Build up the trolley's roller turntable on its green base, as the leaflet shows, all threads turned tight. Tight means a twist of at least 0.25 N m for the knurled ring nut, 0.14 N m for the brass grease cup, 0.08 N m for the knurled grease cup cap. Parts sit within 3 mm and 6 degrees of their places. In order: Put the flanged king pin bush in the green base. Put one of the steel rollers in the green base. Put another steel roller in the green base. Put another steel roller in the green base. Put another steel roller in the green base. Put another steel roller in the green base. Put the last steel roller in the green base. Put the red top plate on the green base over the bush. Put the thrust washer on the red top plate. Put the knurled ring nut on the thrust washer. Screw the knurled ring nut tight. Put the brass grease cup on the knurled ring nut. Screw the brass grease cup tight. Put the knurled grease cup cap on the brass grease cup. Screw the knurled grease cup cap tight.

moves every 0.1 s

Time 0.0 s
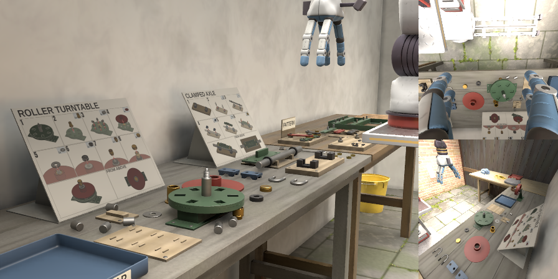C509 R563504549499600500447500415126t518426647i518574647m482574647r482426647e629397599

hold
Rt500504500i500496500m500496500r500504500
R500501500t500507500i500493500m500493500r500507500
Rt500510500i500491500m500491500r500509500
R500501500t500510500i500490500m500490500r500510500
Rt500508500i500490500m500490500r500510500
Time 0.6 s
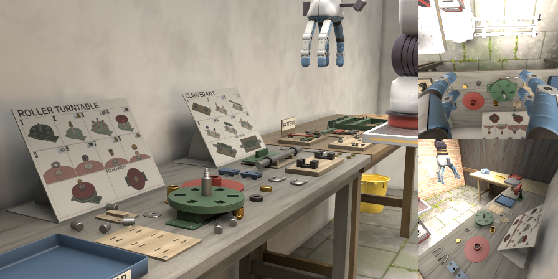C509 R563504549499600500447500415110t518437647i518563647m482563647r482437647e629397599

Rt500506500i500489500m500489500r500511500
Rt500505500i500489500m500489500r500511500
Rt500506500i500489500m500489500r500511500
Rt500507500i500489500m500489500r500511500 B500506500
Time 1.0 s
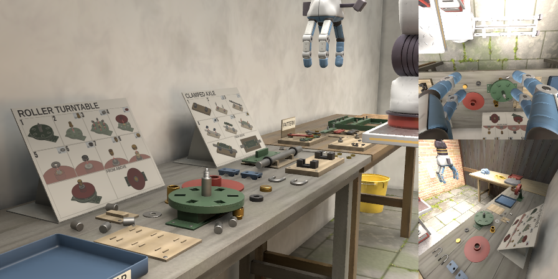C509 R563504549499600500447500415089t518445647i518550647m482550647r482450647e629397599

Rt500508500i500489500m500489500r500511500 B500516500
Rt500508500i500496500m500496500r500504500 B500530500
Rt500508500i500496500m500496500r500504500 B500542500
Rt500508500i500497500m500497500r500503500 B500552500
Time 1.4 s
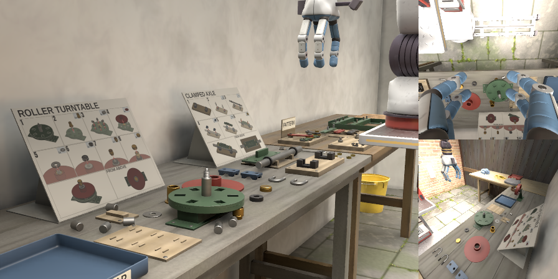C509 R559504542499600500447500415071t518454647i518541647m482541647r482459647e623397590

Rt500499499i500495499m500495499r500505499 B500560500
Rt500508499i500481497m500481497r500519497 B500565500
Rt500503500i500499500m500499500r500501500 B500568500
Rt500508499i500495499m500495499r500505499 B500567500
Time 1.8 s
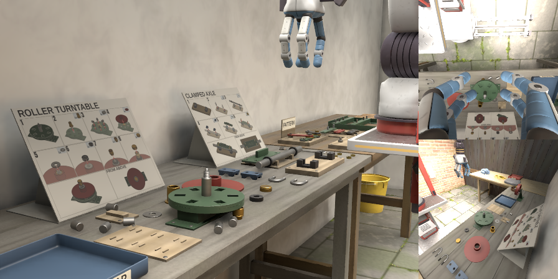C509 R544504517499600500447500415051t518462646i518530646m482530646r482470646e610397568

Rt500499500i500509501m500509501r500492501 B500563500
Rt500499500 B500557500
Ri500506501m500506501r500494501 B500549500
B500539500
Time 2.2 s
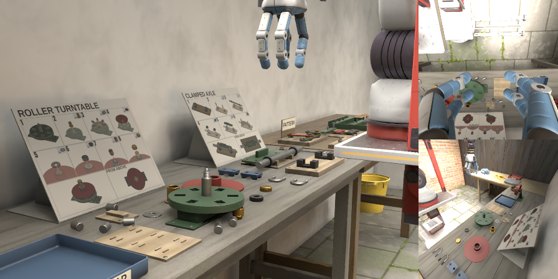C509 R531504497499600500447500415059t518462646i518537647m482537647r482463647e597397547

B500527500
B500514500
hold
hold
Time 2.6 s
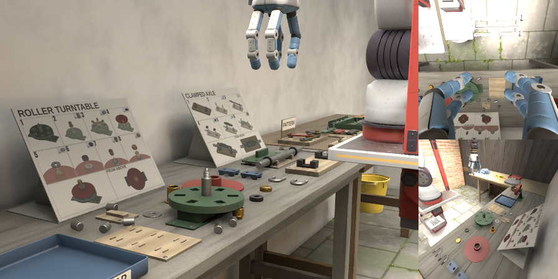C509 R527504490499600500447500415060t518462646i518538647m482538647r482462647e593397541

hold
hold
hold
R494507510t500502500i500498500m500498500r500502500
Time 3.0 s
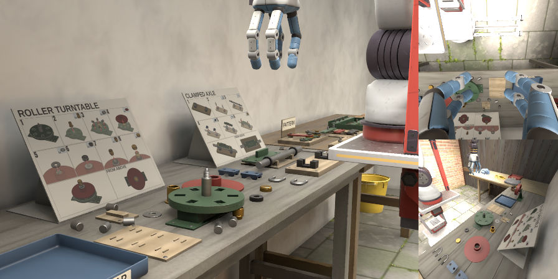C509 R527504491499600500447500415060t518462646i518538647m482538647r482462647e593397541

R488514521t500505500i500494500m500494500r500506500
R481522533t500509500i500491500m500491500r500509500
R477527541t500510500i500489500m500489500r500511500
R473532546t500504500i500494499m500494499r500506499
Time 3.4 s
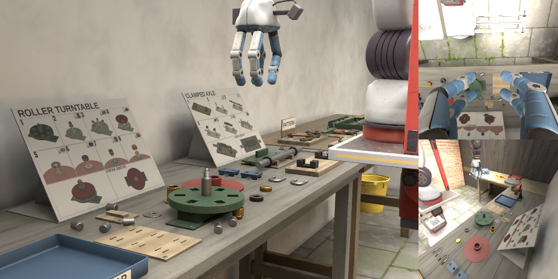C509 R519514505500600500447500415040t518472646i518528647m482528647r482472647e588397542

R473532547t500512497i500482495m500482495r500518495
R473532547t500502500i500498500m500498500r500502500
R473532548t500505499i500493499m500493499r500507499
R473532548500501500500t500497502i500506502m500506502r500494502
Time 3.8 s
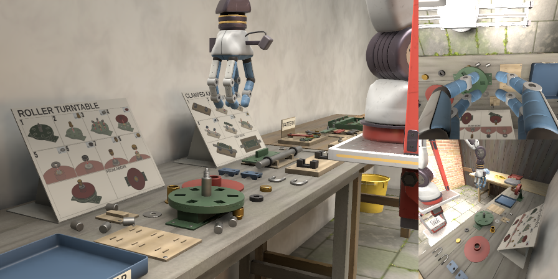C509 R508527525500600500447500415027t518478645i518520645m482520645r482480645e576401544

R473532548t500498501i500504501m500504501
R473532547
R473532547501500501500
R473532547
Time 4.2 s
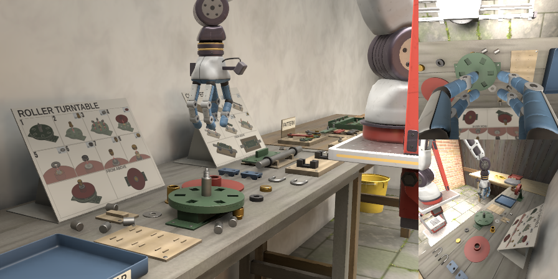C509 R497541545500600499446500416033t518475647i518525646m482525646r482475646e561407549

R473532548
R473532547
R473532547
R473532547
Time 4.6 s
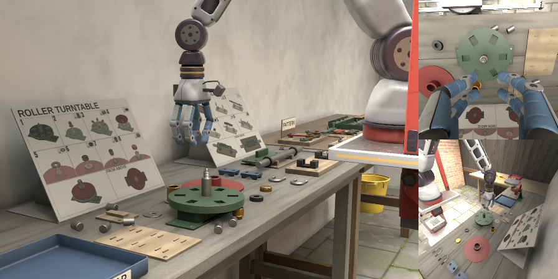C509 R486554564500600500447500416034t518475647i518525646m482525646r482475646e546416559

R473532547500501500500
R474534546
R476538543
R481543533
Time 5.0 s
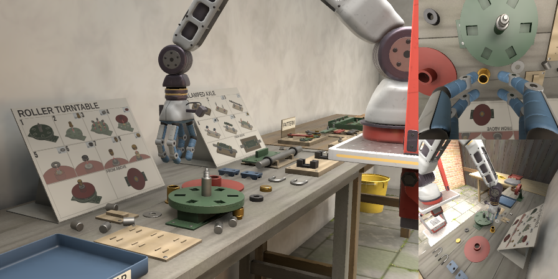C509 R475569583501600499446500416034t518475647i518525646m482525646r482475646e533430570

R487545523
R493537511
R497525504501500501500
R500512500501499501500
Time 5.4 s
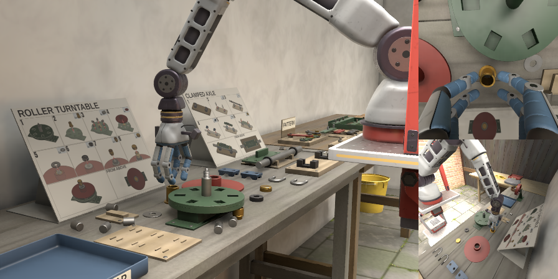C509 R473582587500600500446500416034t518475647i518525646m482525646r482475646e525442575

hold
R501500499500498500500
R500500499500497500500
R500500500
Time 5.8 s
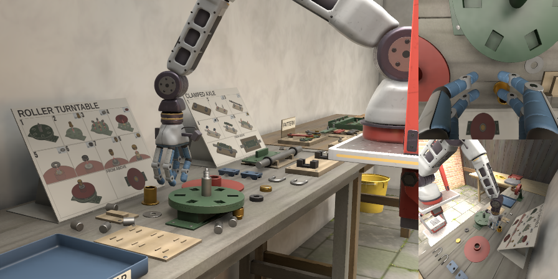C509 R473583587500600500449500414034t518475647i518525646m482525646r482475646e524442575

hold
hold
hold
R497490499
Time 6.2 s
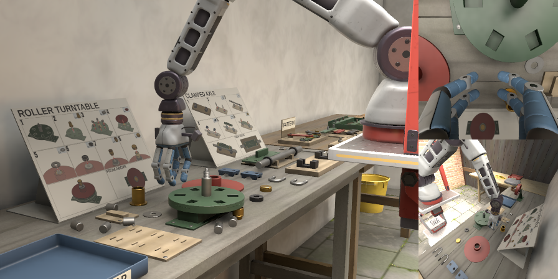C509 R473583587500600500449500414034t518475647i518525646m482525646r482475646e524442575

R491482498
R475484496
R458494495
R452504494
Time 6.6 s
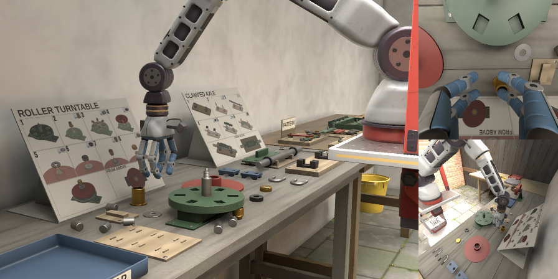C509 R463578586500600500449500414034t518475647i518525646m482525646r482475646e523443573

R456510494
R471514496
R485513498500499500500
R495508499
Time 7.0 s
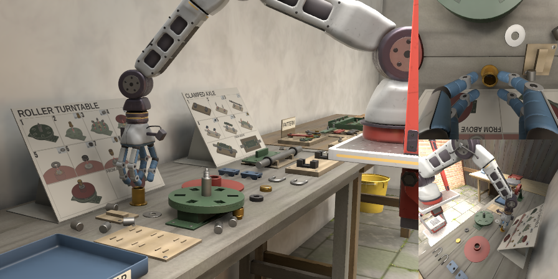C509 R450583585501600500449500414034t518475647i518525646m482525646r482475646e517454572

R498503500500498501500
R500500500500498501500
R500500500500498500500
hold
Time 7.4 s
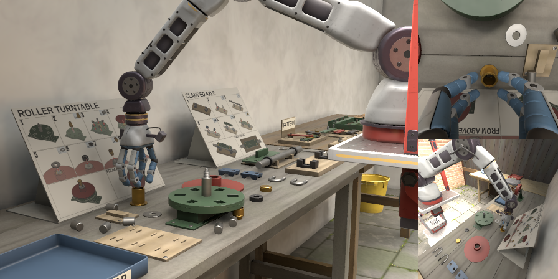C509 R450583584500600500452500413034t518475647i518525646m482525646r482475646e516455572

R500499500500499500500
hold
hold
R501503499
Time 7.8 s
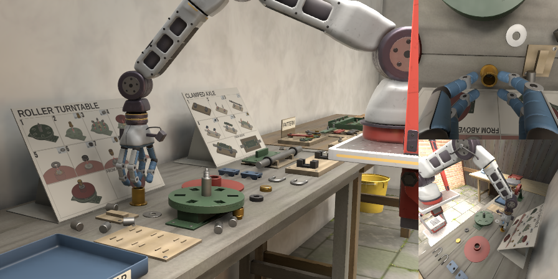C509 R450583584500600500452500412034t518475647i518525646m482525646r482475646e516455572

R502508498
R502517498
R501523499
R500520499
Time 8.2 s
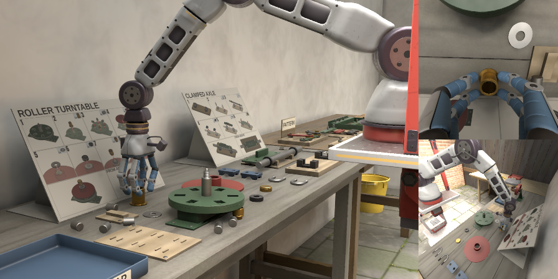C509 R450590584501600500452500412034t518475647i518525646m482525646r482475646e515459572

R500511500
R500504500
R500501500500499501500
R500500500
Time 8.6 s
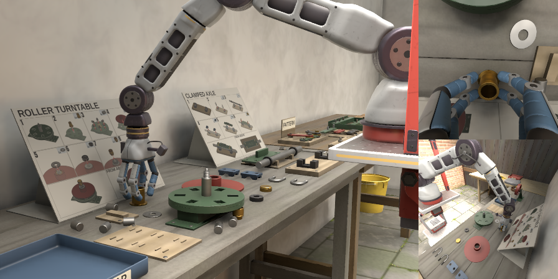C509 R450592584500600500453500412034t518475647i518525646m482525646r482475646e514461572

R500500500500499500500
hold
hold
Rt500502500i500499500m500499500r500501500
Rt500505500i500495500m500495500r500505500
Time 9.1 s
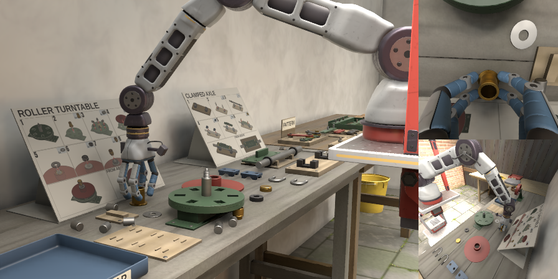C509 R450592584500600500453500412032t518476647i518524646m482524646r482476646e514461572

hold
Rt500505500i500495500m500495500r500505500
Rt500505500i500495500m500495500r500505500
Rt500505500i500495500m500495500r500505500
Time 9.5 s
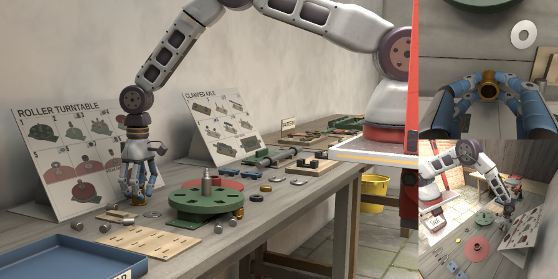C509 R450592584500600500453500412021t518482647i518519646m482519646r482481646e514461572

Rt500505500i500495500m500495500r500505500
Rt500505500i500495500m500501500r500505500
Rt500502500i500495500m500501500r500499500
Ri500499499m500498499r500502499
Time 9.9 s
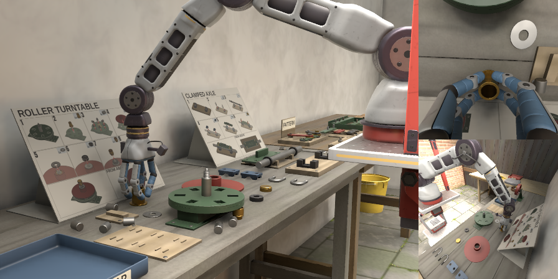C509 R450592584500600500453500412012t518487647i518514647m482519647r482484647e514461572

Rt500505498i500493497m500490497r500508497
Rt500508496i500489495m500485495r500514495
R500499500
R500493500
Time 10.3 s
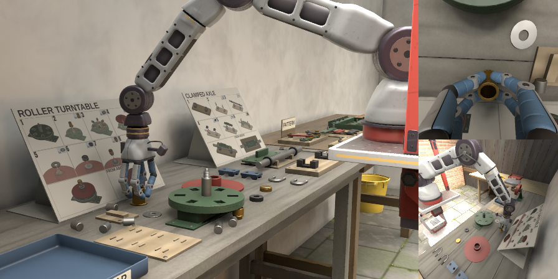C509 R450592584500600500453500412006t519489645i518512645m482515646r482485646e514461572

R502485499
R511474494i500490496
R523466488t499506498
R535462482500499500500t499507497i500489495m500486494r500514494
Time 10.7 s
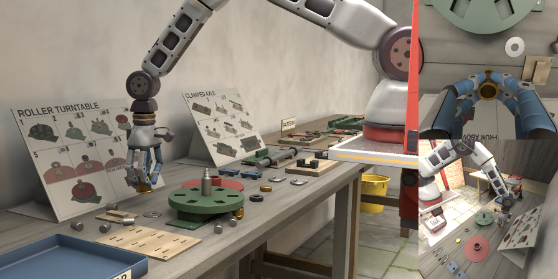C509 R457581580500600500453500412006t519490645i518511645m482515646r482485646e518451570

R542463479t499508497i500487495m500484494r500516494
R546464476i500487494m500484493r500517493
R547465476499499499500
R548465476499498499500
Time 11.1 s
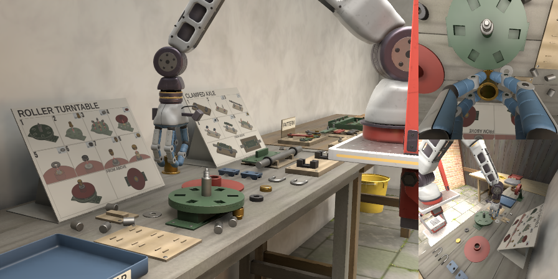C509 R473568572499600500454500411005t519490645i518511645m482515646r482485646e531431565

R547466476
R546471475
R543480478500499499500
R529495485
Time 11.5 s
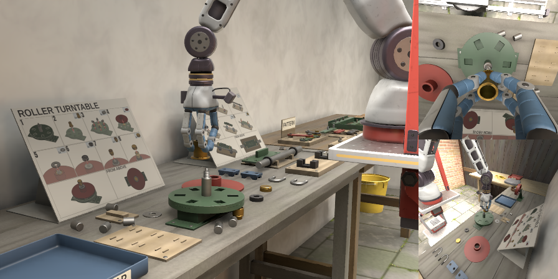C509 R492556562500600500456499410005t519490645i518511645m482515646r482485646e546416559

R513508493
R503510498500501499500
R501503500500502500500
R500499500500503500500
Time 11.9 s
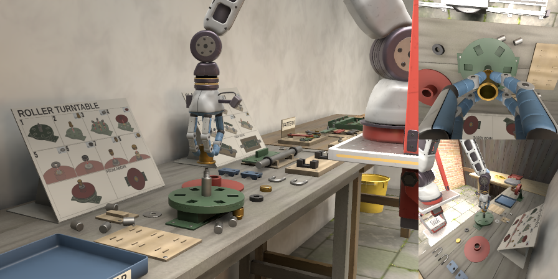C509 R496559560500600500455500411005t519490645i518511645m482515646r482485646e546416558

hold
R499500500500501500500
hold
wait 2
R501499500501500500500
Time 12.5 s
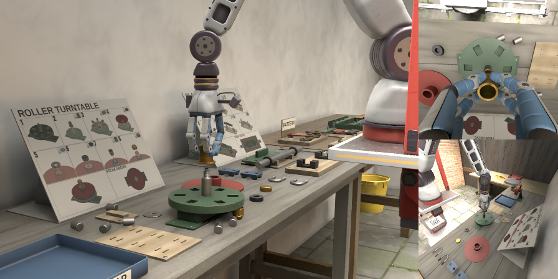C509 R495559560500600500453500412005t519490645i518511645m482515646r482485646e546417558

R501500500503500501500
R501504499
R500509500
R500514500
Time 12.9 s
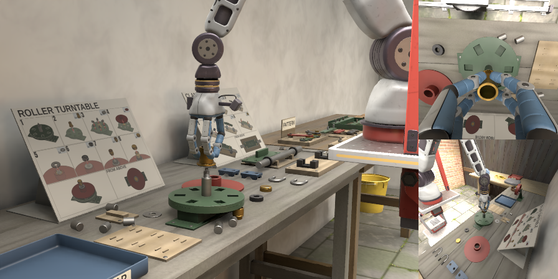C509 R496561560499600502453502412005t519490645i518511645m482515646r482485646e545417557

R500516500
R500516500
R501515500
R500514500
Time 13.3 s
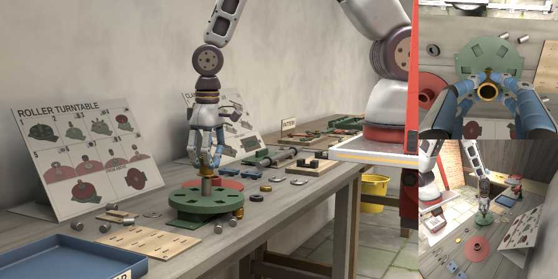C509 R496567560499600502453502412005t519490645i518511645m482515646r482485646e540421557

R500513500
R500513500
R500513500
R500514500
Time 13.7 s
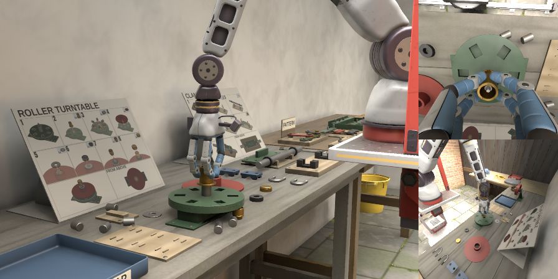C509 R496573560499600502453502412005t519490645i518511645m482515646r482485646e536425557

R500514500
R500514500
R500513500
R500508500
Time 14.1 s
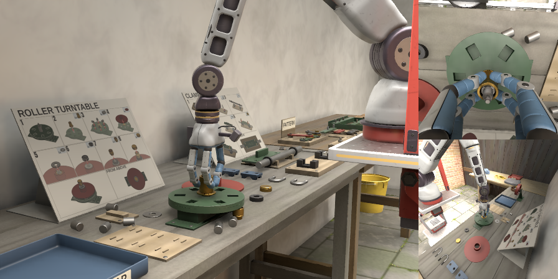C509 R496579560499600502453502412005t519490645i518511645m482515646r482485646e532429557

R500504500
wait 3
R500502500i500488495m500485494r500516493
Rt500503498i500493497m500490496r500511496
Rt500494500i500504500m500500499r500500499
Rt499488501i500511501m500508500r500493500
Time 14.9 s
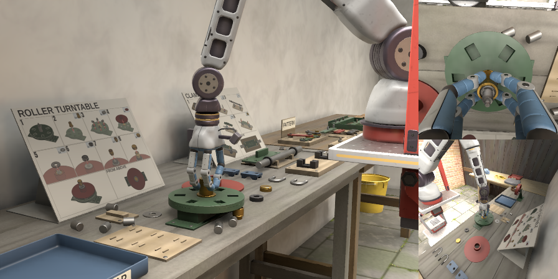C509 R496580560499600502453501412007t519488645i518511645m482515646r482485646e531430557

Rt499488502i500513502m500509501r500492500
Rt499490502i500511502r500492501
Rt500497501i500505501m500503501r500496501
Ri500501500r500499500
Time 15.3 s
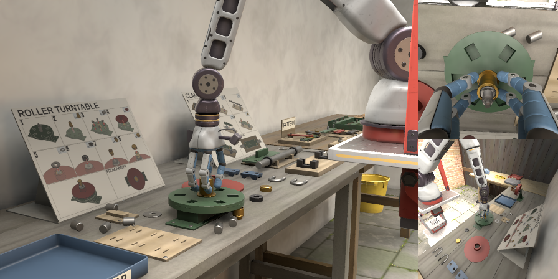C509 R496580560499600502453501412032t518476647i518524647m482523647r482476647e531430557

R500497500t500501499i500499500
R500487500
R500474500500497500500
R501461496500482500500
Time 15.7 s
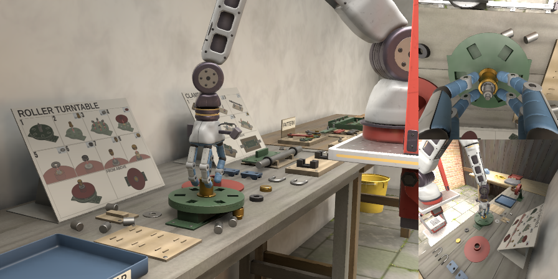C509 R496577560499600502454502411031t518477646i518523647m482523647r482477646e535426557

R502456489499466500500
R504470478499457499500
R505492470500455499500
R506510467500454499500
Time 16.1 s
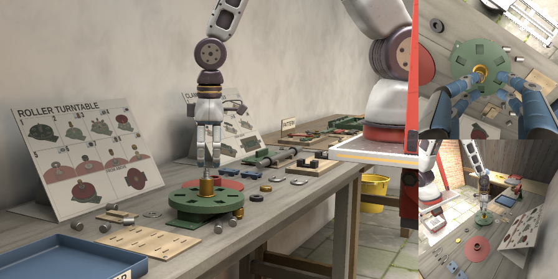C509 R497564552499600501508501400030t518477646i518523647m482523647r482477646e543418552

R506517469499454500500
R505522471499454500500
R505523471500453500500
R505524470500453499500
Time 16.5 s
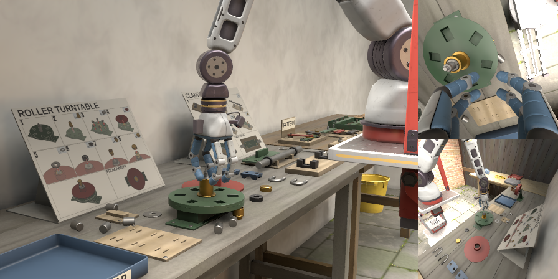C509 R499572539499600500568501426030t518477646i518523647m482523647r482477646e539423544

R505525469500454499500
R506528467499457499500
R506530467499462500500
R505527476500476500500
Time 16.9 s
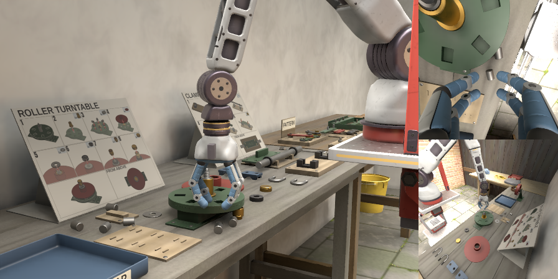C509 R501581527500600500596500473030t518477646i518523647m482523647r482477646e533432534

R503521487500490500500
R501511495500497500500
hold
R500500500500498500500
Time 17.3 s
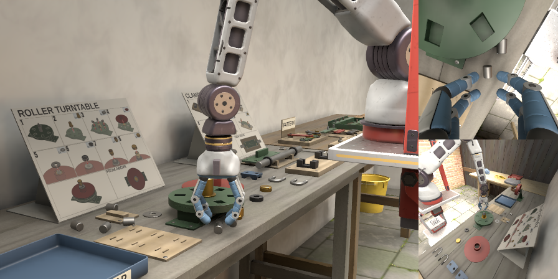C509 R502589522500600500599500489030t518477646i518523647m482523647r482477646e530436530

R500500501499498500500
hold
R500500500
hold
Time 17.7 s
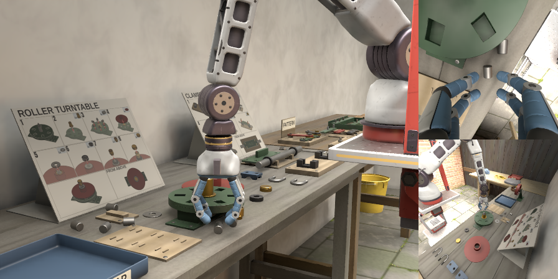C509 R502589522500600500600500491030t518477646i518523647m482523647r482477646e530436531

hold
R500505500501500500500
R499510500
R499515500
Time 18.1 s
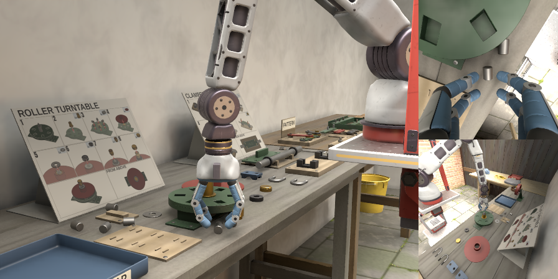C509 R502591522500600500600500491030t518477646i518523647m482523647r482477646e529438530

R499515500
R500512500
R500507500
hold
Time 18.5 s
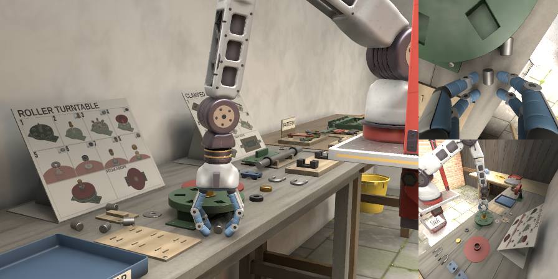C509 R502596522500600500600500491030t518477646i518523647m482523647r482477646e526442529

R500501500500499501500
hold
R500500500500499500500
hold
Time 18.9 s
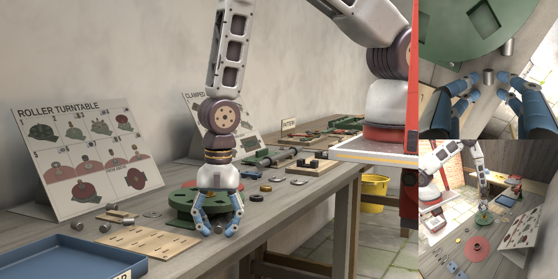C509 R502596522500600500600500492030t518477646i518523647m482523647r482477646e526442529

hold
Rt500501500i500498500m500498500r500501500
Rt500505500i500495500m500494500r500505500
Rt500508500i500491500m500491500r500508500
Rt500510500i500490500r500510500
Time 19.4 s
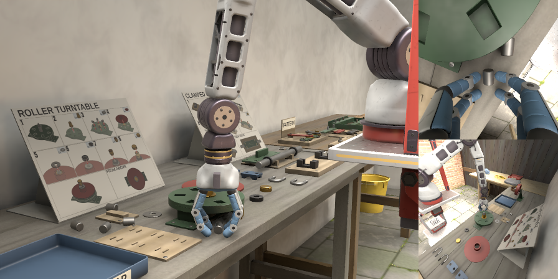C509 R502596522500600500600500492021t518481646i518519647m482518647r482481646e526442529

Rt500504500i500495500m500494500r500505500
Rt500499500i500500499m500495500r500505500
Rt500504498i500493497m500496498r500503498
Rt500508497i500488495m500492496r500508496
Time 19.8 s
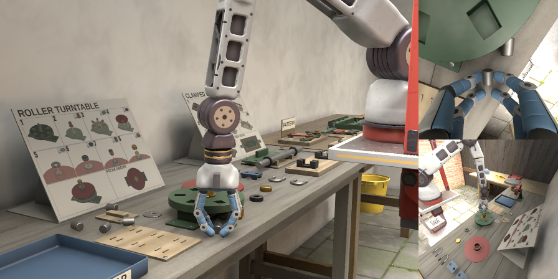C509 R502596522500600500600500492017t518483647i518516647m482512646r482488646e526442529

Rt500512496i500483494m500488494r500512495
Rt500512496r500510496
R500499500
R500493500
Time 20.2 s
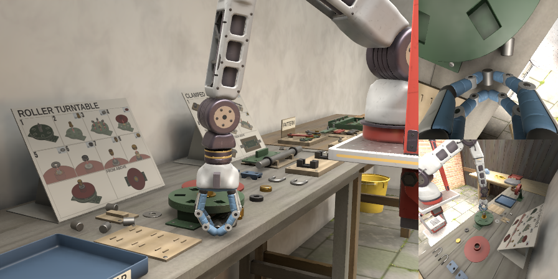C509 R502596522500600500600500492015t518485647i518515647m482506643r482494643e526442529

R500485500
R497471503500504500500
R492461508500510500500
R482461521500519500500
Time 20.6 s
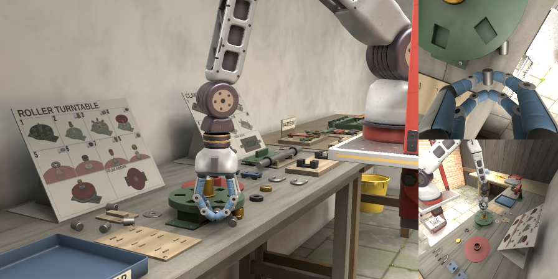C509 R500585524500600500599501486015t518485647i518515647m482506643r482494643e532434532

R472468532500525500500
R465480539500525500500
R466490538500521500500
R476502528500513499500
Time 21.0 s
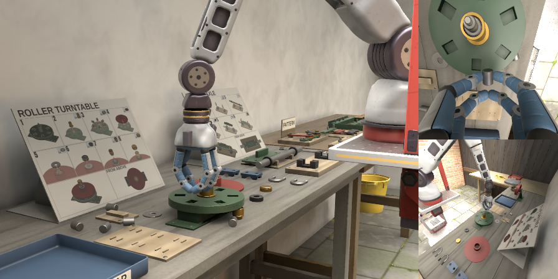C509 R488576538500600500589500454015t518485647i518515647m482506643r482494643e532430544

R487507515
R495507505500501500500
R498503502500502501500
hold
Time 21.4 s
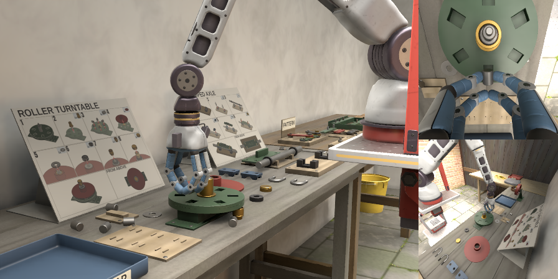C509 R484578542500600500586500450015t518485647i518515647m482506643r482494643e530433547

R500499500500502500500
hold
hold
hold
R501500500
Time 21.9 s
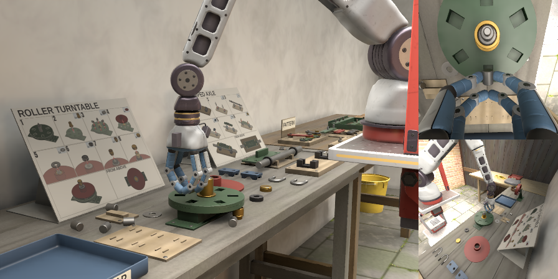C509 R484578542500600500585500447015t518485647i518515647m482506643r482494643e530433547

R501501499
hold
R500503500
R500506500
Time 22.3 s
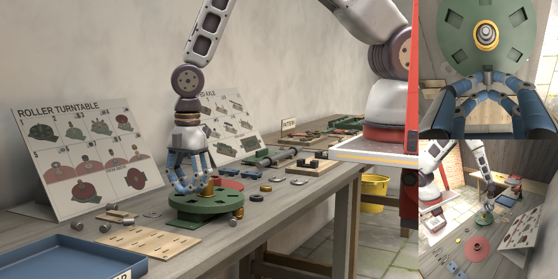C509 R485578542500600500585500448015t518485647i518515647m482506643r482494643e529433547

R500509500
R500510500
R500510500
R500507500
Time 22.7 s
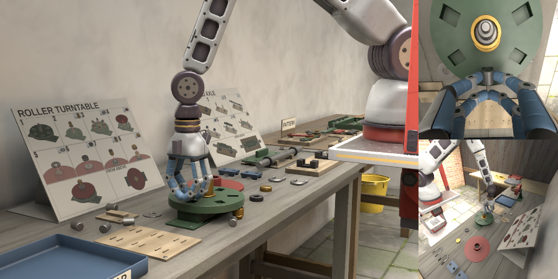C509 R485582542500600500585500448015t518485647i518515647m482506643r482494643e527436546

R500504500
hold
hold
hold
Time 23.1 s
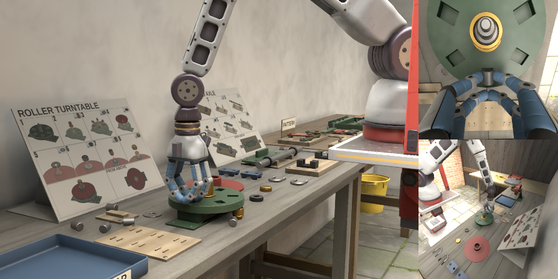C509 R485583542500600500585500448015t518485647i518515647m482506643r482494643e527436546

Rt500506498i500492498m500497499r500503499
Rt500499500i500499500m500499500r500501500
Ri500501500m500501500r500499500
hold
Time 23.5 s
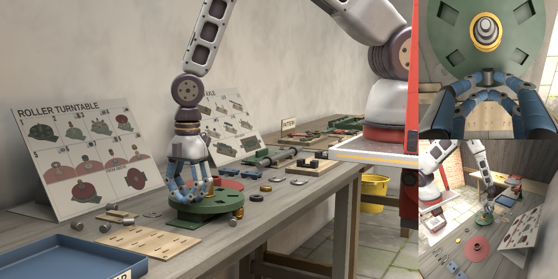C509 R485583542500600500585500448017t518483647i518516647m482507644r482493644e527436546

Rt500500499m500501500r500499500
Rt500497500i500503500m500507501r500493501
Rt500493500i500506500m500512502r500488502
Rt500495500m500512502r500488502
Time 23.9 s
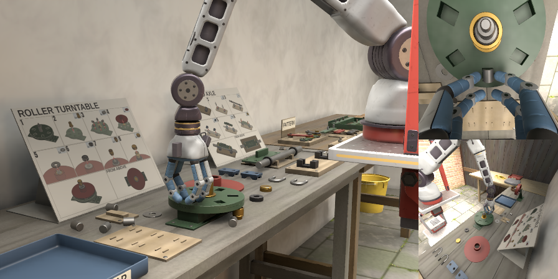C509 R485583542500600500585500448025t518479647i518520647m482515645r482484645e527436546

Rm500509502r500491502
hold
R501493499
R503482496
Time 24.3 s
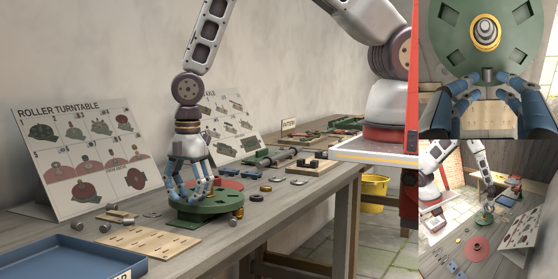C509 R485582542500600500585500448029t518478646i518522647m482522647r482478647e527436546

R515477491501490500500m500501500
R534484485503475499500
R547495482504462499500
R549505482505456499500
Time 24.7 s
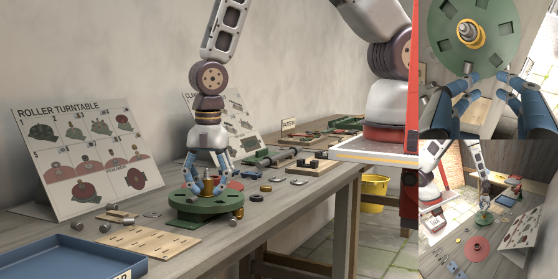C509 R499576536500600504599501484029t518478646i518522647m482522647r482478647e535428541

R542511486504460500500
R532514489503469500500
R524516492502477500500
R521517493502481500500
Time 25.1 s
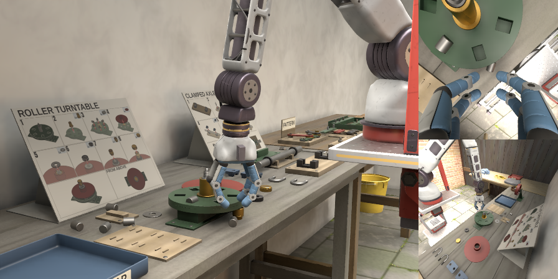C509 R512582531497600508596501526029t518478646i518522647m482522647r482478647e536428533

R515519495501487500500
R508520498501493500500
R501515500500497500500
R500506500500498500500
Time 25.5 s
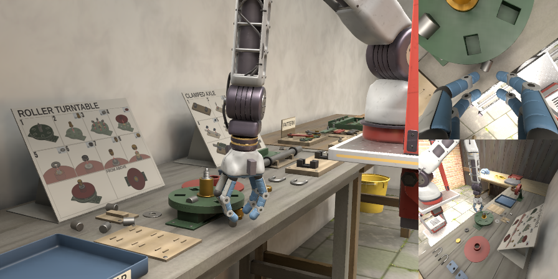C509 R515589530496600509593500536029t518478646i518522647m482522647r482478647e532434530

R499501500500498500500
R500500500500498500500
R500500500500498500500
hold
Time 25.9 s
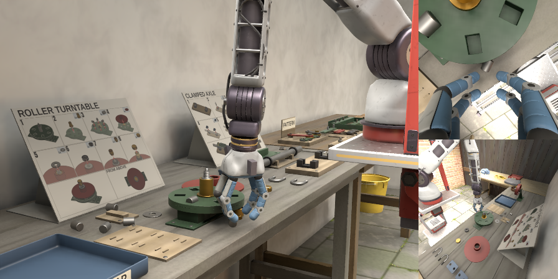C509 R515589530496600509592500539029t518478646i518522647m482522647r482478647e532434530

hold
R499506501
R498513501
R497516504
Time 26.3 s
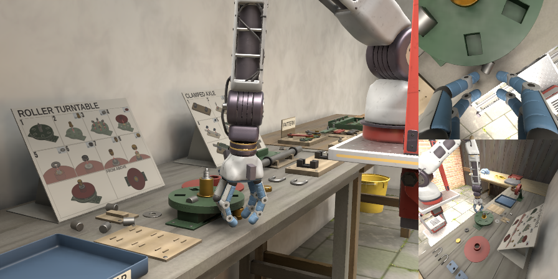C509 R514593530496600509592500539029t518478646i518522647m482522647r482478647e531436529

R497514506
R497509508500501500500
R496503508
R497500505500499500500
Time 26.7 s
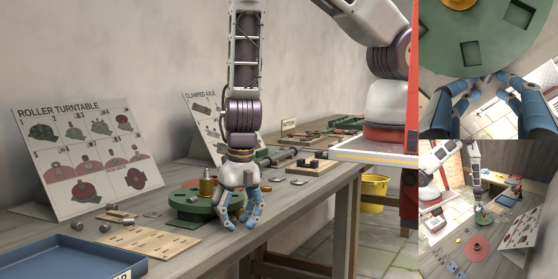C509 R513596534497600509592500538029t518478646i518522647m482522647r482478647e527440531

R498500502500498500500
hold
hold
hold
Rt500503500i500495499m500496500r500504500
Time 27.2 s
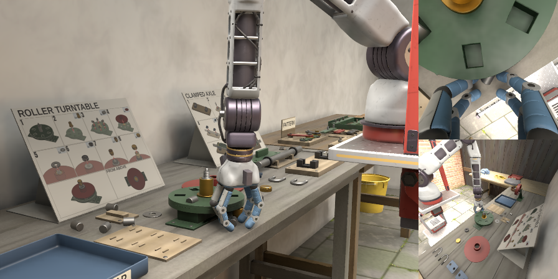C509 R513596534496600509592500540029t518478646i518522647m482522647r482478647e527440532

Rt500507500i500494499m500493500r500507500
Rt500510500i500494500m500490500r500510500
Rt500505500i500495500m500495500r500505500
Rt500498500i500501500m500495500r500505500
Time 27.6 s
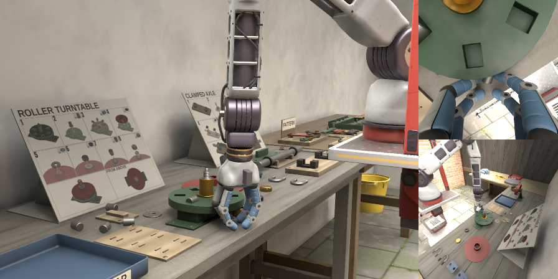C509 R513596534496600509592500540018t518484647i518518647m482514647r482486647e527440532

Rt500504498i500493497m500496498r500504498
Rt500509497i500488496m500491496r500509496
Rt500513495i500484494m500487494r500512494
R501499498t500511496m500490496
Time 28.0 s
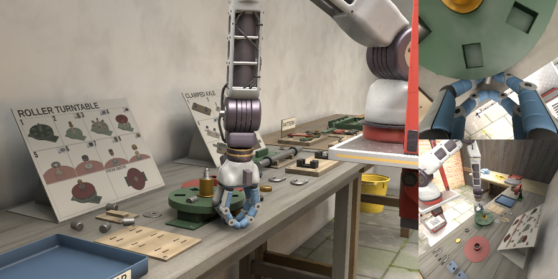C509 R513596534496600509592500540014t518486646i518516646m482506643r482494643e527440532

R503499494t500511496i500485494r500507497
R504497492m500493497r500507497
R504495492
R503489495
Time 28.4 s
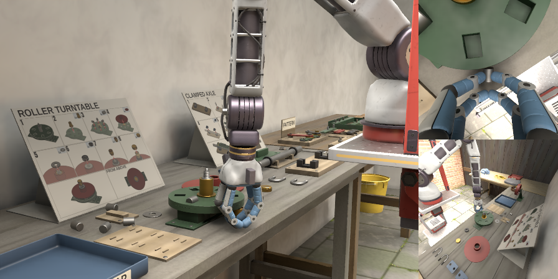C509 R514594531496600509592500540004t518490645i518511644m482506644r482494643e529438529

R501481497t500505498i500493498m500497499r500503499
R500473500500501500500t500500501i500499501m500498500r500502500
R500467501500504500500t500501500i500498500m500496499r500504499
R500465502500507499500t500496502i500506503m500504502r500495502
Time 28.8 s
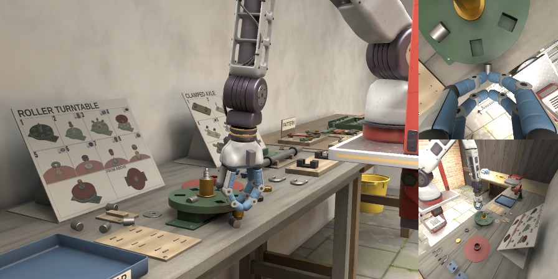C509 R514584531496600509593500537000t518493645i518507644m482506644r482493644e536429531

R498461505499511499500t500497502i500504503m500503502r500497502
R496456514499515500500t500497502m500504502r500496502
R492457527500519500500
R487466540500521499500
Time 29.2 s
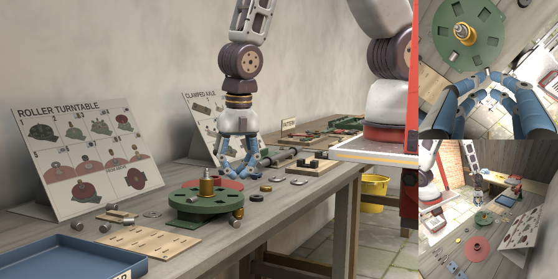C509 R512567537498600509598501518006t518489647i518511647m482510646r482490646e548417539

R485478544500521499500
R491490529500513500500
hold
hold
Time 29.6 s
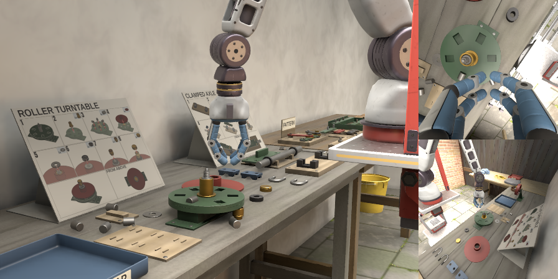C509 R509561549500600508600500499006t518489647i518511647m482511646r482489646e550414548

R502495495500501500500t500499500i500501500m500502500r500499500
R503492491500505500500t500495500i500505500m500505500r500495500
R503497489500520500500t500492500i500508500m500508500r500492500
R502506491499535500500t500490500i500511500m500510500r500489500
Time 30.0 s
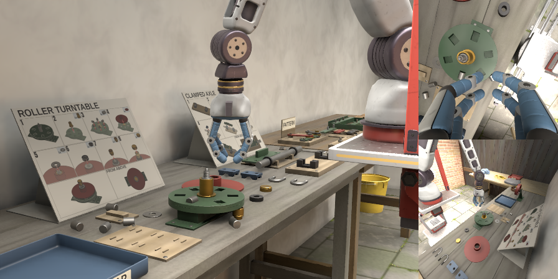C509 R510560545501600508598500480018t518483647i518516647m482516646r482484646e552413547

R502509492499544500500t500492500m500509500
R502509494500547500500
R501508494500547500500
R501507495500547501500m500501500
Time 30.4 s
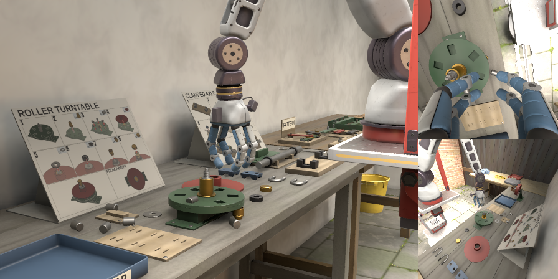C509 R510563543505600505565500424031t518476647i518523647m482523646r482477646e548415545

R501507496500547501500
R502507496500547501500
R501507496499547501500
R502506496500547501500
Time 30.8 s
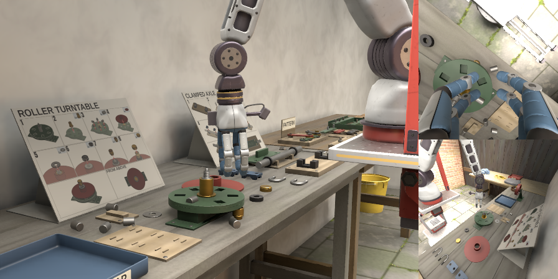C509 R511566541505600500503500400031t518476647i518523647m482524646r482477646e546417546

R501506497500547500500
R502506496500547500500
R501507497500547501500
R502506496501547501500
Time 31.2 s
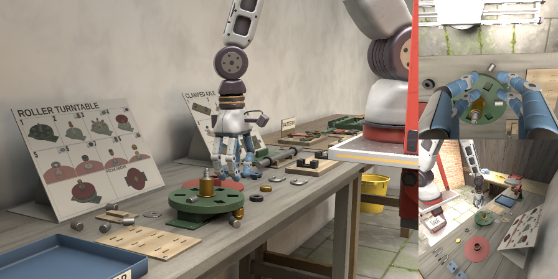C509 R512569539504600497440500420031t518476647i518523647m482524646r482477646e544418546

R501506496501547500500
R502506496500547500500
R501506497500548501500
R502506497501548501500
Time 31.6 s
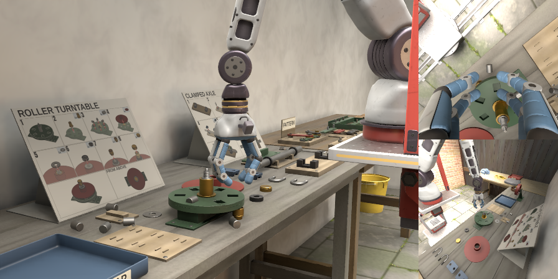C509 R512571538501600496406500467031t518476647i518523647m482524646r482477646e543419545

R501506496501547500500
R502506496501547500500
R501506496501547500500
R501506496501547500500
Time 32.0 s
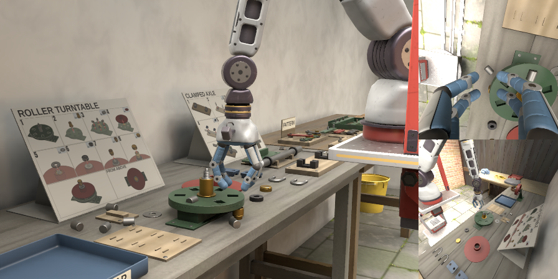C509 R513574536498600497409500541031t518476647i518523647m482524646r482477646e542421543

R501506497500547500500
R502506497500547499500
R501507496501547499500
R501507496501548499500
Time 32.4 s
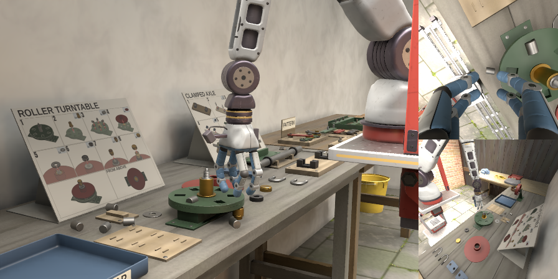C509 R513576535498600499447500585031t518476647i518523647m482524646r482477646e540423541

R501507496501548500500
R501507497500548500500
R501507496500547499500
R501508496500547499500
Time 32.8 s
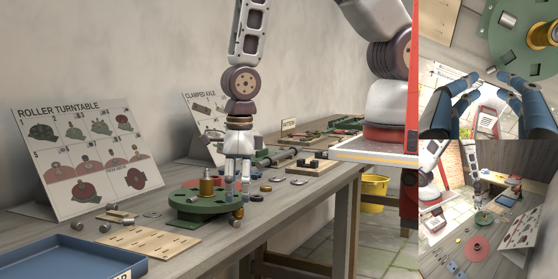C509 R513579533499600500520500598031t518476647i518523647m482524646r482477646e538425538

R501509496500547500500
R502510496500547500500
R502510496500546499500
R501511496500541499500
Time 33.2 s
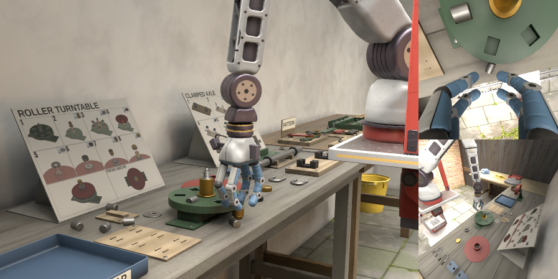C509 R514583531500600500576500565031t518476647i518523647m482524646r482477646e535428536

R501514498500526500500
R501517498500512500500
R500511499500504500500
R500504500500502500500
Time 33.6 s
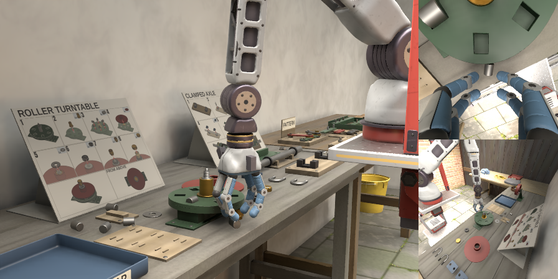C509 R514589531500600500586500551031t518476647i518523647m482524646r482477646e531433535

R500500500500502500500
R500500500500502500500
R500500500
hold
hold
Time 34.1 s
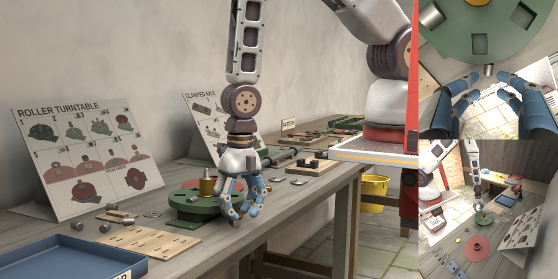C509 R514589531500600500587500549031t518476647i518523647m482524646r482477646e531433535

R500509500
R500517501
R499519503
R499514504
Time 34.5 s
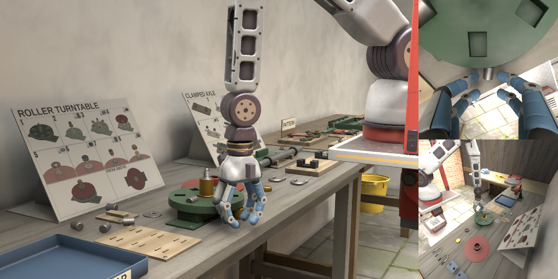C509 R514594531500600500587500549031t518476647i518523647m482524646r482477646e528438534

R498508503500501501500
hold
R500500500500501500500
hold
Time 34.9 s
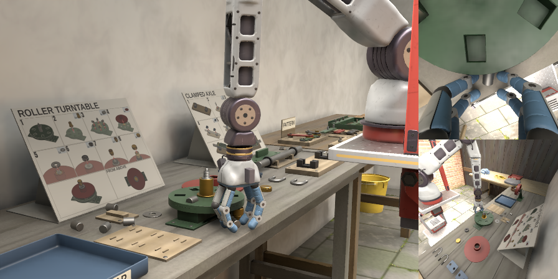C509 R514596532500600500588500548031t518476647i518523647m482524646r482477646e526440535

hold
Rt500504500i500496500m500497500r500503500
Rt500507500i500493500m500493500r500507500
Rt500510500i500490500m500490500r500510500
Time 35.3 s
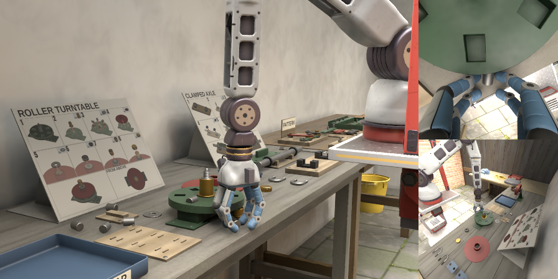C509 R514596532500600500588500548021t518482647i518519647m482519647r482481646e526440535

Rt500505500i500495500m500490500r500507500
Rt500501500i500499500m500495500r500505500
Rt500503499i500496498m500499499r500502499
Rt500507497i500490496m500495497r500506497
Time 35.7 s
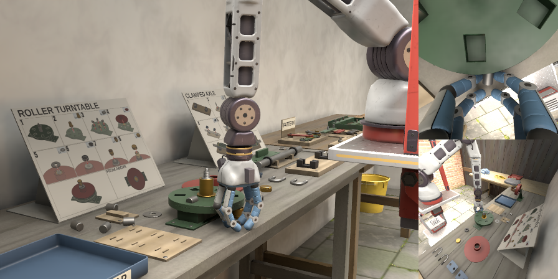C509 R514596532500600500588500548017t518484647i518517647m482513646r482487646e526440535

Rt500511496i500484494m500489495r500511495
R500498499t500512495i500483494m500488495r500512495
R502494497m500492497r500508497
R502487496
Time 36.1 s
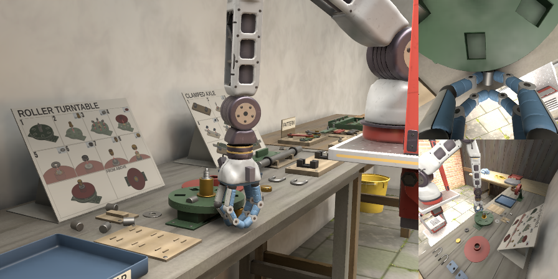C509 R514594531500600500588500548015t518485647i518516647m482506643r482494643e527439534

R501480498
R500469499
R500458500
R496453505
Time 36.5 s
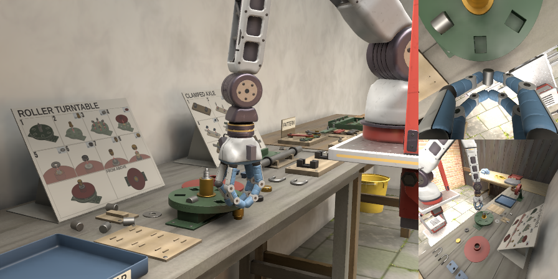C509 R514583531500600500588500548015t518485647i518515647m482506643r482494643e535428536

R489456513
R483474520
R479499524
R482517522
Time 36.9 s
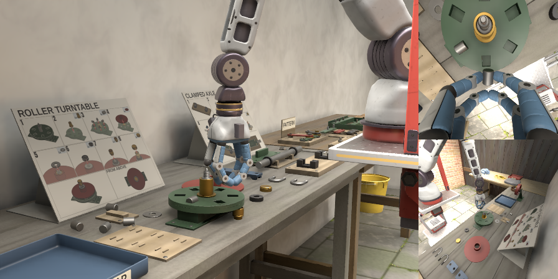C509 R508572538500600500588500548015t518485647i518515647m482506643r482494643e541421543

R489519514
R496513505
R499506501500499500500
R500501500500498500500
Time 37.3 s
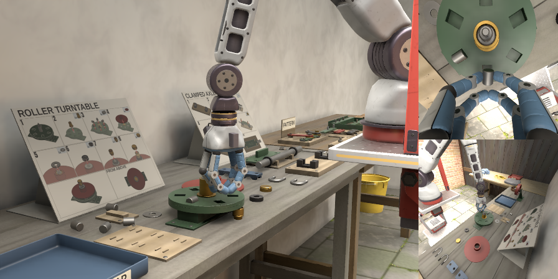C509 R506578542500600500588500548015t518485647i518515647m482506643r482494643e536426545

R500500500500498500500
R500500500500498501500
hold
hold
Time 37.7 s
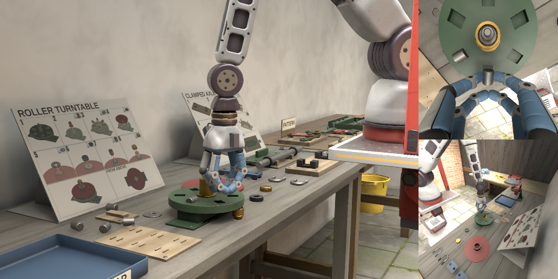C509 R506578542499600500586501550015t518485647i518515647m482506643r482494643e536426545

R499500499500498500500
R499500499500496499500
R499501499
R500503500
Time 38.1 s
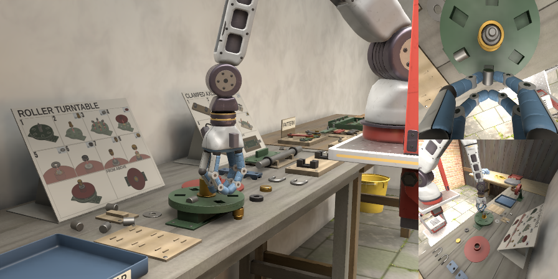C509 R505578541500600500584500554015t518485647i518515647m482506643r482494643e536426545

R500506500
R500509500
R500510500
R500509500
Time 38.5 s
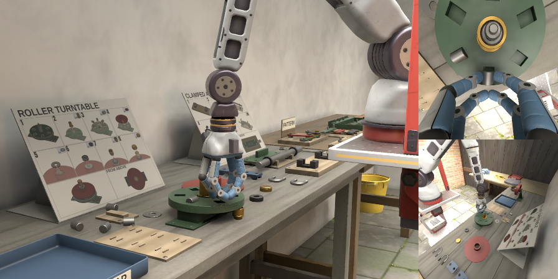C509 R505582541500600500585500553015t518485647i518515647m482506643r482494643e533429545

R500507500
R500504500
hold
hold
R500500500t500509497i500488495m500496498r500504498
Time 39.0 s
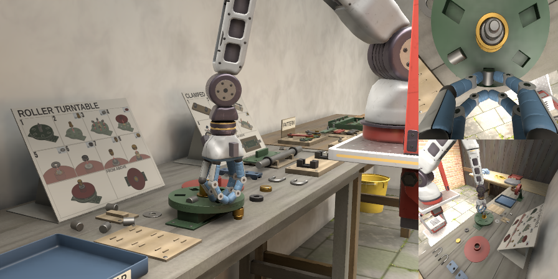C509 R505583541500600500585500553015t518485647i518516647m482506643r482494643e532430545

Rt500503499i500496499m500499500r500501500
Rt500499500i500501500m500501500r500499500
hold
Rt500499500m500501500r500499500
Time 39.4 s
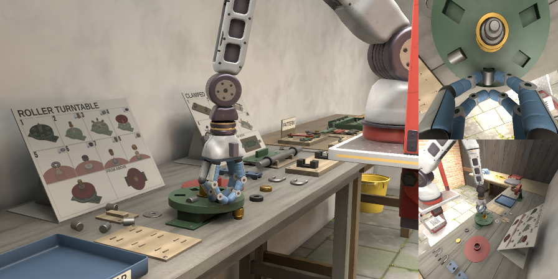C509 R505583541500600500585500553018t518483647i518517647m482508644r482493644e532430545

Ri500501500m500501500r500499500
Rt500497500i500503500m500503500r500497500
Rt500494500i500506500m500510501r500490501
Rt500493500i500506500m500513502r500487502
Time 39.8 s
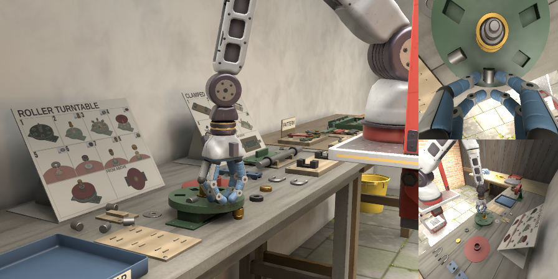C509 R505583541500600500585500553026t518479647i518521647m482513644r482487644e532430545

Rm500511502r500488502
Rt500498500m500507502
Rm500504501r500496501
R500499500
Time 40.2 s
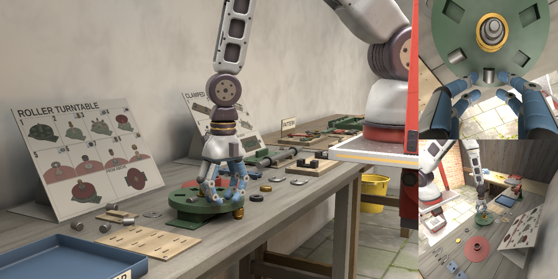C509 R505583541500600500585500553032t518476647i518524647m482522646r482478646e532430545

R499490499
R495480497m500501500
R479478494498503500500
R461485493496506498500
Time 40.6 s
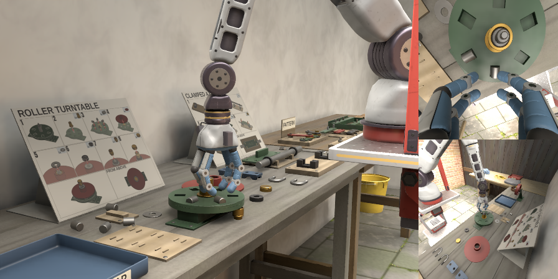C509 R500576540500600498586501551033t518476647i518524647m482524646r482477646e535426545

R448495493494510497500
R444502493493512496500
R443506494492513496500
R443507494491514497500
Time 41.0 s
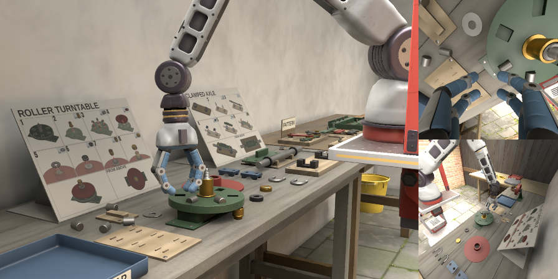C509 R477577537505599488593500536033t518476647i518524647m482524646r482477646e528435548

R444508494491514498500
R445510494492513498500
R450513494493511499500
R458517496495508500500
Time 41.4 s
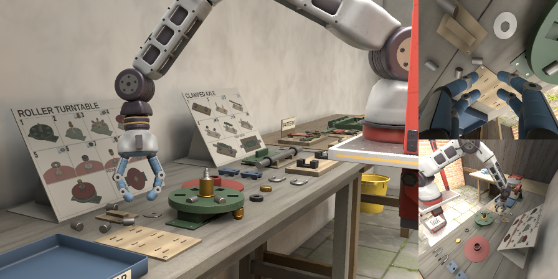C509 R455581535505597476598500519033t518476647i518524647m482524646r482477646e518450551

R474518497497504501500
R489517499
R498510500500501500500
R500504500500502500500
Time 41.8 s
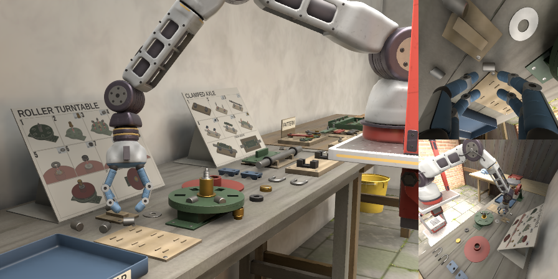C509 R450587534504597475599500516033t518476647i518524647m482524646r482477646e513459552

R500500500500503500500
hold
hold
hold
R501503501
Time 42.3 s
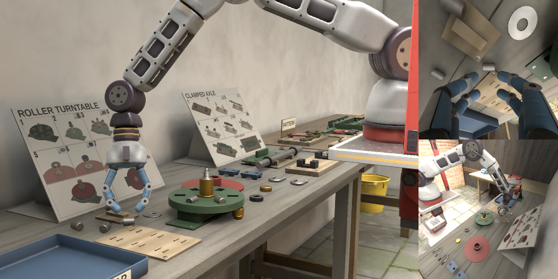C509 R450587534504597475599500514033t518476647i518524647m482524646r482477646e513458552

R501508502
R501514501
R501516500
R501513500
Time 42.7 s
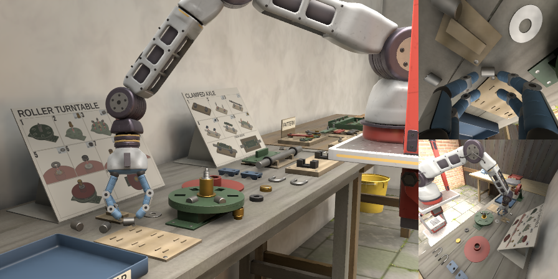C509 R451592535504597475599500514033t518476647i518524647m482524646r482477646e512462552

R500506500
R499502500500501500500
R500501500500502500500
hold
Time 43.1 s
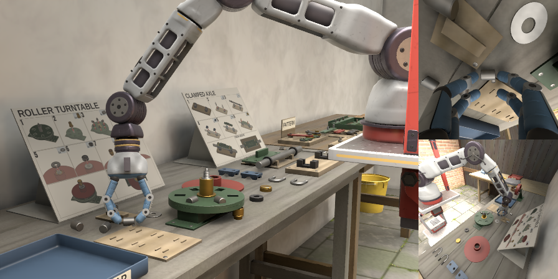C509 R451593535503597474599500513033t518476647i518524647m482524646r482477646e512463552

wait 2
Rt500503499i500497499m500499500r500501500
Rt500506499i500494499m500495500r500504500
Rt500505500
Rt500504500i500495500m500495500r500504500
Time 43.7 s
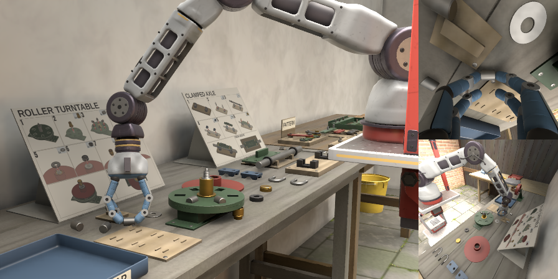C509 R451593535503597474599500512024t518480647i518520647m482520646r482480646e512463552

Rt500499500i500501500m500495500r500504500
Rm500495500r500504500
Rr500504500
Rt500503499i500495499m500498499r500502499
Rt500507498i500490497m500494497r500506497
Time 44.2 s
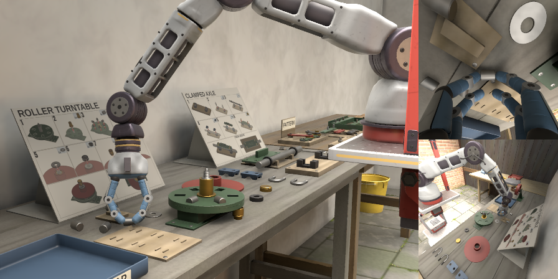C509 R451593535503597474599500512024t518480646i518520646m482514646r482485646e512463552

Rt500501500i500500501m500499500r500500501
Rt500501500i500498500m500499501r500500501
Rt500504499i500493498m500496499r500504499
R500499500t500506498i500489496m500492497r500508497
R500493500t500506498
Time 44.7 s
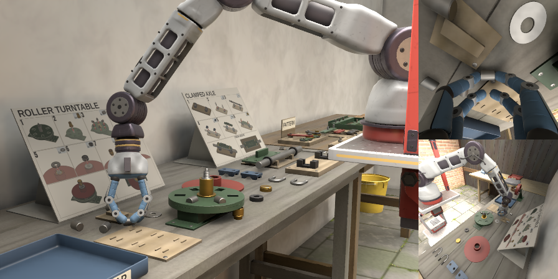C509 R451593535503597474599500512022t518480646i518519646m482509644r482490644e512463552

R502485502t500508498i500490497r500505499
R513476511498502500500m500497499
R525471522495503500500
R537470532490505500500r500502499
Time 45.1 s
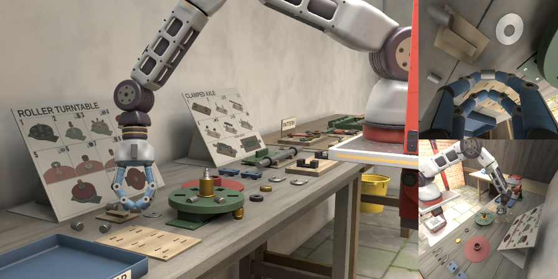C509 R456585539502596471599501510022t518481647i518519647m482506644r482493644e516453556

R543473537487507500500
R545477539487507500500
R542482536489506500500
R531493526493503499500
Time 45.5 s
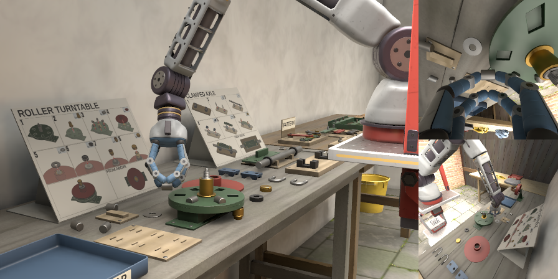C509 R472576552499590457600502502022t518481647i518519647m482506644r482493644e525440572

R518502515
R508506506500501499500
R503502503500502499500
R500500500500502498500
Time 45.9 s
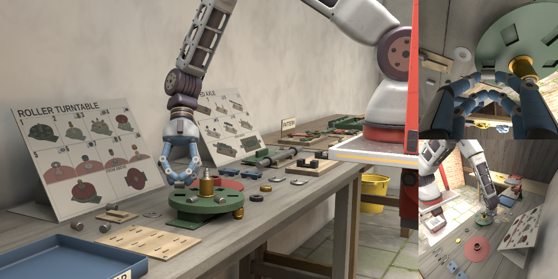C509 R479576557498588453600501498022t518481647i518519647m482506644r482493644e527439575

hold
hold
hold
R500500501
R501501501500501500500
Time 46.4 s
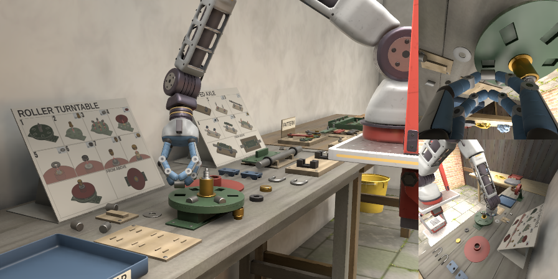C509 R479576557499588453600500497022t518481647i518519647m482506644r482493644e526439575

R501502501
R501503500
R500506500
R500509500
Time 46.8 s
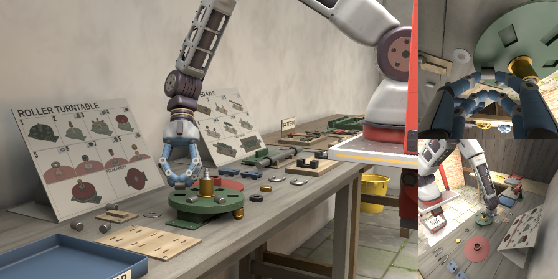C509 R479577558498588453600500496022t518481647i518519647m482506644r482493644e526440576

R500510500
R500509500
R500507500
R500505500
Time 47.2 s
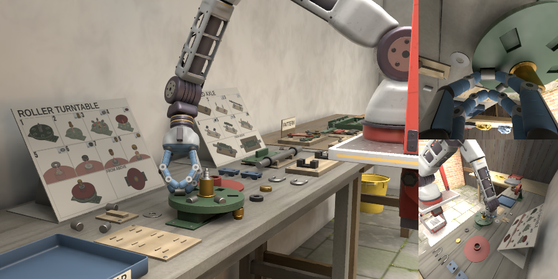C509 R479581558499588453600500496022t518481647i518519647m482506644r482493644e524443576

hold
hold
Rt500505498i500492497m500498499
Rt500502500i500497500m500499500r500501500
Rt500499500i500501500m500501500r500499500
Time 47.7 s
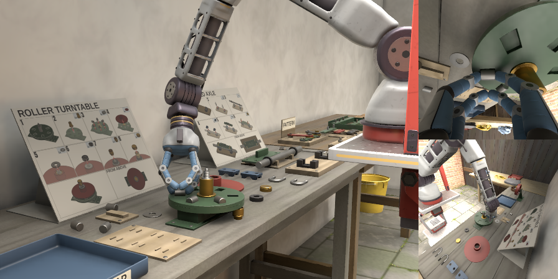C509 R479581558498588453600500496023t518481647i518519647m482506644r482492644e524443576

hold
Rt500499500i500501500m500501500r500499500
Ri500501500m500501500r500498500
Rt500497500i500504500m500503500r500497500
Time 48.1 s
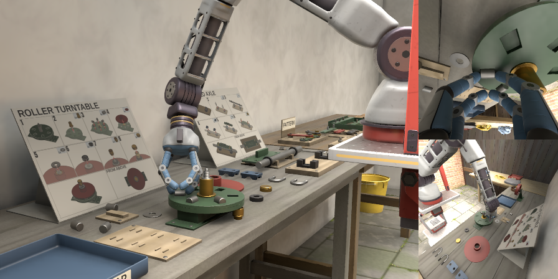C509 R479581558498588453600500496025t518479647i518520647m482508644r482491644e524443576

Rt500493500i500507500m500510501r500491501
Ri500508500m500513502r500488502
Rt500494499m500512502r500489502
R499498500i500504500m500508502
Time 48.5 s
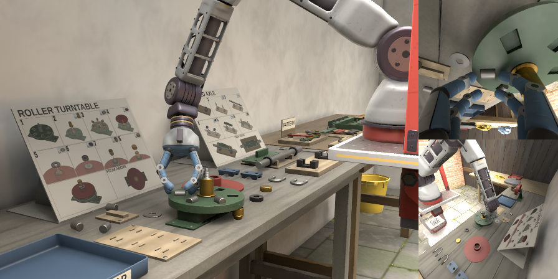C509 R479582558498588453600500496039t518472646i518527646m482520646r482479646e524443576

R497489499t500502500i500503500r500496501
R493480496501497500500t500504500
R480482485502486500500t500504500i500499500m500501500
R467490475504472501500i500496500m500501500
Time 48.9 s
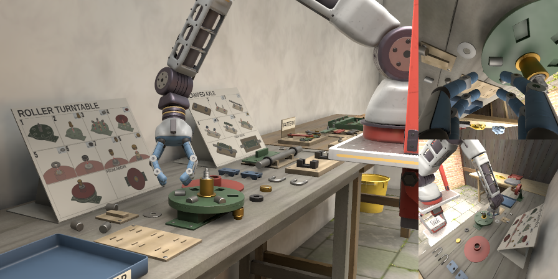C509 R474575554504589455600500510037t518475646i518528646m482523647r482477647e525441573

R463500470506463501500i500495500
R467505471507459502500
R469509472506458503500
R470509473505458504500
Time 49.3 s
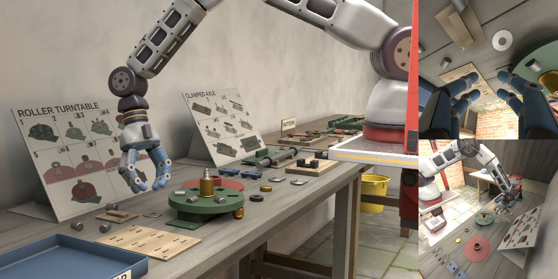C509 R460577543523593472578499563033t518476646i518524646m482524647r482477647e516453559

R470510473505458505500
R470511472504459506500
R469514471503462506500
R470516473502468505500
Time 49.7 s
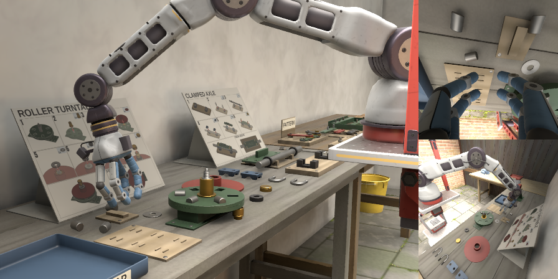C509 R449581533527596490537499593033t518476646i518524646m482524647r482477647e510469546

R478516480501481503500
R488514489500493502500
R496508497499498501500
R499503499
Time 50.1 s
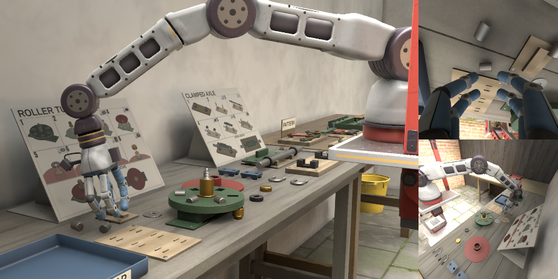C509 R443587528525597496519499598033t518476646i518524646m482524647r482477647e508479541

R500500500499498501500
hold
R500500500500499500500
hold
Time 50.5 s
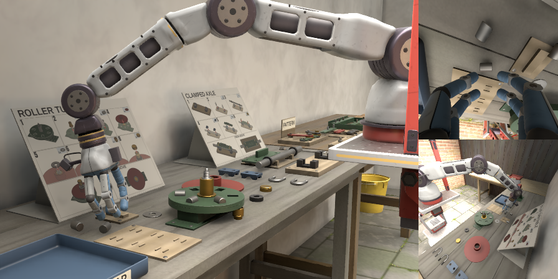C509 R443587528525597496517500598033t518476646i518524646m482524647r482477647e508479541

R500500500
hold
Rt500498500i500502500m500502500r500497500
R499502498
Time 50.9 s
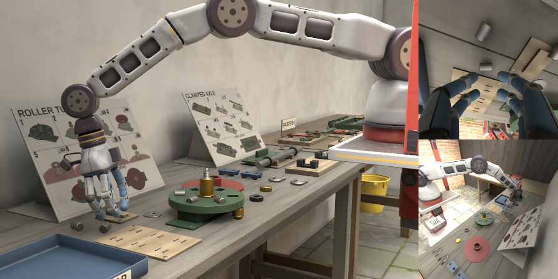C509 R443587528525597496517500598033t518475646i518524646m482524647r482476647e508479541

R499504497500501500500r500498500
R499512497
R500517499500501500500
R500516500
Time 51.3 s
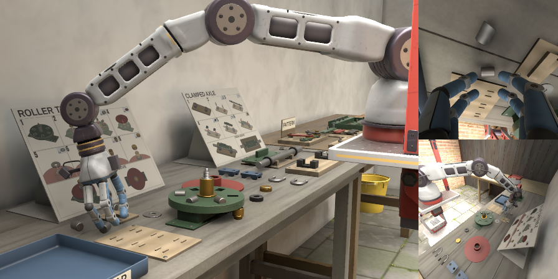C509 R442592527525597496519500598036t518474646i518526646m482526647r482474647e507483541

R500509500
R499504500500499500500
R500501500499498500500
R500500500
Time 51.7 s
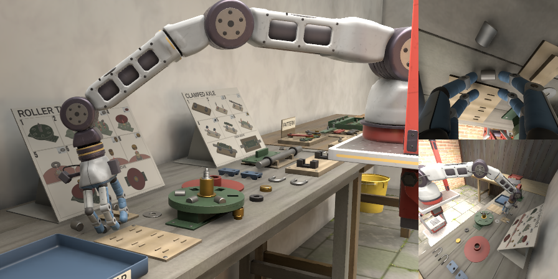C509 R442593527525597495517500599036t518474646i518526646m482526647r482474647e507485541

hold
hold
Rt500503500i500497500m500496500r500504500
Rt500506500i500493500m500493500r500507500
Rt500509500i500490500m500490500r500510500
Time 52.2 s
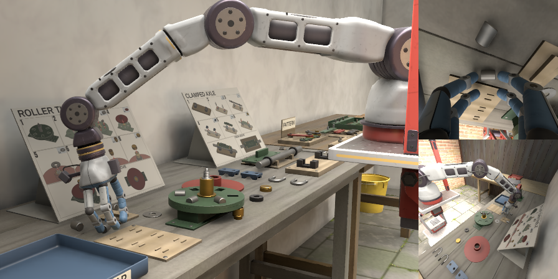C509 R442594527525597495517500599031t518477646i518523646m482523647r482477647e507485541

Rt500509500i500495500m500495500r500505500
Rt500501500i500499500m500495500r500506500
Rt500501499i500495498m500497498r500503498
Rt500504498i500489496m500492497r500508497
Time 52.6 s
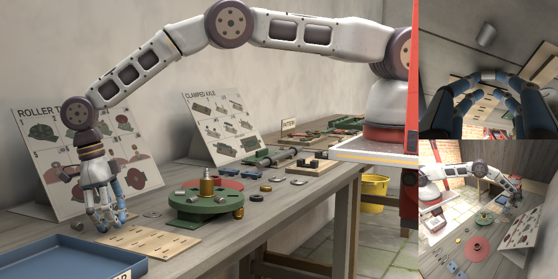C509 R442593527525597495517500599024t518480647i518520647m482516646r482485646e507485541

Rt500507498i500488497m500492497r500508497
R500496500i500490497
R500490500t500508498m500496499
R503479503500499500500
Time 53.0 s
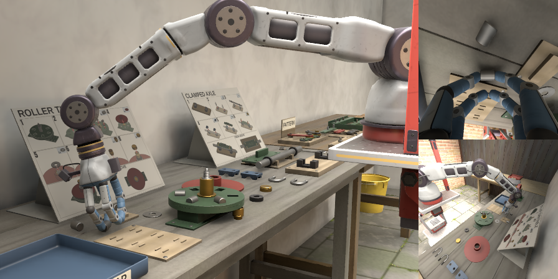C509 R442592527525597495517500599022t518481647i518518646m482508644r482492644e507484541

R509469509500497499500i500490497
R519466520500493497500
R530473532500488496500
R538482541501484494500
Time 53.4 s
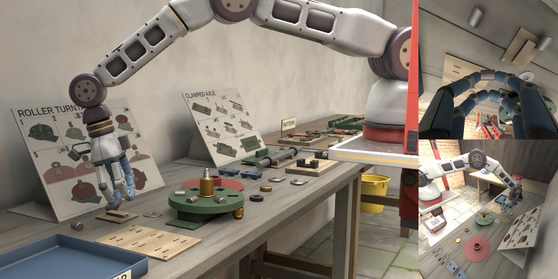C509 R450580535529596498507500600022t518481647i518519647m482507643r482492644e510468544

R542489543501482493500
R543493543501481493500
R543493544502481493500
R542493544503481493500
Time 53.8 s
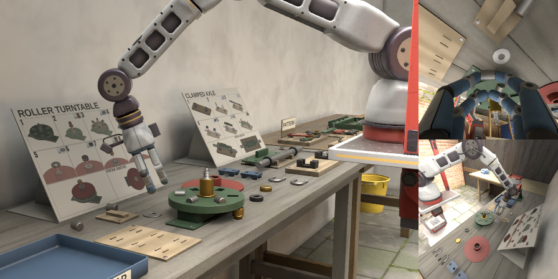C509 R468576553537593508481499598022t518481647i518519647m482507643r482492644e515455551

R542493544503482493500
R541494542503484494500
R539496540503487495500
R531501532502491497500
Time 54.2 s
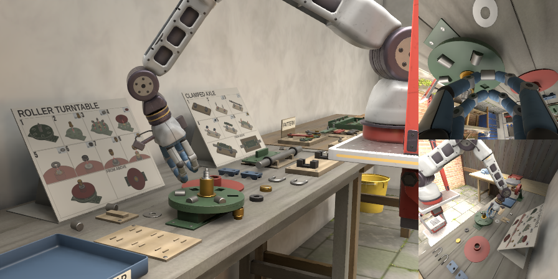C509 R485574570541589520459498591022t518481647i518519647m482507643r482492644e520446556

R520507521
R509508509500498499500
R503505503500498499500
hold
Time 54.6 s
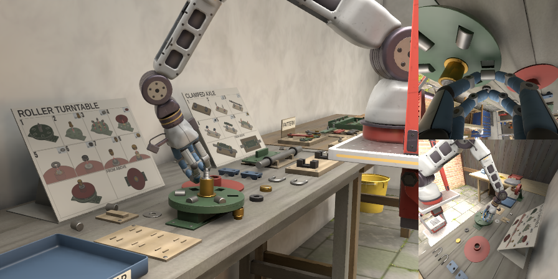C509 R490576576541588522455499589022t518481647i518519647m482507643r482492644e521445559

R500500500499498500500
hold
hold
hold
R499500499500499500500
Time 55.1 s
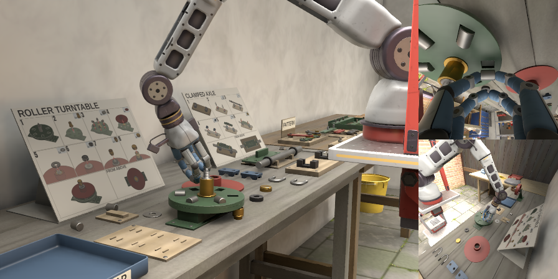C509 R490576576541588522453499588022t518481647i518519647m482507643r482492644e521445559

R498501499500498500500
hold
R500503500
R500506500
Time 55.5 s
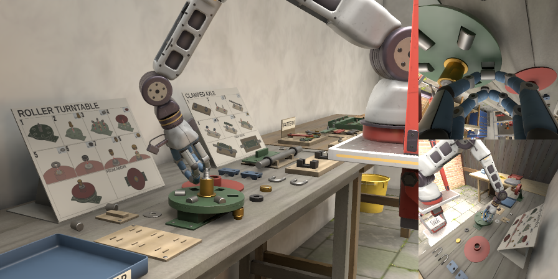C509 R490577576540588523451499587022t518481647i518519647m482507643r482492644e520445559

R500509500
R500509500
R500509500
R500507500
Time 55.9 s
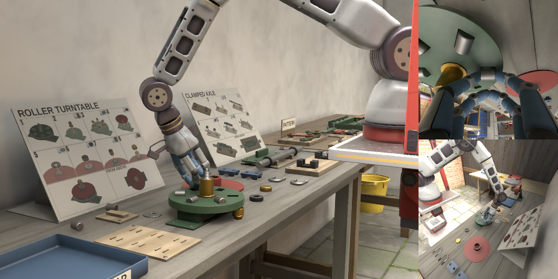C509 R490580576541588523451499587022t518481647i518519647m482507643r482492644e519448559

R500504500
hold
hold
Rt500504499i500495499
Rt500501500i500499500
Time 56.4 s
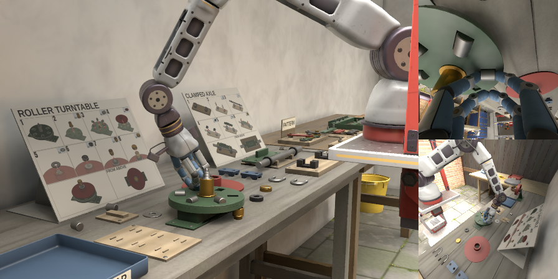C509 R490581576540588523451499587022t518481647i518519647m482507643r482492644e518448559

Rt500499500i500501500m500501500r500499500
hold
Rt500499500i500501500m500502500r500498500
Ri500502500m500502500r500498500
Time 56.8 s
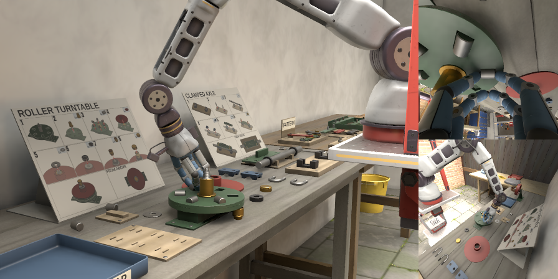C509 R490581576540588523451499587025t518479647i518520647m482508643r482491644e518448559

Rt500495500i500506500m500506501r500494501
Ri500507500m500512502r500489502
Rt500497499m500512502r500489502
Rt500501500i500504500m500509502r500491502
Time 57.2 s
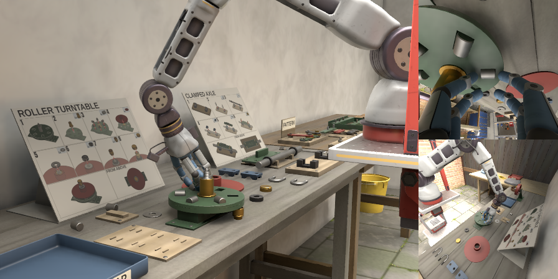C509 R490581576540588523451499587035t518475647i518526647m482520645r482480646e518448559

Rm500505501
Rt500501500m500503501r500497501
R498494501
R494482501
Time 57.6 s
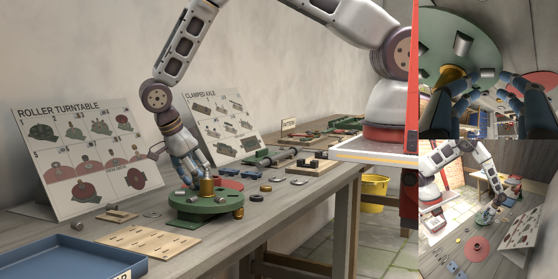C509 R490580576541588523451499587036t518476647i518528647m482523646r482477647e519448559

R481478499500496500500i500498500
R461485493500489500500i500497500
R446496488500481500500i500497500
R440504485500476500500i500498500
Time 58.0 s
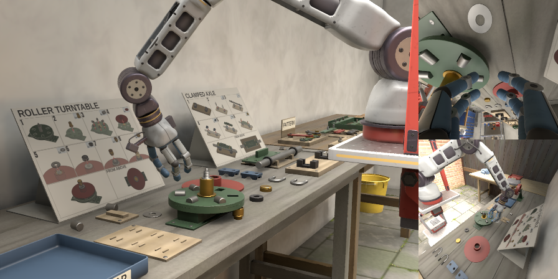C509 R473574573536588530436500577033t518476647i518525647m482523647r482477647e517450555

R440510485500473500500
R440512485500473500500
R442513485501475501500
R444514486501479501500
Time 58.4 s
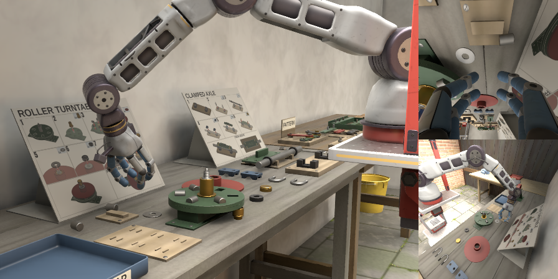C509 R448579568523588541413499549032t518476647i518524647m482523647r482477647e511466548

R456515489500485501500
R472516494
R487512498500497501500
R495507499500498500500
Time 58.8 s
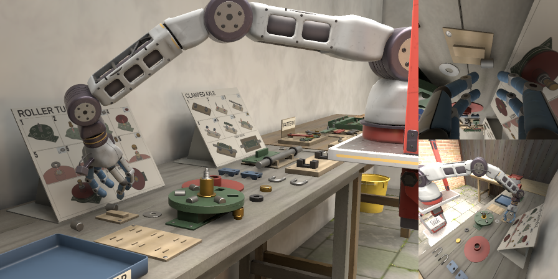C509 R437584565518588543408499540032t518476647i518524647m482523647r482477647e507481545

R499501500500498500500
R500501500499498499500
hold
R500500500500499500500
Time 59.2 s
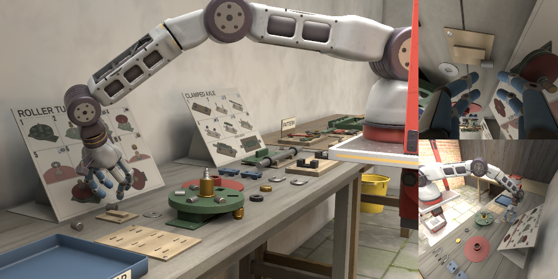C509 R437585565518588543407500538032t518476647i518524647m482523647r482477647e507482545

hold
hold
hold
R501501498500501499500
R501503497
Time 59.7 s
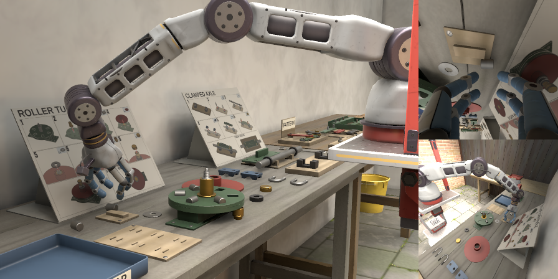C509 R437585565518588544407500538032t518476647i518524647m482523647r482477647e507482545

R501511497
R500517499
R500516499
R500509500
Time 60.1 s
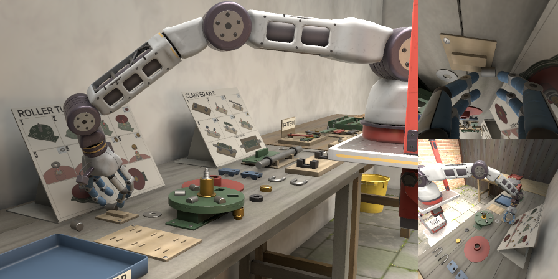C509 R437590564519588543408501538032t518476647i518524647m482523647r482477647e506486545

R500504500500501501500
R500502500500502501500
R500500500
hold
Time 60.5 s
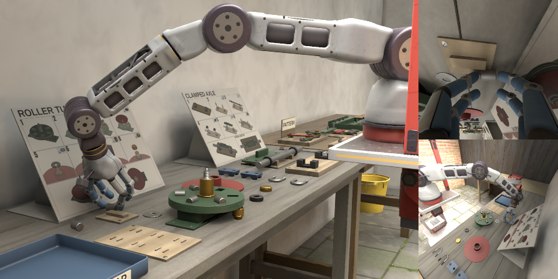C509 R437591564519588543408500540032t518476647i518524647m482523647r482477647e506487545

hold
R499499499t500504500i500497500m500497500r500504500
Rt500505500i500493500m500495500r500505500
R499500499t500505500i500495500r500505500
Rt500505500i500495500m500495500r500505500
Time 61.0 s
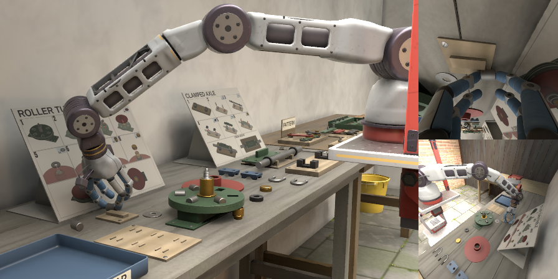C509 R437591564519588543408500540025t518480647i518521647m482520647r482480647e506488545

Rt500501500i500500499m500495500r500505500
Rt500502499i500498499m500499499r500502499
Rt500505498i500492498m500495498r500505498
Rt500508497i500488496m500492497r500508496
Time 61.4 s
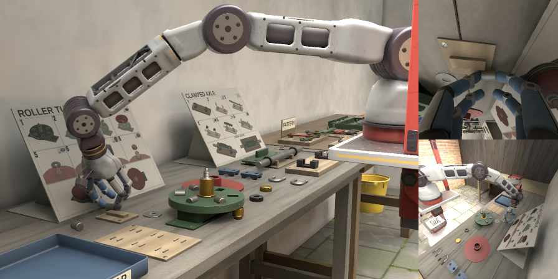C509 R437591564519588543408500540023t518481647i518520647m482516646r482485646e506488545

hold
R500499500t500508497r500505498
R500494500i500489497r500502500
R503487500500501500500
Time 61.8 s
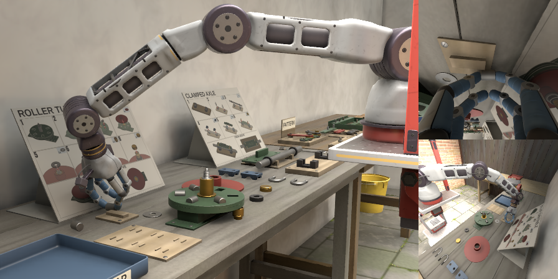C509 R437590564519588543408500540021t518482646i518519646m482509644r482492643e506487545

R513480502500505500500
R525476504500510500500
R539475506500520500500
R548478507499529500500
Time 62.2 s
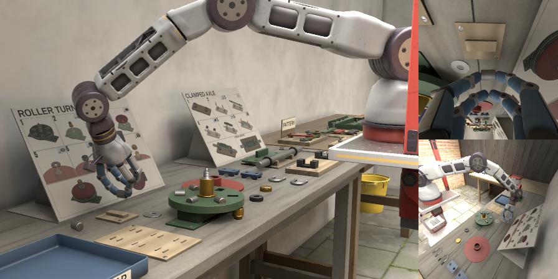C509 R447581565525588540415500553022t518482646i518519647m482508644r482493643e509473546

R553481509499537499500
R554483509500541499500
R552484509500543498500
R551484508499544499500
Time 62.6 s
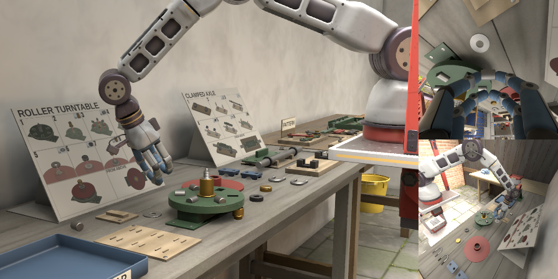C509 R469574568542589520455500589022t518482646i518519647m482508643r482493643e514457555

R551485509499545499500
R553485509499544499500
R554486509499542499500
R555489509500539499500
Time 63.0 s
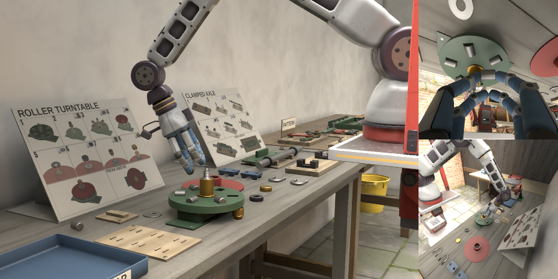C509 R491568570546589491516502599022t518482646i518519647m482508643r482493643e523441567

R548503508500533499500
R537518506500525499500
R521523503500514500500
R508519501
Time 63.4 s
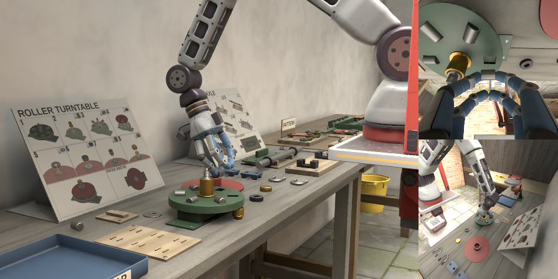C509 R507573572540588475550502586022t518482646i518519647m482508643r482493643e528437576

R500511500500501500500
R499504500501501499500
R499500500501502499500
hold
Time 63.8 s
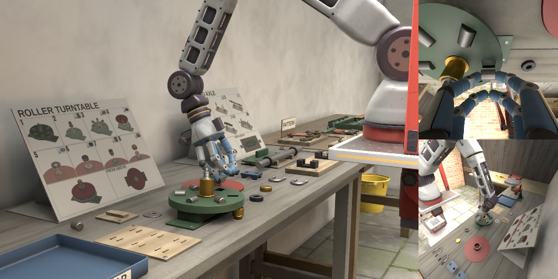C509 R507576572540588475552501585022t518482646i518519647m482508643r482493643e527439576

hold
hold
R499500501500502500500
R498500502
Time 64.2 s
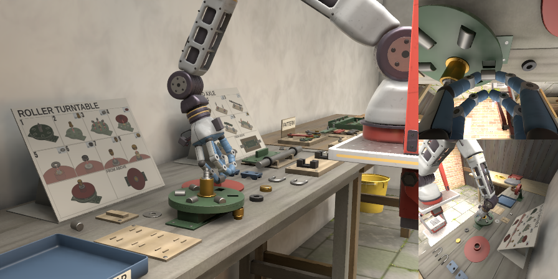C509 R507576572540588474553501585022t518482646i518519647m482508643r482493643e527439577

R498501502500502500500
R499503501
R500506501
R501509500
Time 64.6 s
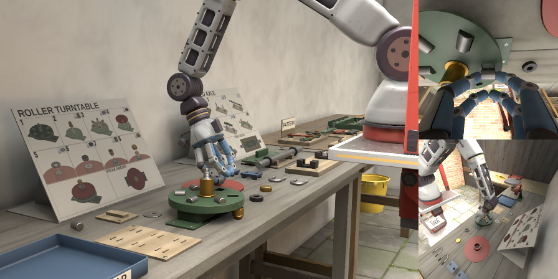C509 R506578573539588474555501584022t518482646i518519647m482508643r482493643e526440577

R500510500
R500509500
R500506500
R501504500
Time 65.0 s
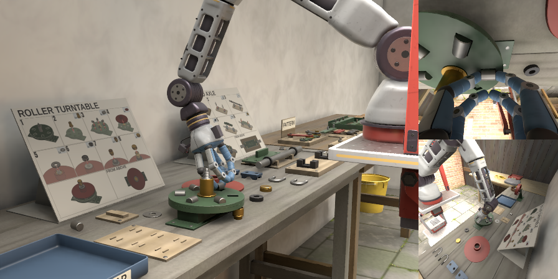C509 R506581573539588474555501584022t518482646i518519647m482508643r482493643e525443578

hold
R500500500
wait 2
Rt500504499i500494498
Rt500501500i500499500
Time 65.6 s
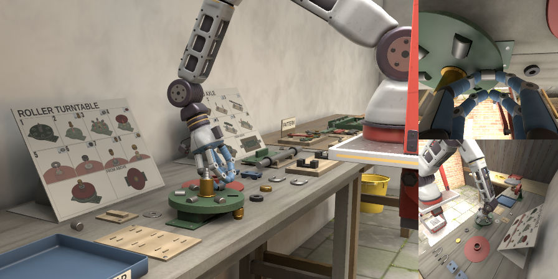C509 R506581573539588474555501584022t518482646i518519647m482508643r482493643e525443578

Rt500499500i500501500m500501500r500499500
hold
Rt500499499i500501499m500502500r500498500
Rm500502500r500498500
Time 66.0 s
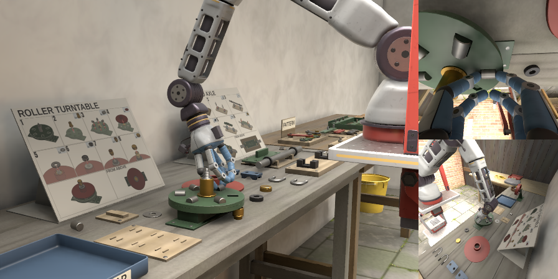C509 R506581573539588474555501584025t518480647i518521647m482509643r482492643e525443578

Rt500495500i500505500m500506501r500494501
Rm500511502r500489502
Rt500497500i500502500m500511502r500488502
Rm500508502r500491502
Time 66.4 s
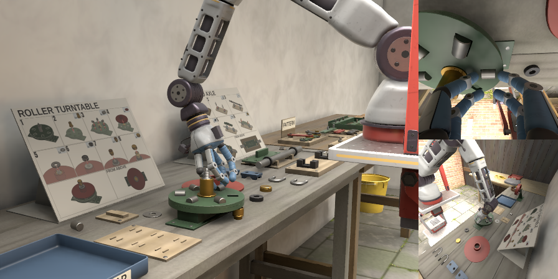C509 R506581573539588474555501584033t518476646i518525647m482519645r482482645e525443578

R500494500m500505501r500494501
R500482501r500497501
R497467499501497501500
R491455496502491503500
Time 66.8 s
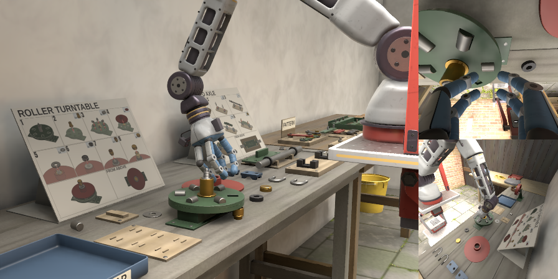C509 R506574573539589475554501584033t518476646i518525646m482523646r482477646e528438577

R477460489503484505500
R461478481503480506500
R450498475503477507500
R448509473502475509500
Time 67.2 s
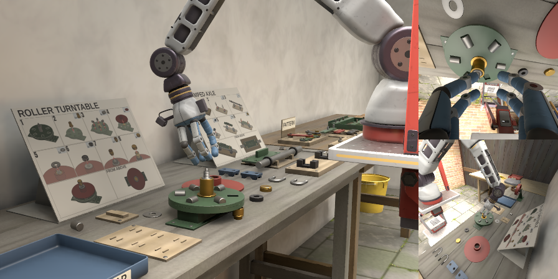C509 R492564567536593489529500596033t518476646i518525646m482523646r482476646e529434566

R447515473502473510500
R448517473501472511500
R448517473500471511500
R448517473498471511500
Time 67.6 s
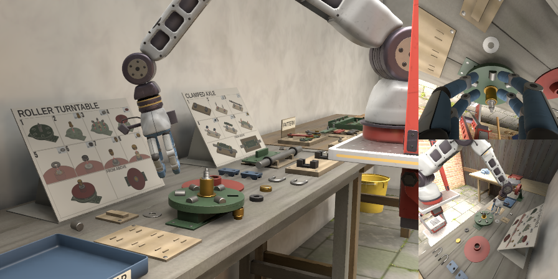C509 R470570556524597503490500599033t518476646i518525646m482523646r482476646e521443554

R448517474497471511500
R448517474496473511500
R448517475496474510500
R448518475496476509500
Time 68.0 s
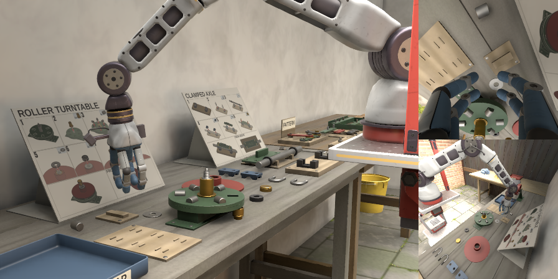C509 R447577545509599505452500588033t518476646i518525646m482523646r482476646e515456548

R450518476496479507500
R453519477496483505500
R463519482496489504500
R477517489
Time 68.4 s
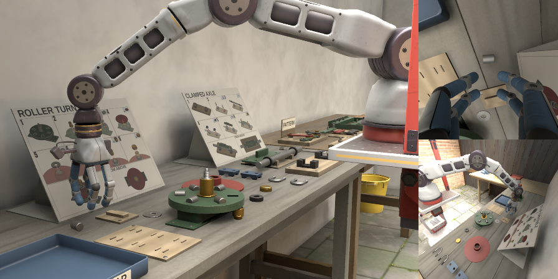C509 R428585536501600501432500573033t518476646i518525646m482523646r482476646e509474544

R490512496499498501500
R496506499
R499501500500498501500
R500500501500498501500
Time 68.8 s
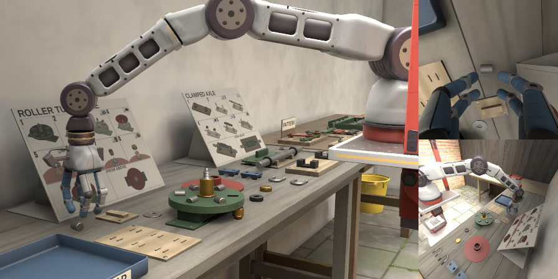C509 R425588535500600500430500571033t518476646i518525646m482523646r482476646e507480543

R501500500500498500500
hold
hold
hold
R500502498500499500500t500498500i500501500m500503500r500498500
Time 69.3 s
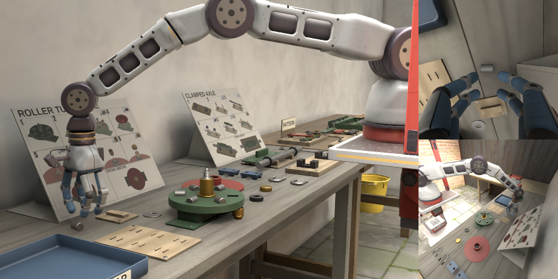C509 R426588535500600500429500570033t518476646i518525646m482523646r482476646e507479543

R500505496499498500500
R500512496r500498500
R499517499i500501500
R499516500
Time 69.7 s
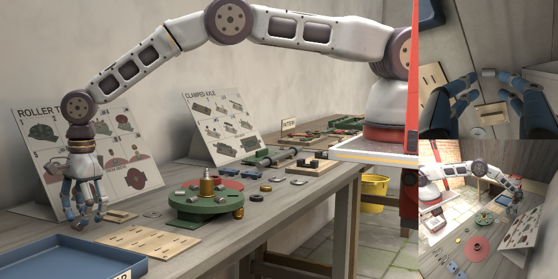C509 R425593534500600500427500569036t518474646i518526646m482526646r482474647e507483543

R500510500
R500503500500501501500
R500501500500502501500
hold
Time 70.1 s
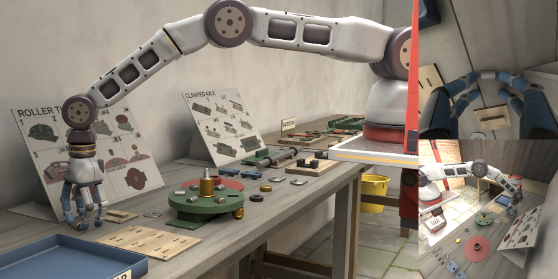C509 R425595534499600500429500570036t518474646i518526647m482526646r482474647e507484543

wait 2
Rt500502500i500497500m500497500r500503500
Rt500506500i500493500m500494500r500507500
Rt500509500i500490500m500491500r500510500
Rt500510500i500495500m500490500r500505500
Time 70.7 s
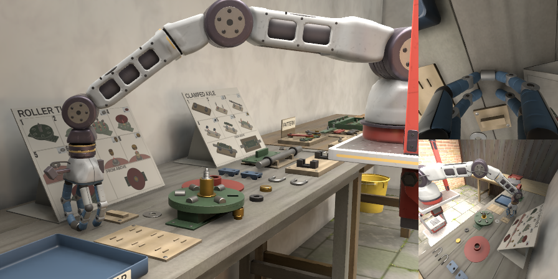C509 R425595534499600500429500570023t518480646i518520647m482520646r482482647e507484543

Rt500501500m500496500r500505500
Rt500498500i500500499m500496500r500504500
Rt500504499i500492498m500497499r500505499
Rt500509497i500488496m500492497r500509496
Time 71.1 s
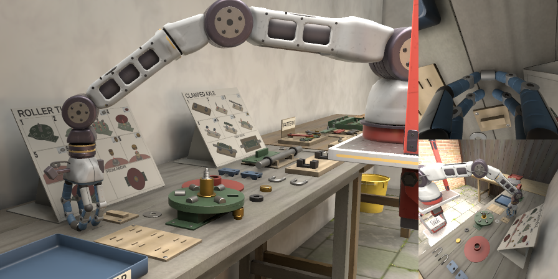C509 R425595534499600500429500570023t518481647i518519647m482514646r482487646e507484543

R500497500i500488496
R500491500m500494498r500506498
R505481502501499499500i500488496
R514471505501498499500m500499500r500501500
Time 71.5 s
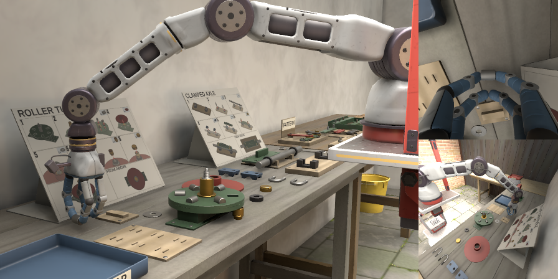C509 R426591534500600500428500570021t518482646i518519647m482508643r482493643e507481543

R527468509502496498500
R540470514504493497500
R549476516506491495500
R554478518506489495500
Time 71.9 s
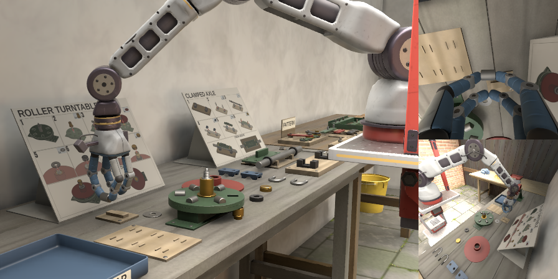C509 R444578540504600506421499562021t518482646i518519647m482508644r482493643e514459544

R555481518507488494500
R555481518508486494500
R554482517509486495500
R555482518510486495500
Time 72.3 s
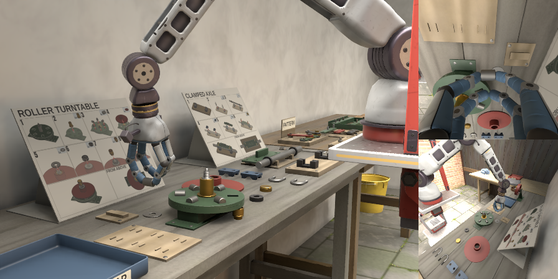C509 R467571548508598519411499545021t518482646i518519647m482508644r482493643e523441544

R555482518510485495500
R555482518510485496500
R555482518510486497500
R555482518510487497500
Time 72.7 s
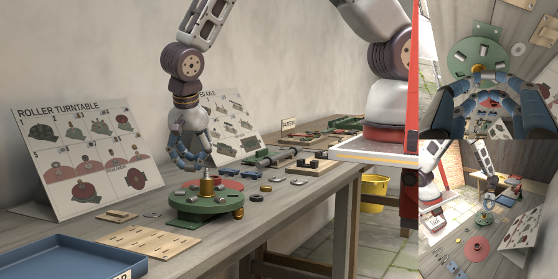C509 R490563555507594534403498525021t518482646i518519647m482508644r482493643e535427543

R555487518509488497500
R555496518508488498500
R545513515507490498500
R529531509506492499500
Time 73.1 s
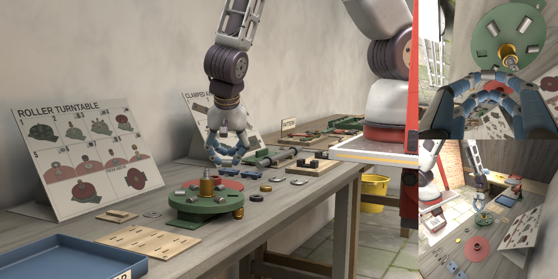C509 R510564562503590544400499510021t518482646i518519647m482508644r482493643e543420541

R514539504504495499500
R506531501
R501518501501499500500
R499507500500499500500
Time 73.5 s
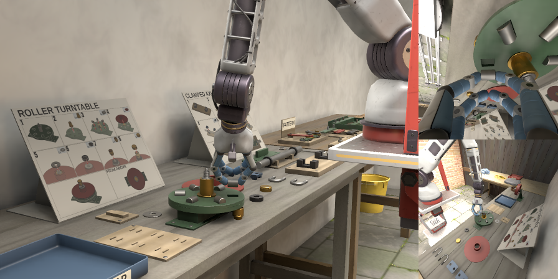C509 R512576563502588547400499506021t518482646i518519646m482508644r482493643e534429538

R500501500500498499500
R500499500500498499500
R500500500500498499500
hold
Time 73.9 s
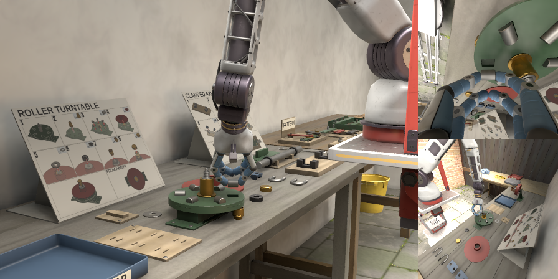C509 R512576563502588547400500503021t518482646i518519646m482508644r482493643e534429538

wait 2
R500500498
R500500496
R500501497
R500503499
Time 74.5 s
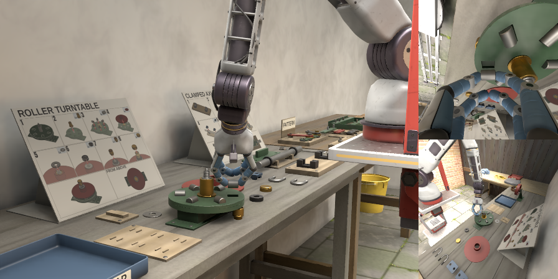C509 R512576562502588547400500503021t518482646i518519646m482508644r482493643e534429537

R500505500
R500506500
R499507500
R499507500
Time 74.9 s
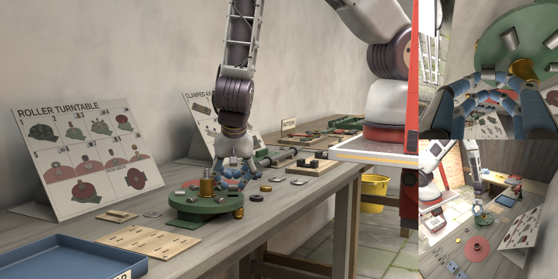C509 R512578562502588547400500503021t518482646i518519646m482508644r482493643e532431537

R500508500
R501507500
R500505499
R500503500
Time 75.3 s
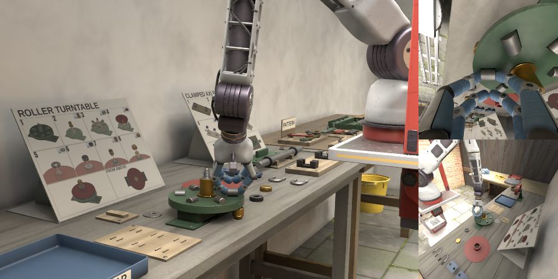C509 R512581562502588547400500503021t518482646i518519646m482508644r482493643e531434536

hold
hold
hold
Rt500506499i500491498
Rt500502499i500497499
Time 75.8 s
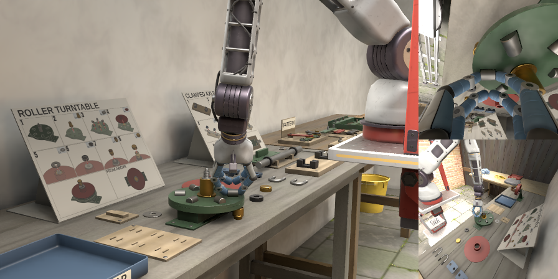C509 R512581562502588547400500503022t518481647i518519647m482508644r482493643e530434536

Rt500500499i500501500m500501500
Rt500499500r500499500
Rt500499500i500501500m500502500r500498500
Rt500499500i500501500
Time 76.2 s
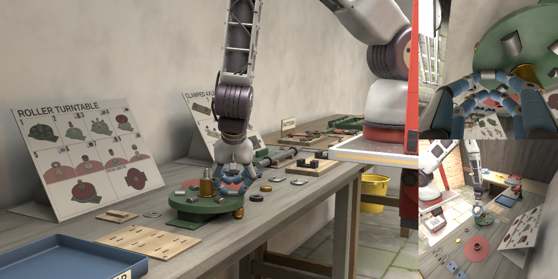C509 R512581562502588547400500503025t518480647i518521647m482509644r482493643e530434536

Rt500497499i500503499m500503500r500496500
Rt500495500i500505500m500509502r500491502
Rt500496500i500504500m500511502r500488502
Rt500499500i500501500m500510502r500489502
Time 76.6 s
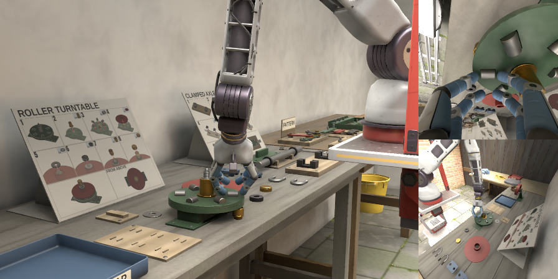C509 R512581562502588547400500503033t518475646i518524647m482517645r482484645e530434536

R500498500m500507501
R501489500m500504501r500496501
R502479503r500497501
R499473517497500500500
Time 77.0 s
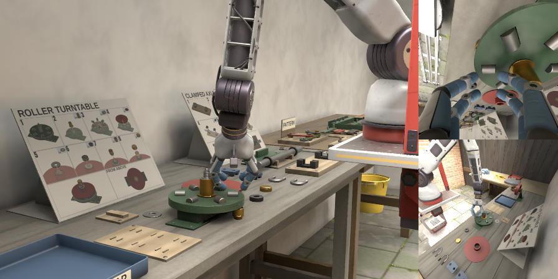C509 R512577562502588547400500503033t518476646i518524646m482523646r482477646e533430537

R495475534493500500500
R493487548490501500500
R490501554488500501500
R488510557487500501500
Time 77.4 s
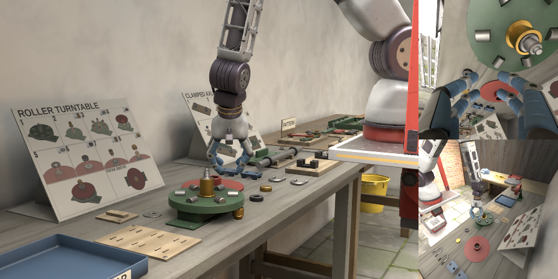C509 R510572579501594535400500503033t518476646i518524646m482523647r482476646e538423556

R489511556487500501500
R490511552487500500500
R491510547488500500500
R490510545489500501500
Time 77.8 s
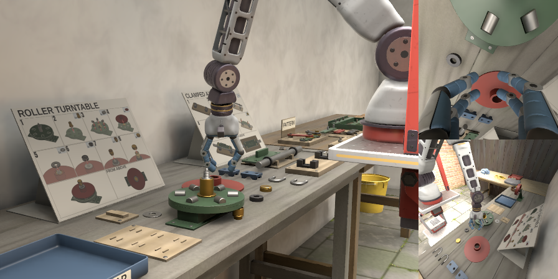C509 R506576601501598517400500504033t518476646i518524646m482523647r482476646e538427579

R490511547489500501500
R490512550489500501500
R490514548491499501500
R491515541493499500500
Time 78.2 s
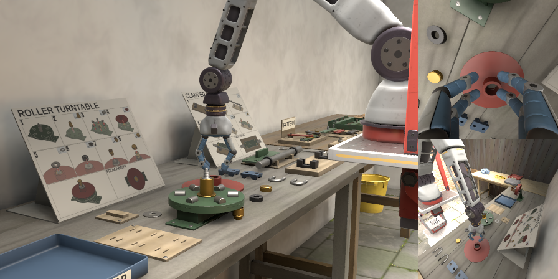C509 R502581620500600503400500504033t518476646i518524646m482523647r482476646e539435597

R494515526
R497512513
R500507504501501501500
R500502501501502501500
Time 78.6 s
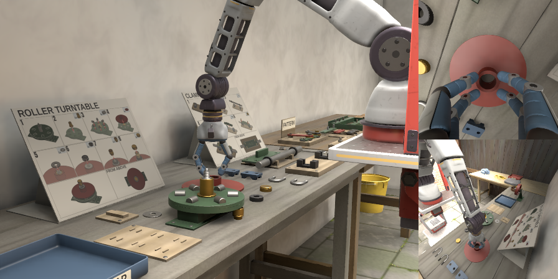C509 R500586628500600500400500504033t518476646i518524646m482523647r482476646e538440603

R500500500500503500500
hold
R500500500500501500500
hold
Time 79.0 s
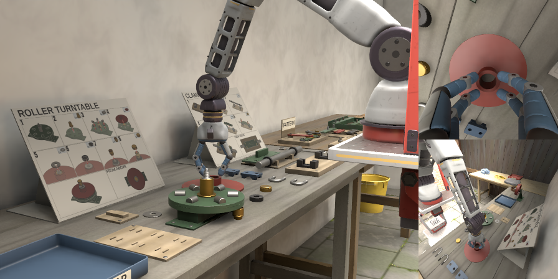C509 R500586628500600500400500507033t518476646i518524646m482523647r482476646e538440603

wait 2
Rt500497500i500503500m500504500r500497500
Rt500494500i500506500m500507500r500493500
Rt500491500i500509500m500510500r500490500
hold
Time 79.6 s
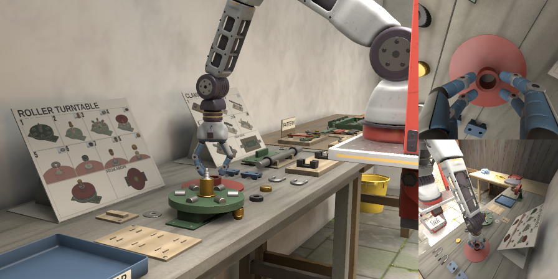C509 R500586628500600500400500507044t518470646i518530647m482530647r482470647e538440603

hold
hold
R500501500
R501505500500498500500
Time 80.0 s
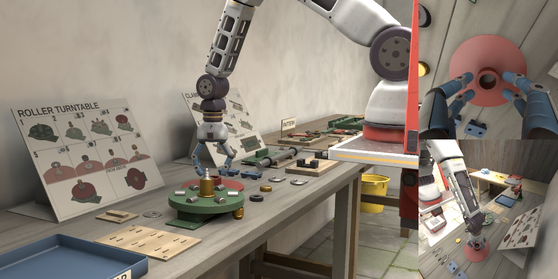C509 R500586628500600500400500507051t518466646i518534646m482534647r482466647e537440603

R501510500500497500500
R501516500
R500518500500499500500
R500513500
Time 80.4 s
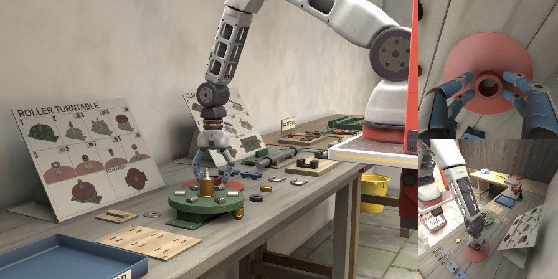C509 R501593628500600500400500504051t518466646i518534646m482534647r482466647e535445605

R500506500
R500502500500501500500
R500501500500502500500
R500500500500503500500
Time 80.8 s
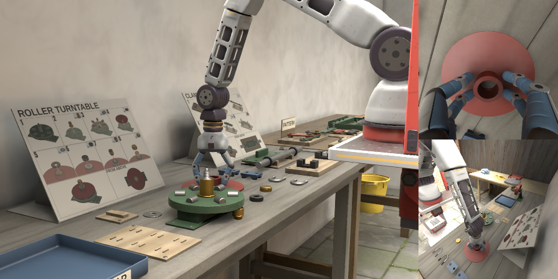C509 R501594628500600500400500506051t518466646i518534646m482534647r482466647e535446605

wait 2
Rm500499500r500501500
Rt500504500i500496500m500496500r500504500
Ri500495500m500495500r500505500
Rt500504500i500495500m500495500r500505500
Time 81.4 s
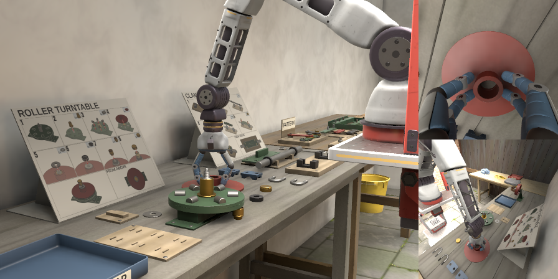C509 R501594628500600500400500507046t518469646i518531647m482531647r482469647e535446605

Rt500504500i500495500m500495500r500505500
Rt500504500i500495500m500495500r500505500
Rt500504500i500495500m500495500r500505500
Rt500504500i500495500m500499500r500499500
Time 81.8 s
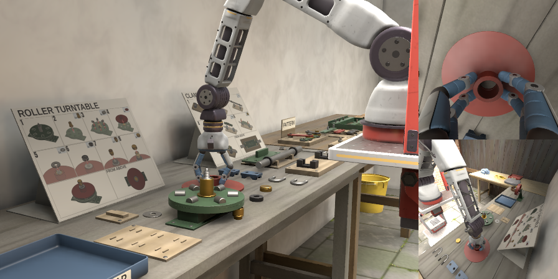C509 R501594628500600500400500507037t518473646i518526647m482527647r482472647e535446605

Rt500504501i500501500
Rt500506498i500490497m500489497r500511497
Rt500514495i500477492m500476492r500524492
Rt500518493i500472489m500471489r500529490
Rr500527490
R500495500
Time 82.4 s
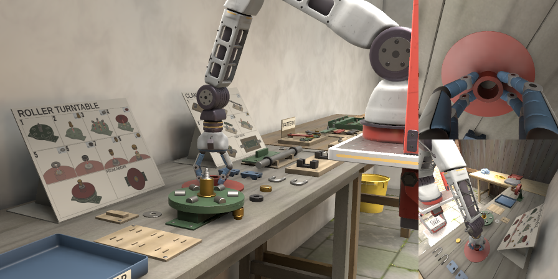C509 R501594628500600500400500507031t518477646i518523646m482525646r482474646e535446605

R500489500t500516494
R500478500t500518493i500472488m500470488r500530489
R499467500t500521492i500468486m500467486r500533486
R499453498t500524490i500465483m500464483r500537483
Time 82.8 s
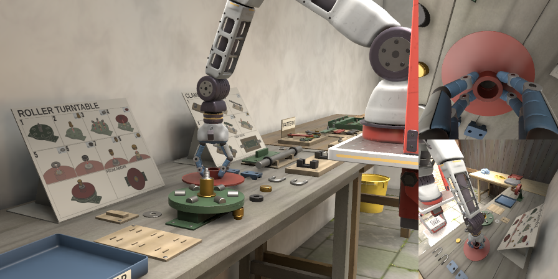C509 R501585628500600500400500507030t519477646i518523646m482524646r482474647e537441604

R499448495
R499450487r500538482
R498457477500499500500
R498465467
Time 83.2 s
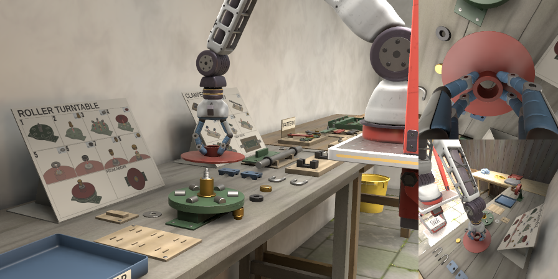C509 R500567621500600500400500506030t519477646i518523646m482524646r482474646e545428595

R497474460
R497483456500499499500
R497487453
R496489453500499500500
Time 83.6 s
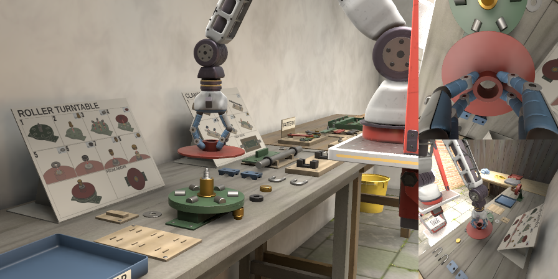C509 R499562602500600500400500505030t519477646i518523646m482524646r482474646e546421583

R497490453
R497490454500499500500
R497490453
R497490453
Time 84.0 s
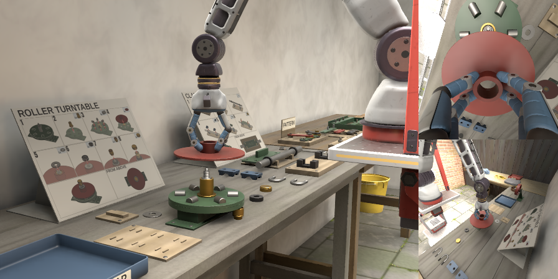C509 R497559583500600501400500504030t519477646i518523646m482524646r482474646e546418572

R497490453499499500500
R497495454
R497501455500499500500
R498511465
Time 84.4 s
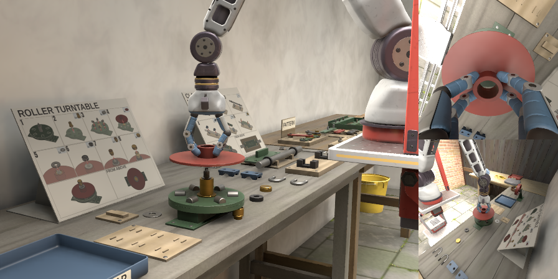C509 R496560564500600501400500503030t519477646i518523646m482524646r482474646e546417561

R499520478
R499521491
R500515497
R500505500t499523489i501465483m501464482r501538482
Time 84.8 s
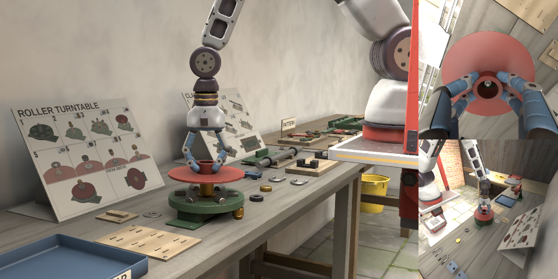C509 R495569560500600500400500503029t519477646i518523646m482524646r482474646e539422558

R500500500500501500500i501465483m501464482r501538482
R500496500500502500500i501465483m501464482r501538482
R500496500500503500500t499523490i501465483m501464482r501537482
R500495500500503500500i501465483m501464482r501537482
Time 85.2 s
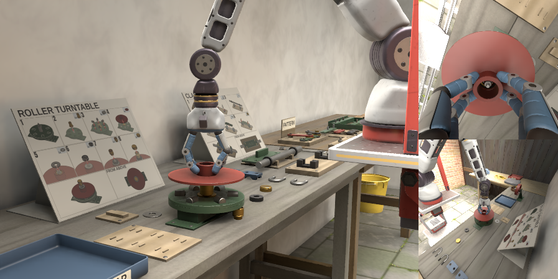C509 R495569560500600500400500506029t519477646i518523646m482524646r482474646e538423558

Ri501465483m501464483r501537482
R501496500500502500500i502465483m502464483r502537482
Ri502465483m502464483r502537482
Ri502465483m502464483r502537482
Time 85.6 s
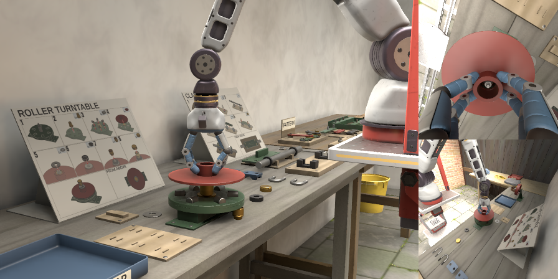C509 R495569560500600500400500508029t519477646i518523646m482524646r482474646e538423558

R500495500i502465483m502464482r502537482
Ri502465483m502464482r502537482
Ri502465483m502464482r502537482
Ri502465483m502464483r502537482
R500496500500499501500i502465483m502464483r502537482
R500497499i502465483m502464482r502537482
R500498499i502465483m502464482r502537482
R499499500i502465483m502464482r502538482
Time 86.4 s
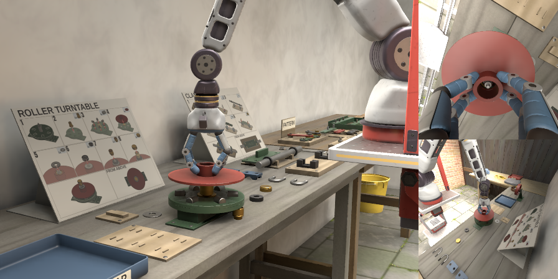C509 R495570560500600500400500507029t519477646i518523646m482524646r482474646e538423558

R500499500i502465483m502464482r502538482
R500499500i502465483m502464482r502538482
R501499500i502465483m502464483r502537482
R500500500i502465483m502464483r502537482
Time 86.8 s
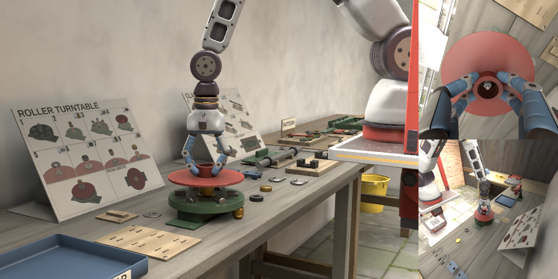C509 R495570560500600500400500507029t519478646i518523646m482524646r482475646e538423558

Ri502465483m502464482r502537482
Ri502465483m502464482r502537482
Ri502465483m502464483r502537483
Ri502465483m502464483r502537483
Ri502465483m502464482r502537482
R500499501i502465483m502464482r502537482
R500498501i502465483m502464482r502537482
R499498500i502465483m502464482r502537482
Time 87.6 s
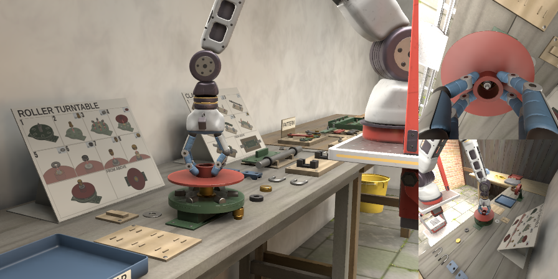C509 R495570560500600500400500507029t519478645i518523646m482524646r482475646e538423558

R500498499i503465483m503464482r503537482
R500498498i503465483m503464482r503537482
R501498498i503465483m503464482r503537482
R502498499i503465483m503464482r503537482
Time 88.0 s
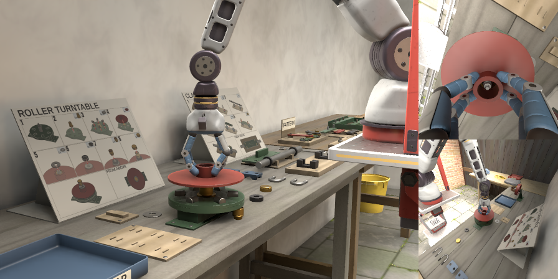C509 R495570559500600500400500507029t519478645i518523646m482524646r482475646e538423558

R503498500t499523490i503465483m503464482r503537482
R502498501i503465483m503464482r503537482
R500496502i503465483m503464482r503537482
R499495503i503465483m503464482r503537482
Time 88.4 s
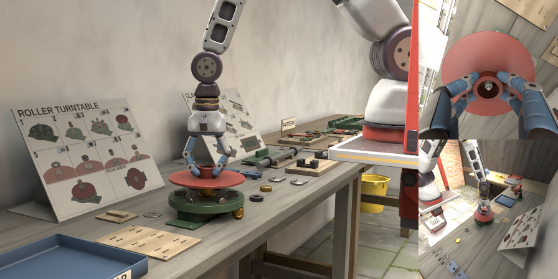C509 R496571560500600500400500507029t519478646i518523646m482524646r482475646e538424558

R498495502i503465483m503464482r503537482
R498495501i503465483m503464482r503537482
R497496500500500500500i503465483m503464482r503537482
R498496499i503465483m503464482r503537482
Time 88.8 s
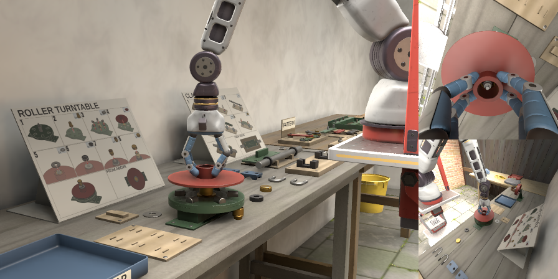C509 R495571560500600500400500507029t519477646i518523646m482524646r482475646e537424558

R499496498i503465483m503464482r503537482
R500495499i503465483m503464482r503537482
R501496500i503465483m503464482r503537482
Ri503465483m503464482r503537482
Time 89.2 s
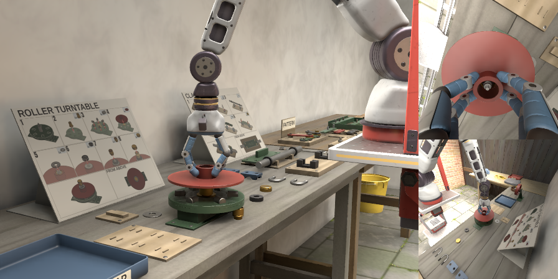C509 R495571560500600500400500507029t519478646i518523646m482524646r482475646e537424558

Ri503465483m503464482r503537482
R500496500i503465483m503464482r503537482
Ri503465483m503464482r503537482
Ri503465483m503464482r503537482
Rt498523490i503465483m503464482r503537482
R500498500i503465483m503464482r503537482
R500502500i503465483m503464482r503537482
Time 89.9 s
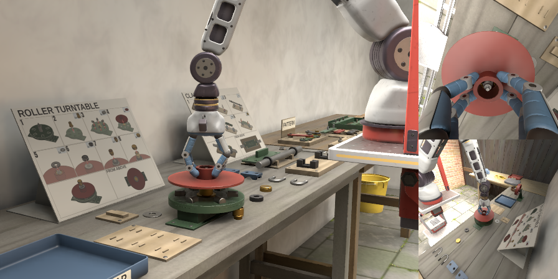C509 R495572560500600500400500507030t518477646i518523646m482524646r482475646e537424558

R500507500t499523490i503465483m503464482r503537482
R500509500i503465483m503464482r503537482
R500510500i503465483m503464482r503537482
R501507500i503465483m503464482r503537482
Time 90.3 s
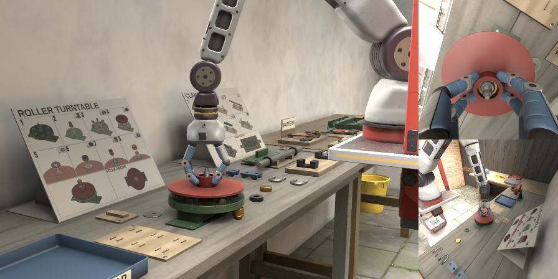C509 R495577560500600500400500507030t518477646i518523646m482524646r482475646e534428558

R501504500i503465483m503464482r503537482
Ri503465483m503464482r503537482
Ri503465483m503464482r503537482
R500498500i503465483m503464482r503537482
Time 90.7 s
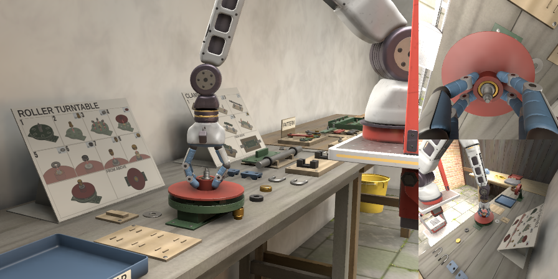C509 R495578560500600500400500507030t518477646i518523646m482524646r482475646e533429558

Ri503465483m503464482r503537482
Ri503465483m503464482r503537482
Ri503465483m503464482r503537482
Ri503465483m503464482r503537482
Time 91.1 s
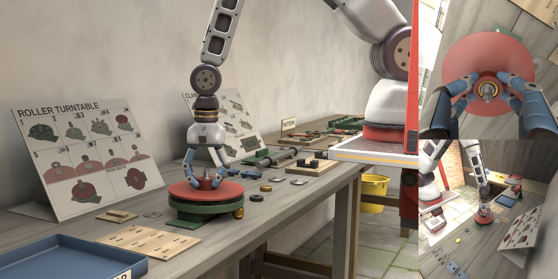C509 R495578560500600500400500507030t518477646i518523646m482524646r482475646e533429558

Ri503465483m503464482r503537482
Ri503465483m503464482r503537482
R500501500t499521492i503468486m503467485r503534485
Rt500510497i502485495m502484495r502516495
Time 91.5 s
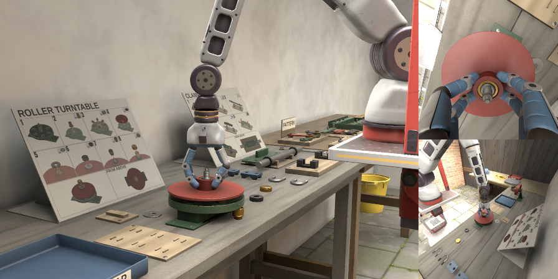C509 R495578560499600500400499507030t518477646i518523646m482525646r482475646e532429558

Rt500499500i500500501m500500501r500500501
Ri500501500m500501500r500499500
hold
Rt500500499i500500499m500500499r500500499
Rt500499500i500501500m500501500r500499500
Rt500497500i500503500m500503500r500498500
Rm500503500r500498500
hold
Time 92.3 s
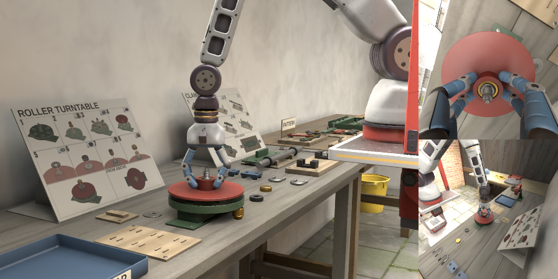C509 R495578560500600500400500507040t518472646i518528646m482529647r482470646e532429558

Rt500499500i500502500
R500491500t500499501
R500478500t500499501
R495463500500504500500t500499500i500501500
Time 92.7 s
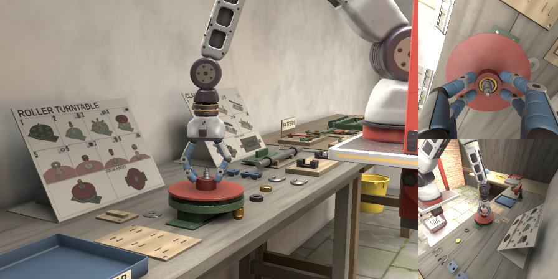C509 R495573560500600500400500508042t518471647i518529646m482530647r482470646e535426558

R487452500500510500500t500499500
R476447500500516500500
R468449500500519500500
R461453499500522499500
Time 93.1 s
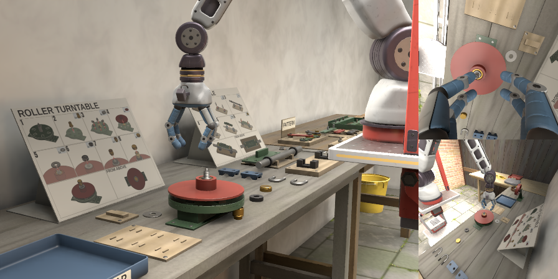C509 R487554560499600500404499527043t518470646i518530646m482530647r482470646e545417557

R458455499500525499500
R454462499500526500500
R451472499500527500500
R460501499500528500500
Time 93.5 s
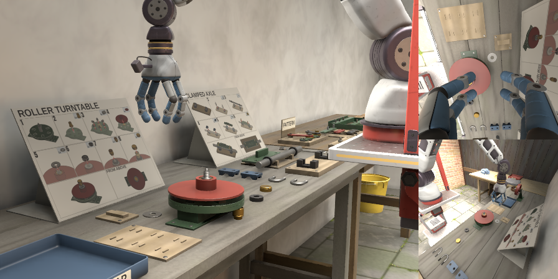C509 R465538560500600500423500564043t518470646i518530646m482530647r482470646e543419557

R476535500500528500500
R491557500500527500500
R497563500500526501500
R500562500500525501500
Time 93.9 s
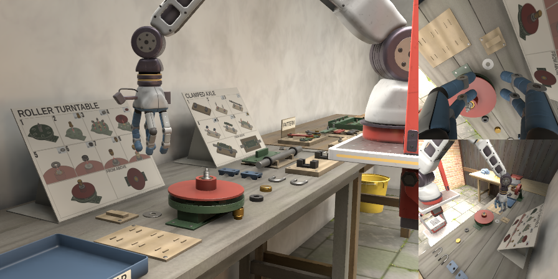C509 R461560560500600500453500588044t518470646i518530646m482530647r482470646e531431557

R501563500500523500500
R501560500500519500500
R501556500500515501500
R500543500500509501500
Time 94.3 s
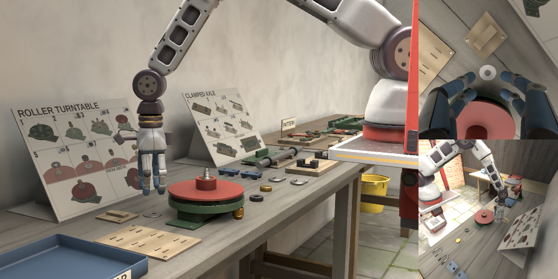C509 R462584559500600500477500597044t518470646i518530646m482530647r482470646e520445558

R500530500500504500500
R500515500500502500500
R500506500
R500501500500502501500
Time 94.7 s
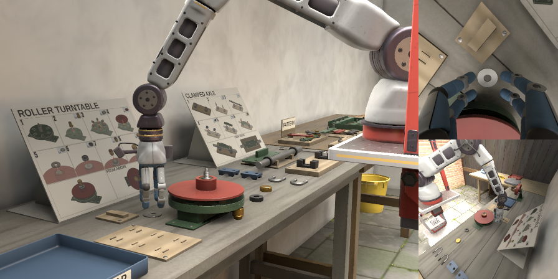C509 R461590559500600499480501598044t518470646i518530646m482530647r482470646e517451558

R500500500500502500500
R500500500500502500500
R500500500
hold
hold
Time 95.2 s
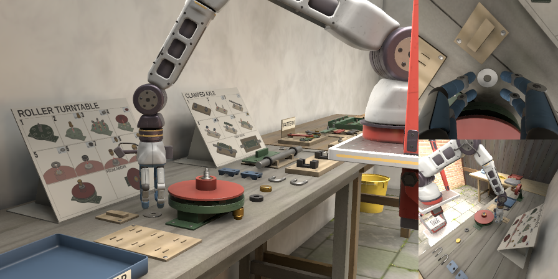C509 R461590559500600499482500598044t518470646i518530646m482530647r482470646e517451558

R500505499501499500500
R500510498t500504499i500494499m500494499r500506499
R500515498t500501500i500499500m500499500r500501500
R500515500
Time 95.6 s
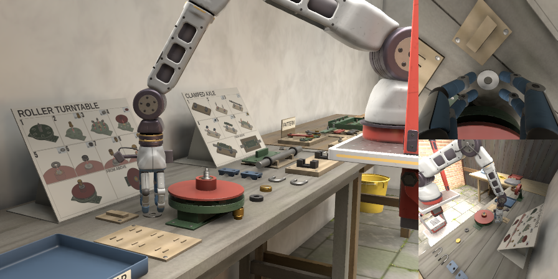C509 R462593559500600500481500598039t518472646i518527646m482528646r482472646e516453557

R500512500
R500507500
R500503500500499500500
R500503500500498500500
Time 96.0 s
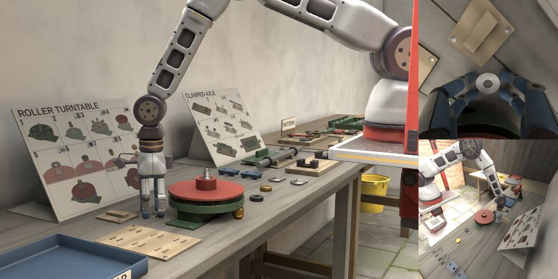C509 R462596559500600501481499598041t518471646i518528646m482528646r482471646e515456557

Ri500502501
Rr500500501
hold
Rt500499500m500501501
Rt500501500i500499500m500499500r500501500
Rt500505500i500496500m500495500r500504500
Rr500505500
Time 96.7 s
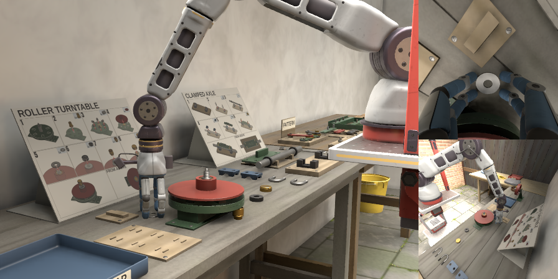C509 R461596559500600501480499598039t518473646i518528646m482528646r482471646e515456557

Rt500505500i500496500
Rt500505500i500496500m500495500
Rt500504500i500496500r500505500
Rt500504500i500496500m500495500
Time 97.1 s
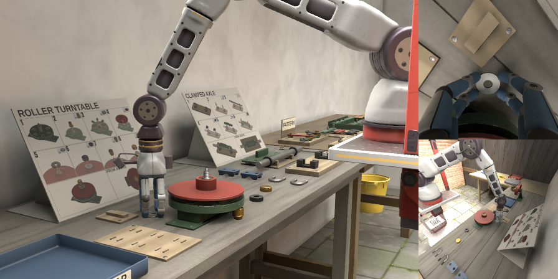C509 R461596559500600500480500598028t518480646i518524646m482522646r482474646e515456557

Rt500504500i500496500m500495500r500505500
Rt500505500i500496500
Rt500505500i500496500m500495500r500505500
Rt500505500i500496500m500498500r500505500
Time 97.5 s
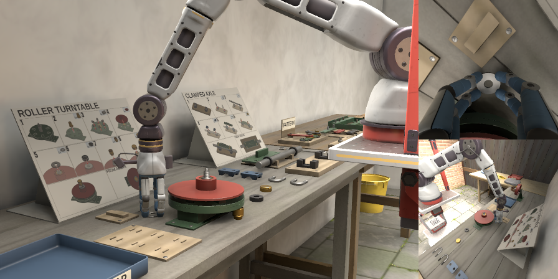C509 R461596559500600500479499598021t519483647i518520646m482521647r482479646e515456557

Rt500506500i500496500m500499500r500505500
Rt500506500i500501500r500501500
Rt500507500
Rt500507499m500499500r500499500
Rt500508499i500499500
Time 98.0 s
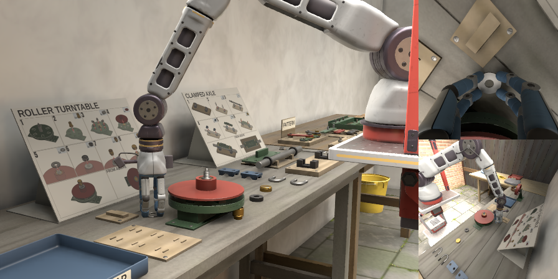C509 R461596559499600500479500598020t519486648i518522647m482522647r482480647e515455557

Rt500506499m500498499
Rt500507497i500494498m500493498r500506498
R500503502t500509496i500490497m500489496r500510497
R500498501
R500489501
R500473500
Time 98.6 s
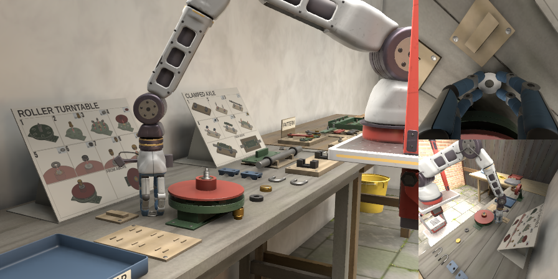C509 R462595559500600500479500598019t519487648i518521647m482523647r482481646e515454557

R501459500
R504448500500501500500
R509444500
R521447500500501500500
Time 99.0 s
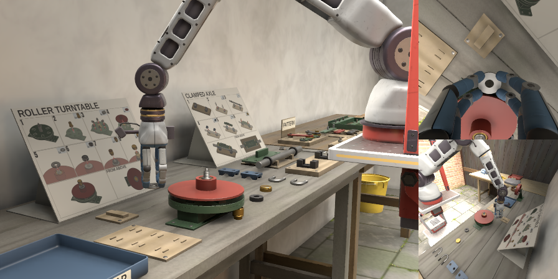C509 R463575559499600500480499598018t519487648i518521647m482523647r482481646e524439557

R535456501500501499500
R549469502500502499500
R555482503
R555495502
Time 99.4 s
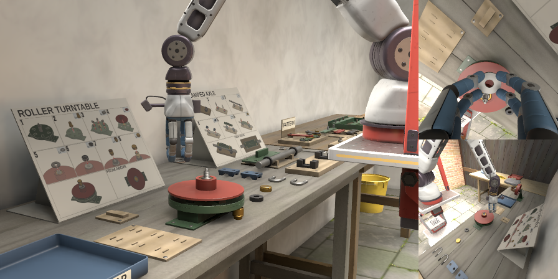C509 R481561560499600500482500598018t519487648i518521647m482523647r482481646e538423557

R549503502
R532511501500501499500
R514515501
R502512501500499500500
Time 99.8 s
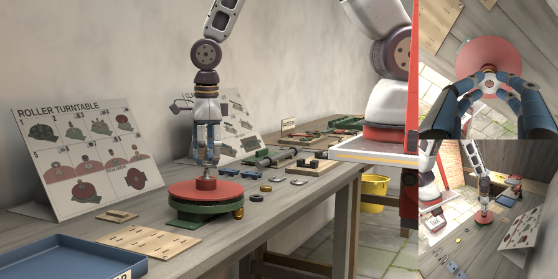C509 R495564560500600500483500599018t519487648i518521647m482523647r482481646e542420558

R500504500500498500500
R500500500500498500500
R499500500500498500500
hold
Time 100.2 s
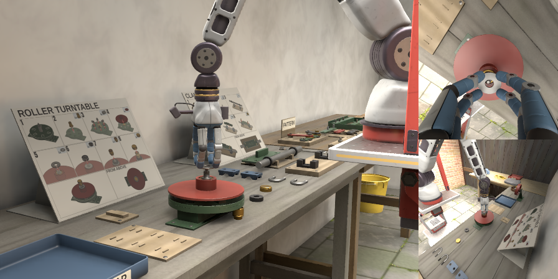C509 R496566560500600500480500598018t519487648i518521647m482523647r482481646e541420558

hold
hold
R500500499
R500500498500500499500
R500501498
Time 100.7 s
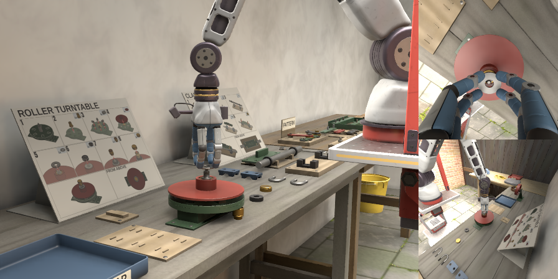C509 R495566560500600500480500598018t519487648i518521647m482523647r482481646e541420558

R500503499
R500507500
R500510500
R500512500
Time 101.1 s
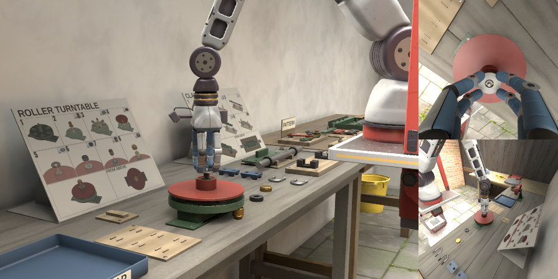C509 R495568559501600500480500598018t519487648i518521647m482523647r482481646e539422557

R500512500
R500509500
hold
R500501500
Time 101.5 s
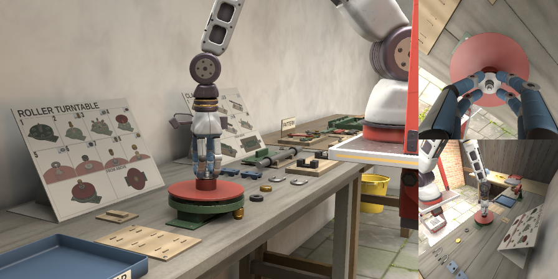C509 R495572559500600500480500598018t519487648i518521647m482523647r482481646e537424558

R500501500
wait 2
Rm500489497
Rt499503498i500494498m500492498r500504499
Rt499494499i500500499m500499499r500498500
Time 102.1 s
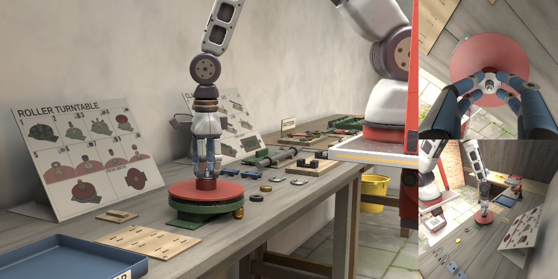C509 R495572559500600500480500598019t519487647i518521647m482523647r482481646e537425558

Rt499487499i500505499m500503499r500493500
Rt499487500i500506500m500505500r500493500
Rt500492500
hold
hold
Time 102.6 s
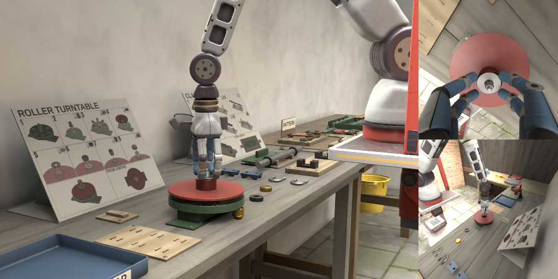C509 R495572559500600500480500598037t518473647i518526646m482526647r482474647e537425558

R500498500
R502489502
R505480505500497500500
R516484516500484500500
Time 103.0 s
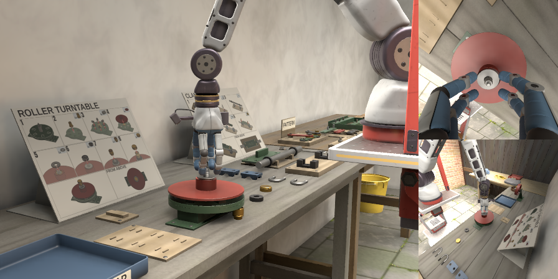C509 R496569560500600500480500598037t518473647i518526646m482527647r482473647e540422558

R525495526499469500500
R529504529499461500500
R526509525500458500500
R524511523500456500500
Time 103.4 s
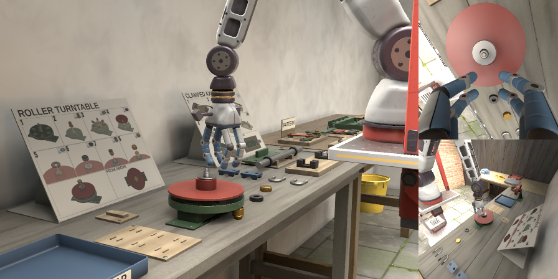C509 R507568571500600500434500575037t518473647i518527646m482527647r482473647e544419565

R522511522500456500500
R521510521500456500500
R520511520500456500500
R521511520500456500500
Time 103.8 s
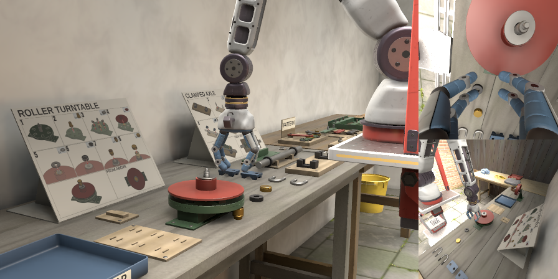C509 R516573579500600500403500522037t518473647i518527646m482527647r482473647e544420572

R521512521500456500500
R522513521500456500500
R522517522500457500500
R521523521500460500500
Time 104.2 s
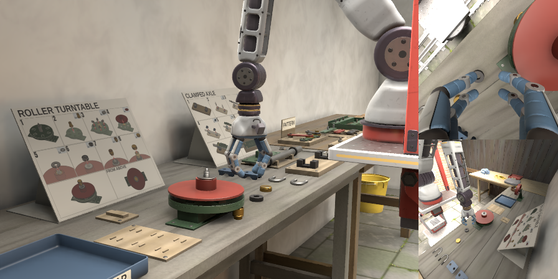C509 R525578588500600500408500462037t518473647i518527646m482527647r482473647e543423581

R518528519500465500500
R512526511500478500500
R505520504500491500500
R499511500500497500500
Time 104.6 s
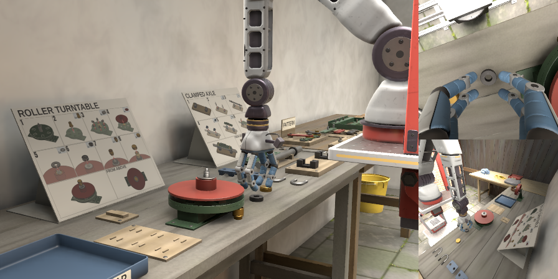C509 R530589593500600500426500433037t518473647i518527646m482527647r482473647e537432590

R499504500
R499499500500498500500
R500499500500498500500
hold
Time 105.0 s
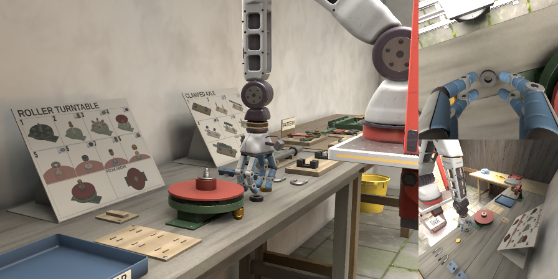C509 R530590593500600500428500431037t518473647i518527646m482527647r482473647e537433590

hold
hold
R500505500
R501510500500499500500
R501514500
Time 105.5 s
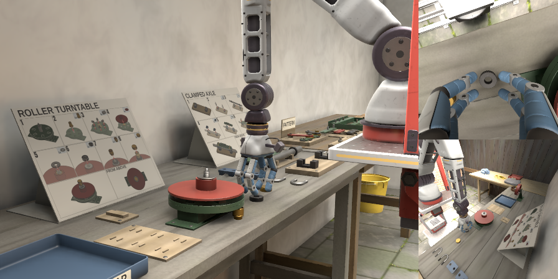C509 R530592593500600500428500431037t518473647i518527646m482527647r482473647e535435591

R501514500
R500511500
R500506499
R500502499
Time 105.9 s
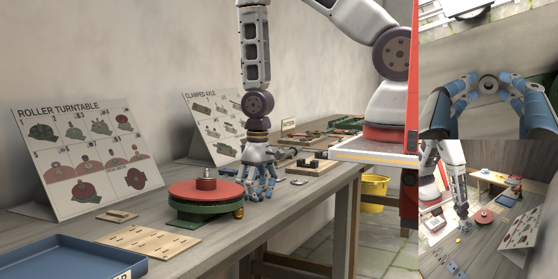C509 R530596593500600500428500430037t518473647i518527646m482527647r482473647e532439592

R500501500500501500500
hold
R500500500500501500500
hold
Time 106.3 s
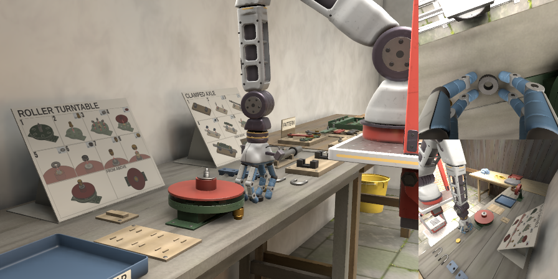C509 R530596593500600500428500431037t518473647i518527646m482527647r482473647e532439592

hold
Rt500503500i500497500m500496500r500503500
Rt500505500i500495500m500495500r500505500
Rt500505500m500495500r500505500
Rt500505500i500495500m500495500r500505500
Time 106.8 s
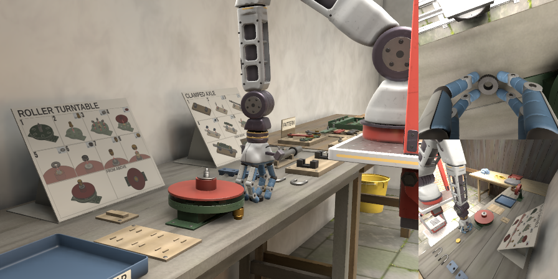C509 R530596593500600500427500431029t518478647i518523646m482522647r482477647e532439592

Rt500505500i500495500m500495500r500505500
Rt500505500i500495500m500495500r500505500
Rt500505500i500495500m500495500r500505500
Rt500505500i500495500m500499500r500501500
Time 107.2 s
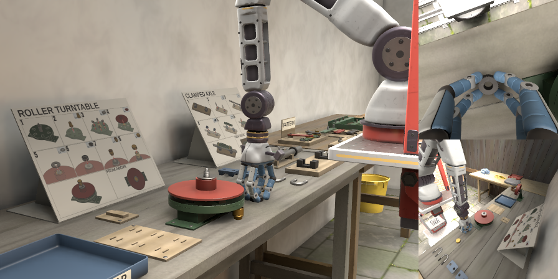C509 R530596593500600500427500431018t518483647i518518647m482518647r482482647e532439592

Rt500501500i500499500m500498500r500501500
Rt500505498i500492497m500490497r500509497
Rt500510496i500485494m500483494r500516494
Ri500486494
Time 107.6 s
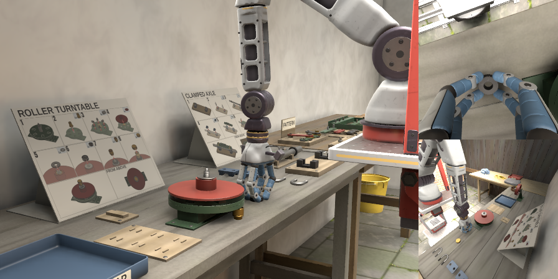C509 R530596593500600500427500431016t519484647i518516646m482517647r482483647e532439592

R500497500t500510496m500485494
R500490500
R498480498500496500500r500514494
R494470495500488500500t499510496i500487495m500485494r500515494
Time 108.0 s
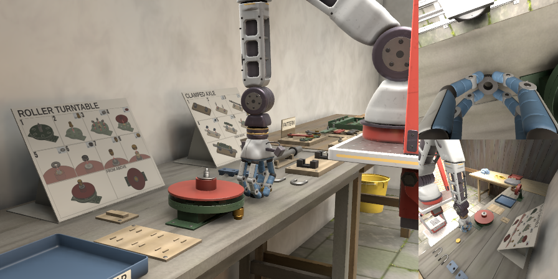C509 R530592593500600500429500430014t519485646i518515646m482516647r482484646e535435590

R489465490500479500500t499511495i500485494m500483493r500516493
R482466484500468500500t499512494i500483492m500481491r500518492
R477470478499459500500t499513494
R476476476499455500500t499512495
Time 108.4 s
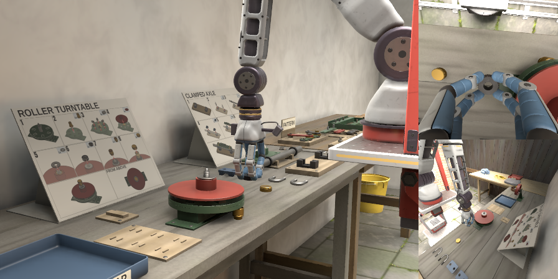C509 R523579587500600500464500407013t519486646i518514645m482515646r482485646e542424580

R476480477500454500500i500483493
R477483478500454501500
R477484478499454501500
R477484478499455500500
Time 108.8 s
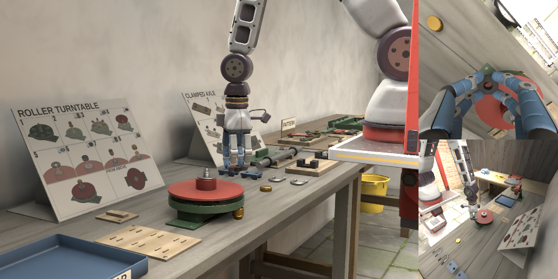C509 R514571577500600500529500404013t519486646i518514646m482515646r482484646e544419570

R476484478500455500500
R475483476500454500500
R473484474499455500500
R470489471499458500500
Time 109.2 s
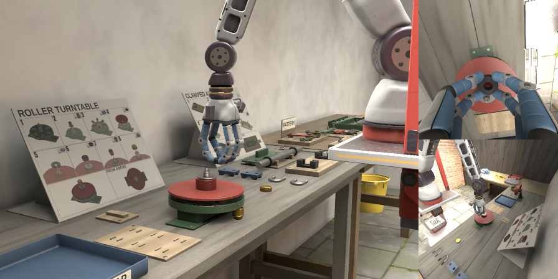C509 R503564567500600500581500441013t519486646i518514646m482515646r482485646e545417562

R472496473499465501500
R482507483500479501500
R493513494500492500500
R498511500500498500500
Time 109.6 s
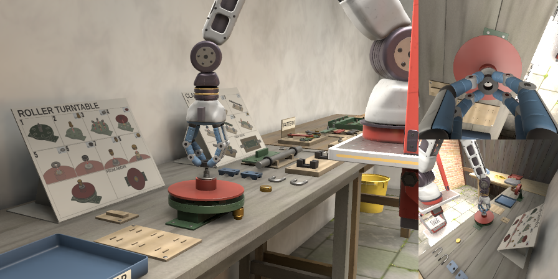C509 R496565560500600500596500471013t519486646i518514646m482515646r482484646e541421558

R500504500500499501500
R501500500500498501500
R500499500500498500500
hold
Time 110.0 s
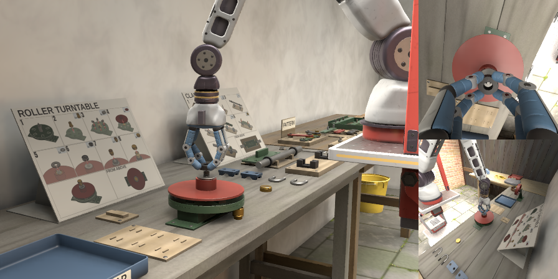C509 R495567560500600500596500473013t519486646i518514646m482515646r482484646e540421558

hold
hold
R501500501
R501501501499499500500
hold
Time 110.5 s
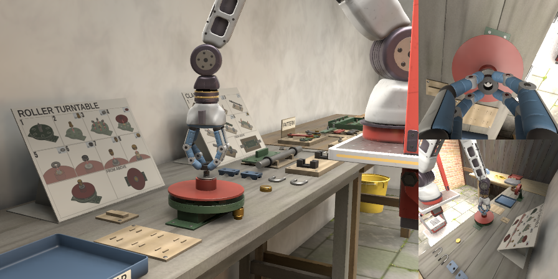C509 R496567560500600499597500474013t519486646i518514646m482515646r482484646e540421558

R500502500500500500500
R500504500
R500505500
R500504500i501484494m501481492r501518493
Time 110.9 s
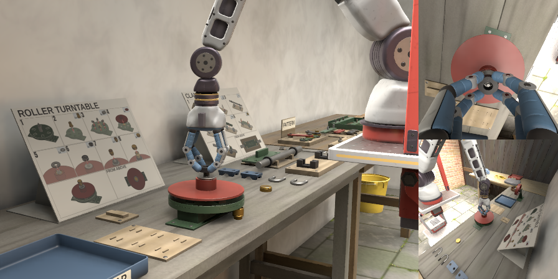C509 R495568560500600500597500474013t519486646i518514646m482515646r482485646e539422558

R500502500i501484494m501481492r501518493
R500501500i501483493m501481492r501518493
hold
Ri501483493m501481492r501518493
Ri501483493m501481492r501518493
R500500501500504500500i501483493m501481492r501518493
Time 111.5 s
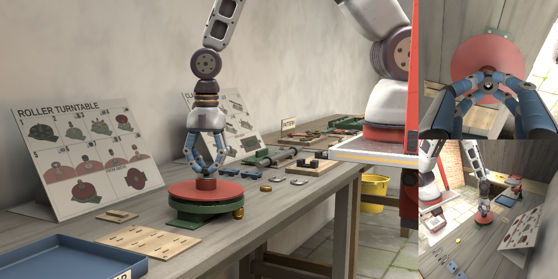C509 R496569560500600500597500474013t519486646i518514646m482515646r482485646e539422558

R500500500500524500500i501483493m501481492r501518493
R500500500500546500500i501483493m501481492r501518493
R500500500500559500500i501483493m501481492r501518493
R500500500500562499500i501483493m501481492r501518493
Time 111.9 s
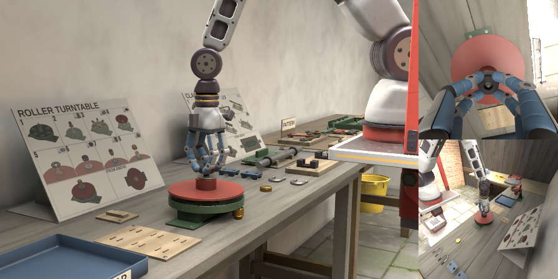C509 R496569560500600500570500428013t519486646i518514646m482516646r482485646e539422558

R500500500500563499500i501483493m501480492r501518493
R500500500500563500500i501483492m501480491r501518492
R500500500500563500500i501483492m501480491r501517492
R499500500500563499500i502483493m502480492r502517493
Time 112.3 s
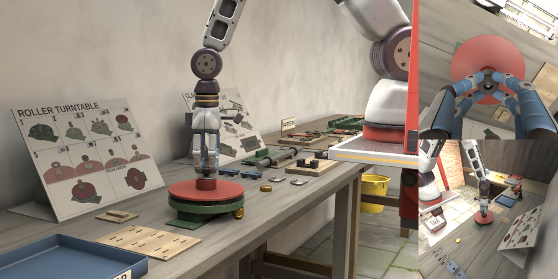C509 R496569560500600500488500401013t519486646i518514646m482516646r482485646e539422558

R499500501500563499500i502483493m502480491r502517493
R499500501500563500500i502483493m502480491r502517493
R499500501501563500500i502483493m502480491r502517493
R499500501500563500500i502483493m502481492r502517493
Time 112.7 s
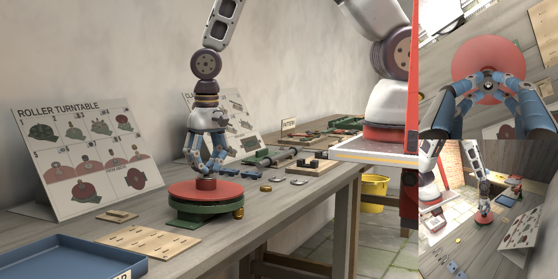C509 R495569560500600500410500457013t519485646i518514646m482515646r482485646e539423558

R499500501500563500500i502483493m502481492r502517493
R500500501500563500500i502483493m502481492r502517493
R500500501500563499500i502483493m502481492r502517493
R500500501500563499500i502483493m502481492r502517493
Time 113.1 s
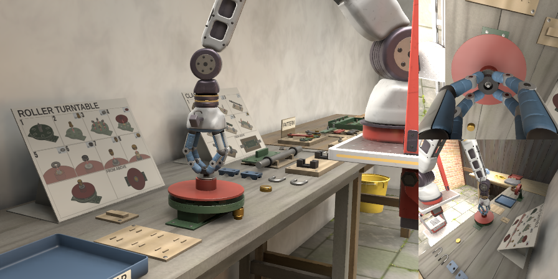C509 R495569560500600499410500544013t519485646i518514646m482515646r482485646e539423558

R500500501500563499500i502483493m502481492r502517493
R500500501501563500500i502484493m502481492r502517493
R500500501501563500500i502484493m502481491r502518492
R500500501500563500500i502484493m502481491r502518492
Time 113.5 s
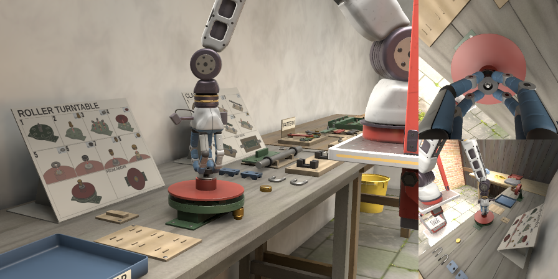C509 R495569560500600500478500598013t519485646i518514646m482515646r482484646e539423558

R500500501500563500500i502484493m502481491r502518492
R501500501500563499500i502484493m502481491r502518492
R500500500500563499500i502485493m502482492r502518492
R500500500501563499500i502485493m502482492r502518492
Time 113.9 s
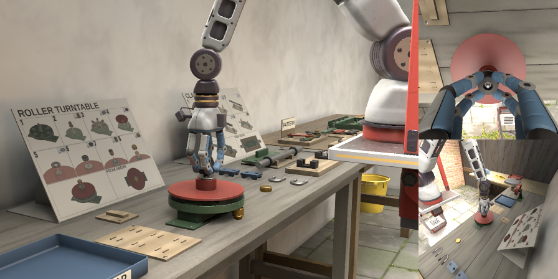C509 R495569560500600499553501585012t519485646i518514645m482515646r482484646e539423558

R500500500501563499500i502485493m502481491r502518492
R500500500500559500500i502485493m502481491r502518492
R500500501500538500500i502484494m502481492r502518493
R500500500500515500500i502484494m502481492r502518493
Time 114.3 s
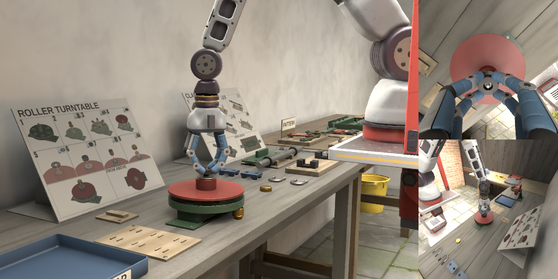C509 R496569560500600499597500523013t519486646i518514646m482515646r482485646e539423558

R500500500i502484494m502481492r502518493
Ri502484493m502481491r502518492
Rt499510496i502488495m502485494r502514495
Rt500503499i501496499m501495499r501505499
R500500500500499500500t500499500i500501500m500501500r500499500
R500500500500498500500
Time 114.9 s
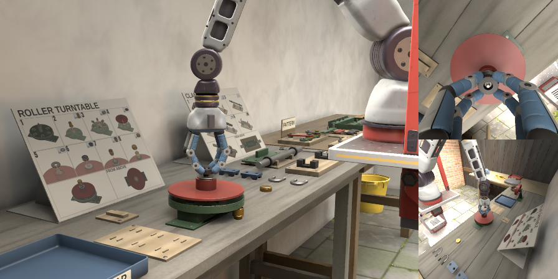C509 R496569560499600500597501523016t519484646i518516646m482517647r482483647e539423558

R500501500500497500500t500499500
R500501501500497500500i500501500m500501500r500500499
R500500500500493500500t500497500i500503500m500503500r500498500
R500500500500477500500t499493500i500507500m500507500r500494500
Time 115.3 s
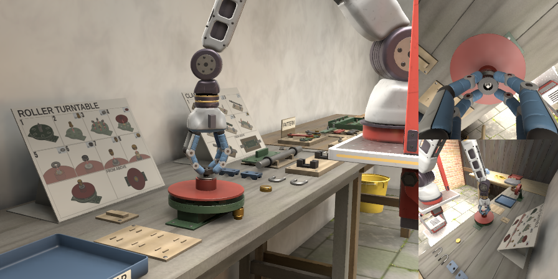C509 R496569560500600500595501532020t519482646i518518646m482519647r482481646e539423558

R500500500500458500500t499493500m500507500r500493500
R500499500500445500500t499496500m500504500r500496500
R500499500500440500500t500499500m500501500
R500499500500438500500
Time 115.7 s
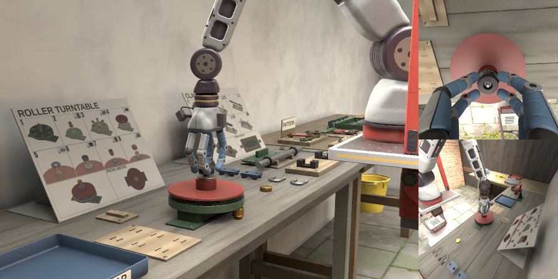C509 R496569560500600500545500589031t518476646i518523646m482524647r482476646e539423558

R500500500500437500500
R500499500499437500500
R500500500499438500500
R500500500499438501500
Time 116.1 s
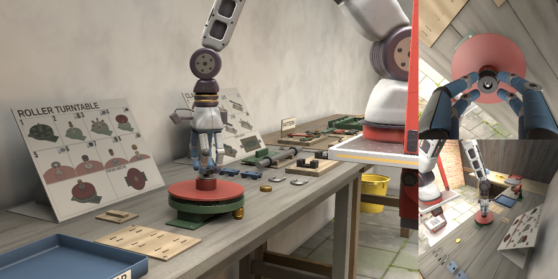C509 R495569560500600500459500591031t518476646i518523646m482524647r482476646e539423558

R500500500500437501500
R500500501500437501500
R500500500500437500500
R500500500500437500500
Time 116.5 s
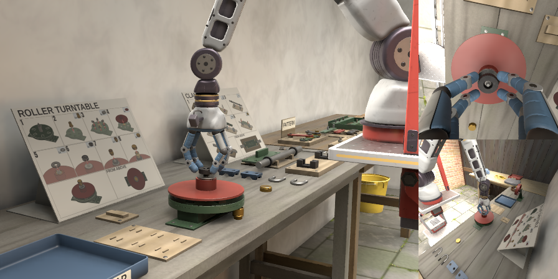C509 R496569560500600500403500525031t518476646i518523646m482524647r482476646e539422558

R500500500500437500500
R500500500499437500500
R500500500499437500500
R500500500500437500500
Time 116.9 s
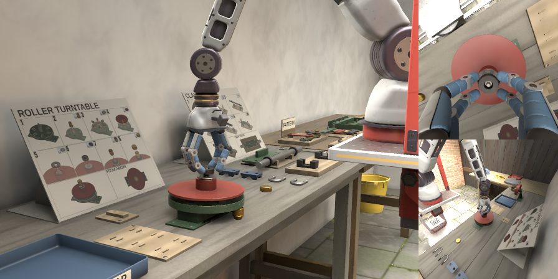C509 R496569560500600499420500440031t518476646i518523646m482524647r482476646e539422558

R500500500500438501500
R500500500500438501500
R500500500500437500500
R500500500500437500500
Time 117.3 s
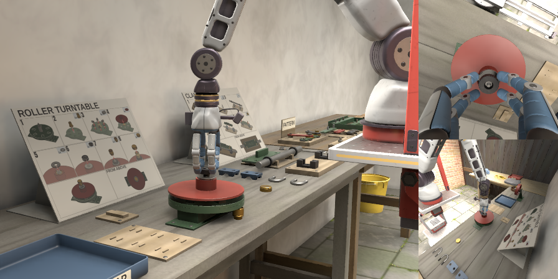C509 R495569560500600500497500400031t518476646i518523646m482524647r482476646e539422558

R500500500500437500500
R500500500500437500500
R500500500500437500500
R500500500499437500500
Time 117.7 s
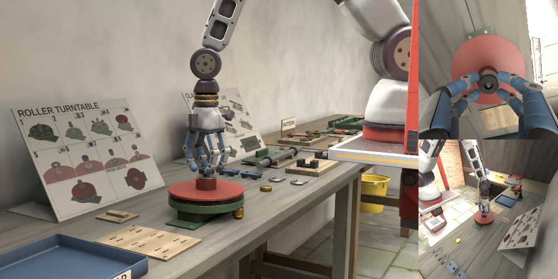C509 R496569560500600500576500435031t518476646i518523646m482524647r482476646e539423558

R500500500499442500500
R500500500500462501500
R500500500
R500500500500497500500
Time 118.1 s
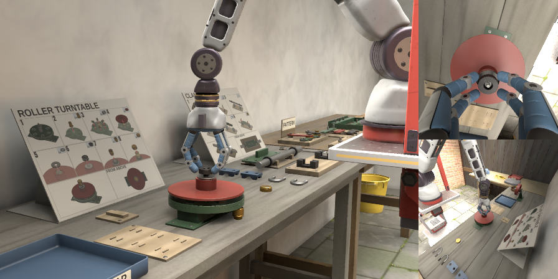C509 R496569560500600500597500474031t518476646i518523646m482524647r482476646e539422558

hold
hold
R500500500500501500500t500501500i500499500m500498500r500501500
R500500500500502500500t500505500i500496500m500495500r500504500
R500500500500503500500m500495500
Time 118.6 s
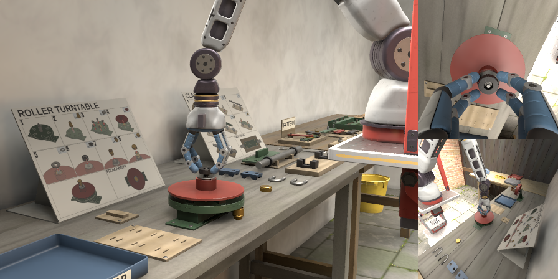C509 R495569560500600500596500474028t518478646i518522646m482522647r482477646e539423558

Rt500504500i500496500m500495500r500504500
R500500500501503500500t500504500i500496500m500495500r500504500
R500500500501507500500t500504500i500496500m500495500r500504500
R500500499500523500500t500504500i500496500m500500499r500504500
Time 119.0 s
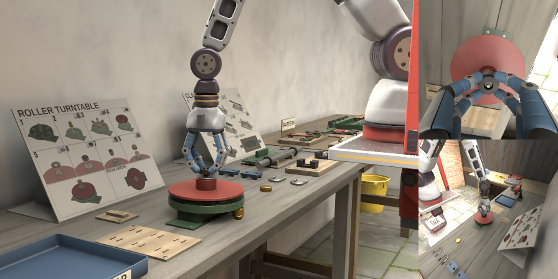C509 R495569560500600500595500470019t518483646i518518646m482519647r482481646e539423558

R500500500500541500500t500499500i500499500m500500499r500499500
R500500500500555500500t500505498i500494498m500490497r500506498
R500500500500561500500t500510496i500488495m500483494r500512495
R500500500500563500500t500511496i500487495m500482494r500514495
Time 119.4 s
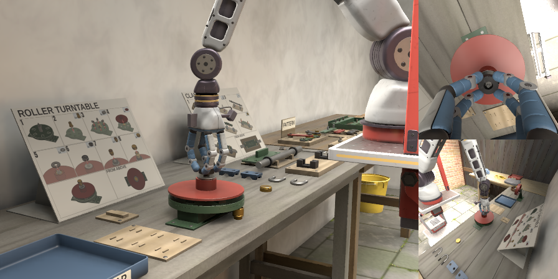C509 R496569560500600500552500414015t519484646i518516646m482517646r482483646e539423558

R499500500500563500500t500511495i500485494m500482493r500515494
R499500500500563500500t500512495i500484493m500481492r500517493
R499500500500563500500t499512495i500483493m500480492r500517493
R499499500500563500500
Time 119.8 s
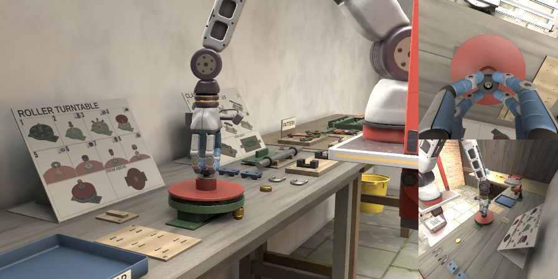C509 R496569560500600500465500406013t519486646i518514645m482516646r482484646e539423558

R499499501501562500500i500484493
R499500501501562500500
R499500501500563500500
R500499501500563500500
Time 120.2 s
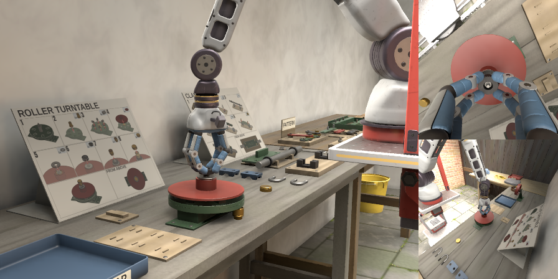C509 R495569560500600500410500457013t519486646i518514645m482516646r482484646e539423558

R500499501500563500500
R500500501500563500500
R500500501500563500500
R500499501500563500500
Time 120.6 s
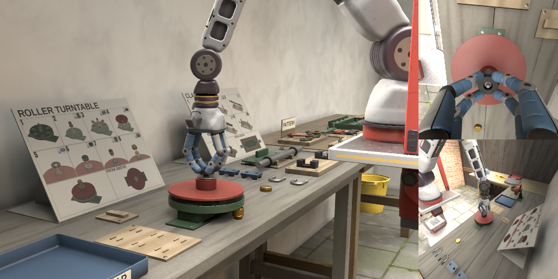C509 R495569560500600500416500554013t519485646i518514645m482516646r482484646e538423558

R500499501500563500500
R500500501500563500500
R500500500500563500500
R500499500500563500500
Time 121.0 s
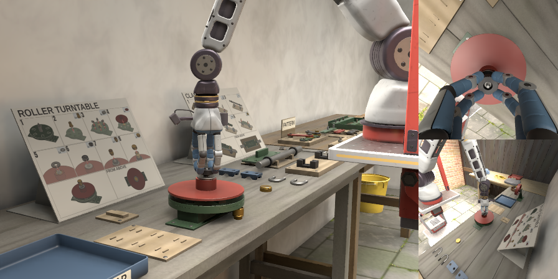C509 R495570560500600500489500599012t519486646i518514645m482516646r482484646e538423558

R500499500500563500500
R500500500500563500500
R500500500500563499500
R500499500500563499500
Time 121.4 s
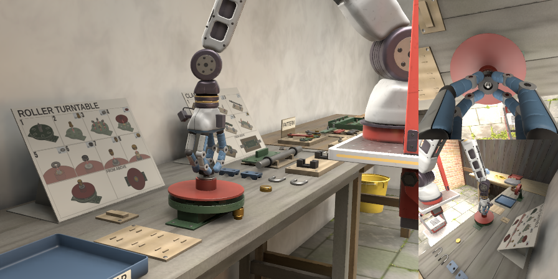C509 R495570560500600500571500571012t519486646i518514645m482516646r482484646e538423558

R500499500501559500500
R500499500501538500500
R500499500500515500500t499510496i500487495m500483493r500515494
Rt499508497i500490496m500486495r500512496
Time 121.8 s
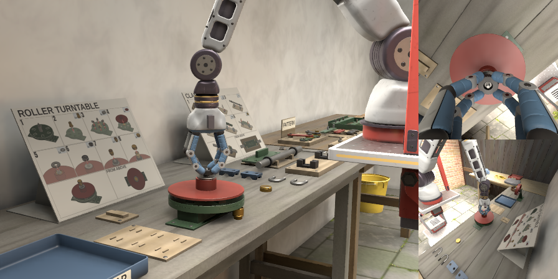C509 R496570560500600500597500522013t519485646i518514645m482516646r482484646e538423558

hold
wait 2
Rt500504498i500495498m500493497r500506498
R500500500500499500500t501500500i500499500m500499500r500501500
R500500500500498500500t500499500i500501500m500501500r500499500
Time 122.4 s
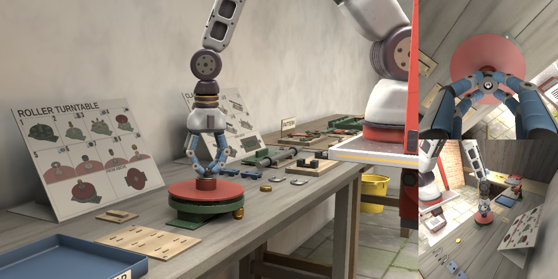C509 R495569560500600500597500523016t520484646i518516646m482517647r482483646e538423558

R500500500500497500500
R500500500500497500500t499499500m500501500r500499500
R500500500500493500500i500501500m500501500
R500500500500477500500t500495500i500505500m500505500r500495500
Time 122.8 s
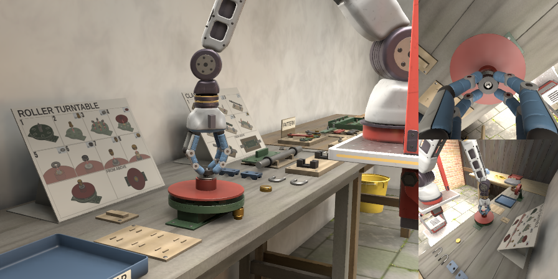C509 R495569560500600500595500532019t519483646i518517646m482519647r482481646e538423558

R500500500500459500500t500493500i500507500m500507500r500493500
R500500500500446500500m500505499r500495500
R500500500500440500500r500498500
R500500500500438500500t499500500i500501501
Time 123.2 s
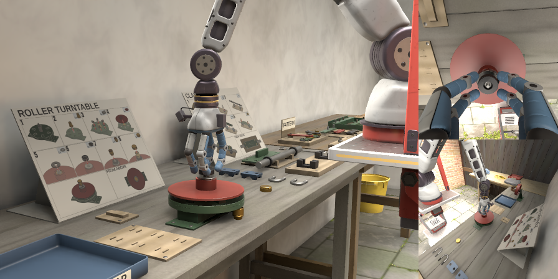C509 R495569560500600500555500584031t519476646i518523646m482524646r482476647e538423558

R500500500500438500500m500499500
R500500500499437500500
R500500500499437500500
R500500500500437500500
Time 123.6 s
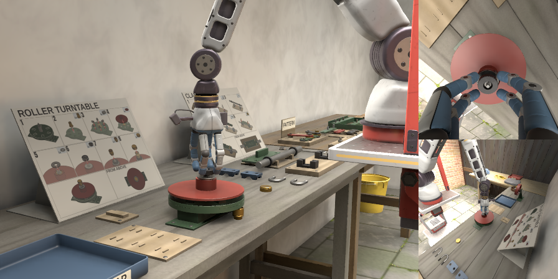C509 R495569560500600500459500591031t518477646i518524647m482523646r482476647e538423558

R500500500500437500500
R500500500500438500500
R500500500499438500500
R500500500499437500500
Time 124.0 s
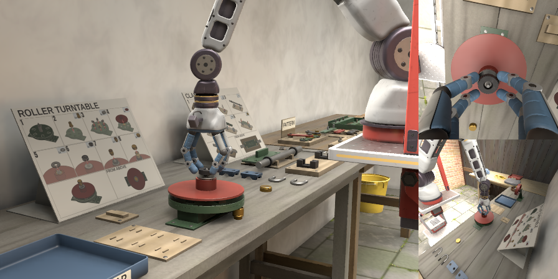C509 R495569560500600500403500526031t518477646i518524647m482523646r482476647e538423558

R500500500500437500500
R500500500500437500500
R500500500500437500500
R500500501499437500500
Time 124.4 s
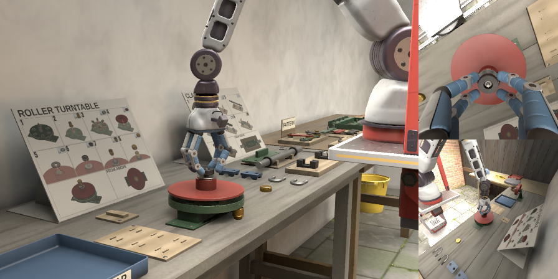C509 R495569560500600500420500440031t518477646i518524647m482523646r482476647e538423558

R500500500499437500500
R500500500500438500500
R500500500500438500500
R500500500500437500500
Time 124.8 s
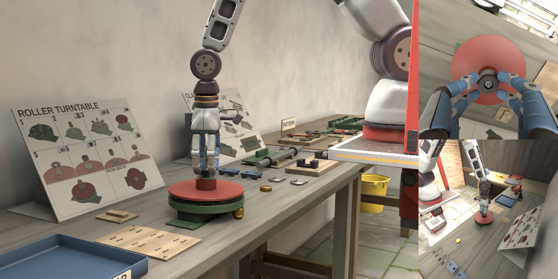C509 R495569560500600500496500400031t518477646i518524647m482523646r482476647e538423558

R500500500500437500500
R500500499500437500500
R500500500500437500500
R500500500499437500500
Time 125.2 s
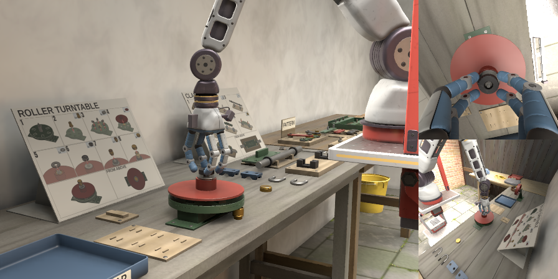C509 R495569560500600500568500426031t518477646i518524647m482523646r482476647e538423558

R500500500499441500500
R500500500500462500500
hold
hold
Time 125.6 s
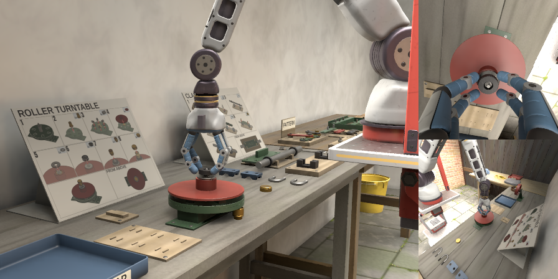C509 R495569560500600500596500474031t518477646i518524647m482523646r482476647e538423558

hold
Rt500503500i500496499m500497500r500503500
R500500500499501501500t500504500i500494499m500496500r500505500
R500500500499502501500t500504500i500495500m500496500
R500500501500503500500t500504500i500496500m500496500r500505500
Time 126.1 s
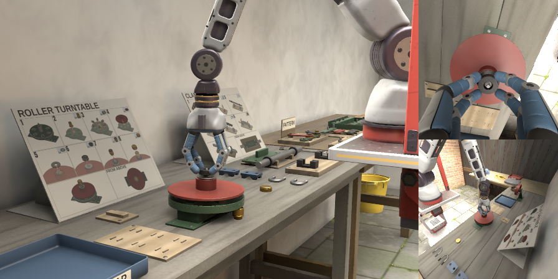C509 R496569560499600500596500472022t518481646i518519646m482519646r482480647e539423558

R499500500500503500500t500504500i500496500m500496500r500505500
R499500500500507500500t500504500i500495500m500499500r500505500
R500500500500523500500t501500500i500499500r500501500
R500500500500542500500t500505498i500492497m500491497r500507497
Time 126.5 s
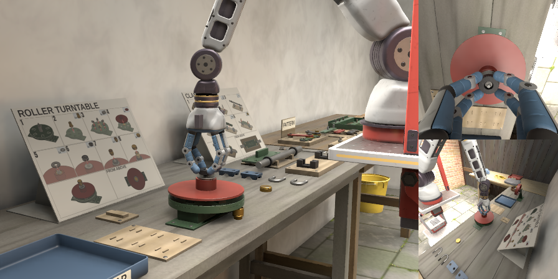C509 R495569560499600500587500451018t519483647i518517647m482519647r482483647e539423558

R500500500500555500500t500510496i500485494m500483494r500514494
R500500500500560499500t500511495i500484493m500482493r500516493
R500500500500562499500t500509497i500487495m500486495r500513495
R499500500500563500500t500510496i500485494m500484494r500515494
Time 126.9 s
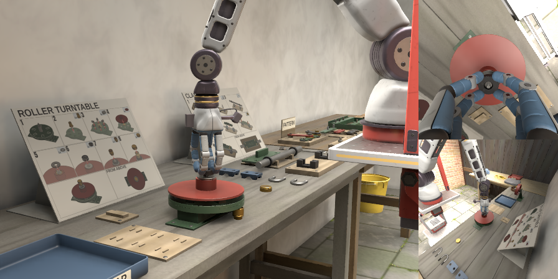C509 R496570560500600500531500405014t519485646i518515646m482517646r482485646e538423558

R499500500500563500500t499511496i500483493m500482493r500517493
R499500500500563500500t499511495m500482492
R499500501500563500500i500483492r500518492
R499499501500563500500
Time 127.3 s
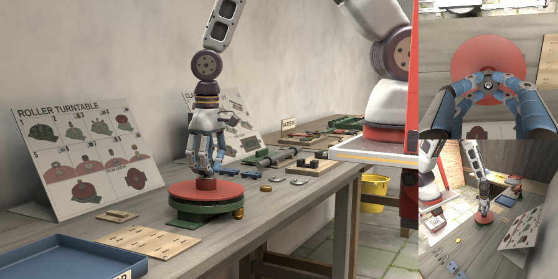C509 R496570560499600500436499423013t519486646i518514646m482516646r482485646e538423558

R499499501500563499500
R499499501500563499500
R499499501500563500500
R500499501500563500500
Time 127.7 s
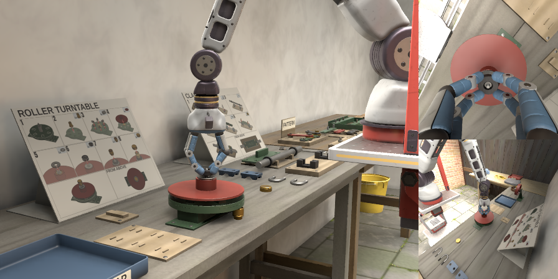C509 R495570560500600500400500502013t519485646i518514645m482516646r482485646e538423558

R500499501500563500500
R500499501500563500500
R500499501500563500500
R500499501500563500500
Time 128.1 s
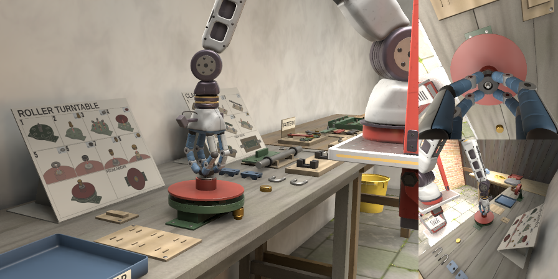C509 R495570560499600500439500579013t519485646i518514645m482516646r482485646e538423558

R500499501500563500500
R500499501500563499500
R500499500500563499500
R500499500500563500500
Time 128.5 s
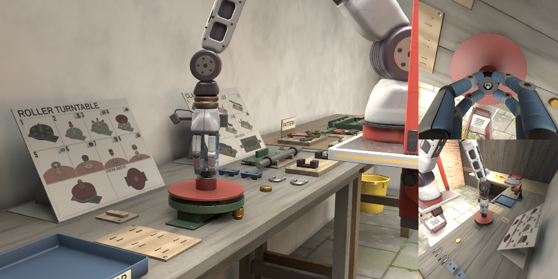C509 R495570560500600500512500599013t519485645i518514645m482516645r482484646e538423558

R500499500500563500500
R500499500500563500500
R500499500500563500500
R500499500500558500500
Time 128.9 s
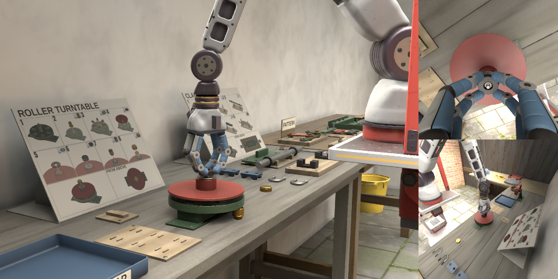C509 R495570560499600499585501553013t519485645i518514645m482516646r482485646e538423558

R499499500500538499500
Rt499509496i500487494m500486494r500515494
R499499500500503500500t499507498i500489496m500488496r500512496
Rt499508497i500487495m500486495r500514495
Rm500485494r500515494
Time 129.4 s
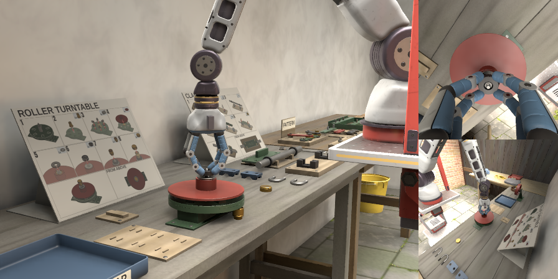C509 R495570560500600499598501521014t519485646i518515646m482517646r482485646e538423558

R500499500500499500500t500505498i500491496m500490496r500510496
R500499500500498500500t500497500i500501499m500499499r500500499
R500499500500498500500t500492501i500508501m500506501r500493501
R500500500500498500500t499491501i500508501m500507501r500492501
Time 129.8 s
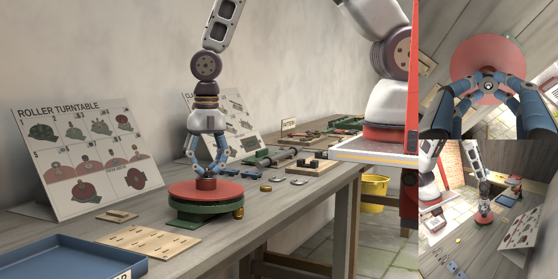C509 R495570560500600499597501523017t519483646i518516646m482518646r482483646e538423558

R500500500500497500500i500508501m500507501r500492501
R500500500500493500500t500498500i500504500m500503500r500496500
R500500500500476500500i500501500r500499500
R500500500500458500500m500499500
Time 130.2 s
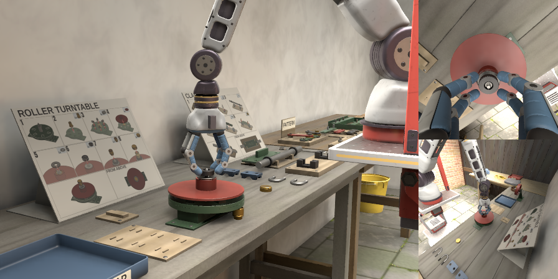C509 R495570560500600499593501538032t519476647i518524646m482524647r482476647e538423558

R500500500500445500500r500501500
R501500500500440501500
R501501500500438501500
R500500500500437500500
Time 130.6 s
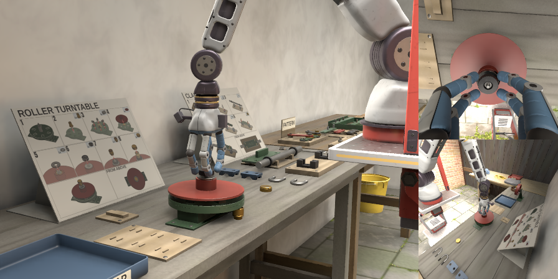C509 R495570560499600500545501589032t519476646i518524646m482523647r482476647e538423558

R499500500500437500500
R500500500500437500500
R501500501500437501500
R500500500500437501500
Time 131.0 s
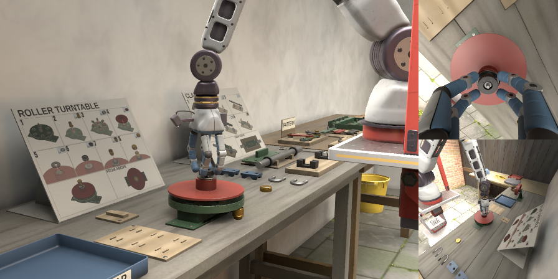C509 R495570560500600500459500591032t519476646i518524646m482523647r482477647e538423558

R500500500500438500500
R500500500500437500500
R500500500500437500500
R500500500500437500500
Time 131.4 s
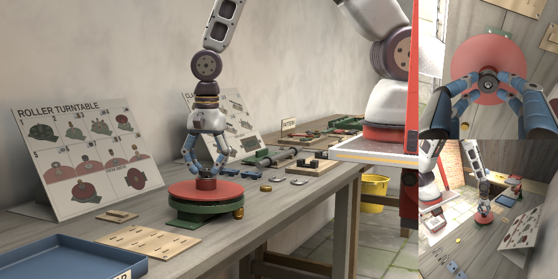C509 R495570560499600500401499514032t519476646i518524646m482523647r482477647e538423558

R499500500500437500500
R500500500500438500500
R500500500500438500500
R500500500500437500500
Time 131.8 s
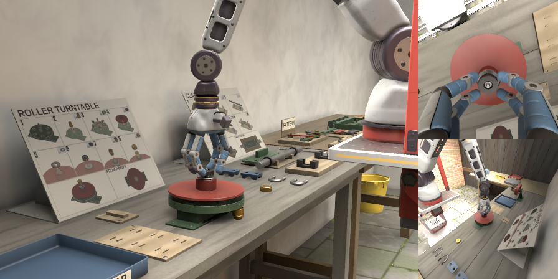C509 R495570560500600500420500440032t519476646i518524646m482523647r482477647e538423558

R500500500500437500500
R500500500500437500500
R500500500500437500500
R500500500500437500500
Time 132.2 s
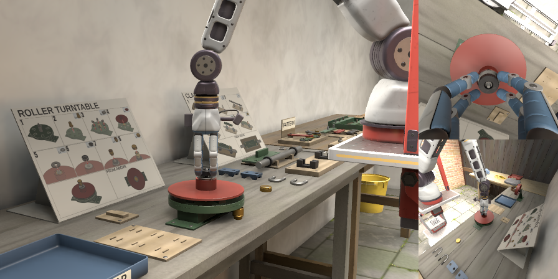C509 R495570560500600500508500400032t519476646i518524646m482523647r482477647e538423558

R500500500500437500500
R500500500499437500500
R500500500499438500500
R500500500500442501500
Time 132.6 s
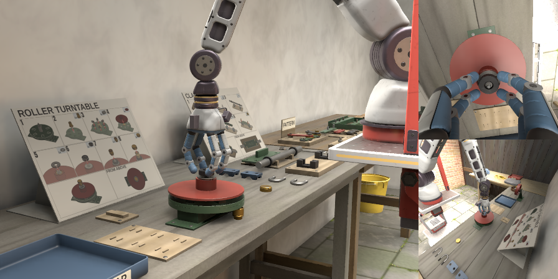C509 R495570560500600499582500443032t519476646i518524646m482523647r482477647e538423558

R500500500500462501500
R500500500500484500500
hold
hold
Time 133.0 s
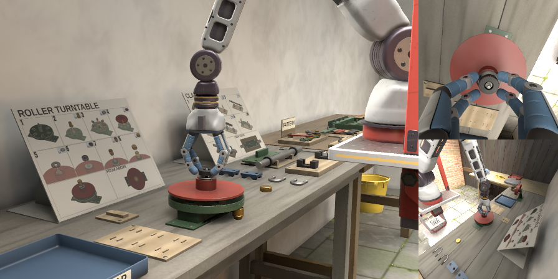C509 R495570560500600500597500475032t519476646i518524646m482523647r482477647e538423558

R501500500500501500500t500501500i500499500m500498500r500502500
R501500500501502500500t500505500i500496500m500495500r500505500
R501500500501503500500i500496500m500495500r500505500
R500500500500503500500t500505500i500496500m500495500r500505500
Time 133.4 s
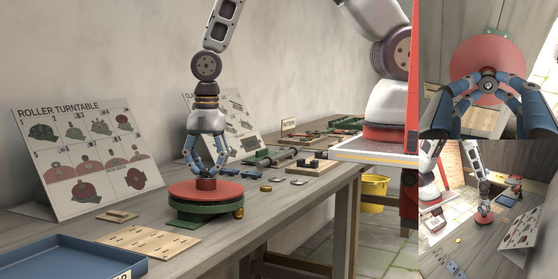C509 R496570560500600500596500472024t519481646i518521646m482519647r482480647e538423558

R500500500500503500500t500505500i500496500m500495500r500505500
R500500500500507500500t500505500i500496500m500498500r500501500
R500500500500523500500t499500500i500496500m500499499
R500500500500541500500t500501499i500499500m500497499r500503499
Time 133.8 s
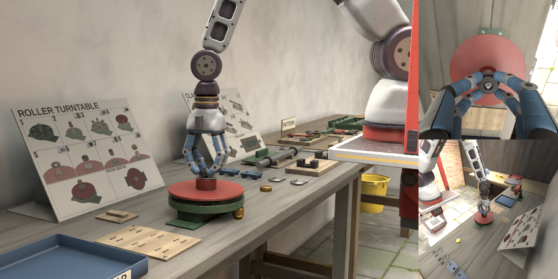C509 R496570560500600500587500451019t518483647i518517647m482519647r482481647e538423558

R500500500500554500500t500507497i500493497m500489496r500511496
R500500500500560500500t500513495i500486494m500481493r500518493
R500500500500563500500t500515494i500482492m500477490r500521491
R500500500500563500500i500482493m500478491
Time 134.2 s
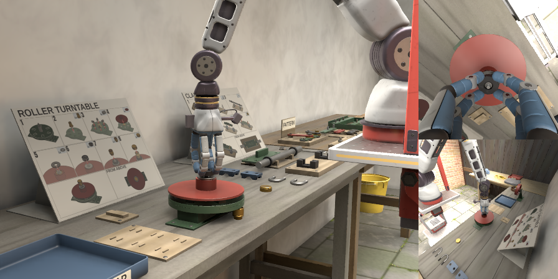C509 R496570560500600500521500402013t519486646i518515645m482516646r482485646e538423558

R500500500500563500500m500479491
R500500500500563500500i500483493
R500499500500563500500
R500499500500563500500
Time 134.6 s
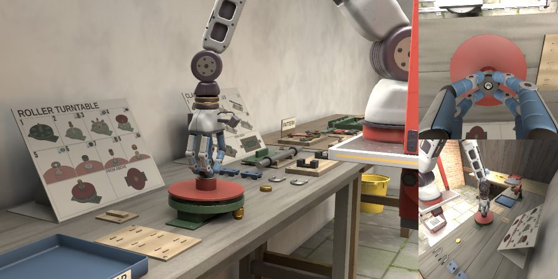C509 R496570560499600500437500423012t519487646i518515645m482516646r482485646e538423558

R500500501500563500500
R500500501500563500500
R500499501500563500500
R500499500500563500500
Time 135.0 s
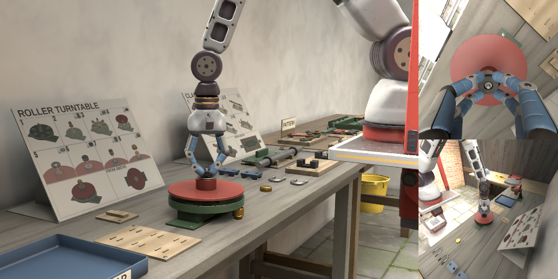C509 R496570560499600500400499501012t519487646i518515645m482516646r482485646e538423558

R500500500500563500500
R500500501500563500500
R500499501500563500500
R500499501500563500500
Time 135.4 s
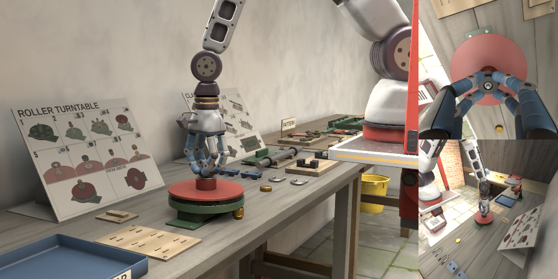C509 R495570560500600500438500579012t520487646i518515645m482515646r482485646e538423558

R500500501500563500500
R500500501500563500500
R500499500500563500500
R500499500500563500500
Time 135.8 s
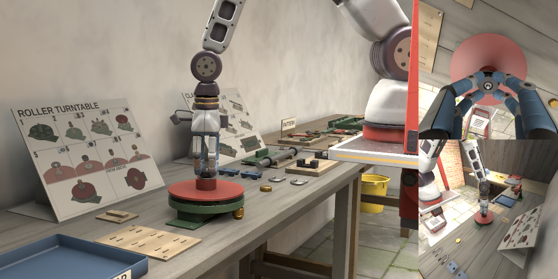C509 R495570560500600500522500597012t520487646i518515645m482515646r482485646e538423558

R500500500500563500500
R500500501500563500500
R500499501500563500500
R500499500500559500500
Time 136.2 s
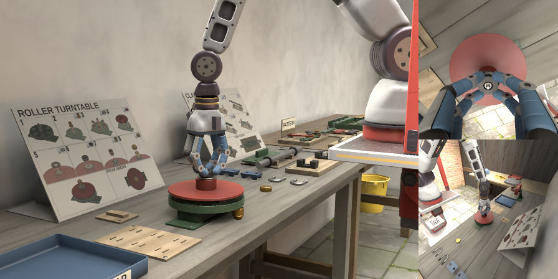C509 R496571560499600500590501544012t520487646i518514645m482515646r482485646e538423558

R500499500500538500500
R500499500500515500500
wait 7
Rt499510496i500486494m500483493r500517493
R500498501500499500500t499502499i500495498m500492497r500507497
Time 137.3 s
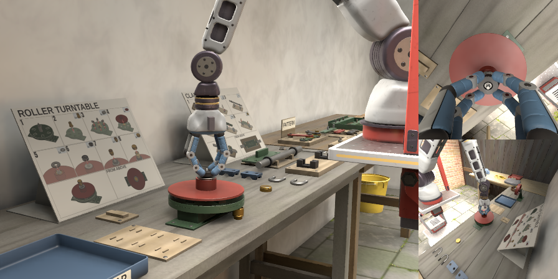C509 R496571560499600500597501522012t520487646i518515645m482516646r482485646e538423558

R500498501500498500500t499493501i500505501m500504500r500496500
R500499500500497500500t499491501i500509501m500508500r500493500
R500499500500497500500t499491501i500509501m500508500r500493500
R500499500500493500500r500494500
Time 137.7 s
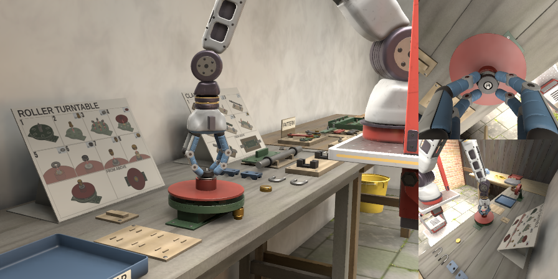C509 R496570560499600500597501525025t519479647i518520646m482521646r482479646e538423558

R500500500500477500500t500498500i500502500m500502500r500498500
R500500500500459500500
R500500500500446500500t500501500m500499500
R500500500500440500500
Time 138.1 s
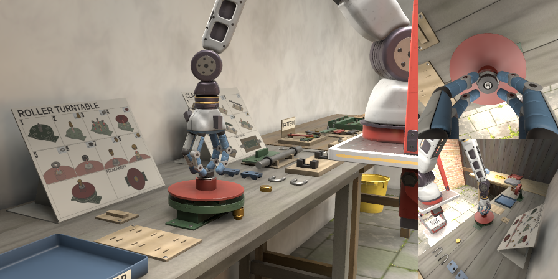C509 R496570560500600500572500569032t518476647i518524647m482524647r482476646e538423558

R500500500500438500500
R500500500500438500500
R500500500500437500500
R500500500500437500500
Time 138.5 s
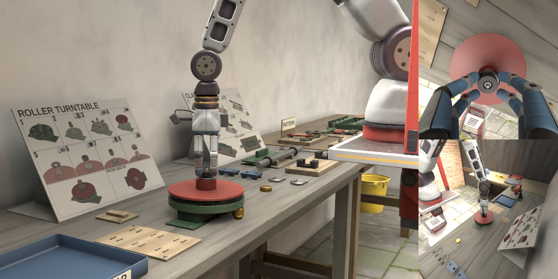C509 R495570560500600500492500600031t518477647i518524647m482524647r482476646e538423558

R500500500500437500500
R500500500500437500500
R500500500500437500500
R500500500500438500500
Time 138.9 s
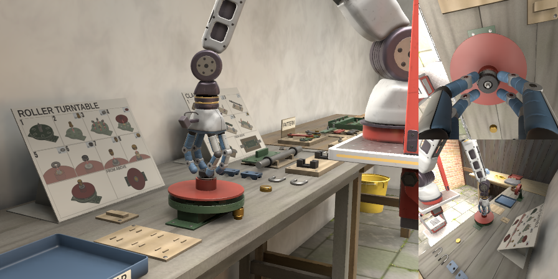C509 R496570560500600501417499556031t518477647i518524647m482523647r482476646e538423558

R500500500500438500500
R500500500500437500500
R500500500500437500500
R500500500500437500500
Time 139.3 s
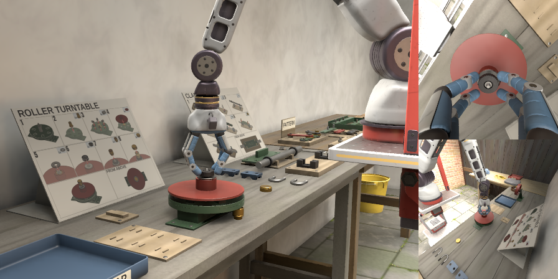C509 R496570560499600501405499470031t518477647i518524647m482523647r482476646e538423558

R500500500500437499500
R500500500500437499500
R500500500500437500500
R500500500500438500500
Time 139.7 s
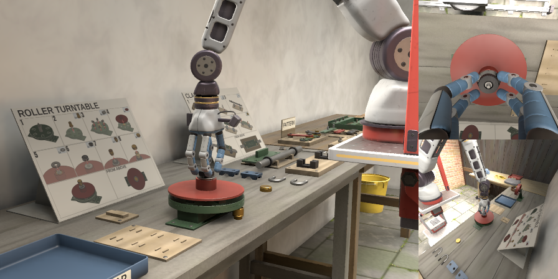C509 R496570560500600500464500407031t518477647i518524647m482523647r482476646e538423558

R500500500500438500500
R500500500500437500500
R500500500500437500500
R500500500500437500500
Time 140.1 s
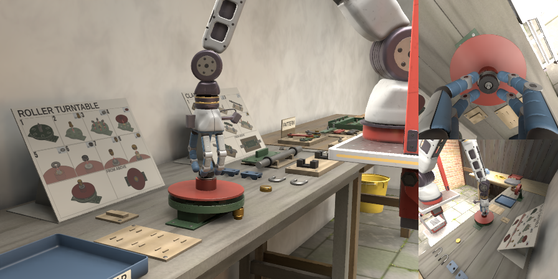C509 R496570560499600500550501413031t518477647i518524647m482523647r482476646e538423558

R500500500500437500500
R500500500500441500500
R500500500500462500500
R500500500500485500500
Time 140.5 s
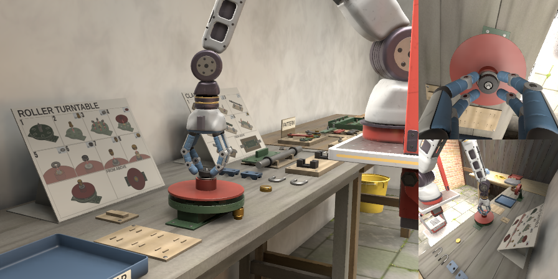C509 R495570560499600500596501472031t518477647i518524647m482523647r482476646e538423558

hold
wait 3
R500501500
hold
hold
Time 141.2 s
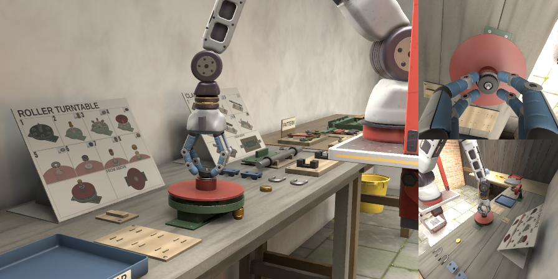C509 R496570560499600500596501474031t518477647i518524647m482523647r482476646e538423558

hold
R500500500500501499500t500504500i500497500m500497500r500503500
Rt500506500i500495500m500495500r500504500
R499500500500502500500t500506500m500495500r500504500
R500500500500502500500t500506500i500495500m500495500r500504500
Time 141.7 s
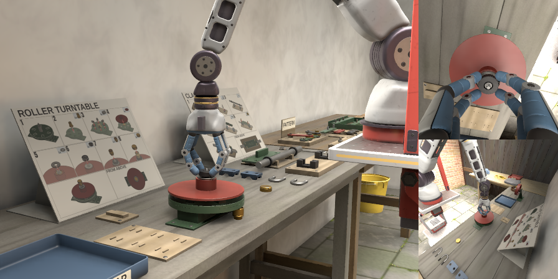C509 R495570560500600500596500472022t518482647i518520647m482520647r482479646e538423558

R500500500500503500500t500506500i500495500m500498500r500504500
R500500500500507500500t500501500i500495500m500500499r500504500
R500501500500524500500i500500499r500505500
R500501500500542500500t500507497i500493497m500491497r500506498
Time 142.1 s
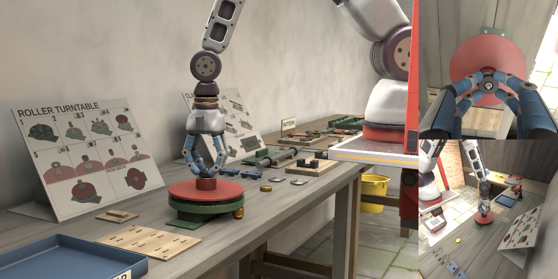C509 R495570560500600500591500458018t519484647i518517647m482520646r482483647e538423558

R500500500500554500500t500513495i500486495m500483495r500512495
R500500499500560500500i500486495r500512495
R500500499500562500500i500485495m500485495r500513495
R499500500500563500500t499511495i500484494m500484494r500515494
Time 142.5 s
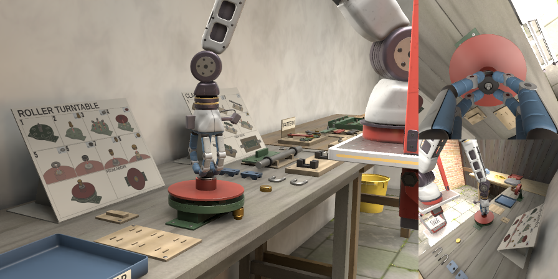C509 R496571560500600500541500409013t519487646i518515646m482517646r482484646e538423558

R499500500500563499500t499513495i500483493m500483493r500518493
R499500500500563499500t499513494i500482492m500482492r500518492
R499500500501563500500
R499500500501563500500m500482493r500518492
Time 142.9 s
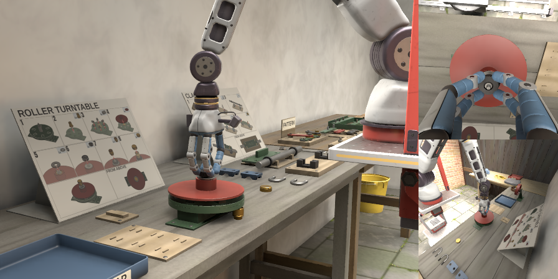C509 R496571560500600500445500416011t519487646i518515646m482516646r482484646e538424558

R499500500500563500500
R499500501500563500500
R499500501501563500500
R499500501501563500500
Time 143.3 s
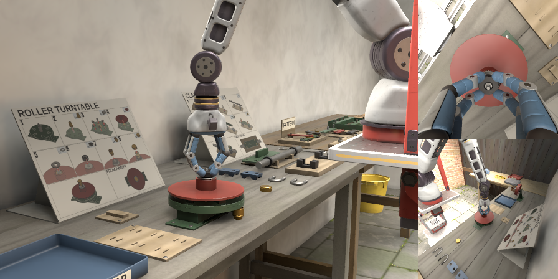C509 R496571560500600500402500479011t519487646i518515646m482516646r482484646e538424558

R499500501500563500500
R499500501500563500500
R500500501500563500500
R500500501501562500500
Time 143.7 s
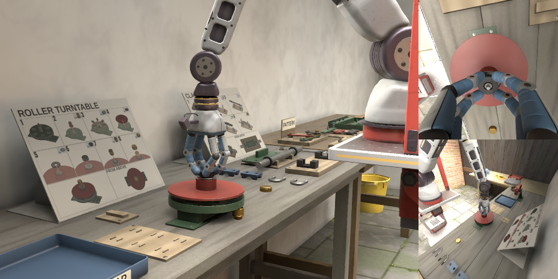C509 R495571560500600500430500572011t519487646i518514646m482516646r482484646e537424558

R500500501500563499500
R500500501500563499500
R500500501501563500500
R501500500501562500500
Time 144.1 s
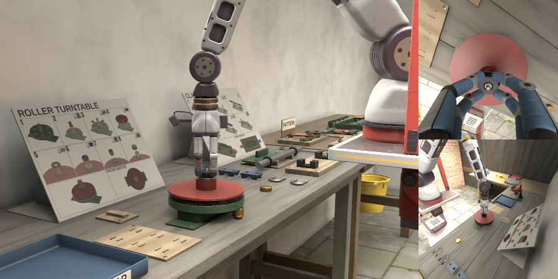C509 R495571560500600500501500600011t519487646i518514645m482516646r482484646e537424558

R501500500500563500500
R500500501500563500500
R500500500501563499500
R500500500501559499500i501484493
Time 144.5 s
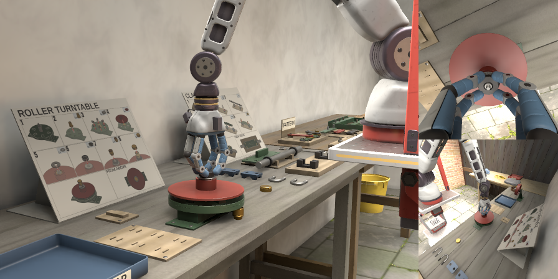C509 R495571560500600500585500553011t519487646i518514646m482516646r482484646e537424558

R500499500500538500500
R500499500500515500500
R500500500500503500500t499508497i501489496m501488496r501513495
Ri501489496m501488496r501513495
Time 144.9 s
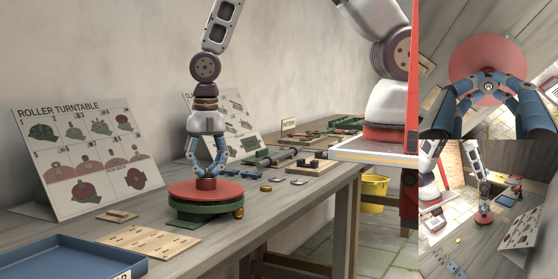C509 R495571560500600500598500521012t519487646i518515646m482516646r482484646e537424558

Rt499506498i501492497m501491497r501510496
R500500500500499500500t500502499i500497499m500496499r500504499
R500500500500498500500t500500499i500499500m500499500r500500499
R500500500500498500500i500500499m500500499r500499500
R500500500500498500500t500500499
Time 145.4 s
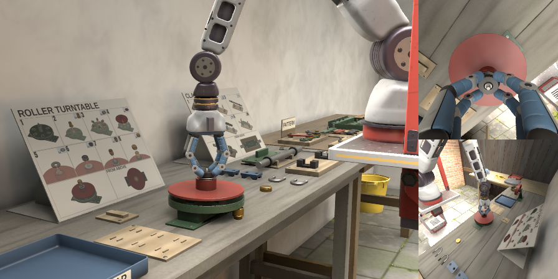C509 R495571560500600500597500523015t519486646i518516646m482518646r482482646e537424558

R500500500500497500500t500499500i500500499m500501500
R500500500500493500500t500497500i500502500m500503500r500498500
R500500500500480500500t499491500i500507500m500507500r500493500
R500500500500466500500t499490500i500508500m500508500r500492500
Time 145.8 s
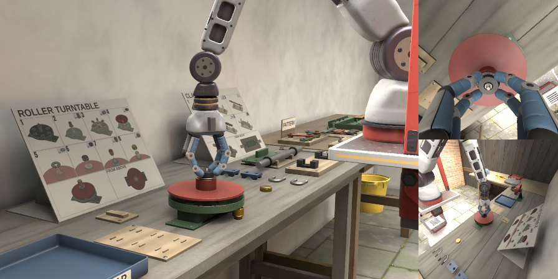C509 R495571560500600500593500536022t519482646i518519646m482521646r482479646e537424558

R500500500500452500500t499494501i500506501m500505501r500495501
R500500500499443500500t500499501i500501501m500500501r500499501
R500500500499438500500m500498500r500502500
R500501500499437500500t500501500
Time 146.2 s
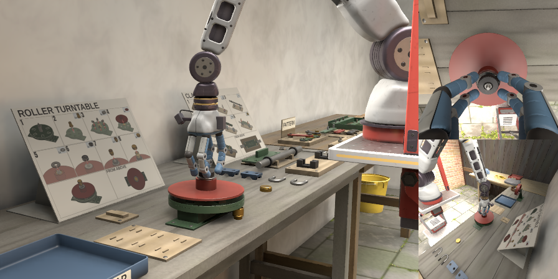C509 R495571560501600500543500590032t518476647i518524647m482525647r482475647e537424558

R501500500499437501500
R500500500499437501500
R500500500500437500500
R499501500500437500500
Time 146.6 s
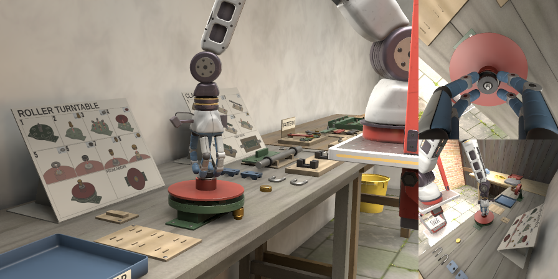C509 R495571560500600500456500590031t518477647i518523647m482524646r482476646e537424558

R500500500500437500500
R500500500499438500500
R500500500499438500500
R500500500499437500500
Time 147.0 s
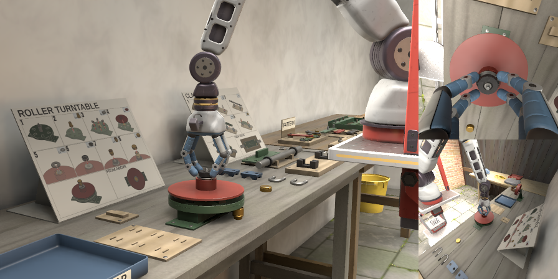C509 R495571560500600500406500533031t518477647i518523647m482524646r482476646e537424558

R501500500500437500500
R500500500500437501500
R500500500499437500500
R500500500499437500500
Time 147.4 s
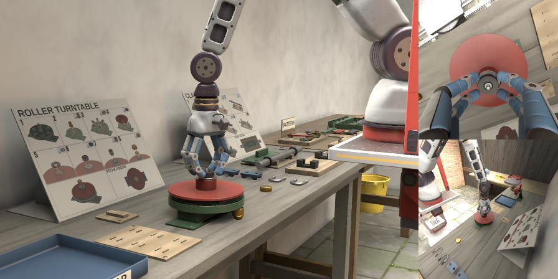C509 R495571560500600500422500437031t518477647i518523647m482524646r482476646e537424558

R500500500500437500500
R500500500500437500500
R500500500500438500500
R500500500499438500500
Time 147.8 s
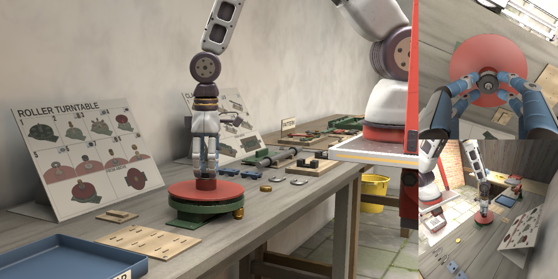C509 R495571560500600500489500401031t518477647i518523647m482524646r482476646e537424558

R500500500499437500500
R499500500499441500500
R500500500500462500500
R500500500500485500500
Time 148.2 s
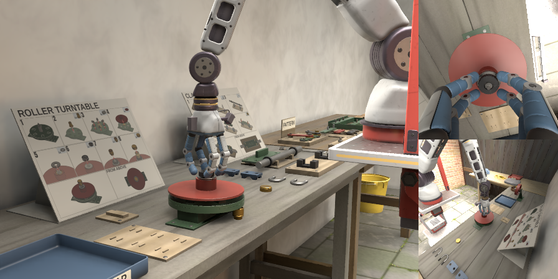C509 R495571560501600500569499427031t518477647i518523647m482524646r482476646e537424558

hold
hold
R501500500500501501500t500502500i500498500m500499500r500501500
Rt500505500i500495500m500495500r500505500
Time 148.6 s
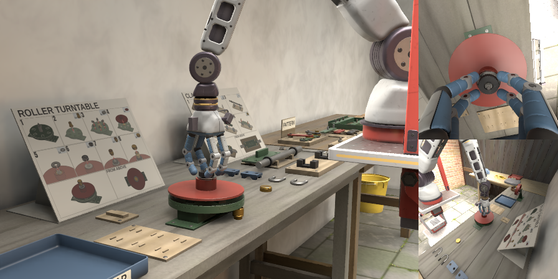C509 R495571560500600500570500429030t518477647i518523647m482524646r482476646e537424558

R501500501500502501500t500505500i500495500
R500500501500503500500t500505500i500495500m500495500r500505500
R500500500500503500500t500505500i500495500m500495500r500505500
R499500500500507500500t500505500i500495500m500501500r500502500
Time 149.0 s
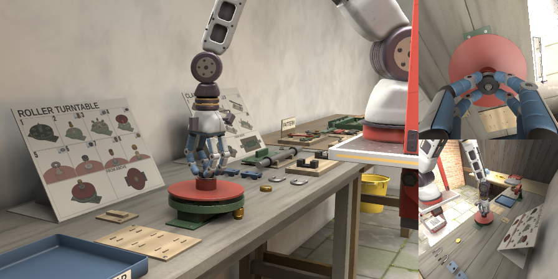C509 R496571560500600500568500427018t518483647i518517647m482519647r482481647e537424558

R500500500501522500500t500501500i500499500m500499500r500501500
R500500500500539500500t500505498i500492497m500491497r500508497
R500500499500553500500t500509496i500486494m500483494r500514495
R500500500500560500500r500514495
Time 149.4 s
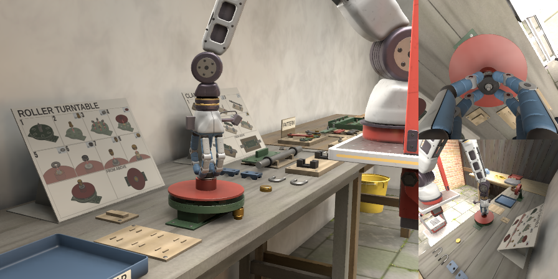C509 R496571560499600500525500403014t518486646i518515646m482518646r482484646e537424558

R499500500500562500500
R499499500500563500500t500510495i500486494m500485494r500514494
R499499500500563500500t500511495i500484493m500483493r500516493
R499499501500563500500t500512494i500482492m500481492r500518492
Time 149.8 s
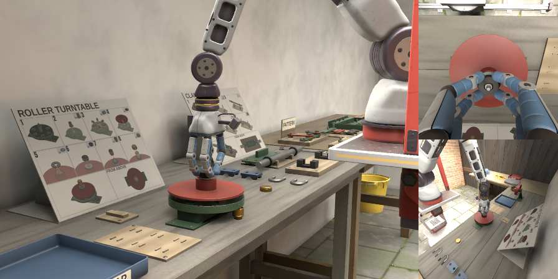C509 R496571560500600500441500419012t519486646i518515646m482517646r482484646e537424558

R499499501500563500500t499512495
R499499501500563500500r500517493
R499499501500563500500t499511495
R500499501500563500500
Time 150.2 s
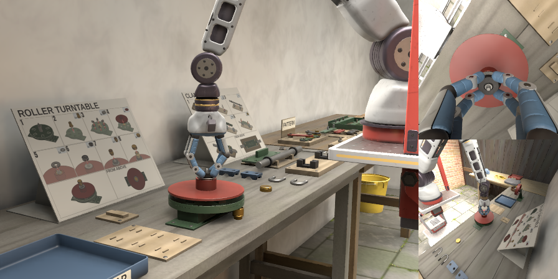C509 R496571560500600500400500495012t519486646i518514646m482516646r482485646e537424558

R500499501500563500500
R500499502500561500500
R500499502500552500500
R501499501500542500500
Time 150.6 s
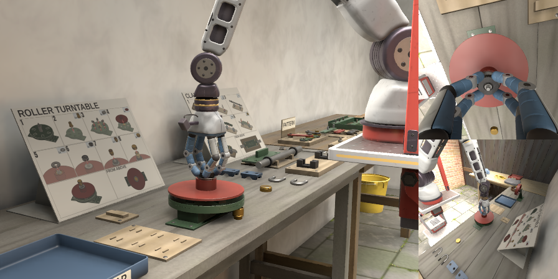C509 R495572560500600500429500571012t519486646i518514646m482516646r482484646e537424558

R501499501500536500500
R501499501500535500500t499513495i500485493m500482493
R501499501500535500500i500484493
R501499501500535500500
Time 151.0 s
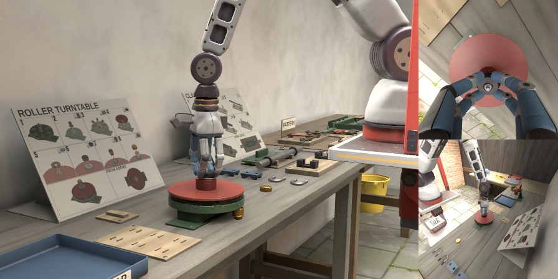C509 R495572560499600500466500594010t519486646i518513645m482516646r482484646e537424558

R501499501500535500500
R501499501500533500500
R501499501500522500500
hold
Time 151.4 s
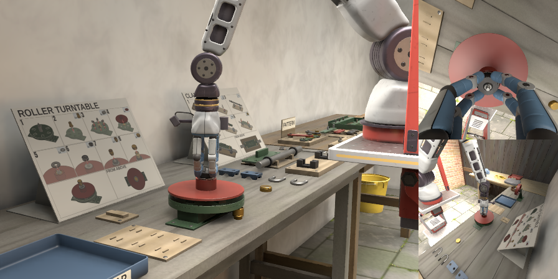C509 R495572560499600500512500599010t519486646i518512645m482516646r482484646e537424558

hold
hold
R501499500500502500500t499508497i500489495m500486495r500513495
R501499500500501500500t500489501i500509501m500506500r500494500
R501499500500501500500t500472502i500532502m500528502r500471502
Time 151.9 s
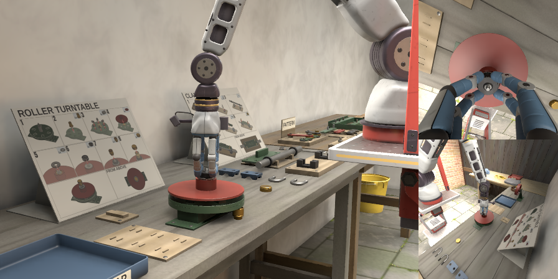C509 R495572560499600500511500599011t519486646i518512646m482517646r482484646e537424558

Rt499465501i500539501m500536501r500463501
Rt499472499i500533499r500468499
R500498500i500516498m500515498r500484498
R500488500500500500500t500495499i500506499r500495499
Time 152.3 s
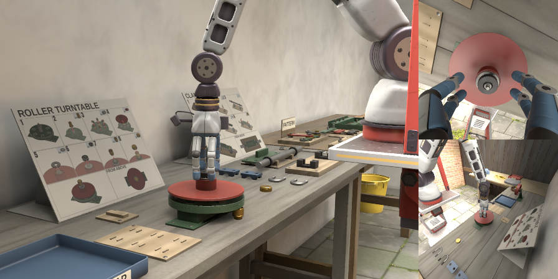C509 R496571560499600500512500599088t518448647i518552647m482551647r482448647e538424558

R500477500499497500500
R501474498495487499500
R503479497491476499500
R504484495488468498500
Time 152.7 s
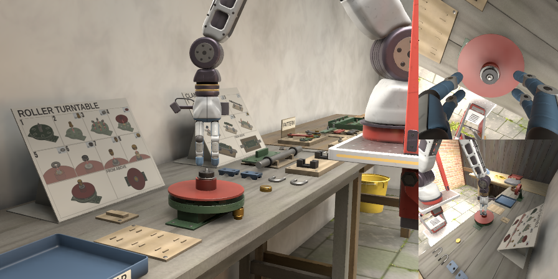C509 R496562559501600494495506600090t518447647i518553646m482553646r482447646e544418560

R505486492486463496500
R505489490485459494500
R506491488485457492500
R507494488486457490500
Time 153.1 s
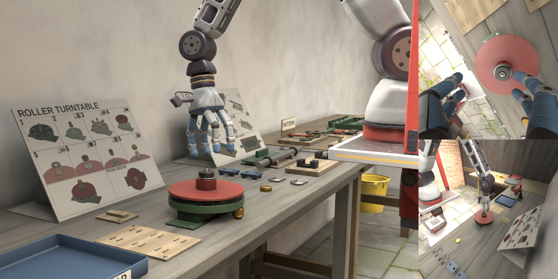C509 R499557556513597480451524584090t518447647i518553646m482553646r482447646e543419562

R507497487489458487500
R506499487491458486500
R506500486493458485500
R506500487495458484500
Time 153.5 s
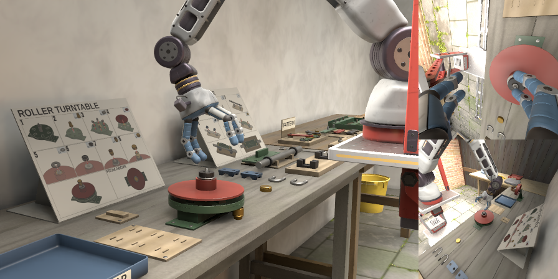C509 R503556550546587485418549530090t518447647i518553646m482553646r482447646e533428557

R506501486498458483500
R507502486501458484500
R508503486503458484500
R508504486506458484500
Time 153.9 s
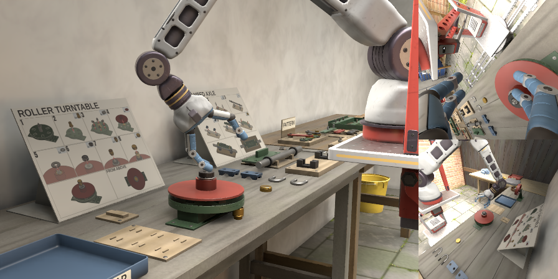C509 R506556545565574520428568482090t518447647i518553646m482553646r482447646e526438542

R508505486508459485500
R509506486510459487500
R510508487512458489500
R510510487513458490500
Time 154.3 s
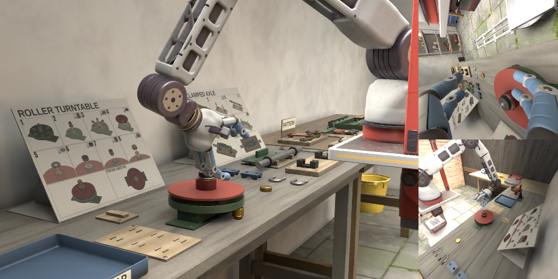C509 R509558541552556565462583459090t518447647i518553646m482553646r482447646e527446520

R510511488515458492500
R509513491516458495500
R509514492516458498500
R508516495516458500500
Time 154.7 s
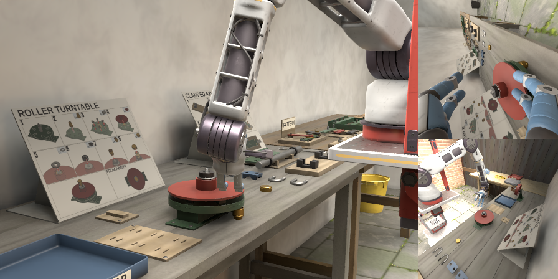C509 R511562537507534594493594466090t518447647i518553646m482553646r482447646e535453498

R507518496516458502500
R506521499515459504500
R504522500514461505500
R503523501511469505500
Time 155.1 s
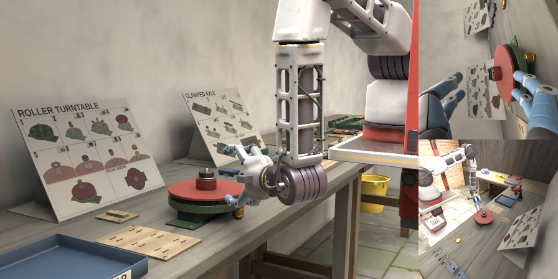C509 R512570536451512587503599487090t518447647i518553646m482553646r482447646e542468481

R501521500505483503500
R500516500502494501500
R500508500
R500503500501500498500
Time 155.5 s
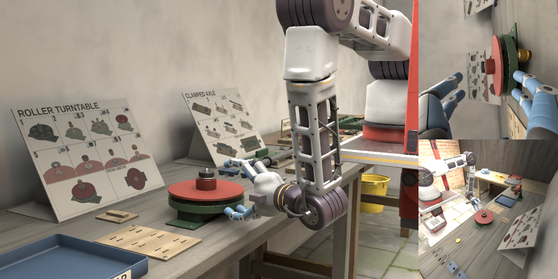C509 R512577536438506578502600493090t518447647i518553646m482553646r482447646e543479477

R500500500501500498500
R500500500501500498500
hold
hold
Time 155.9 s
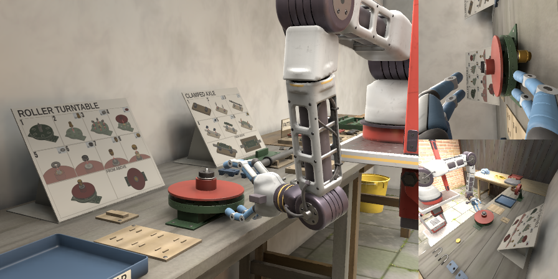C509 R512577536438507578504600494090t518447647i518553646m482553646r482447646e543479477

R500505500
R500510500
R499513500
R498512500
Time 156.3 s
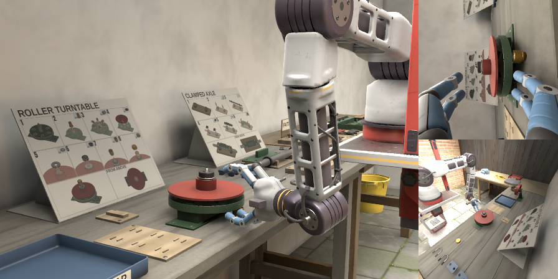C509 R512580536438507579504600495090t518447647i518553646m482553646r482447646e542482476

R496509503
R495505507
R493502510
R492500511
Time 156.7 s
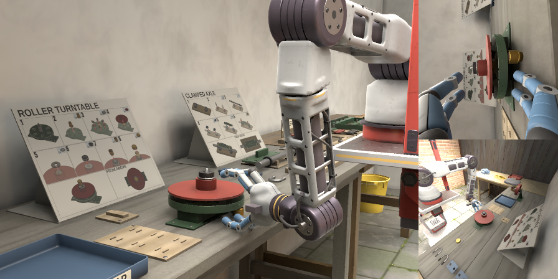C509 R510583538439507579504600494090t518447647i518553646m482553646r482447646e539485478

R492500510
R493500510
R493500510
R493500511
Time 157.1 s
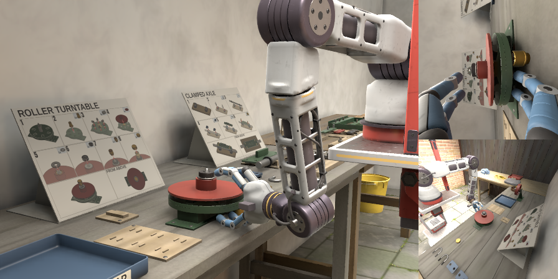C509 R507583542439507579504600494090t518447647i518553646m482553646r482447646e535485483

R492500510
R493500511
R497500510
R502500510
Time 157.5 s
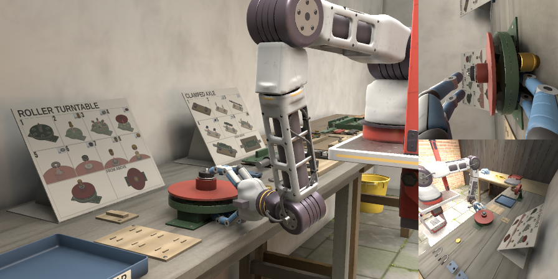C509 R504583547439507579504600494090t518447647i518553646m482553646r482447646e531485487

R507500508
R510500507
R511499506
R511500506
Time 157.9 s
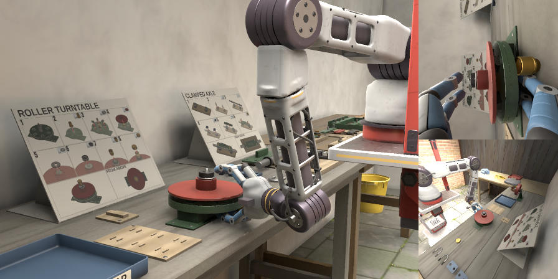C509 R508582550438507578504600494090t518447647i518553646m482553646r482447646e531486487

R511500506
R512500507
R511500507
R511500506
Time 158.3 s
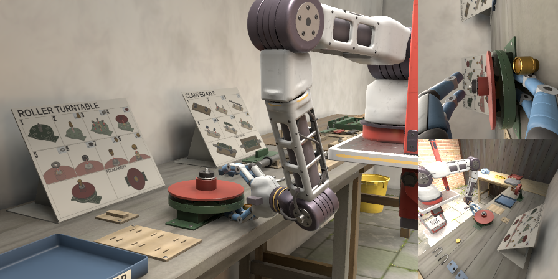C509 R513583553438507578504600494090t518447647i518553646m482553646r482447646e531488486

R511500506
R511500505
R508500497
R506500488
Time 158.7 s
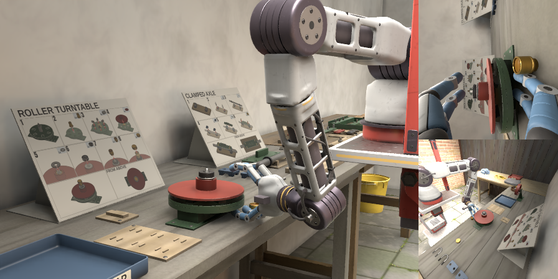C509 R517583554438507578504600494090t518447647i518553646m482553646r482447646e533489484

R507500483500500501500
R511500483
R512500484499500501500
R510500486
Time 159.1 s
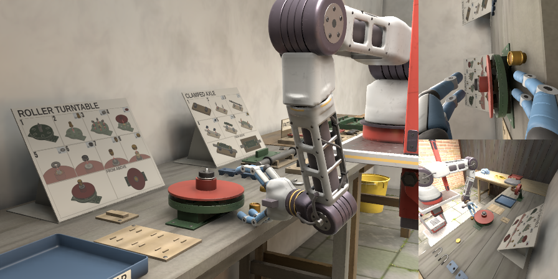C509 R520583548438506578503600494090t518447647i518553646m482553646r482447646e541489476

R505500492500500499500
R502500497
R500500500501500499500
hold
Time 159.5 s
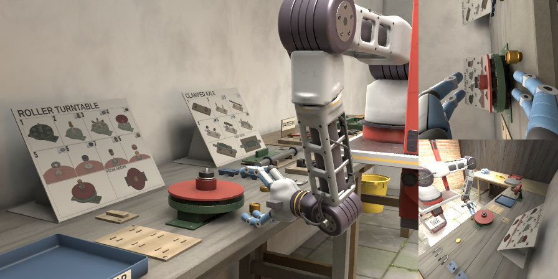C509 R522583545438507578504600494090t518447647i518553646m482553646r482447646e543488474

hold
hold
R500487500499501501500t500507500i500496500m500496500r500504500
R500473500496503502500t500511500i500492500m500493500r500508500
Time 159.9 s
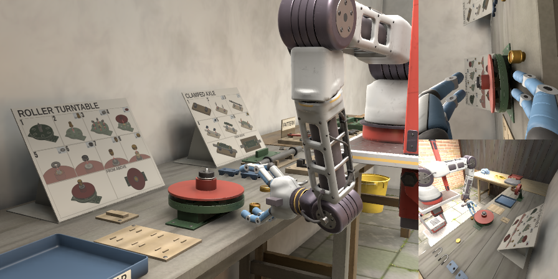C509 R522579545439507579503600494084t518451647i518551646m482551646r482449646e543486474

R499460500486511508500t500513500i500489500m500490500r500510500
R499454500475521514500t500507500i500489500m500489500r500511500
R499453501467528519500t500503500i500489500m500488500r500511500
R500457504465531521500t500502500i500489500m500488500r500512500
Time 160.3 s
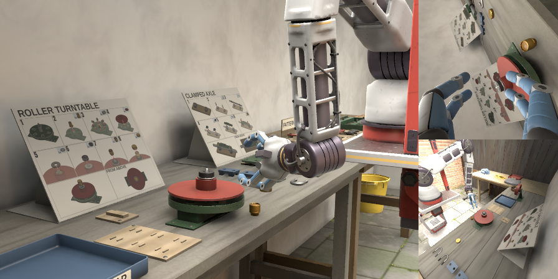C509 R522562545461528588476589461062t518460647i518538646m482538646r482462646e545455486

R501461507464532521500t500505500i500488500m500488500r500512500
R503464509465533522500t500508500i500495500m500495500r500505500
R504467511466535522500t500510500i500495500m500495500r500505500
R505470513467536522500t500503499i500496499m500495499r500505499
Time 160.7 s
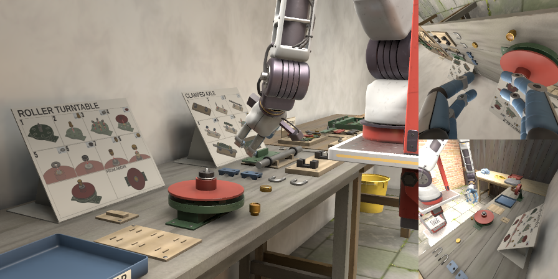C509 R525548549488563577430549449044t518470647i518530646m482530646r482471646e554422513

R506472515469536522500t500509498i500482496m500482496r500518496
R508474517471537522500t500502500i500499500m500499500r500501500
R509481519473538520500t500506499i500494499m500494499r500506499
R510490521476539518500t500499501i500507502m500507502r500493502
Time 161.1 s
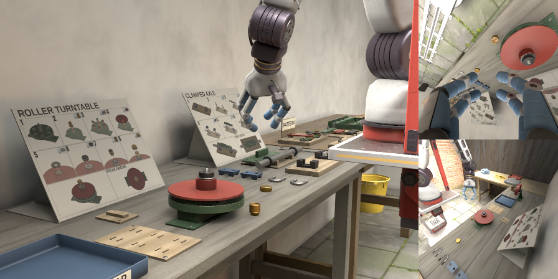C509 R528539556498587549402507484031t518475645i518522645m482521645r482479645e571403539

R507506517479538515500
R505519512482537511500
R502527507484536508500
R501529504485535507500
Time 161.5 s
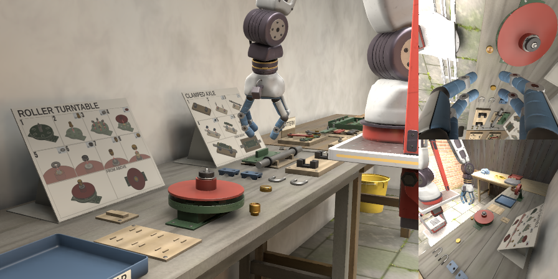C509 R530546560503596527405494530038t518473646i518527646m482526646r482474646e572402549

R500530502487534507500
R500531501488534507500
R501532501490533506500
R501533501492533506500
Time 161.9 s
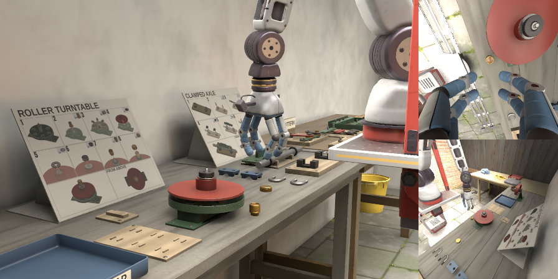C509 R530561560501600507436496576038t518473646i518527647m482527647r482473647e560407555

R500536501494534505500
R501538501495535504500
R500542500496527502500
R500543500498517501500
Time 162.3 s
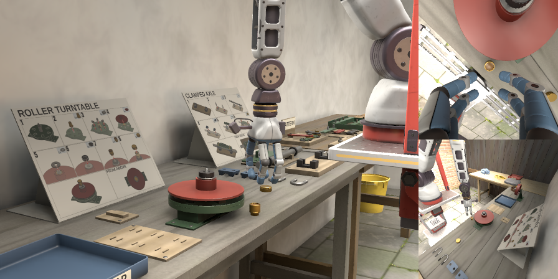C509 R530577560498600500474500597038t518473646i518527647m482527647r482473647e543419559

R500537500500510500500
R501526501501508499500
R500514500500505499500
R499505500500503499500
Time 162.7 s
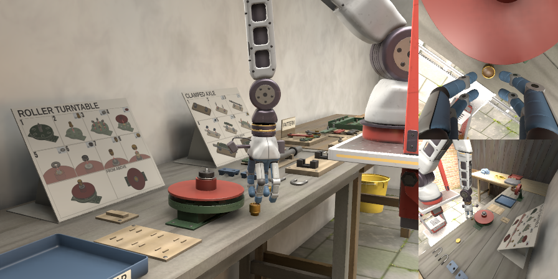C509 R530587560500600500484500599038t518473646i518527647m482527647r482473647e532430559

R500500499500502500500
R500499499500502500500
hold
hold
hold
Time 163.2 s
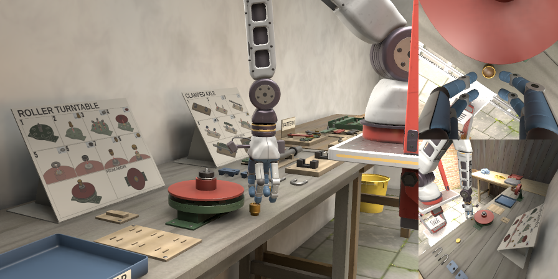C509 R530587560500600500486500599038t518473646i518527647m482527647r482473647e532430559

R500505501
R499511502500501500500
R499515502
R500515500
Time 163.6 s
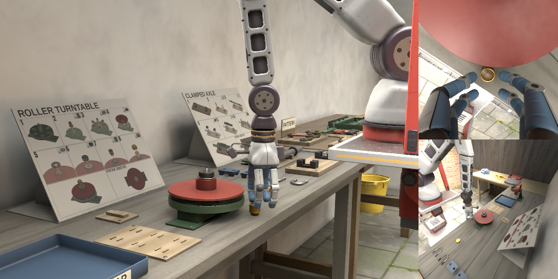C509 R530590560500600500487500599038t518473646i518527647m482527647r482473647e529433560

R500512500
R500507500
R500502500500499500500
R500501500500498500500
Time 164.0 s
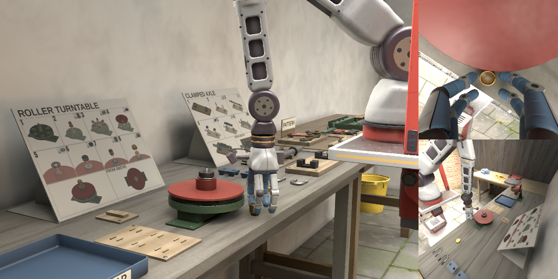C509 R530594560500600500486500599038t518473646i518527647m482527647r482473647e526437560

R500500500
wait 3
Rt500501500i500498500m500498500r500502500
Rt500505500i500495500m500495500r500505500
Rt500508500i500492500m500492500r500508500
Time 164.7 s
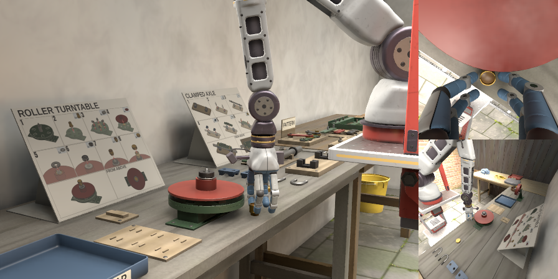C509 R530594560500600500485500599032t518476646i518524647m482524647r482476647e526437560

Rt500510500i500490500m500490500r500510500
Rt500502499i500496499m500496499r500504499
Rt500506497i500489496m500490496r500510496
Rt500513494i500480491m500483492r500516492
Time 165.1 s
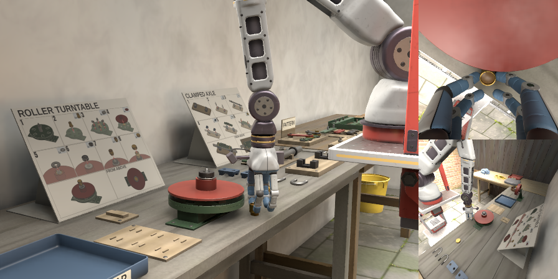C509 R530594560500600500485500599023t518480646i518519646m482513644r482487644e526437560

Rt500516493i500477490m500481491r500519491
R500499500m500488494r500513494
R500494500t500517494i500477491m500490497r500510497
R500486500500499500500m500490496
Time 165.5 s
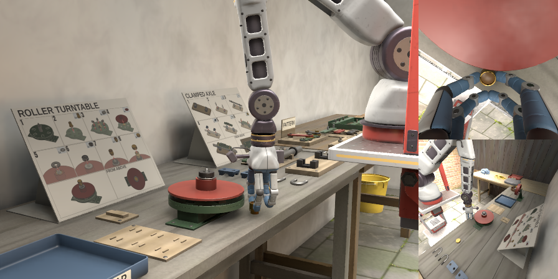C509 R530592560500600500485500599022t518481646i518519646m482506642r482494642e527436560

R500473500500492500500r500510496
R499461500500484500500
R500454500500474500500
R500453500499466500500
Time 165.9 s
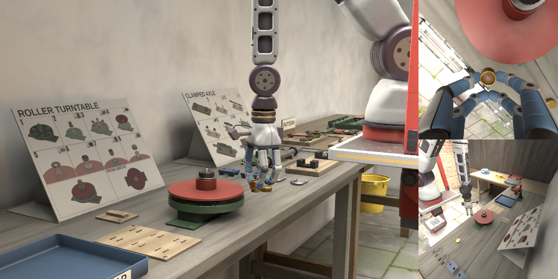C509 R530576560500600500459500591022t518481646i518519646m482506642r482494642e539422559

R500455500500460500500
R500456500500457500500
R500458500500455500500i500475490
R500460500499455500500
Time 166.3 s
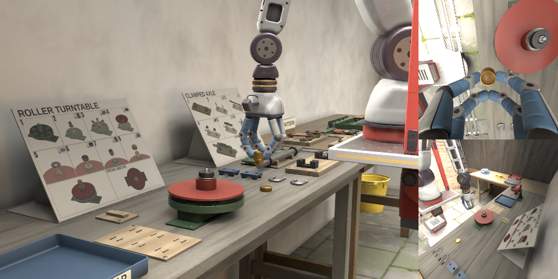C509 R530558560499600500414499550022t518481646i518519646m482506642r482494642e559408558

R499463500499455500500
R499464500500455500500
R500465500500455500500
R500466500500455500500
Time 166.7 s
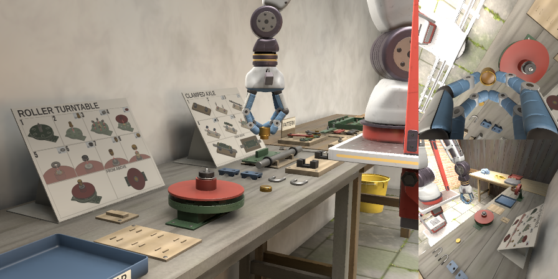C509 R530545560499600500400499496022t518481646i518519646m482506642r482494642e577400557

R499467500500455500500
R499467500500455500500
R498467500500455500500
R495468499500455500500
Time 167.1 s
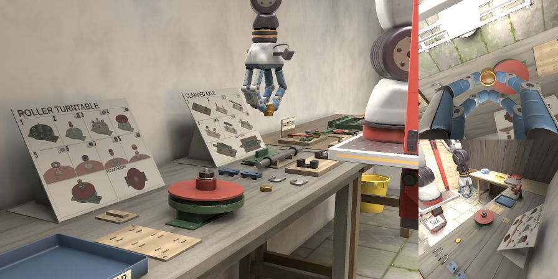C509 R530529560499600500427499431022t518481646i518519646m482506642r482494642e591396557

R487477498500454500500
R478490497500454500500
R473506497500455500500
R474517496500455500500
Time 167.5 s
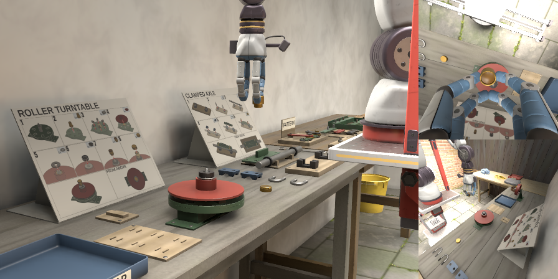C509 R521527559500600500484500401022t518481646i518519646m482506642r482494642e589396556

R475524497500455500500
R475526497500455500500
R474528497500455501500
R474530496499455501500
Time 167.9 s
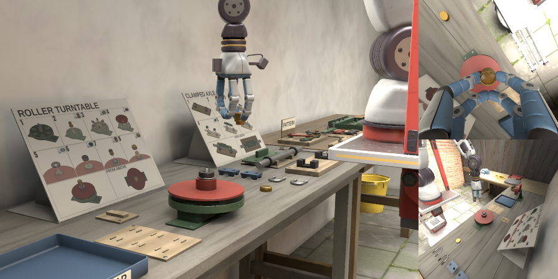C509 R510538558500600500546500411022t518481646i518519646m482506642r482494642e572402556

R472532496499455501500
R470534496500455501500
R471537496500458501500
R472540496500462501500
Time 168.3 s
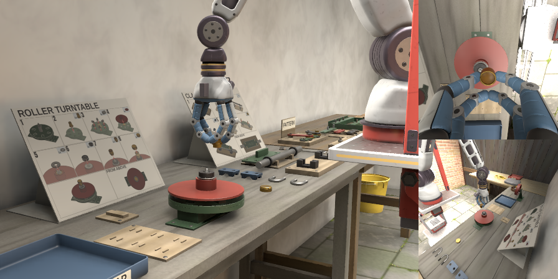C509 R498553556500600499589499455022t518481646i518519646m482506642r482494642e554411556

R480536497500473501500
R490527498
R498514500500496500500
R499506500500498500500
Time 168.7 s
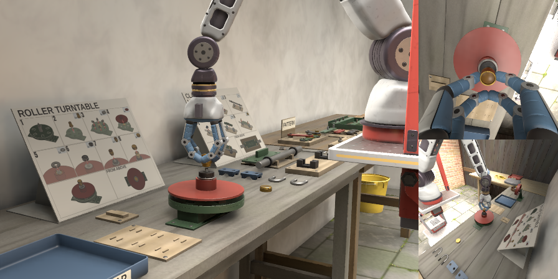C509 R494563556500600499596499472022t518481646i518519646m482506642r482494642e543419555

R500500500500498501500
R500499500500498501500
hold
hold
R501500500
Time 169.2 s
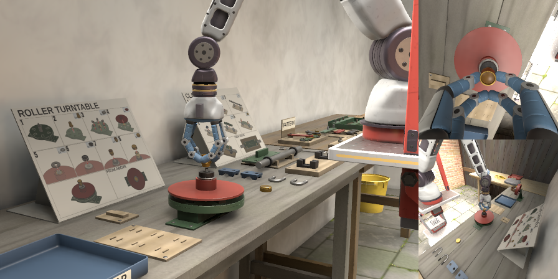C509 R494563556499600499597500474022t518481646i518519646m482506642r482494642e543419555

R501500500501500499500
R501501500
R500503500
R500504500
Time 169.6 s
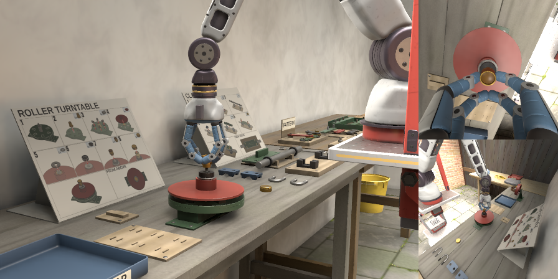C509 R494563556500600500597500474022t518481646i518519646m482506642r482494642e542419555

R500504500
hold
R500501500
hold
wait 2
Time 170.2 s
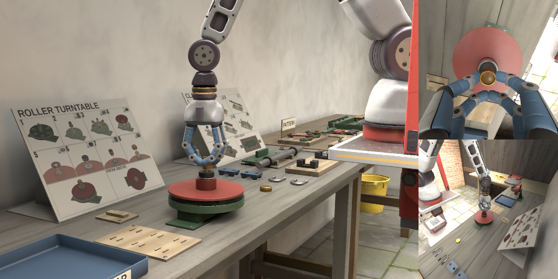C509 R494564556500600500597500474022t518481646i518519646m482506642r482494642e542420555

R497501502500524500500
R493501503500548500500
R492501505500561500500
R493500507501563500500
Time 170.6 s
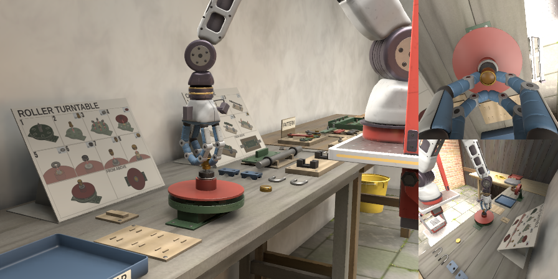C509 R492564557500600500561500421022t518481646i518519646m482506642r482494642e541421556

R495501509501563500500
R497501510500563500500
R499500510500563500500
R501500510501563500500
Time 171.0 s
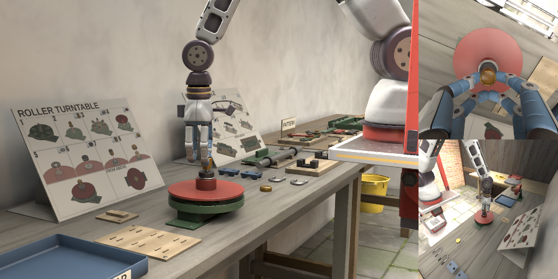C509 R491564561501600500476500403022t518481646i518519646m482506642r482494642e540421558

R503500509501563500500
R505500509501563500500
R507500507500562500500
R508500506501562500500
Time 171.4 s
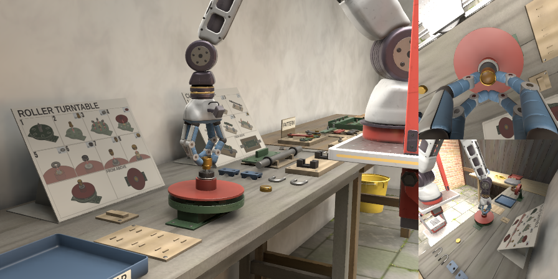C509 R493564564501600500415501448022t518481646i518519646m482506642r482494642e541421560

R509500504501563500500
R510500501501563500500
R510501499501563500500
R509501497501563500500
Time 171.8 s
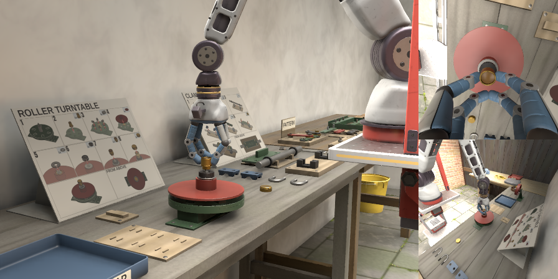C509 R497564564500600500410500544022t518481646i518518646m482506642r482494642e542419560

R508500495500563500500
R508500494500563500500
R506501492501563500500
R504501491501563500500
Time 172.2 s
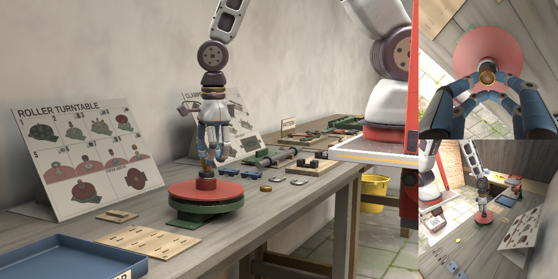C509 R500564561500600500478500598022t518480646i518518646m482506642r482494642e544418559

R501501490501563500500
R500501490500563500500
R497501491500563500500
R495501492500563499500
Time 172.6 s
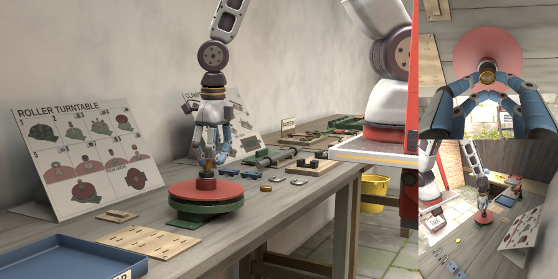C509 R499565557500600500562500578022t518480646i518518646m482506642r482494642e543418557

R493501493500563499500i499478490
R492501495501559500500
R495501498501538500500
R498501499500515500500
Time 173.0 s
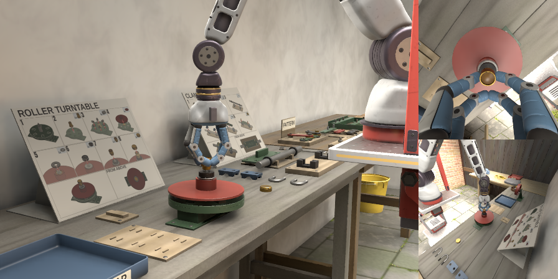C509 R497565556500600501597500523022t518481646i518518646m482506642r482494642e542419555

hold
hold
Rt501513495i499482493m500493496r500507496
R501501500500498499500t500504499i500494498m500497499r500503499
Rt500499500i500501500m500501500r500499500
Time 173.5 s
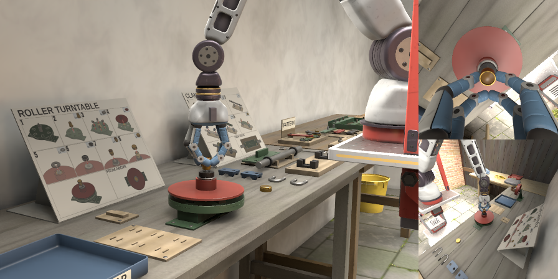C509 R497565556500600500597499524023t518480646i518519646m482506642r482494642e542419555

R501501500500498500500
R501500500500497500500r500499500
R501500501500493500500t500499500i500501500m500501500r500499500
R503500502500476500500t500498500i500503500m500503500r500497500
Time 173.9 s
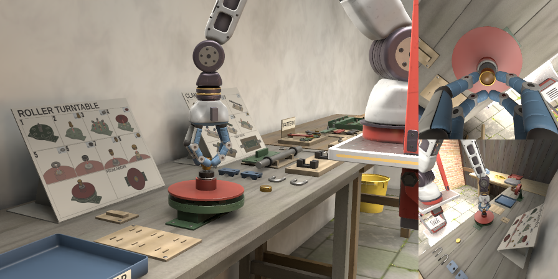C509 R497565556500600501595500532027t518478647i518521646m482508642r482492642e542419555

R506500503499458500500t500496500i500504500m500503500r500497500
R507499505499446500500i500502500
R506499507499440500500t500499500m500508502r500492502
R504499508500438500500t500501500m500510503r500490503
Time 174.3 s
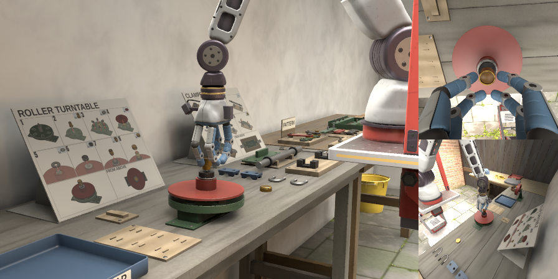C509 R500564558500600500545500589033t518475647i518523646m482514643r482486643e543418556

R502500509500437500500t500502500m500510503r500490503
R500500510499437500500m500507502r500493502
R499500510499437500500r500495501
R497500509499437500500m500503501r500497501
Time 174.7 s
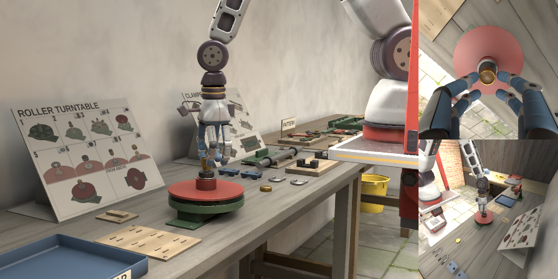C509 R500564562500600500469500595031t518477647i518523646m482522646r482478646e544418559

R494500508500437500500
R492500507500437500500
R491500505499437500500
R491500503499437500500
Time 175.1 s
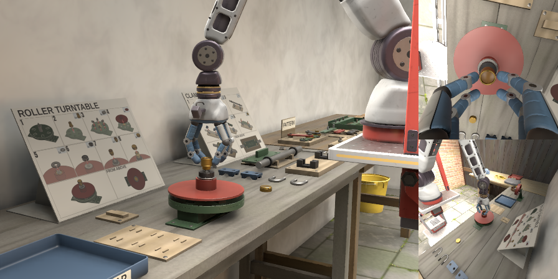C509 R497564565501600500403501525031t518477647i518523646m482523646r482476647e543419560

R491500501499438500500
R490500498500437500500
R491501496500437500500
R492500494499437500500
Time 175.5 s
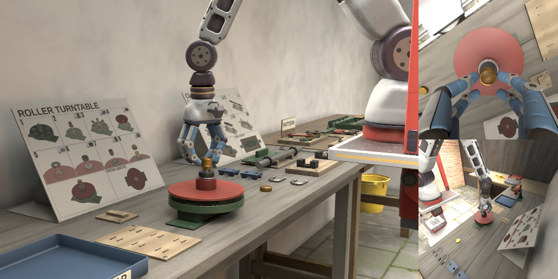C509 R493564564501600500420501440031t518477647i518523646m482523646r482476647e541421560

R493500493499438500500
R495500492499437500500
R497500491500437501500
R499500490499437501500
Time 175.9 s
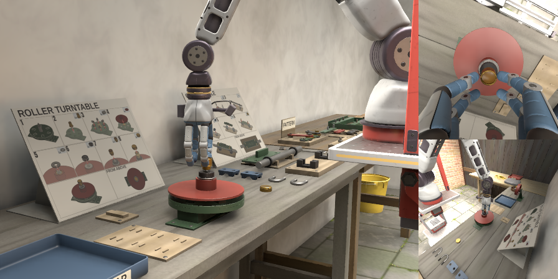C509 R491564560500600500497500400031t518477647i518523646m482523646r482476647e540421558

R501500490499438500500
R504500491500438500500
R506500492500437500500
R507500493500437500500
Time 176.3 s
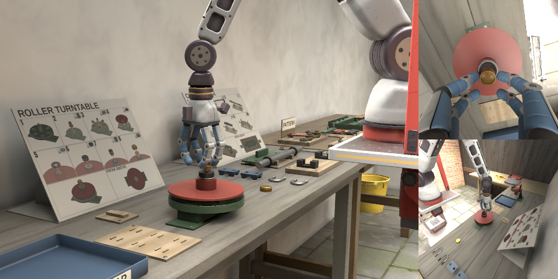C509 R492564557500600500568500427031t518477647i518523646m482523646r482476647e541421556

R508500496499441500500
R506499498499462500500
R502500500500485500500
hold
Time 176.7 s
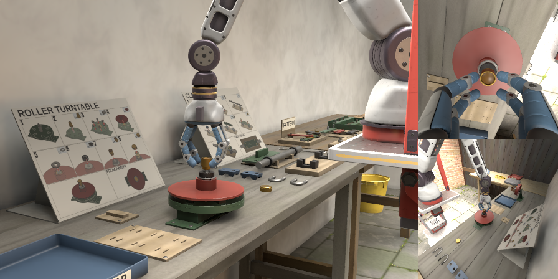C509 R494564556500600500597500474031t518477647i518523646m482523646r482476647e542420555

hold
Rt500502500i500499500m500499500r500502500
Rt500505500i500495500m500496500r500505500
hold
Rt500505500i500495500m500496500r500505500
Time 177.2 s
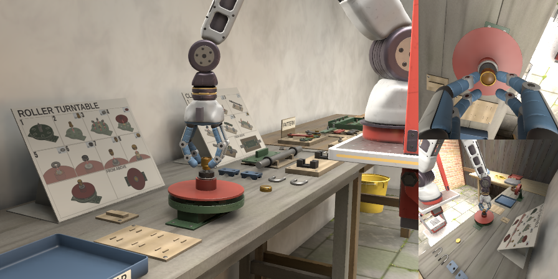C509 R494564556500600500597500474025t518480647i518521647m482521646r482480647e541420555

Rt500499500i500501500m500496500r500505500
Ri500501500m500496500
Rt500502499i500498499m500499500r500501500
Rt500512496i500485495m500489496r500511495
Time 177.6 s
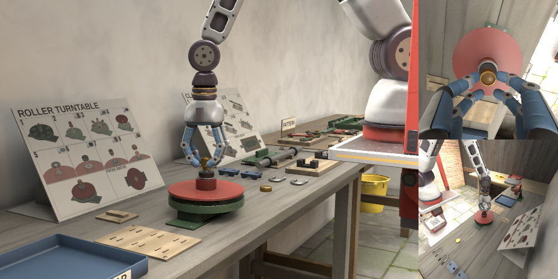C509 R494564556500600500597500474026t518479647i518521647m482517646r482484647e541420555

Rt500520492i500474489m500478490r500522489
Rt500524489i500467484m500472485r500528484
R499500500500504500500m500481489r500519489
R496500501500524500500t500524489m500482490
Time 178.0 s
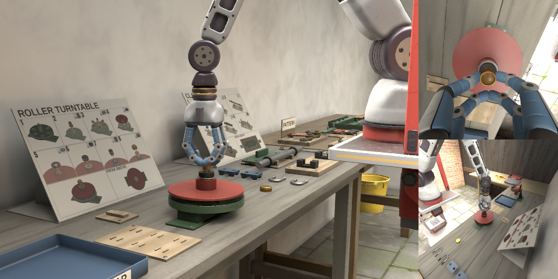C509 R494565556500600500596500472021t518482646i518519646m482506642r482496641e541420555

R493500503500546500500
R492499505500559500500
R493499507500562500500
R494500508500563500500
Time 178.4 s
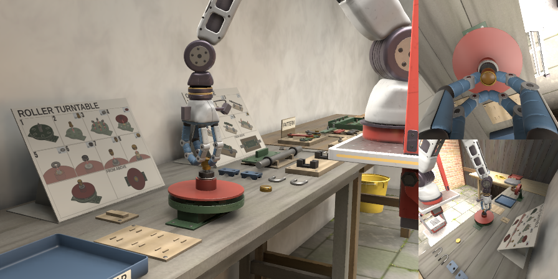C509 R492565557500600500561500421021t518482646i518519646m482506642r482496641e540421557

R496500509501563500500
R498500510501563500500
R500499510501563500500
R502499509500563500500
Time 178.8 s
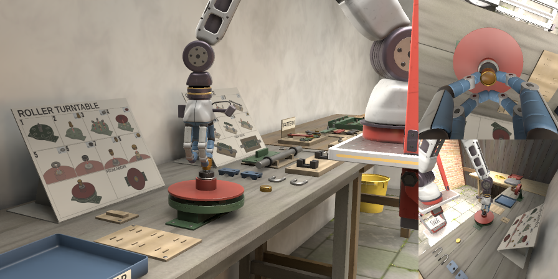C509 R491565562500600500465500406021t518482646i518519646m482506642r482496641e540421559

R504500508500563500500
R506499507501563500500
R507499505501563500500
R508500503501562500500
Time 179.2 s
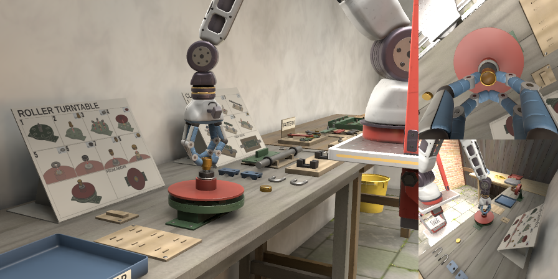C509 R494565564500600500405500468021t518482646i518519646m482506642r482496641e541420560

R509500502500563500500
R509499500500563500500
R508499498500563500500
R507500495501563500500
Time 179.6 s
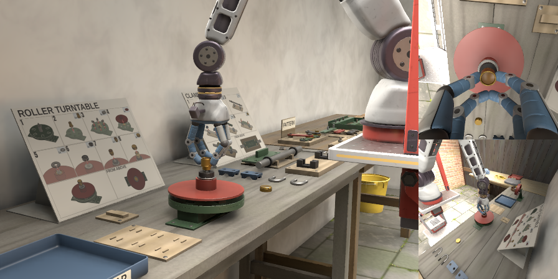C509 R498565564500600500416500554021t518482646i518519646m482506642r482496641e543419560

R507500494501563500500
R505499492500563500500
R503500491500563500500
R501500491500563499500
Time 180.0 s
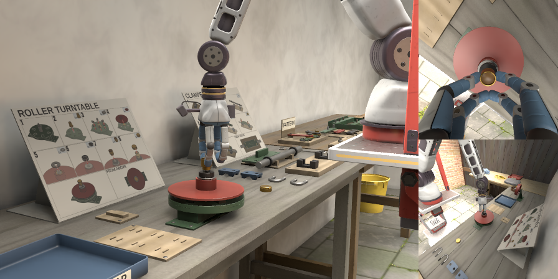C509 R500565560500600500489500599021t518482646i518519646m482506642r482496641e543418558

R499500491500563499500
R497500492500563500500
R495500492501563500500
R493500494500563500500
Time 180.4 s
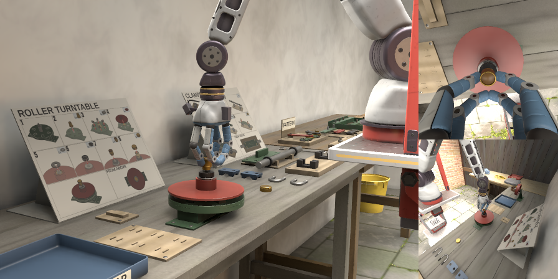C509 R498565557500600500571500571021t518482646i518519646m482506642r482496641e543419556

R492500496500559500500
R495500498500538500500
R498500499500515500500
hold
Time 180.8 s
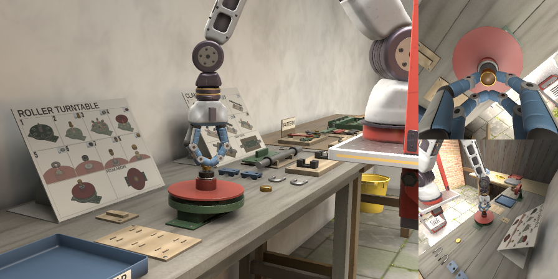C509 R496565556500600500598500522021t518482646i518519646m482506642r482496641e542420555

hold
Rt501518493i500475489m500486493r500514493
R500500500500498500500t500506498i500491497m500495498r500505498
Rt500499500i500500501m500501500r500499500
R500500500500498500500i500501500
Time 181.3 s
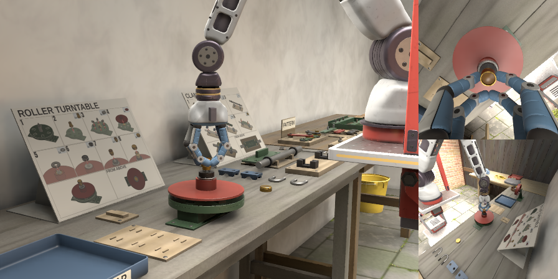C509 R496565556500600500597500524023t518481646i518520646m482507642r482495642e542419555

R501500500500497500500t500499500
R501500500500493500500m500500499r500499500
R504500501500477500500t500497500i500502500m500502500r500498500
R506500503500459500500t500496499i500504499m500504500r500497500
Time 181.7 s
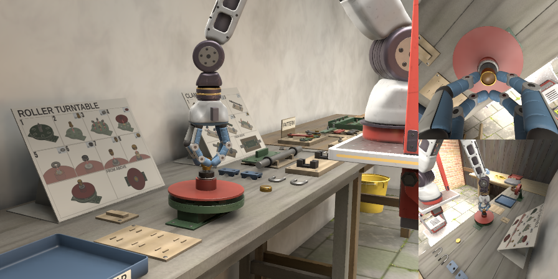C509 R497565556500600500595500532026t518479647i518522647m482508642r482493642e542419555

R507500505500445500500r500497500
R506500507500440500500t500499500i500501500m500508502r500491502
R505500508500438500500m500510504r500489504
R503500509499437500500m500509504r500489504
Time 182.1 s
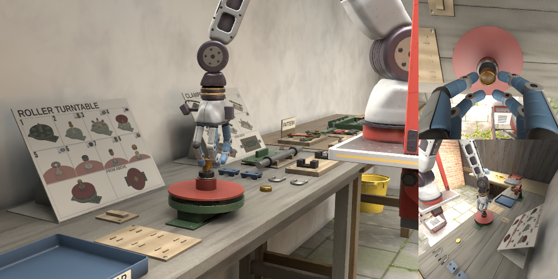C509 R500565559500600500536500593033t518476646i518524646m482516644r482485644e543418557

R501500510499437500500m500507502
R498500510500437500500r500495501
R496500509500437501500
R495500508499437500500
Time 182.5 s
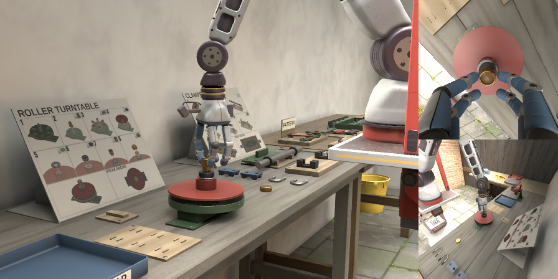C509 R499565562500600500449500586032t518476646i518524646m482523646r482477646e543419559

R493500507499437500500
R491500505500437500500m500501500
R491500503500437501500
R491500501500438500500
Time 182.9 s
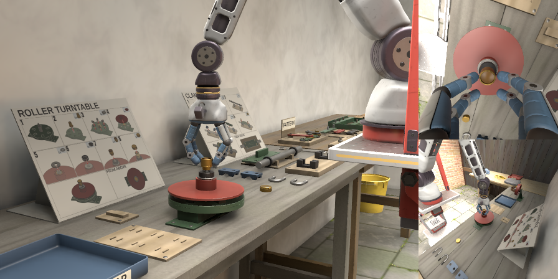C509 R496565565500600500401500514032t518476646i518524646m482524646r482477646e542420561

R490500498500438500500
R490500496500437500500
R492500494499437500500
R493500493499437500500
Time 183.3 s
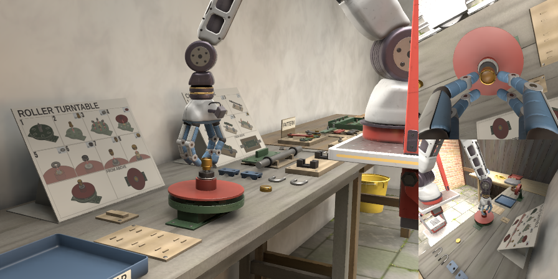C509 R492565563500600500427500432032t518476646i518524646m482524646r482477646e540421560

R495500492499437501500
R497500491500437501500
R499500490500437500500
R501500490500437500500
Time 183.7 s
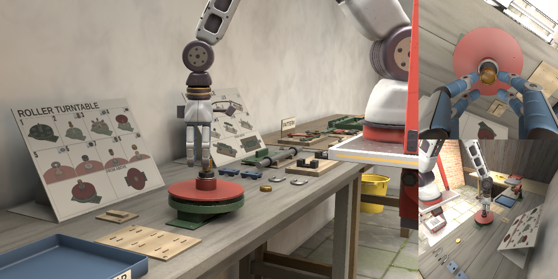C509 R491565560500600500496500400032t518476646i518524646m482524646r482477646e540421558

R504500491500438500500
R506500492500438501500
R507500493499437500500
R508500496499441500500
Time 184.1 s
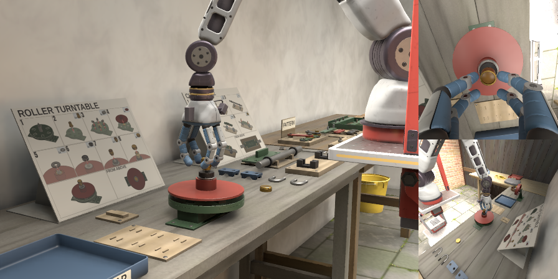C509 R493565556500600500582500443032t518476646i518524646m482524646r482477646e541421556

R505500498500462500500
R502500500500485500500
R500500500
hold
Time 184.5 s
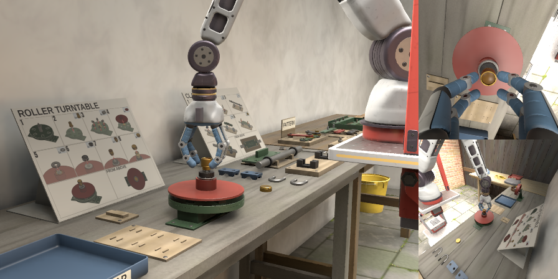C509 R494565556500600500597500474032t518476646i518524646m482524646r482477646e541420555

Rt500501500i500499500m500499500r500501500
Rt500505500i500495500m500495500r500504500
Rm500492500
Rt500504500i500496500m500496500r500504500
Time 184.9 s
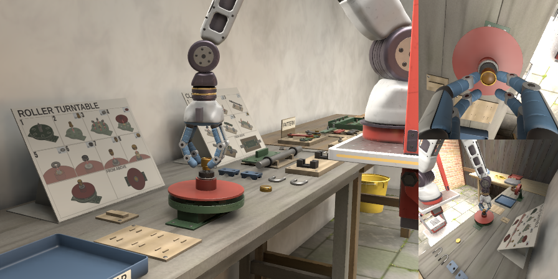C509 R494565556500600500597500474026t518480647i518521647m482519646r482480646e541420555

Rt501500500i500501500m500496500r500504500
Rt500499500m500496500r500504500
Rr500504500
Rt500509497i500487496m500490496r500509496
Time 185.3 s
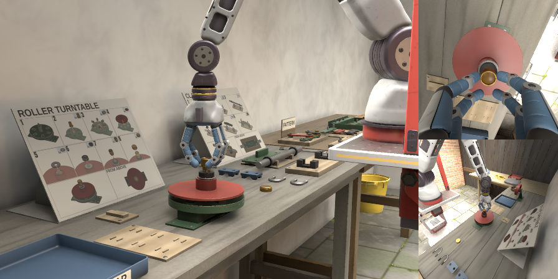C509 R494565556500600500597500474027t518479647i518522647m482515646r482484646e541420555

Rt500518493i500475490m500480490r500520490
Rt500523489i500467484m500473484r500527485
R500500500500504500500t500522490m500481489r500520490
R497500501500524500500t500522490m500482490
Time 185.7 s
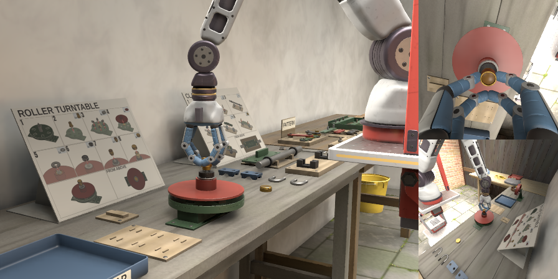C509 R494565556500600500596500472021t518482646i518519646m482505641r482494641e541420555

R494500503501546500500i500468485
R492500505501559500500
R493499506500563500500
R495499508500563500500
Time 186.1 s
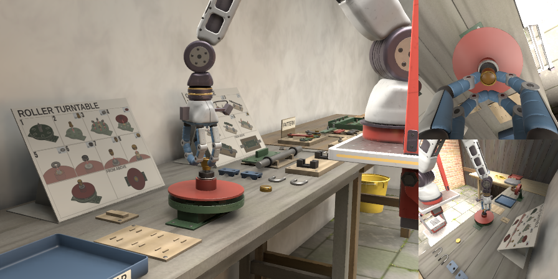C509 R491565558500600500541500409021t518482646i518519646m482505642r482495642e540421557

R497500509500563500500
R499500509501563500500
R500500510501563500500
R502499509500563500500
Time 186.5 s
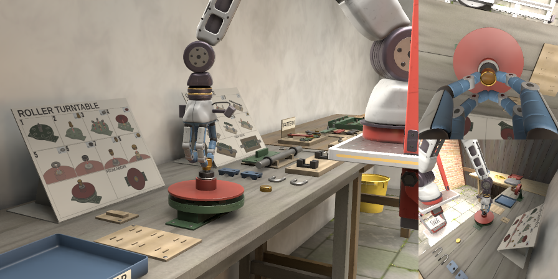C509 R492565562500600500466500406021t518482646i518519646m482505642r482495642e540421559

R504499508500563500500
R507500507500563500500
R508500505500563500500
R509499503500563500500
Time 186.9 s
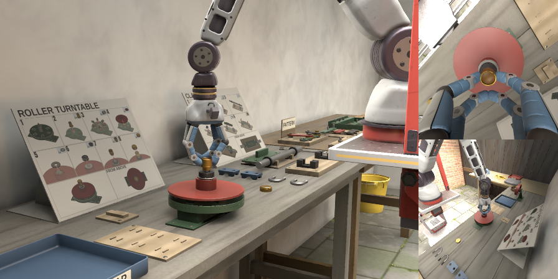C509 R495565564500600500402500479021t518482646i518519646m482505642r482495642e541421560

R509499501501563500500
R509500499501563500500
R509500497500563500500
R508500495500563500500
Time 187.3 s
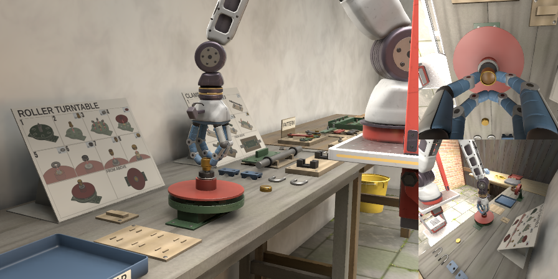C509 R498565563500600500422500563021t518482646i518519646m482505642r482495642e543419560

R506500494500563500500
R505500492500563500500
R503500491500563500500
R501500491500563500500
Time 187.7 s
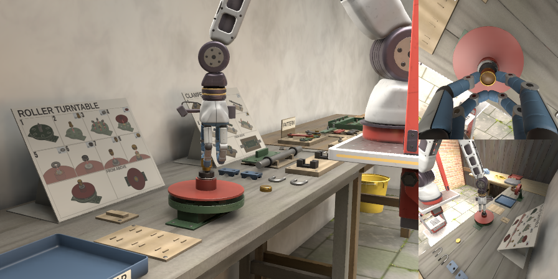C509 R500565560499600500489500599021t518481646i518518646m482505642r482495642e543418558

R499500491500563500500
R497500491500563500500
R495500492500563499500
R494500494500564500500
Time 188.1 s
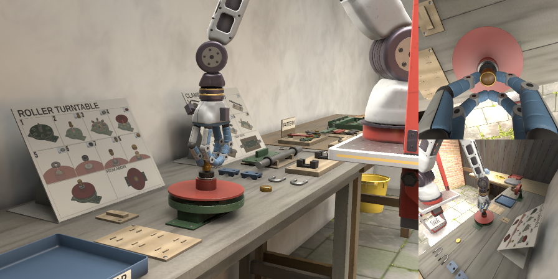C509 R498565557500600500578500562021t518481646i518518646m482505642r482495642e543419556

R493500495500559500500
R495500497500538500500t500521491i500473487m500485492r500514492
R498500499500516500500t500522490i500470486m500483491r500516491
Rt500523490i500469485m500481490r500518490
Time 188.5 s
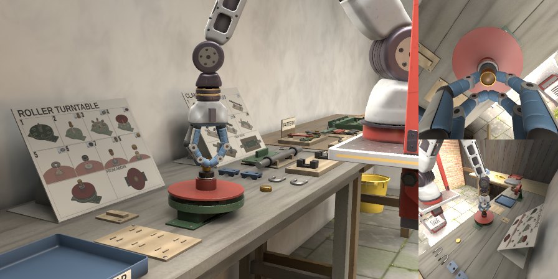C509 R496565556500600500598500522021t518481646i518519646m482505642r482495642e542420555

hold
Rt500518493i500476490m500486493r500514493
R500500500500499500500t500506498i500491498m500495498r500505498
R500500500500498500500t500499500i500500501m500501500r500500499
R500500500500498500500i500501500r500499500
R501500500500498500500m500501499
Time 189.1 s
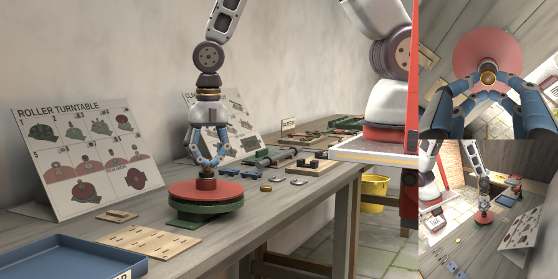C509 R496565556500600500597500523025t518479646i518521647m482507643r482493642e542420555

R501500500500497500500t500499500i500500499
R501500500500493500500t500497500i500502499m500502500r500498500
R503500501500476500500t500496499i500504499m500503500r500497500
R506500503500458500500t500498500i500503500
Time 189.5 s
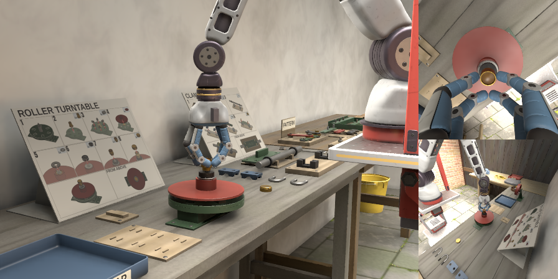C509 R497565556500600500592500538030t518477646i518522646m482509642r482491642e542419555

R507500505500446500500i500501500m500508502r500492502
R506500507500440500500m500511503r500489503
R505499508500438500500t500501500m500511503r500489503
R503499509500437500500m500508502r500492502
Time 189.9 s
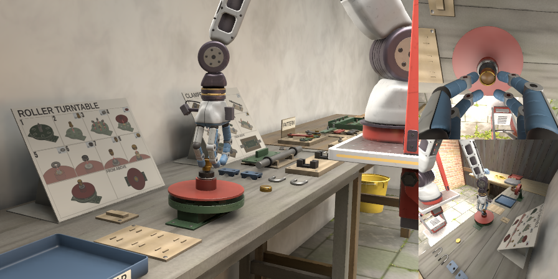C509 R500565559499600500535500593032t518476646i518524646m482519645r482481645e543418557

R501500510500437500500
R498500510500437500500m500502501r500498501
R496500509500437500500i500500501m500501501r500499501
R495500508500437500500m500501501
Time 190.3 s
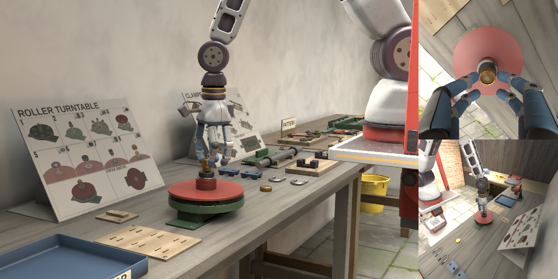C509 R499565562499600500449499586031t518477646i518524646m482523646r482477646e543419559

R493500507500437499500
R492500505500437500500
R490500503500438500500
R491500501500438500500
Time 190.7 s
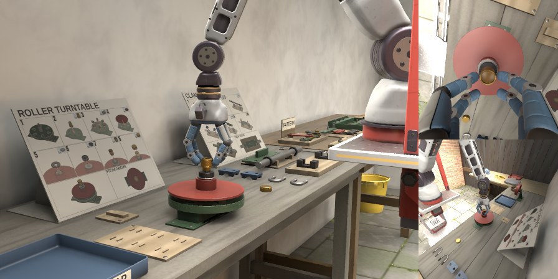C509 R496565565499600500401499514031t518477646i518524647m482524647r482477647e542420561

R490501498500437500500
R491500496500437500500
R492500494500437500500
R493500493500437500500
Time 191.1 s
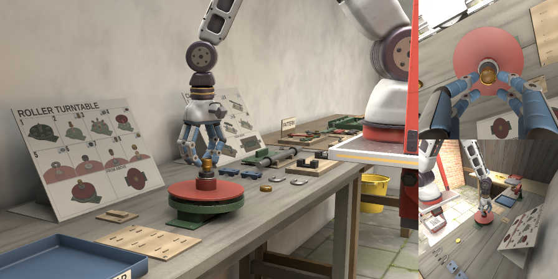C509 R492565563500600500427500432031t518477646i518524647m482524647r482477647e541421560

R495500492500437500500
R497500491500437500500
R499500490500437500500
R501500490500438500500
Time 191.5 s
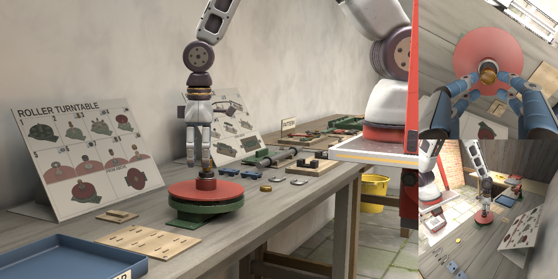C509 R491565560500600500508500400031t518477646i518524647m482524647r482477647e540421558

R504500491500438500500
R506500492500437500500
R507500494500437500500
R507500496500441500500
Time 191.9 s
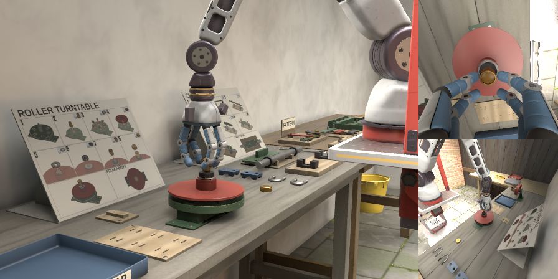C509 R493565557500600500576501435031t518477646i518524647m482524647r482477647e541421556

R505500498500462500500
hold
hold
hold
Rt500503501i500496500m500496500r500504500
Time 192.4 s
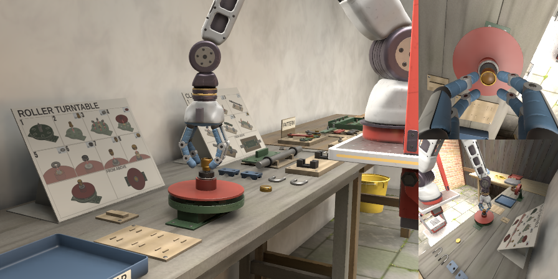C509 R494565556499600500596501474031t518477646i518524647m482524647r482477647e541420555

Rt500504501i500494500m500494500r500505500
Rt500505500i500494500r500505500
Rt500506500i500499500m500494500r500505500
Rt500505498i500493497m500495498r500505498
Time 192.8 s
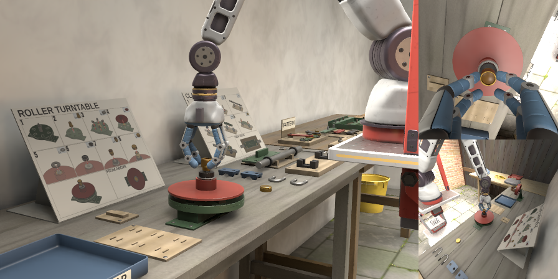C509 R494565556499600500596501473025t518480647i518521648m482518647r482482647e541420555

Rt500513495i500480492m500483493r500516493
Rt500520490i500469485m500475487r500525487
Rt500523489i500466483m500476486r500524487
R498499500500512500500t500523489i500466483m500482490
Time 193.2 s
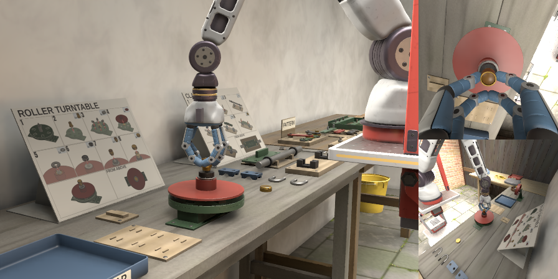C509 R494565556499600500596501473021t518482646i518519646m482505641r482494641e541420555

R495499501499536499500r500518491
R493500504499554499500t500523489
R493500506500561499500
R494499507501563500500
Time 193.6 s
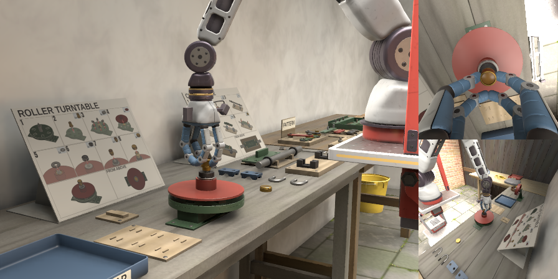C509 R492565557500600499561499421021t518482646i518519646m482505642r482495642e540421557

R496500509501563500500t500523490i500467484m500483491r500517491
R498500509500563500500
R499500509500563499500t500522490i500468485r500516491
R502499509500563499500i500469486m500484492r500515492
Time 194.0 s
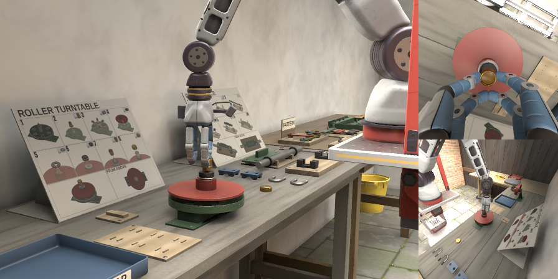C509 R491565561500600499476500403021t518482646i518519646m482505642r482495642e540422559

R504499509501563500500
R505499508501563500500t500521491i500470486m500485492r500514493
R507500506500563500500
R508500504500563500500t500520491i500471487m500486493
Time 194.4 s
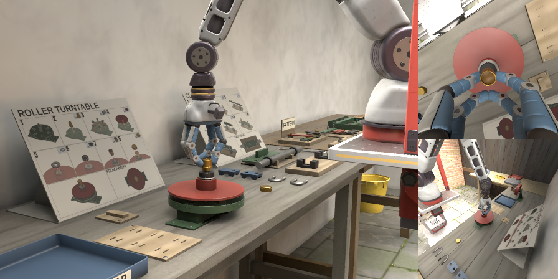C509 R494565564500600499409500458021t518482646i518519646m482505642r482495642e541421560

R509499502501563500500r500513493
R509499500501563499500
R509500498500563499500
R508500496500563500500
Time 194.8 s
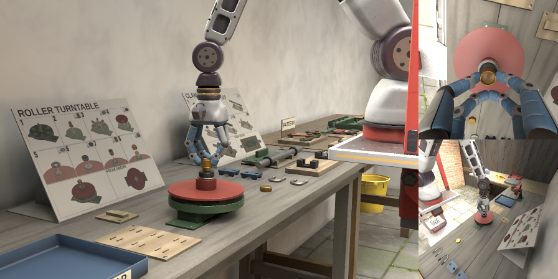C509 R497565564500600500410501545021t518482646i518519646m482506642r482495642e542420560

R507499495501563500500
R506500493501563499500
R504500492500563499500
R502500491500563500500
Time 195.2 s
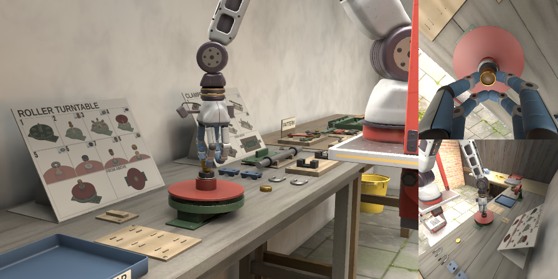C509 R500565561500600500479500598021t518481647i518519646m482506642r482495642e543419559

R500500491501563500500
R498500491501563500500
R496500491500563499500
R494500493500563500500
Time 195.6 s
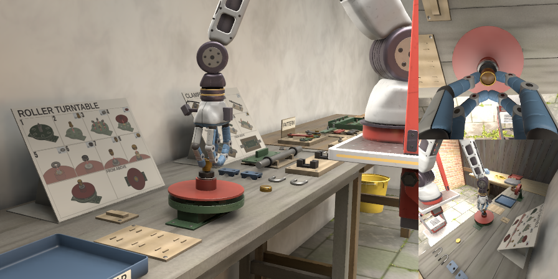C509 R499565558500600500554500584021t518481647i518519646m482506642r482495642e543419556

R493500495500563500500
R494500496500549500500
R496500498500526499500
hold
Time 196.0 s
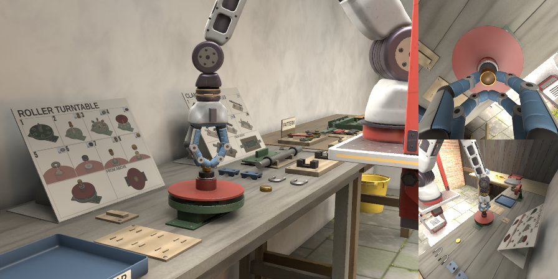C509 R496565556500600499598500522021t518482646i518519647m482506642r482495642e542420556

hold
hold
R500500500500499500500t500511497i500485495m500493497r500507497
R501500500500498500500t500499500i500499500m500499500r500501500
R501500500500497500500i500501500m500501500r500499500
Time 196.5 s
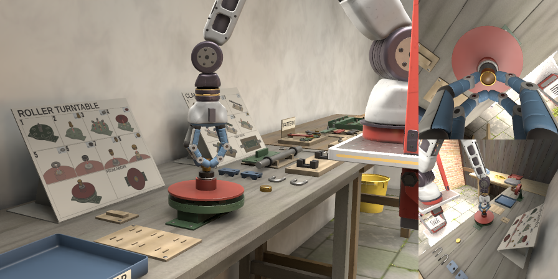C509 R496565556500600500598500522023t518481647i518520647m482506643r482494643e542420555

R500500500500497500500
R500500500500497500500t500500499m500500499r500499499
R501500500500494500500t500499500i500500499m500501500
R503500501500483500500t500495500i500504500m500505501r500495501
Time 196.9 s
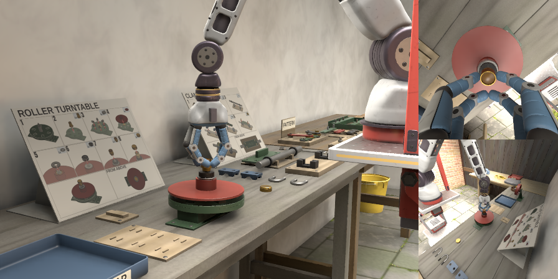C509 R497565556501600500596500528027t518479647i518521647m482508643r482492642e542420555

R505500502500469501500t500495500i500505500m500512503r500489503
R506500504500454501500i500504500m500513503r500487504
R507500506499443500500t501500500i500500499m500510503r500489503
R505500508499438500500t501502500i500498500m500506502
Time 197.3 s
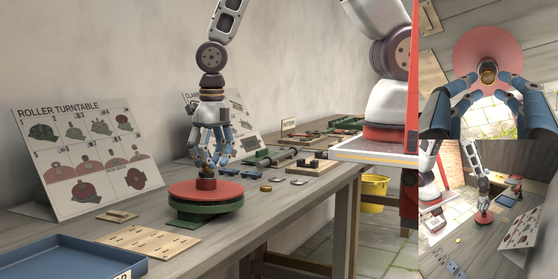C509 R499565557500600500572500570035t518474647i518526647m482519645r482482645e543419556

R504500509499438500500
R502500509500438501500t500501500m500502500r500498500
R500500509500437501500
R497500509500437500500
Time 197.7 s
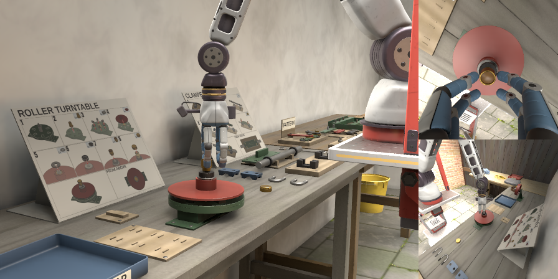C509 R500565561500600500480500598032t519476647i518524647m482523647r482477646e543419559

R495500509500437500500
R494500508499437500500
R492500506499437500500
R490501504500437501500
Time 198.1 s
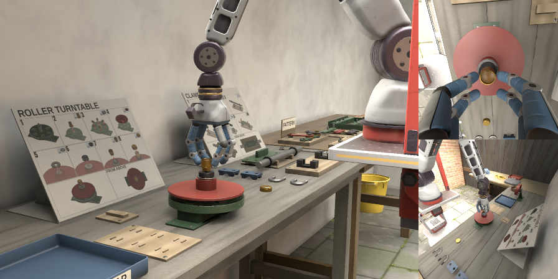C509 R497565564500600500411501546031t519476647i518524647m482523647r482477646e542420561

R491500501500437501500
R491500499499437500500
R490500497499437500500
R491500496500437500500
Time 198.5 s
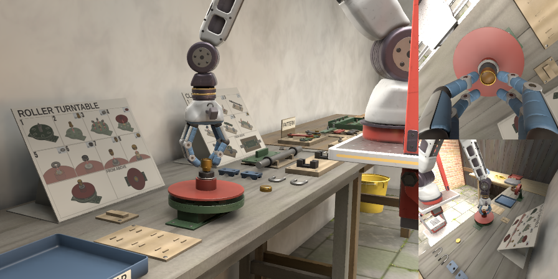C509 R494565564500600499409500459031t519476647i518524647m482523647r482477646e540421561

R493500494500442501500
R497500496500462500500
R499500498
R500500500500497500500
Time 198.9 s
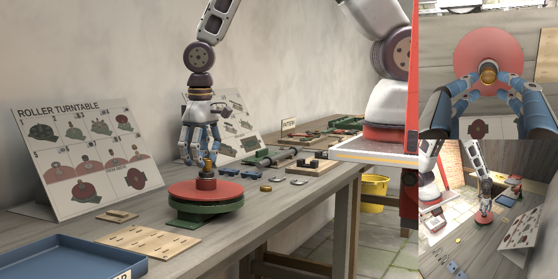C509 R492565563500600500444500417031t519476647i518524647m482523647r482477646e540422559

hold
R500500500
Rt500502500i500498500m500498500r500501501
Rt500505500i500494500m500495500r500504501
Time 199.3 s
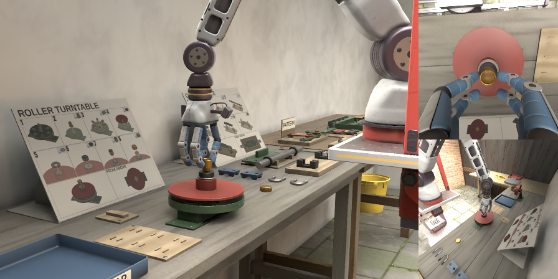C509 R492565563500600500445500417031t519477647i518523647m482523647r482477646e540422559

Rt500505500
Rt500505500i500494500m500495500r500506500
Rt500499500i500500499m500495500r500506499
Rt500505498i500491497m500494498r500508497
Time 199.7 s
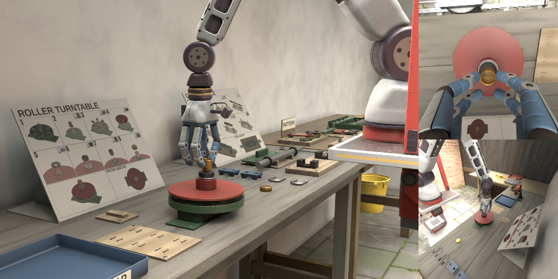C509 R492565563500600500445500417025t519480647i518520647m482517647r482482647e540422559

Rt500516493i500477490m500481491r500520491
Rt500525489i500465483m500471484r500529484
R501500500500503500500t500526487i500463479m500473484r500526484
R502500502500516500500t500527487i500462479m500478487r500522487
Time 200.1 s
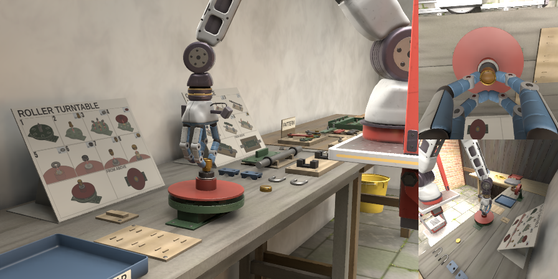C509 R492565563500600500443500418021t519481646i518518646m482505641r482495641e540422559

R504500503500532500500t500526488i500463480m500479488r500521488
R506499504500547500500
R508500504500557500500
R509500503500562500500
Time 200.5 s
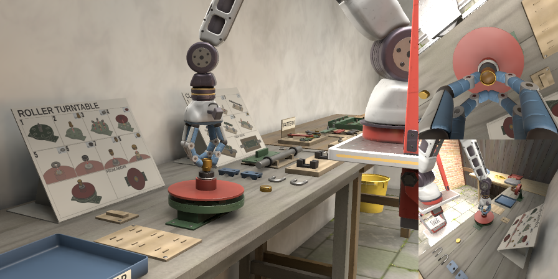C509 R494565564500600500407500464021t518482646i518518646m482505641r482495641e541421561

R510499501500563500500t500525488i500464481m500480488r500520488
R510500498500563499500
R509500496500563499500
R508500494500563499500
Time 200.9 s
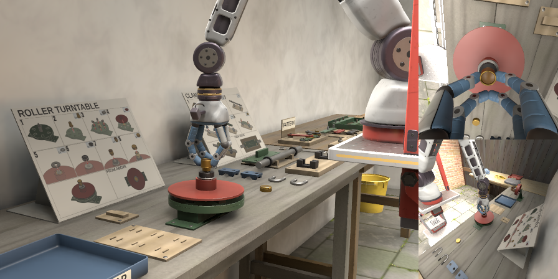C509 R498565564500600500414500551021t518482646i518519646m482505641r482495641e542420560

R506499493501561500500t500524489i500465482m500481489r500519489
R504499493500550500500
R503500494500537500500
R502500495500531500500
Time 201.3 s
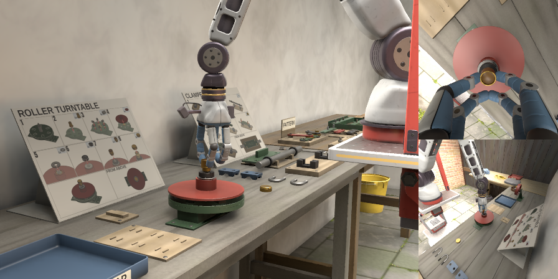C509 R500565561500600500468500595021t517482646i518519646m482505641r482495641e543419559

R501500495500530499500
R501500496500530499500
R503500496500528499500
R503500497500518500500i499465483m500482490r500518490
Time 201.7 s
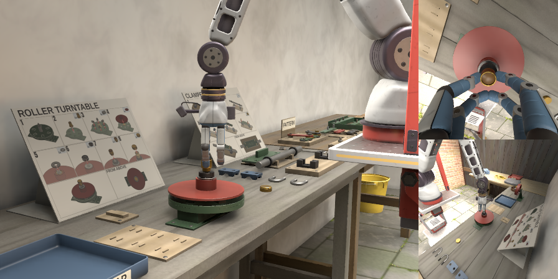C509 R500565559500600500508500600021t517482646i518519647m482505641r482495641e543419558

R501500499500508500500i499465483
Rt501523490i499465482
Ri499466482
Rt501517493i499473488m500486493r500514493
Rt500506498i500490497m500495498r500505498
Rt499500500i500500501m500501500r500499500
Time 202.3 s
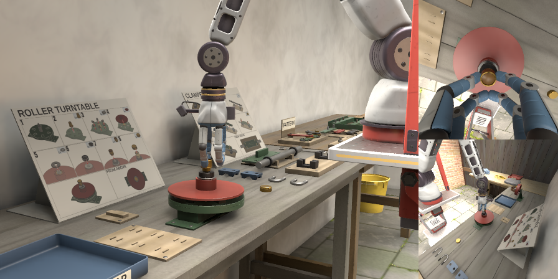C509 R499565559499600500515500599023t518481646i518520647m482506642r482494642e543419557

Rt500499500i500501500
hold
Rt500500499i500500499m500500499r500500499
Rt500498499i500502499m500502500r500498500
Rt500494500i500505499m500510502r500490502
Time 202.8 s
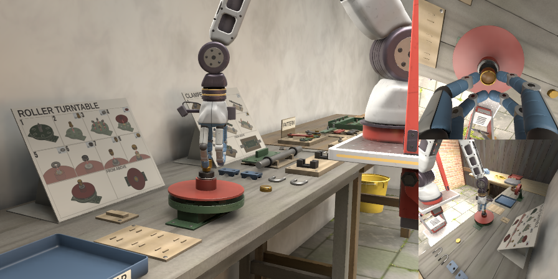C509 R500565559500600500515500599028t518478646i518522647m482509642r482492642e543419557

Rt501493500m500513503r500486503
Rt501496500i500502500m500513503r500487503
R500498500t501500500m500509502r500491502
R500487501m500506502r500495502
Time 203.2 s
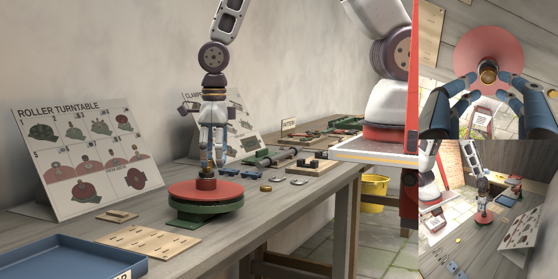C509 R500565559500600500515500599036t519474646i518526646m482523645r482478645e543419557

R503477504500497500500r500497501
R512480519500486500500r500498501
R523491535500474500500
R528506543499463500500
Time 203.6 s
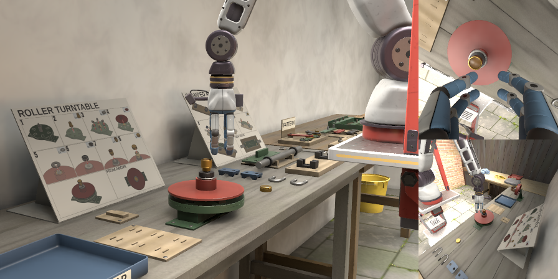C509 R506558569500600500490500599035t519474646i518525647m482525646r482475647e551413562

R529516542500457500500
R526522541500455500500
R526521538500455500500
R524521536500454500500
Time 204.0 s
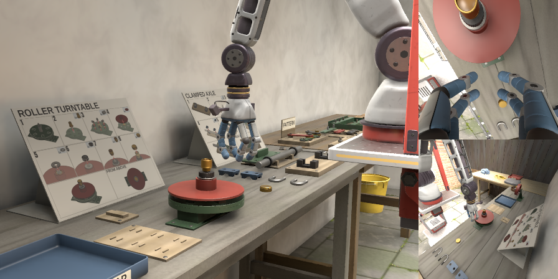C509 R518567585500600499433501574035t519474646i518525647m482525646r482475647e550416574

R524520535501454500500
R524520536501454501500
R524521537500454501500
R526523539500454500500
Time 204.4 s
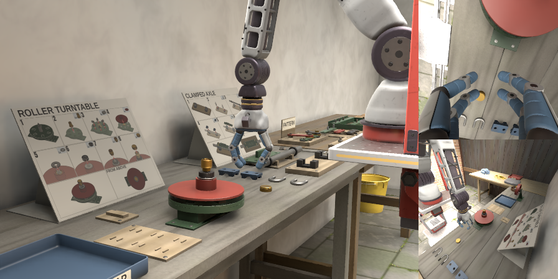C509 R528576600499600499402499518035t519474646i518525647m482525646r482475647e549421587

R528524541500455500500
R528525541500461500500
R525526537501468500500
R517523525501480500500
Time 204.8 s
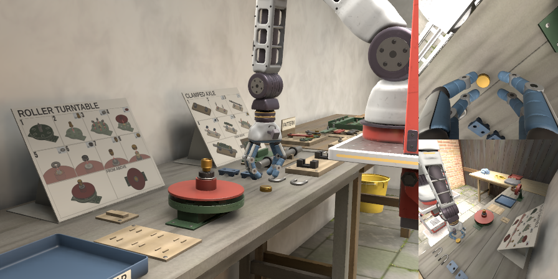C509 R539586616500600500405500467035t519474646i518525647m482525646r482475647e550429605

R509518514
R503510505500498500500
R501504501500498500500
R500500500500497500500
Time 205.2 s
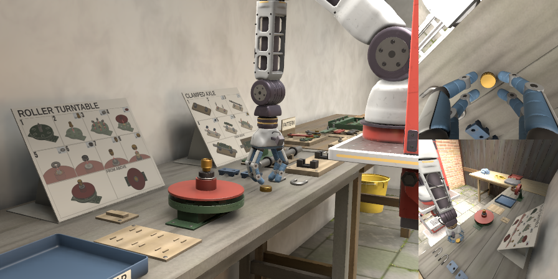C509 R540590618500600500407500463035t519474646i518525647m482525646r482475647e549433610

hold
R500500500500499500500
hold
hold
R500503500i500499500m500499500r500501500
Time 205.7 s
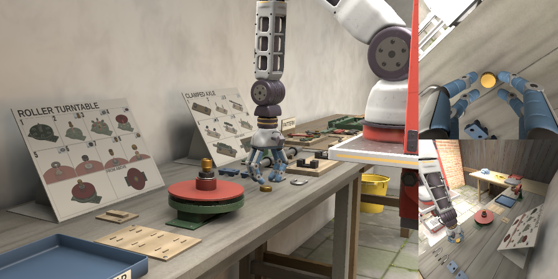C509 R540590618500600500408500461035t519474646i518525647m482525646r482475647e549434610

R500507501500501500500t500503500i500494499m500494499r500506499
R500513502t500500501i500499500m500499500r500501500
R500515501t500501500i500497499m500498499r500502499
R499511500i500502500m500503500r500497500
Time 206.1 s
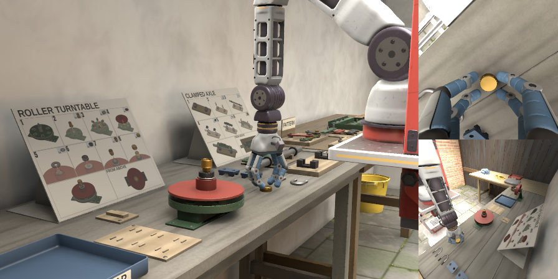C509 R540594619500600500407500462031t519475647i518522646m482522646r482478646e547438612

R500506499
R500502500500499500500i500502501m500502501
hold
R500500500500499500500
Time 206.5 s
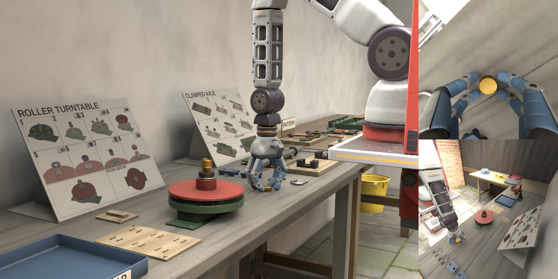C509 R540596619500600500408500461032t519476646i518524646m482524646r482476646e546439613

hold
hold
Rt500502501i500496500m500496500r500503501
Rt500504501i500495500m500495500r500504501
Rt500504500i500495500m500495500r500505500
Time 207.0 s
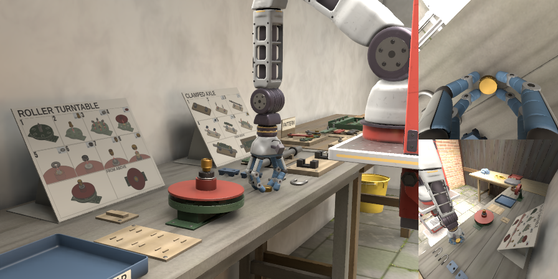C509 R540596619500600500408500461026t519479647i518521647m482521647r482478647e546439613

Rt500506500i500495500m500495500r500506500
Rt500506500i500495500m500495500r500506500
Rt500505500i500495500m500495500r500505500
Rt500506500i500494500m500494500r500501500
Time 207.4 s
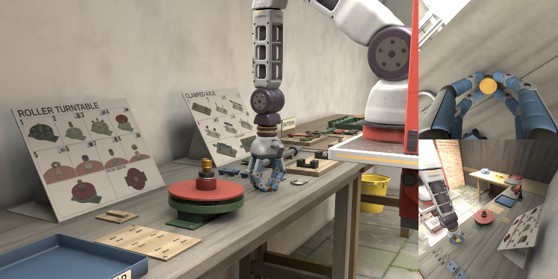C509 R540596619500600500408500461014t519485647i518515647m482517647r482483647e546439613

Rt500501500i500494500m500499500
Rt500503498i500496498m500495498r500505498
Rt499507496i500490495m500489495r500513495
Rt499511495i500486493m500484493r500517493
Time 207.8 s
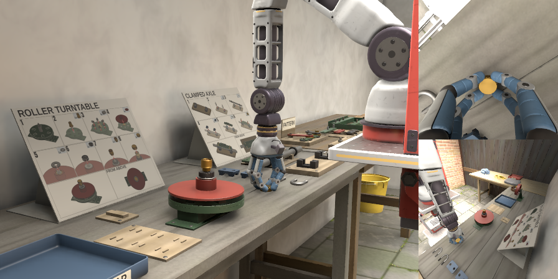C509 R540596619500600500408500461009t519487646i518512646m482514646r482485646e546439613

Rr500516494
R500496500i500488495
R499490499t500508497
R495481493500496500500
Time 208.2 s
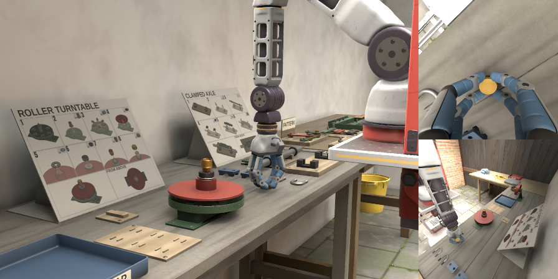C509 R540593618500600500408500461008t519488646i518512646m482514646r482485646e547438612

R487472483500488500500
R479468472500476500500
R473470464500464500500t499509497i500486495m500484494r500516494
R471474461499456500500t499510496i500485494m500482493r500518493
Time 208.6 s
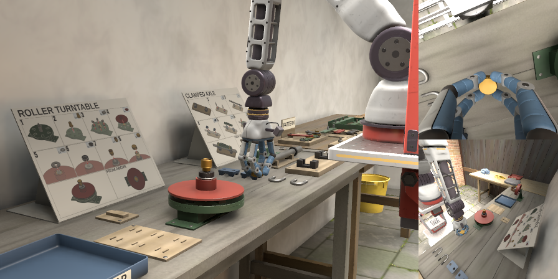C509 R530581606500600500430500428007t519488646i518511646m482514646r482485646e547427598

R472477463499454500500t499512495i500483492m500481491r500520491
R474479466499454500500m500481491
R476480468500453500500i500483492
R477481469500453500500
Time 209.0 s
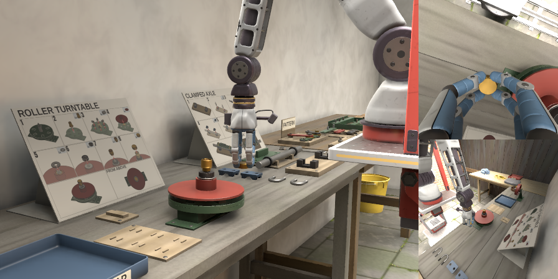C509 R521573594501600500482500402006t519489646i518511646m482513646r482486646e547420582

R477481469499453500500
R476481468499453500500
R476481468499453501500
R475480466499453500500
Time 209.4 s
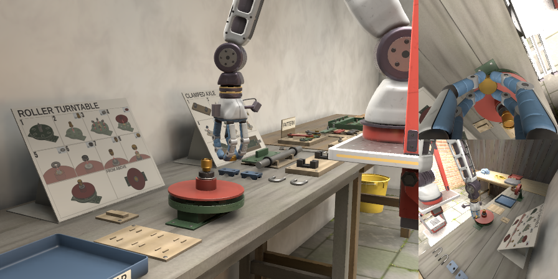C509 R510564579500600500554500416006t519489646i518511646m482513646r482486646e548416571

R473479465499453500500
R471480461499456500500
R470484459499460500500
R475493466499470500500
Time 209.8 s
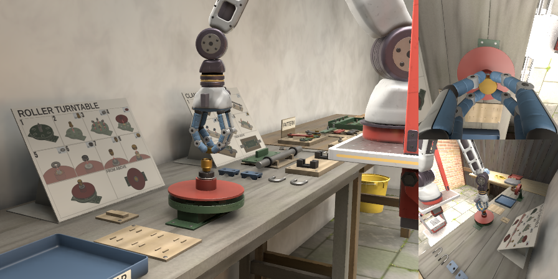C509 R498557563501600500593499462006t519489646i518511646m482513646r482486646e549415560

R485506481499483501500
R494512493500493501500
R499508498500497500500
R500501500
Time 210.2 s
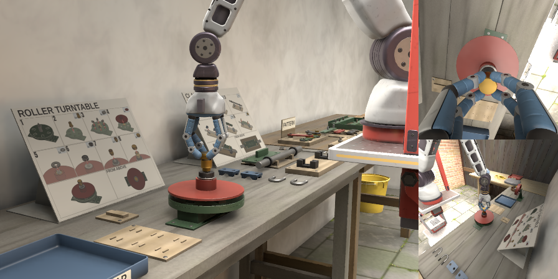C509 R495560560501600500596499473006t519489646i518511646m482513646r482486646e545417557

R500500501499499500500
hold
R501500500500499500500
hold
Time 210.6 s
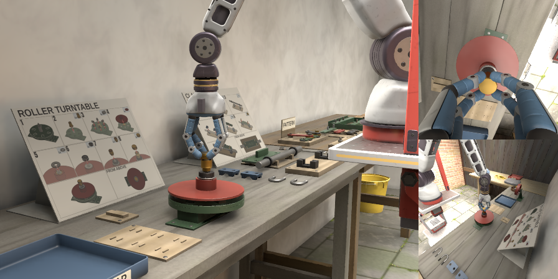C509 R495560560501600500597499474006t519489646i518511646m482513646r482486646e545417558

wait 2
R500500501
R500501502500500501500
hold
R500502500
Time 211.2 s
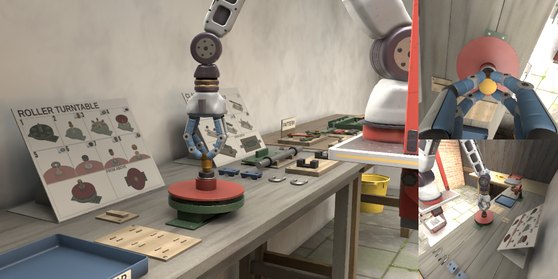C509 R496560560500600500597500474006t519489646i518511646m482513646r482486646e545417558

R500505500
R500507500
R501506500
R500506500
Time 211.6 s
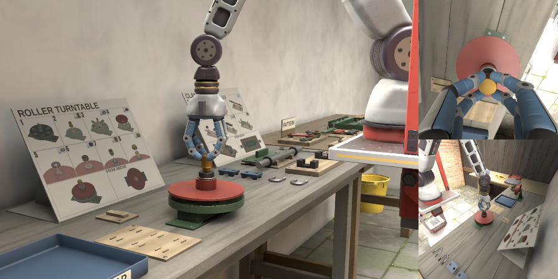C509 R495561560500600500597500474006t519489646i518511645m482513645r482485646e544418558

R500506500
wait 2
R500504501
R500503501
R499503500
R499503499
R500503498
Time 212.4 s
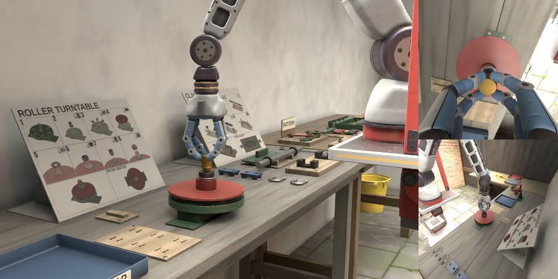C509 R495561560500600500597500474006t519489646i518511645m482513645r482485646e544418558

R501503498
R502503499
R502503500
R502503501
R502503501
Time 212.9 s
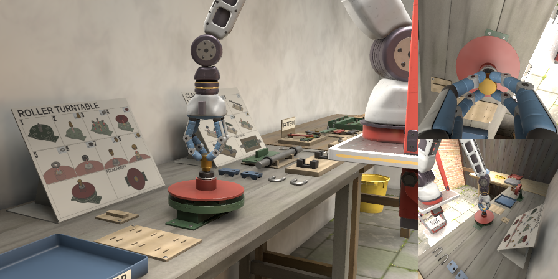C509 R496561560499600500597501474006t519489646i518510645m482512645r482485646e544418558

R501503502
R500503502
R499503501
hold
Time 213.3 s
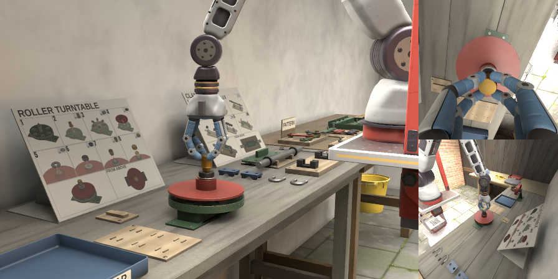C509 R495561560500600500597500474006t519489646i518511645m482513645r482485646e544418558

R499503500
R499503499
R500503500
R501503500
R501504500
R501506500
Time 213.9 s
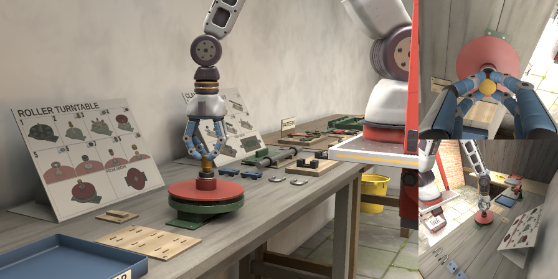C509 R495561560500600500597500474006t519489646i518511645m482513645r482485646e544418558

hold
hold
R500500500500502500500
R501495500500503500500
R501495500
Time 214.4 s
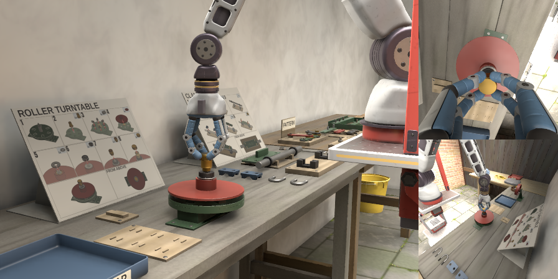C509 R496560560500600500596500471005t520489646i518511645m482513645r482485646e545417558

R500497500500499500500
R499499500500498500500
R500499500500498500500
hold
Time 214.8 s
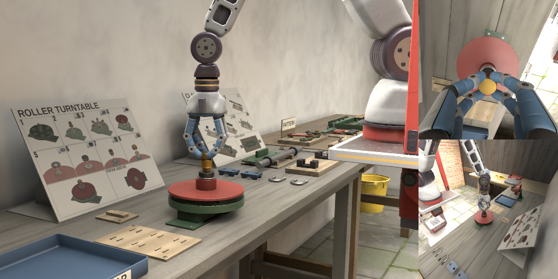C509 R496560560500600500596500474005t520489646i518511645m482513645r482485646e545417558

R500500500500499500500
hold
hold
R500501500
R500503500
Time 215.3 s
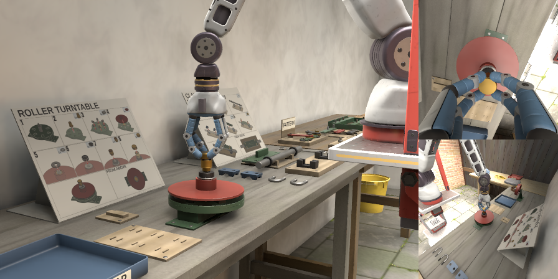C509 R496560560500600500597500474005t520489646i518511645m482513645r482485646e545417558

R500506500
R500507500
R500506500
R500504500
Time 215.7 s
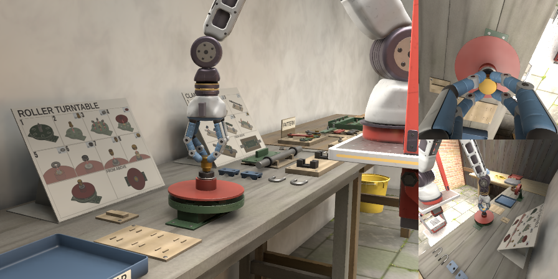C509 R496562560500600500597500474005t520489646i518511645m482513645r482485646e543418558

hold
hold
R499501500501524500500
R499501500501549500500
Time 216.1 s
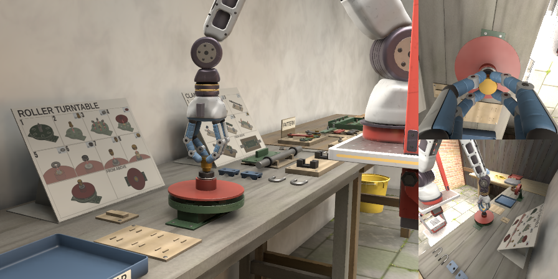C509 R496563560500600500593500464005t519490646i518511645m482513645r482486646e543418558

R499501499500561500500
R499501499500563500500
R498501500500563500500
R498501500500563500500
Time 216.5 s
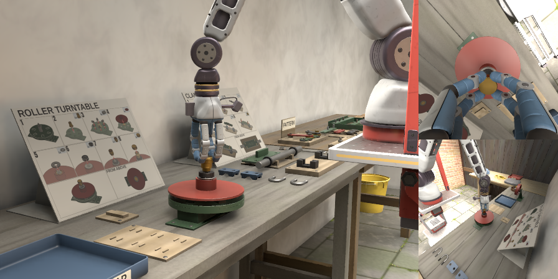C509 R496563560500600500522500402006t520490646i518511645m482513645r482486646e543419558

R498501500500564500500
R498501500500564500500
R498501501501564500500
R498501501501563500500
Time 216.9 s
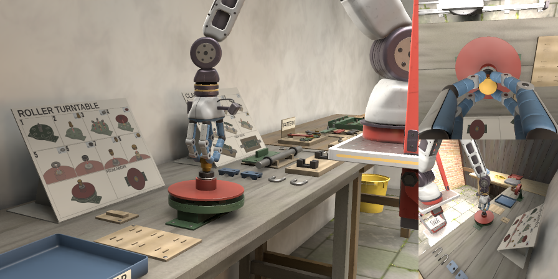C509 R495563560500600501437501422006t520489646i518511645m482513645r482486646e543419558

R498501501500563501500
R498501502500564501500
R498501502500564500500
R498501502500563500500
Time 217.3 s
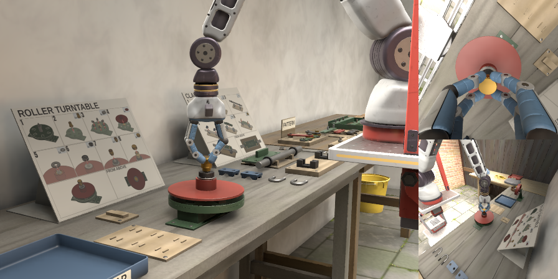C509 R495563560500600500401500489005t520489646i518511645m482512645r482486646e543419558

R499501502500563500500
R499501502500564500500
R500501502501564500500
R500501502501564500500
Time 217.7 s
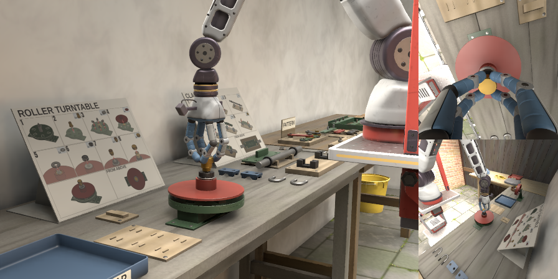C509 R495563560500600500429500571005t520489646i518510645m482512645r482486646e543419558

R500501502501563501500
R500501502500563501500
R501501501500564500500
R501501501500564500500
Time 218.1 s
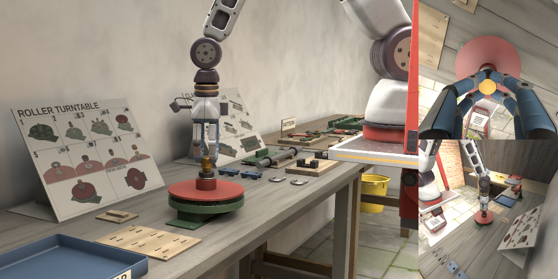C509 R495563560500600500522500598005t520489646i518510645m482512645r482485646e543419558

R500501501501564500500
R500501500501563500500
R500501500500563500500
R500501500500560500500
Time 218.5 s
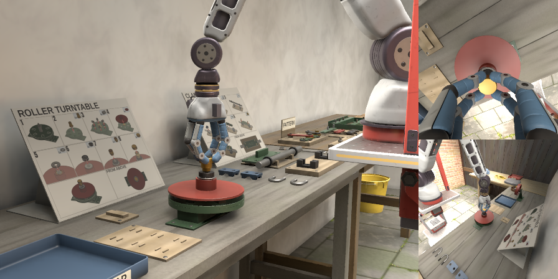C509 R496563560500600500589500545005t520489646i518510645m482512645r482486646e543419558

R500501500500539500500
R500501500501516500500
hold
hold
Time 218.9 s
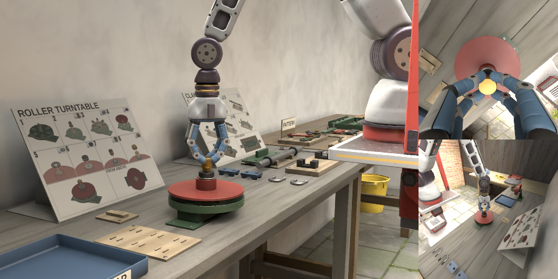C509 R496563560500600501598500522005t520489646i518510645m482512645r482486646e543419558

R500501501500499500500t499511495m500483493r500519492
Rt499506497i500490496m500489496r500513495
R499501500500498500500t499496499i500502499m500500499r500502498
R499501500500498500500t499490501i500510501m500508501r500494501
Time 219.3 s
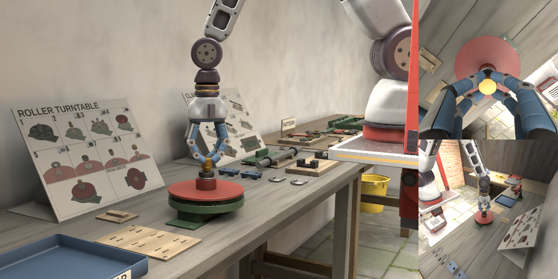C509 R496563560500600501597500524010t519487645i518512645m482514646r482484646e543419558

R500501501500497500500t499490501i500511501m500509501r500493501
R500501501500493500500t499491501i500510501m500508501r500493501
R500500500500477500500t500497501i500505501m500504501
R499499500500458500500i500501500m500501500r500499500
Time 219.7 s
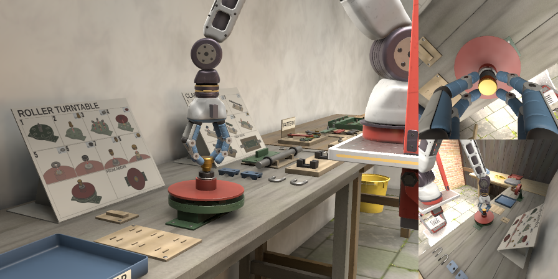C509 R496563560500600500592500538029t518477647i518522646m482522647r482478647e543419558

R499499500500445500500t500501500i500499500m500499500
R499499500500440500500r500501500
R500499499500438500500
R500499500500438500500
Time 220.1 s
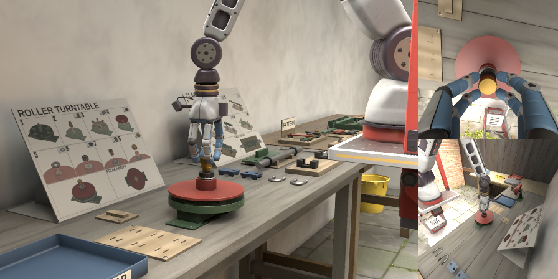C509 R495563560500600501524499597028t519478647i518522646m482522647r482478647e543419558

R500500500500437500500
R500500500500437500500
R500500500500437499500
R500500500500437499500
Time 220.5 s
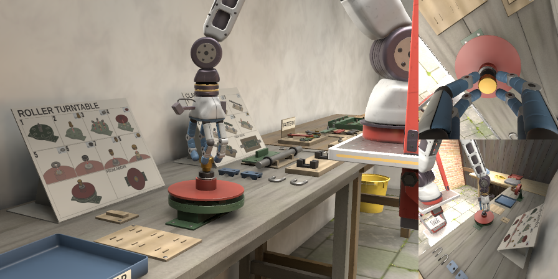C509 R495563560500600501440499580028t519478647i518522646m482521647r482478647e543419558

R499500500499437500500
R500500500499438500500
R500500500500438500500
R500500500500437500500
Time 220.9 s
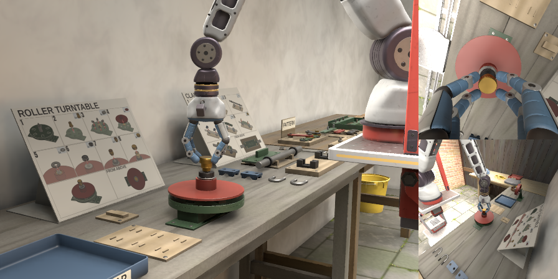C509 R495563560500600501400500503028t519478647i518522646m482521647r482478647e543419558

R500500500500437500500
R500500500500437500500
R500500500500437500500
R500500500500437500500
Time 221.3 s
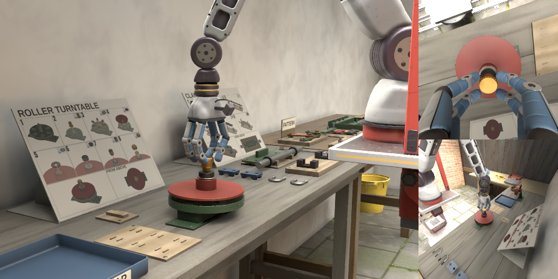C509 R495563560499600500435500424028t519478647i518522646m482521647r482478647e543419558

R500500500500437500500
R500500500500437499500
R500500500500438499500
R500500500500438500500
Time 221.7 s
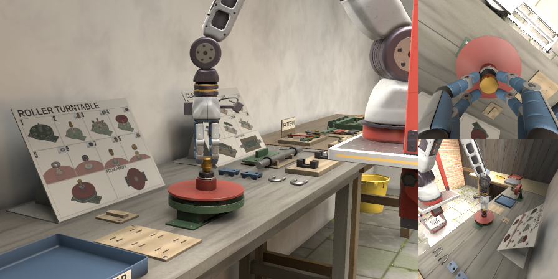C509 R495563560500600500508500400028t519478647i518522646m482521647r482478647e543419558

R500500500500437500500
R500500500500437500500
R500500500500437500500
R500500500500441500500
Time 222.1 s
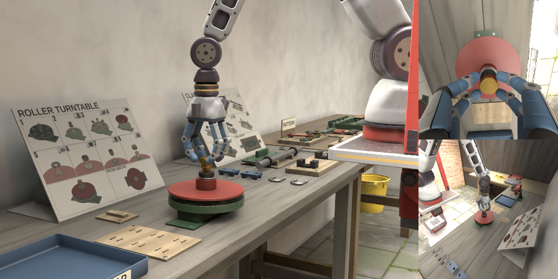C509 R495563560500600501588501453028t519478647i518522646m482521647r482478647e543419558

R500500500500462500500
R500500500500485500500
hold
hold
Rt500502500i500499500m500498500r500502500
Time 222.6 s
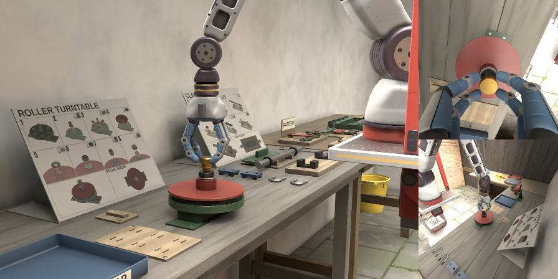C509 R495563560500600501597500474027t519478647i518522646m482521647r482478647e543419558

Rt500505500i500496500m500495500r500505500
Ri500496500m500495500
Rt500505500i500496500m500495500r500505500
Rt500505500i500496500m500499500r500505500
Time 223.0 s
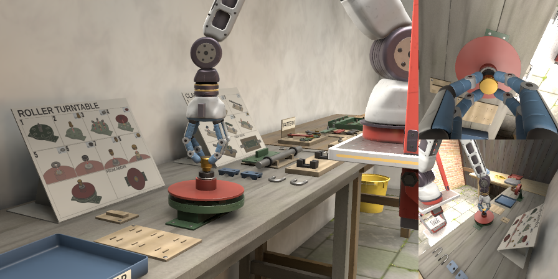C509 R495563560500600501597500474019t519484647i518518646m482518647r482483647e543419558

Rt500505500i500496500r500505500
Rt500505500i500496500r500500499
Rt500502499i500497499m500494498r500504498
Rt500506497i500490496m500486495r500512495
Rt500509495i500486494m500483493r500516494
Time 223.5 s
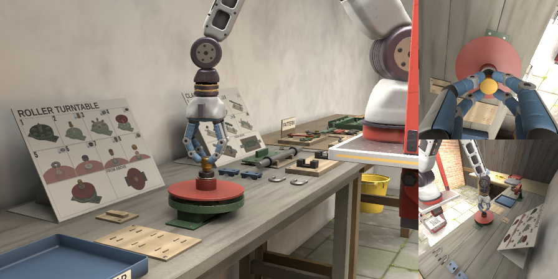C509 R495563560500600501597500474010t519488646i518514646m482516646r482486646e543419558

R500500500500504500500m500485494
R500499500499524500500
R500499500499546500500
R500499500500559500500t499507497i500489496r500513495
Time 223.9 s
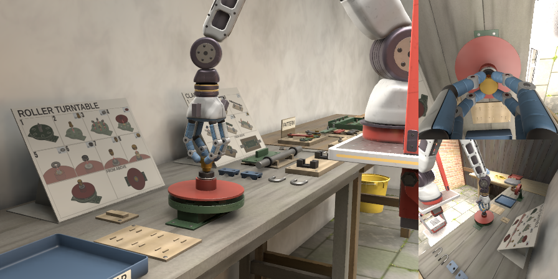C509 R495563560500600500583500445008t519489645i518513646m482515646r482487646e543419558

R500499500500562499500t499508497i500487495m500485494r500515494
R500499500500563499500t499510496i500485494m500483493r500517493
R500499500500563500500t499511495i500483493m500481492r500519492
R499499500501563500500
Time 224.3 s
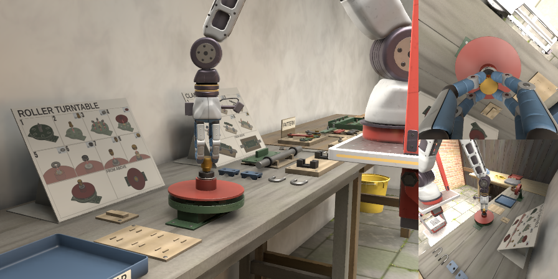C509 R496563560500600500498500400008t519489646i518513646m482515646r482487646e543419558

R499499500500563500500
R499499500500563500500
R499499500500563500500
R499499500500563499500
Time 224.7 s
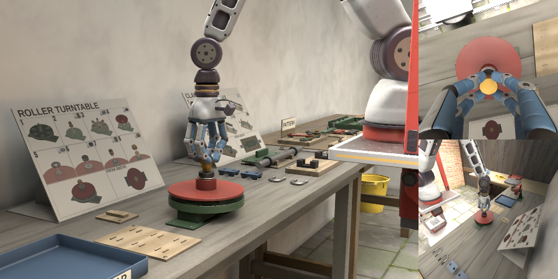C509 R496563560500600500421500439008t519489646i518513646m482514646r482487646e543419558

R499499501500563500500
R499499501500563500500
R499499501500563500500
R499499501500563499500
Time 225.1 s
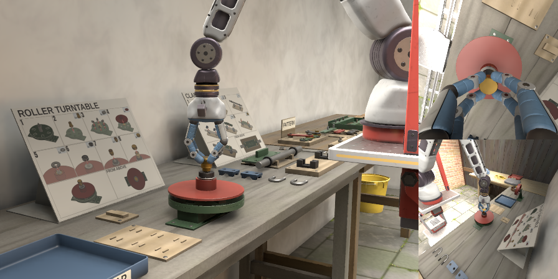C509 R496563560500600499403500523007t519489646i518512646m482514646r482487646e543419558

R499499501501563499500
R499499501501563500500
R500500501501562500500m500484493
R500500501500562500500
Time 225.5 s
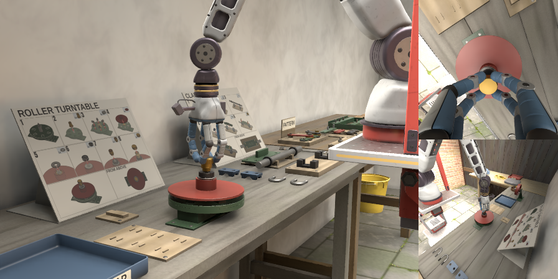C509 R495563560500600500447500585007t519489646i518512646m482513646r482487646e543419558

R500499501500563500500
R500499501500563500500
R500500501501563500500
R500500501501563499500
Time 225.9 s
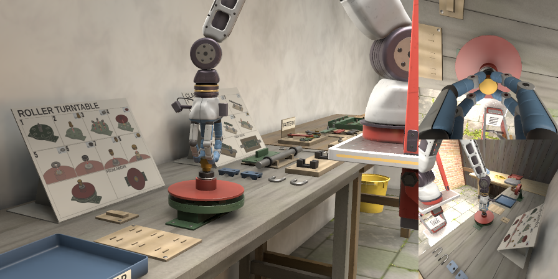C509 R495563560500600500543500590007t519489646i518512646m482514646r482487646e543419558

R500499501500563499500
R500499501500563500500
R500500501501559500500
R500499500501538500500
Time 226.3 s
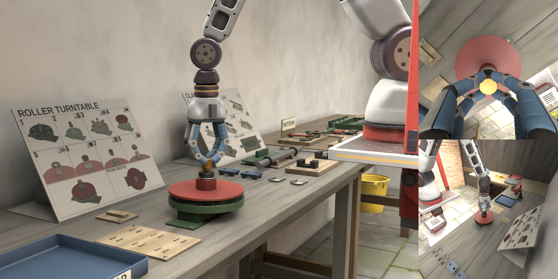C509 R495563560500600500596500527007t519489646i518512646m482514646r482487646e543419558

R500499500500515500500
hold
Rt499509496i501487494m501486495r501516493
Rt499505498i501493497m501492497r501510496
Rt500502499i500497499m500497499r500503499
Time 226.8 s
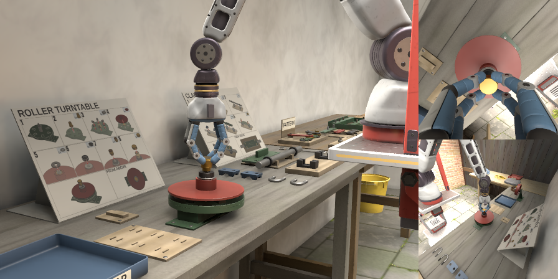C509 R495563560500600500598500522009t519489646i518513646m482515646r482487646e543419558

R500500501500499500500t500499500i500499500m500500499r500499500
R500500501500498500500i500499500
R500500500500497500500i500500499m500500499
R500500500500497500500t500499500r500500499
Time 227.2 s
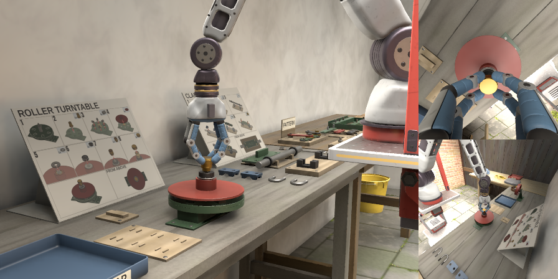C509 R495563560500600500597500525011t519487646i518515646m482516646r482485647e543419558

R500500500500493500500t500497500i500502500m500502500r500498500
R500500500500477500500t499492500i500507500m500507500r500494500
R500499500500458500500t499491500i500508500m500508500r500493500
R500500500500446500500i500506500m500505500
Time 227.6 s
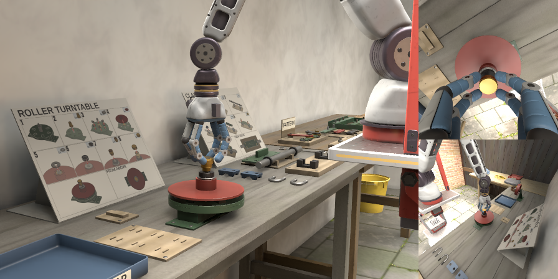C509 R495563560500600500579500562026t518479646i518521646m482522646r482479646e543419558

R500500500500440500500t500498500i500502500m500501500r500498500
R500500500500438500500i500500501m500498501
R500500500499437500500
R500500500499437500500r500501500
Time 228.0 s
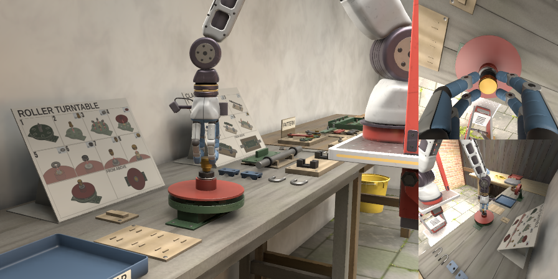C509 R495563560500600500514500599028t518478646i518522647m482522647r482478646e543419558

R500500501500437501500
R501500500500437501500
R500500500500437500500
R500500500499438500500
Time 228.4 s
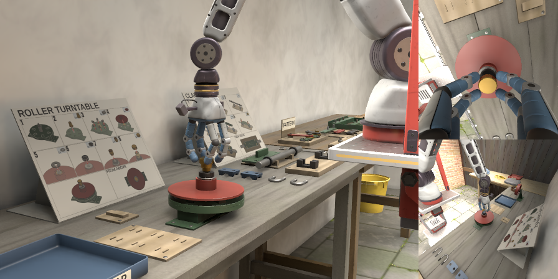C509 R495563560500600500423500564028t518478646i518522647m482521647r482479646e543419558

R500500500499438500500
R500500500500437500500
R500500500500437500500
R500500500500437500500
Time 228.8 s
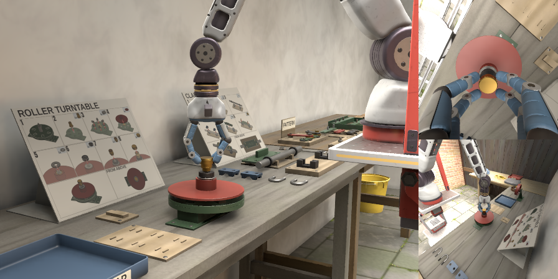C509 R495563560500600500402500481028t518478646i518522647m482521647r482479646e543419558

R500500500499437500500
R500500500499437500500
R500500500499438501500
R500500500500437501500
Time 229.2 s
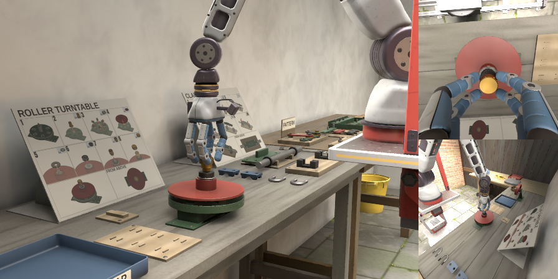C509 R495563560500600499453499412028t518478646i518522647m482521647r482479646e543419558

R500500500500437501500
R500500500500437500500
R500500500500437500500
R500500500500437500500
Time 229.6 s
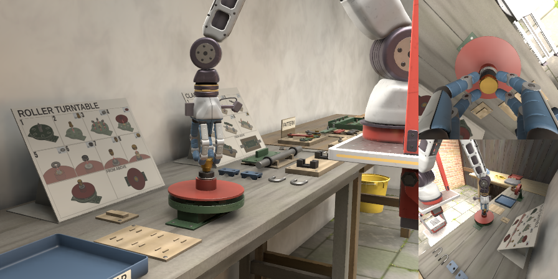C509 R495563560500600500540500408028t518478646i518522647m482521647r482479646e543419558

R500500500500437500500
R500500500500438500500
R500500500499442501500
R500500500499462500500
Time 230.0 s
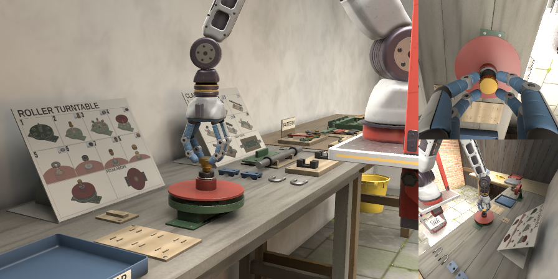C509 R495563560500600499595500468028t518478646i518522647m482521647r482479646e543419558

R500500500500484500500
hold
hold
Ri500498500m500497500r500501501
Rt500504501i500494500m500494500r500504501
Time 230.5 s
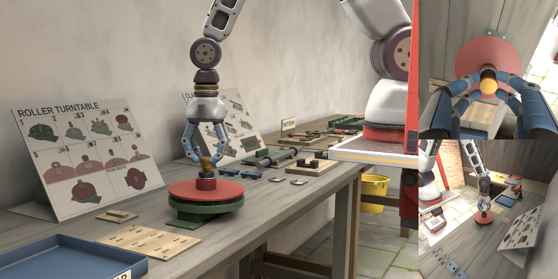C509 R495563560500600500597500474028t518478646i518522647m482521647r482479646e543419558

Rr500505500
Rt500504501i500494500m500494500r500506500
Rt500506500i500494500m500499500r500506500
Rt500506500i500494500r500506500
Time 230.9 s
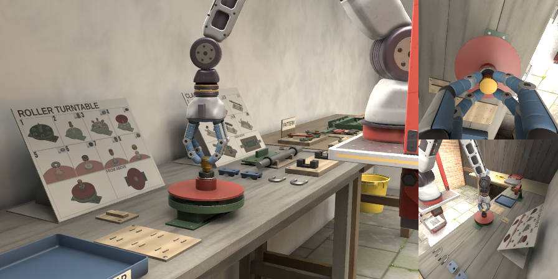C509 R496563560500600500597500474016t518483647i518516647m482516647r482484647e543419558

Rt500506499i500499499m500500499r500501499
Rt500503499i500494498m500493498r500506498
Rt500507496i500486494m500485494r500514494
Rt500512494i500479491m500479491r500521491
R500500500500504500500t500513494i500478490m500478491r500522490
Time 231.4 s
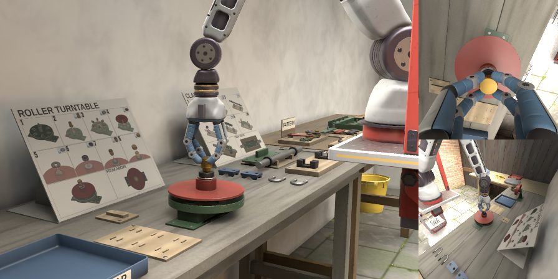C509 R495563560500600500597500474009t519488646i518513647m482514646r482486647e543419558

R500499500500524500500m500480491
R500499501501547500500t499510496i500483492m500484493r500518492
R500499501501559500500t499508497i500485494m500486495r500515494
R500499501500562500500t499509496i500483492m500484493r500517492
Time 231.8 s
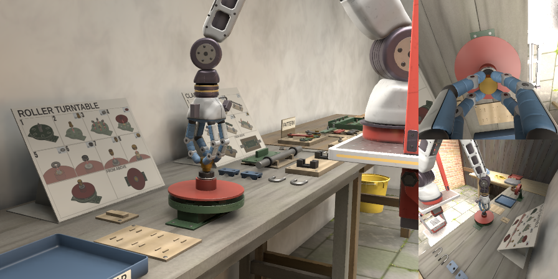C509 R496563560500600500569500428008t519488646i518512646m482513646r482487647e543419558

R499499501500563500500t499511495i500481491m500482492r500520491
R499500501500563500500i500480490m500481491r500521490
R500499501501563500500t499511495i500480491r500520491
R500499501501563500500
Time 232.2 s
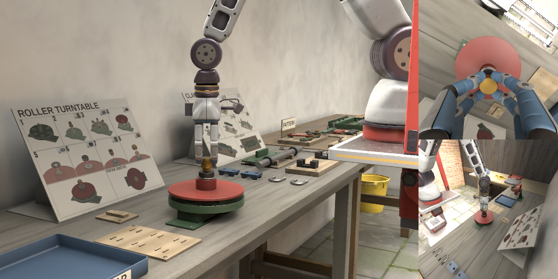C509 R496563560500600500487500401008t519489646i518512646m482513646r482487646e543419558

R500499501500563500500
R499499501500563500500
R499499501500563500500
R499499501500563500500
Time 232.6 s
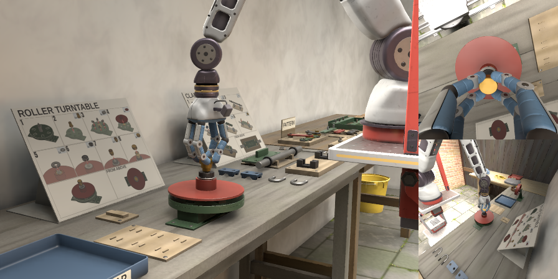C509 R495563560500600500415500448008t519488646i518512646m482513646r482487646e543419558

R500499501500563500500
R500499501500563500500
R500499501500563500500
R500499501500563500500
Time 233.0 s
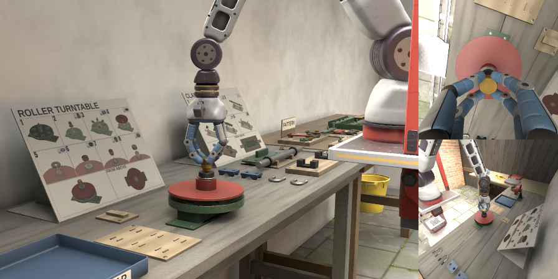C509 R495563560500600500406500534008t519488646i518512646m482513646r482487646e543419558

R500499501500563500500
R500499501500563500500
R500499501500563499500
R500499501500563499500
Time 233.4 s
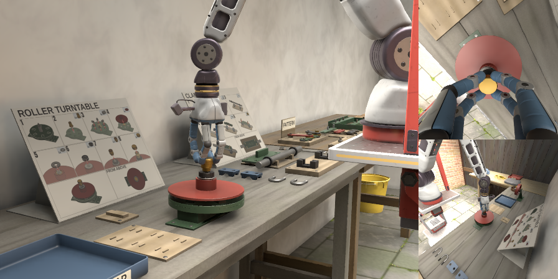C509 R495563560500600500467500594008t519488646i518512646m482512646r482487646e543419558

R500499501501563500500i501480491m501483493r501520491
R500499500501563500500
R500499500500563500500
R500500501500563500500
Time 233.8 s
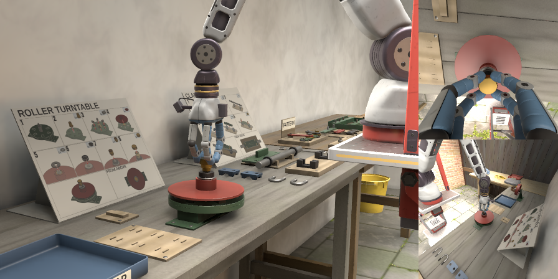C509 R496563560500600500553500585008t519488646i518512646m482512646r482487647e543419558

R500499501500563500500
R499499501500559500500
R499499501500538500500i501481491m501483492r501520491
R499499501501516500500i501481491m501482492r501520491
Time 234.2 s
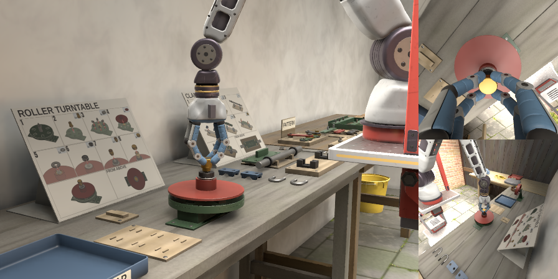C509 R496563560500600500597500524008t519488646i518512646m482512646r482487647e543419558

Ri501481491m501482492r501520491
Ri501480491m501482492r501520491
R499499501500499500500t499509496i501485493m501487494r501516493
R499499501500498500500t500503499i500495498m500495498r500505498
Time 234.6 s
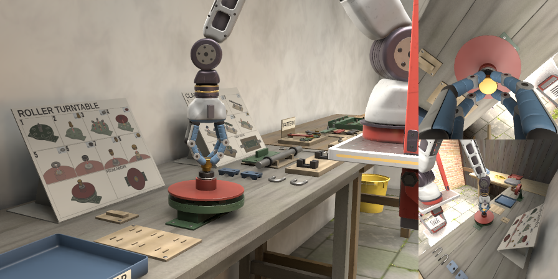C509 R496563560500600500598500521008t519488646i518512646m482513646r482487647e543419558

R499499501500497500500t500499500i500501500m500501500r500499500
hold
R500500501500497500500t500499500
R500500501500496500500t500499500i500500499m500500499r500500499
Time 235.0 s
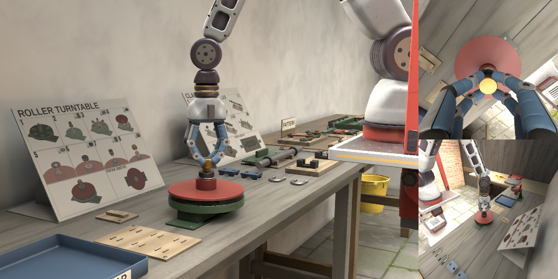C509 R496563560500600500597500524012t520486646i518514647m482514647r482484647e543419558

R500500501500493500500t500497500i500502500m500503500r500498500
R499500501500483500500t499492500i500507500m500507500r500493500
R499500501500469500500t499491500i500509500m500508500r500493500
R500500500500454500500t499495500i500506500m500507500r500493499
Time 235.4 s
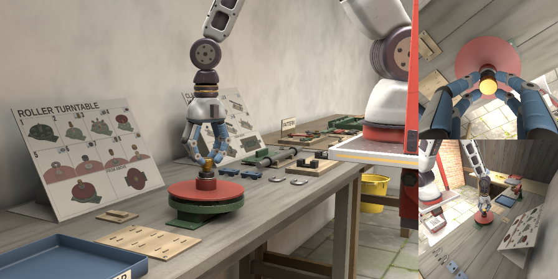C509 R495563560500600500585500553027t519478646i518521647m482521646r482478647e543419558

R501500500500444500500t500499500i500502500m500502500r500498500
R500500500500439500500t500501500r500501500
R500500500499439500500i500499500
R500500499499439500500m500499500
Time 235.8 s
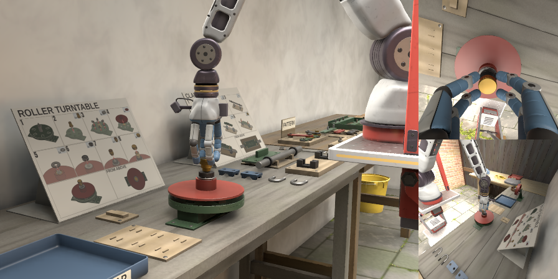C509 R495563560500600500516500599028t519478646i518522647m482522646r482478647e543419558

R500500500500438500500
R500500500500438501500
R500500500500438500500
R500500500500439500500
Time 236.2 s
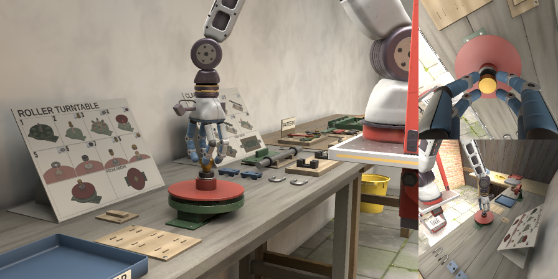C509 R495563560500600501434499575027t519478646i518522647m482522646r482478647e543419558

R500500500500439500500
R500500500499438500500
R500500500499438500500
R500500500500439500500
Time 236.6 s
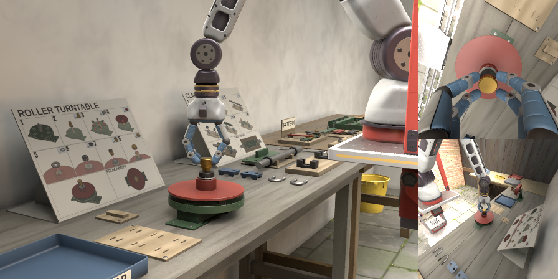C509 R495563560500600500400500497027t519478646i518522647m482522646r482478647e543419558

R500500500500443500500
R500500500500462500500
hold
hold
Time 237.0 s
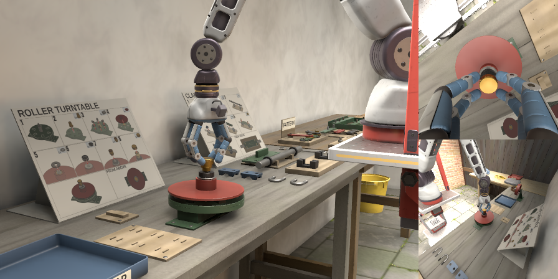C509 R496563560500600500411500454027t519478646i518522647m482522646r482478647e543419558

R500500500500500500500
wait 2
Rt500501500i500498500m500499500r500502500
Rt500504500i500495500m500495500r500505500
Ri500495500
Rt500504500i500495500m500495500r500505500
Rt500504500i500495500m500495500r500505500
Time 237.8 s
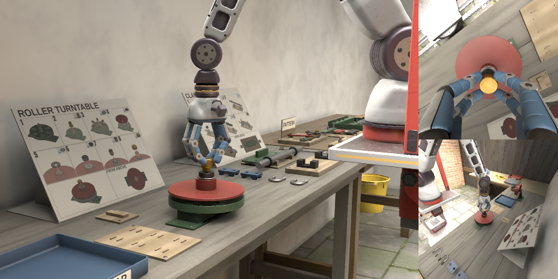C509 R496563560500600500411500454019t519483646i518517647m482517646r482483647e543419558

Rt500504500i500499500m500495500r500505500
Rt500502500m500495500r500505500
Ri500495498m500497499r500503499
Rt500505498i500488496m500492497r500508497
Ri500490497m500493497r500506497
R500500500500502500500r500506497
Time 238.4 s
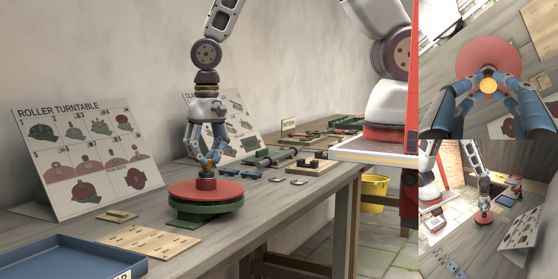C509 R495563560500600500411500455014t519485646i518515647m482514646r482487647e543419558

R500500500500515500500
R500500499500530499500
R500500499500545499500
R500500499500555500500
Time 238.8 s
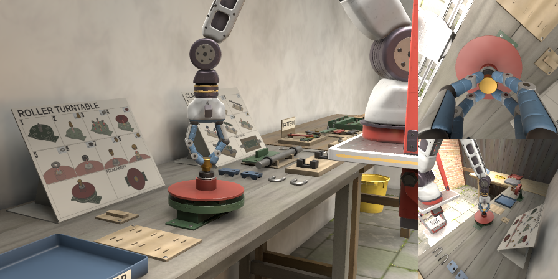C509 R495563560500600500400500501013t519485646i518514647m482514646r482486646e543419558

R500500500501560500500m500493497r500508497
R500500500501561500500t499505498i500491497m500492497
R500500499500561500500t499506497i500490496r500509496
R500500499500559500500m500492497
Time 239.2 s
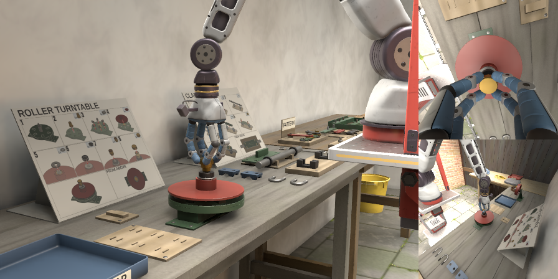C509 R496563560500600500436500577012t518485646i518514646m482514646r482488646e543419558

R500500500500549500500t500506498i500492497m500493497r500507497
R500499500500537500500i500492497m500491496r500507497
R499499500500531500500
R499499500500530500500t500506498r500507498
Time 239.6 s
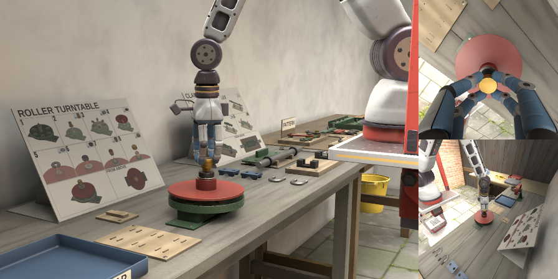C509 R496564560500600500483500599014t519484646i518514646m482511645r482490645e543419558

R499499499501530500500i500491497m500493498r500505499
R498499499501528500500i500490497m500496499r500502500
R497499499500519500500
R497499500i500488496r500497501
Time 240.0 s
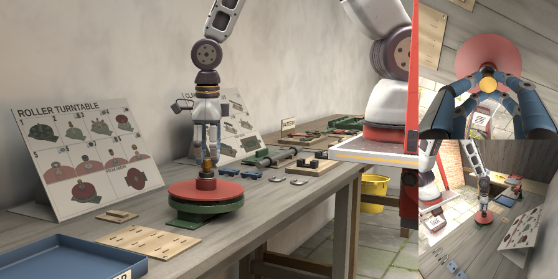C509 R496564560501600500515500599017t519483647i518516647m482510645r482494645e543419558

hold
hold
Rt500505498i500494498m500499500r500498500
R497500500500499501500t500499500i500501500m500499500r500501499
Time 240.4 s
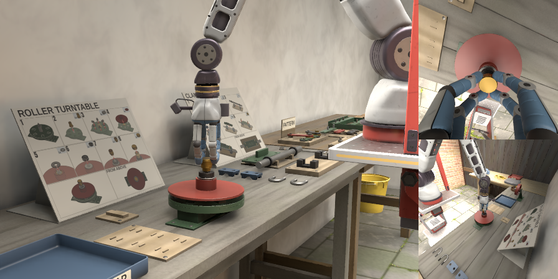C509 R496563560500600500515500599017t519483647i518516647m482510645r482491645e543419558

Rm500501500
Rt500499500i500501500r500501500
Rt500499500i500501500m500501500
R497497500t500498500i500501500m500502500r500499500
R497486500t500494500i500505500m500506500r500495500
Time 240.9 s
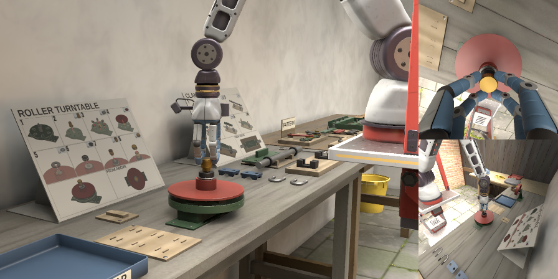C509 R496563560500600500514500599021t519481647i518518647m482512645r482491645e543419558

R497473500t500492500i500508499m500513501r500484501
R499461500500499500500t500491500i500510499m500517501r500478500
R500457500t499492500i500509500r500482501
R500460500i500506500r500491501
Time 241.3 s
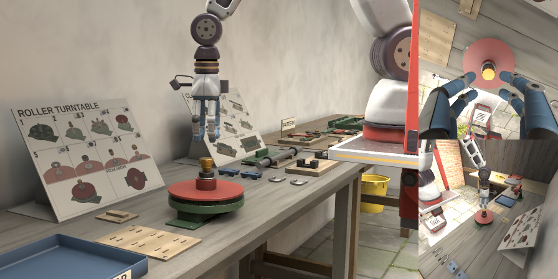C509 R495547560499600500514500599043t519470647i518529647m482529646r482470646e553412557

R500469500t500499500
R500483500i500501500
Rr500501500
hold
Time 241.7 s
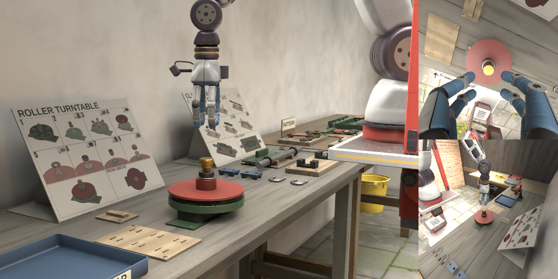C509 R495541560500600500514500599045t519470647i518531647m482530646r482469647e559408557

hold
hold
hold
hold
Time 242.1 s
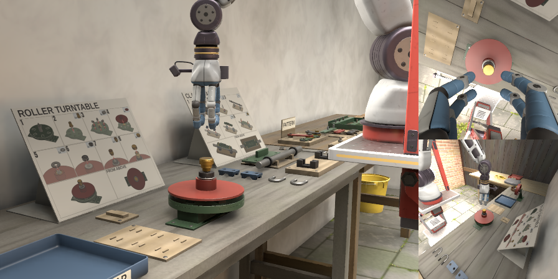C509 R496541560500600500514500599045t519470647i518531647m482530646r482469647e559408557

hold
hold
hold
hold
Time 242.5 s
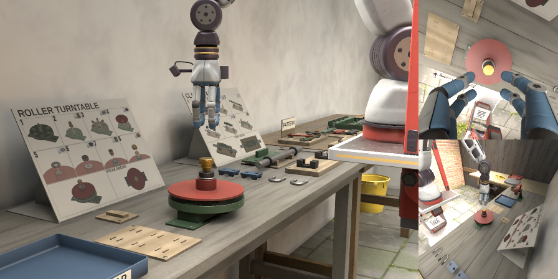C509 R496541560500600500514500599045t519470647i518531647m482530646r482469647e558408557

done
